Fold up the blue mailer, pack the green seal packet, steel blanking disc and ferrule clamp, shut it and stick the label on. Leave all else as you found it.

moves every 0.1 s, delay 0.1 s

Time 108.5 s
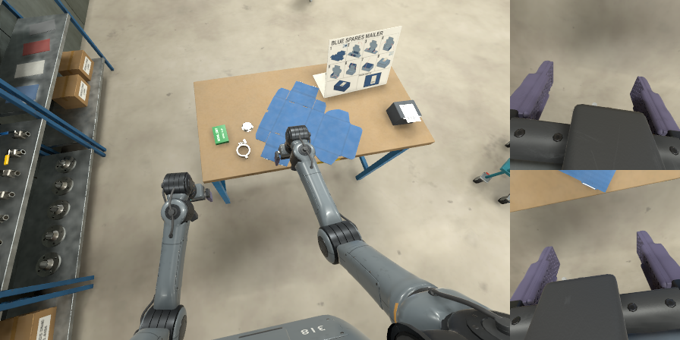C569 R536709342500600500599500517094e555644254 L442698294500600500598500518094e441653204 E490569

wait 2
Le507500500
Le512500500
Le513500502
Le512499503
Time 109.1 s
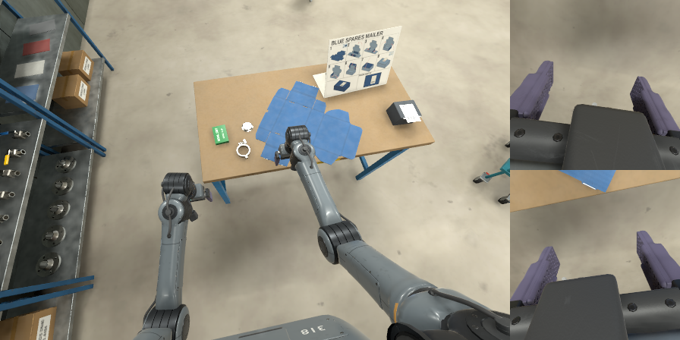C569 R536709342500600500599500517094e555644254 L442698294500600500598500517094e444653204 E490569

Le511499504
Le511499505
Le511499507
Le511498508
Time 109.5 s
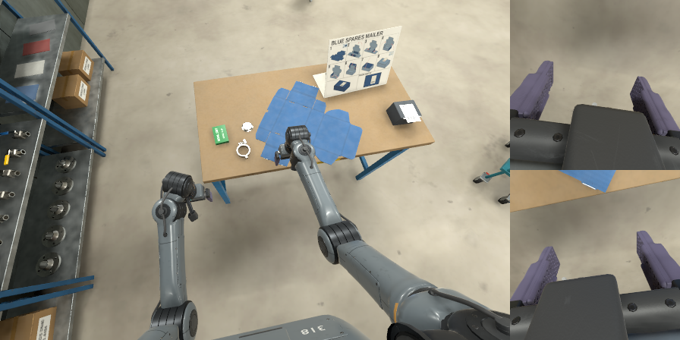C569 R536709342500600500599500517094e555644254 L442698294500600500598500517094e449652206 E490569

Le511497509
hold
Re504500501
hold
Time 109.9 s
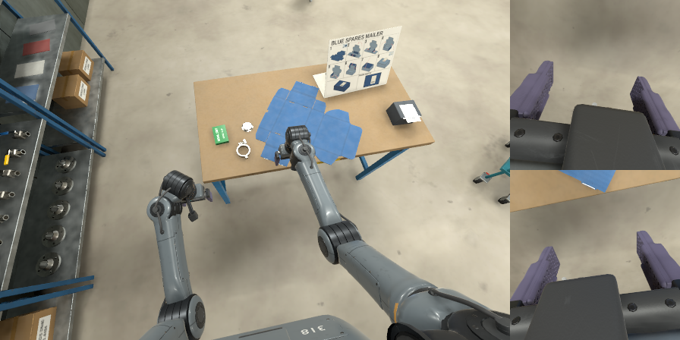C569 R536709342500600500599500517094e555644254 L442698294500600500598500518094e453651209 E490569

Re506500503
hold
Re505498505
Re506496508
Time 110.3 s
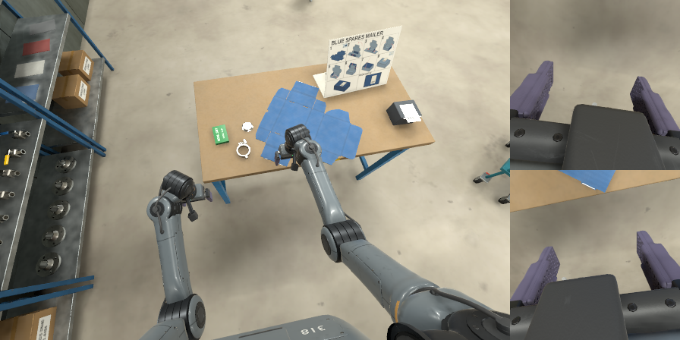C569 R536709342500600500598500517094e557644255 L442698294500600500598500518094e453651209 E490569

Re506496509
Re505496509
Re505495510
Re506494511
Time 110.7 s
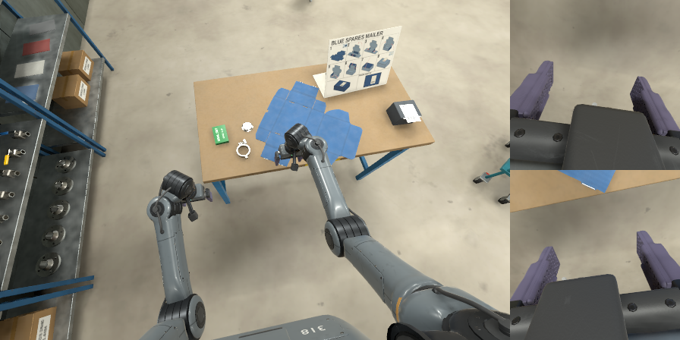C569 R536709342500600500599500517094e560643258 L442698294500600500598500518094e453651209 E490569

Re507493512
Re507492513
Re508491514
Re509490515
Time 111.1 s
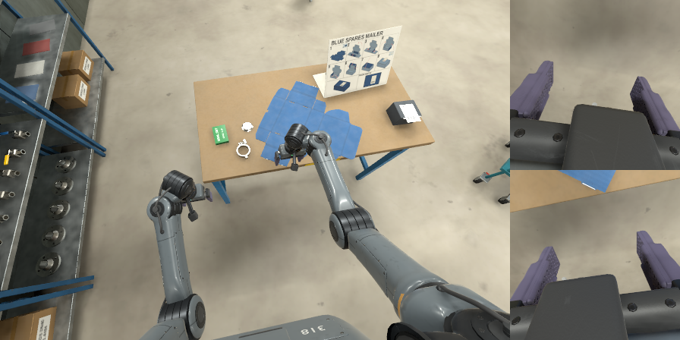C569 R536709342500600500598500517094e563640263 L442698294500600500598500518094e453651209 E490569

Re510489516
Re510488516
Re510487516
Re511486515
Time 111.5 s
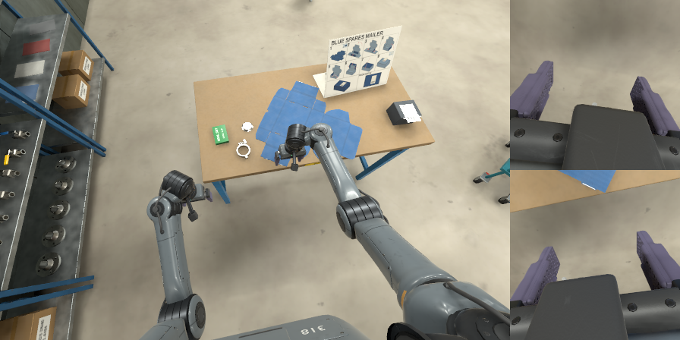C569 R536709342500600500598500517094e567635270 L442698294500600500598500518094e453651209 E490569

Re511486515
Re510486514
Re509486514
Re509485513
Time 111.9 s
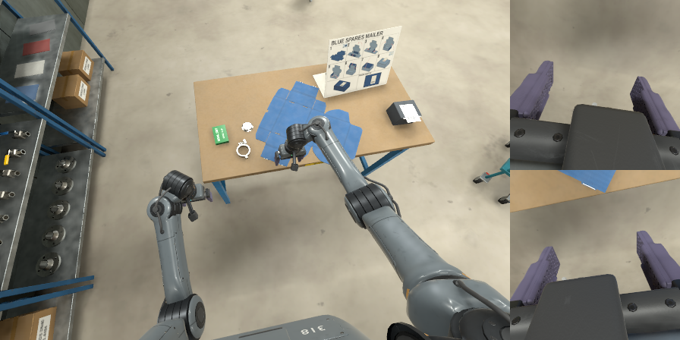C569 R536709342500600500599500517094e572629276 L442698294500600500598500518094e453651209 E490569

Re508485513
R500498500501500501477e510487510 L500499502501500500460
R496490496504501504500e521497498 L498497510504500500460
R489481491508502508500e532508484 L496494520507500500460
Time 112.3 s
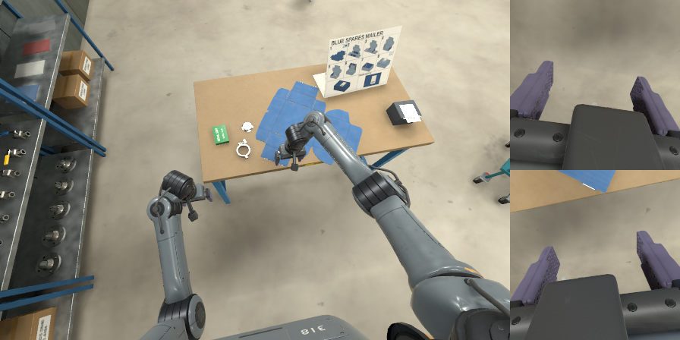C569 R536709342500600501599500517094e576623281 L442698295500600500598500518094e453651209 E490569

R484474485512502511500 L495491529511499500500
R481467484516503513500 L494488537514499500500
R479461483518503515500 L492486542516499500460
R477458482518503516500 L492484545517499500460
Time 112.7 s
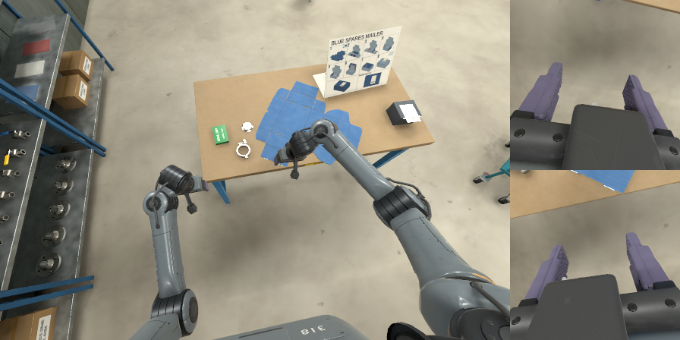C569 R529698336485597519598512515071e592628271 L440694307500599515598497518067e447651213 E490569

R478456482518503517500 L491484546518499500460
R481455482518501517500 L491484546518499500462
R493454490510497519500 L490484540518499497500
R508453501499491522500e533479492 L490484530518500494500e483498499
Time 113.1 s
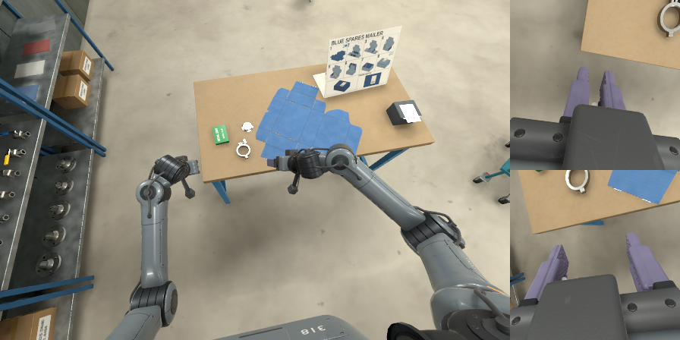C569 R520679328465582544594531517071e608631254 L436687327499592540598493519010e433650218 E490569

R518451508493487523500 L489487511516504491500e492502488
R521451507492486522500 L486491487514509488500e502505479
R521453503495487511500 L485495468512514490500
R522454501500488496500 L487497460511518493500
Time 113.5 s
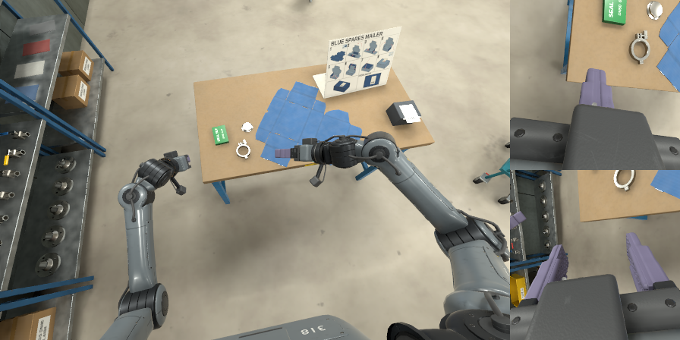C569 R524661328437570534578557527071e621621252 L432682333510581558597479512000e429650214 E490569

R508460501504489489500 L488497461510520497500
R487471501506489489500e491479534 L488496462510521500500
R467483502507489492500e485481536 L490492470507522506500e459491480
R456491503507490495500e476491534 L493488482503522512500e445483491
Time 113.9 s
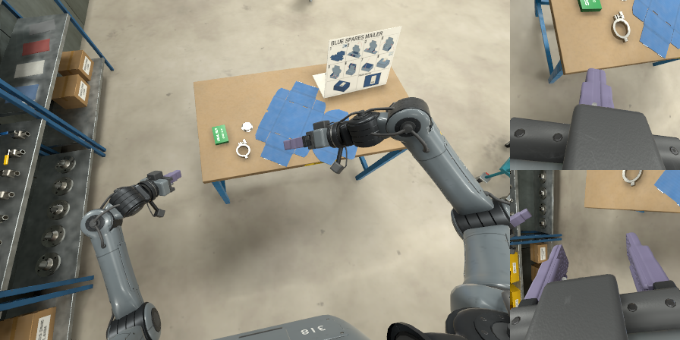C569 R528642328437574522575551543071e622610263 L425680315536568564593472478000e424651202 E490569

R449495503507491497500e467503530 L496486492499521516500e443477506
R448496502507491498500e466500529 L499485498496519518500e446472519
R449496502507491498500e466496528 L500485501495519518500e450468529
R450497502507492497500e462498526 L500484502495519518500e456464535
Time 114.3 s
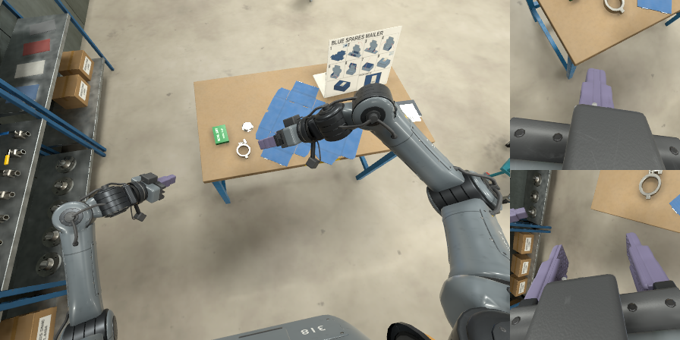C569 R507639329438575521570541558071e609608278 L424674310538576553586492449000e401641204 E490569

R449497501507492497500 L499484502494520517500e462460539
R449496501507491498500 L499483502493520516500e463451541
R450496502507491498500 L498483502493520515500e464443541
R452497501507492498500 L497485501493520514500e471441538
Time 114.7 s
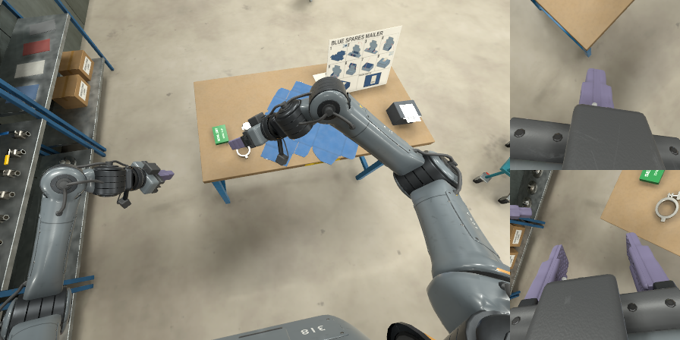C569 R484638330438576521563532571071e591607288 L424667311530589536567507426000e383624220 E490569

R453497501507492497500 L494484499494520513500e479441534
R452497501506492497500 L490482498494522512500e485442529
R449497501506492498500 L484479496495523511500e489444522
R449497501507491498500 L478477495496524510500e491448514
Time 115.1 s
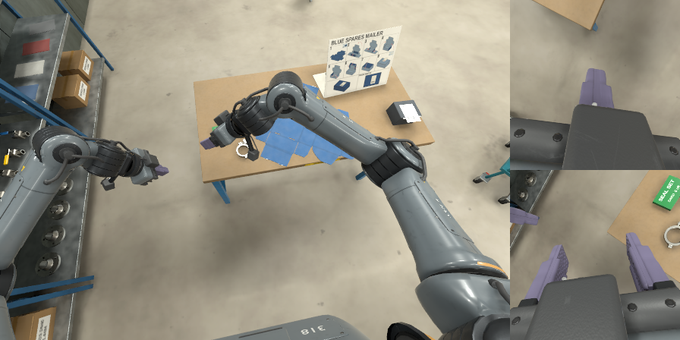C569 R463637331439576520554522581071e572604294 L421659311519596520539511409000e373597235 E490569

R449497501507491498500 L473476493496523510500e492450507
R449497501507492498500 L470475492496521509500e494452504
R449496501507492497500 L468473491495517508500e496453501
R449497501507491497500 L466471490494511507500
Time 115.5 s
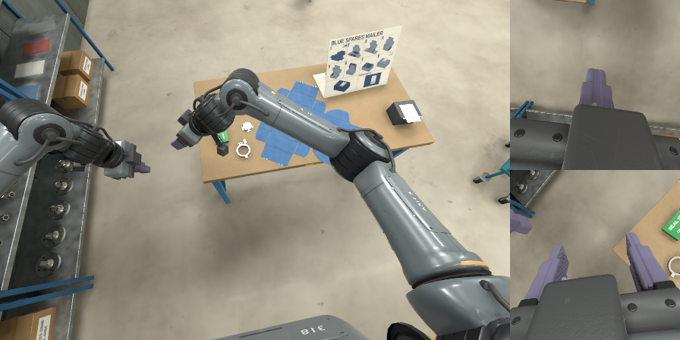C569 R443636331438576520544513589071e552598296 L412650309510599511508510401000e369576239 E490569

R454497502507492498500 L468474492495505506500e500456497
R464498501505494499500 L476480494496502504500e502465498
R478498500503496499500 L486487496497500503500e502480499
R491498501 L494495498e502491501
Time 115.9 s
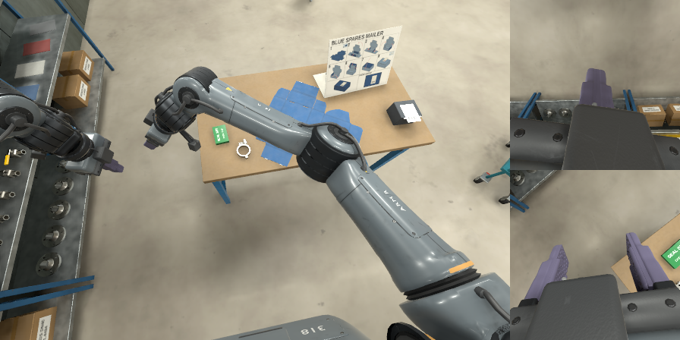C569 R420635332439577520532502595071e532590294 L397638305502600502493502400000e369558238 E490569

R499500501 L499500499499500501500e501497501
Le501500502
hold
hold
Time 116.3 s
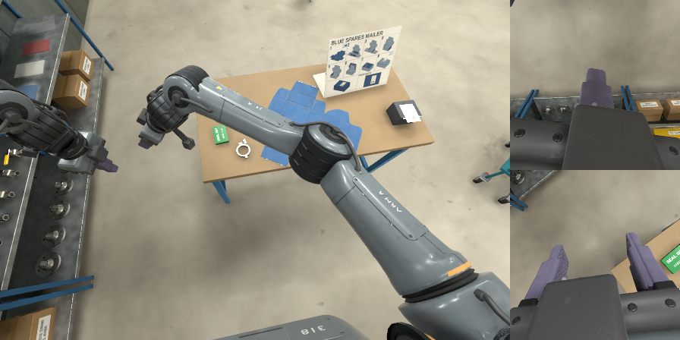C569 R418634332439577519531500595071e530588293 L395637305500600500493500400000e369555238 E490569

B500498499
B502492497
B504484493
B505475489
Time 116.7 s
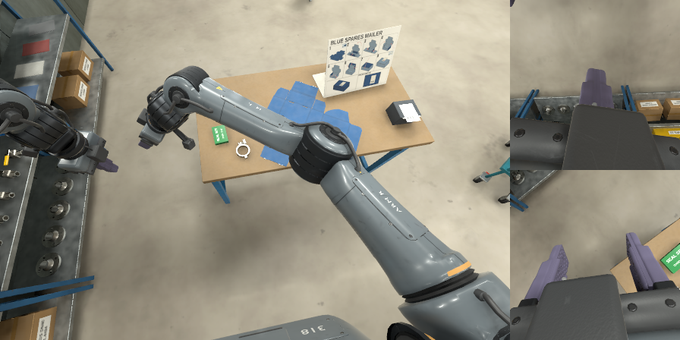C569 R418634332439577519531500595071e530589293 L395637304500600500493500400000e370556238 E490569

B507467486
B508460483
B510453480
B511447477
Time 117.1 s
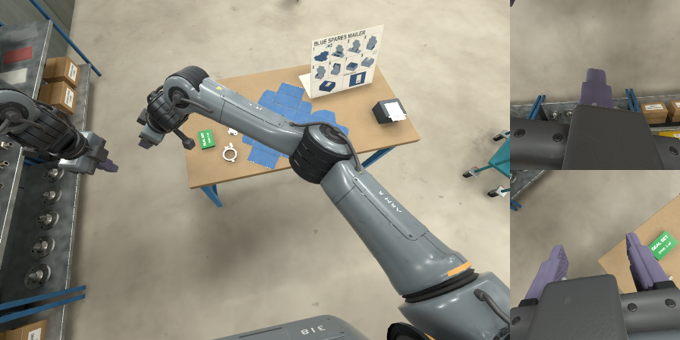C569 R418634332439577520531500595071e530589293 L395637305500600500493500400000e370556238 E490569

B512442475
B510438474
B508434473
B507432471
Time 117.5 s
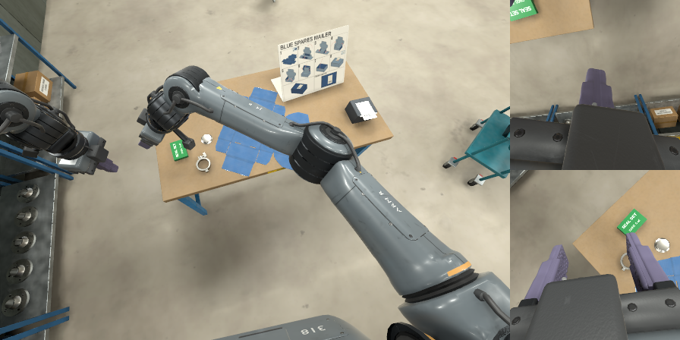C569 R418634332439577520531500595071e530589293 L395637305500600500493500400000e370556238 E490569

B509432471
B511433471
B512434472
B512436473
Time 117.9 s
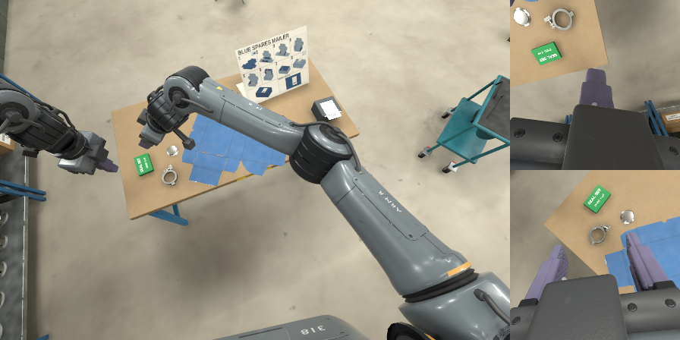C569 R418634332439577520531500595071e530589293 L395637305500600500493500400000e370556238 E490569

B512440474
B512445476
B510450479
B509456481
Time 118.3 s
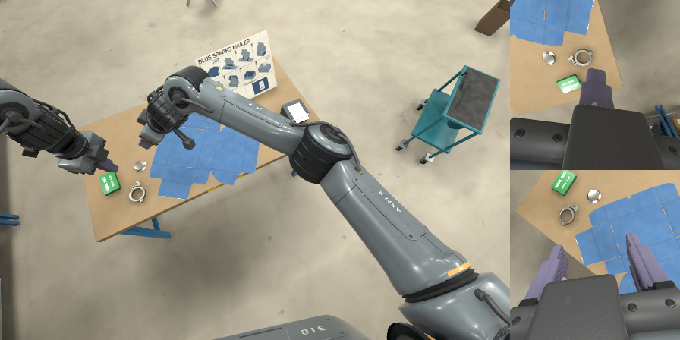C569 R418634332439577520531500595071e533589294 L395637305500600500493500400000e372556241 E490569

B508463484
B506471487
B504479491
B503487495
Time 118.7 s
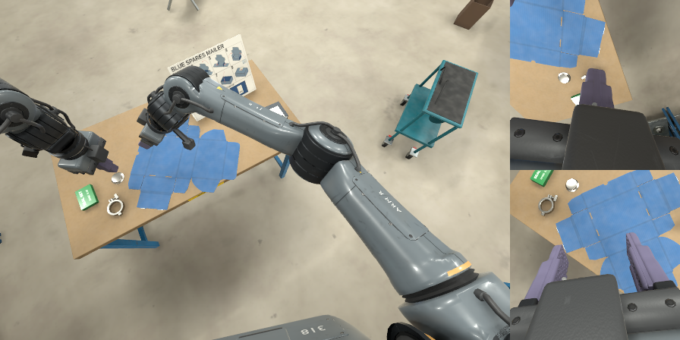C569 R418634332439577520531500595071e530589293 L395637305500600500493500400000e369556238 E490569

hold
hold
hold
hold
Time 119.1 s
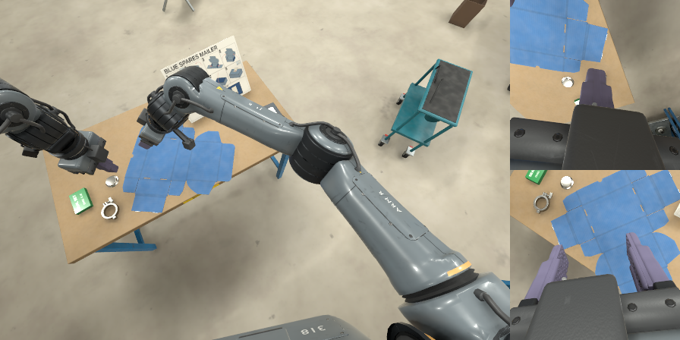C569 R418634332439577519531500595071e530589293 L395637305500600500493500400000e370556238 E490569

hold
hold
hold
R500501500 L500501500
R500504500e500504500 L500504500e500504500
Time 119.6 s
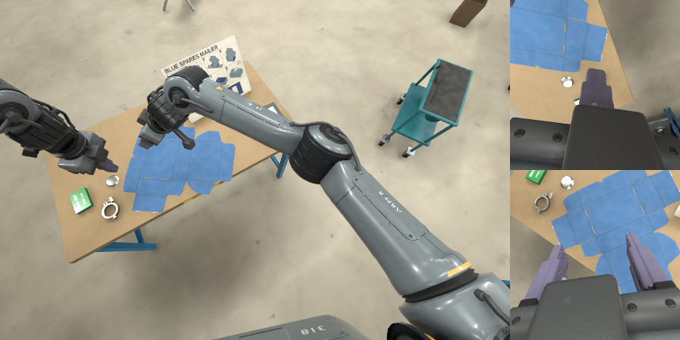C569 R418634332439577520531500595071e530589293 L395637305500600500493500400000e370556238 E490569

R500508500e500508500 L500508500e500508500
R500511500e500511500 L500511500e500511500
R500514500e500514500 L500514500e500514500
R500518500e500518500 L500518500e500518500
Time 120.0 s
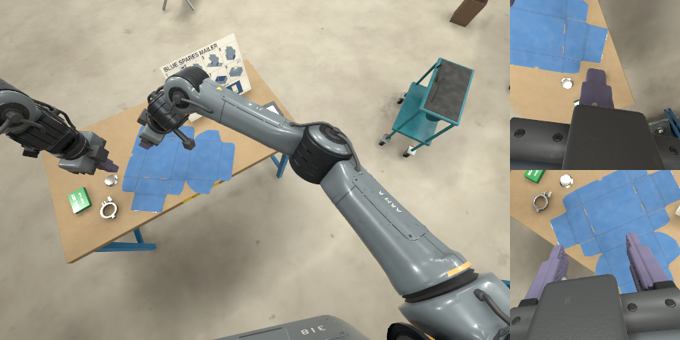C569 R418635332439577520531500595071e530589293 L395637305500600500493500400000e370556238 E490569

R500521499e500521500 L500521499e500521500
R500524500e500523500 L500524500e500522500
R500525500e500524500 L500525500e500523500
R500525500e500524500 L500525500e500524500
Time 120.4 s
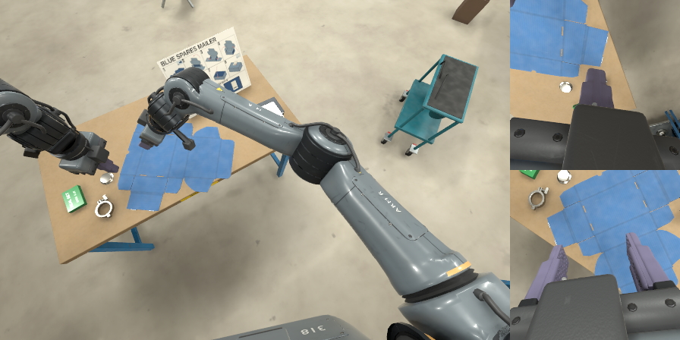C569 R418635332439577520531500595071e530589293 L395638305500600500493500400000e370556238 E490569

R500524500e500523500 L500524500e500523500
R500522500e500522500 L500522500e500522500
R500520500e500521500 L500520500e500521500
R500520500e500521500 L500520500e500521500
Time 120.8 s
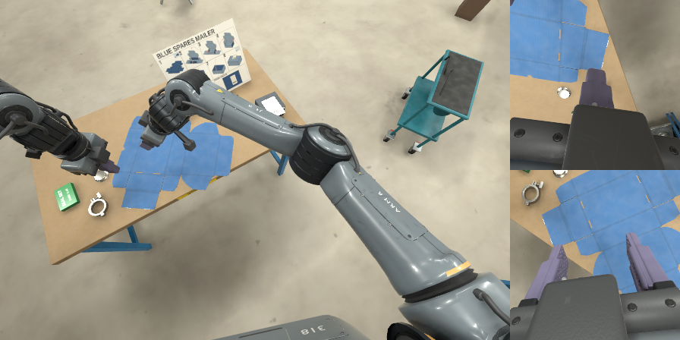C569 R418636332439577520531500595071e530589293 L395638305500600500493500400000e369556238 E490569

R500521500e500521500 L500521500e500522500
R500522500e500521500 L500522500e500522500
R500521500e500521500 L500521500e500521500
R500521500e500521500 L500521500e500521500
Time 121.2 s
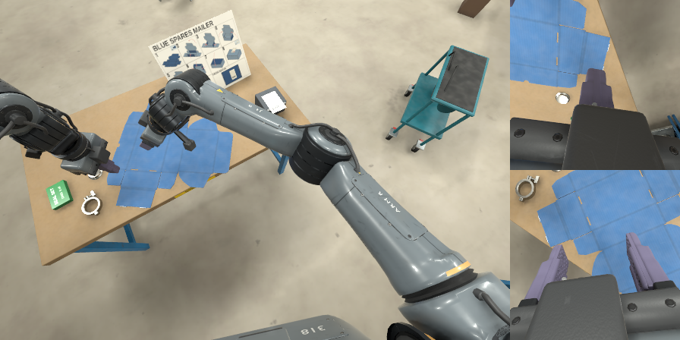C569 R418636332439577520531500595071e530589293 L395638305500600500493500400000e369556238 E490569

R500520500e500521500 L500520500e500520500
R500520500e500520500 L500520500e500520500
R500519500e500519500 L500519500e500520500
R500519500e500519500 L500519500e500519500
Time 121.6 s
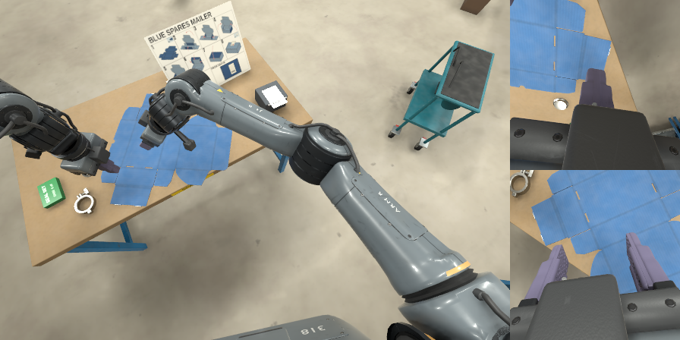C569 R418636332439577520531500595071e530589293 L395638305500600500493500400000e369556238 E490569

R500519500e500519500 L500519500e500519500
R500519500e500519500 L500519500e500519500
R500519500e500519500 L500519500e500519500
R500519500e500519500 L500519500e500519500
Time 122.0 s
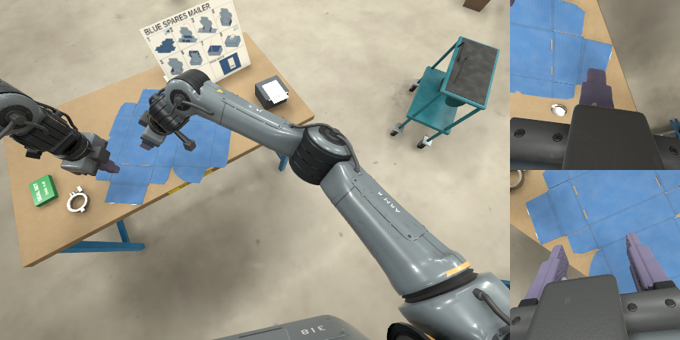C569 R418636332439577520531500595071e530590293 L395638305500600500493500400000e369557238 E490569

R500518500e500519500 L500518500e500519500
R500520500e500520500 L500519500e500519500
R500521500e500520500 L500521500e500520500
R500519500e500519500 L500520500e500520500
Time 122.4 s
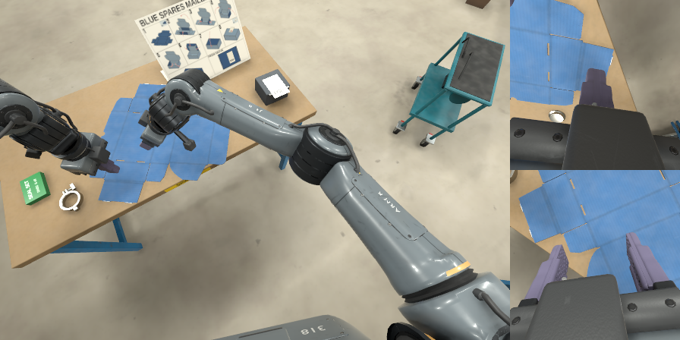C569 R418636332439577520531500595071e530590293 L395638305500600500493500400000e369556238 E490569

R500518500e500519500 L500519500e500519500
R500519500e500519500 L500519500e500519500
R500519500e500519500 L500519500e500519500
R500518500e500519500 L500518500e500518500
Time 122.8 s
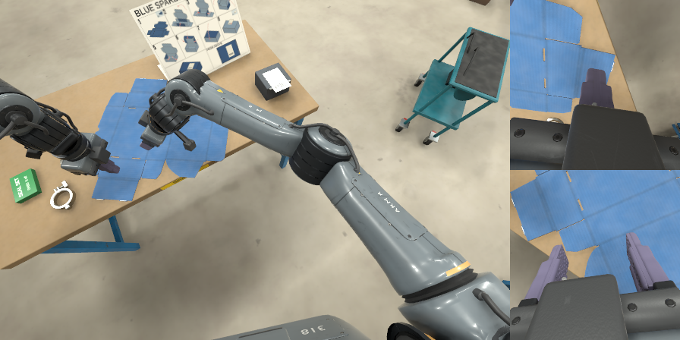C569 R418636332439577520531500595071e530590293 L395639305500600500493500400000e369557238 E490569

R500518500e500519500 L500518500e500518500
R500519500e500519500 L500519500e500519500
R500520500e500519500 L500519500e500520500
R500519500e500519500 L500519500e500519500
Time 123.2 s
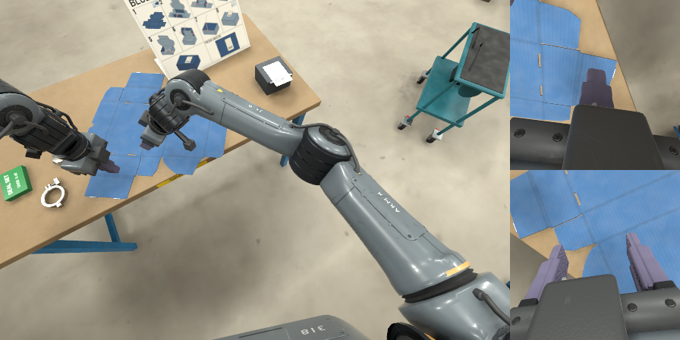C569 R418636332439577520531500595071e530590293 L395638305500600500493500400000e369556238 E490569

R500518500e500518500 L500518500e500518500
R500515500e500517501 L500515500e500517500
R500512500e500515501 L500512500e500516500
R500508500e500511501 L500509500e500511500
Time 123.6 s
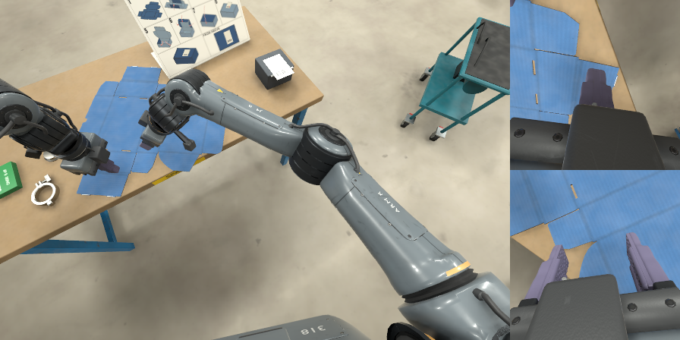C569 R418636332439577520531500595071e530589293 L395638305500600500493500400000e369556238 E490569

R500504500 L500505500e500505500
hold
hold
hold
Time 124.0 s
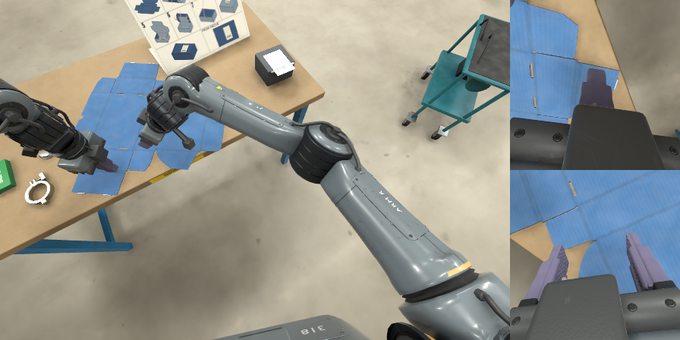C569 R418634332439577520531500595071e530589293 L395637305500600500493500400000e369556238 E490569

R500501500
hold
E507497
E529489
E558478
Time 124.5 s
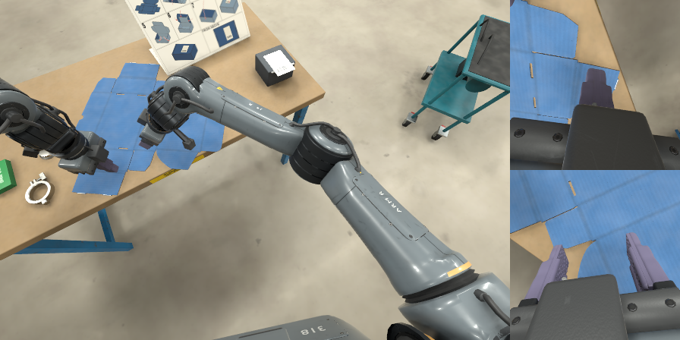C569 R419635332439577520531500595071e530589293 L396637305500600500492500400000e369556239 E490569

E578470
E578469
E556478
hold
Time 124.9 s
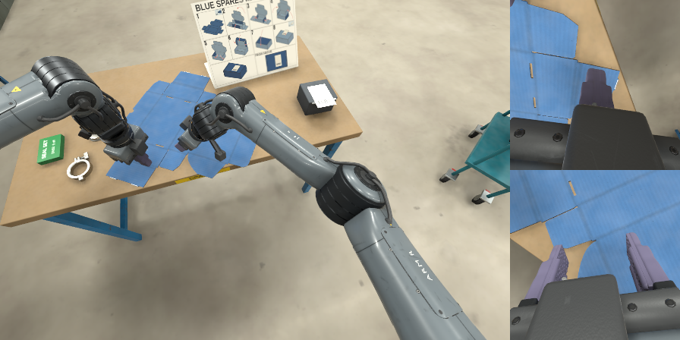C563 R448636349447577536556500583071e544590280 L419638329500600500465500406000e375557273 E506562

hold
hold
hold
hold
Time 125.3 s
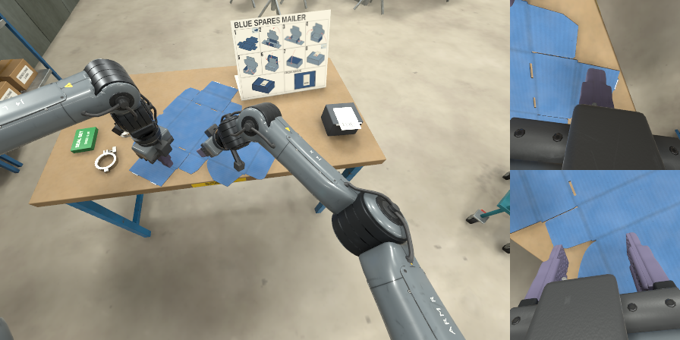C560 R460637353451577541565500576071e549591274 L429639336500600500455500411000e380558285 E512560

hold
R501518502 L501517502e504500503
R502535504 L502535505e508500506
R503543504 L503542505e510504508
R502540504 L502539504e509510508
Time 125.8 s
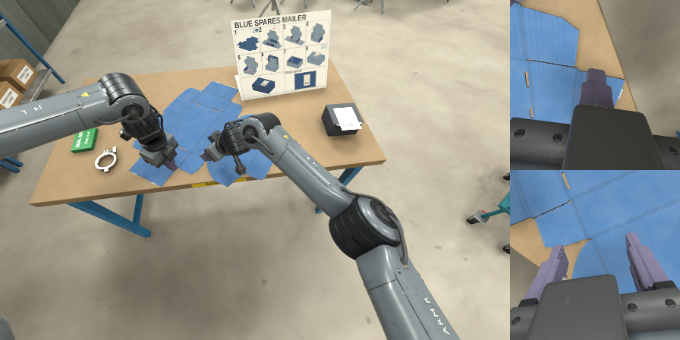C560 R461646354451577541565500576071e548594273 L430649338500600500455500411000e382558286 E512560

R502534502 L501532503
R501525501 L500525501
R500518500 L500517500
R500511500 L500511500
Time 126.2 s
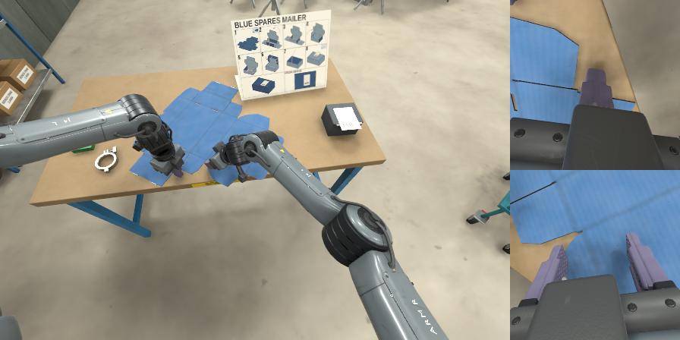C560 R462660355451577541565500576071e546600271 L430662338500600500455500411000e385563289 E512560

R500507500 L500506500
L500504500500501500500
R500508500
L500504500500500500500
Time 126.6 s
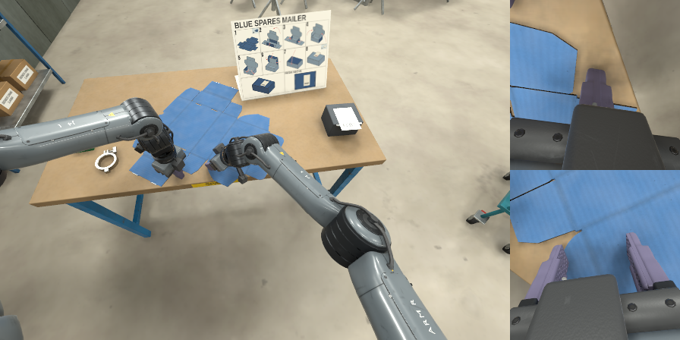C560 R461661355451576542565500576071e546601271 L430664339500600500455500411000e385564289 E512560

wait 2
L503503507
L506501513500499500500
L507501516
L504501510
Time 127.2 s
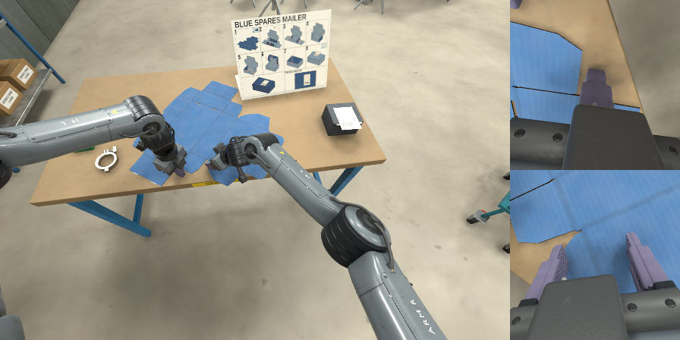C560 R461661355451576542565500576071e546601271 L431663340500600499455499411000e387564291 E512560

L502497505
L502492505502500499500
L503485506505500498500
L504480507508500496500
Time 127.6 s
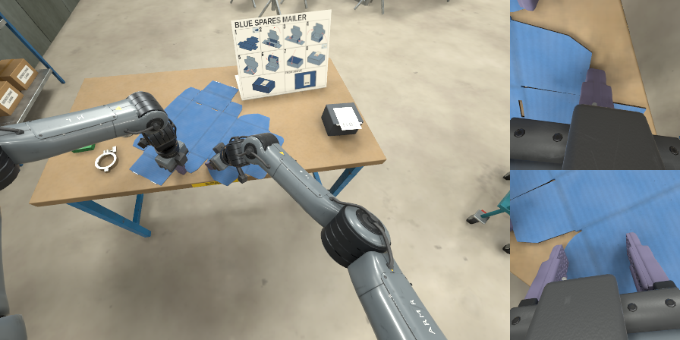C560 R461661355451576542565500576071e546601271 L432662343500600499456499410000e389564292 E512560

L506477509511500494500
L506478510512500494500
L500491498506500497500e486496489
L494507485497500501500e495498496
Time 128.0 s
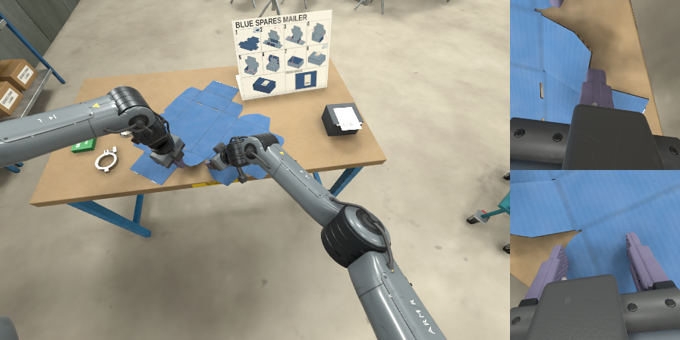C560 R461661356451576542565500576071e546601271 L433654345506599512456514411000e381561286 E512560

L494522484491500504500
R501508497 L497530493489500505500
L502521502492500504500
L504506507498500501500
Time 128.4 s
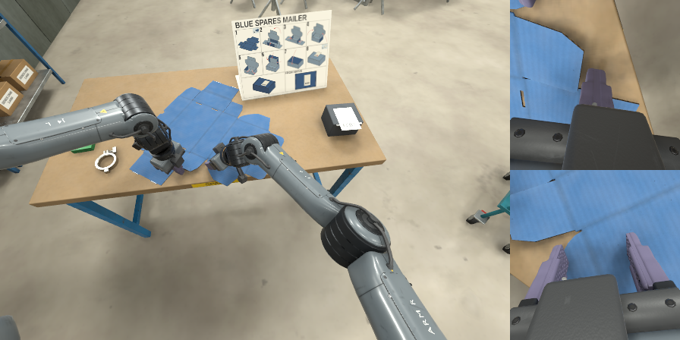C560 R461661356451576542565500576071e546601271 L431661341501600503455503411000e385563289 E512560

L504490509506500497500
L504479510513500494500
L507476516517500492500
L510480522516499492500
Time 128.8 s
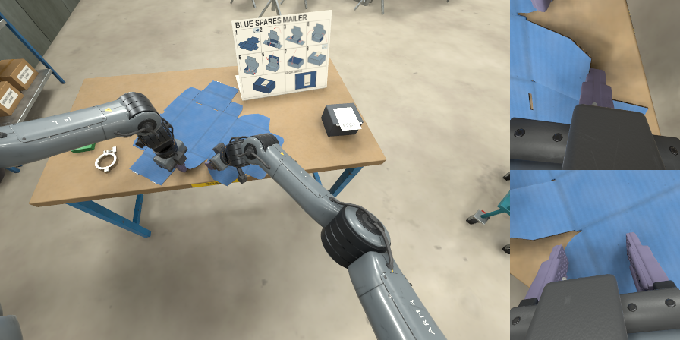C560 R461661356451576542565500576071e546601271 L433659344504600509455510411000e383563288 E512560

L513484528511499495500
R500508496499499499500 L517487533
L518494533499500500500e531494521
L516502531496500502500e541495525
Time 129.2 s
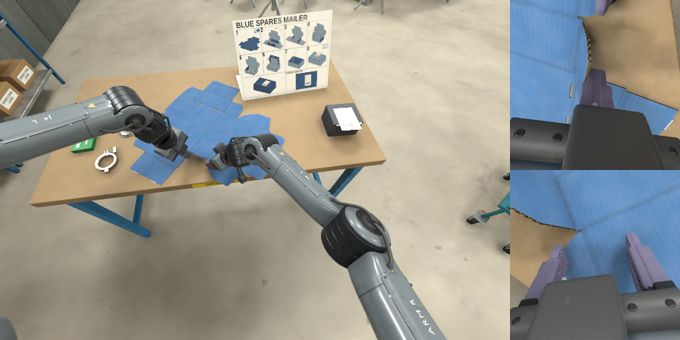C560 R461661356451576543566500575071e546601271 L438651355512596524457527414000e382562287 E512560

L514512528495500503500
L512520523494500503500
L508521515495500503500
L504518508497500502500
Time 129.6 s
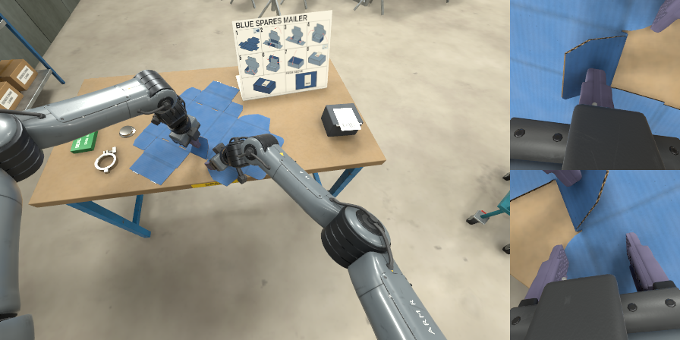C560 R461661356451576543566500576071e546601271 L445656368509598516456518412000e401563297 E512560

L501513503
R501507496499499499460 L500509500499499501500
R501501496498501498460 L499505499
R502492496496503498460
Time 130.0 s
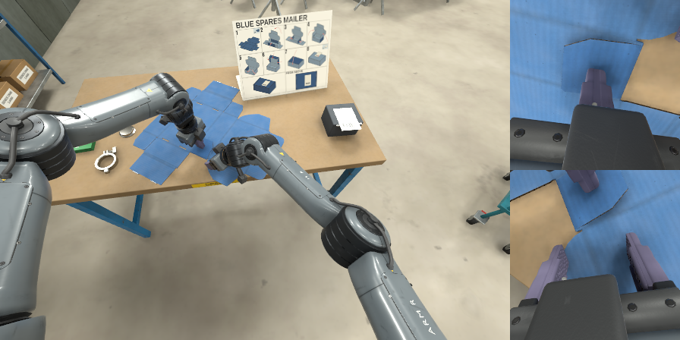C560 R461661356451576543566500576071e546601271 L446661371506599513456514411000e409567300 E512560

R505474496494507497500
R510461497492511496460
R524465494491512496460
R538477489490512496466
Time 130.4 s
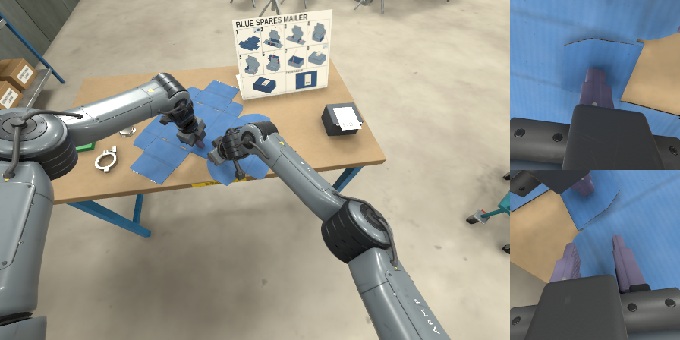C560 R464651354458581541573503568034e545596273 L446661371506599513456514411000e409567300 E512560

R548488487490513496500e525493503
R550494487491513496500 L501502499
R551496486491513496500e527494501
R551497485490512496500e528485502
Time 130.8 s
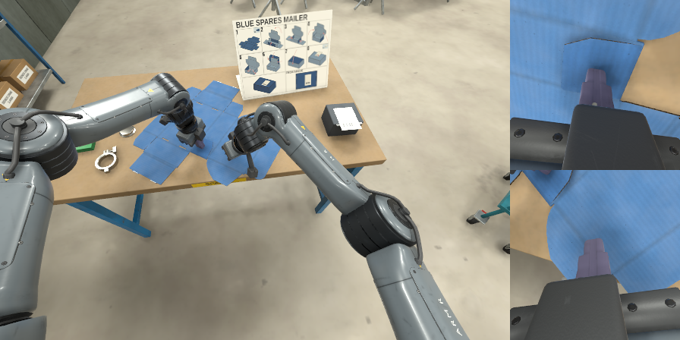C560 R482644349470588536585507553000e555593274 L446661371506599513456514411000e409567300 E512560

R551497486490512496500e530477502
R551497486490513496500e529475501
R551497485490513496500e529474499
R551496485490513496500e529471497 L501500499499500499500
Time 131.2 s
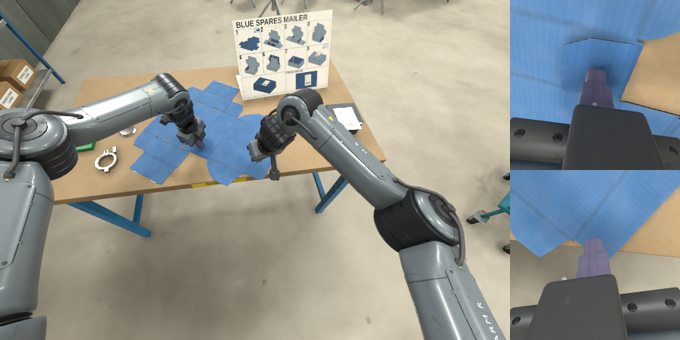C560 R504643343481594528593509535000e568585274 L446661371506599513456514411000e409567300 E512560

R551496485490513496500e527467496 L502488498495501495500
R550496485490512496500e524468495 L503475497492501491500
R549496486491512496500e523470492 L503468498490501490500
R549496486491512496500e520474492 L502468497490501489540
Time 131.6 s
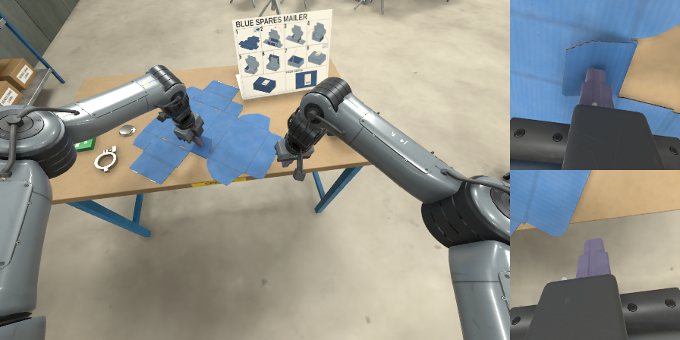C560 R525641336491598516599507515000e580572272 L446656370513599506456511411000e409565300 E512560

R549496485490512496500e516476492 L501470492490501489540
R546496485491512496500e513475492 L497473487489501489540
R535497488493509497500e510482493 L492482479489501489540
R522497493496506498500e504485496 L489490475490501490540e483492494
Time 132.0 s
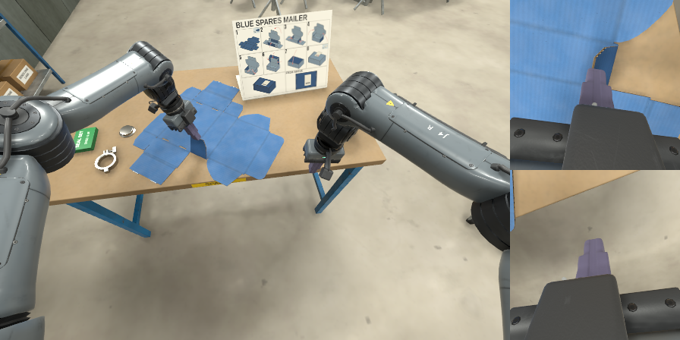C560 R547639330498600504600502496000e588561268 L446643367529595490456504410002e412561301 E512560

R509500497498503499500 L491497483494501494531
hold
L501500499
hold
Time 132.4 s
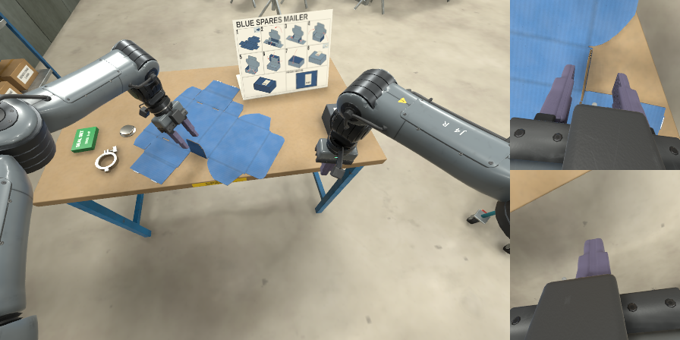C560 R552639328500600500600500490000e590557267 L443640360538591482455500410047e406559299 E512560

R500500500
hold
hold
hold
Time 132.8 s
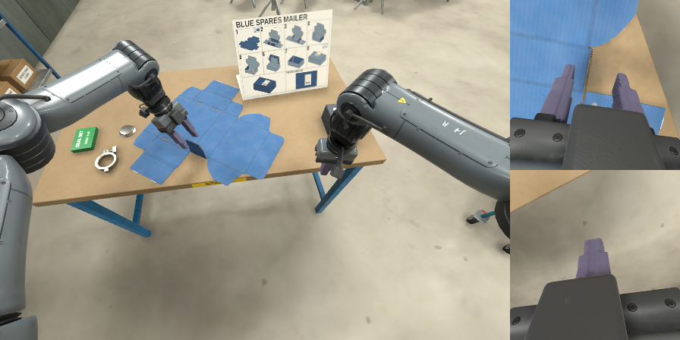C560 R552639328500600500600500490000e590557267 L443640360538591482455500411047e406559299 E512560

L500515501
L500529502
L500535501499501500500
L500533502500501500472
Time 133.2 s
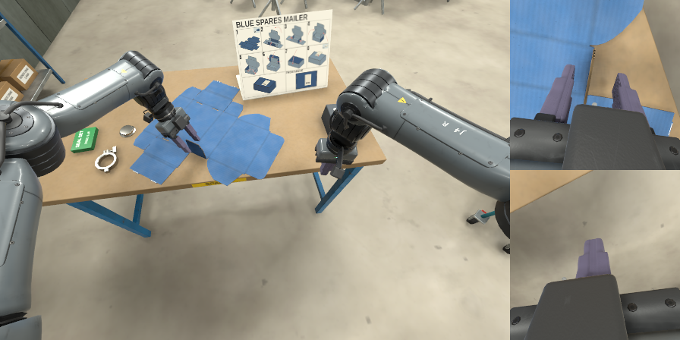C560 R552639328500600500600500490000e590557267 L443648360538591481455500411047e407562300 E512560

L500526502
L499519502
L499510501
hold
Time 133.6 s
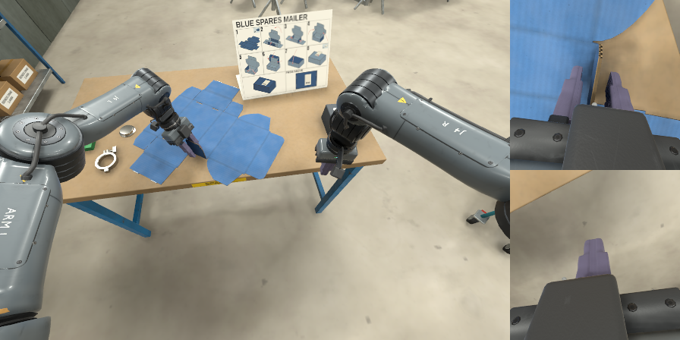C560 R552639328500600500600500490000e590557267 L443659361538591481454500411023e411570301 E512560

L500500501500500500500
L500499501500500500481
hold
hold
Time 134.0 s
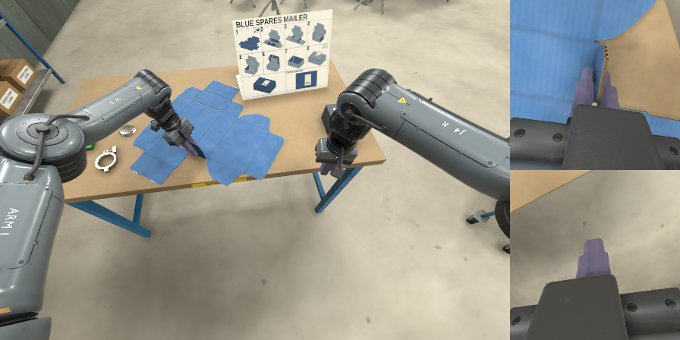C560 R552639328500600500600500490000e590557267 L443659361538591481454500411007e411570301 E512560

hold
L500500500
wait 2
L502500499500499500500
L504500497500497500500
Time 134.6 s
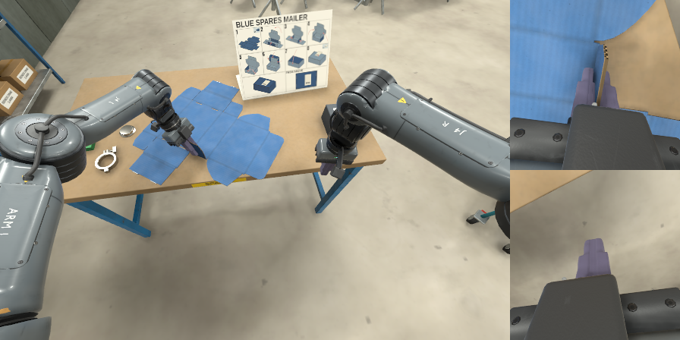C560 R552639328500600500600500490000e590557267 L443659361538591481454500411007e411570301 E512560

L507501494500495500500
L510500493500493500500
L516501491499490500500
L521501489500487500500
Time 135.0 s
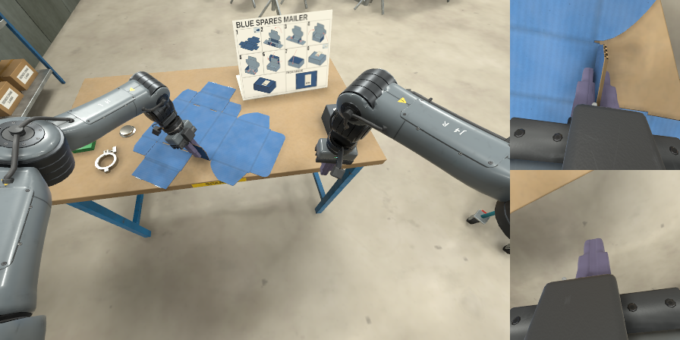C560 R552639328500600500600500490000e590557267 L446659359538591484461500408007e405570299 E512560

L523500489500486500500
L523501490500486499500
L523501492500486499500
L522500493500486500500
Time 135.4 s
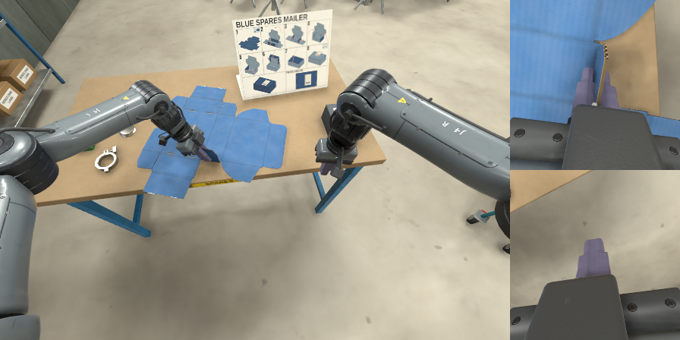C560 R552639328500600500600500490000e590557267 L457659354542591493483500401007e396573296 E512560

L522500493500486500500
L522500493500486499500
L520500494500486499500
L520500494500486500500
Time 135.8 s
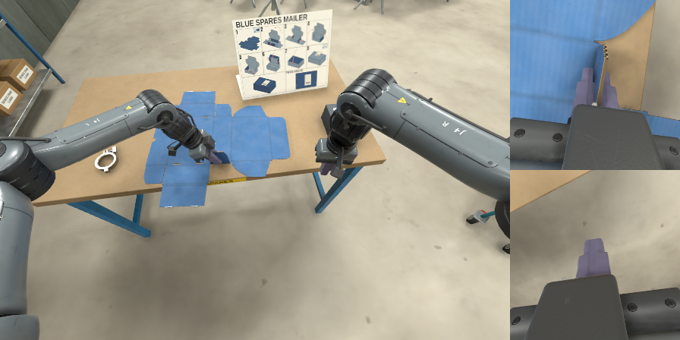C560 R552639328500600500600500490000e590557267 L466659351542591502506500400007e392576294 E512560

L519500494500486500500
L519500494500486500500
L517500495500486500500e503500502
L516500495500487500500e504501502
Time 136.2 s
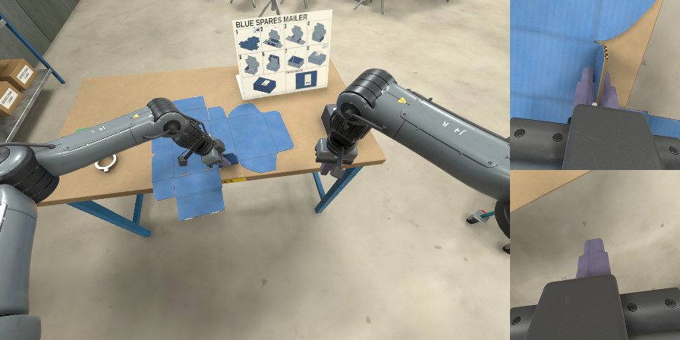C560 R552639328500600500600500490000e590557267 L475659349540591512527500404007e392579293 E512560

L515500495500487500500e505505502
L514500496500486499500e505504502
L512500496500486499500
L511500497500486500500
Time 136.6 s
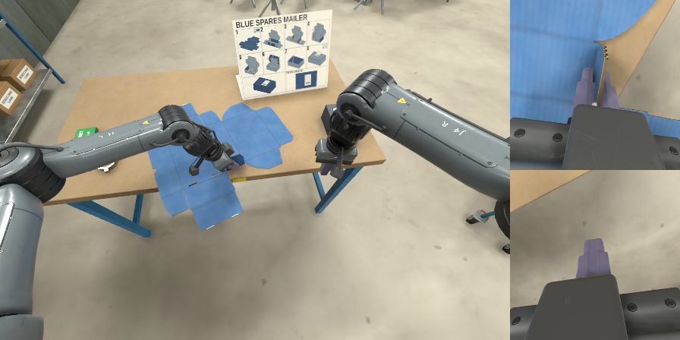C560 R552639328500600500600500490000e589557267 L481659347537591520547500412007e394580294 E512560

L510500498500486500500
L509500498500486500500
R500500500 L506500500500486500500
L505500501500486500500
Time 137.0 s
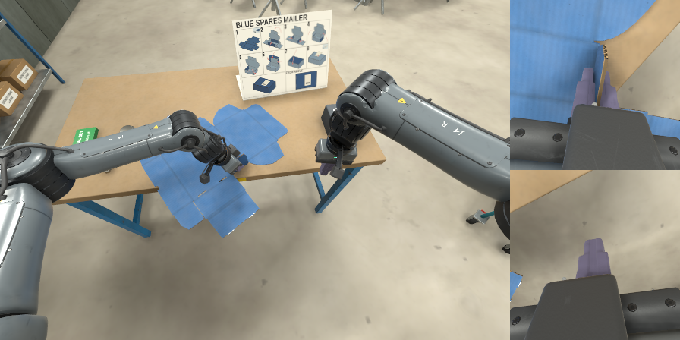C560 R552639328500600500600500490000e590557267 L485659346532591528565500424007e397581295 E512560

L504500503500486500500
L503500505500486500500
L501500507500486500500
L499500509500486500500
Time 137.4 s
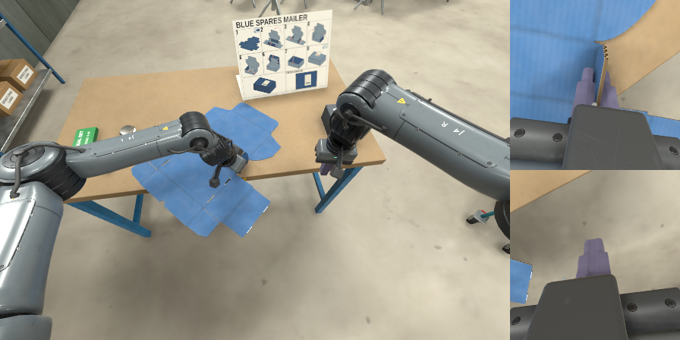C560 R552639328500600500600500490000e590557267 L487659347525591534580500440007e401583297 E512560

L498500511500486500500
L496500514500486500500e510498504
L495500518500486500500e512495505
L493500521500486500500e512499504
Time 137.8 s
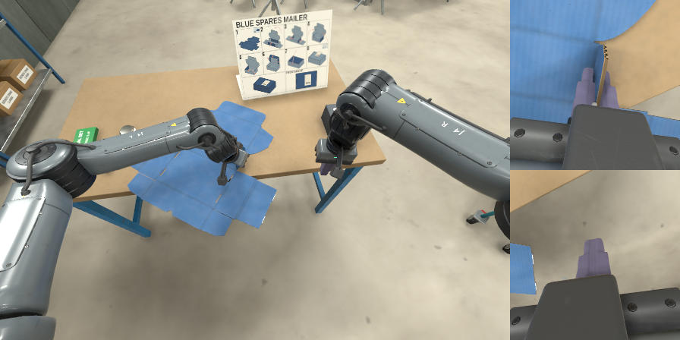C560 R552639328500600500600500490000e590557267 L485659353518591538591500458007e405583298 E512560

L492500524500486500500e514500504
L491500527500486500500
L490500531500486501500
L489500534500485501500
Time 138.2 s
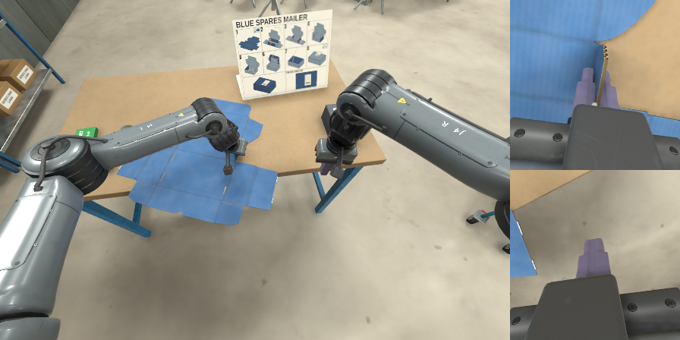C560 R552639328500600500600500490000e590557267 L482659362511591541597499476007e411582300 E512560

L489501536500486500500
L488501537501487500500
L488501538501489500500
L489501536500490500500
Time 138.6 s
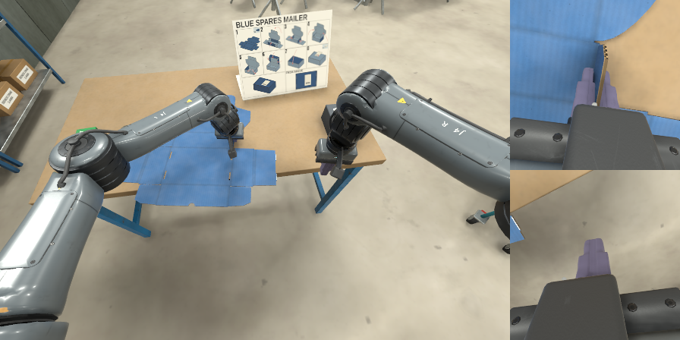C560 R552639328500600500600500490000e590557267 L477659380501591542600500499007e422582302 E512560

L492501527500492500500
L495501517501495501500
L496500510501497501500
L497500506500498500500
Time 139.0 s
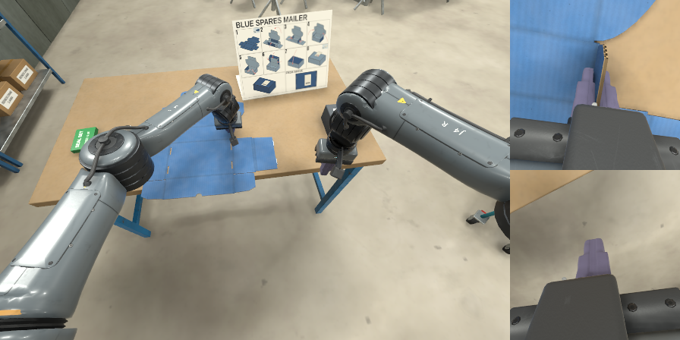C560 R552639328500600500600500490000e589557267 L474659391496591542600500509007e435582303 E512560

hold
hold
hold
L500500500500500500526
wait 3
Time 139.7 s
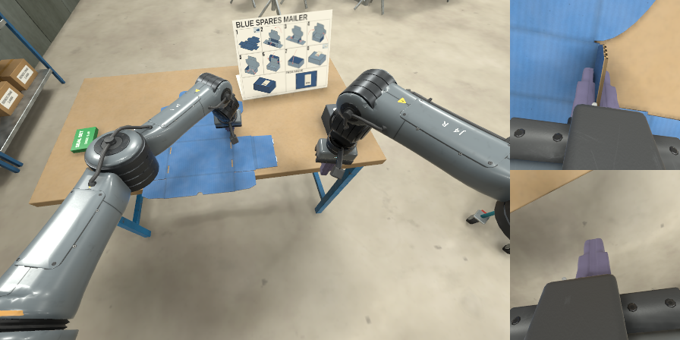C560 R552639328500600500600500490000e590557267 L474659392496591542599500511007e437581302 E512560

hold
hold
L500497499
L501482493
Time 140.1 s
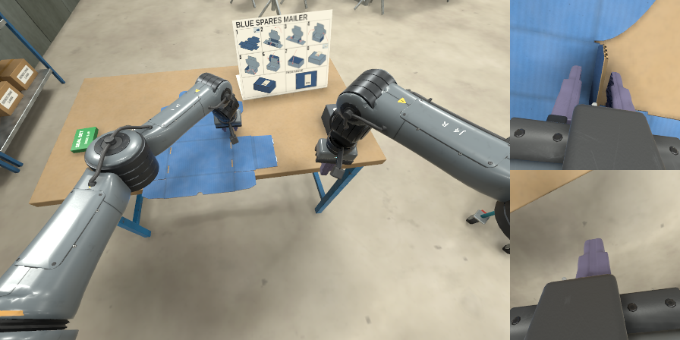C560 R552639328500600500600500490000e590557267 L474659392496591542599500511033e437581302 E512560

L501466486e479481503
L502458483
L502461479498501500538
L506471469493503500500
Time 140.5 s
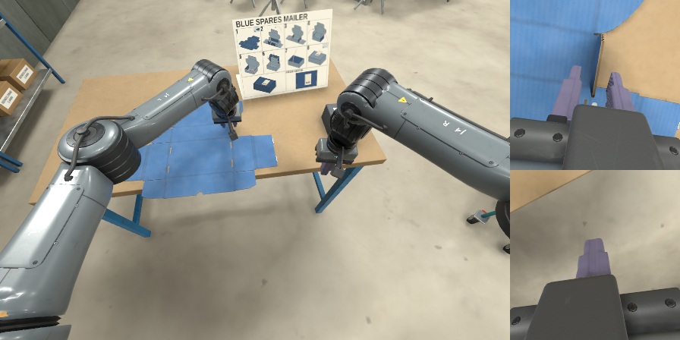C560 R552638328500600500600500490000e590557267 L474646387496590542599500511033e429575303 E512560

Re500499500 L509483460489504501500e494482500
Re500498500 L510493454487505501500e495478499
L510499452487505501500e496479499
L510502451486506500500e495480498
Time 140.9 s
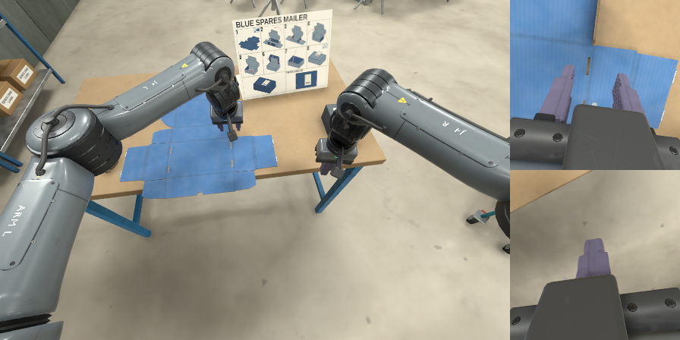C560 R552639328500600500600500490000e590557267 L477638371497595531600501505055e425567303 E512560

L510502451486506500500e496477497
L510501451486505500500e499477497
L510500452487505499500e500478497
L508501461489505499500e500482497
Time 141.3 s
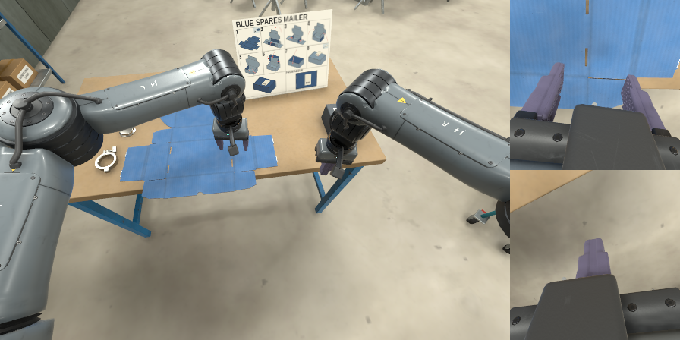C560 R552639328500600500600500490000e590557267 L482638350499599512600502496071e423558302 E512560

L505501471491503499500e502488498
L504500484e502493499
L501500495498501500500
hold
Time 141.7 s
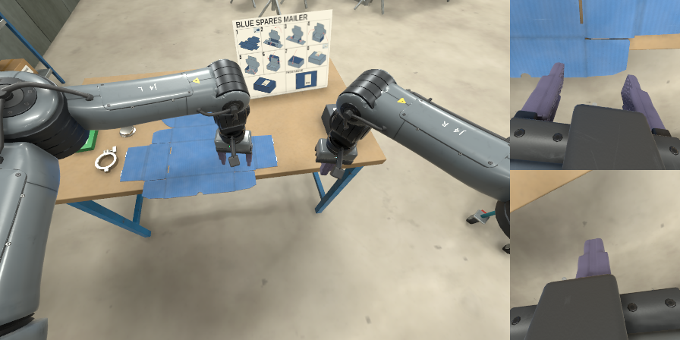C560 R552639328500600500600500490000e590557267 L484639337500600501600500491071e423552301 E512560

hold
B500501501
B499508511
B496520528
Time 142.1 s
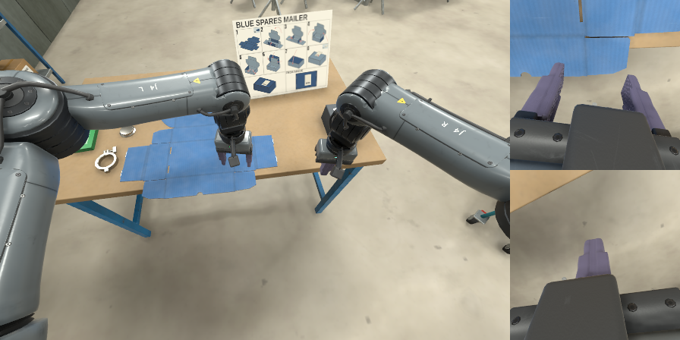C560 R552639328500600500600500490000e589557267 L484639337500600500600500490071e423552301 E512560

B494532544
B493538553
B493537552
B494529541
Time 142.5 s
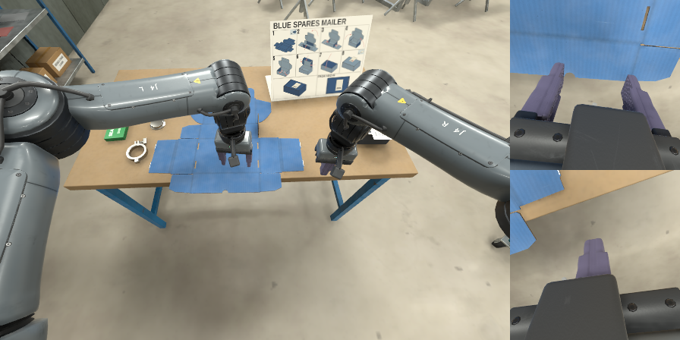C560 R552639328500600500600500491000e590557267 L484639337500600500600500491071e423552301 E512560

B497516523
hold
hold
hold
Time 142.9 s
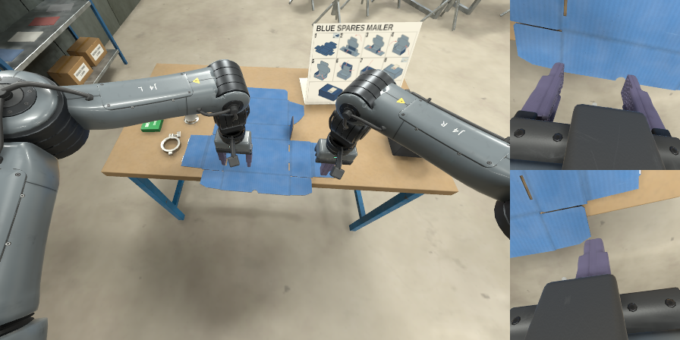C560 R552639328500600500600500490000e590557267 L484639337500600500600500490071e423552301 E512560

hold
hold
hold
hold
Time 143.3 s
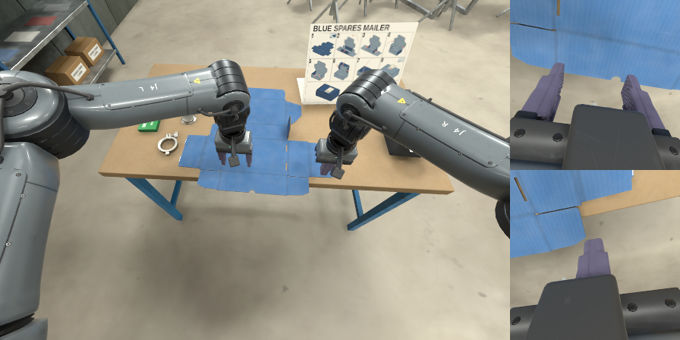C560 R552639328500600500600500490000e590557267 L484639337500600500600500490071e423552301 E512560

R497516503e494501503 L500517500e502505501
R494532505e489503506 L498535501e503514503
R497540502500499500500e491509505 L498542500500499500500e504522505
R502540500e497515503 L500539501e504521504
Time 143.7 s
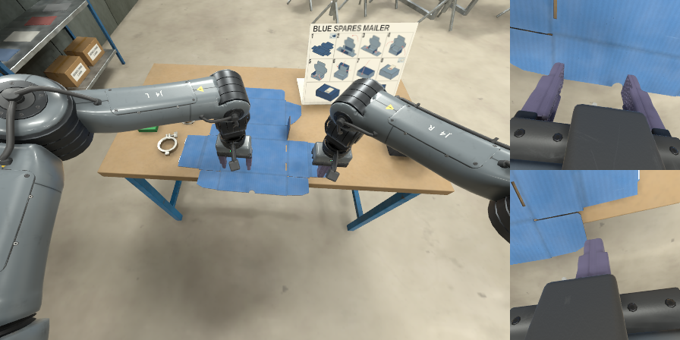C560 R551646329500600500600500490000e587558268 L484646337500600500600500490071e424555302 E512560

R505535500 L501533500
R503526500 L500525500
R500517500 L499517501
R499511501 L499511501
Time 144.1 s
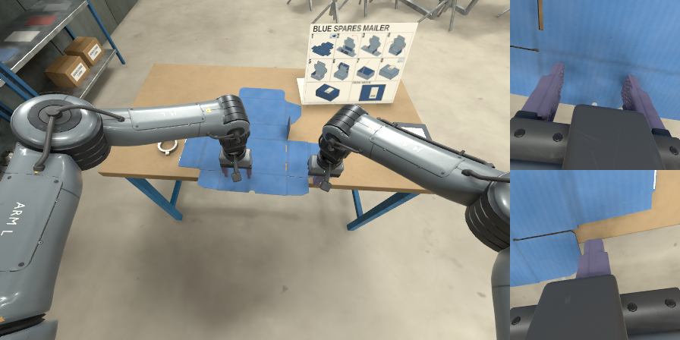C560 R552661329500600500600500491000e586565270 L484661337500600500600500491071e425563303 E512560

R500506500 L500506500
R500503500 L500506500
hold
hold
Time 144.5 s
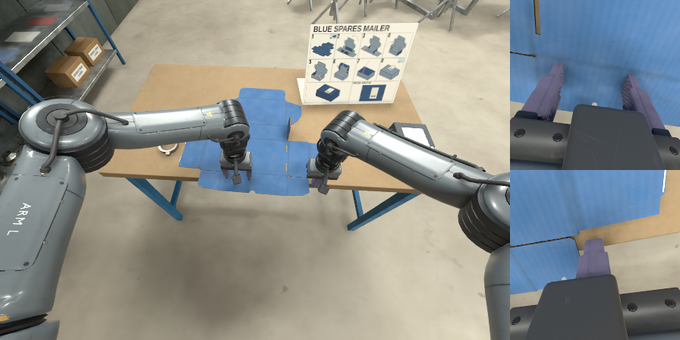C560 R552664329500600500600500491000e586567270 L484663338500600500600500491071e426565303 E512560

R495501498
R489501497500501500500
R488501497
R492500498
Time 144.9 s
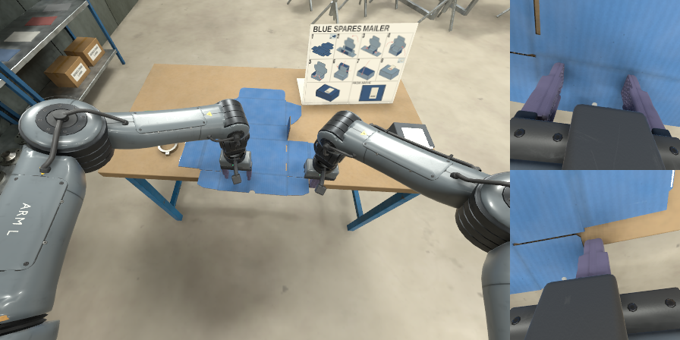C560 R549664329500600500600500490000e585567270 L484663338500600500600500491071e425565303 E512560

R494497499
R494492499
R493485499500500505500
R491481499500500509500
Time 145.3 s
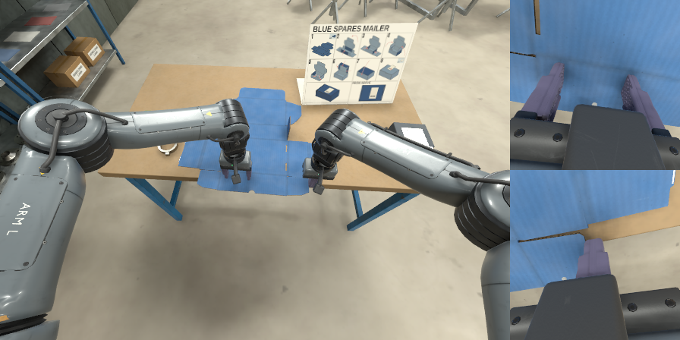C560 R549662329501600500599499490000e584566270 L483663338500600500600500491071e425565303 E512560

R488479500501500512500
R488481500501499513500e517493491
R500492499500499507500
R514507497500500497500
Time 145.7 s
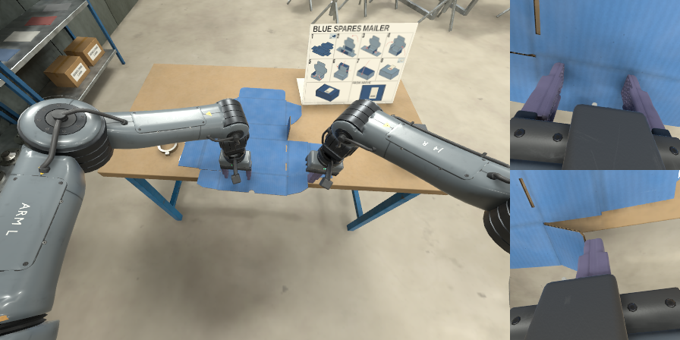C560 R546653329486599502598515490000e591563267 L483663338500600500600500491071e425564303 E512560

R516522497499500490500
R508530499499500488500
R497521500499500492500
R491505500500500498500
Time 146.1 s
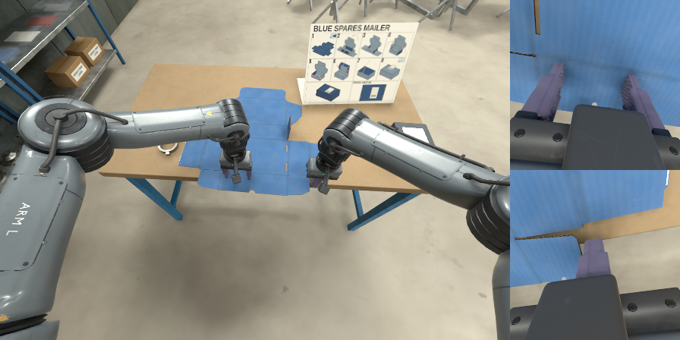C560 R550662328497600500599503490000e587565269 L484663338500600500600500491071e426564303 E512560

R490489501501500506500
R487478501501500514500
R481477502502500518500
R475481502502500518500
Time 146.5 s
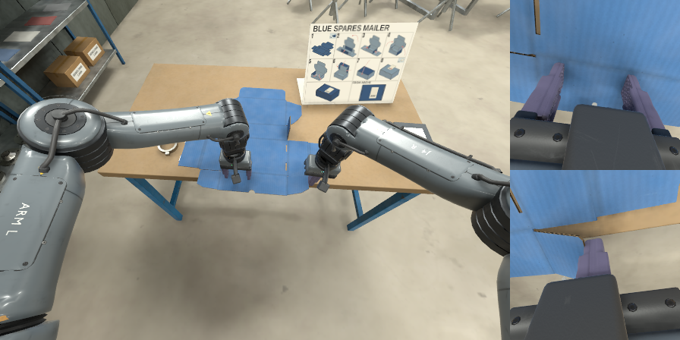C560 R546657329487599501599513490000e589565268 L483663338500600500600500491071e425565303 E512560

R468485502501500512500e504498498
R461488503 Le504501500
R462493503500500499500
R465501503500500496500
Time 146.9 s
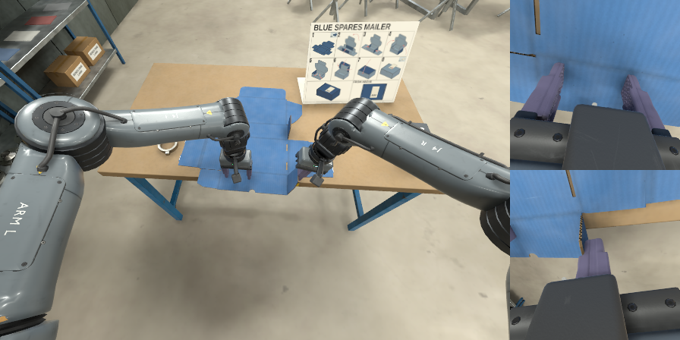C560 R532650330474597502596526490000e591564267 L484662338500600500600500491071e426563303 E512560

R467513502500500494500
R472521502499500493500
R482521501499500495500
R490517500500500496500
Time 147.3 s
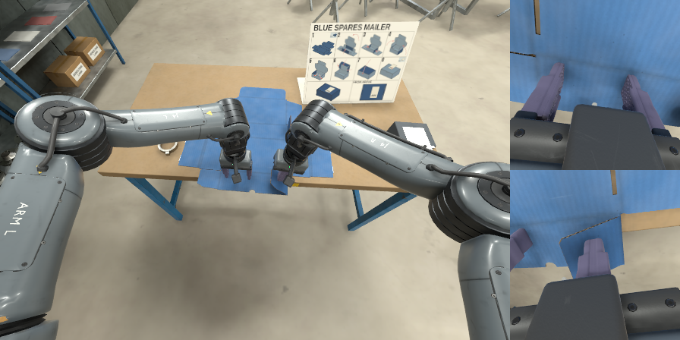C560 R519656331483598501598517490000e576566273 L484662338500600500600500491071e426563303 E512560

R497513500
R499509499500500498500 L499503499500500500460
R500506499 L489491499500500500460
R500506499 L476478500500500500460
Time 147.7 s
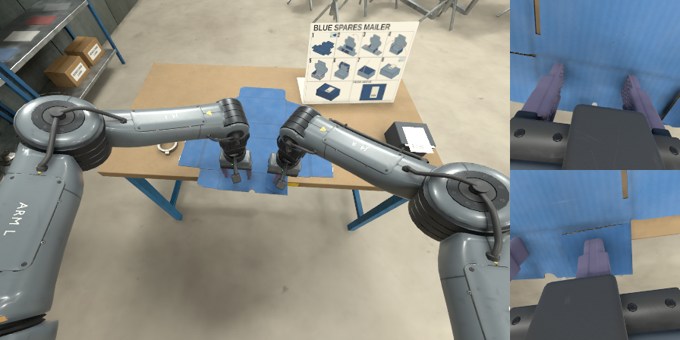C560 R517661332486599502599514490000e570569275 L483662338500600500600500491071e426563303 E512560

L461479501
L451489501
L448496500499501500460e460493489
L448498501500501500460
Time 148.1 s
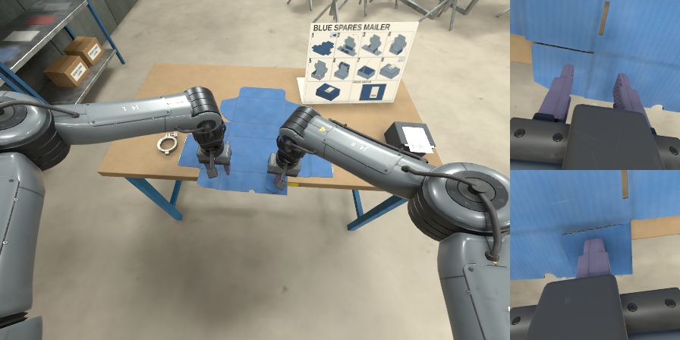C560 R517661332486599502599514490000e570569275 L465655339500600500600500491042e411559300 E512560

L449502501500500500465
L452507499
L469513499
L487519499
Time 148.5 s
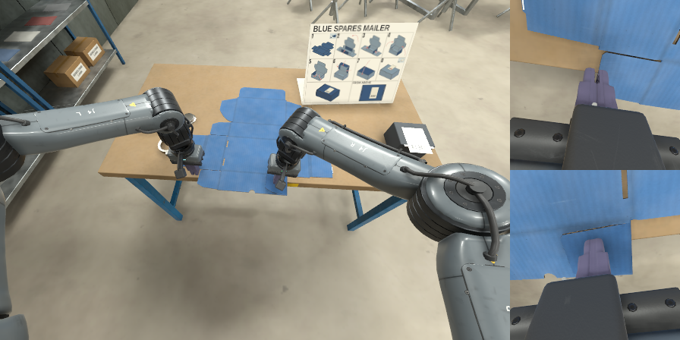C560 R517662332486599502599514490000e570569275 L444657339500600500600500491000e395559294 E512560

L498517500
L500512500e503503502
L500506500e502499501
L500503499
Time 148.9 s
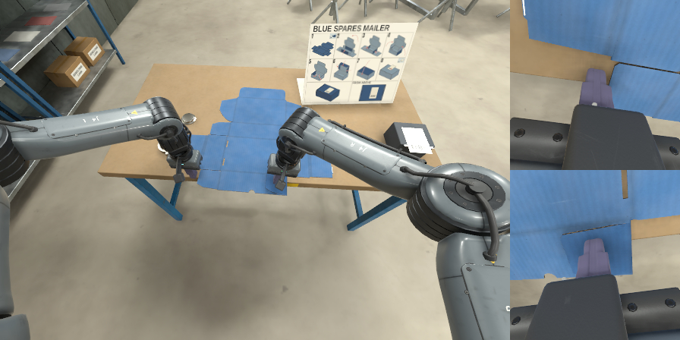C560 R517662332486599502599514490000e569569275 L443663339500600500600500490000e394562294 E512560

L500502499
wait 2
L506502500500501500500
L511501500
L513501499
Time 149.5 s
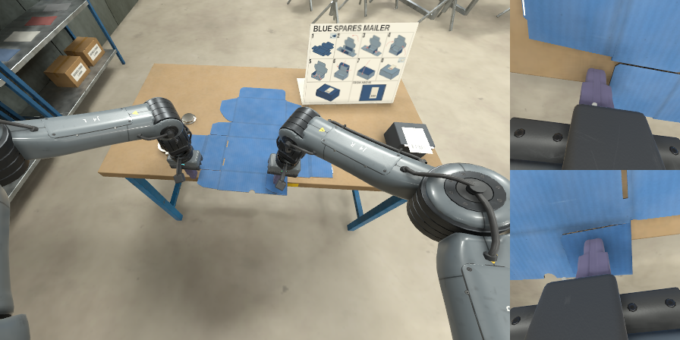C560 R517661332487599501599514490000e570569275 L443663339500600500600500490000e394562294 E512560

L508500499
L507497499
L507492499
L509485498499501495500
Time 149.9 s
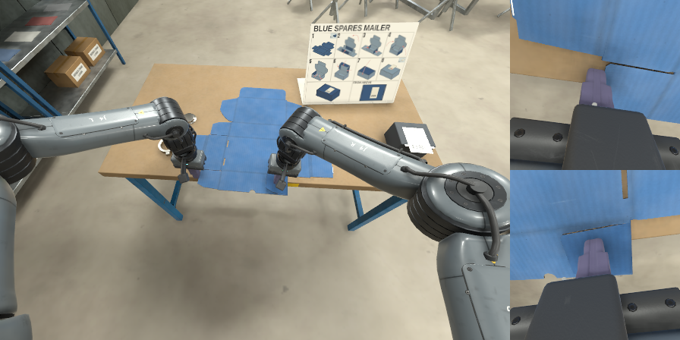C560 R518661332487599501599513490000e570569275 L446663339499600500599501490000e397562295 E512560

R499506499 L511481498499501491500
L513479498499500488500
L513480498499500487500
L501492499499501493500
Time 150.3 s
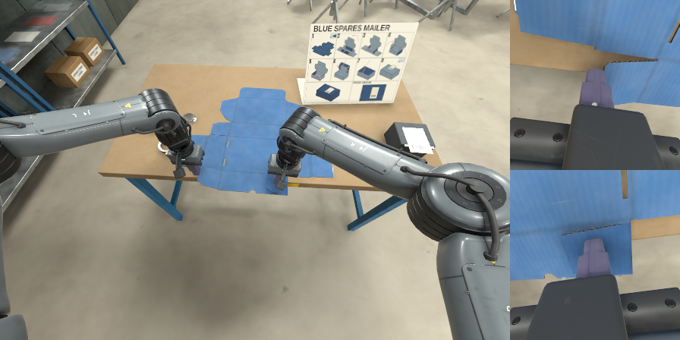C560 R518661332487599501599513490000e570569275 L448656339508600499599492490000e392560293 E512560

L486508501500501502500
L484523501501500509500e510502506
L492530500502500512500
L503521499501500509500
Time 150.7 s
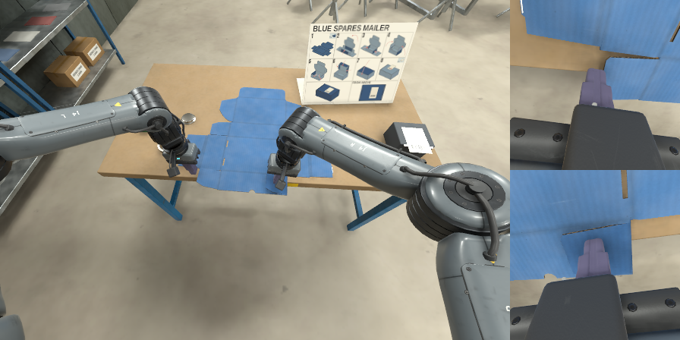C560 R517661332487599502599513490000e569569275 L444658339508600499599492490000e390560292 E512560

L509505498500500502500
L510488499500500493500
L514478498499500485500
L520478497498500482500
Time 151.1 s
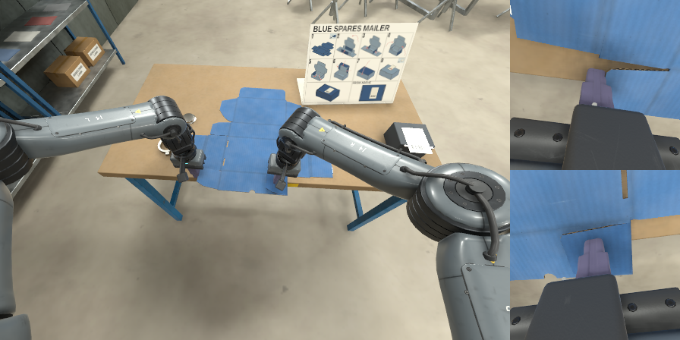C560 R518662332487599501599513490000e569569275 L447661339504600500599496490000e394562294 E512560

L525481497498501482500
L533485496499501488500
L537489495e512496507
L537494496500500501500e525493513
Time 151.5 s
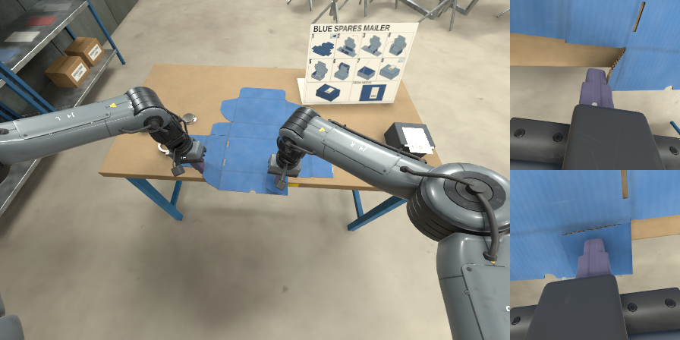C560 R518661332487599502599513490000e569569275 L457653338526596497596474490000e388562291 E512560

L535501496500500505500
L532512496501500506500
L528520496501500506500
L518521497500500505500
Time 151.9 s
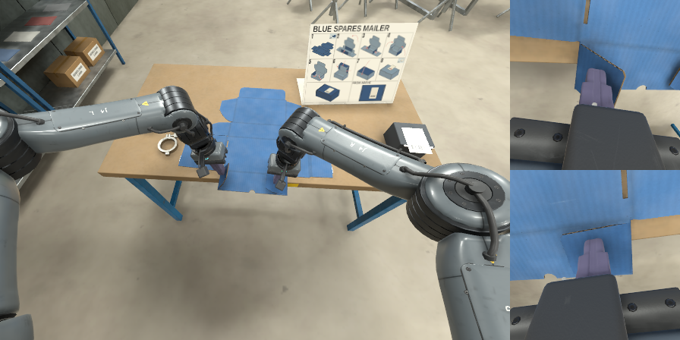C560 R517662332487599502599513490000e569569275 L472653336521598498597479490000e400561297 E512560

L510518498500500504500
L503512499
R498504501500500500540 L501508499500500502500
R497494512502500500540
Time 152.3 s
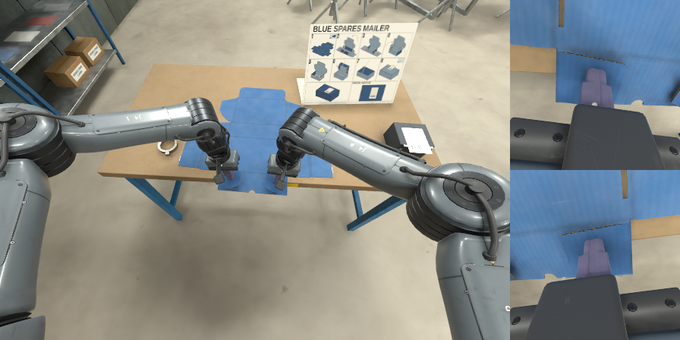C560 R517662332487599502599513490000e569569275 L478661336515599498598485490000e409565300 E512560

R496483525505500499540
R499482531509501498540
R505488532513501496540
R506494531515501495537 L499503499500500500500
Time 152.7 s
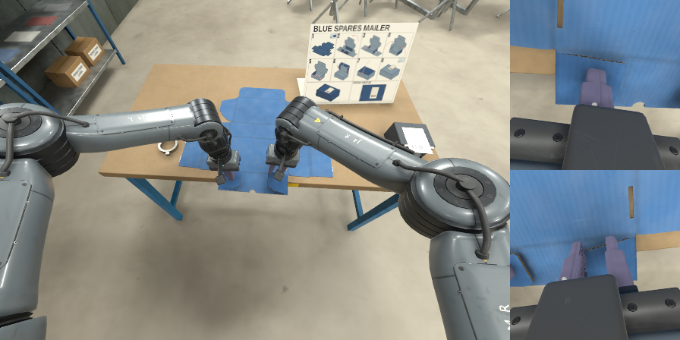C560 R517656341488599509599512490033e565567276 L478661336514599498599486490000e411565300 E512560

R504495532515501495500e496494500
R501496533515501495500
R498497533516501495500
R495498532516501496500
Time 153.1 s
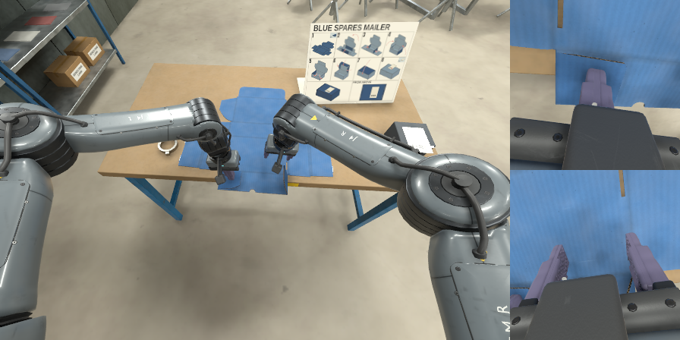C560 R519653355496595530599507491070e562565276 L478661336514599499598486490000e410564300 E512560

R495500531515501496500
R494503531515502495500 L500502499
R495507528515501495500
R496514518510500497500
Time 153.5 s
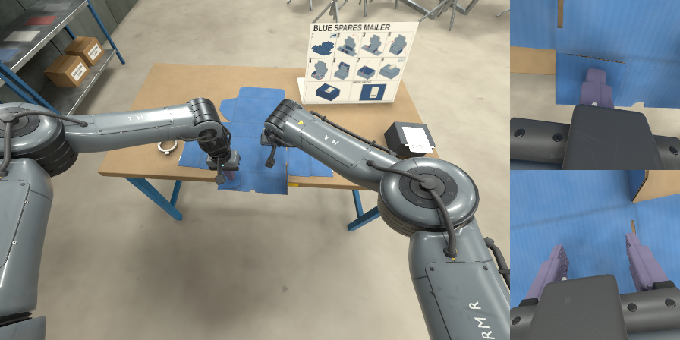C560 R517653367502587549600503490070e555568277 L478661336514599499598486490000e410564300 E512560

R499518509 L500501502500500500500e501495500
R500517503 L503491518504500501500
R501512500 L505481536508500502500
R501506501 L500481548510499502500
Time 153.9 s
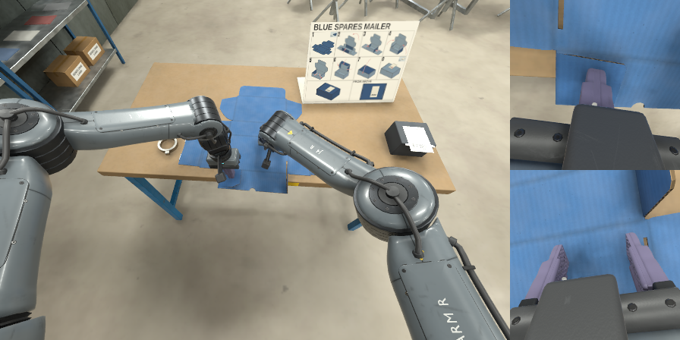C560 R516659374506581558599500490070e550575277 L478659339513599501599487489000e412562301 E512560

R501505501 L489489552510499503500
L478495550510499503500e506496501
L472497547510499502500
L468499545510499502500
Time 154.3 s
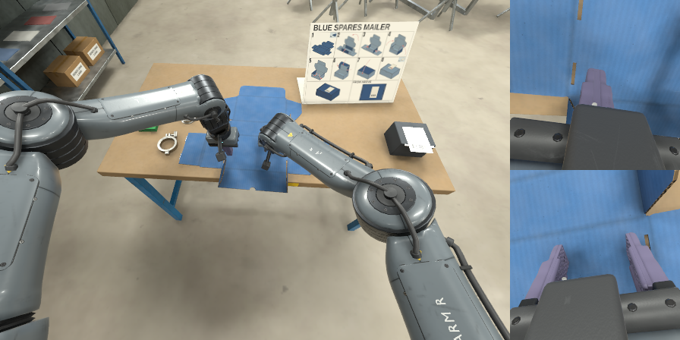C560 R516661375506581559600500490070e550576277 L475654360510598515599492489000e417560302 E512560

L467501544510500503500
L467500545510500503500
L467500544510499503500
L467503543508499502500
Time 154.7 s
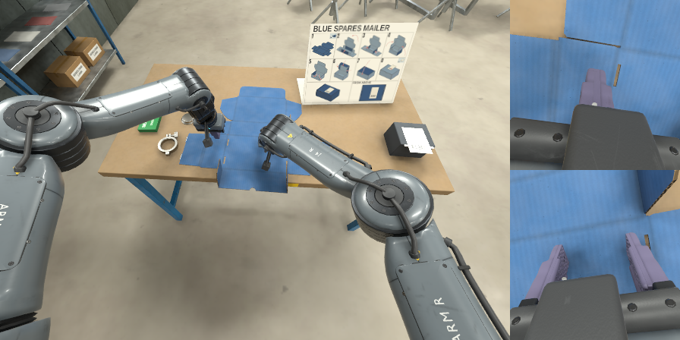C560 R516661375506581559600500490070e550576277 L461654380506595529599497489000e418563302 E512560

L470508539505500501500
L481514525
L492519511
L498517503e509509501
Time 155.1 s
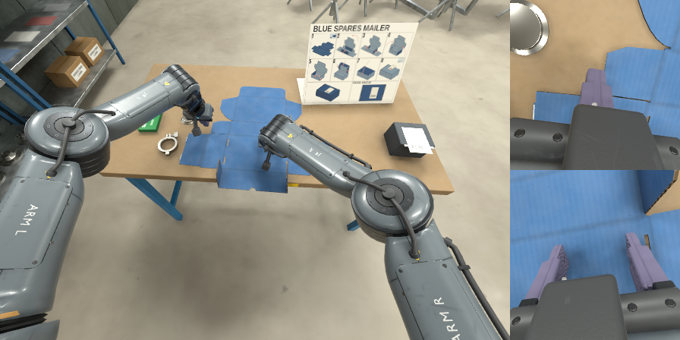C560 R516661375506581559600500490070e550576277 L449657397504593537599500489000e423570303 E512560

Re499506500 L500512500
L500506500
L499505499
hold
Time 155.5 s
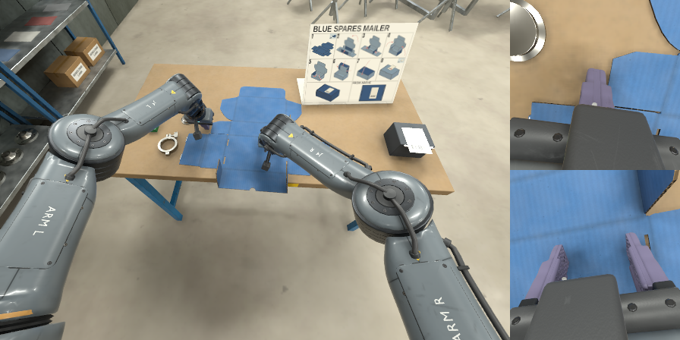C560 R516661375506581559600500490070e550577276 L449662397504593537599500489000e426573303 E512560

hold
R500507498 L505502499500499500500
R500508498 L510501498
L512501498
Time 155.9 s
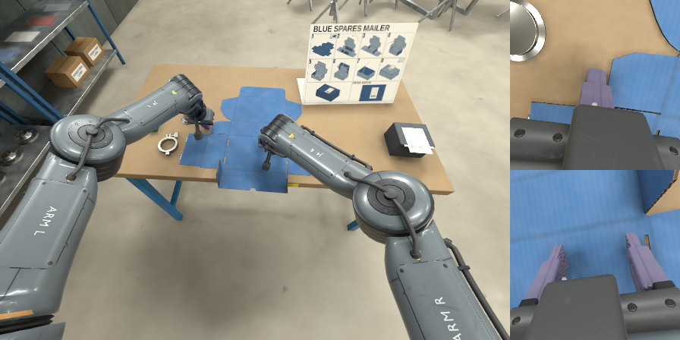C560 R516661375506581559600500490070e551577276 L450662397503593537600500490000e426573303 E512560

L508500498
L506497499
L507492498
L508486498500500496500
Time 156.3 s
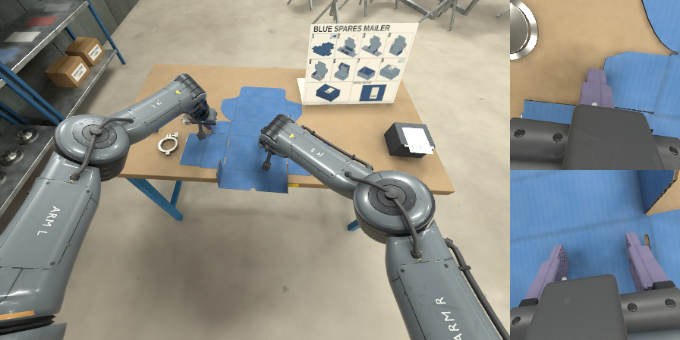C560 R516661375506581559599500490070e551577276 L452661397503593537600501491000e428573303 E512560

L510482498499500491500
R499508498 L513480497498501487500
L513481497498501487500
L500493498499501494500
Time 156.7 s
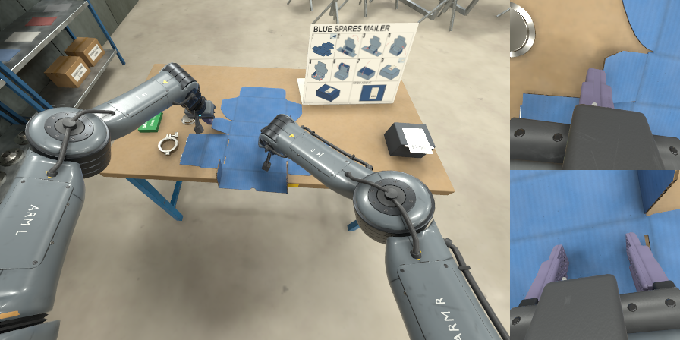C560 R516661375506581559599500490070e551577276 L453654397512592537599491491000e423569303 E512560

L486508500500500503500
L484523500501500509500
L493530500502500512500
L504521499501500508500
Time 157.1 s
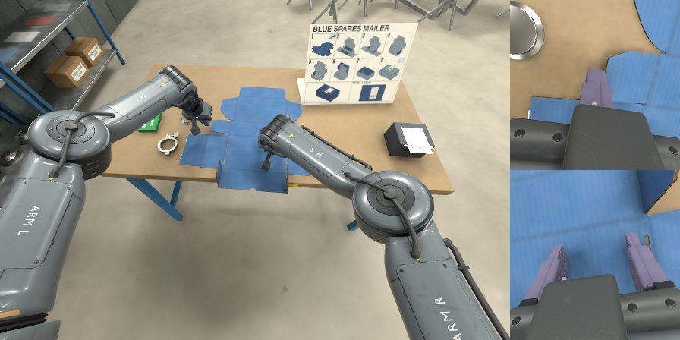C560 R516661375506581559599500490070e551577276 L450658397509593537599495490000e422570303 E512560

L509506498500500502500
L510489499499500493500
L514478498499500485500
L521477497499500482500
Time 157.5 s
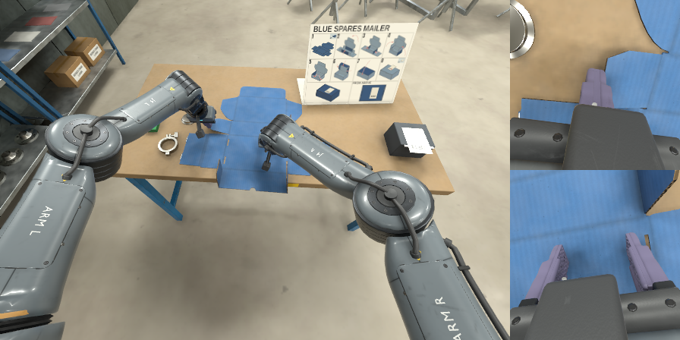C560 R516661375506580559599500490070e551577276 L453659397510593537599493491000e426573303 E512560

L526482496498500483500
R499508498 L534486495498501488500
L539489495
L539494495500500501500
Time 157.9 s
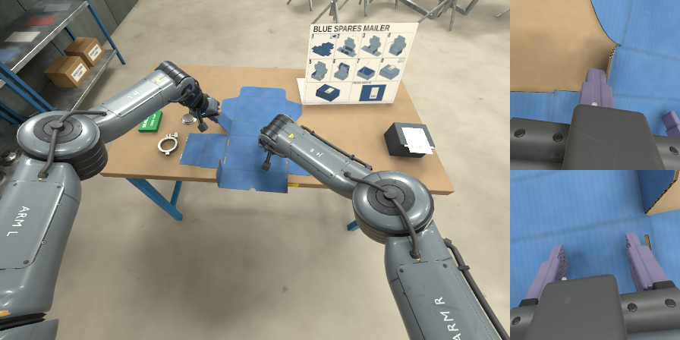C560 R516661375506581559599500490070e551577276 L464651396529589535596473491000e419570302 E512560

L536502496501500505500e530497502
L534513496501500507500
L529520496501500507500
L519521497500500505500
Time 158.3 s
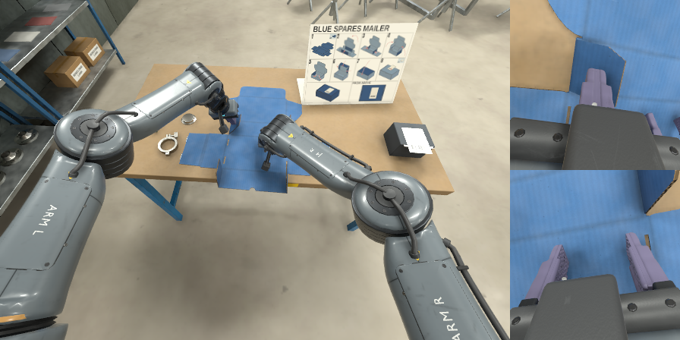C560 R516661375506581559599500490070e550577276 L480653395522591536598480490000e432570303 E512560

L510517498500500504500
L504513499
L501509499500500502500
L499505499
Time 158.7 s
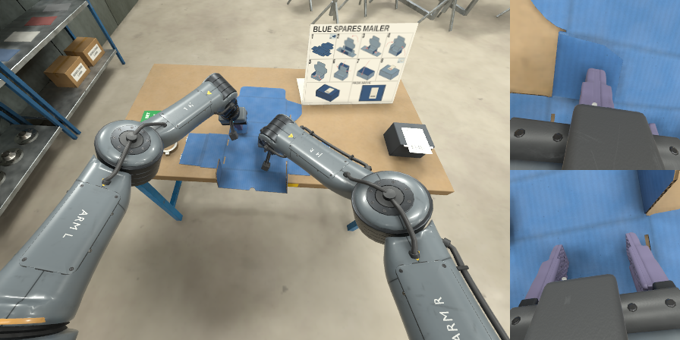C560 R516661375506581559599500490070e550577276 L484659394517592536598485490000e443576302 E512560

hold
hold
R500508494 L500503495
R500508490 L500503490500499500500
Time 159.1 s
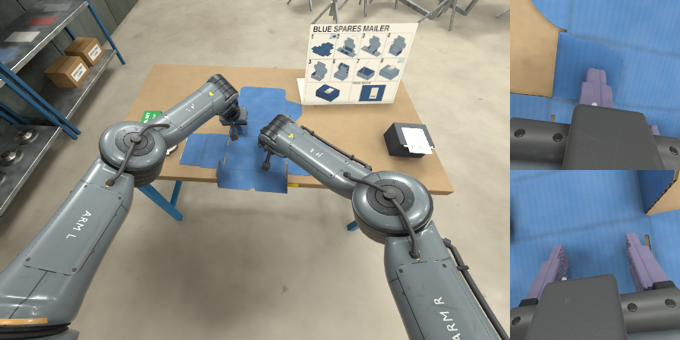C560 R516661375506580559599500490070e550577276 L484660394516592536599486490000e444576302 E512560

R501509485499499500500 L500503485
R501509481498498500500 L500503481500499500500
R502509479 L500503480
R501509479498499500500 L501503481499499499500
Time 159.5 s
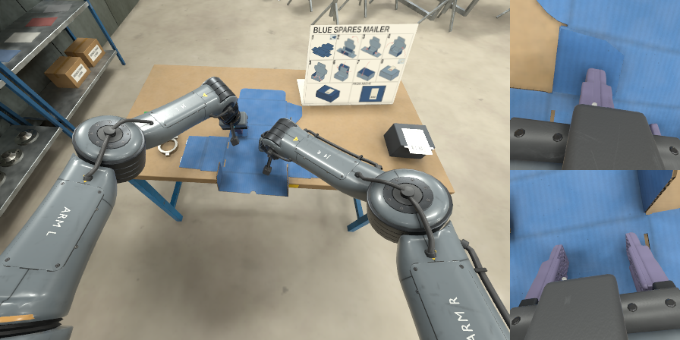C560 R516661371505580560600500491070e556576276 L484660389515592537599487492000e436574303 E512560

R501509481498499500500 L501503484
R501509482 L500503486499499500500
R501509486498499500500 L500503490
Le501496500
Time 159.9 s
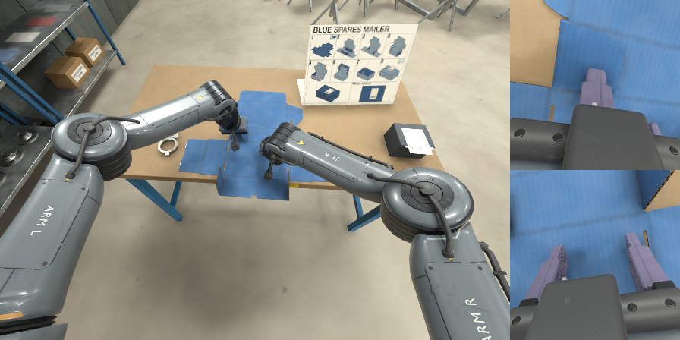C560 R516661366505580560600500492070e561574276 L484660384515592537599486494000e430572303 E512560

hold
hold
R498491483498499500470e508487500 L506492481
R495476472498499499500e513476499 L511483466500502501500
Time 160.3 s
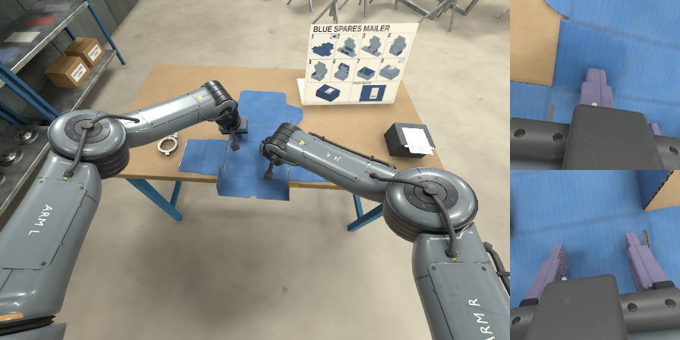C560 R516660365504580560600500492070e562574276 L485659383515592536599486494000e430571303 E512560

R489473467500497498500e513476498 L509485466499509503500
R483483465501492495500e509482497 L503492474498518505500
R481490467503484490500e504484498 L499497482497525506500
R482493470505478486500e500481498 L498499487497528507540
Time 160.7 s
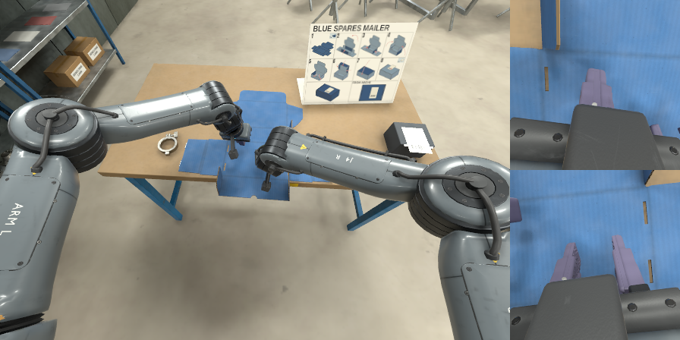C560 R511651351503579561600494502040e567565275 L488654369517593532596491475000e423564303 E512560

R484495473506476485500 L498500490497529508540
R485494474506476485500 L498499491496530508540
R485494474506476485500 L496499494496530508540
R484495474506476485500e493481498 L493500495497529508530
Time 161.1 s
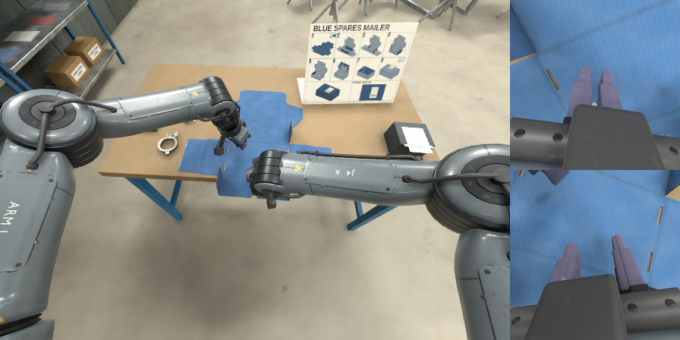C560 R504649340498574567591474532040e567557275 L487654365517596521580498440012e424560303 E512560

R483495473506475485500e490480498 L492501496497529508500
R482495473506475484500e490481497 L491501498497529508500e516499500
R484498473505476485500e489484497 L492503500497529508500e517506501
R484501473505476485500e488486497 L493505500497529508500e520508502
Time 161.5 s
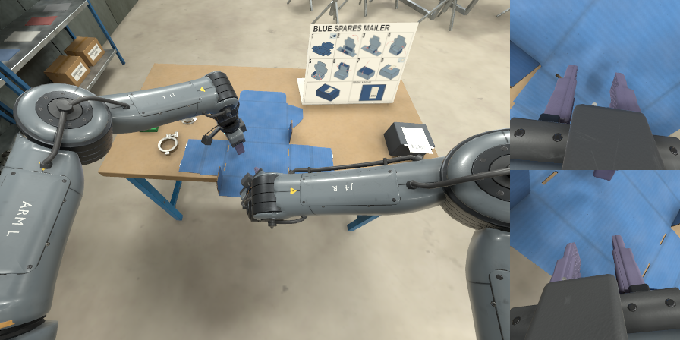C560 R496646327487569572561448560040e563549273 L483654364511599508541503409042e430558303 E512560

R486510477506476485500e486492499 L494506500497529508500e524510500
R488520483506476485500e492504502 L495508501497528507500e526514499
R493529490505477486500e505518505 L497514503497522506500e527518500
R497533495505481489500e511529506 L498518505499514504500e523520497
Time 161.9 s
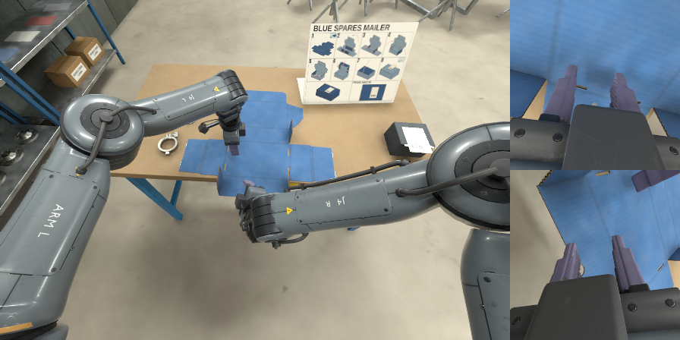C560 R490652318476567571522433571040e558546273 L480658364503600501500501400042e440563303 E512560

R499530499503489494500e512531505 L500516505500507502500e516518498
R499524500501496498500e510529504 L499511503
R500514500e507518502 L499507502
L499506501
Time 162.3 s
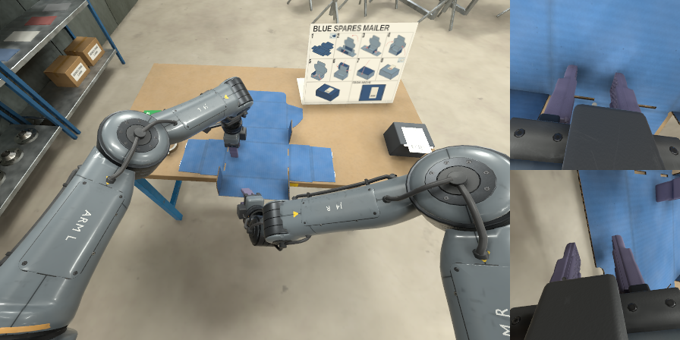C560 R490665318472566569506429570040e562559275 L480663366500600500490500400042e447570302 E512560

hold
hold
hold
R499500510e505506500
R498498519e511511499
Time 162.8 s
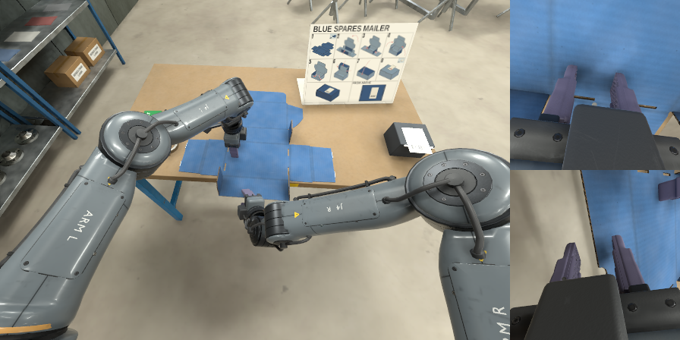C560 R490665318472566570507429570040e563561275 L480663366500600500490500400042e448570302 E512560

R499490518e515510499
R500481511e517502497
R501474508e512493498 L499506500
R501474509
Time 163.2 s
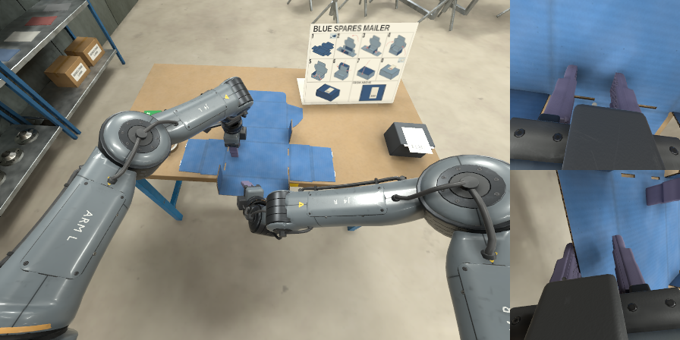C560 R489661324472567569506429570041e569564275 L480663366500600500490500400042e448570302 E512560

R500482507
hold
hold
R499498501500500500460
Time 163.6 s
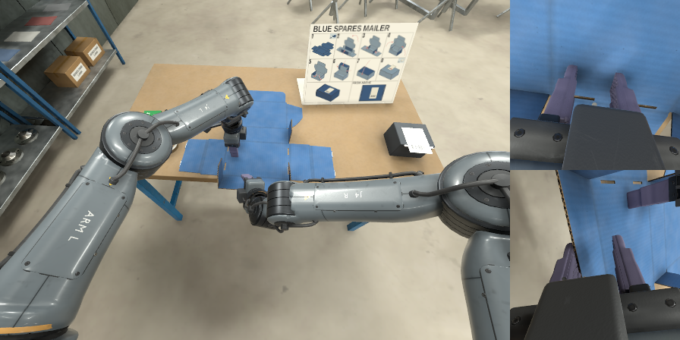C560 R490654326472567569506429571041e572560274 L480663366500600500491500400042e448570302 E512560

hold
hold
hold
hold
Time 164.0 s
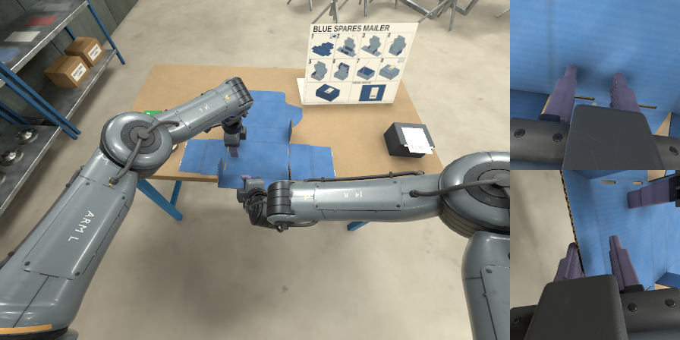C560 R490654326472567569506430571027e572560274 L480663366500600500491500400042e448570302 E512560

hold
hold
hold
hold
hold
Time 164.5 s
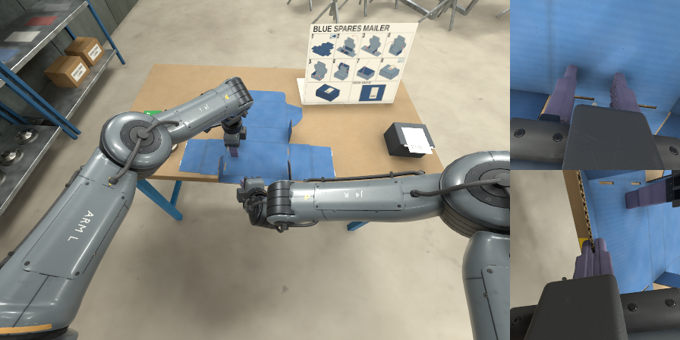C560 R490653326472566569506429570003e572560274 L480663366500600500491500400042e448570302 E512560

R499499504493500501500
R500497507485500501500
R500496508482501502500
R500497508483501502500
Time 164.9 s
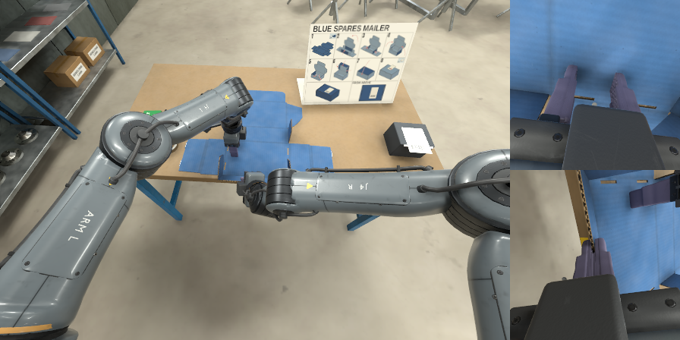C560 R490652328471575559507440580003e572559273 L480663366500600500491500400042e448570302 E512560

R500497508483501502500e496495500
R500498508483501502500
R500499509483501502500
R500499509483501502500
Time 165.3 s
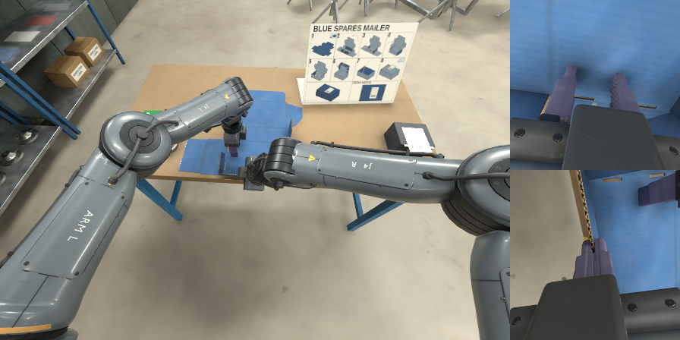C560 R490649331469587538508463593003e572556273 L480663366500600500491500400042e448570302 E512560

R500500508484501501500
R500501508484501501500 L500504499501500500540
R500501508483501501500 L504494502505500500540
R500501508484501501500 L509483507509500499540
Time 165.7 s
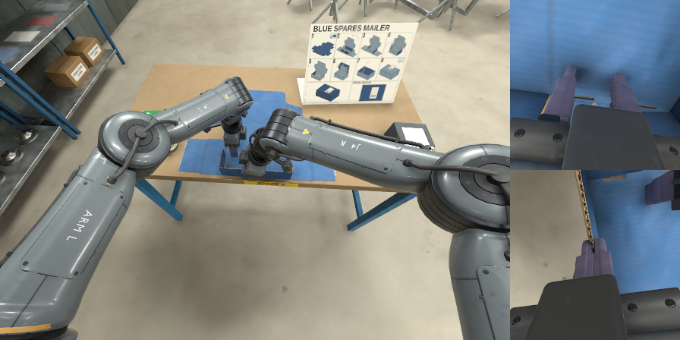C560 R490648335467593514508488599003e565558275 L480662367500600501491501400042e448570302 E512560

R500502504490501501500 L511479519512499499540
L510485529512499499540
R501502497 L509493532511500499534
R501502494 L504498532510500499500
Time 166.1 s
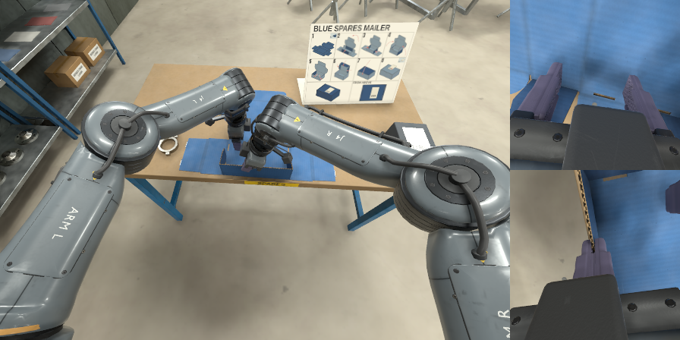C560 R490648337466594504509499600003e558560276 L485655376501598518491518402081e445565302 E512560

R501503493 L491502527507500499500
R500503493 L479504519
R500505495 L473505510
R499508496 L477506503
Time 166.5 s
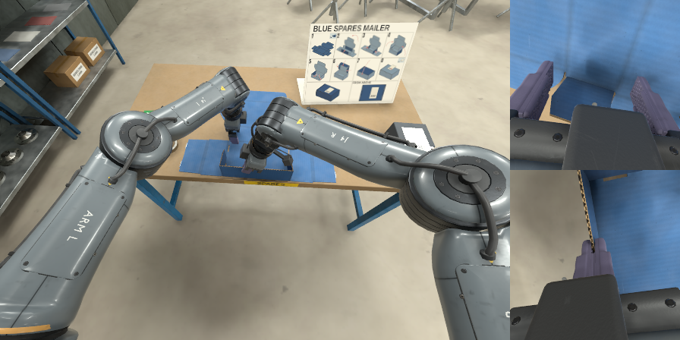C560 R491648335466594504509498600003e560559276 L481656386502597526492526404094e449570302 E512560

R499508497498499501500 L487506496
L495505491
L499497487
L499491483
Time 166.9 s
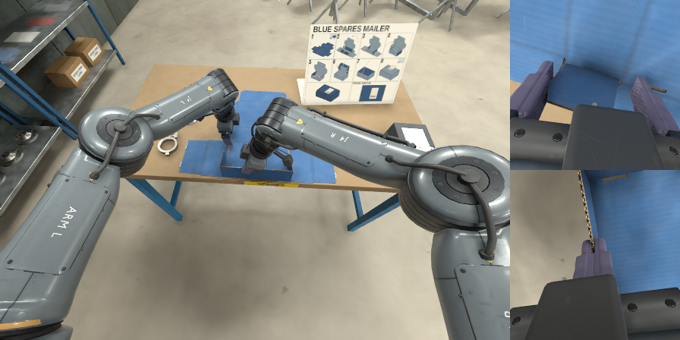C560 R491648335466594503508499600003e560560275 L474657386503596527492527404094e441569302 E512560

L499487481e481487500
Re500501500 L499487481e481489500
L499487480
L499488478497500500500
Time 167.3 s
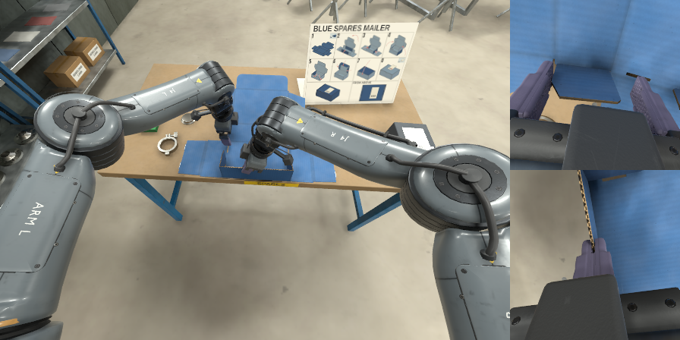C560 R491648334466594503507500600002e560559275 L474650380502596527492527404094e432563303 E512560

L499489476492500501500
L498489475486500502500
L499490475483500501500
L499491475483500501500e524494499
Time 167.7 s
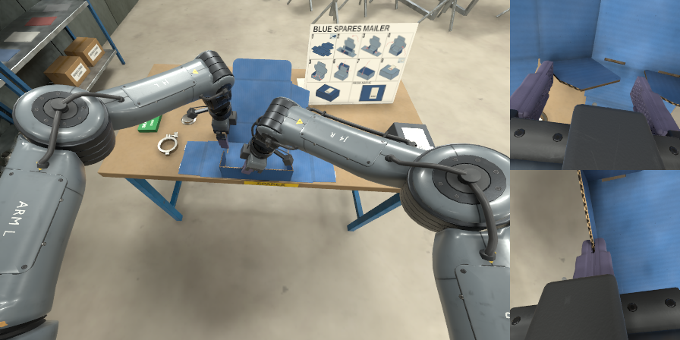C560 R491648335466594503507500600002e560559275 L473645372501599515492515401094e430559302 E512560

L498495474488500501500
L499500474494500501500
L497505474
L498506475498500500500
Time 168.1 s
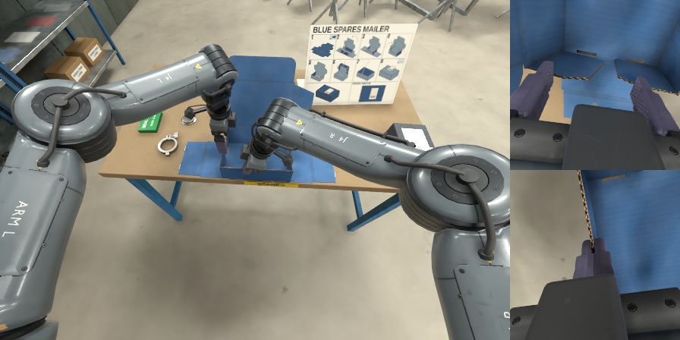C560 R491649335466594503507500600002e559559275 L473643362500600502491502400094e432556302 E512560

L498506478
L499504482
L499506489
L499509495
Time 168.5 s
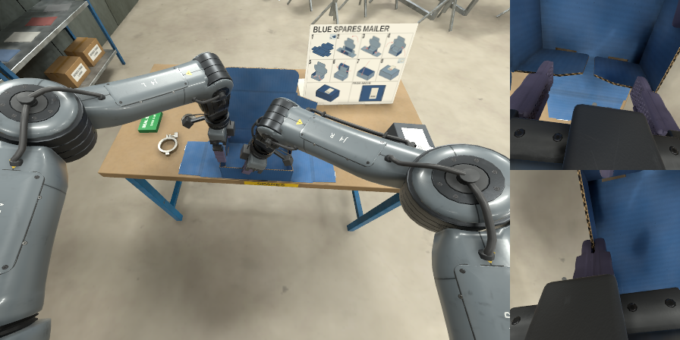C560 R491649335466594503507500600002e560559276 L472644355500600502491502400094e424555302 E512560

L499510497
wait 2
L499510495498500500493
L499511493
hold
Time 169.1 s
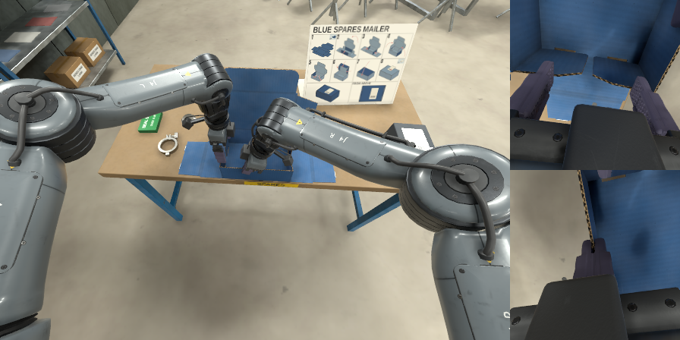C560 R491649335466594503507500600002e559559275 L472645355500600502492502400093e424556301 E512560

hold
hold
hold
hold
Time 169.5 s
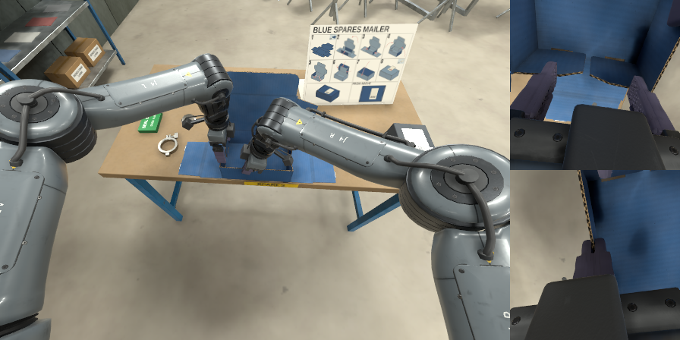C560 R491649335466594502507500600002e559559275 L472645354500600500491500400086e424556301 E512560

R501508496500502500500 L501509496 B500500501
R504508496 L505509496500501501500 B500500504
R508508497500503500500 L510510497500502500500 B500499509
R512508497500504500500 L514510498500503500500 B500499513
R516508497500505500500 L518509498500503500500 B500499516
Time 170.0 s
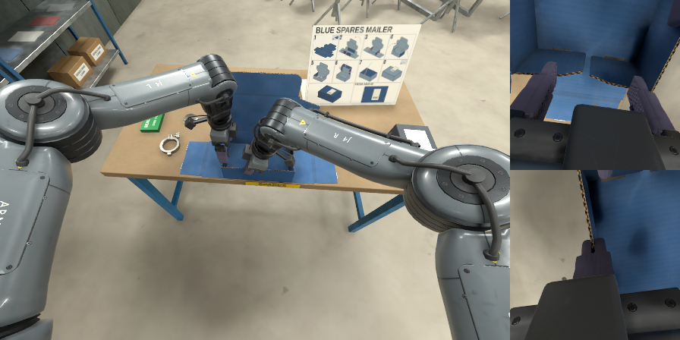C560 R492649335466594503508500600002e561559275 L473645354500600500490500400086e426556301 E512560

R518508496500505500500 L520509498501503500500 B500500518
R519508496500505500500 L521509498501504500500 B499500519
R518508496500505500500 L521510498500504500500 B499499519
R516508495500505500500 L519510497500503500500 B500499518
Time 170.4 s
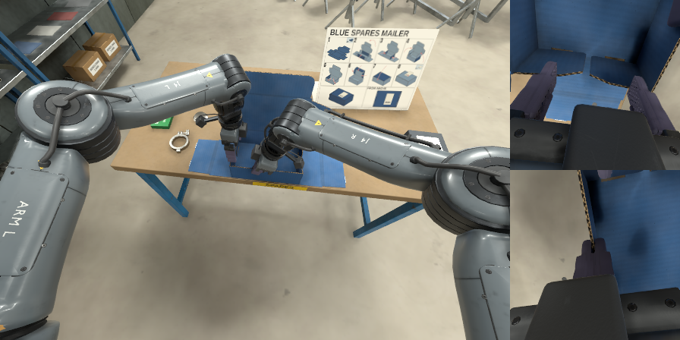C560 R500649334466594505514500599002e568559274 L482645355500600500484500401087e435557302 E512560

R514508495499505500500 L516509496500503500500 B500499516
R511508496499504500500 L512509497 B500500513
R507508496 L507509496501501500500 B500500508
L502509496
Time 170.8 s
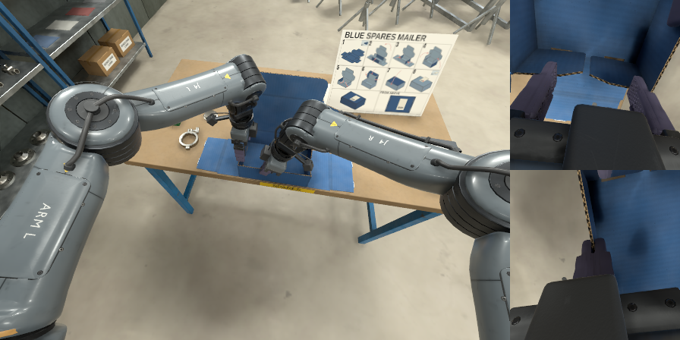C560 R506649334466594507519500598002e574559273 L490645355500600499480499402086e442558301 E512560

L499510496500501500500
L499510496
hold
hold
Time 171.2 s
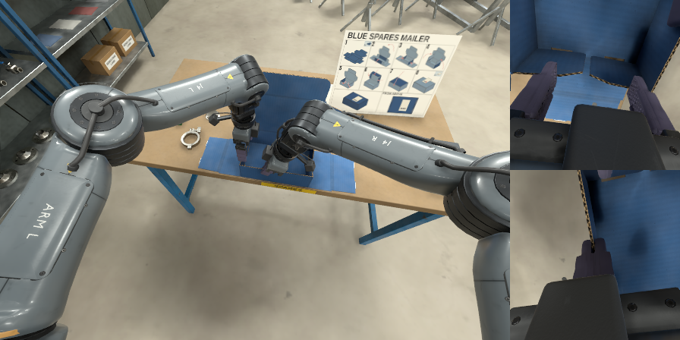C560 R507649334466594507519500598002e575559272 L491645355500600500480500402086e443558301 E512560

R499501497500500500500 L499501497500500500500
hold
L500502498
hold
hold
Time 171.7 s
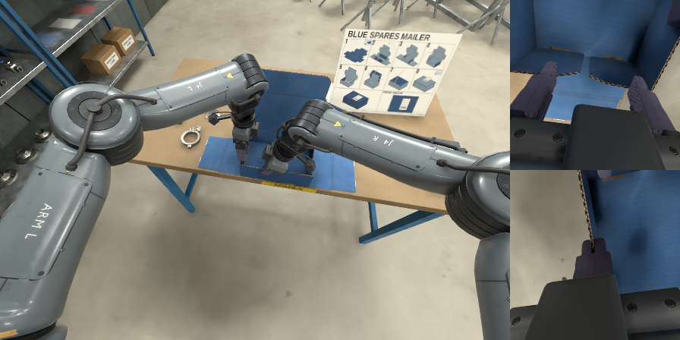C560 R507648334467594507519499598002e575558273 L490644355500600500480500402087e443557302 E512560

R500501499499500500540
R500501500499500500540
R500501500500500500540
R500501499500500500540
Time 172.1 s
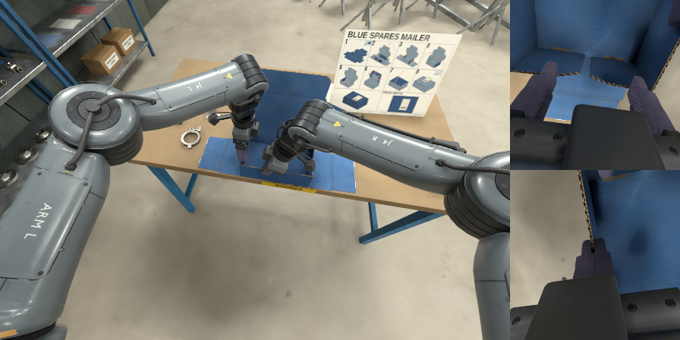C560 R507648334466594507519500598002e575558273 L491644355500600500480500402087e443557302 E512560

R500501499500500500540
hold
hold
hold
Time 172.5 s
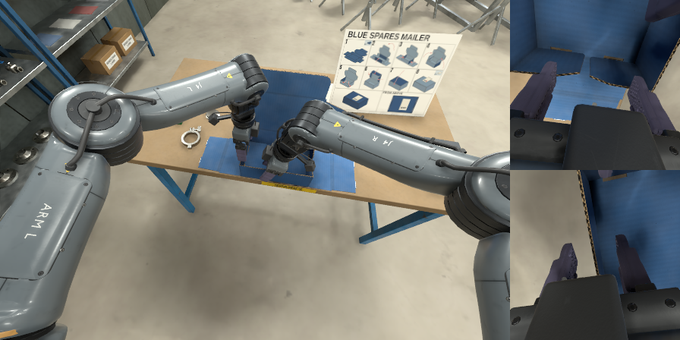C560 R507649333466594507519500598052e575559273 L491644355500600500480500402087e443557302 E512560

R500498500499502500500
R501487500497512499500
R503475501495522497500
R509473503495526496500
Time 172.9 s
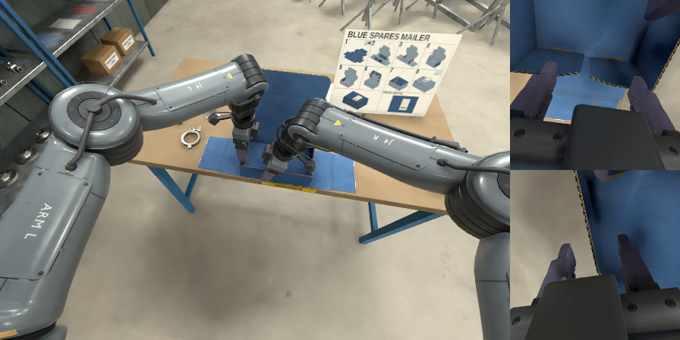C560 R507646334468594507527502596052e575558273 L491644355500600500480500402087e443557302 E512560

R516478505495526496500
R525487508494527496500
R530496510494527496500e501497499
R532502510494527496500e501498499
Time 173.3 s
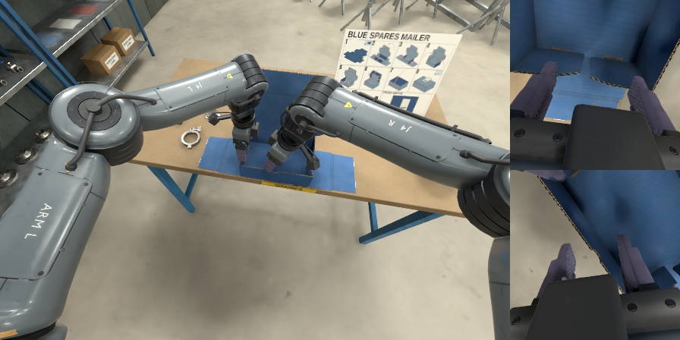C560 R514637336477597511562506578052e576554272 L490644355500600500480500402087e443557302 E512560

R533503509494527496500
R533503509495526496500
R532502509495526496500
R532502509494526496500e492500502
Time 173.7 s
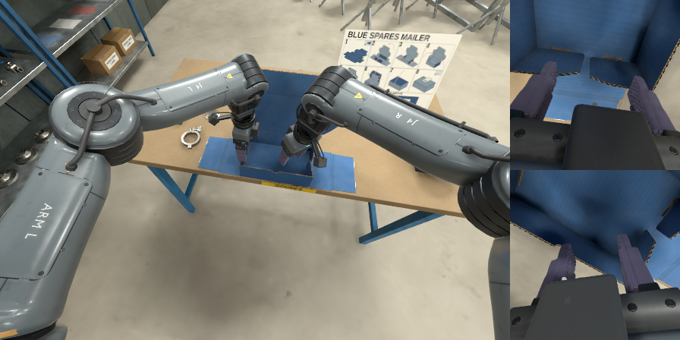C560 R528638340487599510589507546052e576554272 L490645355500600500480500402087e443557302 E512560

R531503509494526496500e487498503
R532502509495527496500e486497503
R531502509495526496500e485501503
R526501507496521497500e483506505
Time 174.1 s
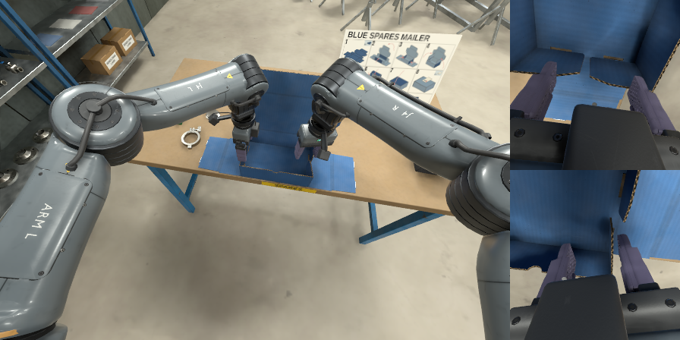C560 R542639344495600505600504506052e571554273 L491645355500600500480500402087e443558302 E512560

R518504505497515498500e486507504
R509519502498508498500
R502534500
R499541499
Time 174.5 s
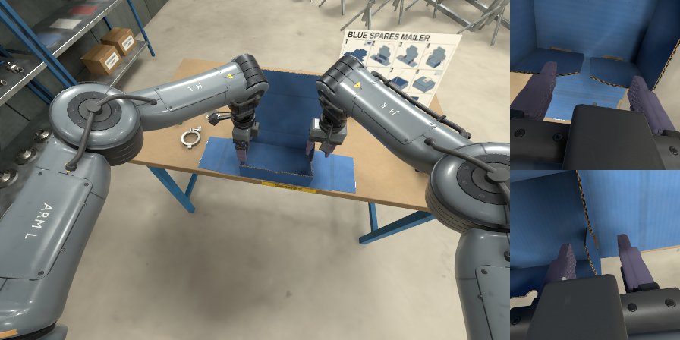C560 R551642347499600500598501482052e565558275 L490644355500600500480500402087e443557302 E512560

R500540500501500500471
R499531500
R500520500500500500460
R500510501500500500460
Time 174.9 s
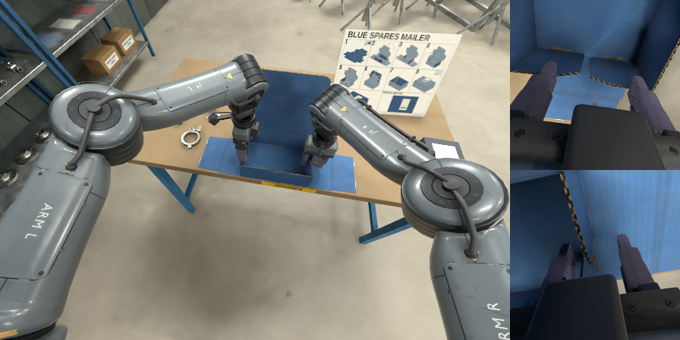C560 R550658346500600500598500482052e564568276 L490644355500600500480500402087e443557302 E512560

R500504500500500500460
R500500500500500500465
hold
hold
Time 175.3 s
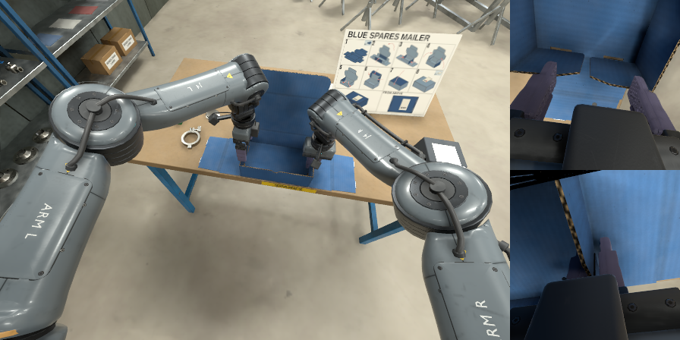C560 R550661347499600500598501482007e563570276 L490644355500600500480500402087e443557302 E512560

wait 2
R499503499
R499505500 L500501500
R499508500 L500492500
R499511499 L498483500500499500468e499483497
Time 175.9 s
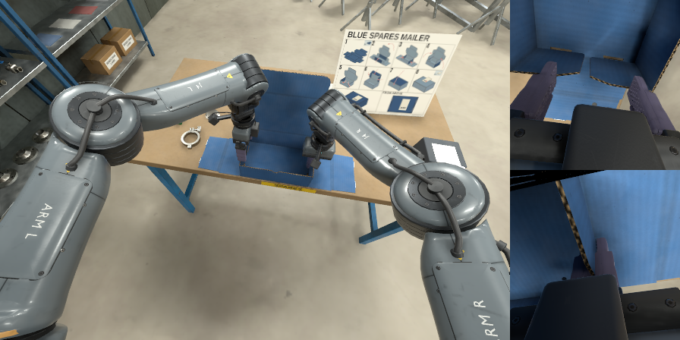C560 R550661347499600500598500482006e562570276 L490644355500600500480499402087e443557302 E512560

L485484505500492500500
R499512499 L470492508499483500500e482492500
L466497509498476499500e479497501
L470498508499471499500e480500501
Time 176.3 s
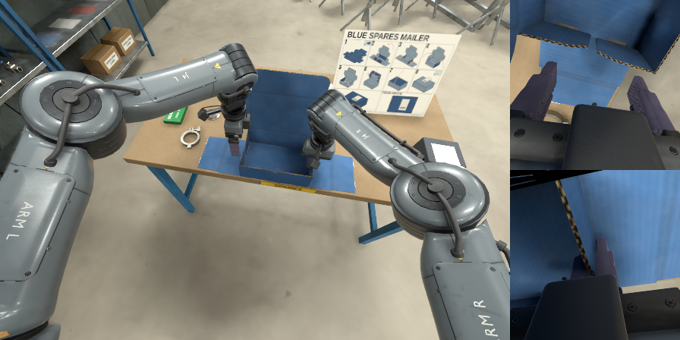C560 R550661347500600500598501481006e562570276 L482639358500600499497499400084e439553301 E512560

L473500507499469499500e480503501
L473501507498469499500e482502500
L472504507498469499500e483503500
L473508507499469499500e482508501
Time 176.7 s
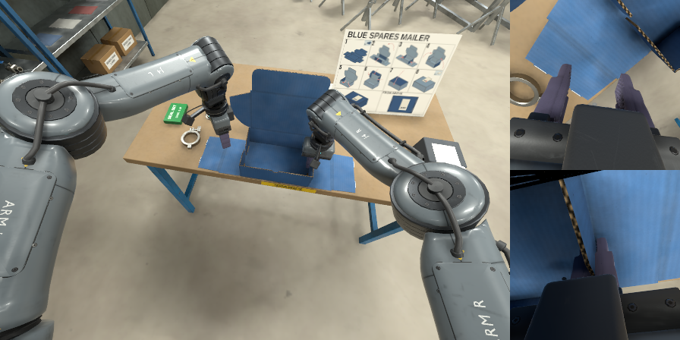C560 R550661347500600500598500482006e562570276 L470639361503600497543496410055e430553302 E512560

L476513505499470499500e482511501
L478517505499470499500
L481520504498469499500
L482522503498469499500
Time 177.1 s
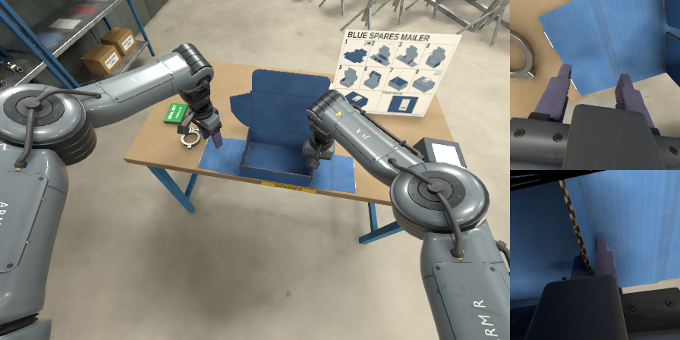C560 R550661347500600500598500482006e562570276 L460646364506600497579494439055e423558302 E512560

L484525502499470500500
L486527502499472500500
L492525502500482499500
L496522501
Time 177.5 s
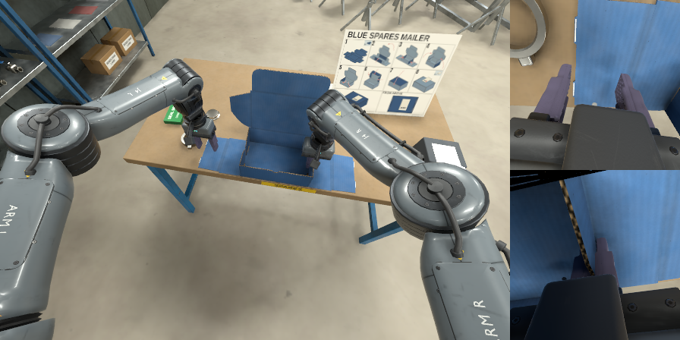C560 R550661347500600500598500482006e562570276 L454657365508600498597492478055e418566302 E512560

L499517500500499500500
L500511499
L500507499
hold
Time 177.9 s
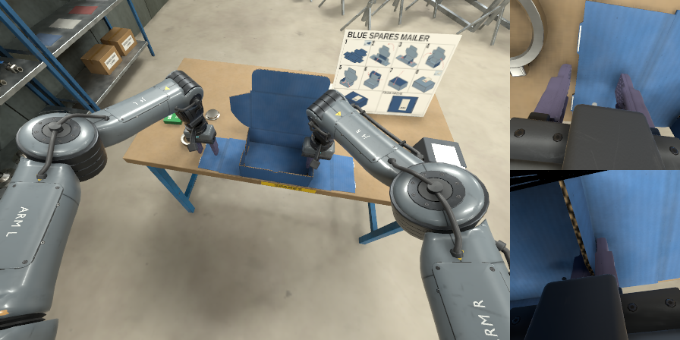C560 R550661347500600500598500482006e562570276 L454663365508600499598492481055e418571302 E512560

L499503500
hold
hold
L504502499
L509501498
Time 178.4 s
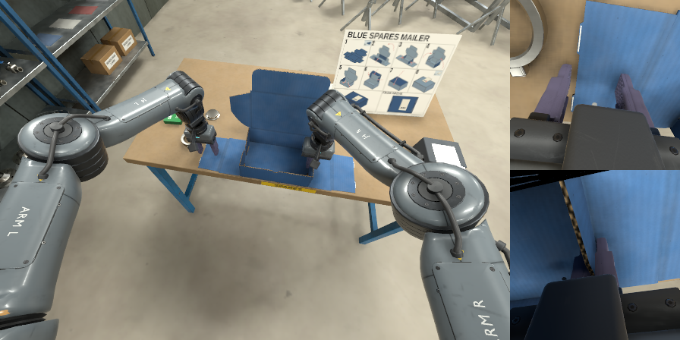C560 R550661347500600500598500482006e562570276 L454663365507600499598492481055e418571302 E512560

L510501498
L508501498
L506497498
R502511498 L507492498
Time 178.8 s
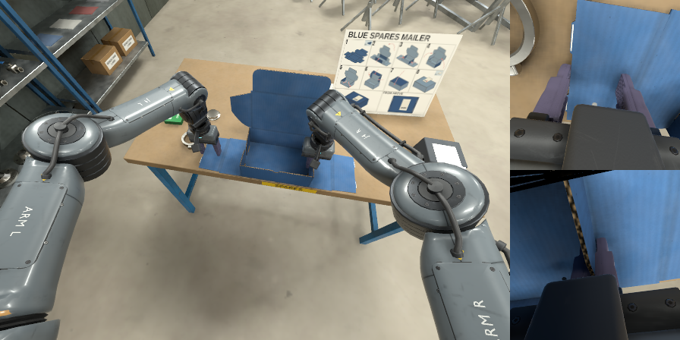C560 R550661347500600501598500482007e563570276 L456663365507600499598493481056e420572302 E512560

L507486498
L510481497
L513478497e501484500
L516478496e503482500
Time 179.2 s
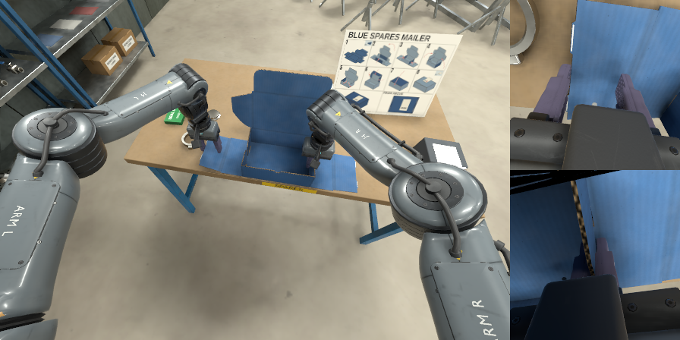C560 R550661347500600501598500482006e562570276 L458656364507600499598493481056e420569302 E512560

L518480495e506483500
L516484495500500499460e506487500
L502492498500501499460e499493499
L485500501499501499460
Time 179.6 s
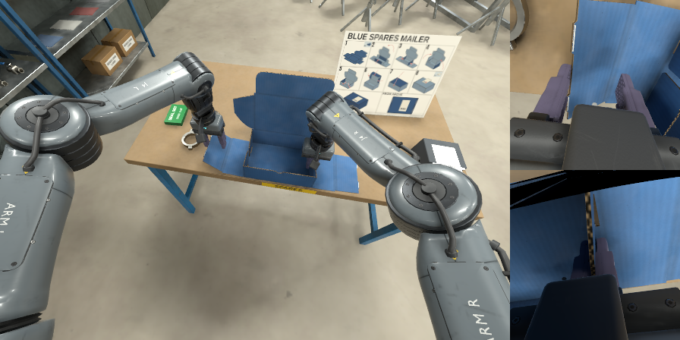C560 R550662347500600501598500482007e562571276 L463649364507600499598493481055e422563302 E512560

L473503502
L469503504500500500460
L463512505501500501470
L460521506500500503500
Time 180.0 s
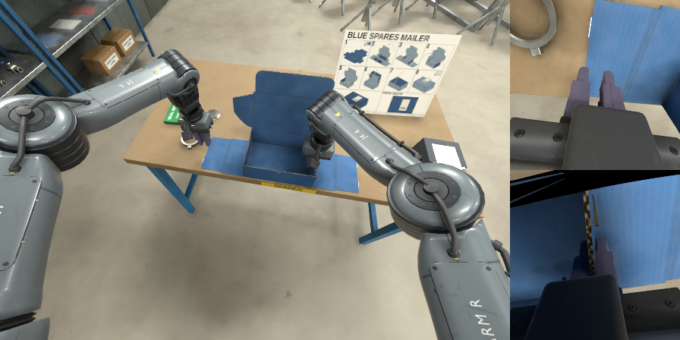C560 R550661347500600501598500482007e562571276 L452650366508600499598492480009e417562301 E512560

L474523502
L494522499
L505522497
L508521497
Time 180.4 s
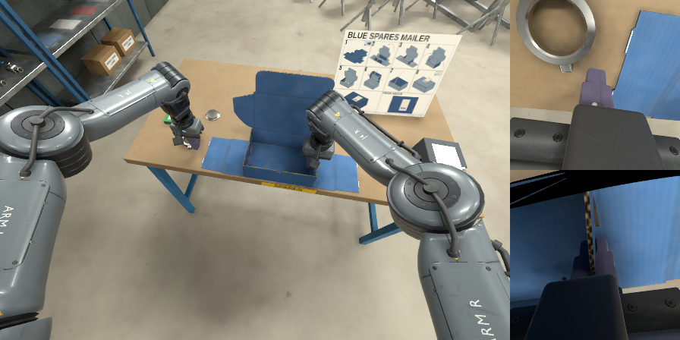C560 R550661348500600501598500482007e562571276 L443659367505600499598494480000e415567301 E512560

L506514497
hold
hold
hold
hold
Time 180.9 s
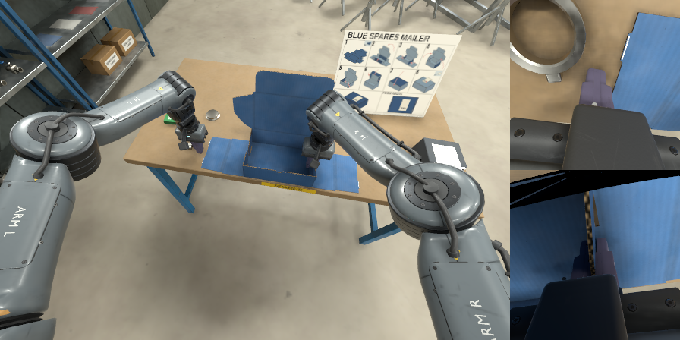C560 R550661348500600501598500482007e562571276 L445664367505600499598495480000e417570302 E512560

hold
L499501496
L499502496
hold
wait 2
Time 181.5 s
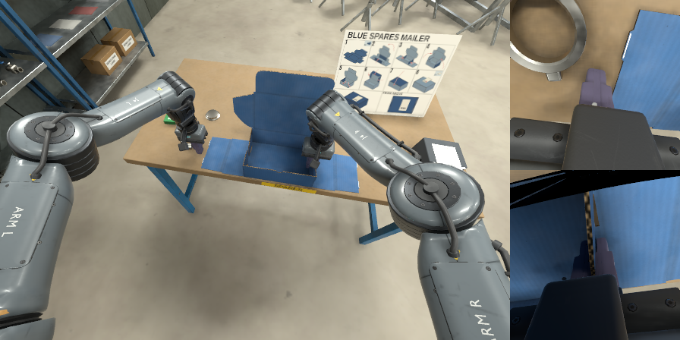C560 R550661348500600501598500482007e562571276 L445664367505600499598495480000e416570302 E512560

L505501497
L510499496500500499500e501495501
L513488495499500492500
L513477496497500485500
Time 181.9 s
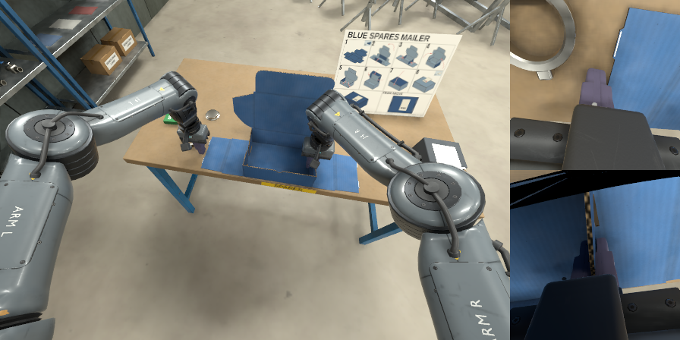C560 R550661348500600501598500482007e562570276 L448663366507600499598493480000e416569302 E512560

L512477496496500483500
L515481495496500482500
L519484494496500481500
L520485494497500482515
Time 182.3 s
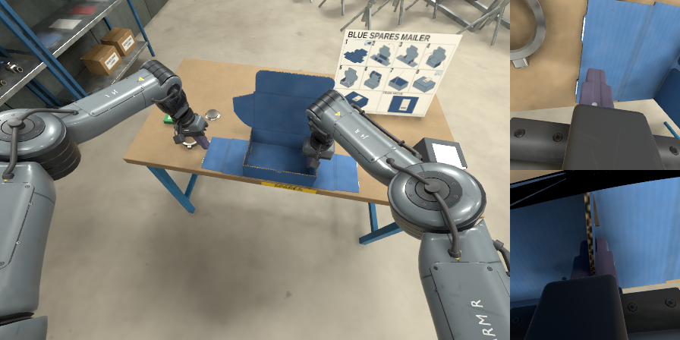C560 R550661348500600501598500482007e562570276 L455653365533594493592466482000e409567300 E512560

L519486494497500481500
L517488495496500481530
L515491495496500481500
L516494495496500481540
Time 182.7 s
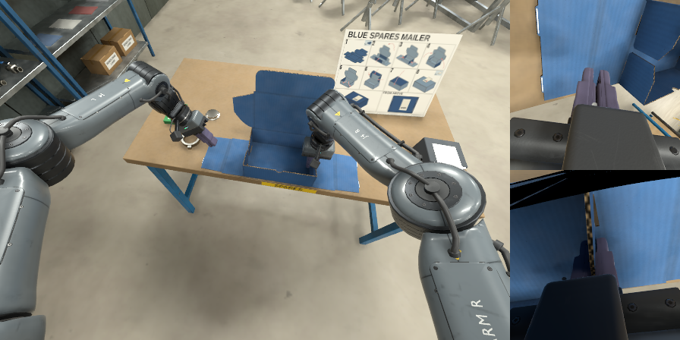C560 R550661348500600501598500482007e562570276 L463646363558581489579441484013e404571299 E512560

L516498495496500482533
L516500495497500483540
L517503494497500484527
L517506495497499485500
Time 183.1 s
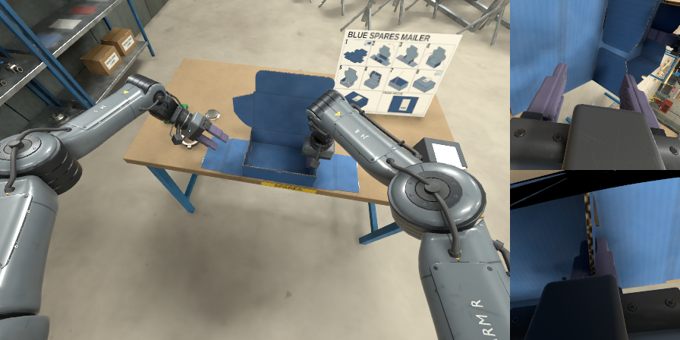C560 R550661347500600501598500482007e562570276 L470645361577562485561422487071e402578298 E512560

L512505496498500490500
hold
hold
hold
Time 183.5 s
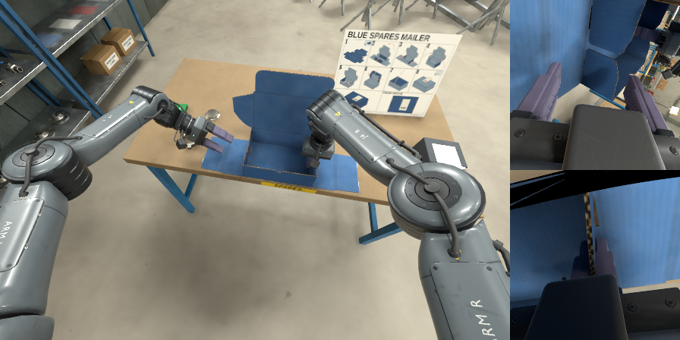C560 R550661347500600501598500482007e562570276 L474646361583552483551415489076e403583297 E512560

R500505496499500500508 L492505500502500511497
R501501496 L484508502504499521496
R505500495 L480508503504499524500e500474503
R508501496500500501500 L479509503504500525500
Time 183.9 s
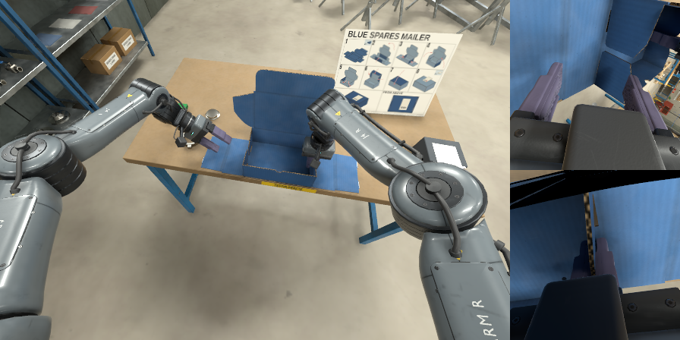C560 R550661347500600500598500482007e562570276 L470648362572568486567427487072e403580298 E512560

R507503498 L481509504505500525497
R503506500500500500500 L482511504505500524500
R500509500500500500508 L482513503504500525497
R499511499 L484514503504500525500
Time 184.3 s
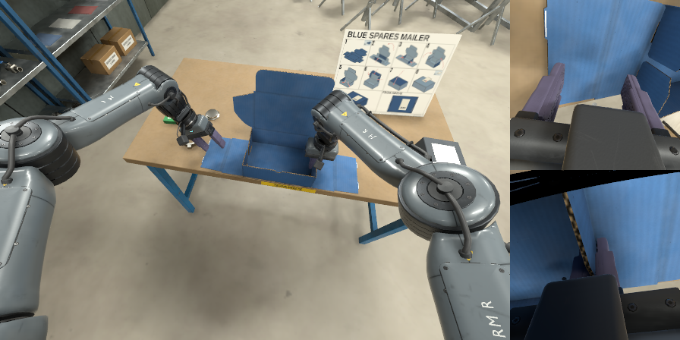C560 R552662347499600500598501482007e565570276 L461653363542590492589457483066e406571300 E512560

R500511499 L489518502504500524497
R501510499 L492521501504500522500
R500509499 L496517500503500514497
L498512500
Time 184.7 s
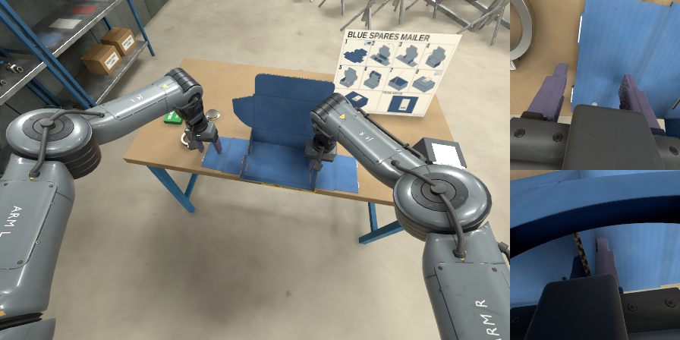C560 R552663347499600500598501482008e564571276 L457661364510600498598490481060e417569302 E512560

L499507499500500501497
L500504499
L500504499500501500497
hold
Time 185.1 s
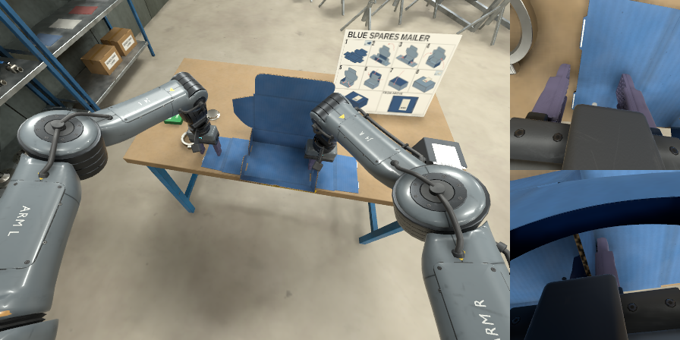C560 R552663346499600500598501481007e564572276 L456663365507600499598493481057e420570302 E512560

hold
L504496499500500499492
L507487499501500499500
L510471500503500500500
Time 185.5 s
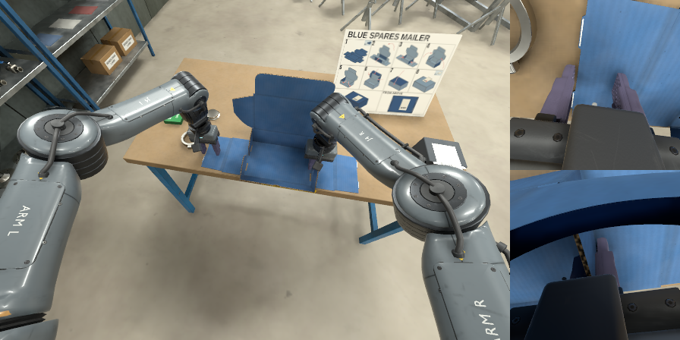C560 R552663347499600500598501481007e564571276 L457662364507600499598493481047e420570303 E512560

L514460500504500500500e497474498
L521459499504500501500
L528465497504500501500e512475499
L538476495504500501500e521480500
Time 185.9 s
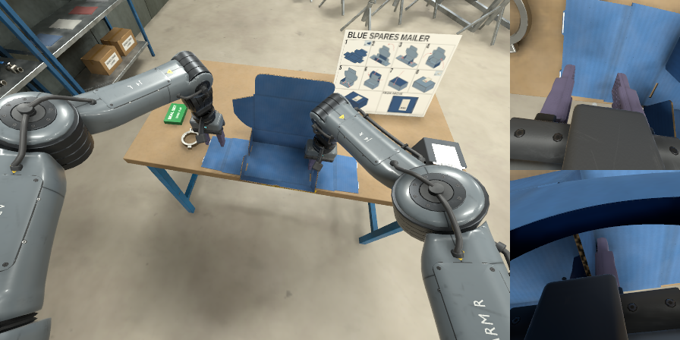C560 R552664347499600500598501481007e564572276 L465646364506600505598495481047e419561302 E512560

L544487494503500502500e529490501
L547496493503500502500e531498501
L546500493504500501500e532501501
L537501494503500501500e526500499
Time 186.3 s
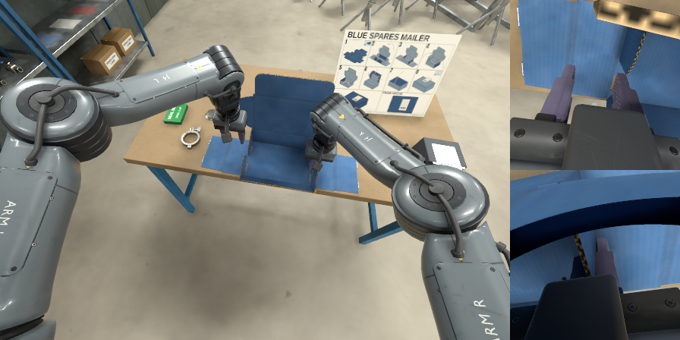C560 R552663346499600500598501481007e564572276 L484641362504599511598498481047e430555302 E512560

L525504497502500501500
L513518501
L504533503
L500540504
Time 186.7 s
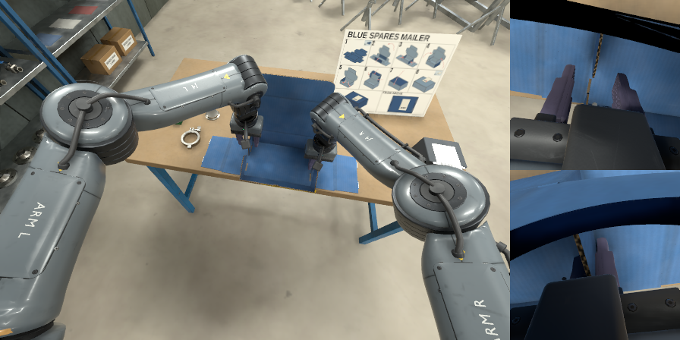C560 R552663347499600500598501481007e564572276 L494646361502599513598500481047e440557302 E512560

L500539505501501499477
L500531504
L500521502500500500500
L501510500
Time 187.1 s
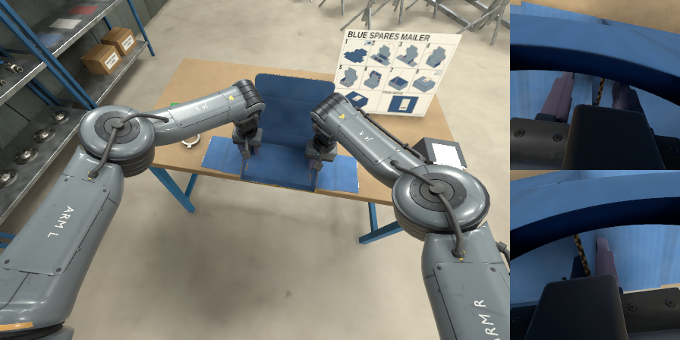C560 R552663347499600500598501481007e564572276 L494661363503599514598499480047e443568302 E512560

L500503499
hold
L499500500500500500476
hold
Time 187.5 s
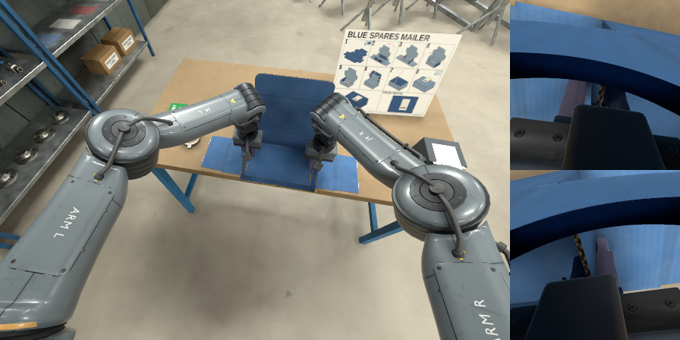C560 R552663347499600500598501481007e564571276 L494662363503599514598500480017e445569302 E512560

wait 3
L501504499
L501507499
L501508499
hold
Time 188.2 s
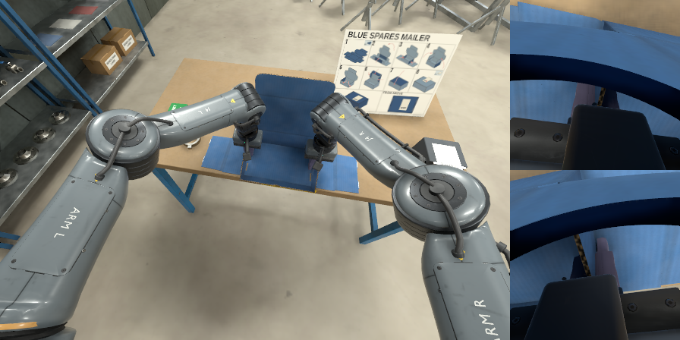C560 R552663347499600500598501481007e564572276 L494662364503599514598500481007e445570302 E512560

hold
R500503499500500500490
R500498499500500500521
R500497499
hold
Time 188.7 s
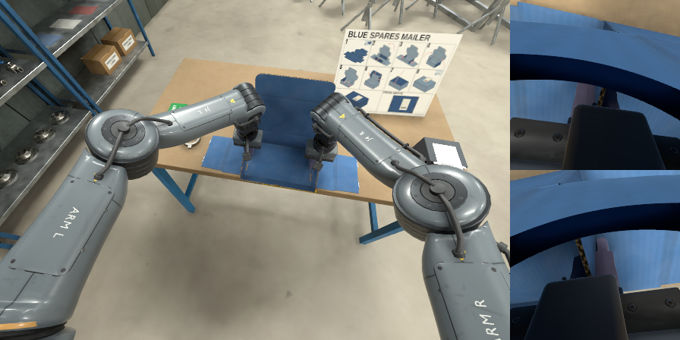C560 R552663346500600500598500481007e564571276 L494662364503599514598500481007e445569302 E512560

hold
hold
hold
hold
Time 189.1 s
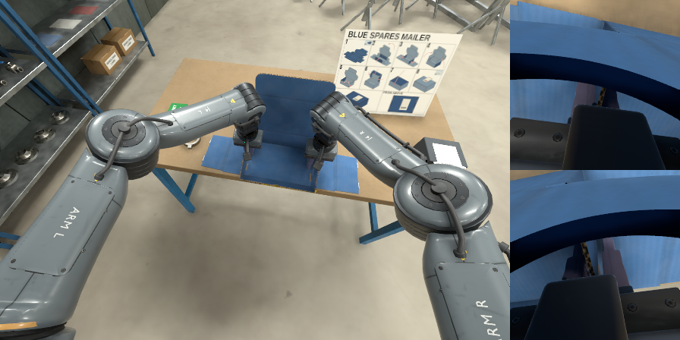C560 R552662346500600500598500481027e564571276 L494662364503599514598500481007e445570302 E512560

hold
R501499499
R501491499
R501480499
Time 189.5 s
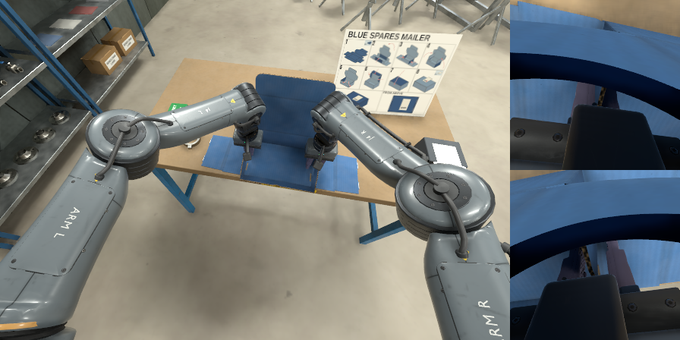C560 R552662346499600500598501481028e565571276 L494662364503599514598500481007e445570302 E512560

R501465499500499500500e506475498
R500456499500495500540e504468497
R500461499500482500540
R500472496499468500540
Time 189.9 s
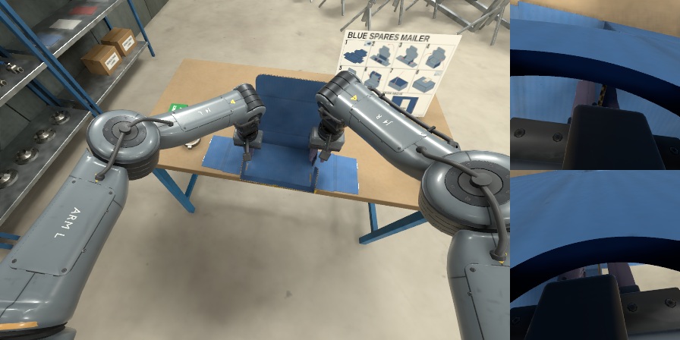C560 R552646347499600501599501488028e567561275 L494663364503599515598500481007e445570302 E512560

R500479492499461499540
R498483488500459500536
R497489482500459500500
R497494478500459500500e517476489
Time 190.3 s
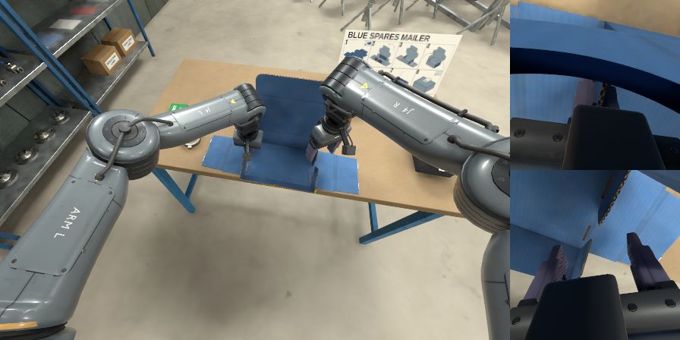C560 R552637343499600500589500545079e570551272 L494663364503599515598500480007e445570302 E512560

R496497477500459500500
R496500477500460500500e516487491
R496506479500460500500e514494494
R497512482499464500500
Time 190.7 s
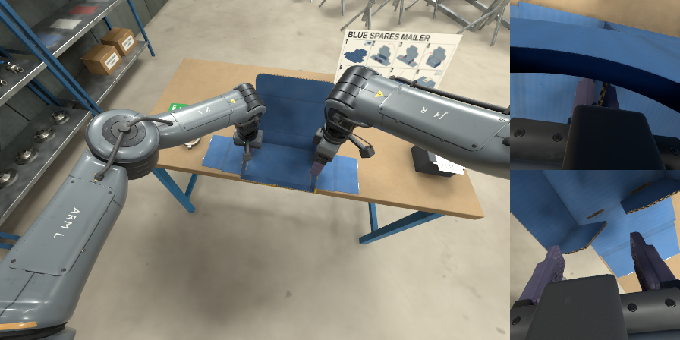C560 R550636333500600501546500589080e578542268 L494662364503599515598500481007e445570302 E512560

R498515489499478500500
R500516497500492500500e504511502
R502511504e501515505
R503505510
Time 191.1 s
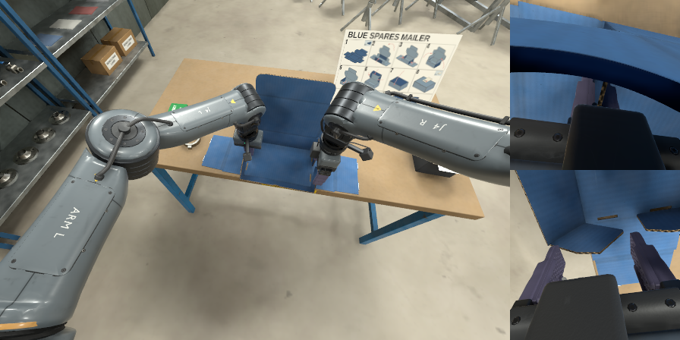C560 R549642330499600500519500598080e580543267 L494662364503599515598500480007e445570302 E512560

R502501514
R503501514
R503502514
R503502514
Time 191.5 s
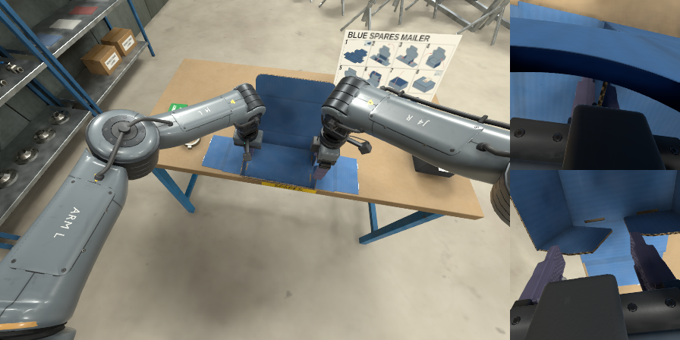C560 R550643336499600500519501598080e577547270 L494663364503599515598500481007e445570302 E512560

R503504514e490514506
R504505514
R503506513
R502507512
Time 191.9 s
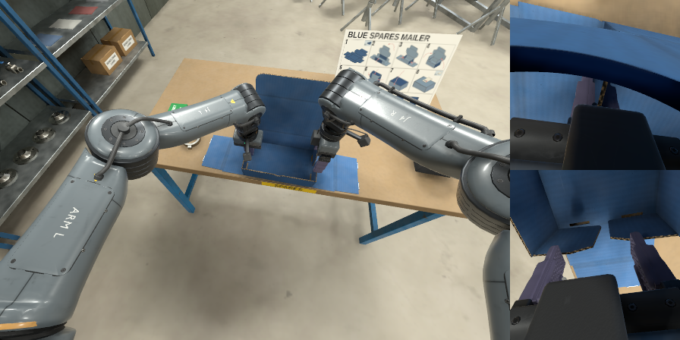C560 R552644343499600499519501598080e571552272 L494662364503599515598500481007e444570302 E512560

R502509508
R501509502
R501508498
hold
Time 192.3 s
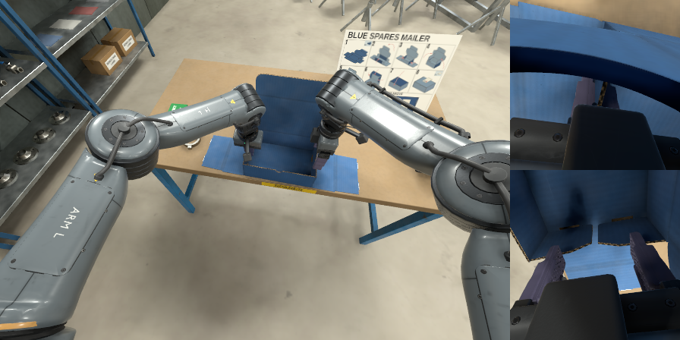C560 R552645346499600500519501598079e567555274 L494663364503599515598500481007e444570302 E512560

R500507497
hold
L499507496
L499503496
L499499496499500500520
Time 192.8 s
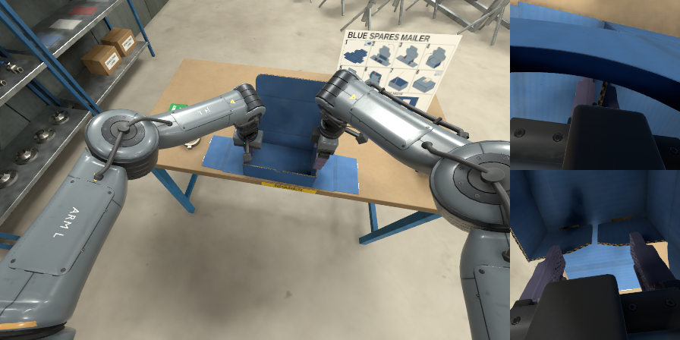C560 R552645346499600499520501598079e566555274 L494662364503599515598500480007e444570302 E512560

L499498496499500500500
hold
L500500499
hold
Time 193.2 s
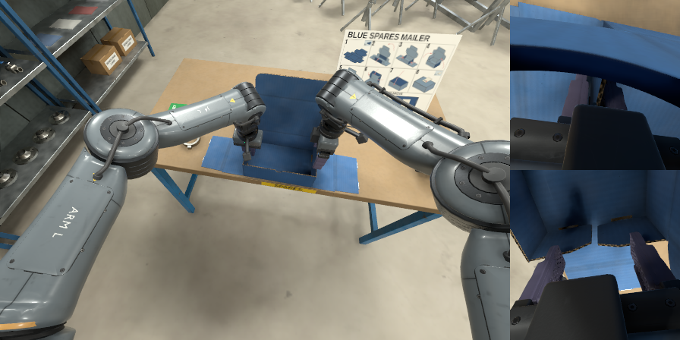C560 R552645346499600500519500598080e566555274 L494662363503599514598500480026e444569302 E512560

hold
L499501497499500500500
L498502489492501502500
L497503482486502503494
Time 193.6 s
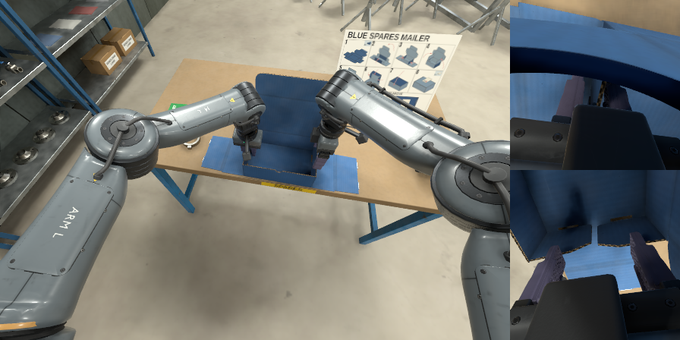C560 R552645346499600500519500598080e567555274 L494662363503599512598500480027e444569302 E512560

L499504486490502502500
L498506494
hold
hold
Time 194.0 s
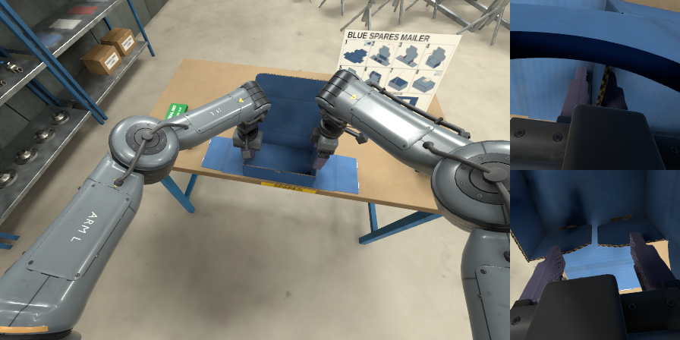C560 R552645346499600500520500598080e567555274 L493663359500600500598500478020e452572301 E512560

hold
L499502498500500500480
hold
hold
hold
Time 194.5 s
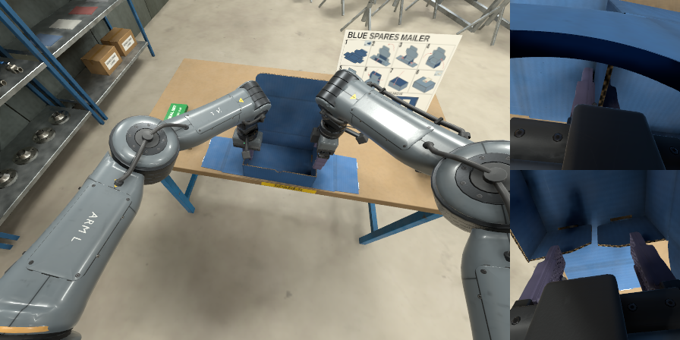C560 R552645346499600500520500598080e567555274 L493663359500600500598500478007e452572301 E512560

L500504498
L500506498
L500508498
L500511498
L500512498
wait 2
R499496496
R502487495500502500476
R515485495500509500500
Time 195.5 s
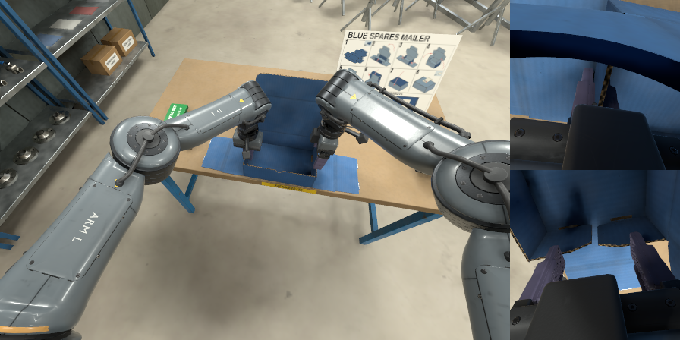C560 R552645346499600500519500598080e567555274 L493663359500600500598500478007e452572300 E512560

R530490494500516500500
R532495492499523501500
R529496493499529502500
R527497494499531502500
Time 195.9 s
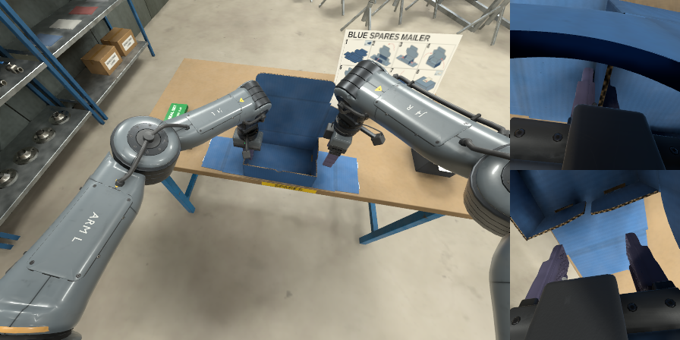C560 R562640344499600500541501591063e575552271 L493663359500600500598500478007e452572301 E512560

R528500493499531501500
R527504493499531501500
R526508493499531502500
R524513494498530502500
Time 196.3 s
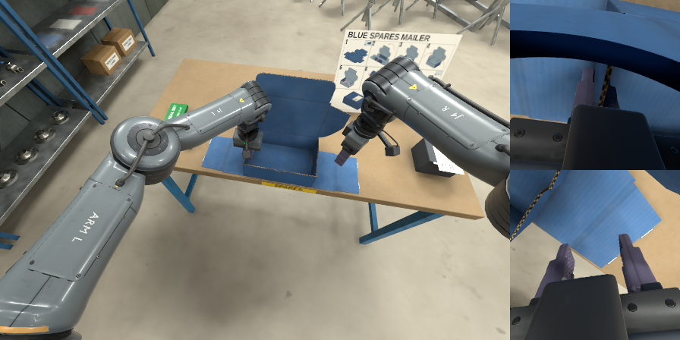C560 R574640341496600500578503562055e584555269 L493663359500600500598500478007e452572301 E512560

R522518494498530501500e513512496
R518520495499531501500
R517522496499531501500
R515526496499530501500
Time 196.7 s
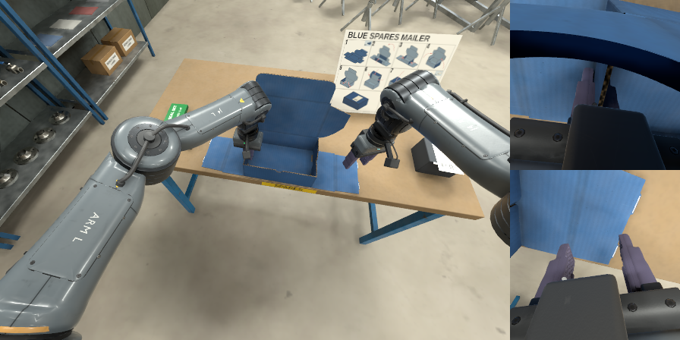C560 R582646339494600500597506525055e590561267 L493663359500600500598500478007e453572300 E512560

R513527496500528501500
R509526497500518501500
R504523499500507501500
R500517499
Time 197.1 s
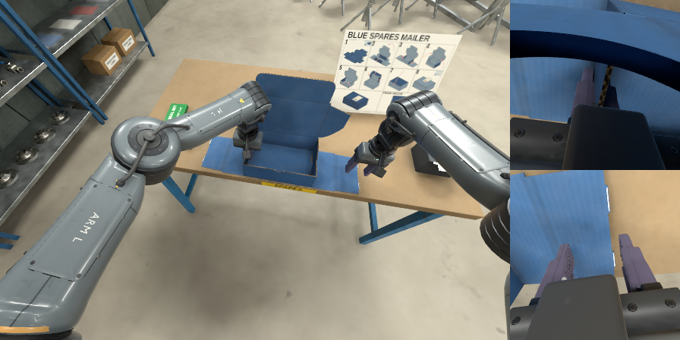C560 R589658338493600502598508481055e594569265 L493663359500600500598500478007e452572301 E512560

R500511498
R501506499
R501505499
hold
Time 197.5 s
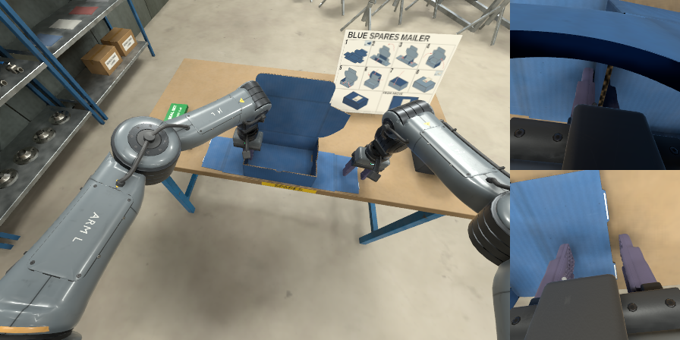C560 R589663338492600502598508479055e593573266 L493663359500600500598500478007e453572301 E512560

hold
R494501500
R489501501
R489501501
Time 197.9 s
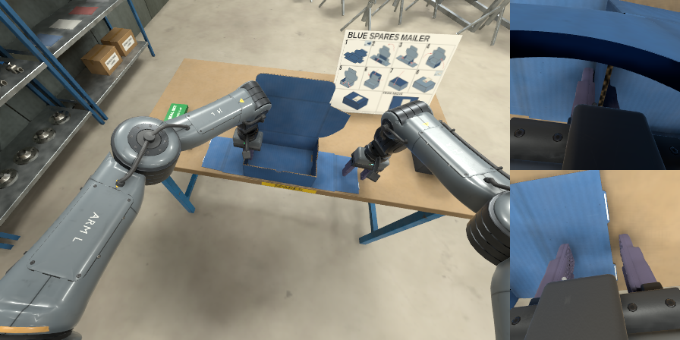C560 R588664338492600502598508479056e593573266 L493663359500600500598500478007e452572301 E512560

R493500500
R494496500
R493491500
R491486501
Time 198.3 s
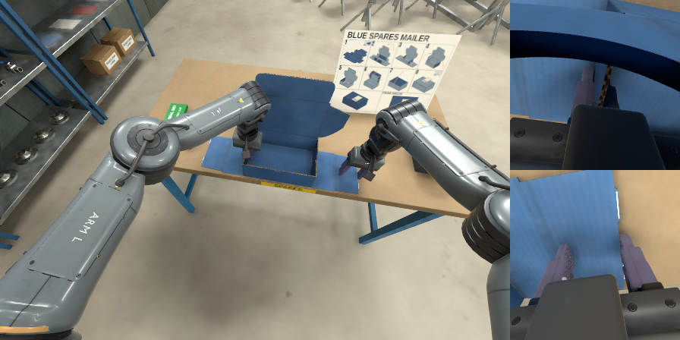C560 R586663339493600502598507479057e591573267 L493663359500600500598500478007e452572301 E512560

R489482501e501486500
R485478502e499482500
R483477503e497482501
R479480503e493486502 L500512498
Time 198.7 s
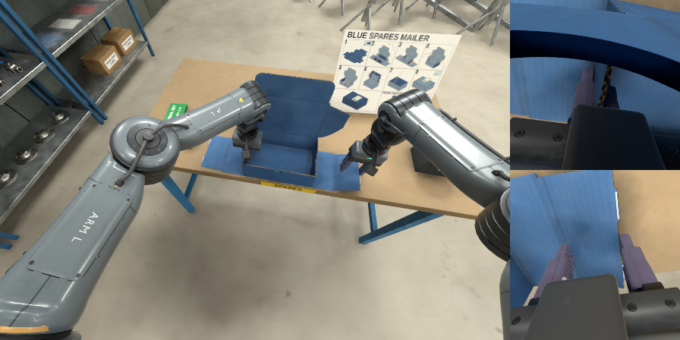C560 R584655339494600502598506479057e592567267 L493663359500600500598500478007e452572301 E512560

R480485503500500502460e494487502
R495493500500500502460
R514501496501499502460
R526503494
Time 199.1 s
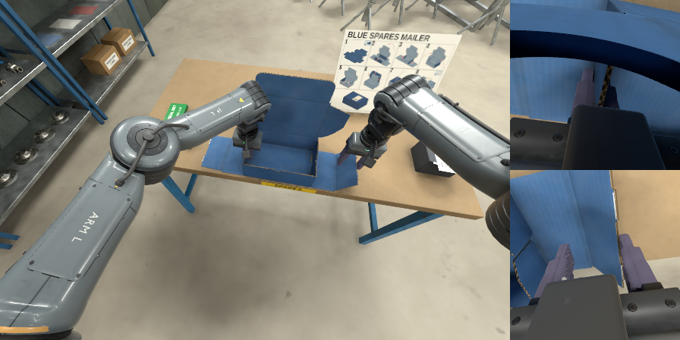C560 R579648340494600501598507479056e590561267 L493663359500600500598500478007e452572301 E512560

R531504492500500500500
R537512491499500498460
R541520490499500497470
R526522493
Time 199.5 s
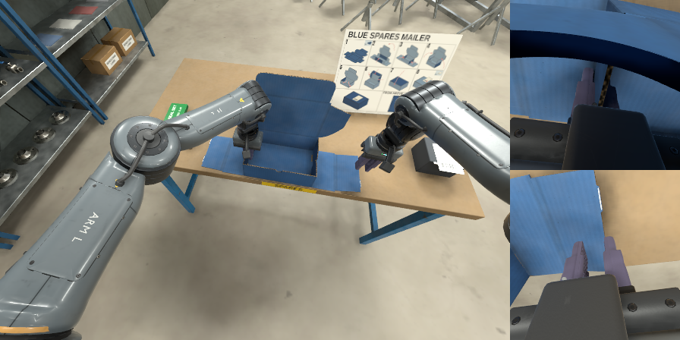C560 R590649338493600502598508480023e596563264 L493663359500600500598500478007e452572301 E512560

R506521498
R494521500
R492521500
R495513500
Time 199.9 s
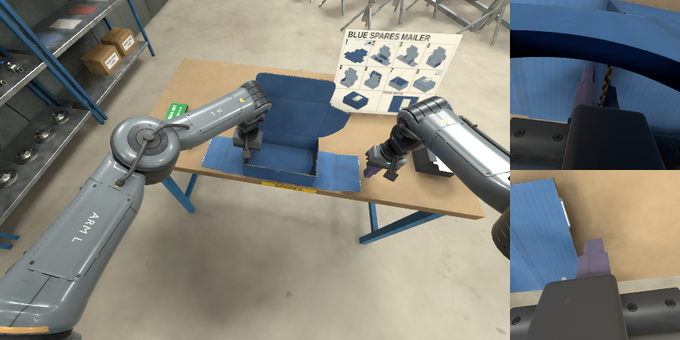C560 R598660336495600501598506480000e596568264 L493663359500600500598500478007e453572301 E512560

hold
hold
hold
hold
hold
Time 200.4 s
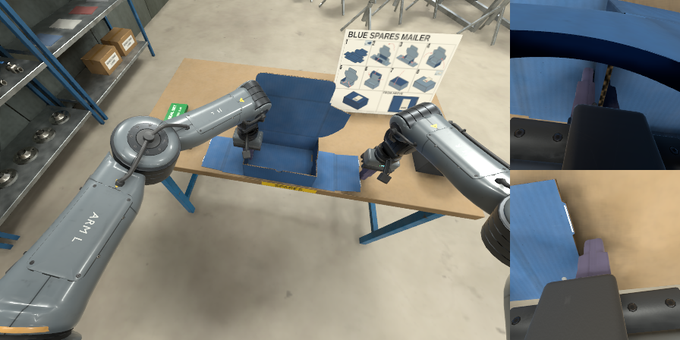C560 R597663336495600501598505480000e595570265 L493663359500600500598500478007e452572301 E512560

R501501498
hold
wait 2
R495501499
R490498500500500501500
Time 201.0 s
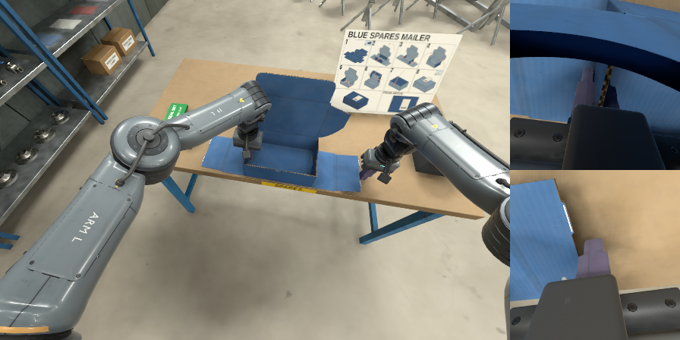C560 R597663336495600501598505480000e595570265 L493663359500600500598500478007e452572301 E512560

R487488501501500507500
R487477502503500514500e514489491
R483477502504500518500e517491488
R481481503504500519500
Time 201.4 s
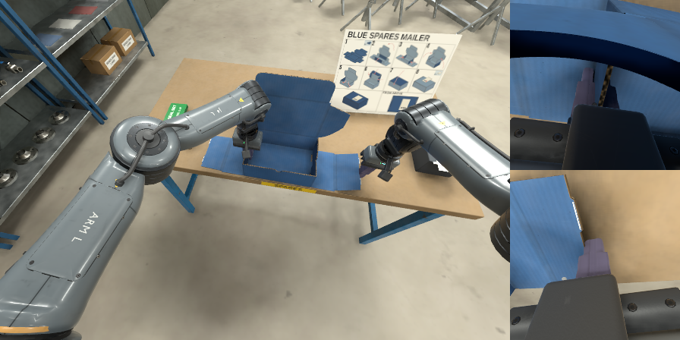C560 R592658337485599504597516480000e598568263 L493663359500600500598500478007e452572301 E512560

R479484503503500519500
R477485504504500519515
R478486503504500519500
R482488502504500520530
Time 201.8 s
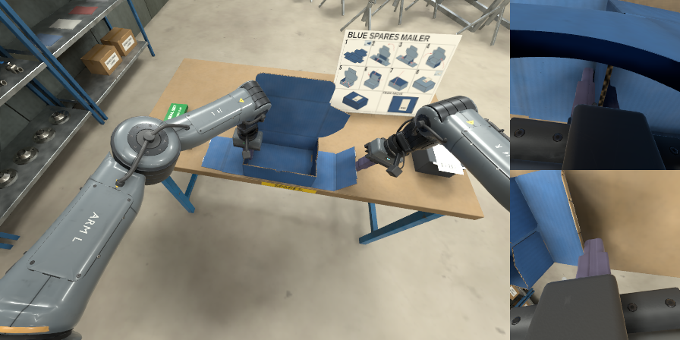C560 R584650339458590509589543482000e603569259 L493663359500600500598500478007e452572301 E512560

R483491502504500520500
R483494502504500519540
R482497502504500518540
R483500502503500517540
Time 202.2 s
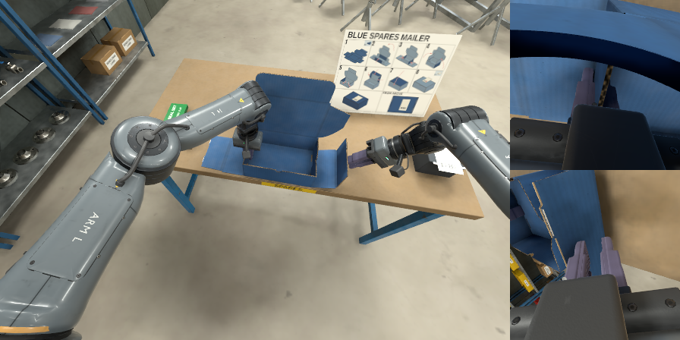C560 R577646340435574514573567485025e606574257 L493663359500600500598500478007e452572301 E512560

R482504503503500516537
R482506503503500515500
R489505501502500509500
hold
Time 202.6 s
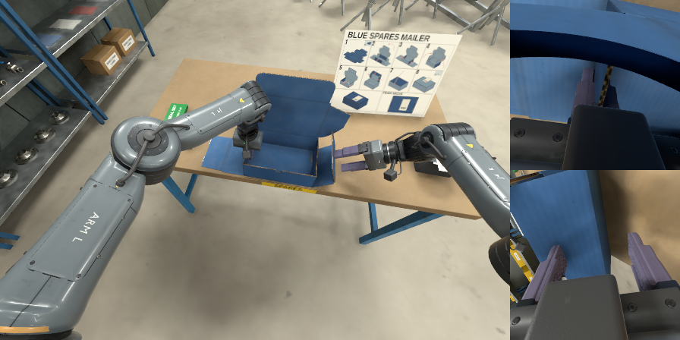C560 R569646342418555517554583489076e605582257 L493663359500600500598500478007e453572301 E512560

hold
hold
R478498503501500505504
R460494507501500508497
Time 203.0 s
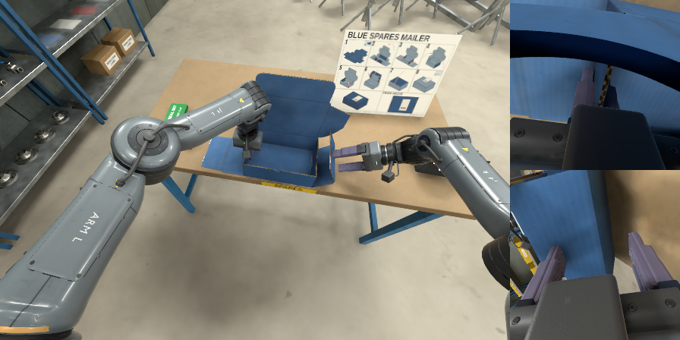C560 R568647342417553518552585490076e605583257 L493663359500600500598500478007e452572301 E512560

R462495506500500504500
R475498503500500497491
R483501502499500494500
R484503502499500494494e499495503
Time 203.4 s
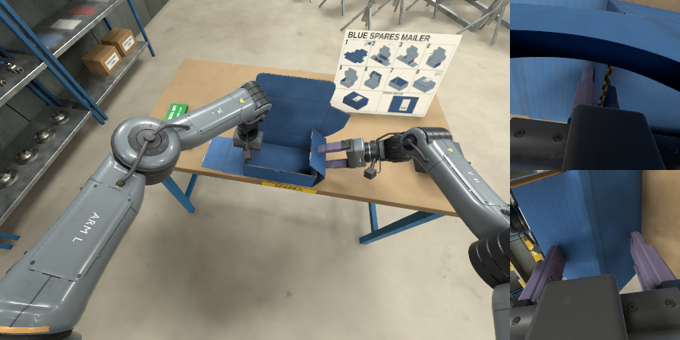C560 R554644345414548518547588490075e603587257 L493663359500600500598500478007e453572300 E512560

R488505501498500490500e498491504
R493507499497500486500
R495508499497500485503
R497509499497500485503
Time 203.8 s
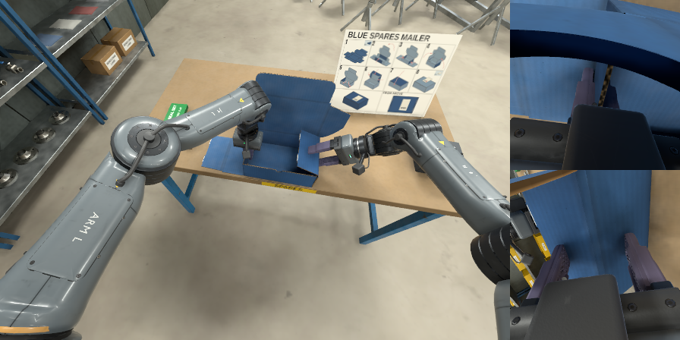C560 R549646346422561517560579488069e602583259 L493663359500600500598500478007e452572300 E512560

R496509499497500485500
R496510499497500485494
R497510499496500484500
R499509499496500484487
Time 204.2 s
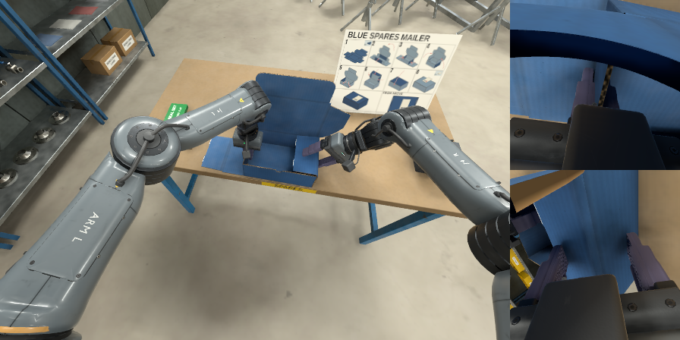C560 R547649347438577514575564484072e598579263 L493663359500600500598500478007e452572300 E512560

R500509499497500484500
R501509498497500484490
R502510498496500484500
R501511498496500484490
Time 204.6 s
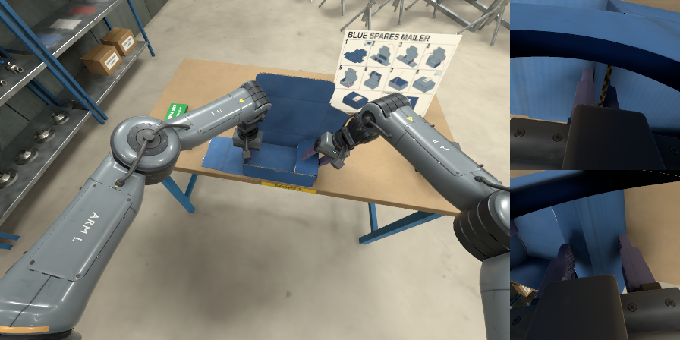C560 R547652347455589510587546482054e589574268 L493663359500600500598500478007e452572301 E512560

R502512498497500485490
R499513498498500487500
R500514498497500488500
R501514498497500487500
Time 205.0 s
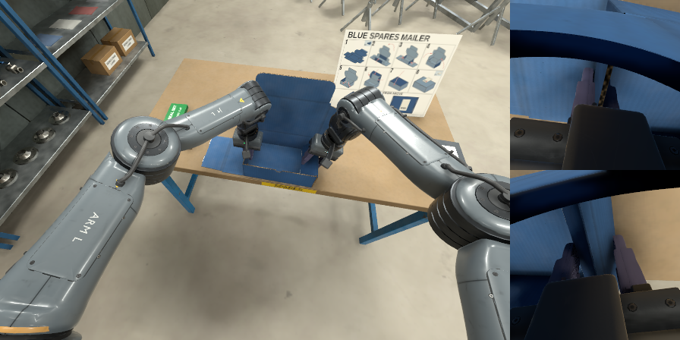C560 R548656346477597505595524480043e578572272 L493663359500600500598500478007e452572300 E512560

R501513498497500487500
R502511498498500488486
R505507498499500492500
R504504498
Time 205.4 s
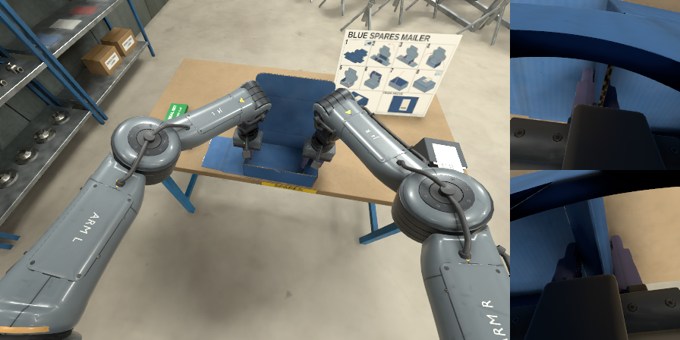C560 R550662346498600500598502479033e564574276 L493663359500600500598500478007e452572301 E512560

R505502501506500499500
R506500504512500497500e541489493
R507496506514500497500e539489491
R507494507515500497500
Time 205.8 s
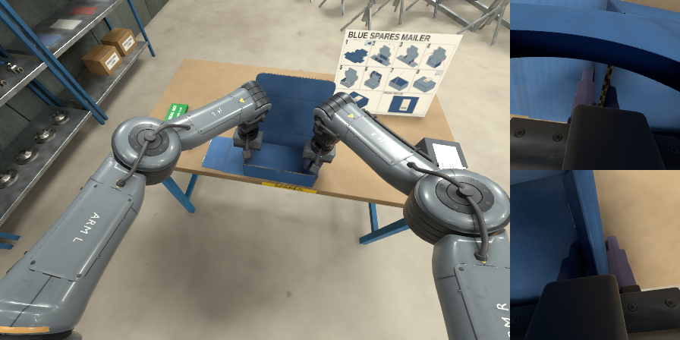C560 R551662347502600509598500480029e572572274 L493663359500600500598500478007e453572300 E512560

R508493508515501497500
R509493508515501497500
R509494508515501497500
R509494507514501497500
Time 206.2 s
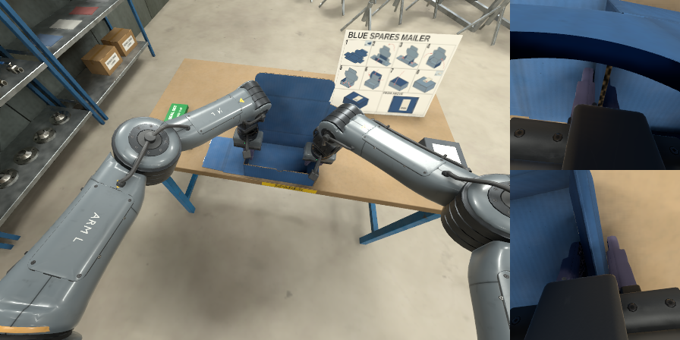C560 R552660350506596529598500481030e584570270 L494663359501600500598499479007e453572300 E512560

R507495504509501498470
R506497501504501499500
hold
hold
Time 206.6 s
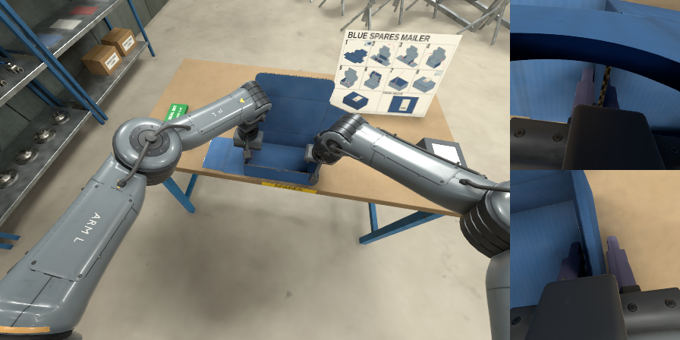C560 R553659352508591541598500480029e589570268 L494663359501600500598499479007e453572300 E512560

hold
hold
hold
hold
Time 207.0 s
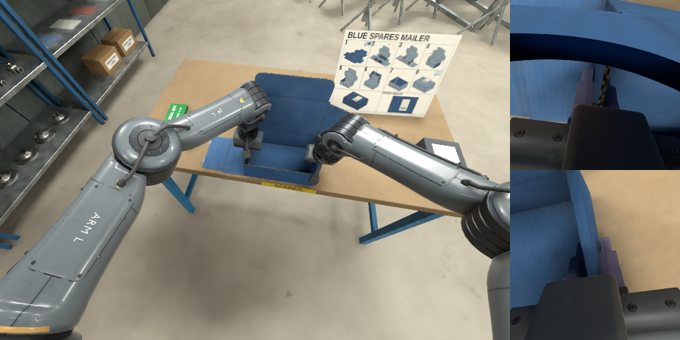C560 R554659352508591541598500480014e589570268 L493663359501600500598499479007e453572300 E512560

R505500499
R506500499501501500510
R506500499501502500505
hold
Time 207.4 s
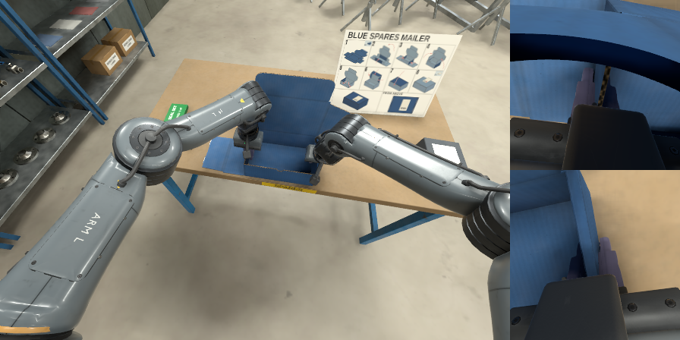C560 R554659352508591541598500481013e590570268 L494663359501600500598499479007e453572300 E512560

R506499499
hold
hold
hold
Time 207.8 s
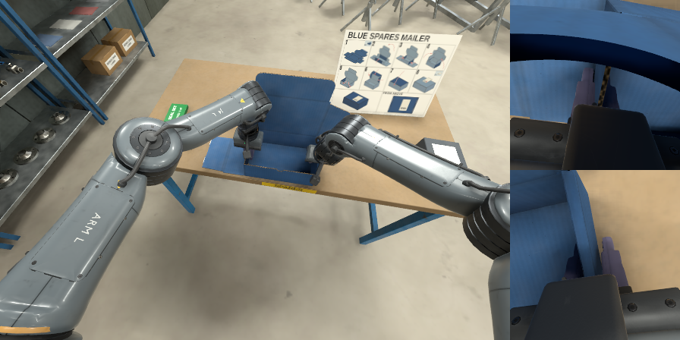C560 R554659352509591542598500480019e590570267 L494663359501600500598499479007e453572300 E512560

R504502498
R504504497
R504506496
R503509495
R503511494
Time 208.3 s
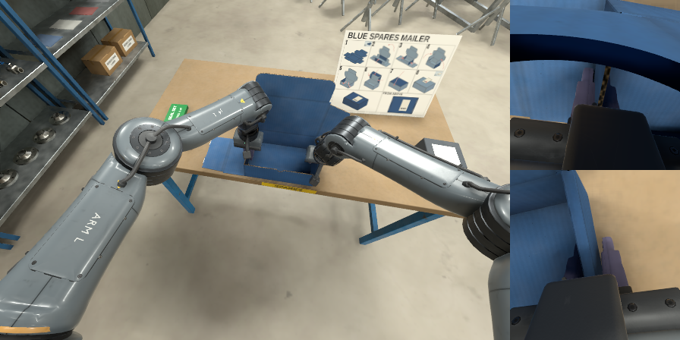C560 R554660352509590542598500480019e590571267 L494663359500600500598500478007e453572300 E512560

R503513493
R503515492
R503516491
R502515491
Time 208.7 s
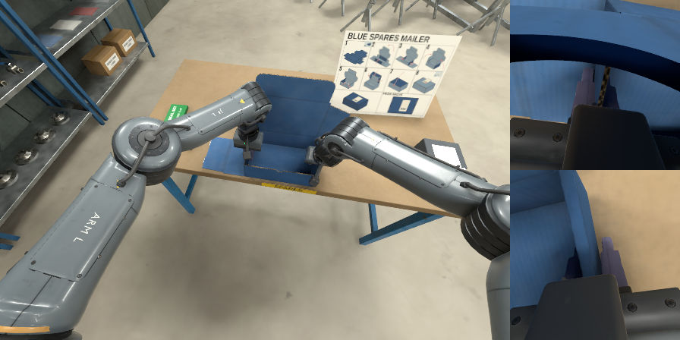C560 R554661352508591541598500479018e590571267 L494664359500600500598500478007e453572300 E512560

hold
hold
R503513492502499499500 L498507496
R503513492502499499482 L498503496500500500517
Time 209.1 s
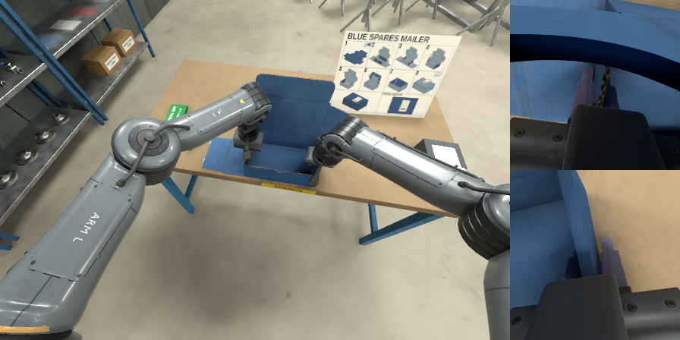C560 R554661351508591540598500479018e590572267 L493663359500600500598500478007e452572300 E512560

L498502496
R503513493
hold
hold
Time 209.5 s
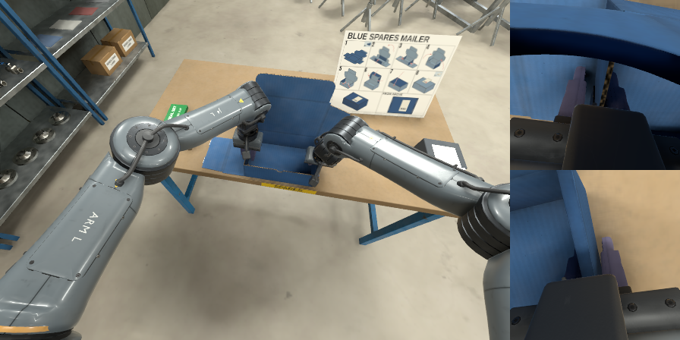C560 R554661351508592539598500479018e589572268 L493663359500600500598500478023e452572300 E512560

hold
L500498497
R501512495 L500481497
R499512495 L500462497
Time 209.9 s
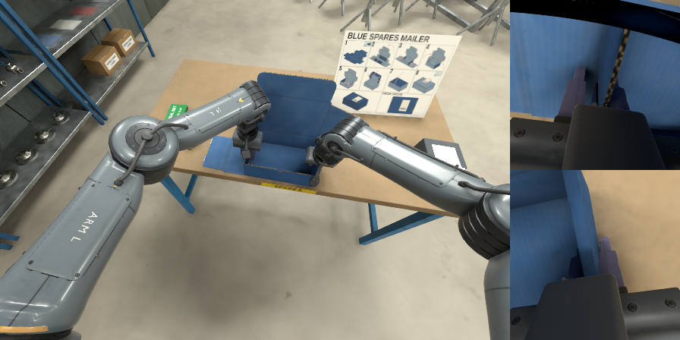C560 R554661351508592539598500479013e590572267 L493662359500600500598500478024e452572300 E512560

L500454497e493468500
L496457497499500500532e494467498
Re503502497 L477473500499499500500e479475500
L457490504499499499500
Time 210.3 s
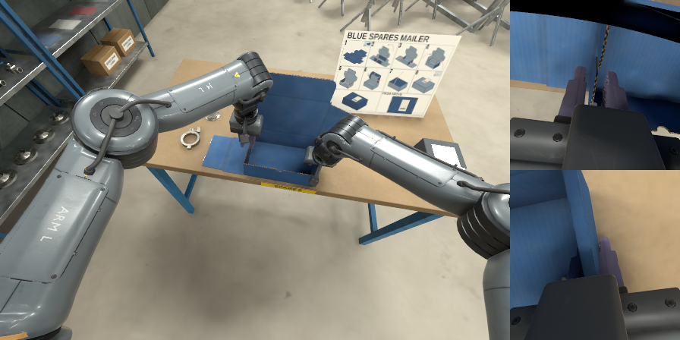C560 R554661351508592539598500479013e589572268 L492642360501600501598499478024e448559300 E512560

L448499505499500498500
L448501505499500497500
L452510505499500497500
L456522504499500497500
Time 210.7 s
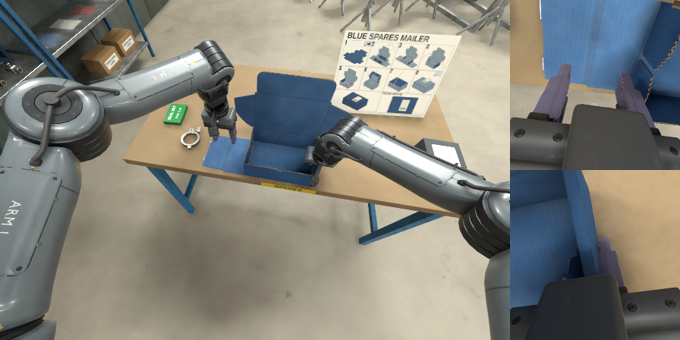C560 R554661351508592539598500479013e589571268 L473641363503600500598497479056e431555302 E512560

L466535502499500498500
L476542501499499498500
L487538499
L494528498
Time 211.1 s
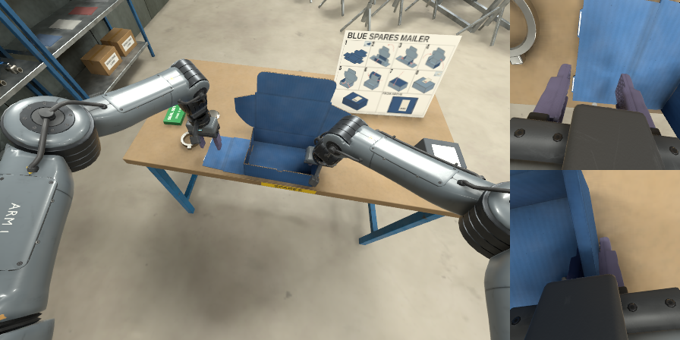C560 R554661351508592539598500479013e589571268 L458654365507600498598492479056e421563302 E512560

L498518498
L499512497500500500500
L499508497
L499506497e501500501
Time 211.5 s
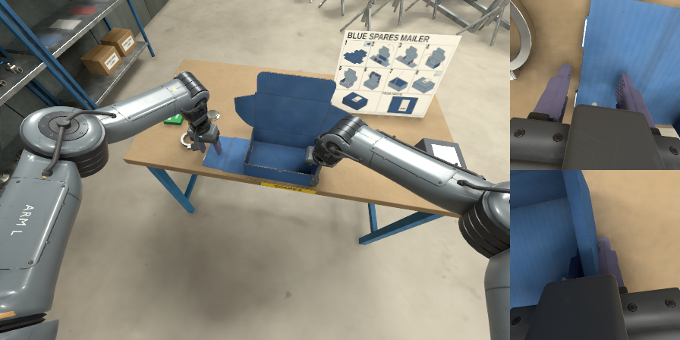C560 R554661351508592539598500479013e589571268 L457663366508600499598492480056e421568302 E512560

Le501497501
hold
hold
L506503499
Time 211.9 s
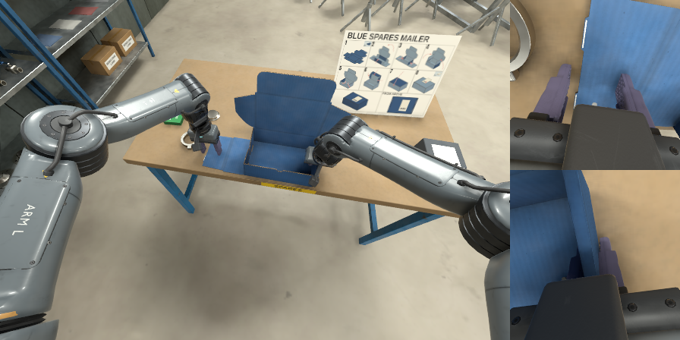C560 R554661351508592539598500479013e589571268 L457663366508600499598492480056e422568302 E512560

L512502500500501499500
L513502500
L507501498
L505498496
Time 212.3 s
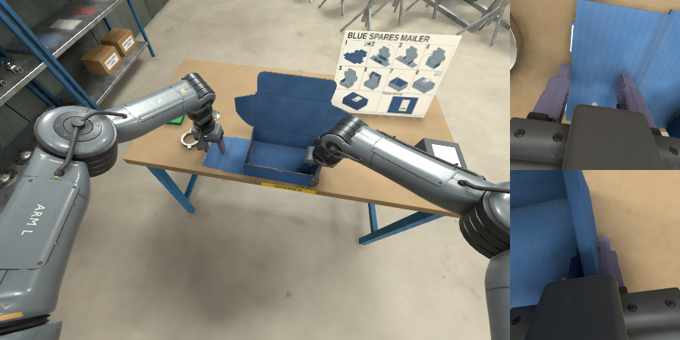C560 R554661351509592539598500479013e589571268 L460663367507600499598493479057e426569303 E512560

L506493495
L507487495
L510482495
L513480494
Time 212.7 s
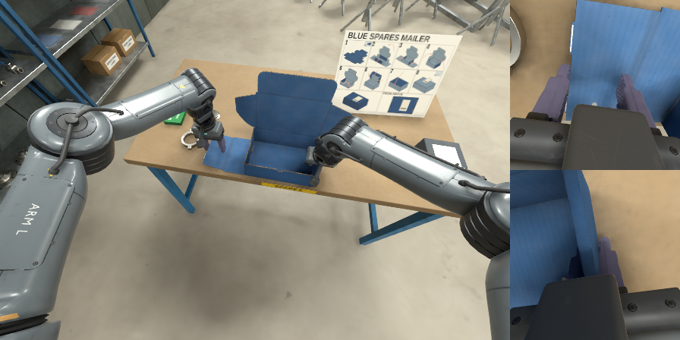C560 R554661351509592539598500479013e589571268 L461659367507600499598493479057e426567303 E512560

R498512496 L516479493
L519481492
L518485492499501499460
L503494496499501499460
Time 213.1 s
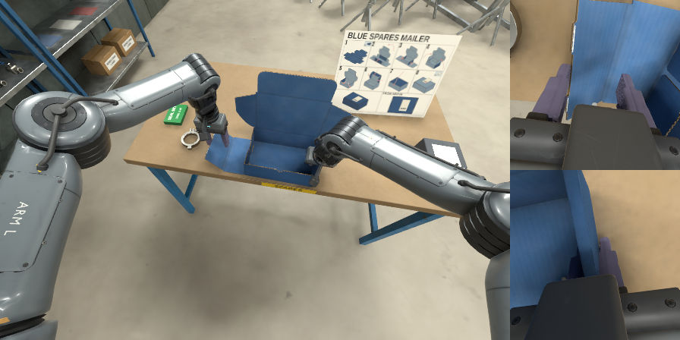C560 R554661351509592539598500479013e589571268 L465650366507600499598493479057e427561302 E512560

L485502500499500498460
L472504502
L468505503500500500500
L462512505500500502460e488501499
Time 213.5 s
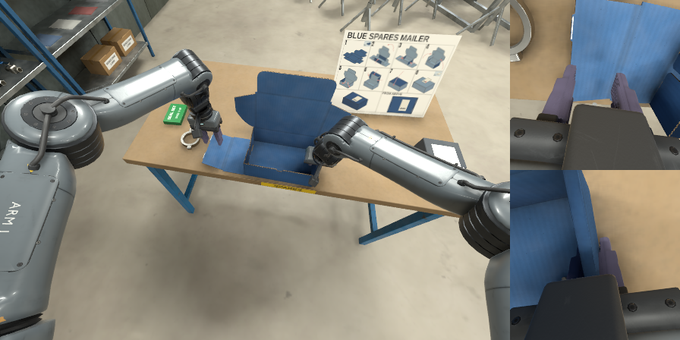C560 R554661351509592539598500479013e589571268 L459649367508600499597491479037e424561302 E512560

L459520505500500503470
L473523502
L493523498
L505522497
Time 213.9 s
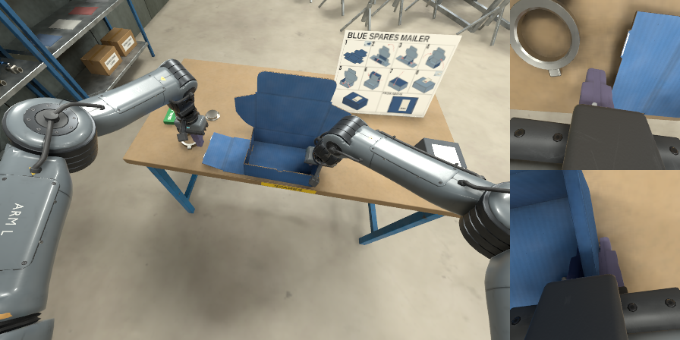C560 R554661351509592539598500479013e589571268 L447656370506600499598494479000e420564302 E512560

L507521496
L504514496
hold
hold
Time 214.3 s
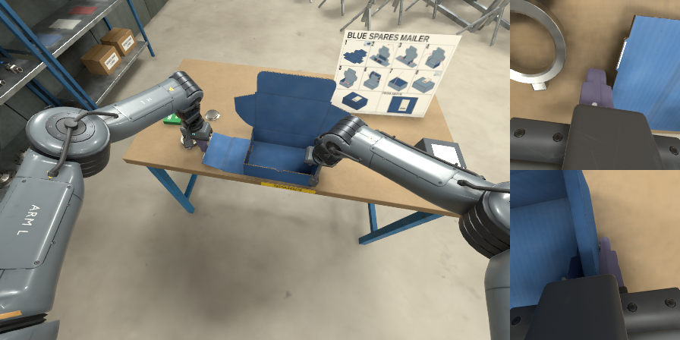C560 R554661351508592539598500479013e589571268 L449664369506600499598494479000e422569303 E512560

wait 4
L498502497
hold
hold
L498501497
hold
L501501494
L506501489
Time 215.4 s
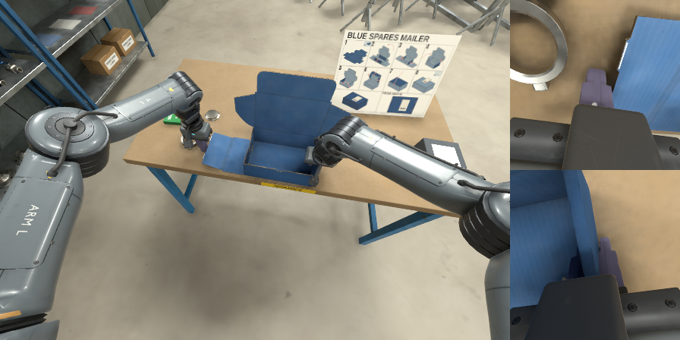C560 R554661351508592539598500479013e589571268 L449664369506600499598494479000e422569303 E512560

L509494488499500496500
L511482491498500489500
L513477493496500484500
L515480494496501482500
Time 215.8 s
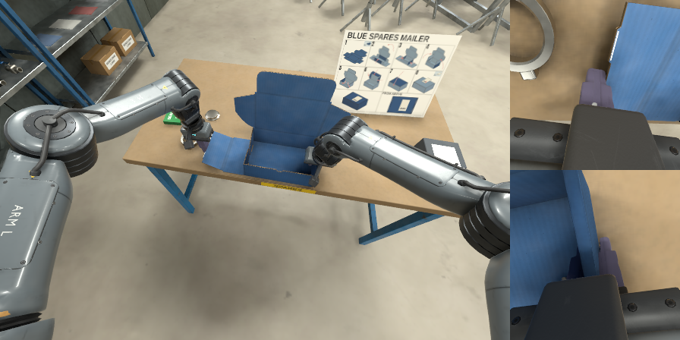C560 R554661351508592539598500480013e589571268 L453660366513599498597487479000e416567302 E512560

L518484493496501482500
L520486492496500482500
L520487492496500481515
L517487493496500481500
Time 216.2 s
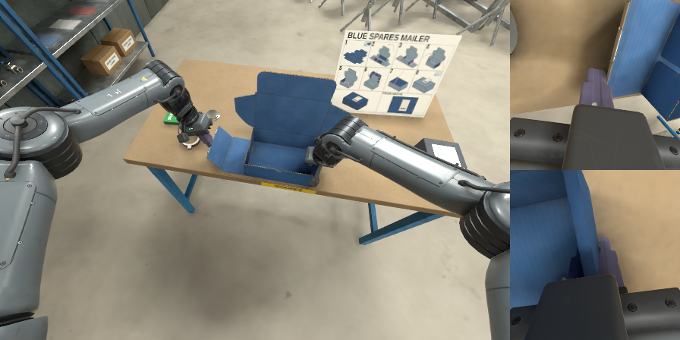C560 R554661351508592539598500480013e589571268 L461651364539592492590460480000e409567300 E512560

L516490494495500481530
L517493494495500481500
L517497493496500481536
L515500494497500483500
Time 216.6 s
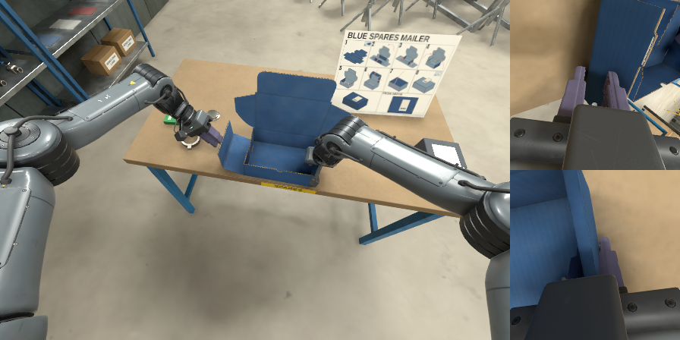C560 R554661351508592539598500480013e589571268 L468646363563576486574435484030e405572299 E512560

L515504493496500484532e497517498
L518506493496500484500
L514506494497500488500
L506505495
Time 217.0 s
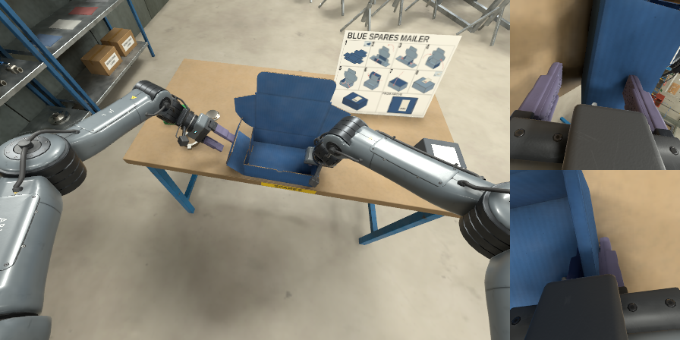C560 R554661351508592539598500480013e589571268 L475646361579559483558420487074e404580298 E512560

hold
hold
L521499492499500496504
L539495489498500492500
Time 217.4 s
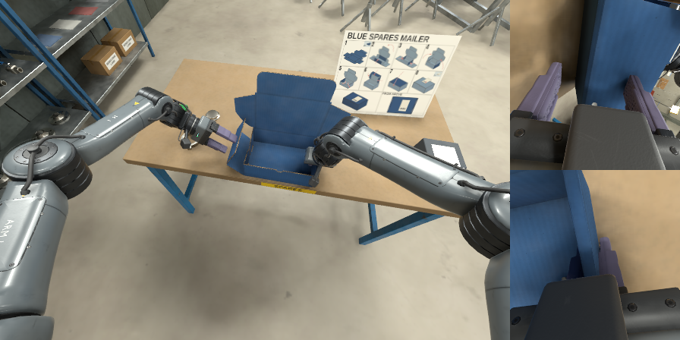C560 R554661351508592539598500480013e589571268 L477647361583553482551415489076e404582298 E512560

L537496489499501496500
L523499492501501503491
L516502493501500506500
L515504493501500507488
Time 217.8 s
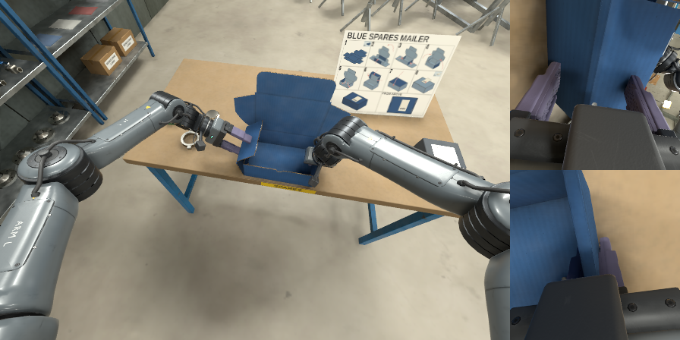C560 R554661351508592539598500480013e589571268 L492644358586548481547412489080e407586298 E512560

L512506494502500510500
L506507495503500513500
L503508496503500515503
L504510496503500516505
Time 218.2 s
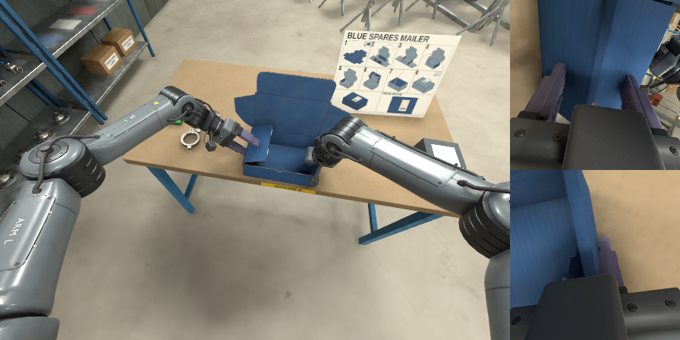C560 R554661351508592539598500480013e589571268 L497646357578560484559420487067e409583299 E512560

L504511496503500516500
L502511496503501515497
L502511497503501516500
L501510497503500516487
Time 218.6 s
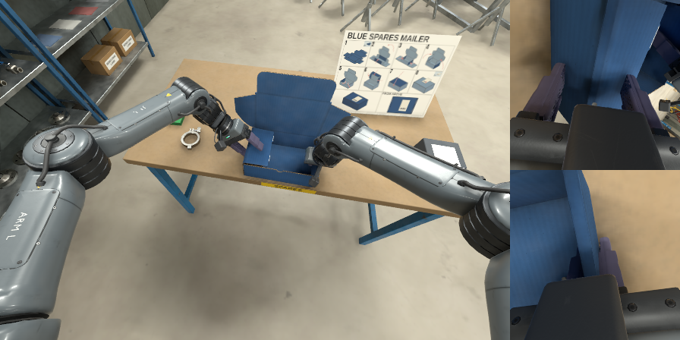C560 R554661351508592539598500480013e589571268 L498649356563577487575436483072e416578301 E512560

L499510497503500516500e522485504
L497511498503500517481
L496510498503500517500
L495510498503500516481
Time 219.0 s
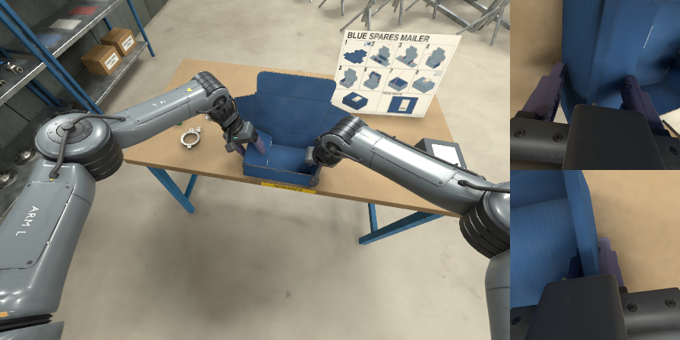C560 R554661351508592539598500480013e589571268 L499653356542590491588457480063e426572303 E512560

L498511498503500514500
L500513497503500513500
L499516497503500513500
L498517496502500513500
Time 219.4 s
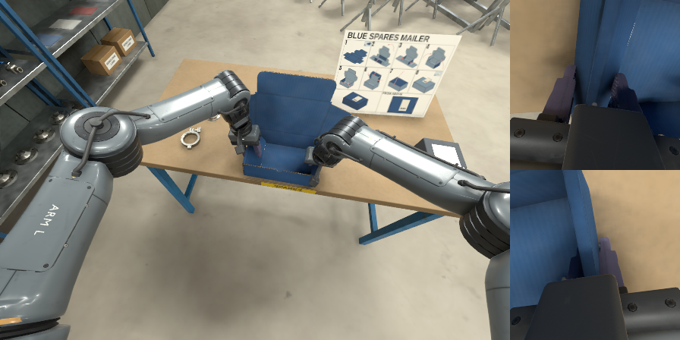C560 R554661351508592539598500480013e589571268 L497656357521598496595479479044e437569303 E512560

L498515496502500513500
L497512497502501512484
L494508499502501507500
L492504500
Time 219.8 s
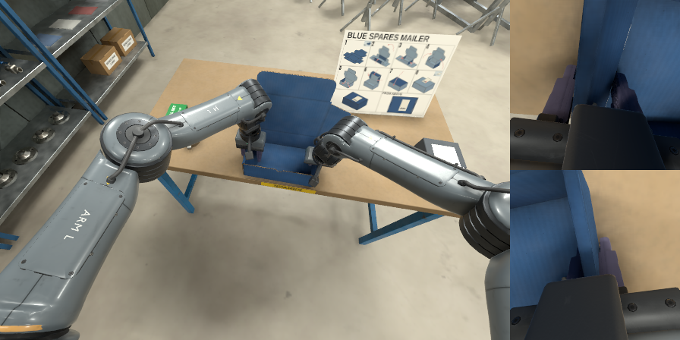C560 R554661351508592539598500480013e589571268 L497662357503600499598497479044e451571301 E512560

L492500504506500500500
L495497507511500498500
L496496510514499497500
L496495511515499498500
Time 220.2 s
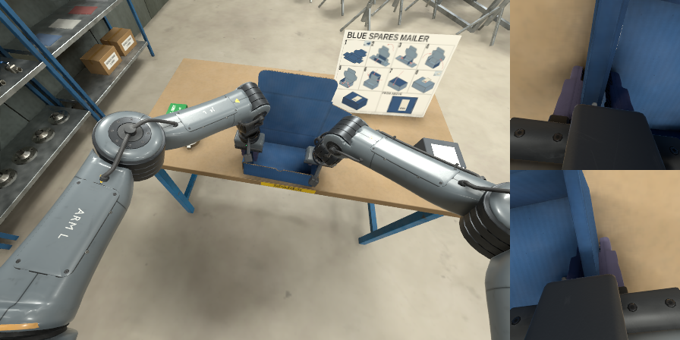C560 R554661351508592539598500478013e589571268 L495662358503600508598499478030e445570302 E512560

L496494512516500498500e476491501
L496494512515500497500
L495494512515499497500
L495495511515499498471
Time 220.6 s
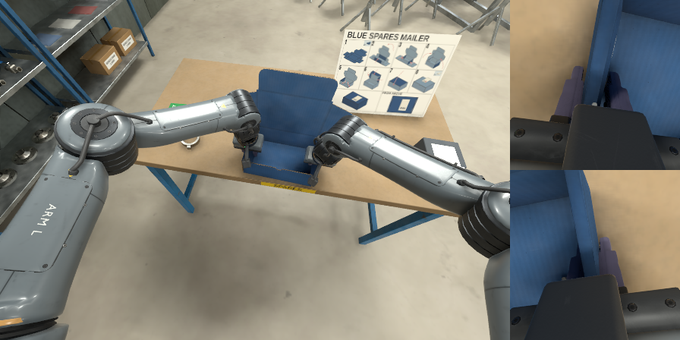C560 R554661351509592539597500477013e588571268 L496660363507596528597499478029e434567303 E512560

L495496507510499499500
hold
hold
L494500502
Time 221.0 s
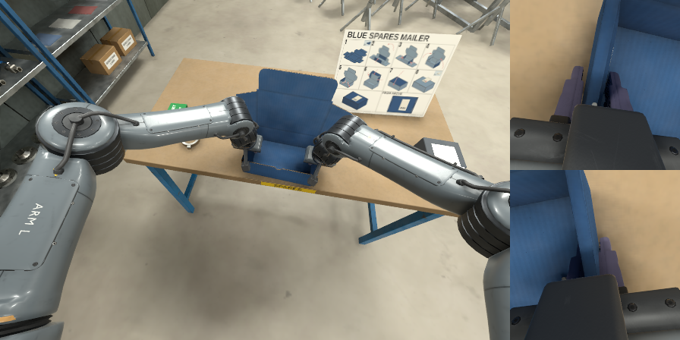C560 R554661351509592539597500477013e588571268 L496658365510591541598499478025e429567303 E512560

hold
hold
hold
L496501501
L493501502500499500510
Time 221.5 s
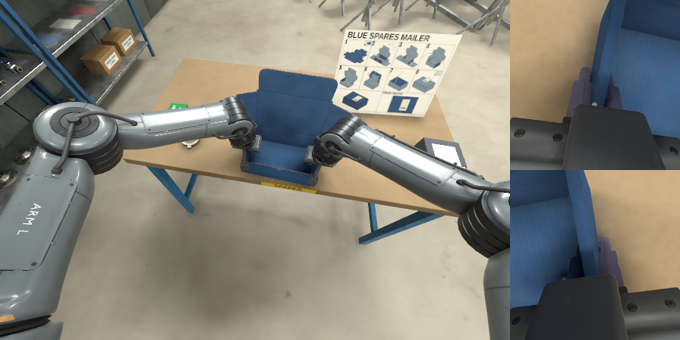C560 R554661351509592539597500477013e588571268 L495658366510591541597500477013e428567303 E512560

L493501502500498500504
hold
hold
hold
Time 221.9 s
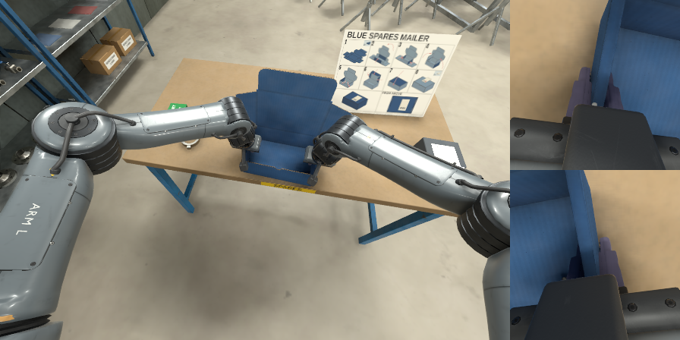C560 R554661351509592539597500477013e588571268 L495658366510591541597500477013e428567303 E512560

L496501500
L496501500500499500500
L495503499
L495506498
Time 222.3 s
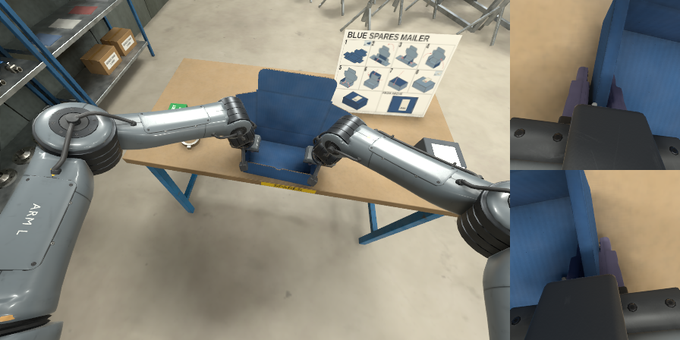C560 R554661351509592539597500477013e588571268 L494659366510591541598500478018e428567303 E512560

L495508497
L494510496
L494511495
L494513494
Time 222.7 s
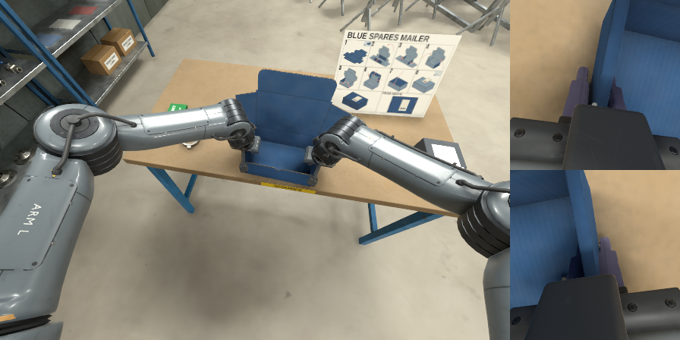C560 R554661351509592539597500477013e588571268 L494660366510590542598499478018e427568303 E512560

L494514493
L494516492
hold
hold
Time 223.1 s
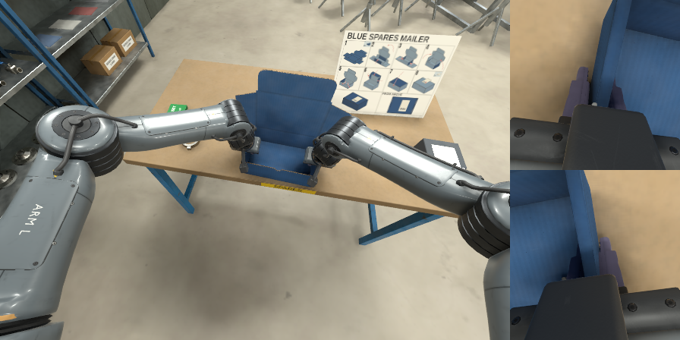C560 R554661351509592539597500477013e588571268 L494660366510591541598499478018e428568303 E512560

hold
L494515493
R500509497 L495511494
R500503498 L497505497
R500500499 L499501498502500500482
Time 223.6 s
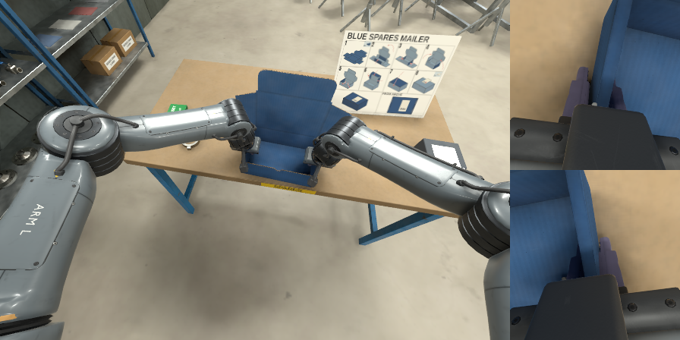C560 R554661351509592539597500477013e588571268 L494660365509591539598499479018e428568303 E512560

R500499499
hold
hold
hold
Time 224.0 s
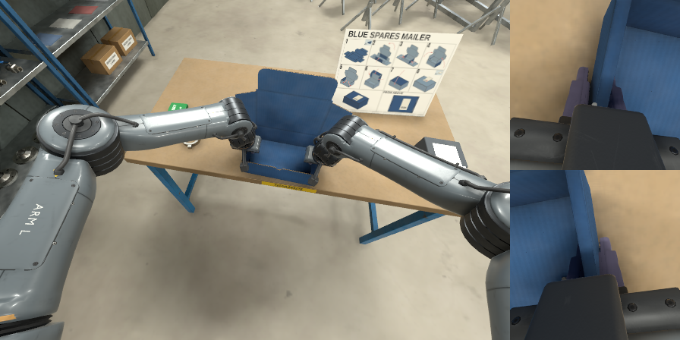C560 R554660351509591540598500478013e589570268 L494660365509591540598500478017e428568303 E512560

hold
R500501497501498500500 L498503498e501498501
R500501494501497500500 L497503494502498500500
R499501491 L496503489501497500500
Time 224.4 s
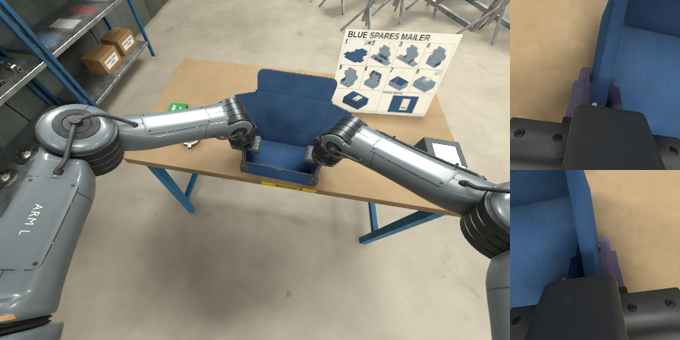C560 R554660351509591541598500478013e589570268 L494660365510591540598500478013e428567303 E512560

R498502488500496500500 L495504485501497500500
R498501487500496500500 L495503484501497500500
R498501486500496500500 L495503484501497500500
R498501488501496500500 L495503485501497500500
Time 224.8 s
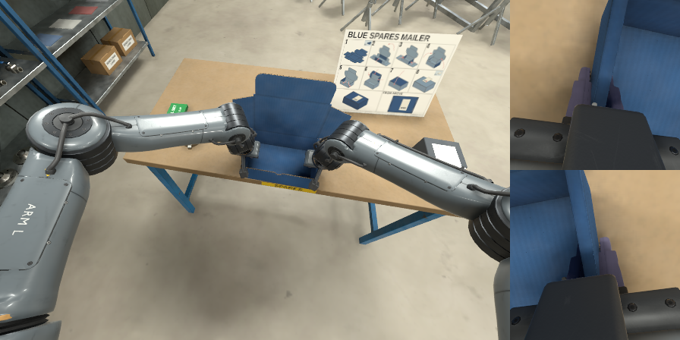C560 R553660347508591541598500481013e592570266 L493660359508591541598500481013e425567303 E512560

R499501491501496500500 L495503488501497500500
R499501493 L496503493
L497503497501498500500
L498503499
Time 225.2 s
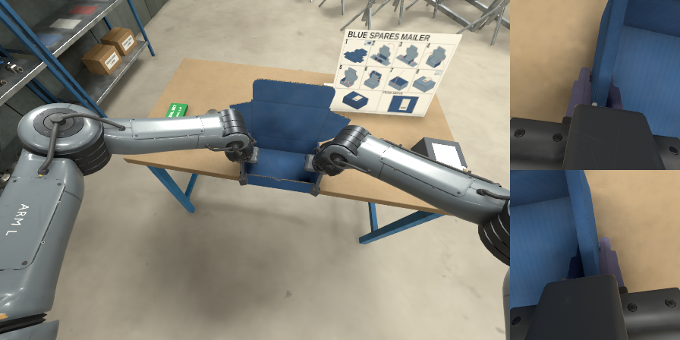C560 R552660344507591542599500484013e595570265 L492660354507591541599499484013e423567303 E512560

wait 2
R500501499500500500500 L500501499500500500500
hold
L500500499
R500500499
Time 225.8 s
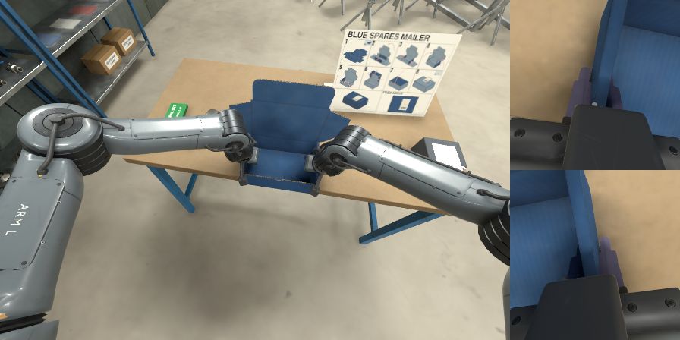C560 R552660344507591541599500484013e595570265 L492660354507591541599499484013e423567303 E512560

R500500499500500500500 L500500500500500500500
hold
L500500500
hold
R500500500500500500519 L500500500500500500519
hold
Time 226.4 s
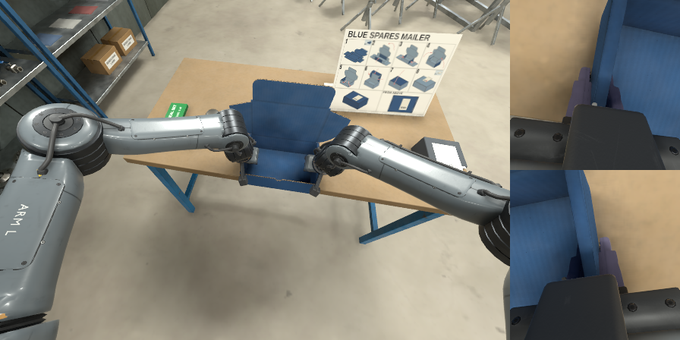C560 R552660344507591541599500484013e595570265 L492660354507591541599499484013e423567303 E512560

hold
hold
hold
hold
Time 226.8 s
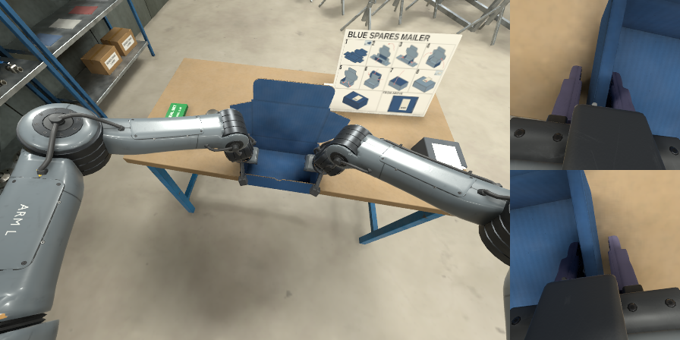C560 R552660344507591541599500484032e595570265 L492660354507591541599499484032e423567303 E512560

R500500500 L500499500
R500494499501498500500 L499494500501499500500
R501484499 L498485500
R501467499 L499468500
R500453500e503474496 L500454501e495473497
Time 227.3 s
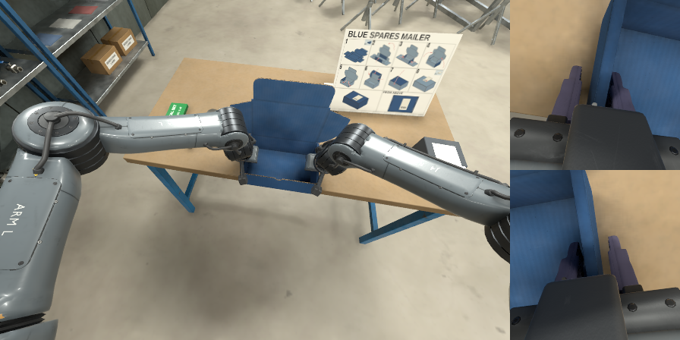C560 R552658343506591542599500486032e596568264 L491658354507591542599500484032e422565303 E512560

R500448501e501469496 L500448501
R502453497499499500500e503473494 L495453501500499501540
R509472483497496499500e515485487 L476474502499497500540
R517491468496493499500e526494480 L457494503499496500540
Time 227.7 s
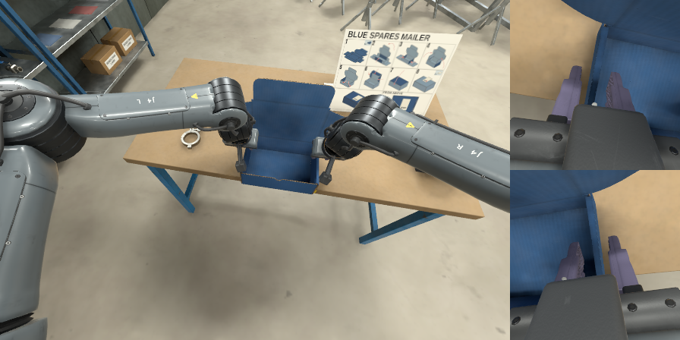C560 R553636343506591542599500486032e598556262 L490636354507590542599500485032e419554301 E512560

R522506459495492500500e533500474 L447503502499495500540
R524513456495492500500 L448503502499495500540
R525516456494492499500 L449502504499495500528
R525516456494491499500 L449503505499495500500
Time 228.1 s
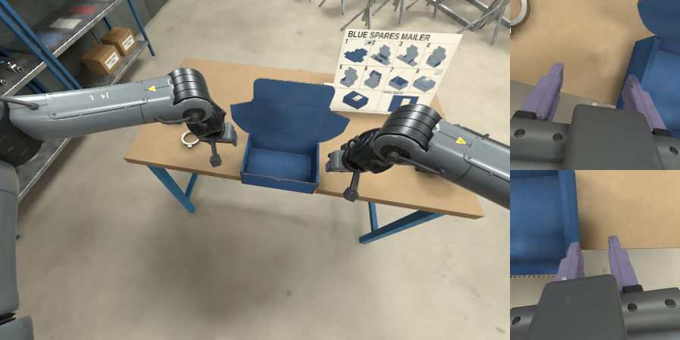C560 R561636327502593537600499498032e611556251 L470635356504591541600499492072e403554297 E512560

R524516456495491500500 L448503504499495500500
R524516456495492500500 L448504503499495500500e469503483
R525515456494492500500 L448504503499495500500e471502482
R525514457494492500500 L449504504499495500500e473505482
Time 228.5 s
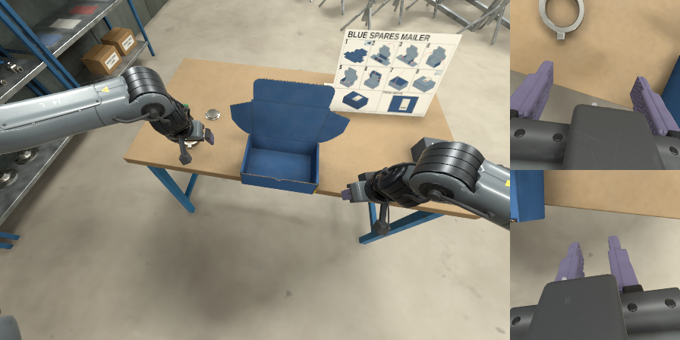C560 R572643307498596530599498511032e623560236 L447636357501592540600499499094e387556290 E512560

R525514457495492499500 L449505504499495500500e475506482
R525515456495492499500 L448505504499495501500e477506482
R524515456494492500500 L448504503499495501500e479505482
R522513460495492500500 L449504503499495500500e481504482
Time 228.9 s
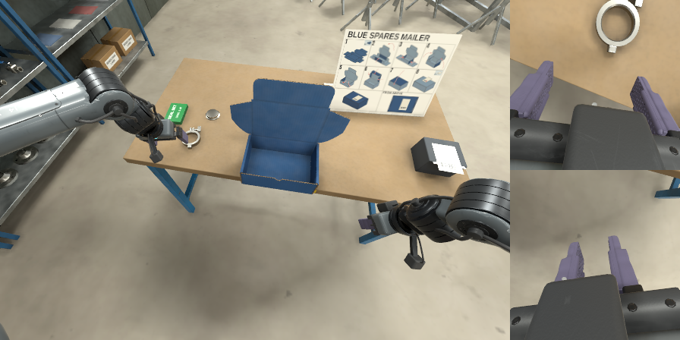C560 R581648290496597523598499522032e632563219 L427638359499592539600499506094e376558281 E512560

R513508476 L449503504499495500500
L449503504499495500500
L448504505499495500500
L449504505500495500500
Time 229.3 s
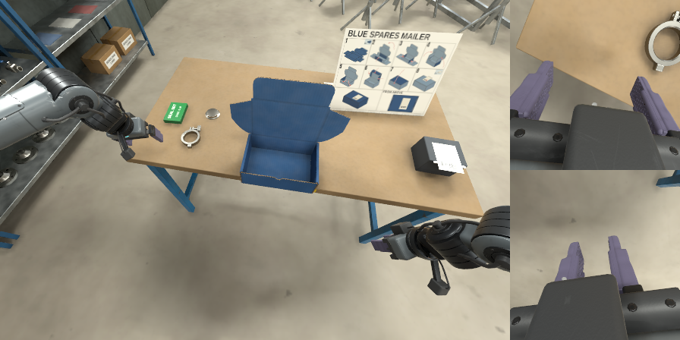C560 R589652276494598517595500530032e635566208 L402639361496593537599499514094e368560274 E512560

L449504503500495500500
L449504503499495500500
L449504504499495500500e497499496
L449504504499494500500
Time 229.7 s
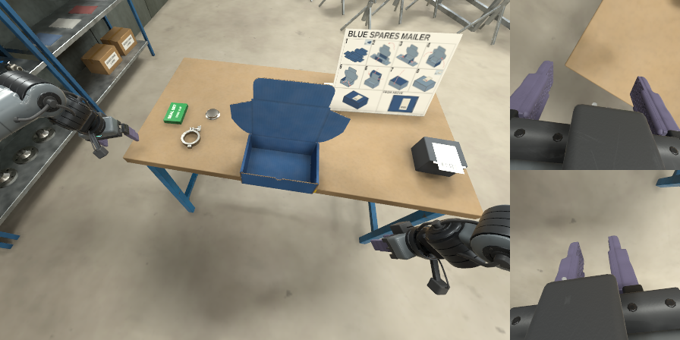C560 R588652277494598517595500530032e635566209 L379641363493593535598499521094e364563269 E512560

L449503504500495501500
L451504503499495501500
L460503503499496500500
L471502503500497500500
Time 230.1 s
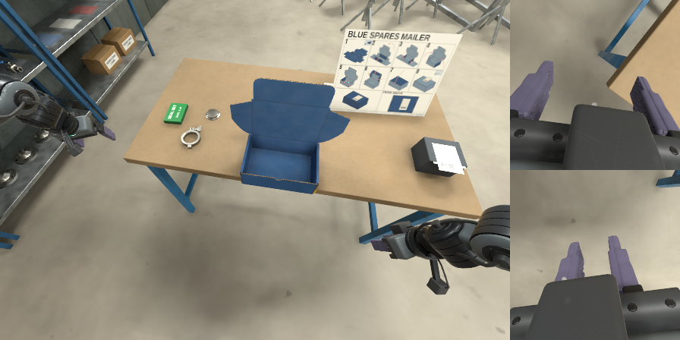C560 R588652277494598517595500530032e635566209 L357643364490594533596500529094e364563269 E512560

L485501501
hold
hold
L500500500
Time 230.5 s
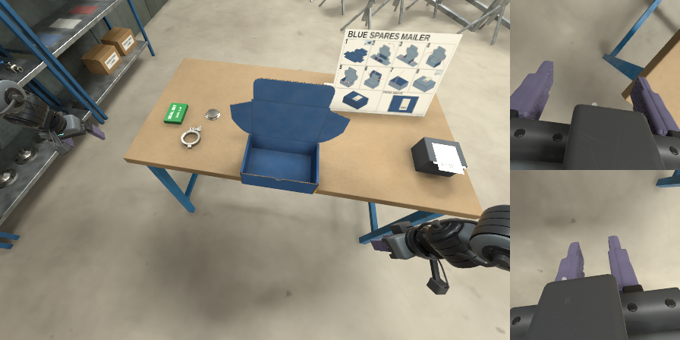C560 R588652277495598517595500530032e635566208 L349643365490594533595499532094e364564270 E512560

hold
hold
L501500501
R500500501 L501500502
L501499502
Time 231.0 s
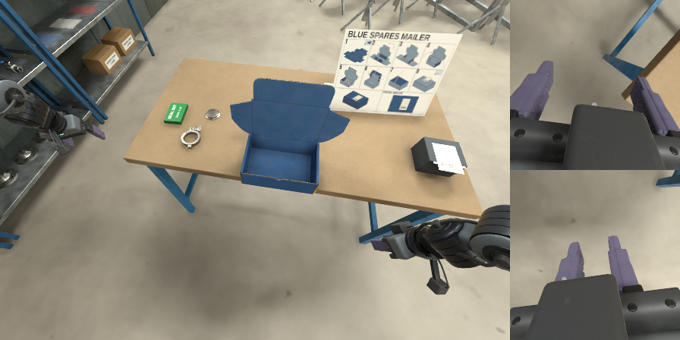C560 R588652277495598517595500530032e635566209 L349643365489594533595500532094e365564271 E512560

R500499501
hold
hold
B500500499
B499503492
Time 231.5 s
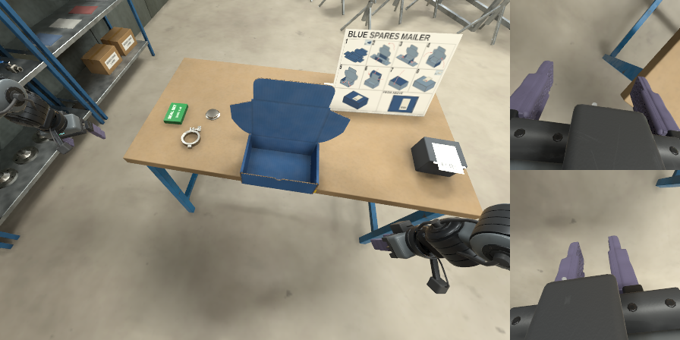C560 R588652277494598517595500530032e635566209 L349643366489594533595500532094e365564271 E512560

B498508478
B498513461
R499501500 B497518448
L500500501 B497521439
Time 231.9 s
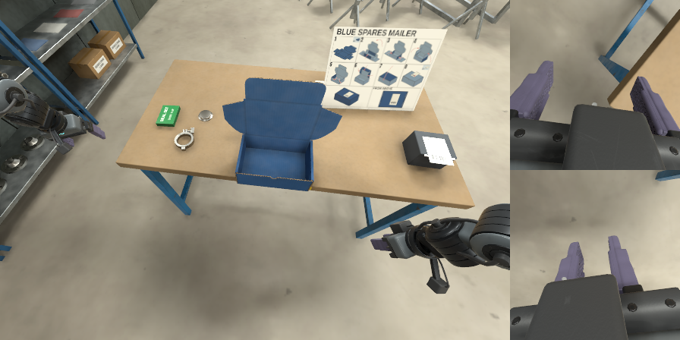C560 R588652277495598517595500530032e635566209 L349643366489594533595500532094e365564271 E512560

B496523433
B496524431
B496523434
B497520440
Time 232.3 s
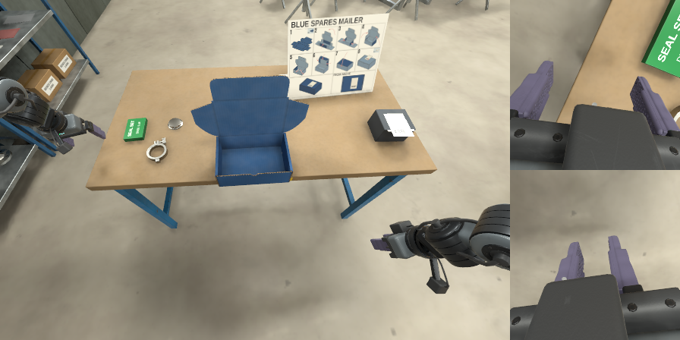C560 R589652277494598517595500530032e635566209 L349643366490594533595500532094e365564271 E512560

B498517450
B498512463
B498507479
hold
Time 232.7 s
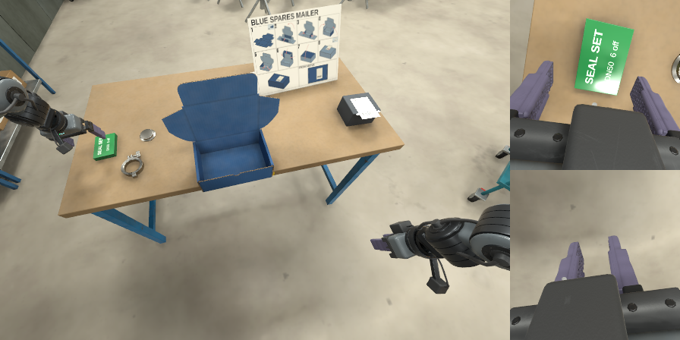C560 R588652277494598517595500530032e635566209 L349643366489594533595500532094e365564271 E512560

hold
hold
hold
hold
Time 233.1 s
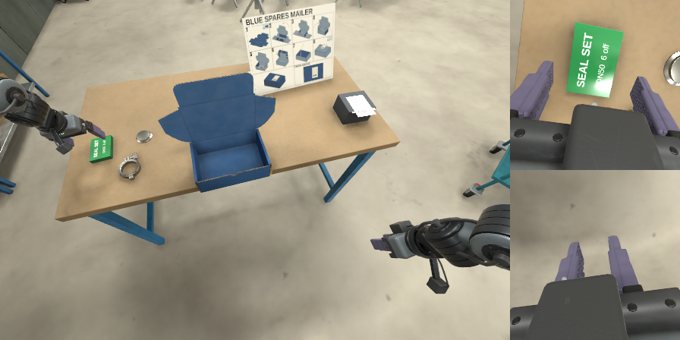C560 R588652277495598517595500530032e635566209 L349643366489594533595500532094e365564271 E512560

hold
L498513505
L496525510500499500500
L498531509
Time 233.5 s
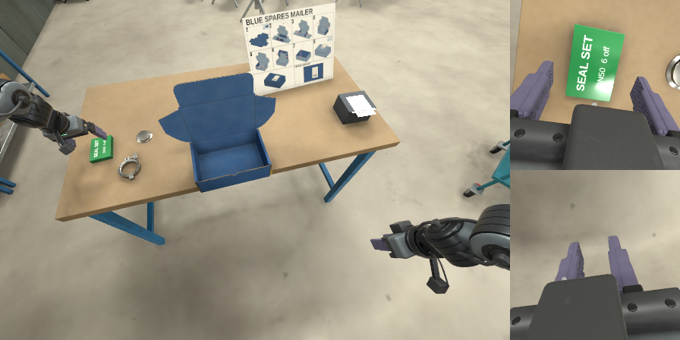C560 R588652277494598517595500530032e635566209 L349645367489594533595500532094e366565272 E512560

L499530506
L499525502
L499519500
L499512500
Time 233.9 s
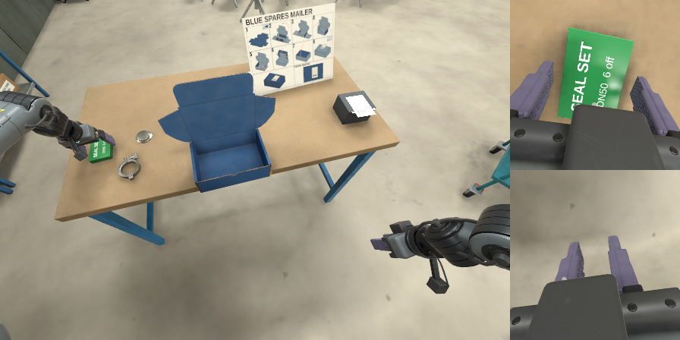C560 R589652277495598517595500530032e635566209 L348659369489594532595500532094e370571277 E512560

L500507500
hold
hold
hold
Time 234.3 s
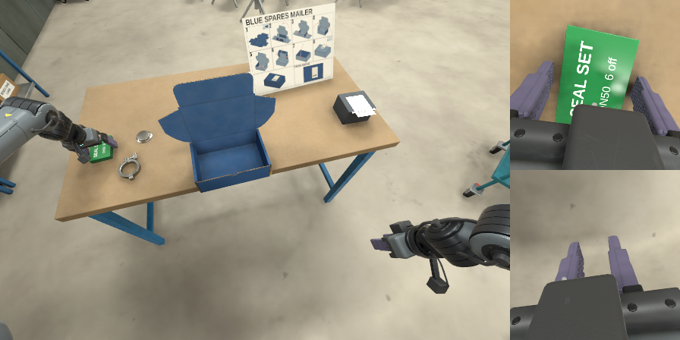C560 R588652277495598517595500530032e635566209 L348662369489594533595500532094e370572278 E512560

L500500501500500500493
hold
L500500500
L500500499500500500493
L500500500500500500493
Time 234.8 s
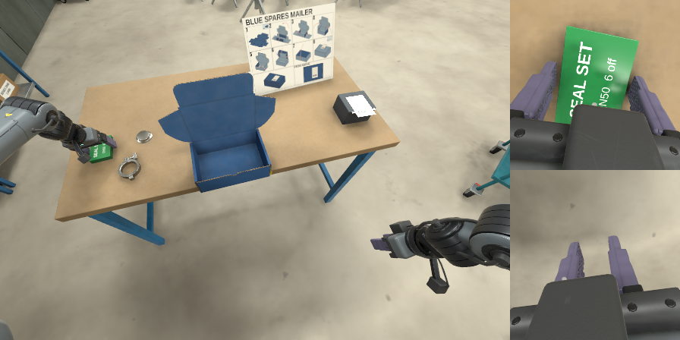C560 R589652277495598517595500530032e635566209 L348662369489594533595500532083e371572278 E512560

L500500500500500500493
L500500500500500500493
L500500500500500500493
hold
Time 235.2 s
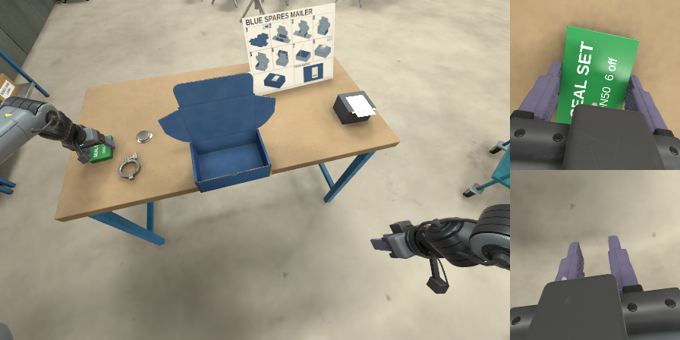C560 R589652277495598517595500530032e635566209 L348662369489594533595500532074e370572278 E512560

hold
L500497500500500500493
L500491500500500500504
L500480500
L499467500
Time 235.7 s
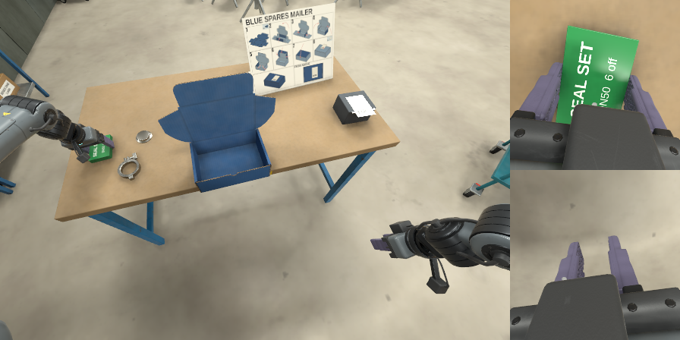C560 R589652277495598517595500530032e635566209 L348660369489594533595500532073e370572277 E512560

L499468500
L499484500
hold
hold
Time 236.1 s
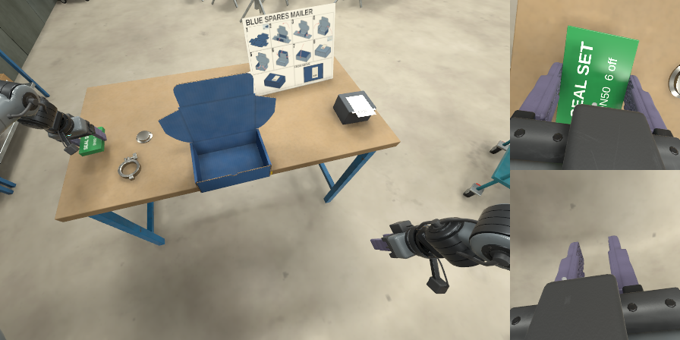C560 R588652277494598517595500530032e635566209 L347649369489594533595500532073e369567276 E512560

hold
hold
hold
hold
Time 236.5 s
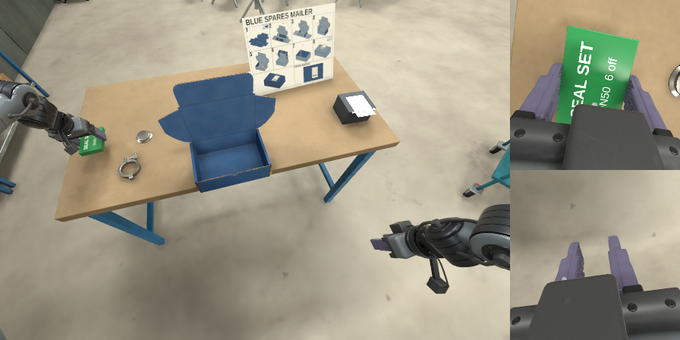C560 R589652277495598517595500530032e635566209 L348649369489594533595500532073e369567276 E512560

L521496491500507500500e489492486
L541491482500515500500
L548490477499518500500
L549490477499518500500
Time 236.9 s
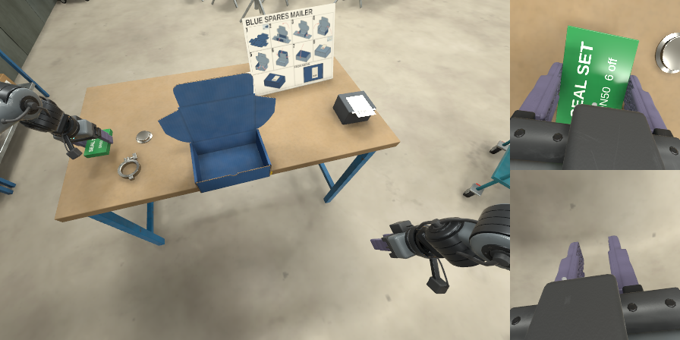C560 R588652277494598517595500530032e635566209 L359647364493594534598500519073e364565270 E512560

L549489478500518499500
L548489478500518499500
L548490477499518500500
L549490477499518500500
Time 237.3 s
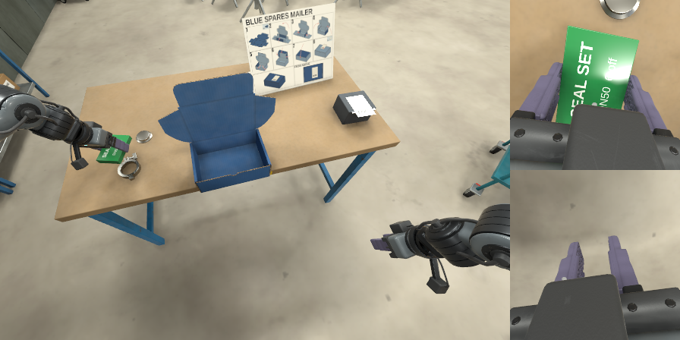C560 R588652277494598517595500530032e635566209 L380642354502594534600500492073e358565261 E512560

L549490478500518499500e497495493
L549490478500518499500e498495496
L548490479499517500500
L549491480499517500500
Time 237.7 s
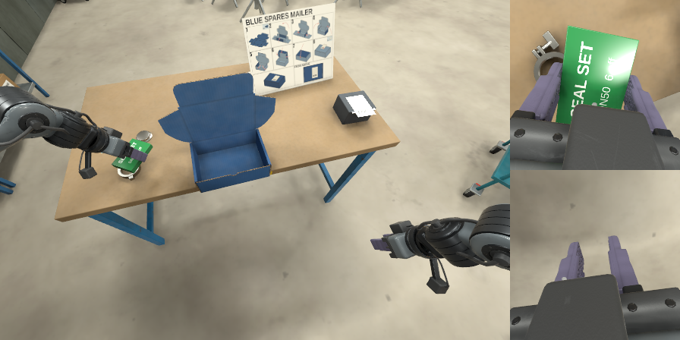C560 R588652277495598517595500530032e635566209 L399638346511594533595500468073e357564259 E512560

L551492486500518499500
L553494491500518499500
L553496499500518500500
L553497506499518500500e525485532
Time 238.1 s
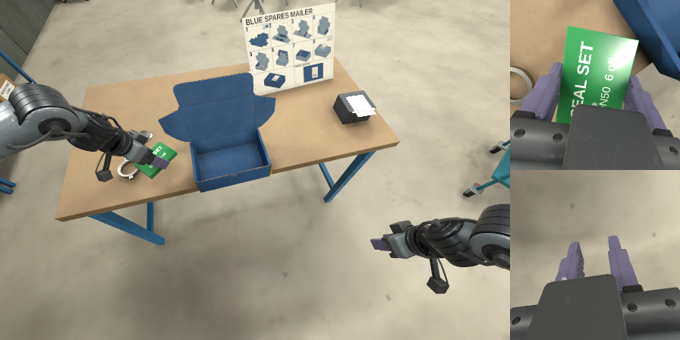C560 R588652277495598517595500530032e635566209 L424635339520594528581500442073e360562264 E512560

L552498510499518500500
L551499512500518500500
L552500512500517499500
L552500512500517499500
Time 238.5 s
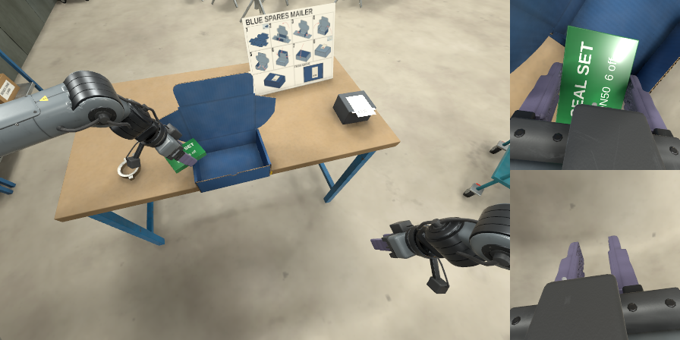C560 R588652277495598517595500530032e635566209 L447634343526594521562500422073e372557278 E512560

L551500512501518500500e538493528
L551500512501518500500e541492526
L551500513500517500500
L549504512500516500500
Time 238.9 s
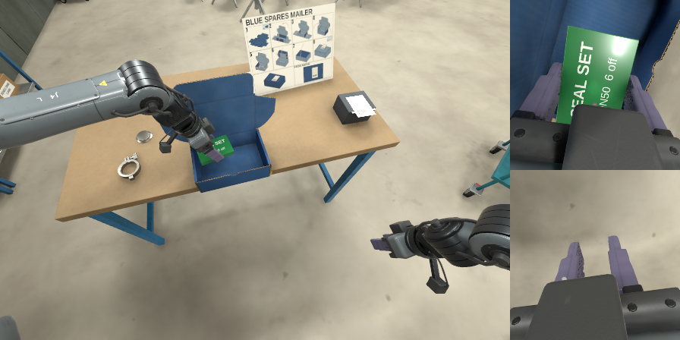C560 R588652277495598517595500530032e635566209 L470635348531594513539500408073e390554291 E512560

L545515511501512499500
L538527509501506499500
L523540505500502500500
L509546503e515522507
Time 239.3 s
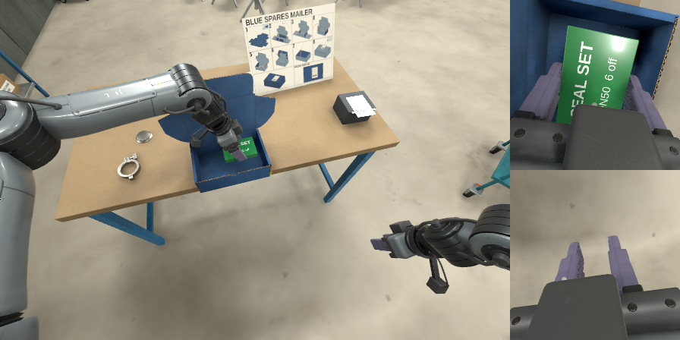C560 R589652277495598517595500530032e635566209 L488643352533594508525500403073e408557299 E512560

L501540501e507517503
L499528500
L498517500
L499510501
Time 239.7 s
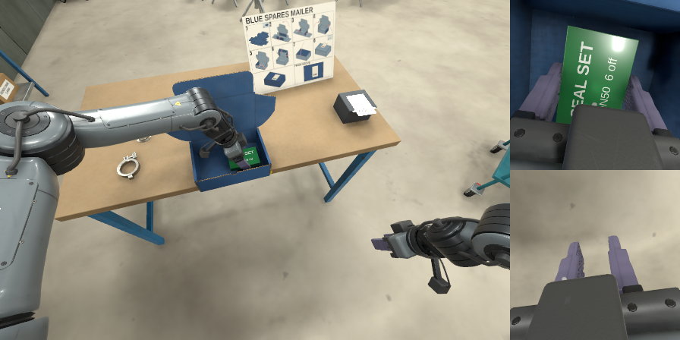C560 R588651277494598517595500530032e635566209 L489657352533594508525500403073e413564301 E512560

L499507501
L499504500
hold
hold
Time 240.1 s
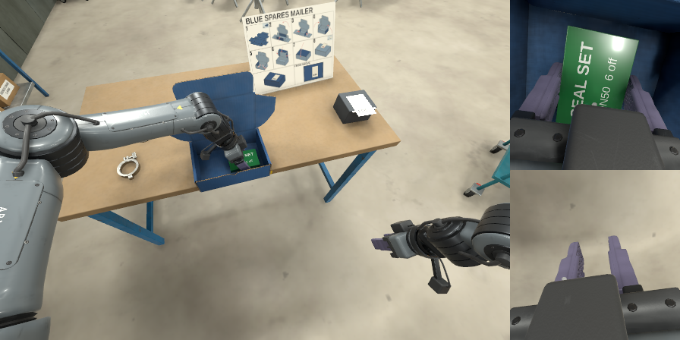C560 R588651277495598517595500530032e635565209 L489660353533594508525500403073e413566301 E512560

L500500500500500500512
hold
hold
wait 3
L500499500
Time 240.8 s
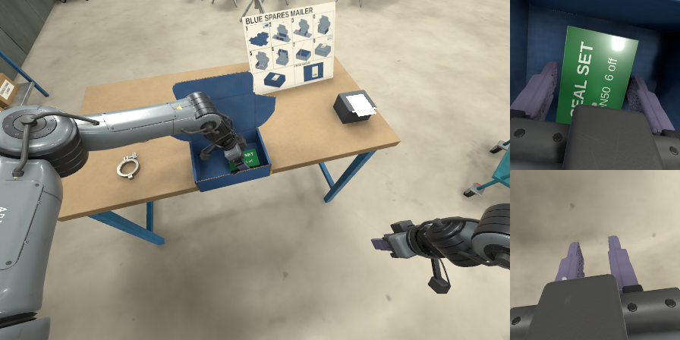C560 R588651277495598517595500530032e635566209 L489660353533594508525500403085e413566301 E512560

L500493500
L500484500
L500468500
L498455500
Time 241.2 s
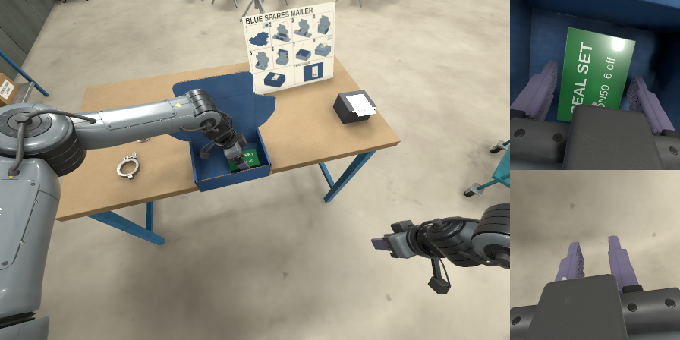C560 R588651277495598517595500530032e635566209 L489658353533594508525500403085e413564301 E512560

L490452498
L479458494e478474489
L465472491500498500500
L455486488500495500500
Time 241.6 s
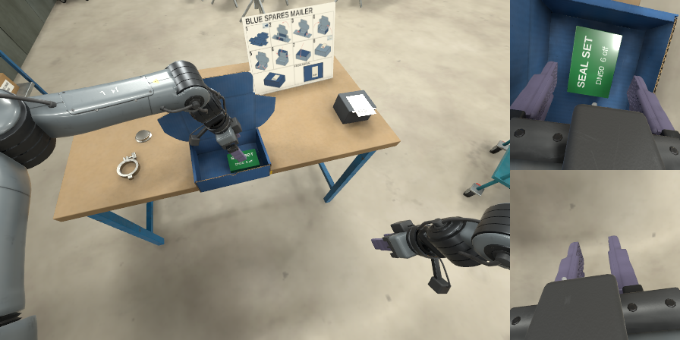C560 R589651277495598517595500530032e635566209 L484637352533594509525500403085e406554298 E512560

L450495487499493500500
L450499487499491500500
L450500488500490500500
L450500487500490500500e462503472
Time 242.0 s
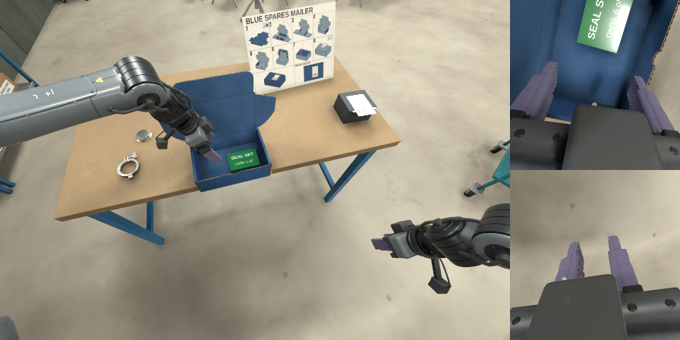C560 R588651277494598517595500530032e635566209 L463633346532594512535500406085e387554289 E512560

L449500487499490501500
L449500488499490501500
L449501489500490500500
L449501490500490500500
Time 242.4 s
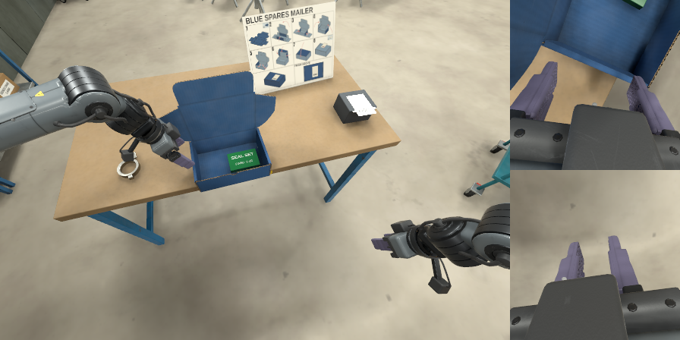C560 R588651277494598517595500530032e635565209 L441633341529594517549500413085e371556276 E512560

L449502498500490500500
L451503510500490500500
L455505523500490500500e496501494
L461507533500490500500
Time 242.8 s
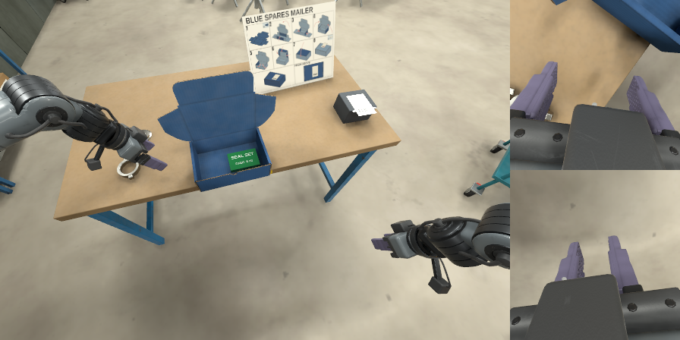C560 R588651277494598517595500530032e635565209 L419634341527594521562500421085e360561264 E512560

L465507539500490501500
L467508540500489501500
L469508542500489500500
L469509542500490500500
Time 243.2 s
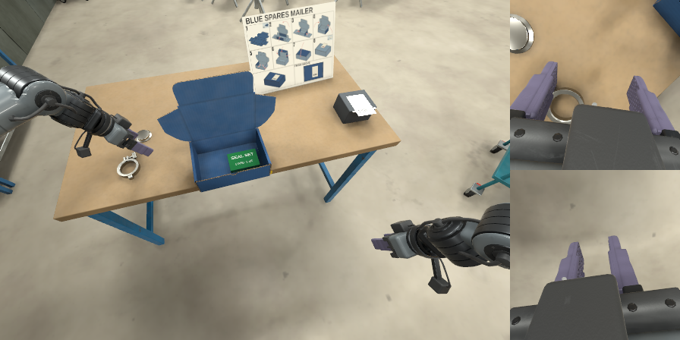C560 R588651277495598517595500530032e635565209 L402637357523594525573500432085e364560270 E512560

L469508543501490501500
L470508541501490501500
L475507534500491500500e529502527
L482505525500493500500
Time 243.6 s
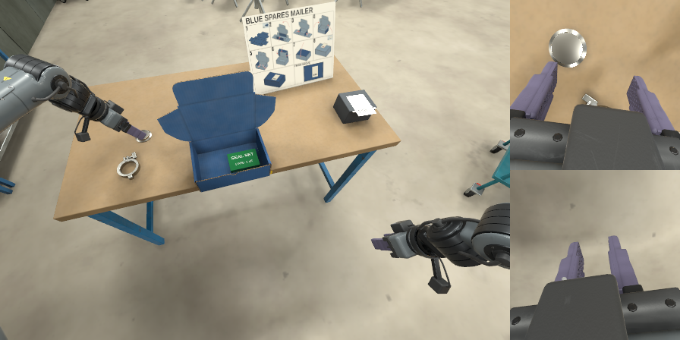C560 R588651277495598517595500530032e635565209 L389641375519594528583500444085e375561282 E512560

L491502514
hold
hold
hold
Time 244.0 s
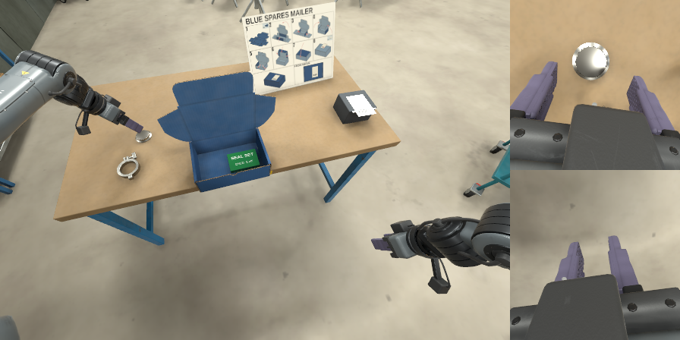C560 R589651277495598517595500530032e635566209 L384642382518594529586499449085e383562288 E512560

L502512506
L504524511
L504531509
L502530506
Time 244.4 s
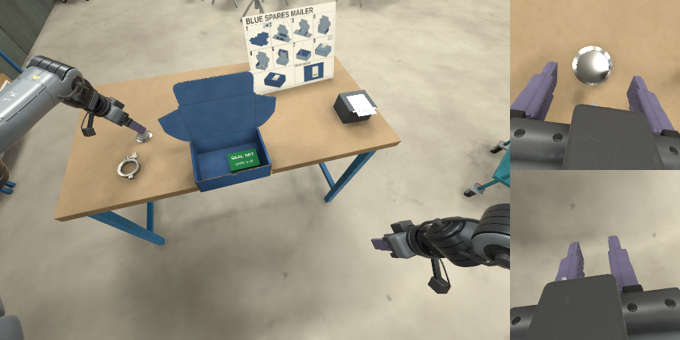C560 R588651277495598517595500530032e635566209 L385647384518594529586500449085e387566290 E512560

L500525502
L500518501
L500512501
L501507501
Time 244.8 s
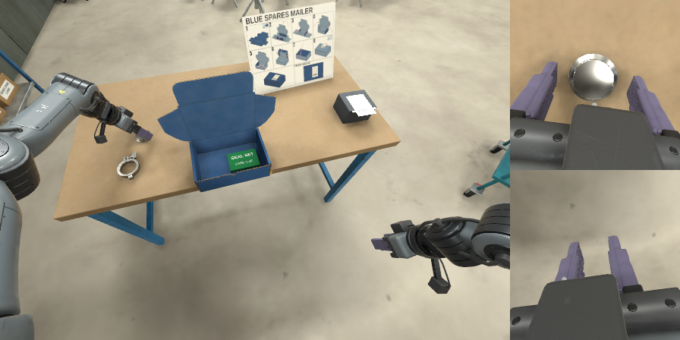C560 R588651277495598517595500530032e635566209 L385658385518594529586500449085e391573293 E512560

L500503500
hold
L499500500500500500493
L500500500
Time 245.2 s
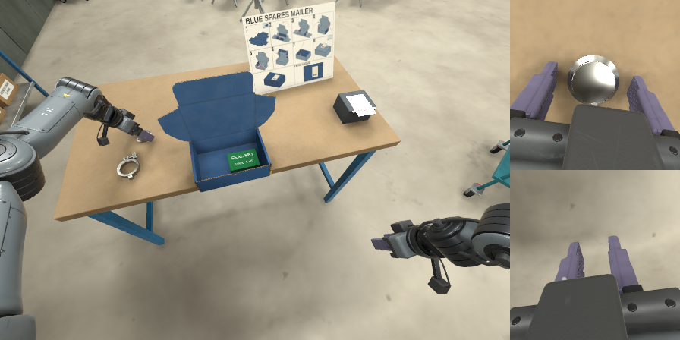C560 R588651277495598517595500530032e635566209 L385660386518594529586500449085e391574293 E512560

hold
hold
hold
hold
hold
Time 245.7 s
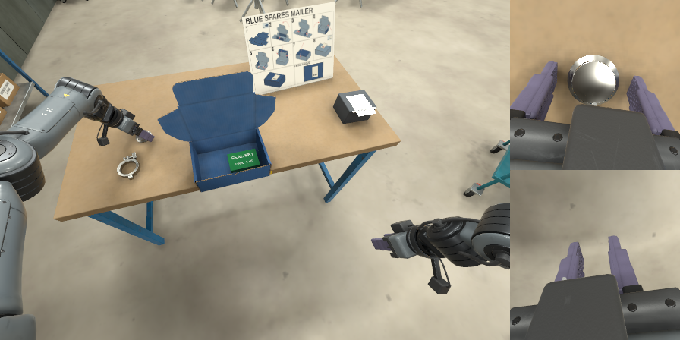C560 R588651277495598517595500530032e635566209 L385660386518594529586500449085e391574293 E512560

hold
L500500500500500500493
hold
L500500500500500500493
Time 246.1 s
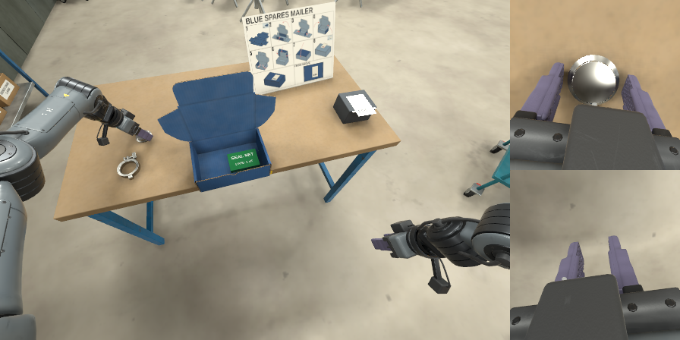C560 R588651277495598517595500530032e635566209 L385660386518594529586500449071e391574293 E512560

hold
L500500500500500500493
hold
L500500500500500500493
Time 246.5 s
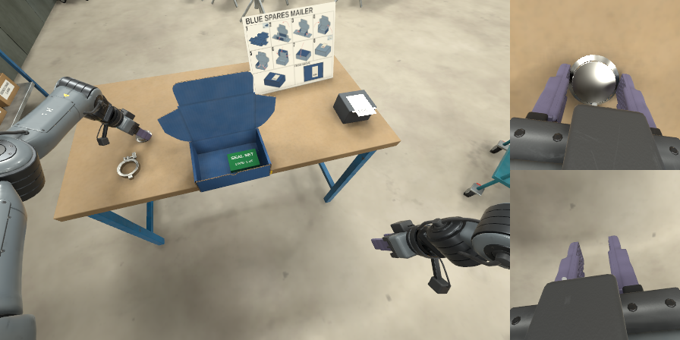C560 R588651277495598517595500530032e635566209 L385660386518594529586500449057e391574293 E512560

hold
L500501500500500500493
hold
L500500500500500500493
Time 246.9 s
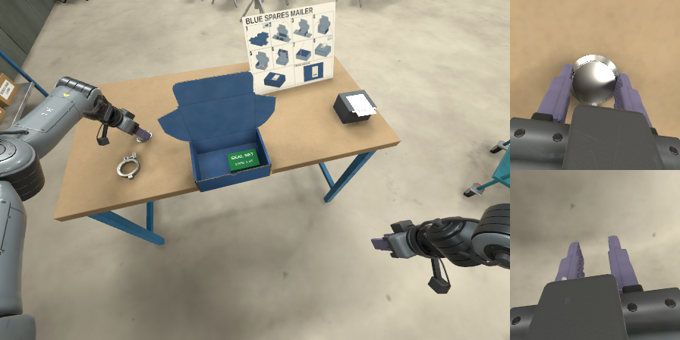C560 R588651277495598517595500530032e635566209 L385660386518594529586500449051e391574293 E512560

L500495500500500500504
L500487500
L500472501
L499463501
L499473501
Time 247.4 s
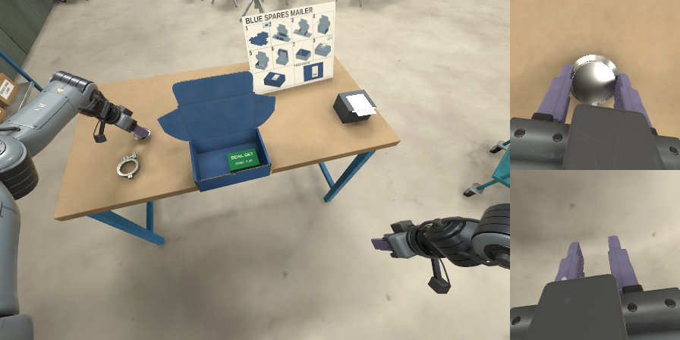C560 R589651277495598517595500530032e635565209 L385654386518594529586500449051e390571293 E512560

L500491500
hold
hold
hold
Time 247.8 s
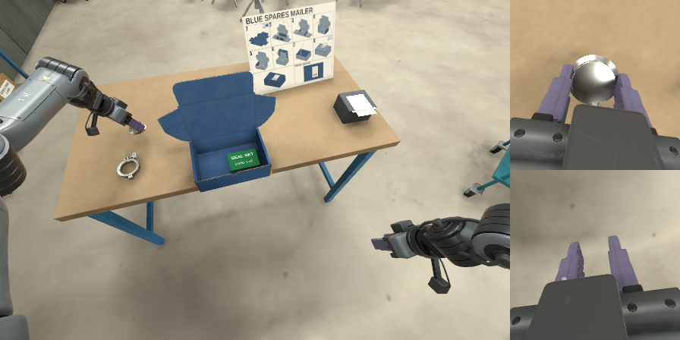C560 R588651277495598517595500530032e635566209 L385648385518594529586500449051e389567292 E512560

hold
hold
L512495482500503500500
L523490465500506500500
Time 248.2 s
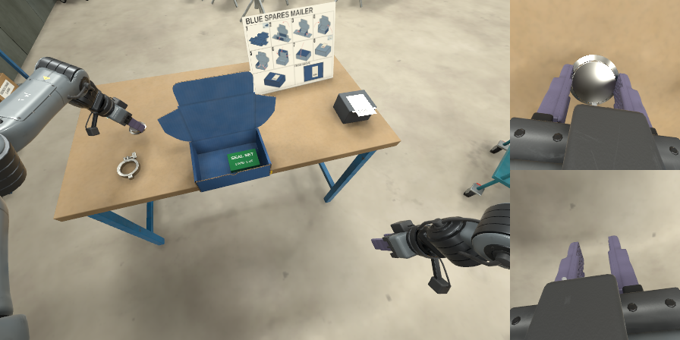C560 R588651277495598517595500530032e635566209 L385648386518594529586500449051e389567292 E512560

L525486458500507500500
L527487457500508500500
L529487459500508499500
L528488459500508499500
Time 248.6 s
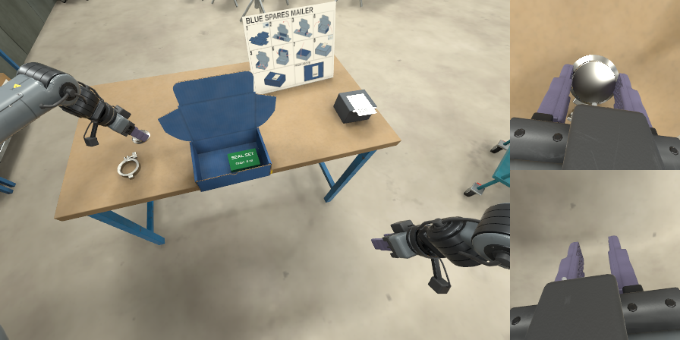C560 R588651277494598517595500530032e635565209 L396643369520594528581501441051e371563278 E512560

L527488458499508500500
L527488458499508500500
L528488460500507499500
L531489462500507499500
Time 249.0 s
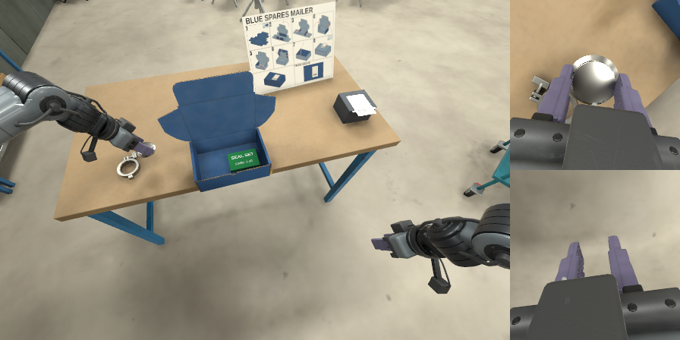C560 R588651277494598517595500530032e635565209 L408638351523594525573501432051e362563267 E512560

L537490469499508500500
L543491478499508500500e506493508
L548494492500507500500e515490520
L549497502500507500500e520491527
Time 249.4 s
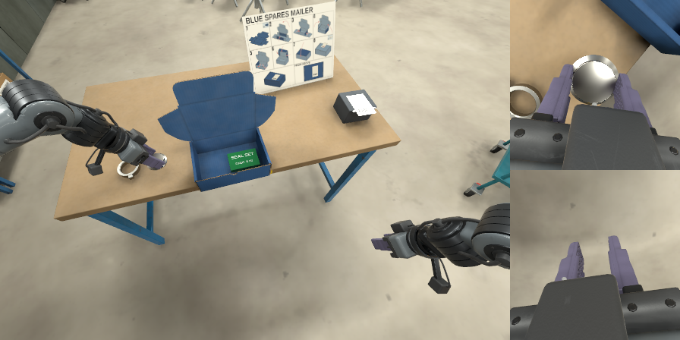C560 R588651277494598517595500530032e635565209 L424634337526594522565500424051e360562265 E512560

L549498508500508499500e526491531
L549499511500508499500e530491532
L548501512500507500500e533493532
L547504512500507500500e534497530
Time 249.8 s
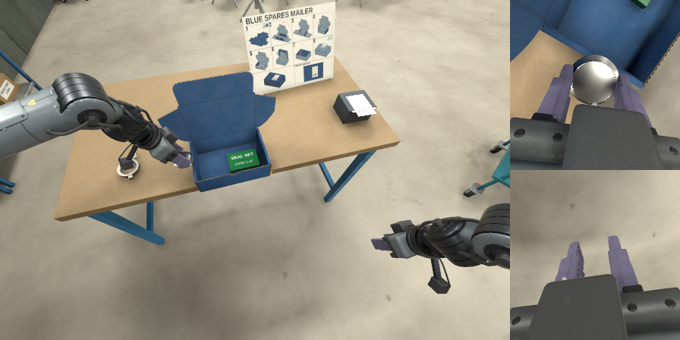C560 R588651277495598517595500530032e635566209 L445634339528594519556500417051e371558277 E512560

L543514511500505500500e531503526
L535526509500503500500e529507522
L521538505e520514515
L508544503e511519509
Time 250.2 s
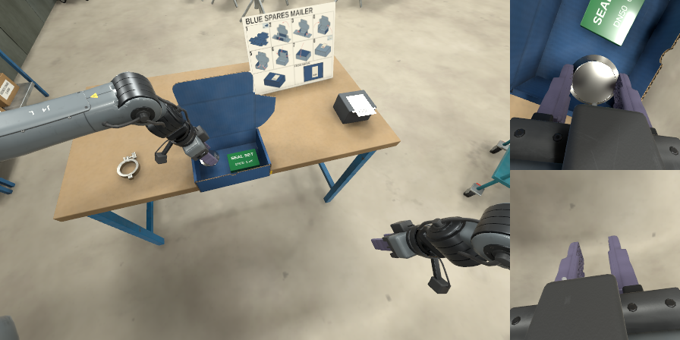C560 R589651277495598517595500530032e635565209 L464640344529594516549500413051e386559289 E512560

L501537500e504517504
L499526500e502512502
L499517501
L499510501
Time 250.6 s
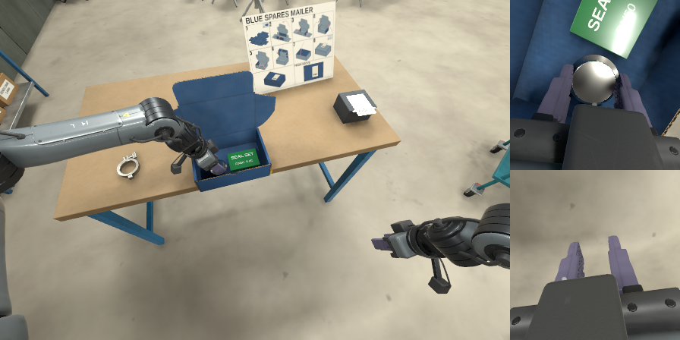C560 R588651277495598517595500530032e635565209 L467655344530594516549500413051e389566292 E512560

L499506500
L499503500
hold
hold
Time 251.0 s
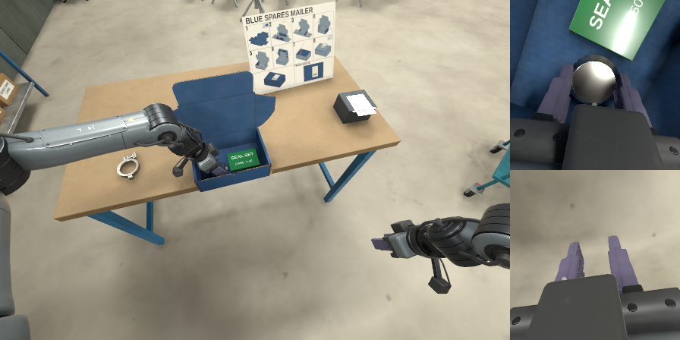C560 R589651277495598517595500530032e635565209 L466659345530594516549500413051e390568292 E512560

L500499500
hold
hold
hold
L500500500500500500512
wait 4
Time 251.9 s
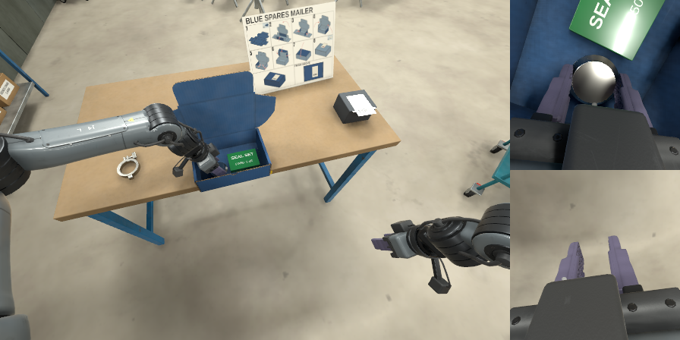C560 R588651277495598517595500530032e635565209 L466659345529594516549500413059e390568292 E512560

hold
L500498500
L500492500
L500480500
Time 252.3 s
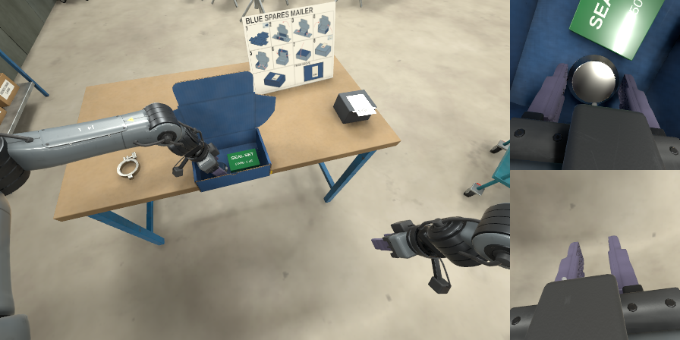C560 R588651277495598517595500530032e635565209 L466659345529594516549500413063e389567292 E512560

L499463500
L495453499500499500500
L484453497499496500500e486477488
L471463493497491501500
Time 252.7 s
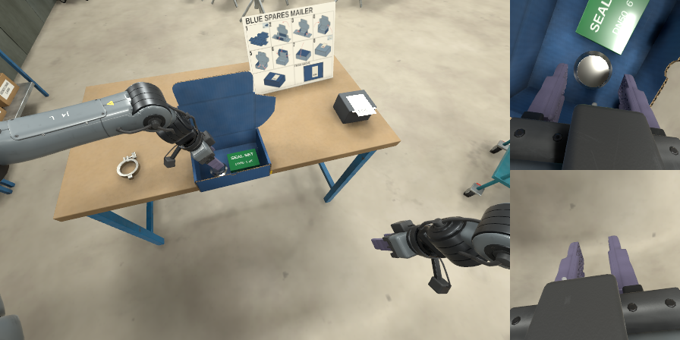C560 R589651277494598517595500530032e635565209 L465642344530594517550500414063e387562290 E512560

L458479489495485503500
L450492487494480503531
L447498486494478503500
L446500486493477503500
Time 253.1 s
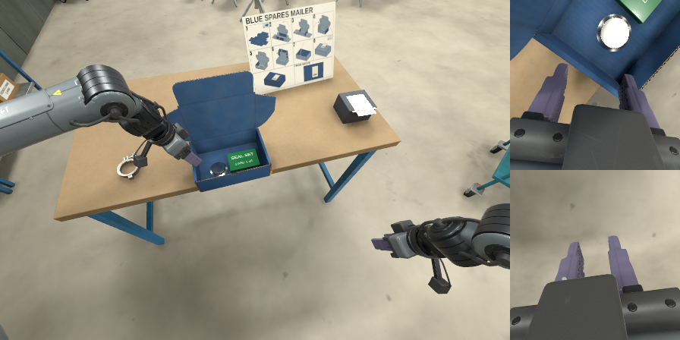C560 R589651277494598517595500530032e635565209 L446633340522596517570496429063e376557282 E512560

L446501488493477504500e480500479
L446503490493478504500e483496480
L446505494493478503500e485499482
L446508499494478503500e491496487
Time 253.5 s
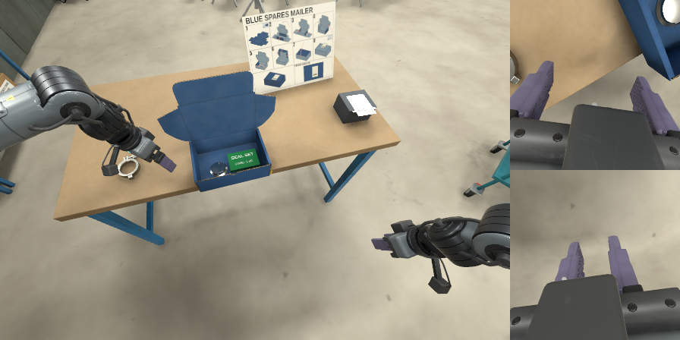C560 R588651277494598517595500530032e635566209 L422634335512598513590494457094e367558272 E512560

L447511504494478504500e496498494
L448512509494478504500e500501500
L449514511493477504500
L453512511494479503500
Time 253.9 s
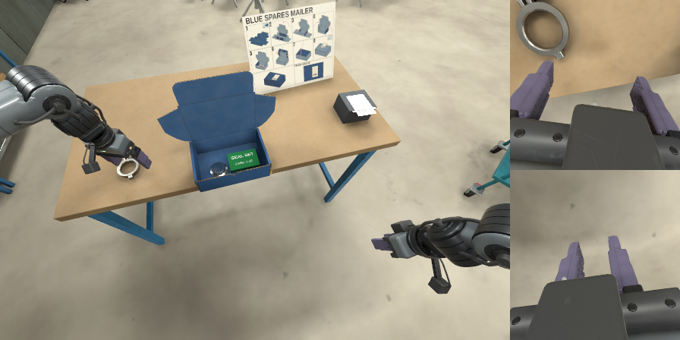C560 R588651277494598517595500530032e635565209 L401639337505600507599496486094e364557269 E512560

L463510509496484503500
L475507507497489502500
L488504503
L497501501500499501500
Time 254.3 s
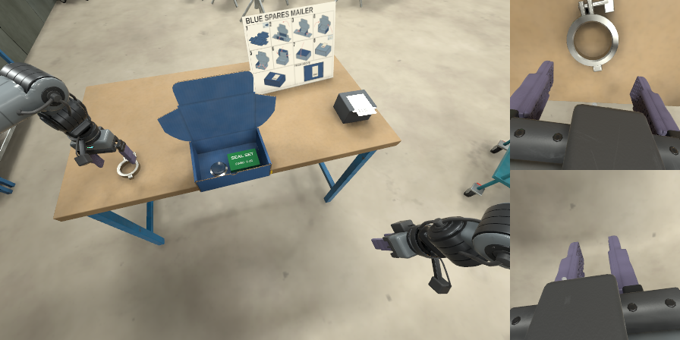C560 R588651277494598517595500530032e635565209 L385643341501600500599499512094e366559272 E512560

hold
hold
hold
L498512506500499500500
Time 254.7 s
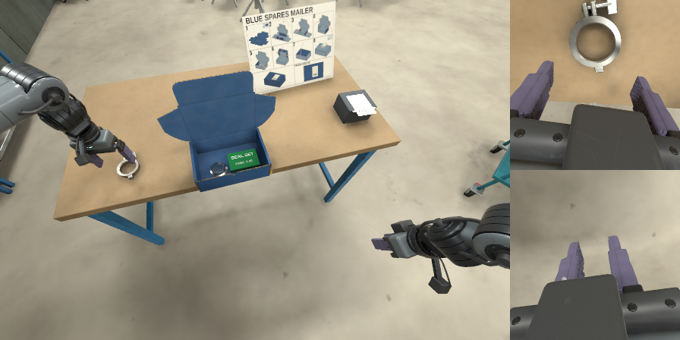C560 R588651277495598517595500530032e635565209 L384643341500600500599500513094e366559272 E512560

L496525512500498500500
L497532510
L498531507500499500500e507508509
L498526503e505505506
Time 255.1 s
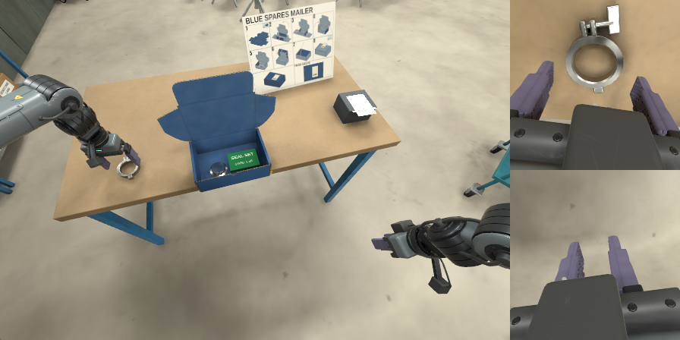C560 R589651277495598517595500530032e635565209 L383654345500600500599500515094e369562276 E512560

L499518501
L500512500
L500507500
L500503500
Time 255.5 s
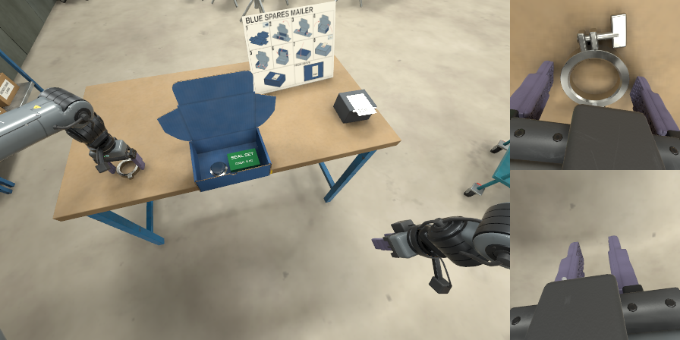C560 R588651277495598517595500530032e635565209 L382661345500600500599500515094e371564278 E512560

hold
hold
L500500500500500500493
hold
hold
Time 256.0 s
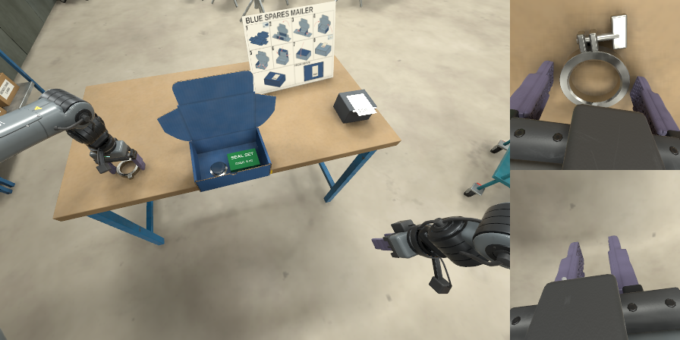C560 R588651277495598517595500530032e635565209 L382661345500600500599500515093e371564278 E512560

L500500500500500500493
hold
L500500500500500500493
hold
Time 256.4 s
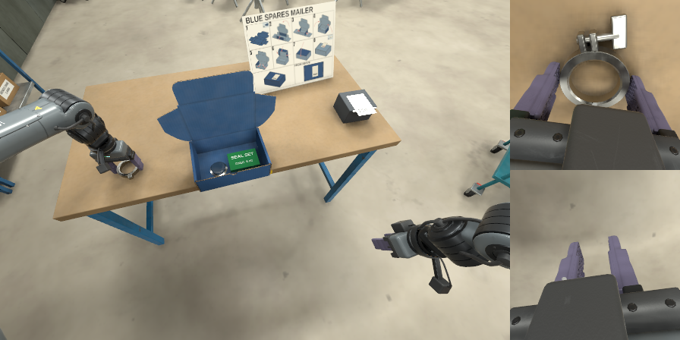C560 R588651277495598517595500530032e635565209 L382661345500600500599500515076e371564278 E512560

L500500500500500500493
hold
hold
L500497500
L500491500
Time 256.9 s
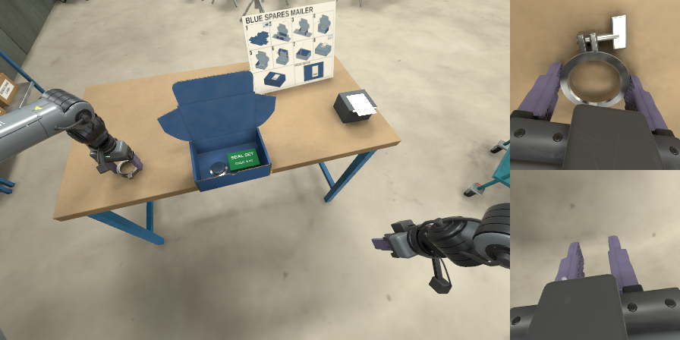C560 R588651277495598517595500530032e635565209 L382661345500600500599500515075e371564278 E512560

L500479501
L500466501
L500468501
L500483500
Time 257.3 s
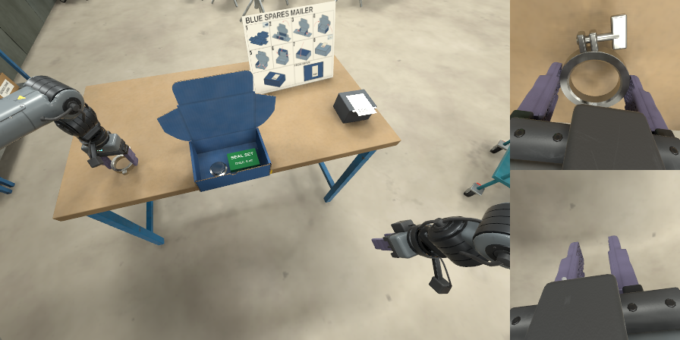C560 R588651277494598517595500530032e635565209 L382651345500600500599500515075e370561277 E512560

hold
hold
hold
L519490495500506500500
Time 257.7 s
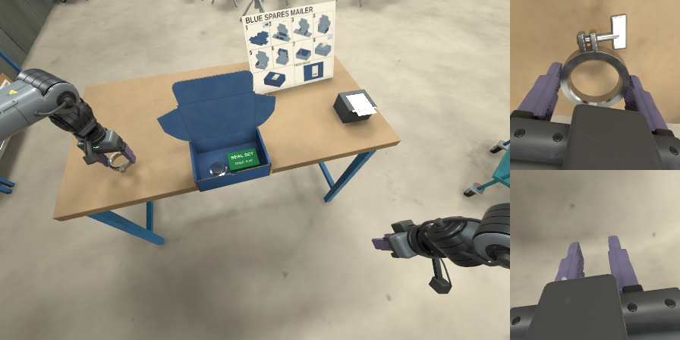C560 R589651277495598517595500530032e635565209 L382649345500600500599500515075e370560276 E512560

L539481488500512500500
L548478485501514500500e500488498
L548479485500514499500e504483501
L548479488500515499500e510481506
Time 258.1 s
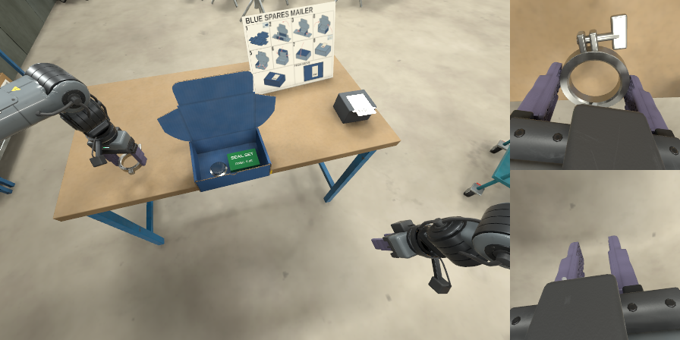C560 R589651277495598517595500530032e635566209 L398642340500600500600500499075e369558275 E512560

L549481491499515500500e514484510
L551485495499514500500e521485516
L553489501500515500500e528481519
L553494507500515500500e534482522
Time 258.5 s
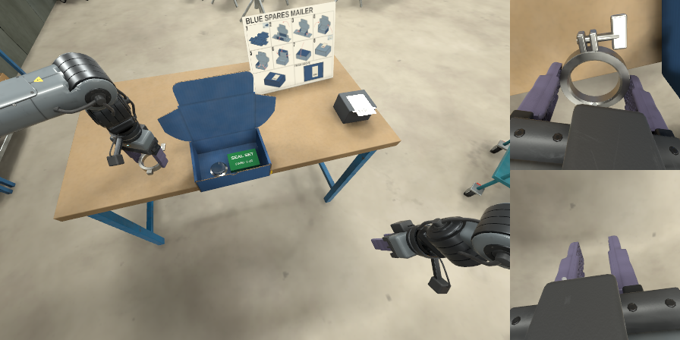C560 R588651277495598517595500530032e635566209 L420635336500600500597500476075e375550279 E512560

L552496511500514500500e537488523
L551498513500514499500e540493523
L552500514500514499500e542495521
L552499514500515500500
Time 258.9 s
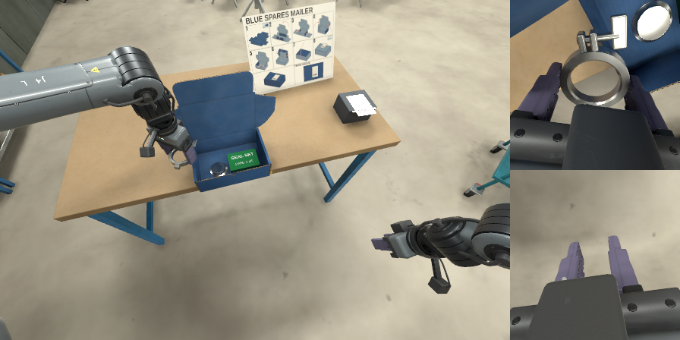C560 R588651277495598517595500530032e635565209 L443634341500600499590500456075e392544289 E512560

L552499514501515500500
L552499514501514500500
L550501514500514500500
L549507513500512499500e549504510
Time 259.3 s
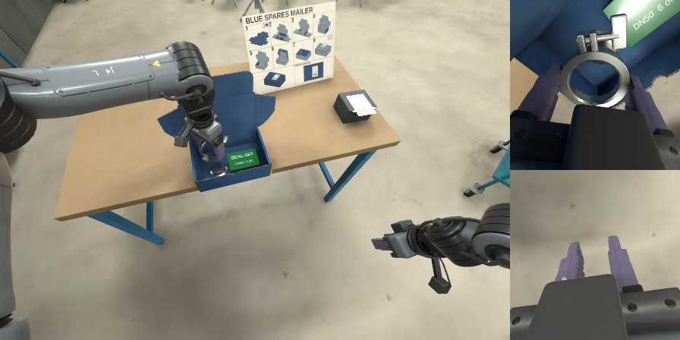C560 R588651277495598517595500530032e635565209 L466634347499600500578500437075e412544297 E512560

L545516512500509499500
L532531509
L517543505501501500500
L505538502
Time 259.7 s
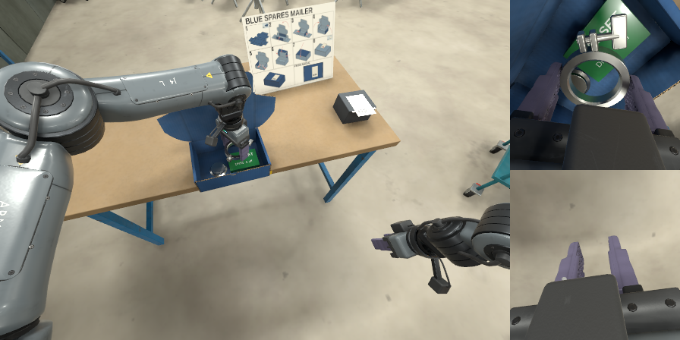C560 R589651277495598517595500530032e635565209 L483644351500600499570500429075e432549301 E512560

L500527501
L499516501
L499510501
L499506500
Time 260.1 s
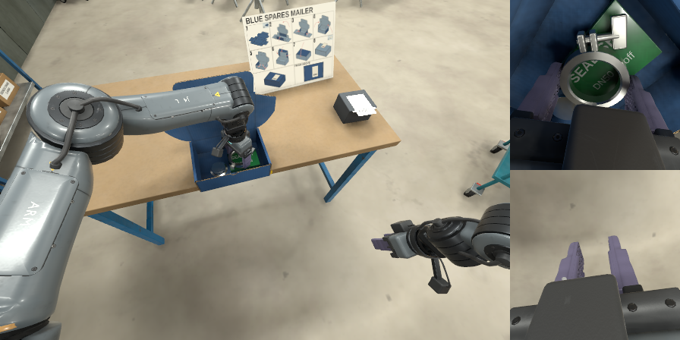C560 R588651277495598517595500530032e635565209 L484655351500600500570500429075e435558302 E512560

L499504500
hold
hold
L500500500500500500512
hold
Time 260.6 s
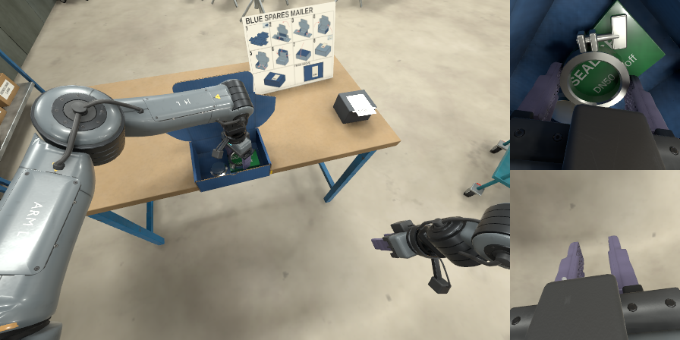C560 R588651277495598517595500530032e635565209 L484657351500600500570500429075e435559303 E512560

hold
hold
hold
hold
R500500500500498500500 L500499500
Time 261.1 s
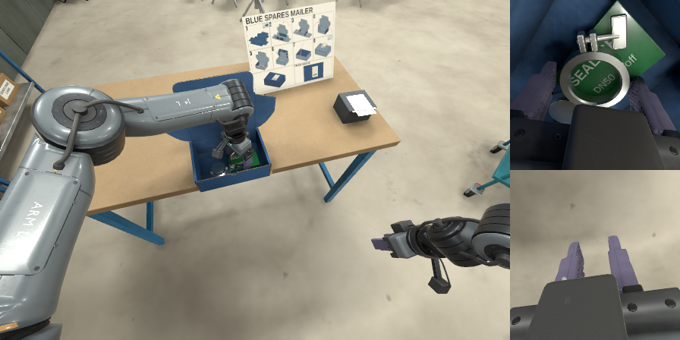C560 R588651277495598517595500530032e635565209 L484657351500600500570500429087e435559303 E512560

R500500500501487498500 L500493500
R500500500501476496500 L500485500
R500500500502471495500 L500474500
R500500501502470494500 L500466500
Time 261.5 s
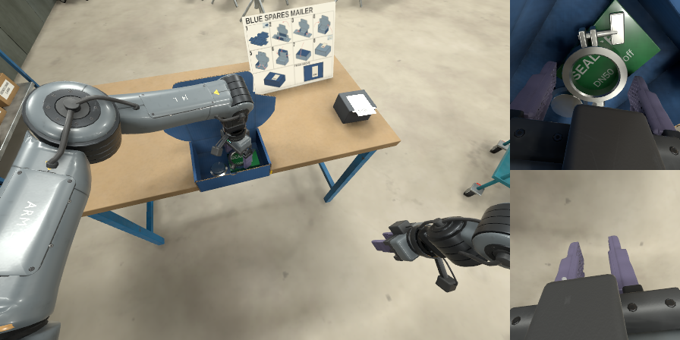C560 R588651277494598517585496552032e635566209 L484652351500600500570500429087e435557302 E512560

R500500500502470494500 L500462498
R500500500501470495500 L501463495
R500500500501470495500e499496502 L504469485
R500500500502471495500 L507477476e491481494
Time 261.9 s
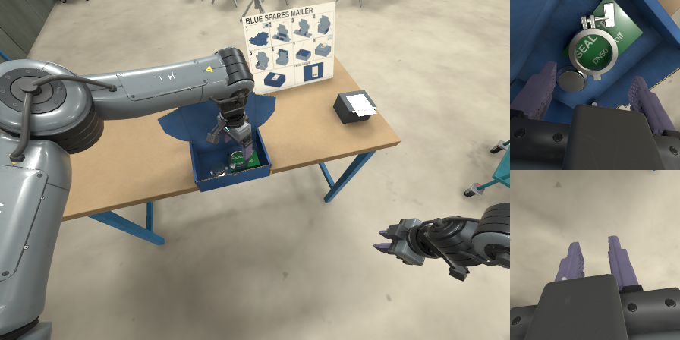C560 R589651277494598517552489584032e635566209 L484636350500600501570500429087e432548301 E512560

R500500499502470495500 L507485474e493481494
R500500499502470495500 L505492479e495485495
R500500500502470495500 L502497488e498492497
R500500500501473495500
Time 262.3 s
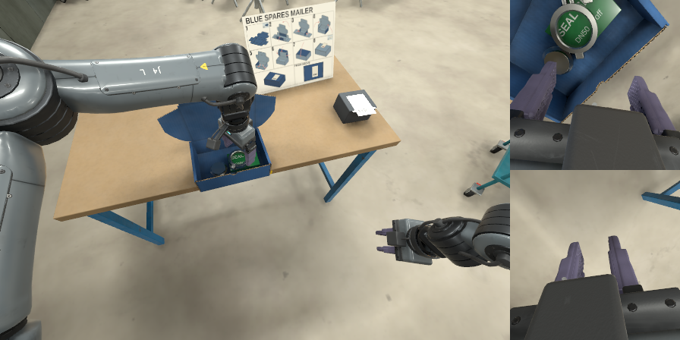C560 R589651277494598517509483598032e635564209 L487630340500600501570501429087e429541298 E512560

R500500500501483496500
hold
R500500500500499500500
hold
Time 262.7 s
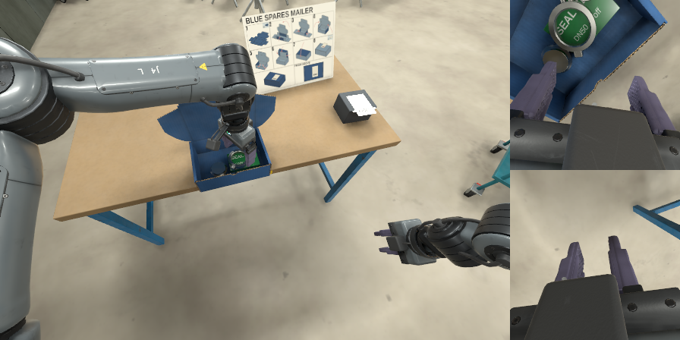C560 R589651277495598517487482598032e635564209 L487630339500600500570500429087e429540298 E512560

hold
L501499500
R500496500e500495500 L500495500e501495500
R500488500e500488500 L500488500e500488500
R500480500e500482500 L500481500e500482500
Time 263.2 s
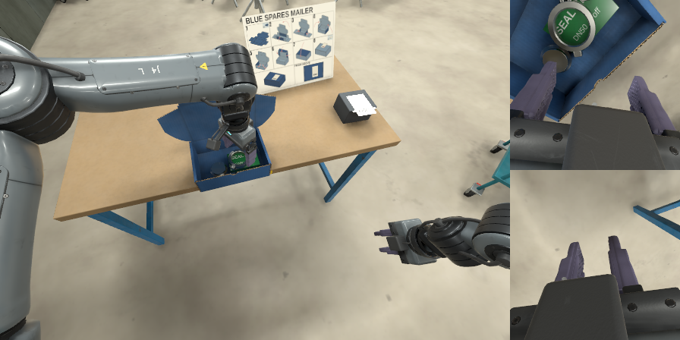C560 R589651277495598517487482598032e635564209 L487630339500600500570500429087e429540298 E512560

R500476500e500479499 L500476500e500479499
R500478500e500481500 L500477500e500480499
R500482500e500483500 L500482500e501482500
R500484500e500483501 L500484500e501483501
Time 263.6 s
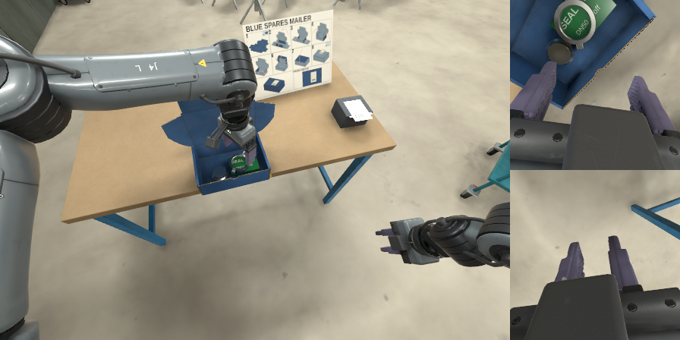C560 R589649277495598517487482598032e635563208 L487628339500600500570500429087e428539297 E512560

R500481500e500481500 L500481500e501481501
R500479500e500479500 L500480501e500480500
R500480500e500480500 L500481500e500480500
R500485500e500482501 L500485500e501482501
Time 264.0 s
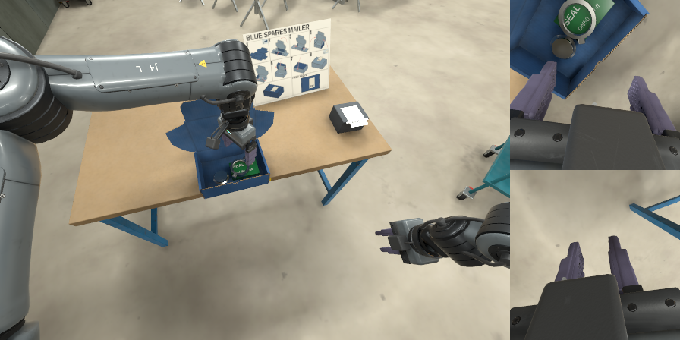C560 R589649277495598517487482598032e635564208 L487628339500600500570500429087e429539297 E512560

R500492500e500487502 L500491500e501488501
hold
hold
hold
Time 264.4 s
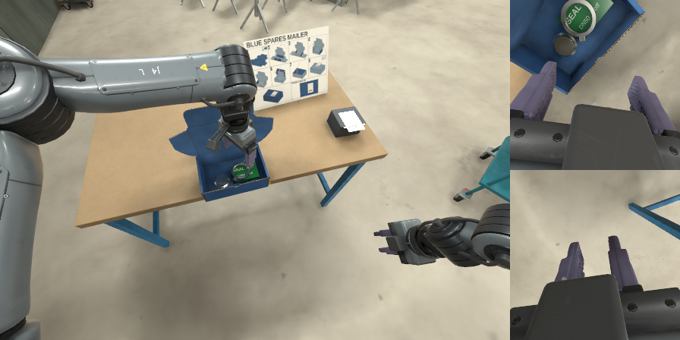C560 R588651277495598517487482598032e635564209 L487630339500600500570500429087e429540298 E512560

hold
hold
B501498506
L500500500 B502493518
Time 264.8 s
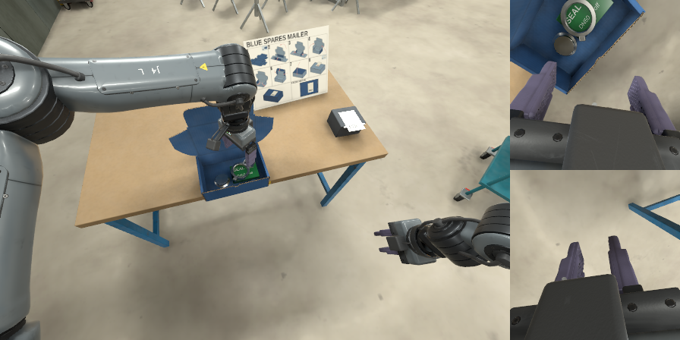C560 R588651277495598517487482598032e635564209 L487630339500600500570500429087e429540298 E512560

B504486534
B506480548
B507476559
B508473567
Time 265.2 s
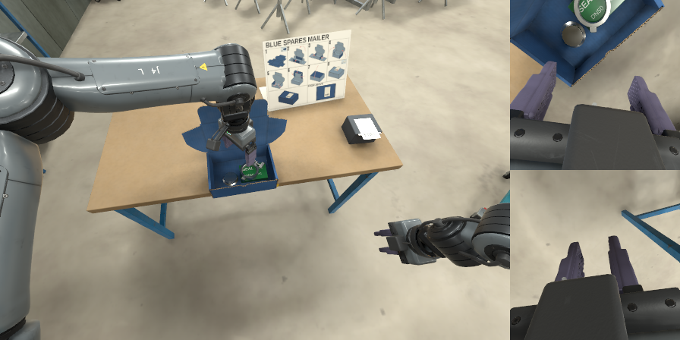C560 R588651277495598517487482598032e634564206 L487630339500600500570500429087e430540299 E512560

B509472569
B509473567
B508476561
B507480552
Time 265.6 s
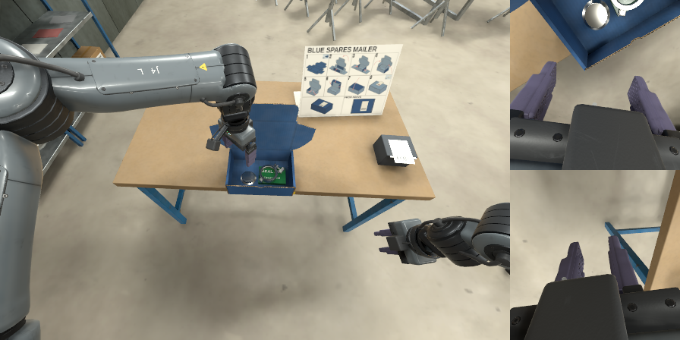C560 R589651277495598517487482598032e633564205 L487630339500600500570500429087e429540299 E512560

B505485539
B503491523
hold
hold
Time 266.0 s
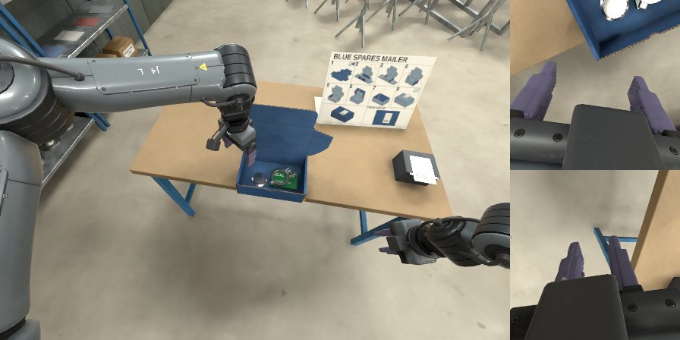C560 R589651277495598517487482598032e634564208 L487630339500600500570500429087e428540298 E512560

R491487501500487500515 L494500500500513500460 B500500500
R484474502501474499500 L490499502500527499500
R482468505502469499500 L488498503500532498500
R482470505502469499500 L488498503500532498500
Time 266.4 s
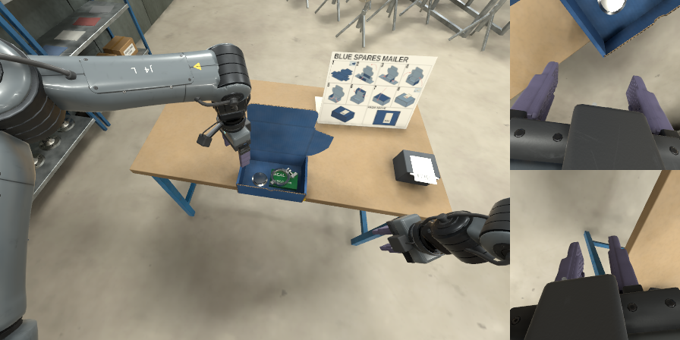C560 R584644278491598516463481591032e634562210 L484630340501600500549500413076e427539297 E512560

R482472510502470499500 L488499502500531499500e492490495
R484474516503470499500 L488498502501531499500e492491495
R487479524503470500500e492485519 L488498503501531498500e487499498
R489485529504470500500e490486522 L488499502501531498500e487501498
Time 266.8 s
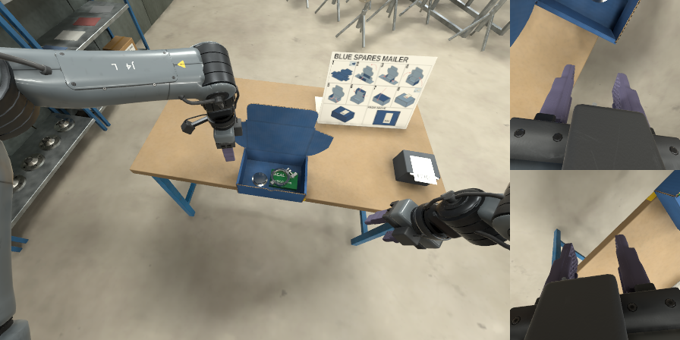C560 R577632283485598515426479564047e632557215 L479629341503600500503500400047e422535295 E512560

R492490533504469500500 L489499502501532499500e489501499
R495494534505469500500 L489498503501532499500e489502499
R496497535506470500500 L489498505502531498500e491501499
R496499534506470500500 L489499506502531498500e491503499
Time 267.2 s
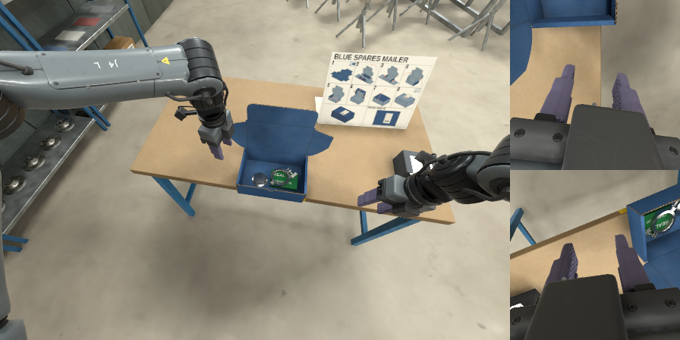C560 R574628298479597513405476522047e628552225 L474628342505600499457502410047e417536295 E512560

R497499535506470500500 L491498507502532499500e495502500
R498500535507470500500 L493498509502532499500e497503501
R498500536508470501500 L494498510502531498500e498503501
R498500535508471501500 L495499510502531498500
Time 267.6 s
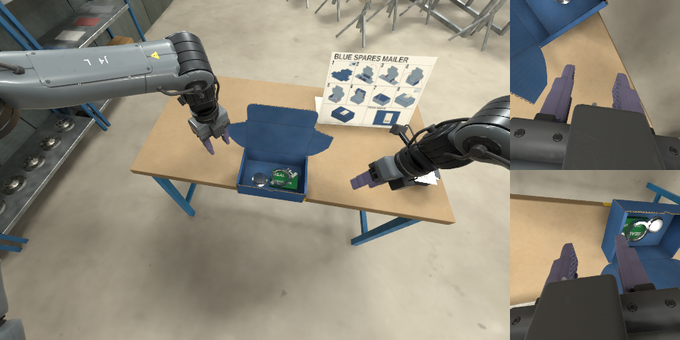C560 R573628313473596511406476476047e621550236 L470628346507600499420505441047e414537295 E512560

R497500535509471500500 L497498511502532498500e504501501
R498500535509471500500 L499497513503532498500e505502502
R498499535509470501500 L499498513503531498500e505504503
R498499535510470501500 L500498512503531499500e506505503
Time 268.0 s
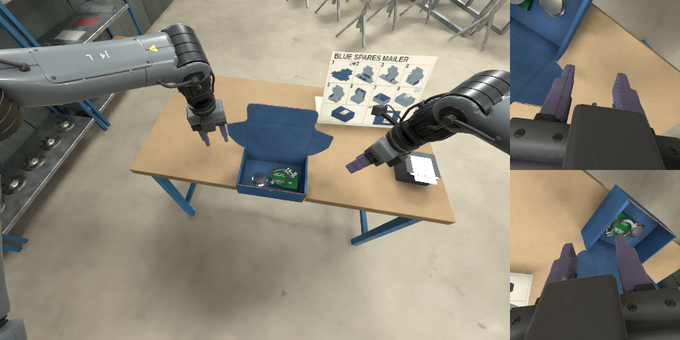C560 R572628327468594510423480439047e612548248 L469627350509600498403509479047e416537295 E512560

R498500535511471501500 L501499511503532499500e508503503
R498500536511472501500 L502498512503532498500e508504503
R498500536511472502500 L503498513504531498500
R497501535510473502500 L502499512504531498500e510503503
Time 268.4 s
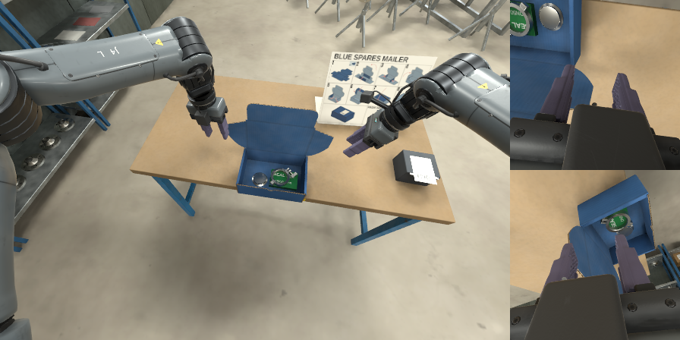C560 R571627345461592508463492408047e597548260 L470626356511599498406511532047e419539297 E512560

R498500530507483501500 L503498511504531498500e510503503
R499500524 L503499511503531498500e511505503
R500500513 L503499512504531498500e512505503
R500500504 L504499512504532498500e513506503
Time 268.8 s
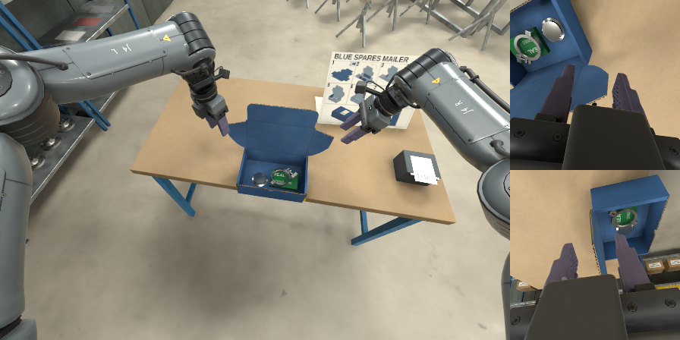C560 R570627356458591507483499401047e580555270 L471625361513599497432511572047e424541298 E512560

L504498512504532498500e513505502
L504499512504531498500e513506502
L503499512505531498500e514505502
L503498511505530498500e515506502
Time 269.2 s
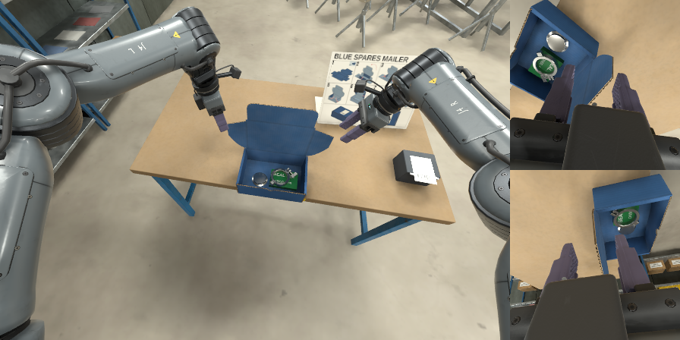C560 R570628357458591507482500402047e579556271 L472625366515599497473507596047e430543299 E512560

L503499509504525498500e514506502
L503499509503520498500e513507502
L503499511503516499500e517509502
L503499512502512500500e522509501
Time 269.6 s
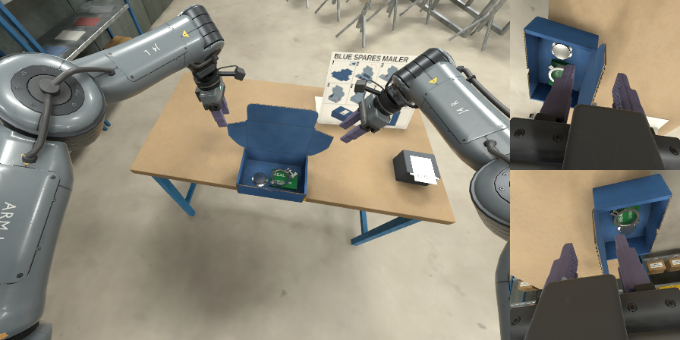C560 R570628357458591507482500402047e579556271 L474624371517598497509501600047e436546300 E512560

L502499508501507500500e515506500
L501499503
hold
hold
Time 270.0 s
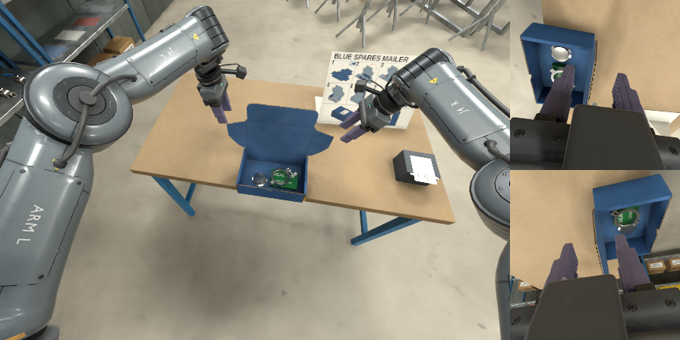C560 R570627357458591507482500402047e579555271 L475624373517599497518500598047e442548300 E512560

R495511501501500499495 L502513499500499499495
R489523501 L504525498501499499500
R486529500501501500500 L504531497
R487527501 L505528499
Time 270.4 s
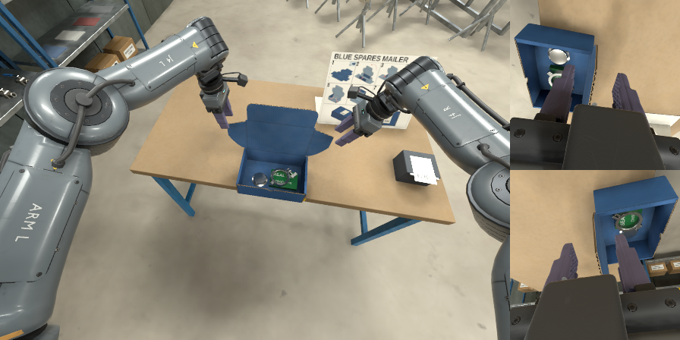C560 R567634357459591508482501402047e579557271 L476631373518598498517499599047e440551301 E512560

R492520502500500500481 L504523500
R494514502500500500500 L503515500500500500481
R496507501 L501507500
hold
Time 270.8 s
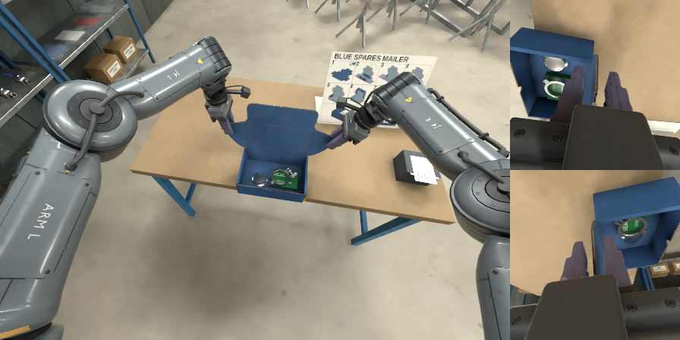C560 R563642357459591509482501402023e579562272 L477639373518598497517499599023e440556302 E512560

hold
R500499500500500500477 L500500500500500500477
R500500500
hold
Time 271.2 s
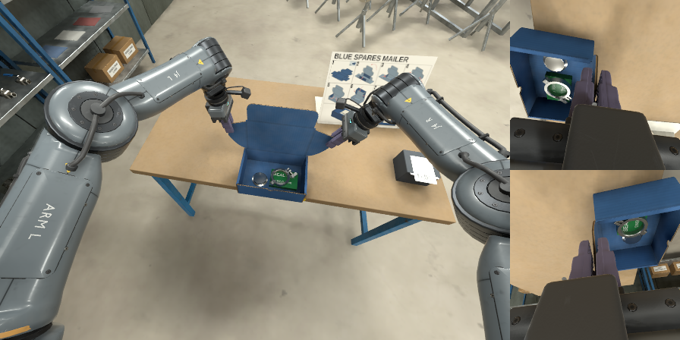C560 R563642357459591509481501402007e579562272 L477640373518598498517499599007e440556302 E512560

hold
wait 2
R499501496500508500500 L499500496500492500500
R498502492500515500500 L499500492500484500500
R497502489500517501500 L499500490500482500500
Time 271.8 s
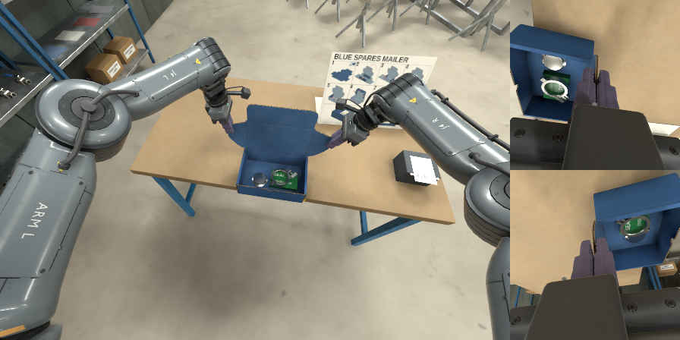C560 R563642356460591512474501404006e581562271 L477640372518598499509499600006e438556302 E512560

R496502489500518501500 L500500490500483500500
R495501490500518501500 L501500490500482500500
R494501491500518501500 L502500490500482500500
R493501492500518500500 L503500490499482499500
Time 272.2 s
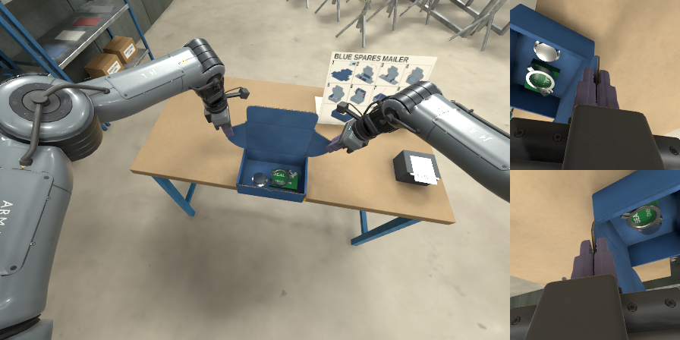C560 R562642352464591523449501414006e596560264 L477640368517598505482498598006e428555302 E512560

R493501492500517500500 L504500491499482499500
R492501492500517501500 L505500491499483499500
R491501493500517501500 L506500491500483499500
R491501494500517500500 L507500491500482500500
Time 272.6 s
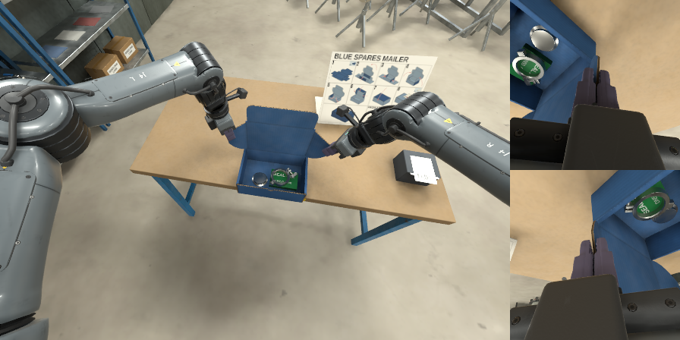C560 R559642349471590532428501431006e603561259 L478640364516598509456499590006e422555301 E512560

R490501494500518500500 L507500492500483500500
R489502494502518500500 L507501491501483499500
R489503493504517500500 L507502489504483498500
R488504492506517500500 L508503488505483498500
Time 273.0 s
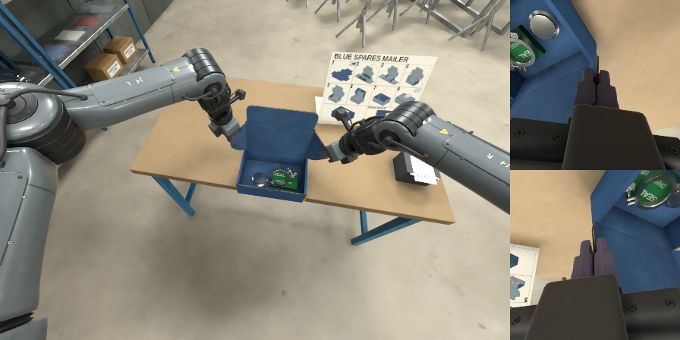C560 R556642346481590540412502453006e606562257 L480640360513598515433498574006e418556301 E512560

R488505492506518500500 L508504488506483497500
R489505492506518501500 L508504488506483497500
R489506493506517501500 L508505489505482497500
R489506494506517501500 L508505490505482497500
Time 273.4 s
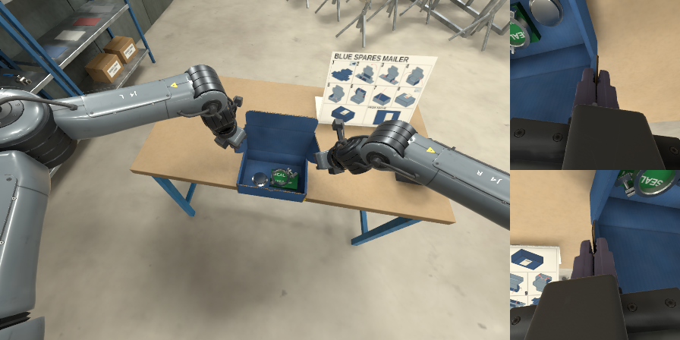C560 R551644342492585552402504479006e608565255 L483641355512595527416495554006e413559301 E512560

R488507495507517501500 L508505490506483496500
R488507495507517502500 L509506491506483496500
R488507496506517503500 L509506492505483495500
R489507497506518503500 L510506492505483495500
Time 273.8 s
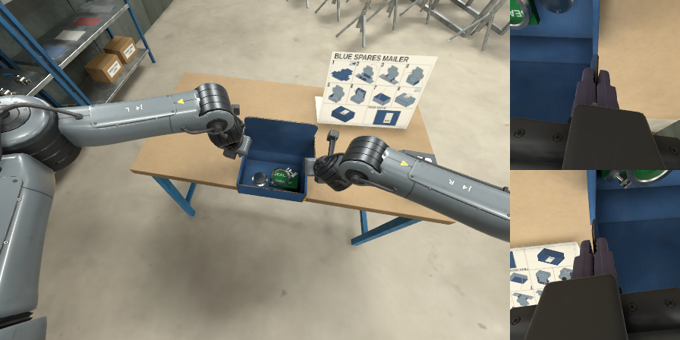C560 R547646340505578562400502505006e605568258 L486643351509592539404497529006e413561301 E512560

R489508497507516503500 L509507493506485495500
R492511495510510501500 L505510491509491496500
R496514493513503498500 L501513490513497497500
R498516492515500497500 L499516489515500497500
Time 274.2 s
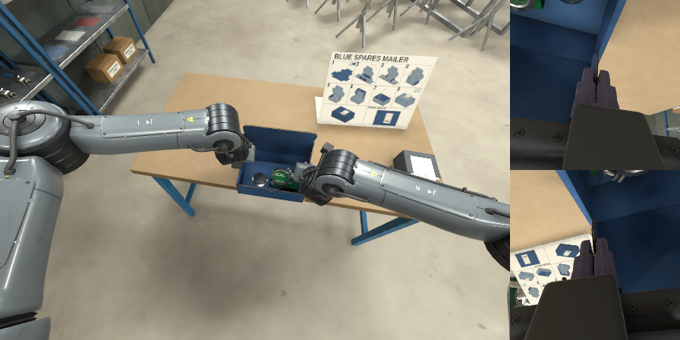C560 R543648338515571569403497523006e599573262 L489645348507587549401502511006e415564301 E512560

R499517493515500498500e502506499 L499516490515501497500
R499516494514500498500 L499516492514501498500
R499514496512500498500 L499514494512500498510
R500509498507500498500 L500509496507500499500e502506500
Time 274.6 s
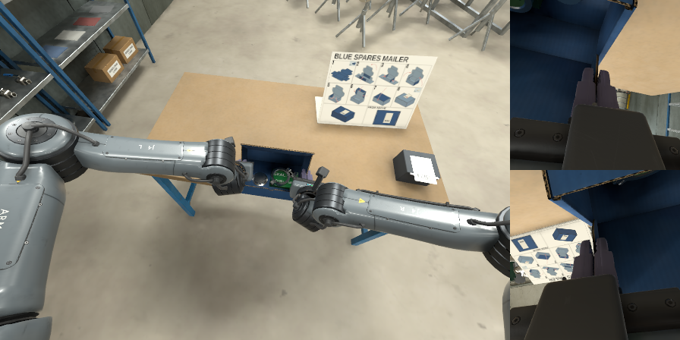C560 R542655335518550584403496523006e599576262 L488652344511571570401504512006e412570301 E512560

Le503499501
hold
hold
hold
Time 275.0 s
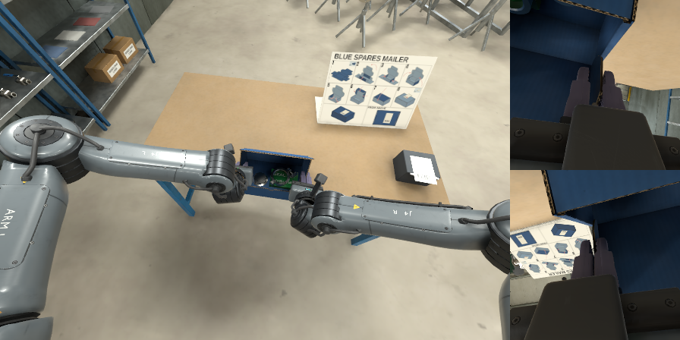C560 R542656334518547586403496523006e597575264 L488654343512568573401504512016e412571301 E512560

R501501500500499500500 L500498498
R502501500499497498500 L498488487
R503501500499495496500 L493478477
R503502500499496497500 L476482484
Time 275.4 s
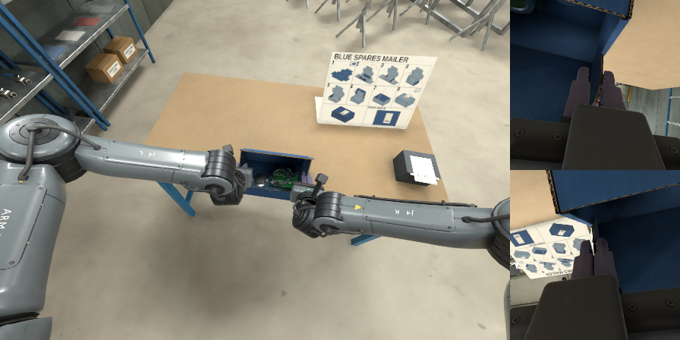C560 R543656334517547587402498520006e597572264 L487650340512568572401504512016e412571301 E512560

L460490499499498500500
L463490514495489496500
L476487523491481491500
L485484527489476488500e499488498
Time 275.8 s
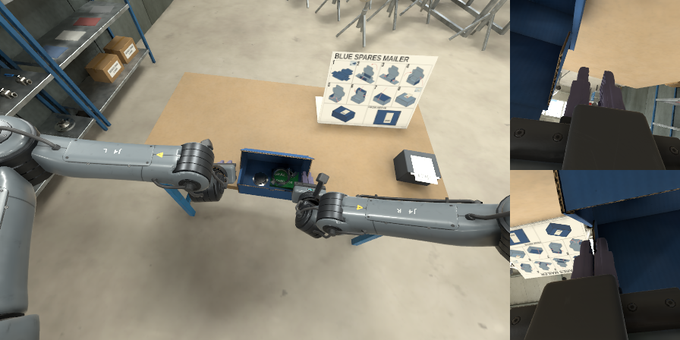C560 R543656334515547587402499517006e596569265 L474644341507571570400509501016e400567297 E512560

L485483527488475488540e505482501
L487481526489476489540e509474501
L491479525489476489540e513470501
L498476522488475489540e520466501
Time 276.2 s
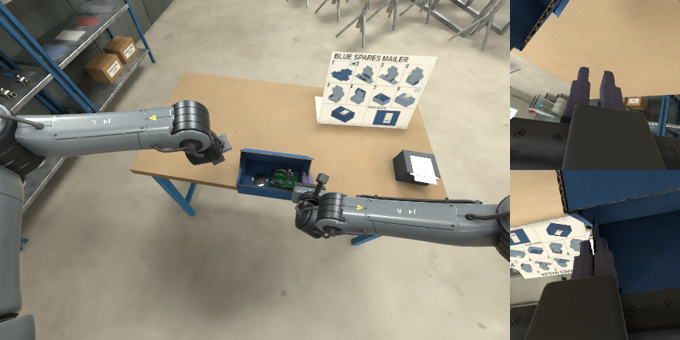C560 R544656334515547587402500517006e596569265 L468637352498582557410524463023e401560297 E512560

L504474519488476489540e526466501
L511472515489476489500e529470500
L517473510489476489500e531473499
L523475505489476489500e536474498
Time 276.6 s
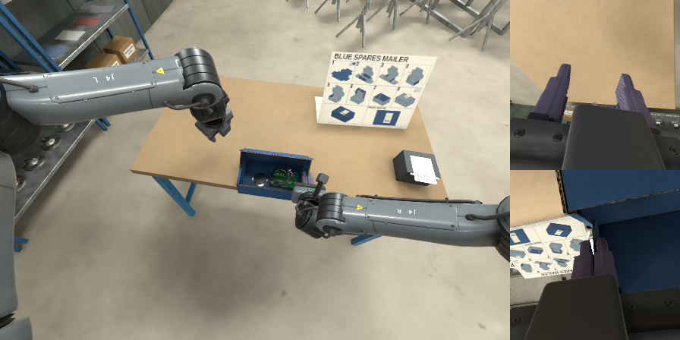C560 R543656334515547587402500517006e596569265 L471625360495591540436528429059e411546297 E512560

L527477501489476488500e538477498
L531481497489476488500e536488500
L534486495489477489500e534493499
L539490491492484492500e534496499
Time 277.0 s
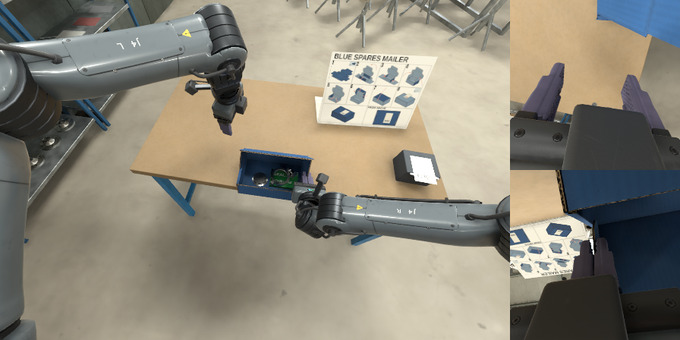C560 R543656334515547587401500517006e596569265 L482617360499597525466523409070e427537297 E512560

L543493488496492496500
L545498484e534498496
L543503482e532496494
L526508482e515498497
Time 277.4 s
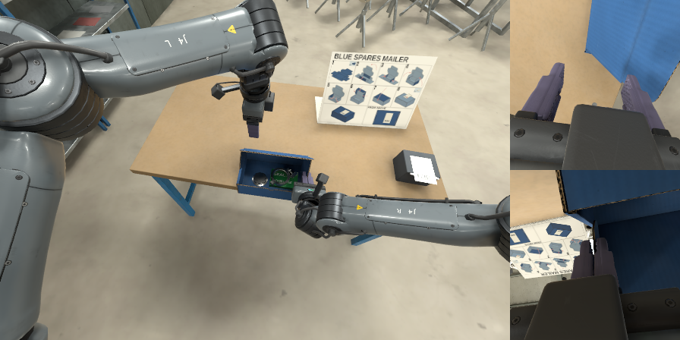C560 R543656334515547587401500517006e596569265 L502614354503598517483517403070e442536295 E512560

L508513485e498501501
L500509492
L499503498
hold
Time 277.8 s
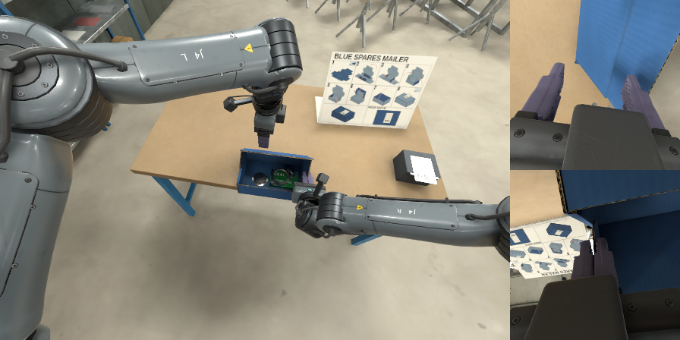C560 R544656334515547587402500517006e596569265 L507618349503598517483517403070e445535295 E512560

hold
L499506492498499500500
L497513484497499501500
L497518483496499501500
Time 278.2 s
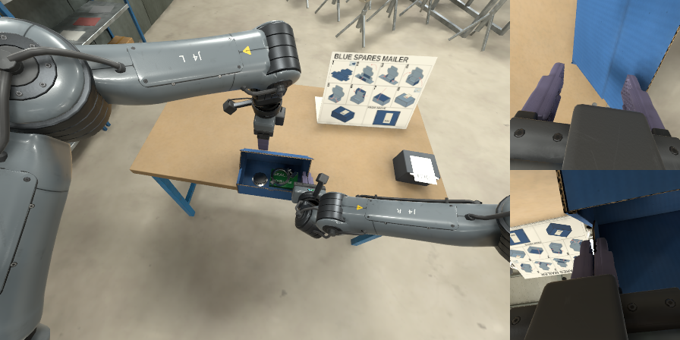C560 R544656334515547587402500517006e596569265 L506620346503599515484516403070e444536295 E512560

L498521487495500501500
R500499501 L498524492495500501500
L499526496496500501500
L499527497497500500500
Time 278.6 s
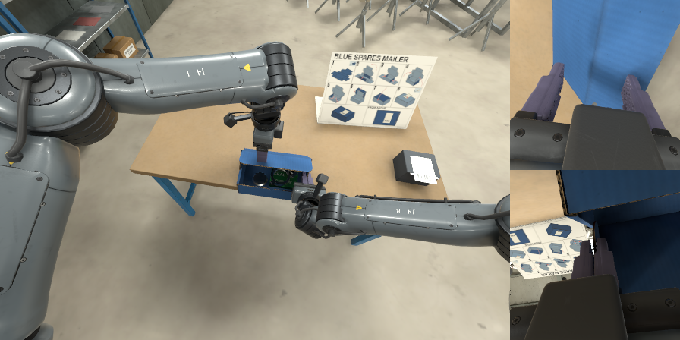C560 R543657334515547587401500517006e595569265 L506628341501600508484508402071e444540297 E512560

L499526497497500500500
L500524503496500501500
L501522508496500501490
L501519509
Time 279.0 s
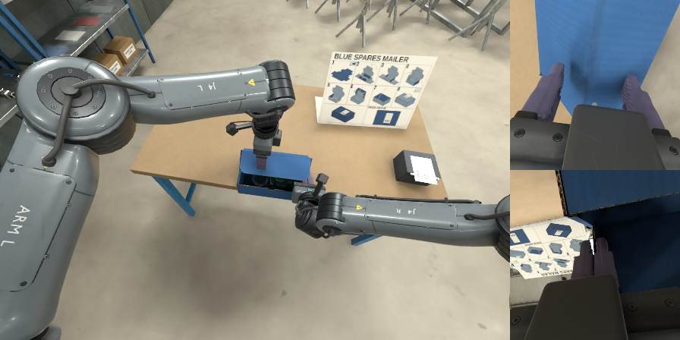C560 R543656334515547587402500517006e596569265 L506638341500600501484501401070e446546299 E512560

L501516508503500500478
L500512507510500499500
L500508507516500498467
L501504508518500497500e481493501
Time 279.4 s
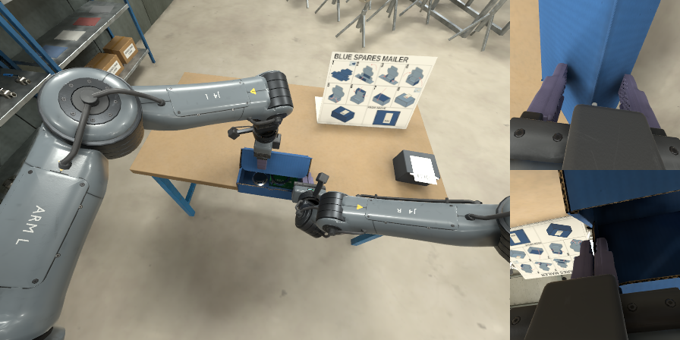C560 R544656334515548587402500517006e596569264 L506643344501600509484509402058e447550299 E512560

L501503506516500497490
L502502503512501497493
R500500500500500499510 L502501503508501498500
L501501503504500499500
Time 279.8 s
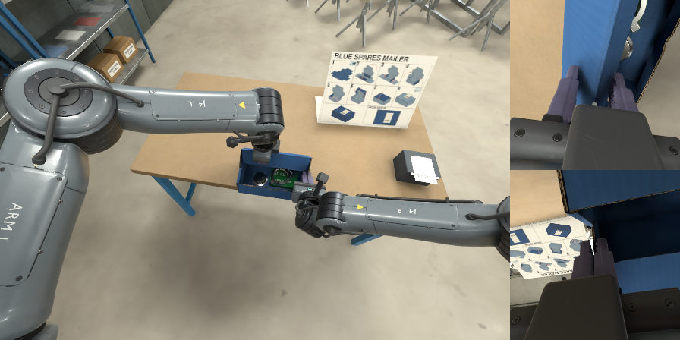C560 R543656334515547587402500517006e596569265 L506643346505595530484530406041e441548300 E512560

L501500502502500500492
L500501500
hold
hold
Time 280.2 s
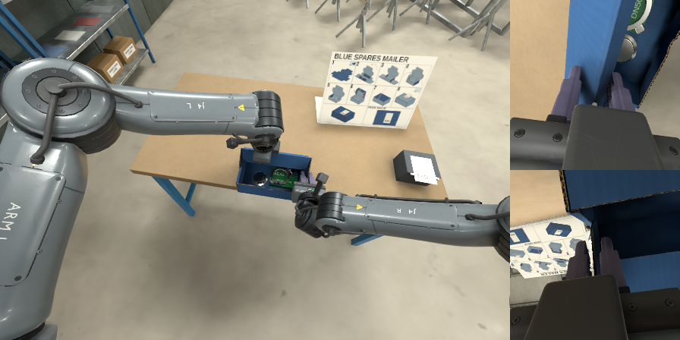C560 R543656334515547587402500517016e596569264 L506643347505594533484533407033e440548300 E512560

R500499497
R498492483
R497486470
R507488472 L500501499500500500497
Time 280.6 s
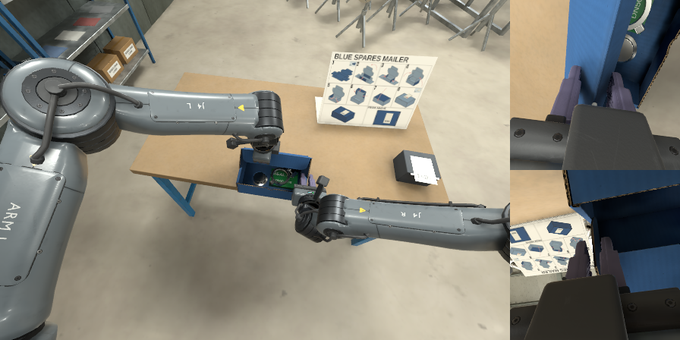C560 R543653330515547587401500517016e598570263 L506643347505594532484533407034e440548300 E512560

R518492482 L500502499501500500508
R523493487 L499508495508500499500
R524495487500501501524 L498514490515500498500
R529499490501504507500 L498518487518500497500
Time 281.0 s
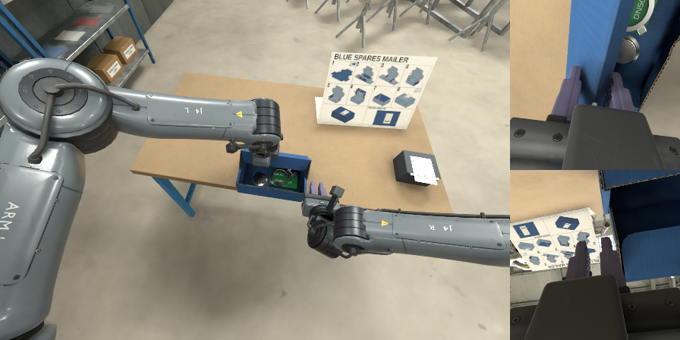C560 R550649321515547587402500517016e605566258 L506645346506591541485541410033e439548300 E512560

R534502495502507512500e508470488 L498518488518500497490
R534501499502507513500e533501470 L499516491516500497497
R531501498502507512500e541523462 L499515493514500497490
R531501497502507511500e533520465 L499516493514500498490
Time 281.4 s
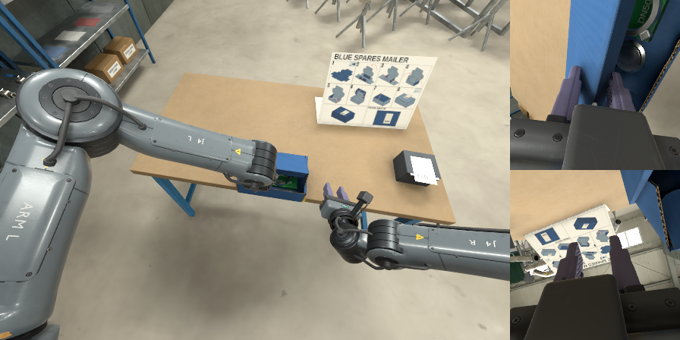C560 R562650319516547587404486525034e612558251 L506651342510579561487561422033e439551301 E512560

R532500499503508513500e528516465 L499518494516500498497e511528504
R537501498503509515500e528519459 L499517493513500498514e507530503
R538502497503509515500e528521456 L499511493499500500500
R538502498503508515500e523521453 L499505493487500502523
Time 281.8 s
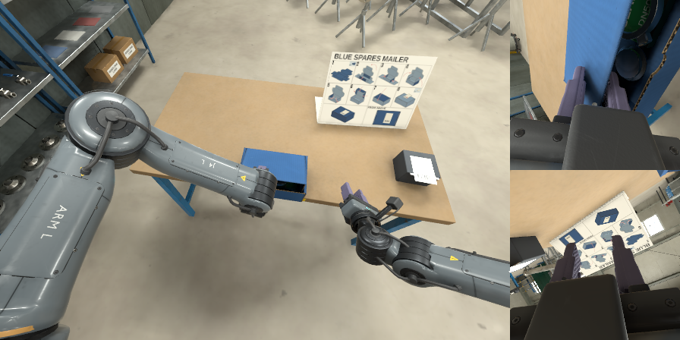C560 R579650318517547586415464537040e625566234 L505658339512564576489577437028e443561302 E512560

R538501498503509515500e518519454 L499500495482500503500
R538501498503509515500e513515457 L499500496481500503510
R538502498503509515500e510513463 L499500494480500503500
R538502498503509515500e507510466 L499501493480500503512
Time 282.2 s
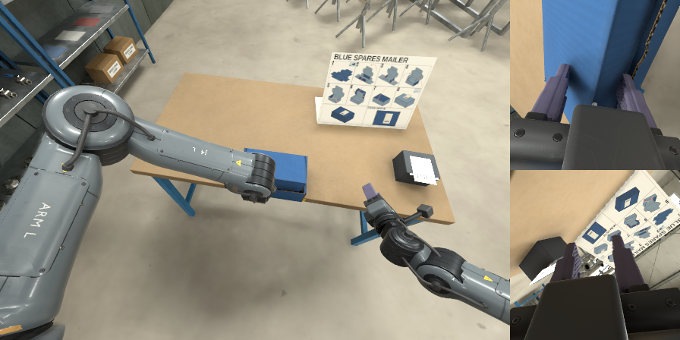C560 R596651317518548586431444546040e634575214 L505659336509582556487557419059e439558302 E512560

R538501497503509515500e505504472 L498503491480500503500
R539501497503509515500 L499503491481500503500
R538502498503509515500 L499508491481500503500
R538502497502509515500 L499510492482500503500
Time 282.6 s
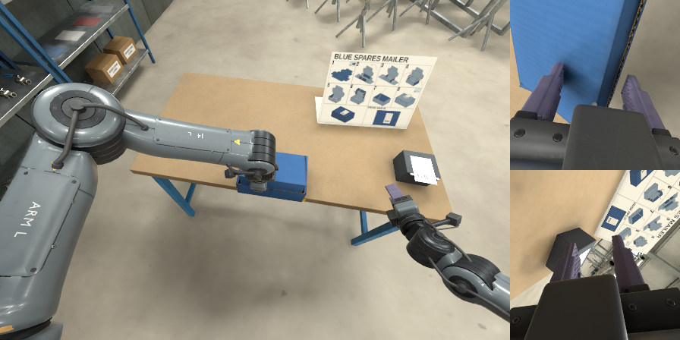C560 R613652316519548586453428551040e636577202 L504660332505595530484531406071e437558302 E512560

R538502496502509515500 L499511494485500502500
R538502496503509515500 L500511497489500502500
R538502497503509515500 L500511498493500501500
R537502497502509515500 L500510499497500500503
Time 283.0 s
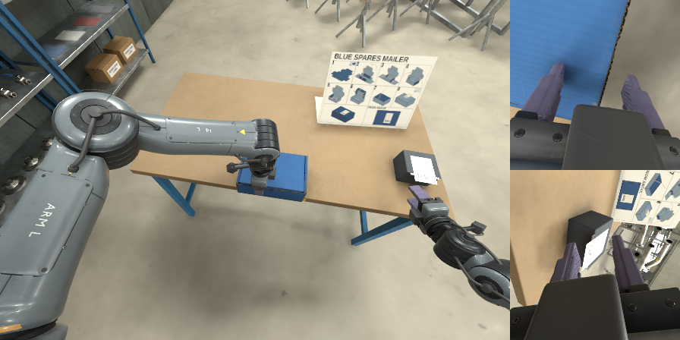C560 R629652315520549585478418552040e636576195 L504664331502599511484511402070e440561302 E512560

R538501498502509515500 L500508499499500500500
R537503500503509514500 L500506499
R536507507503508513500 L500504499
R531511514501506510500e499501521
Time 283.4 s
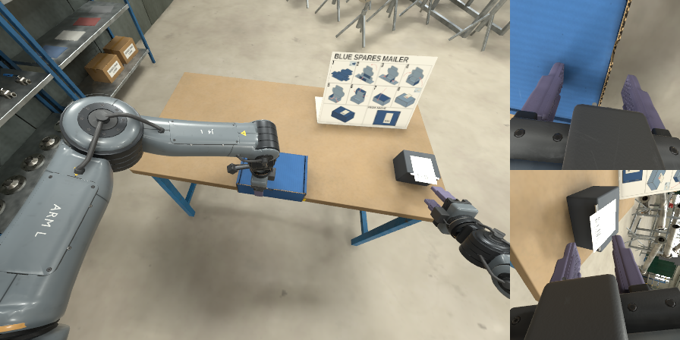C560 R646654315520549585504413550040e636576192 L504666330502600509484510402073e441563303 E512560

R519511519501503505500
R508509517
R501507507
hold
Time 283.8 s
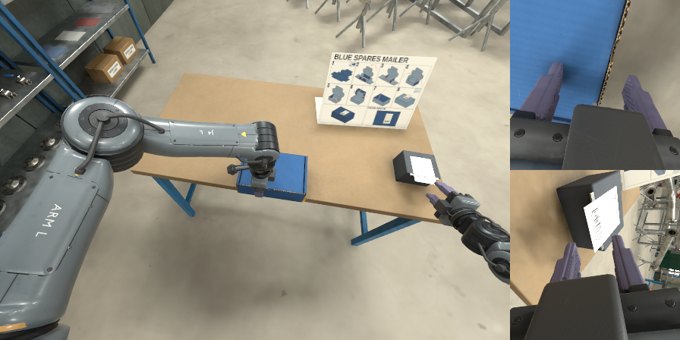C560 R653659322520550584512413548040e636578201 L504667330502600510484510402073e441564303 E512560

R501500499
hold
R501502503 L500501500
R503507512 L500494500
R505512521 L502487496500500500460
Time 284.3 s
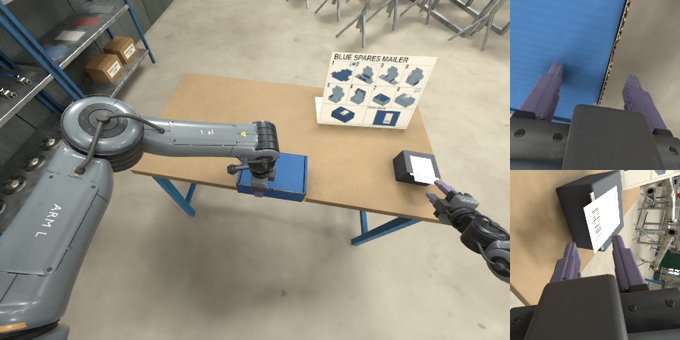C560 R653659322520550584512413548040e636578203 L504666330502600510484510402074e440564303 E512560

R506514526 L506486483506500499460
R505513524 L510490470510500499460e498490499
R504511517 L513493464512500498500e506489498
R503507510499500500473 L513497466512501498500
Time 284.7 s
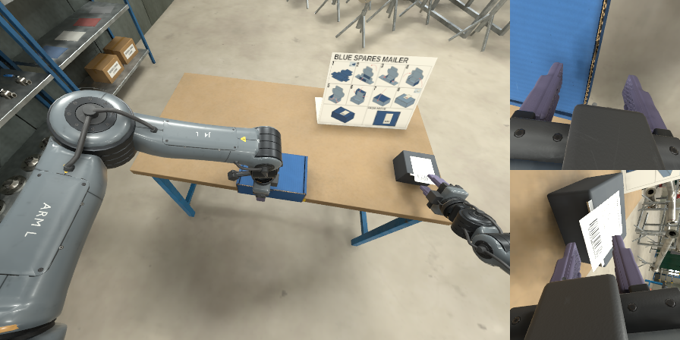C560 R656664332520550585512413548040e633583214 L506661323503598517484518403073e439560302 E512560

R502500506 L511509473510501498460
R501497502 L509522482508500499460
R501496500 L504534493505500500467
R501496500 L501535500
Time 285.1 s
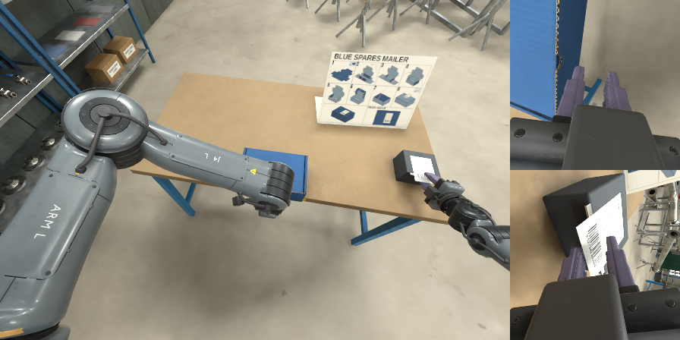C560 R657665335520550584512414549020e631584218 L511665312506594533484533407019e446561302 E512560

Re500496502 L500520502
L500505501
hold
R500500500500500500487
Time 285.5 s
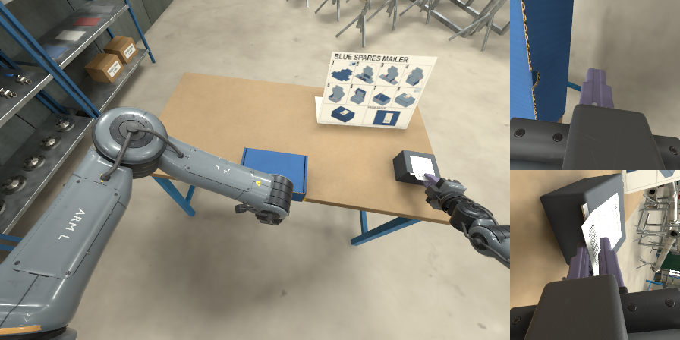C560 R657664335520550584512414549013e632583218 L511674312505594534484535408000e448568302 E512560

hold
R500500500
hold
hold
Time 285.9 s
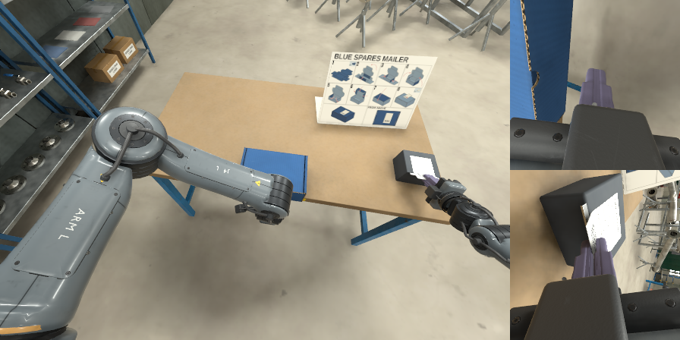C560 R657664336520550584512413548001e632583218 L511674312505594534484534408000e448568302 E512560

hold
R499502498 L500500505
R499498495 L503500521e501498500
R498494491 L505500533e502499500
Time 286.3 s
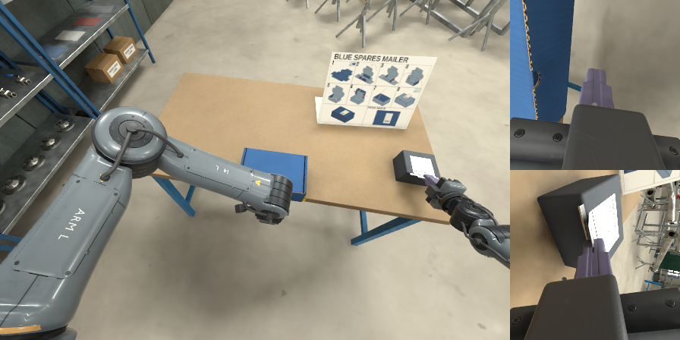C560 R657664336520550585511413548000e631583218 L511674313506594534484535408000e448568302 E512560

R497488487500500500500 L505500528e502501500
R497486483 L504500519e501502500
R495487477 L503500515
R494488473 L502500516
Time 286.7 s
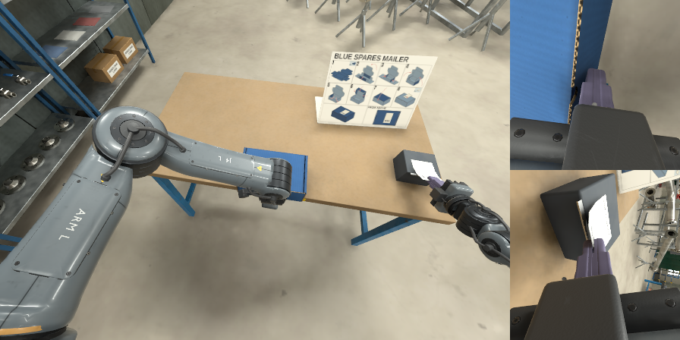C560 R655659330520550584511413549000e634579211 L513674324505594534484534407000e448568302 E512560

R493488472 L502500516
R494489471 L500496511
R494490471 L494485495499500500500
R494491475 L487472485e483476501
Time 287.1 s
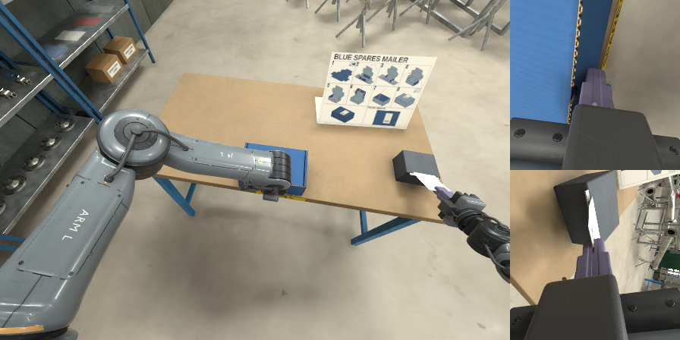C560 R653654318520550584511413549000e636576197 L514674330505594534484534407000e449568302 E512560

R496495486e501498484 L481463489499500500500e478472501
L479459500e473472500
L479460513498500500500e473473498
R500501501 L479467522
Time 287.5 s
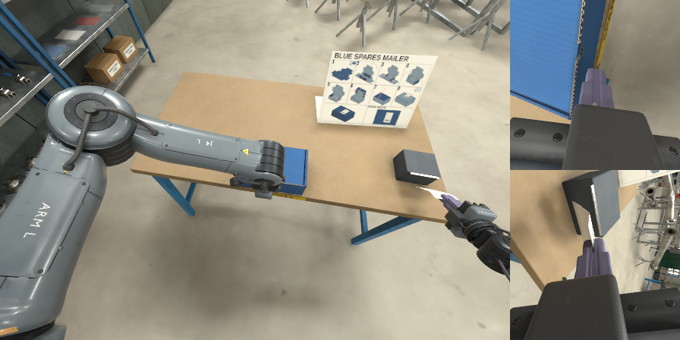C560 R651651311520550584511413549000e636574189 L508661326506594533484533407000e439557302 E512560

L480477531498500501500
L481486539
L483491543498500500500
L484492544
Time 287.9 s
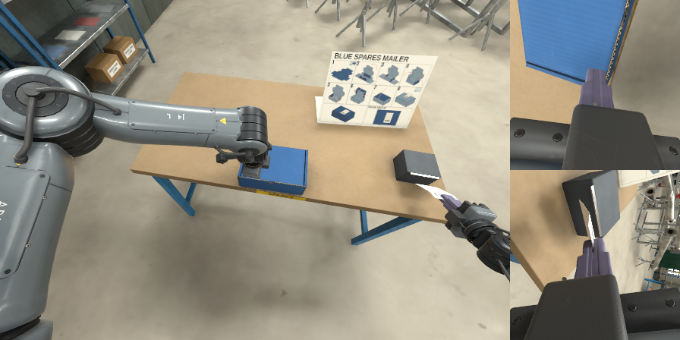C560 R651651311520550584511413549000e636575188 L498648339505595530483530406000e430551301 E512560

L484493544499500500500e502499500
L484493541
L488494533500500500500
L492496521
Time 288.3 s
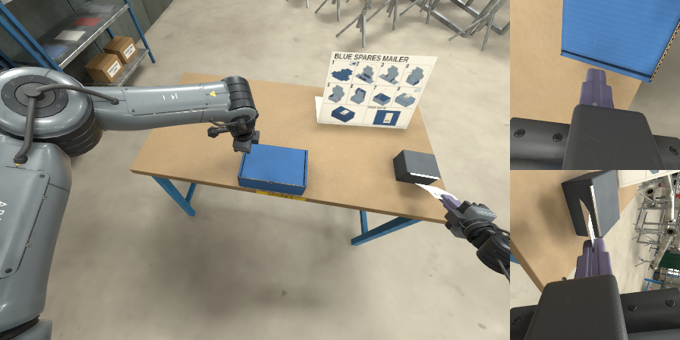C560 R651651311520550584511413549000e636575189 L491645358505596528483528406000e430551301 E512560

L496498509
L499500502
hold
hold
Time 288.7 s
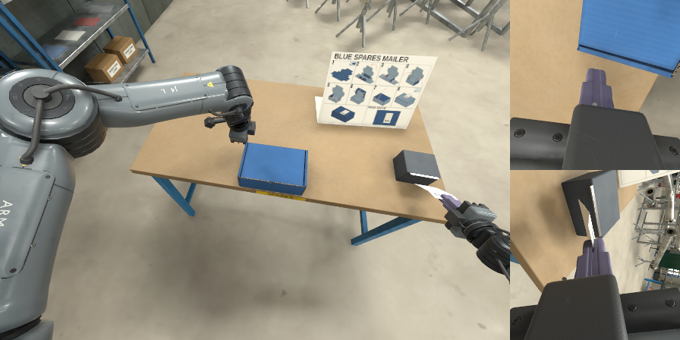C560 R651651311520550584511413549000e636575189 L489644364505596528483528406000e431552301 E512560

R478498507
R457496513500499500500
R447495516
R448495516
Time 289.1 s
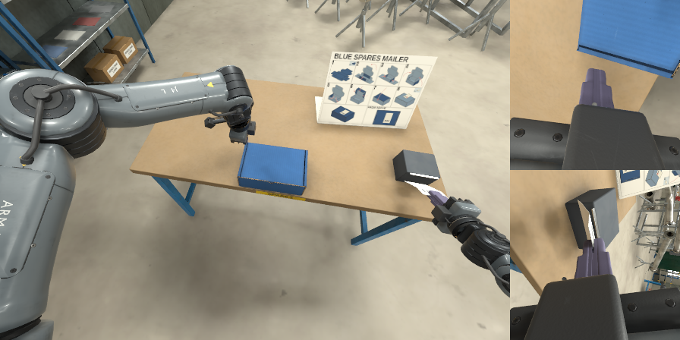C560 R639650315519550585511413549000e637575191 L489644364505596528483528406000e431552301 E512560

R449495515 L500500500499500500500
R449495515500499500500
R448495516e497499529
R448495516500499500500e495499533
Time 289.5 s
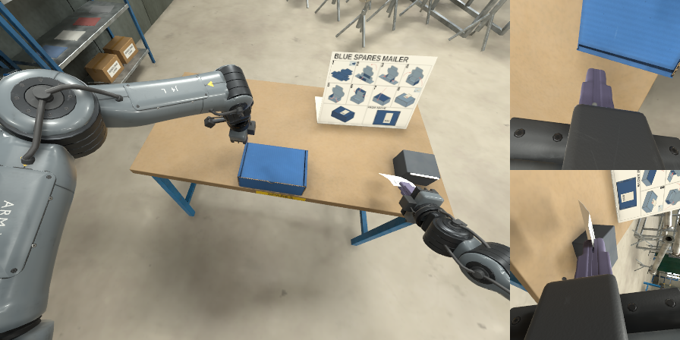C560 R616648321519550585511413549000e636576200 L489644364505596527483527405000e431552301 E512560

R449494516500499500500e493501534
R450496516e490501538
R449496515500499500500
R449494516
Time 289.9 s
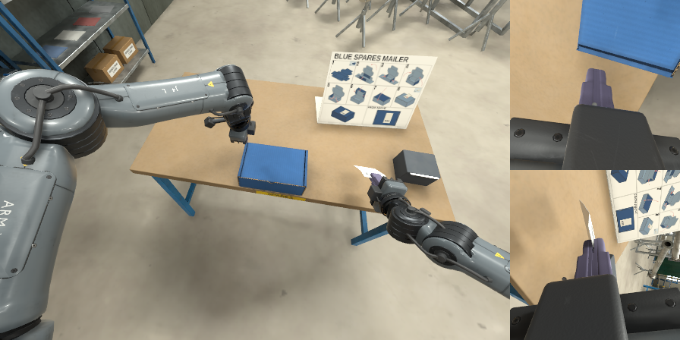C560 R594646329518550585510413549000e633576216 L489644364505596527483527405000e431552301 E512560

R449495515
R449495515e479504541 L502500500
R449495516500499500500e476506540 L510501500
R449495516e473511538 L519501501
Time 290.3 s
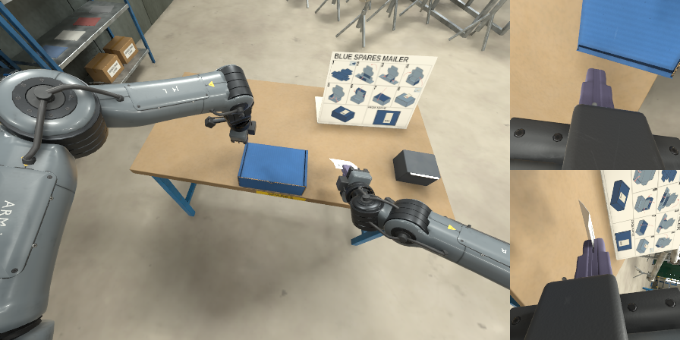C560 R572644336517550585510413549000e626578233 L490644364505596527483527405000e432552301 E512560

R450495515e470515536 L523502501
R449494515500499500500e467516534 L523502500
R448495515e465519532 L522502501
R449496515e462521529 L522501501
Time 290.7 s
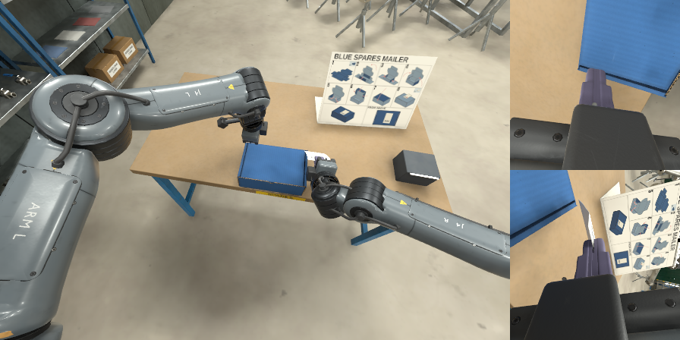C560 R549641343516550585509413549000e613584249 L500645364505596527483527405000e440554301 E512560

R449496515e458520527 L523501501
R451499515e457517524 L523502501
R460513512e464509520 L522502501
R471526507 L523502501
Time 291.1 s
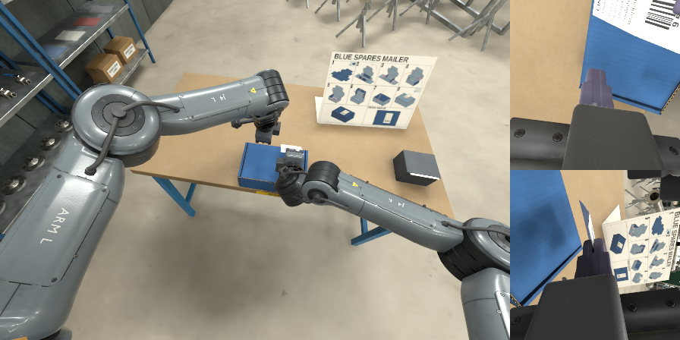C560 R527641349516550585509413549000e595592261 L510645365505596527483527405000e451556300 E512560

R485526497 L523503500
R495520487 L523504500
R499519485 L522507500
R499520487 L519511499
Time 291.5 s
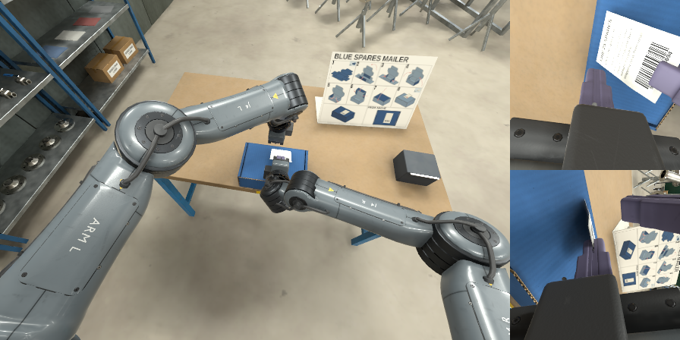C560 R521651347516550585509413549000e587594265 L519647365505596527483527405000e462560297 E512560

R498520490 L513515498
R498520493 L507518498
R499516496 L502519498
R500510498 L500517498
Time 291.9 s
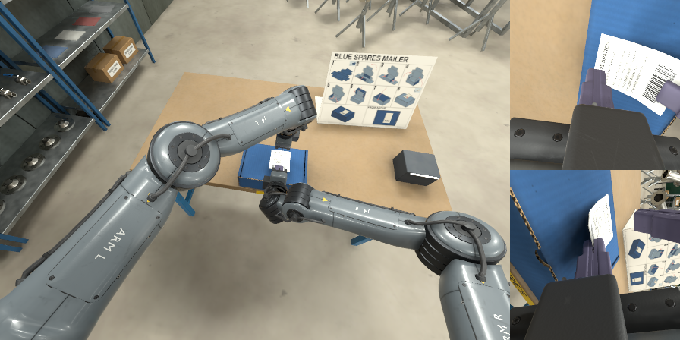C560 R521660343516550585509413549000e586595265 L524654364505596527483527405000e470567294 E512560

R500505499 L500510498
hold
hold
hold
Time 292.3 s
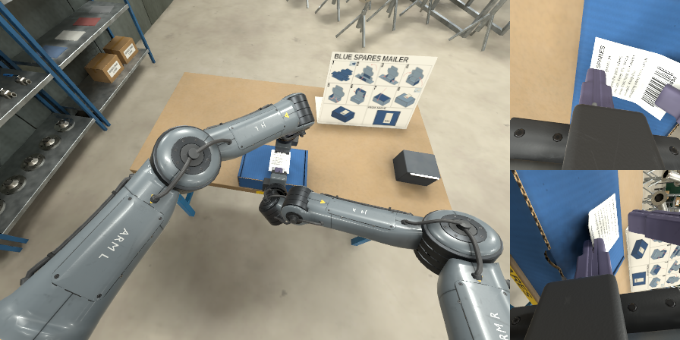C560 R521662343516550585509413549000e586595266 L524657363505596527483527405000e470569294 E512560

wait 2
R500500498
L500500500
hold
R500501499
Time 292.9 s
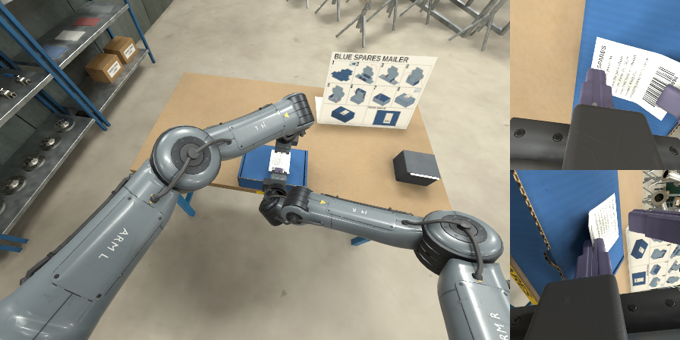C560 R521662343516550585509413549000e586595266 L524657363505596527483528405000e470569294 E512560

hold
L500502499
L500509499
L500517500
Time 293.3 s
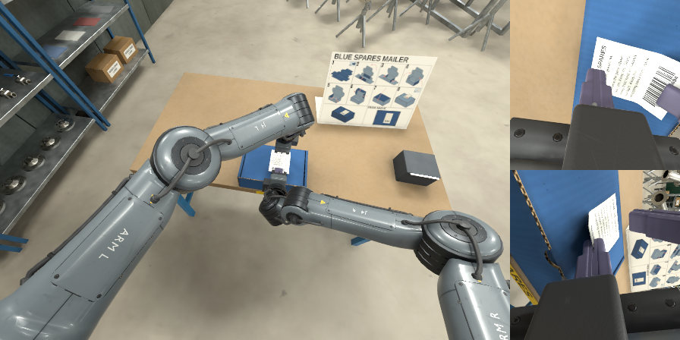C560 R521662343516550585509413549000e586595266 L524657363505596527483527405000e470570294 E512560

L500519500
L500516499
L500509500
L500504500
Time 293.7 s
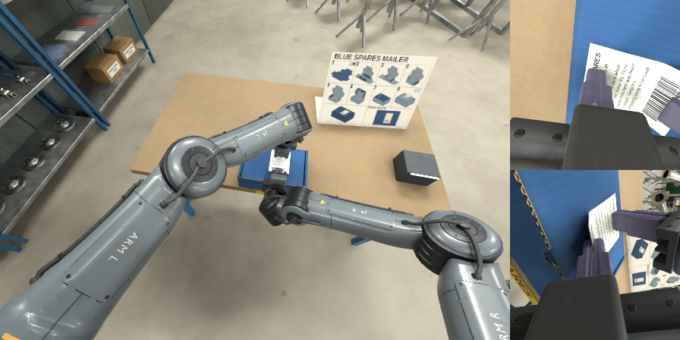C560 R521662343516550585509413549000e586595266 L524664363505596527483527405000e472574293 E512560

L500496499
L499490496
L496492484e477479511
L495500472
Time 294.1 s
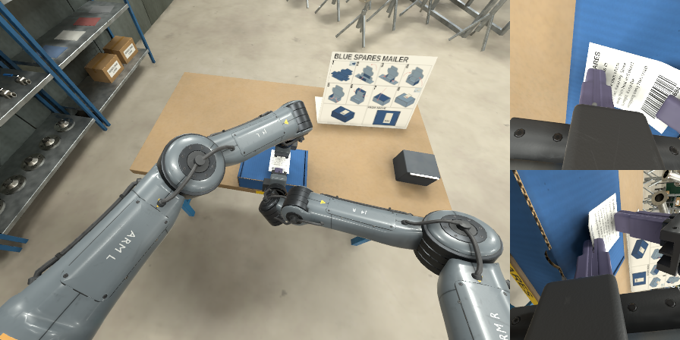C560 R521662343516550585509413549000e586595266 L524662363505596527483527405000e470572294 E512560

R500499499 L496509478
R500498499500500500510 L499512492
L500509499
R500498500
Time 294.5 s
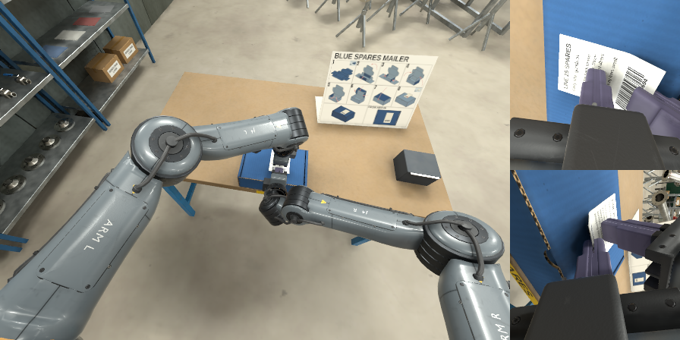C560 R521662343516550585509413549000e586595266 L523664355505596527483528405000e463568297 E512560

hold
hold
hold
R500499497
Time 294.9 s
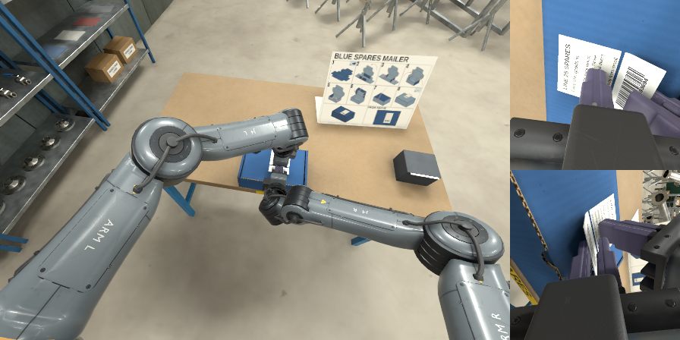C560 R521661343516550585509413549010e586595265 L523664355505596527483528405000e463568297 E512560

R498493487e505501497
R496487476500500500540 L500502500
R496484472500500500540 L500492500
R497485475500500500540 L499481497
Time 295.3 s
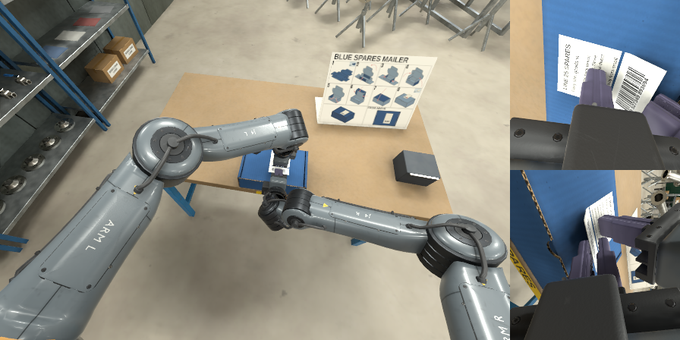C560 R520659337516550585509413549010e588597264 L523665355505596527483527405000e463569297 E512560

R500485477500500500540 L496486482
R506485479500500500529 L494501468
R513486481 L496515474
R519487485 L499518490
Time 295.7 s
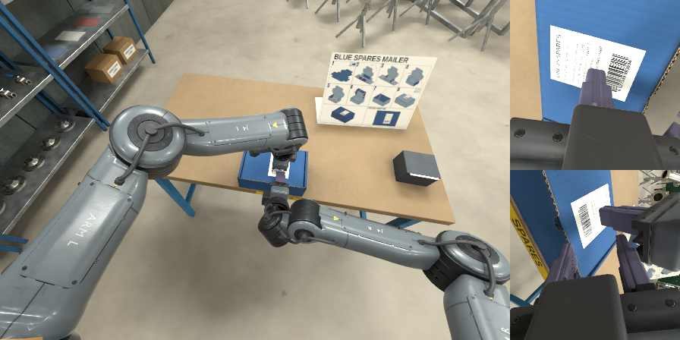C560 R520652327515550585509413549049e594604257 L521660347505596527483528405000e457564299 E512560

R527479492 L496519500
R529476495 L492517504
R522478498
hold
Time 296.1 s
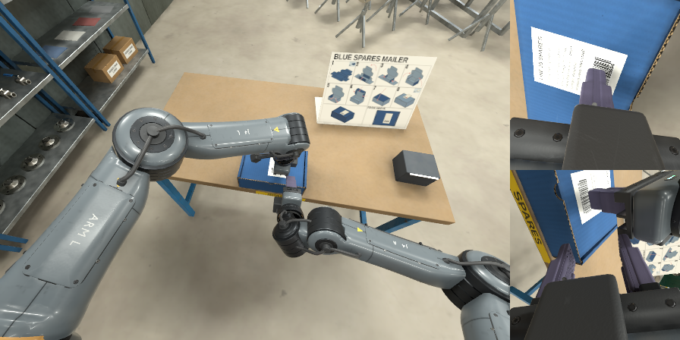C560 R528648320513552584507415552055e603607249 L522663345504597524486524404000e458566299 E512560

hold
hold
hold
hold
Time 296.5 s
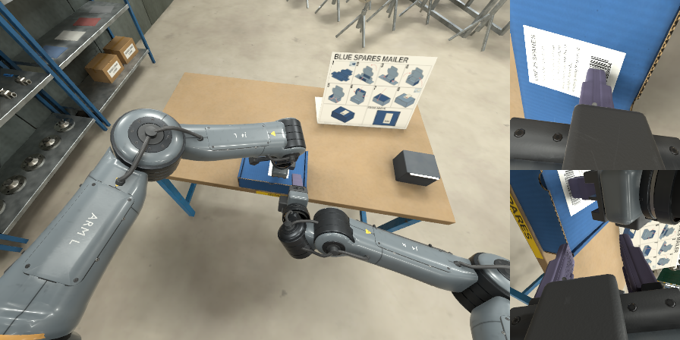C560 R530646321515550585509413549056e604605249 L521665344505596526484527405000e456567300 E512560

hold
R500500501
hold
hold
R499500500
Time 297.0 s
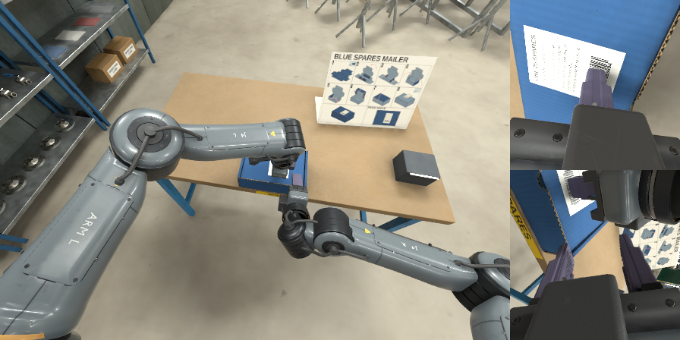C560 R530646321515550585509413549056e604605249 L521665344505596527484527405000e456567300 E512560

hold
R505497498 L499497502
R516493494 L499485502
R521491492 L500470501501501500540e497480500
R519492493e514501484 L501459500500500500540e495472498
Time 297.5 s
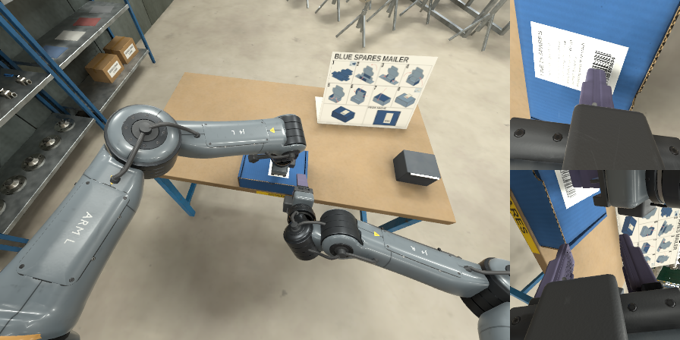C560 R535644319515550585509413549056e607605246 L521660345505596527483528405000e456565300 E512560

R512494496e509505488 L492456502500500500540e489471499
Re504503494 L479460505500500500540
R500499500 L468469507500500500539
L461479509
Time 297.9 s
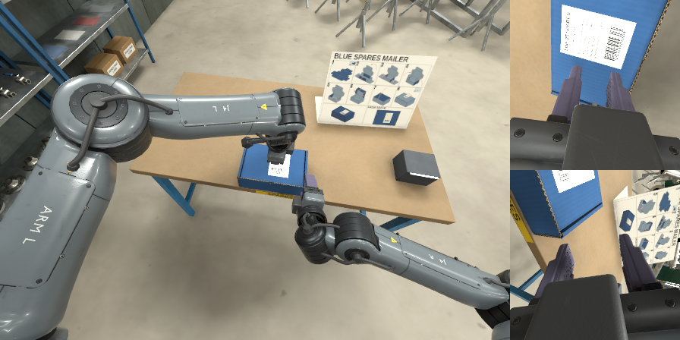C560 R539641318515550585509413549056e612605241 L515642346505596528483528406039e449552300 E512560

L456486509
L455489509
L454490510e462490497
L454490510
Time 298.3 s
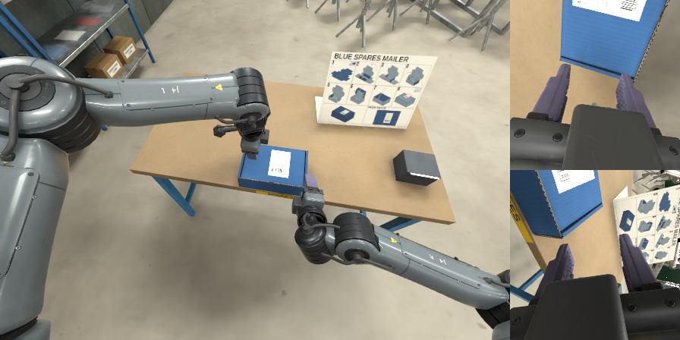C560 R539641318515550585509413549056e612604241 L499636350505596528483528406057e432547300 E512560

L460491508
L469494506
L482496504
L493498502
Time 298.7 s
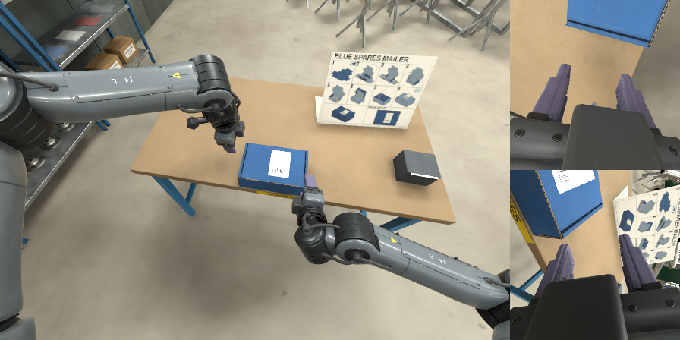C560 R539641318515550585509413549056e612604241 L480632354505596528483528406057e417545298 E512560

L499500500
hold
hold
hold
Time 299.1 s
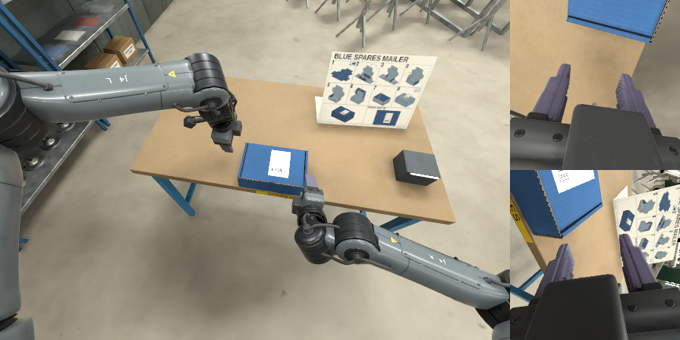C560 R539641318515550585509413549056e612604241 L479632354505596528483528406057e416544298 E512560

hold
hold
hold
hold
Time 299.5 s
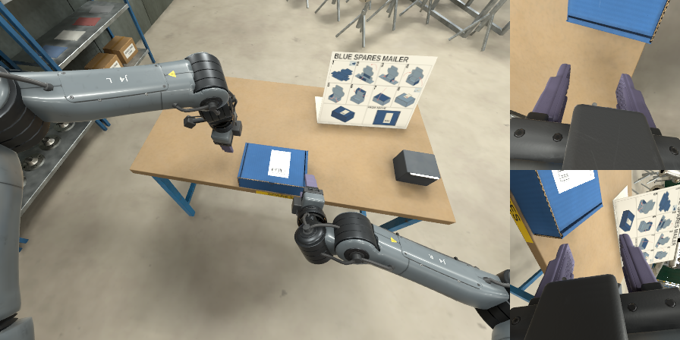C560 R539641318515550585509413549056e612604241 L479632354505596528483528406057e416544298 E512560

hold
hold
hold
hold
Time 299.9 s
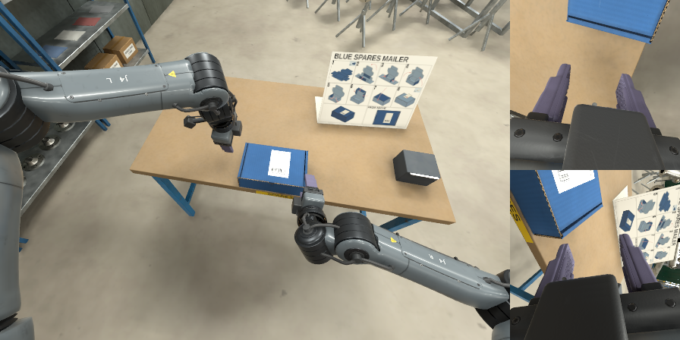C560 R539641318515550585509413549056e612604241 L479632354505596528483528406057e416544298 E512560

done
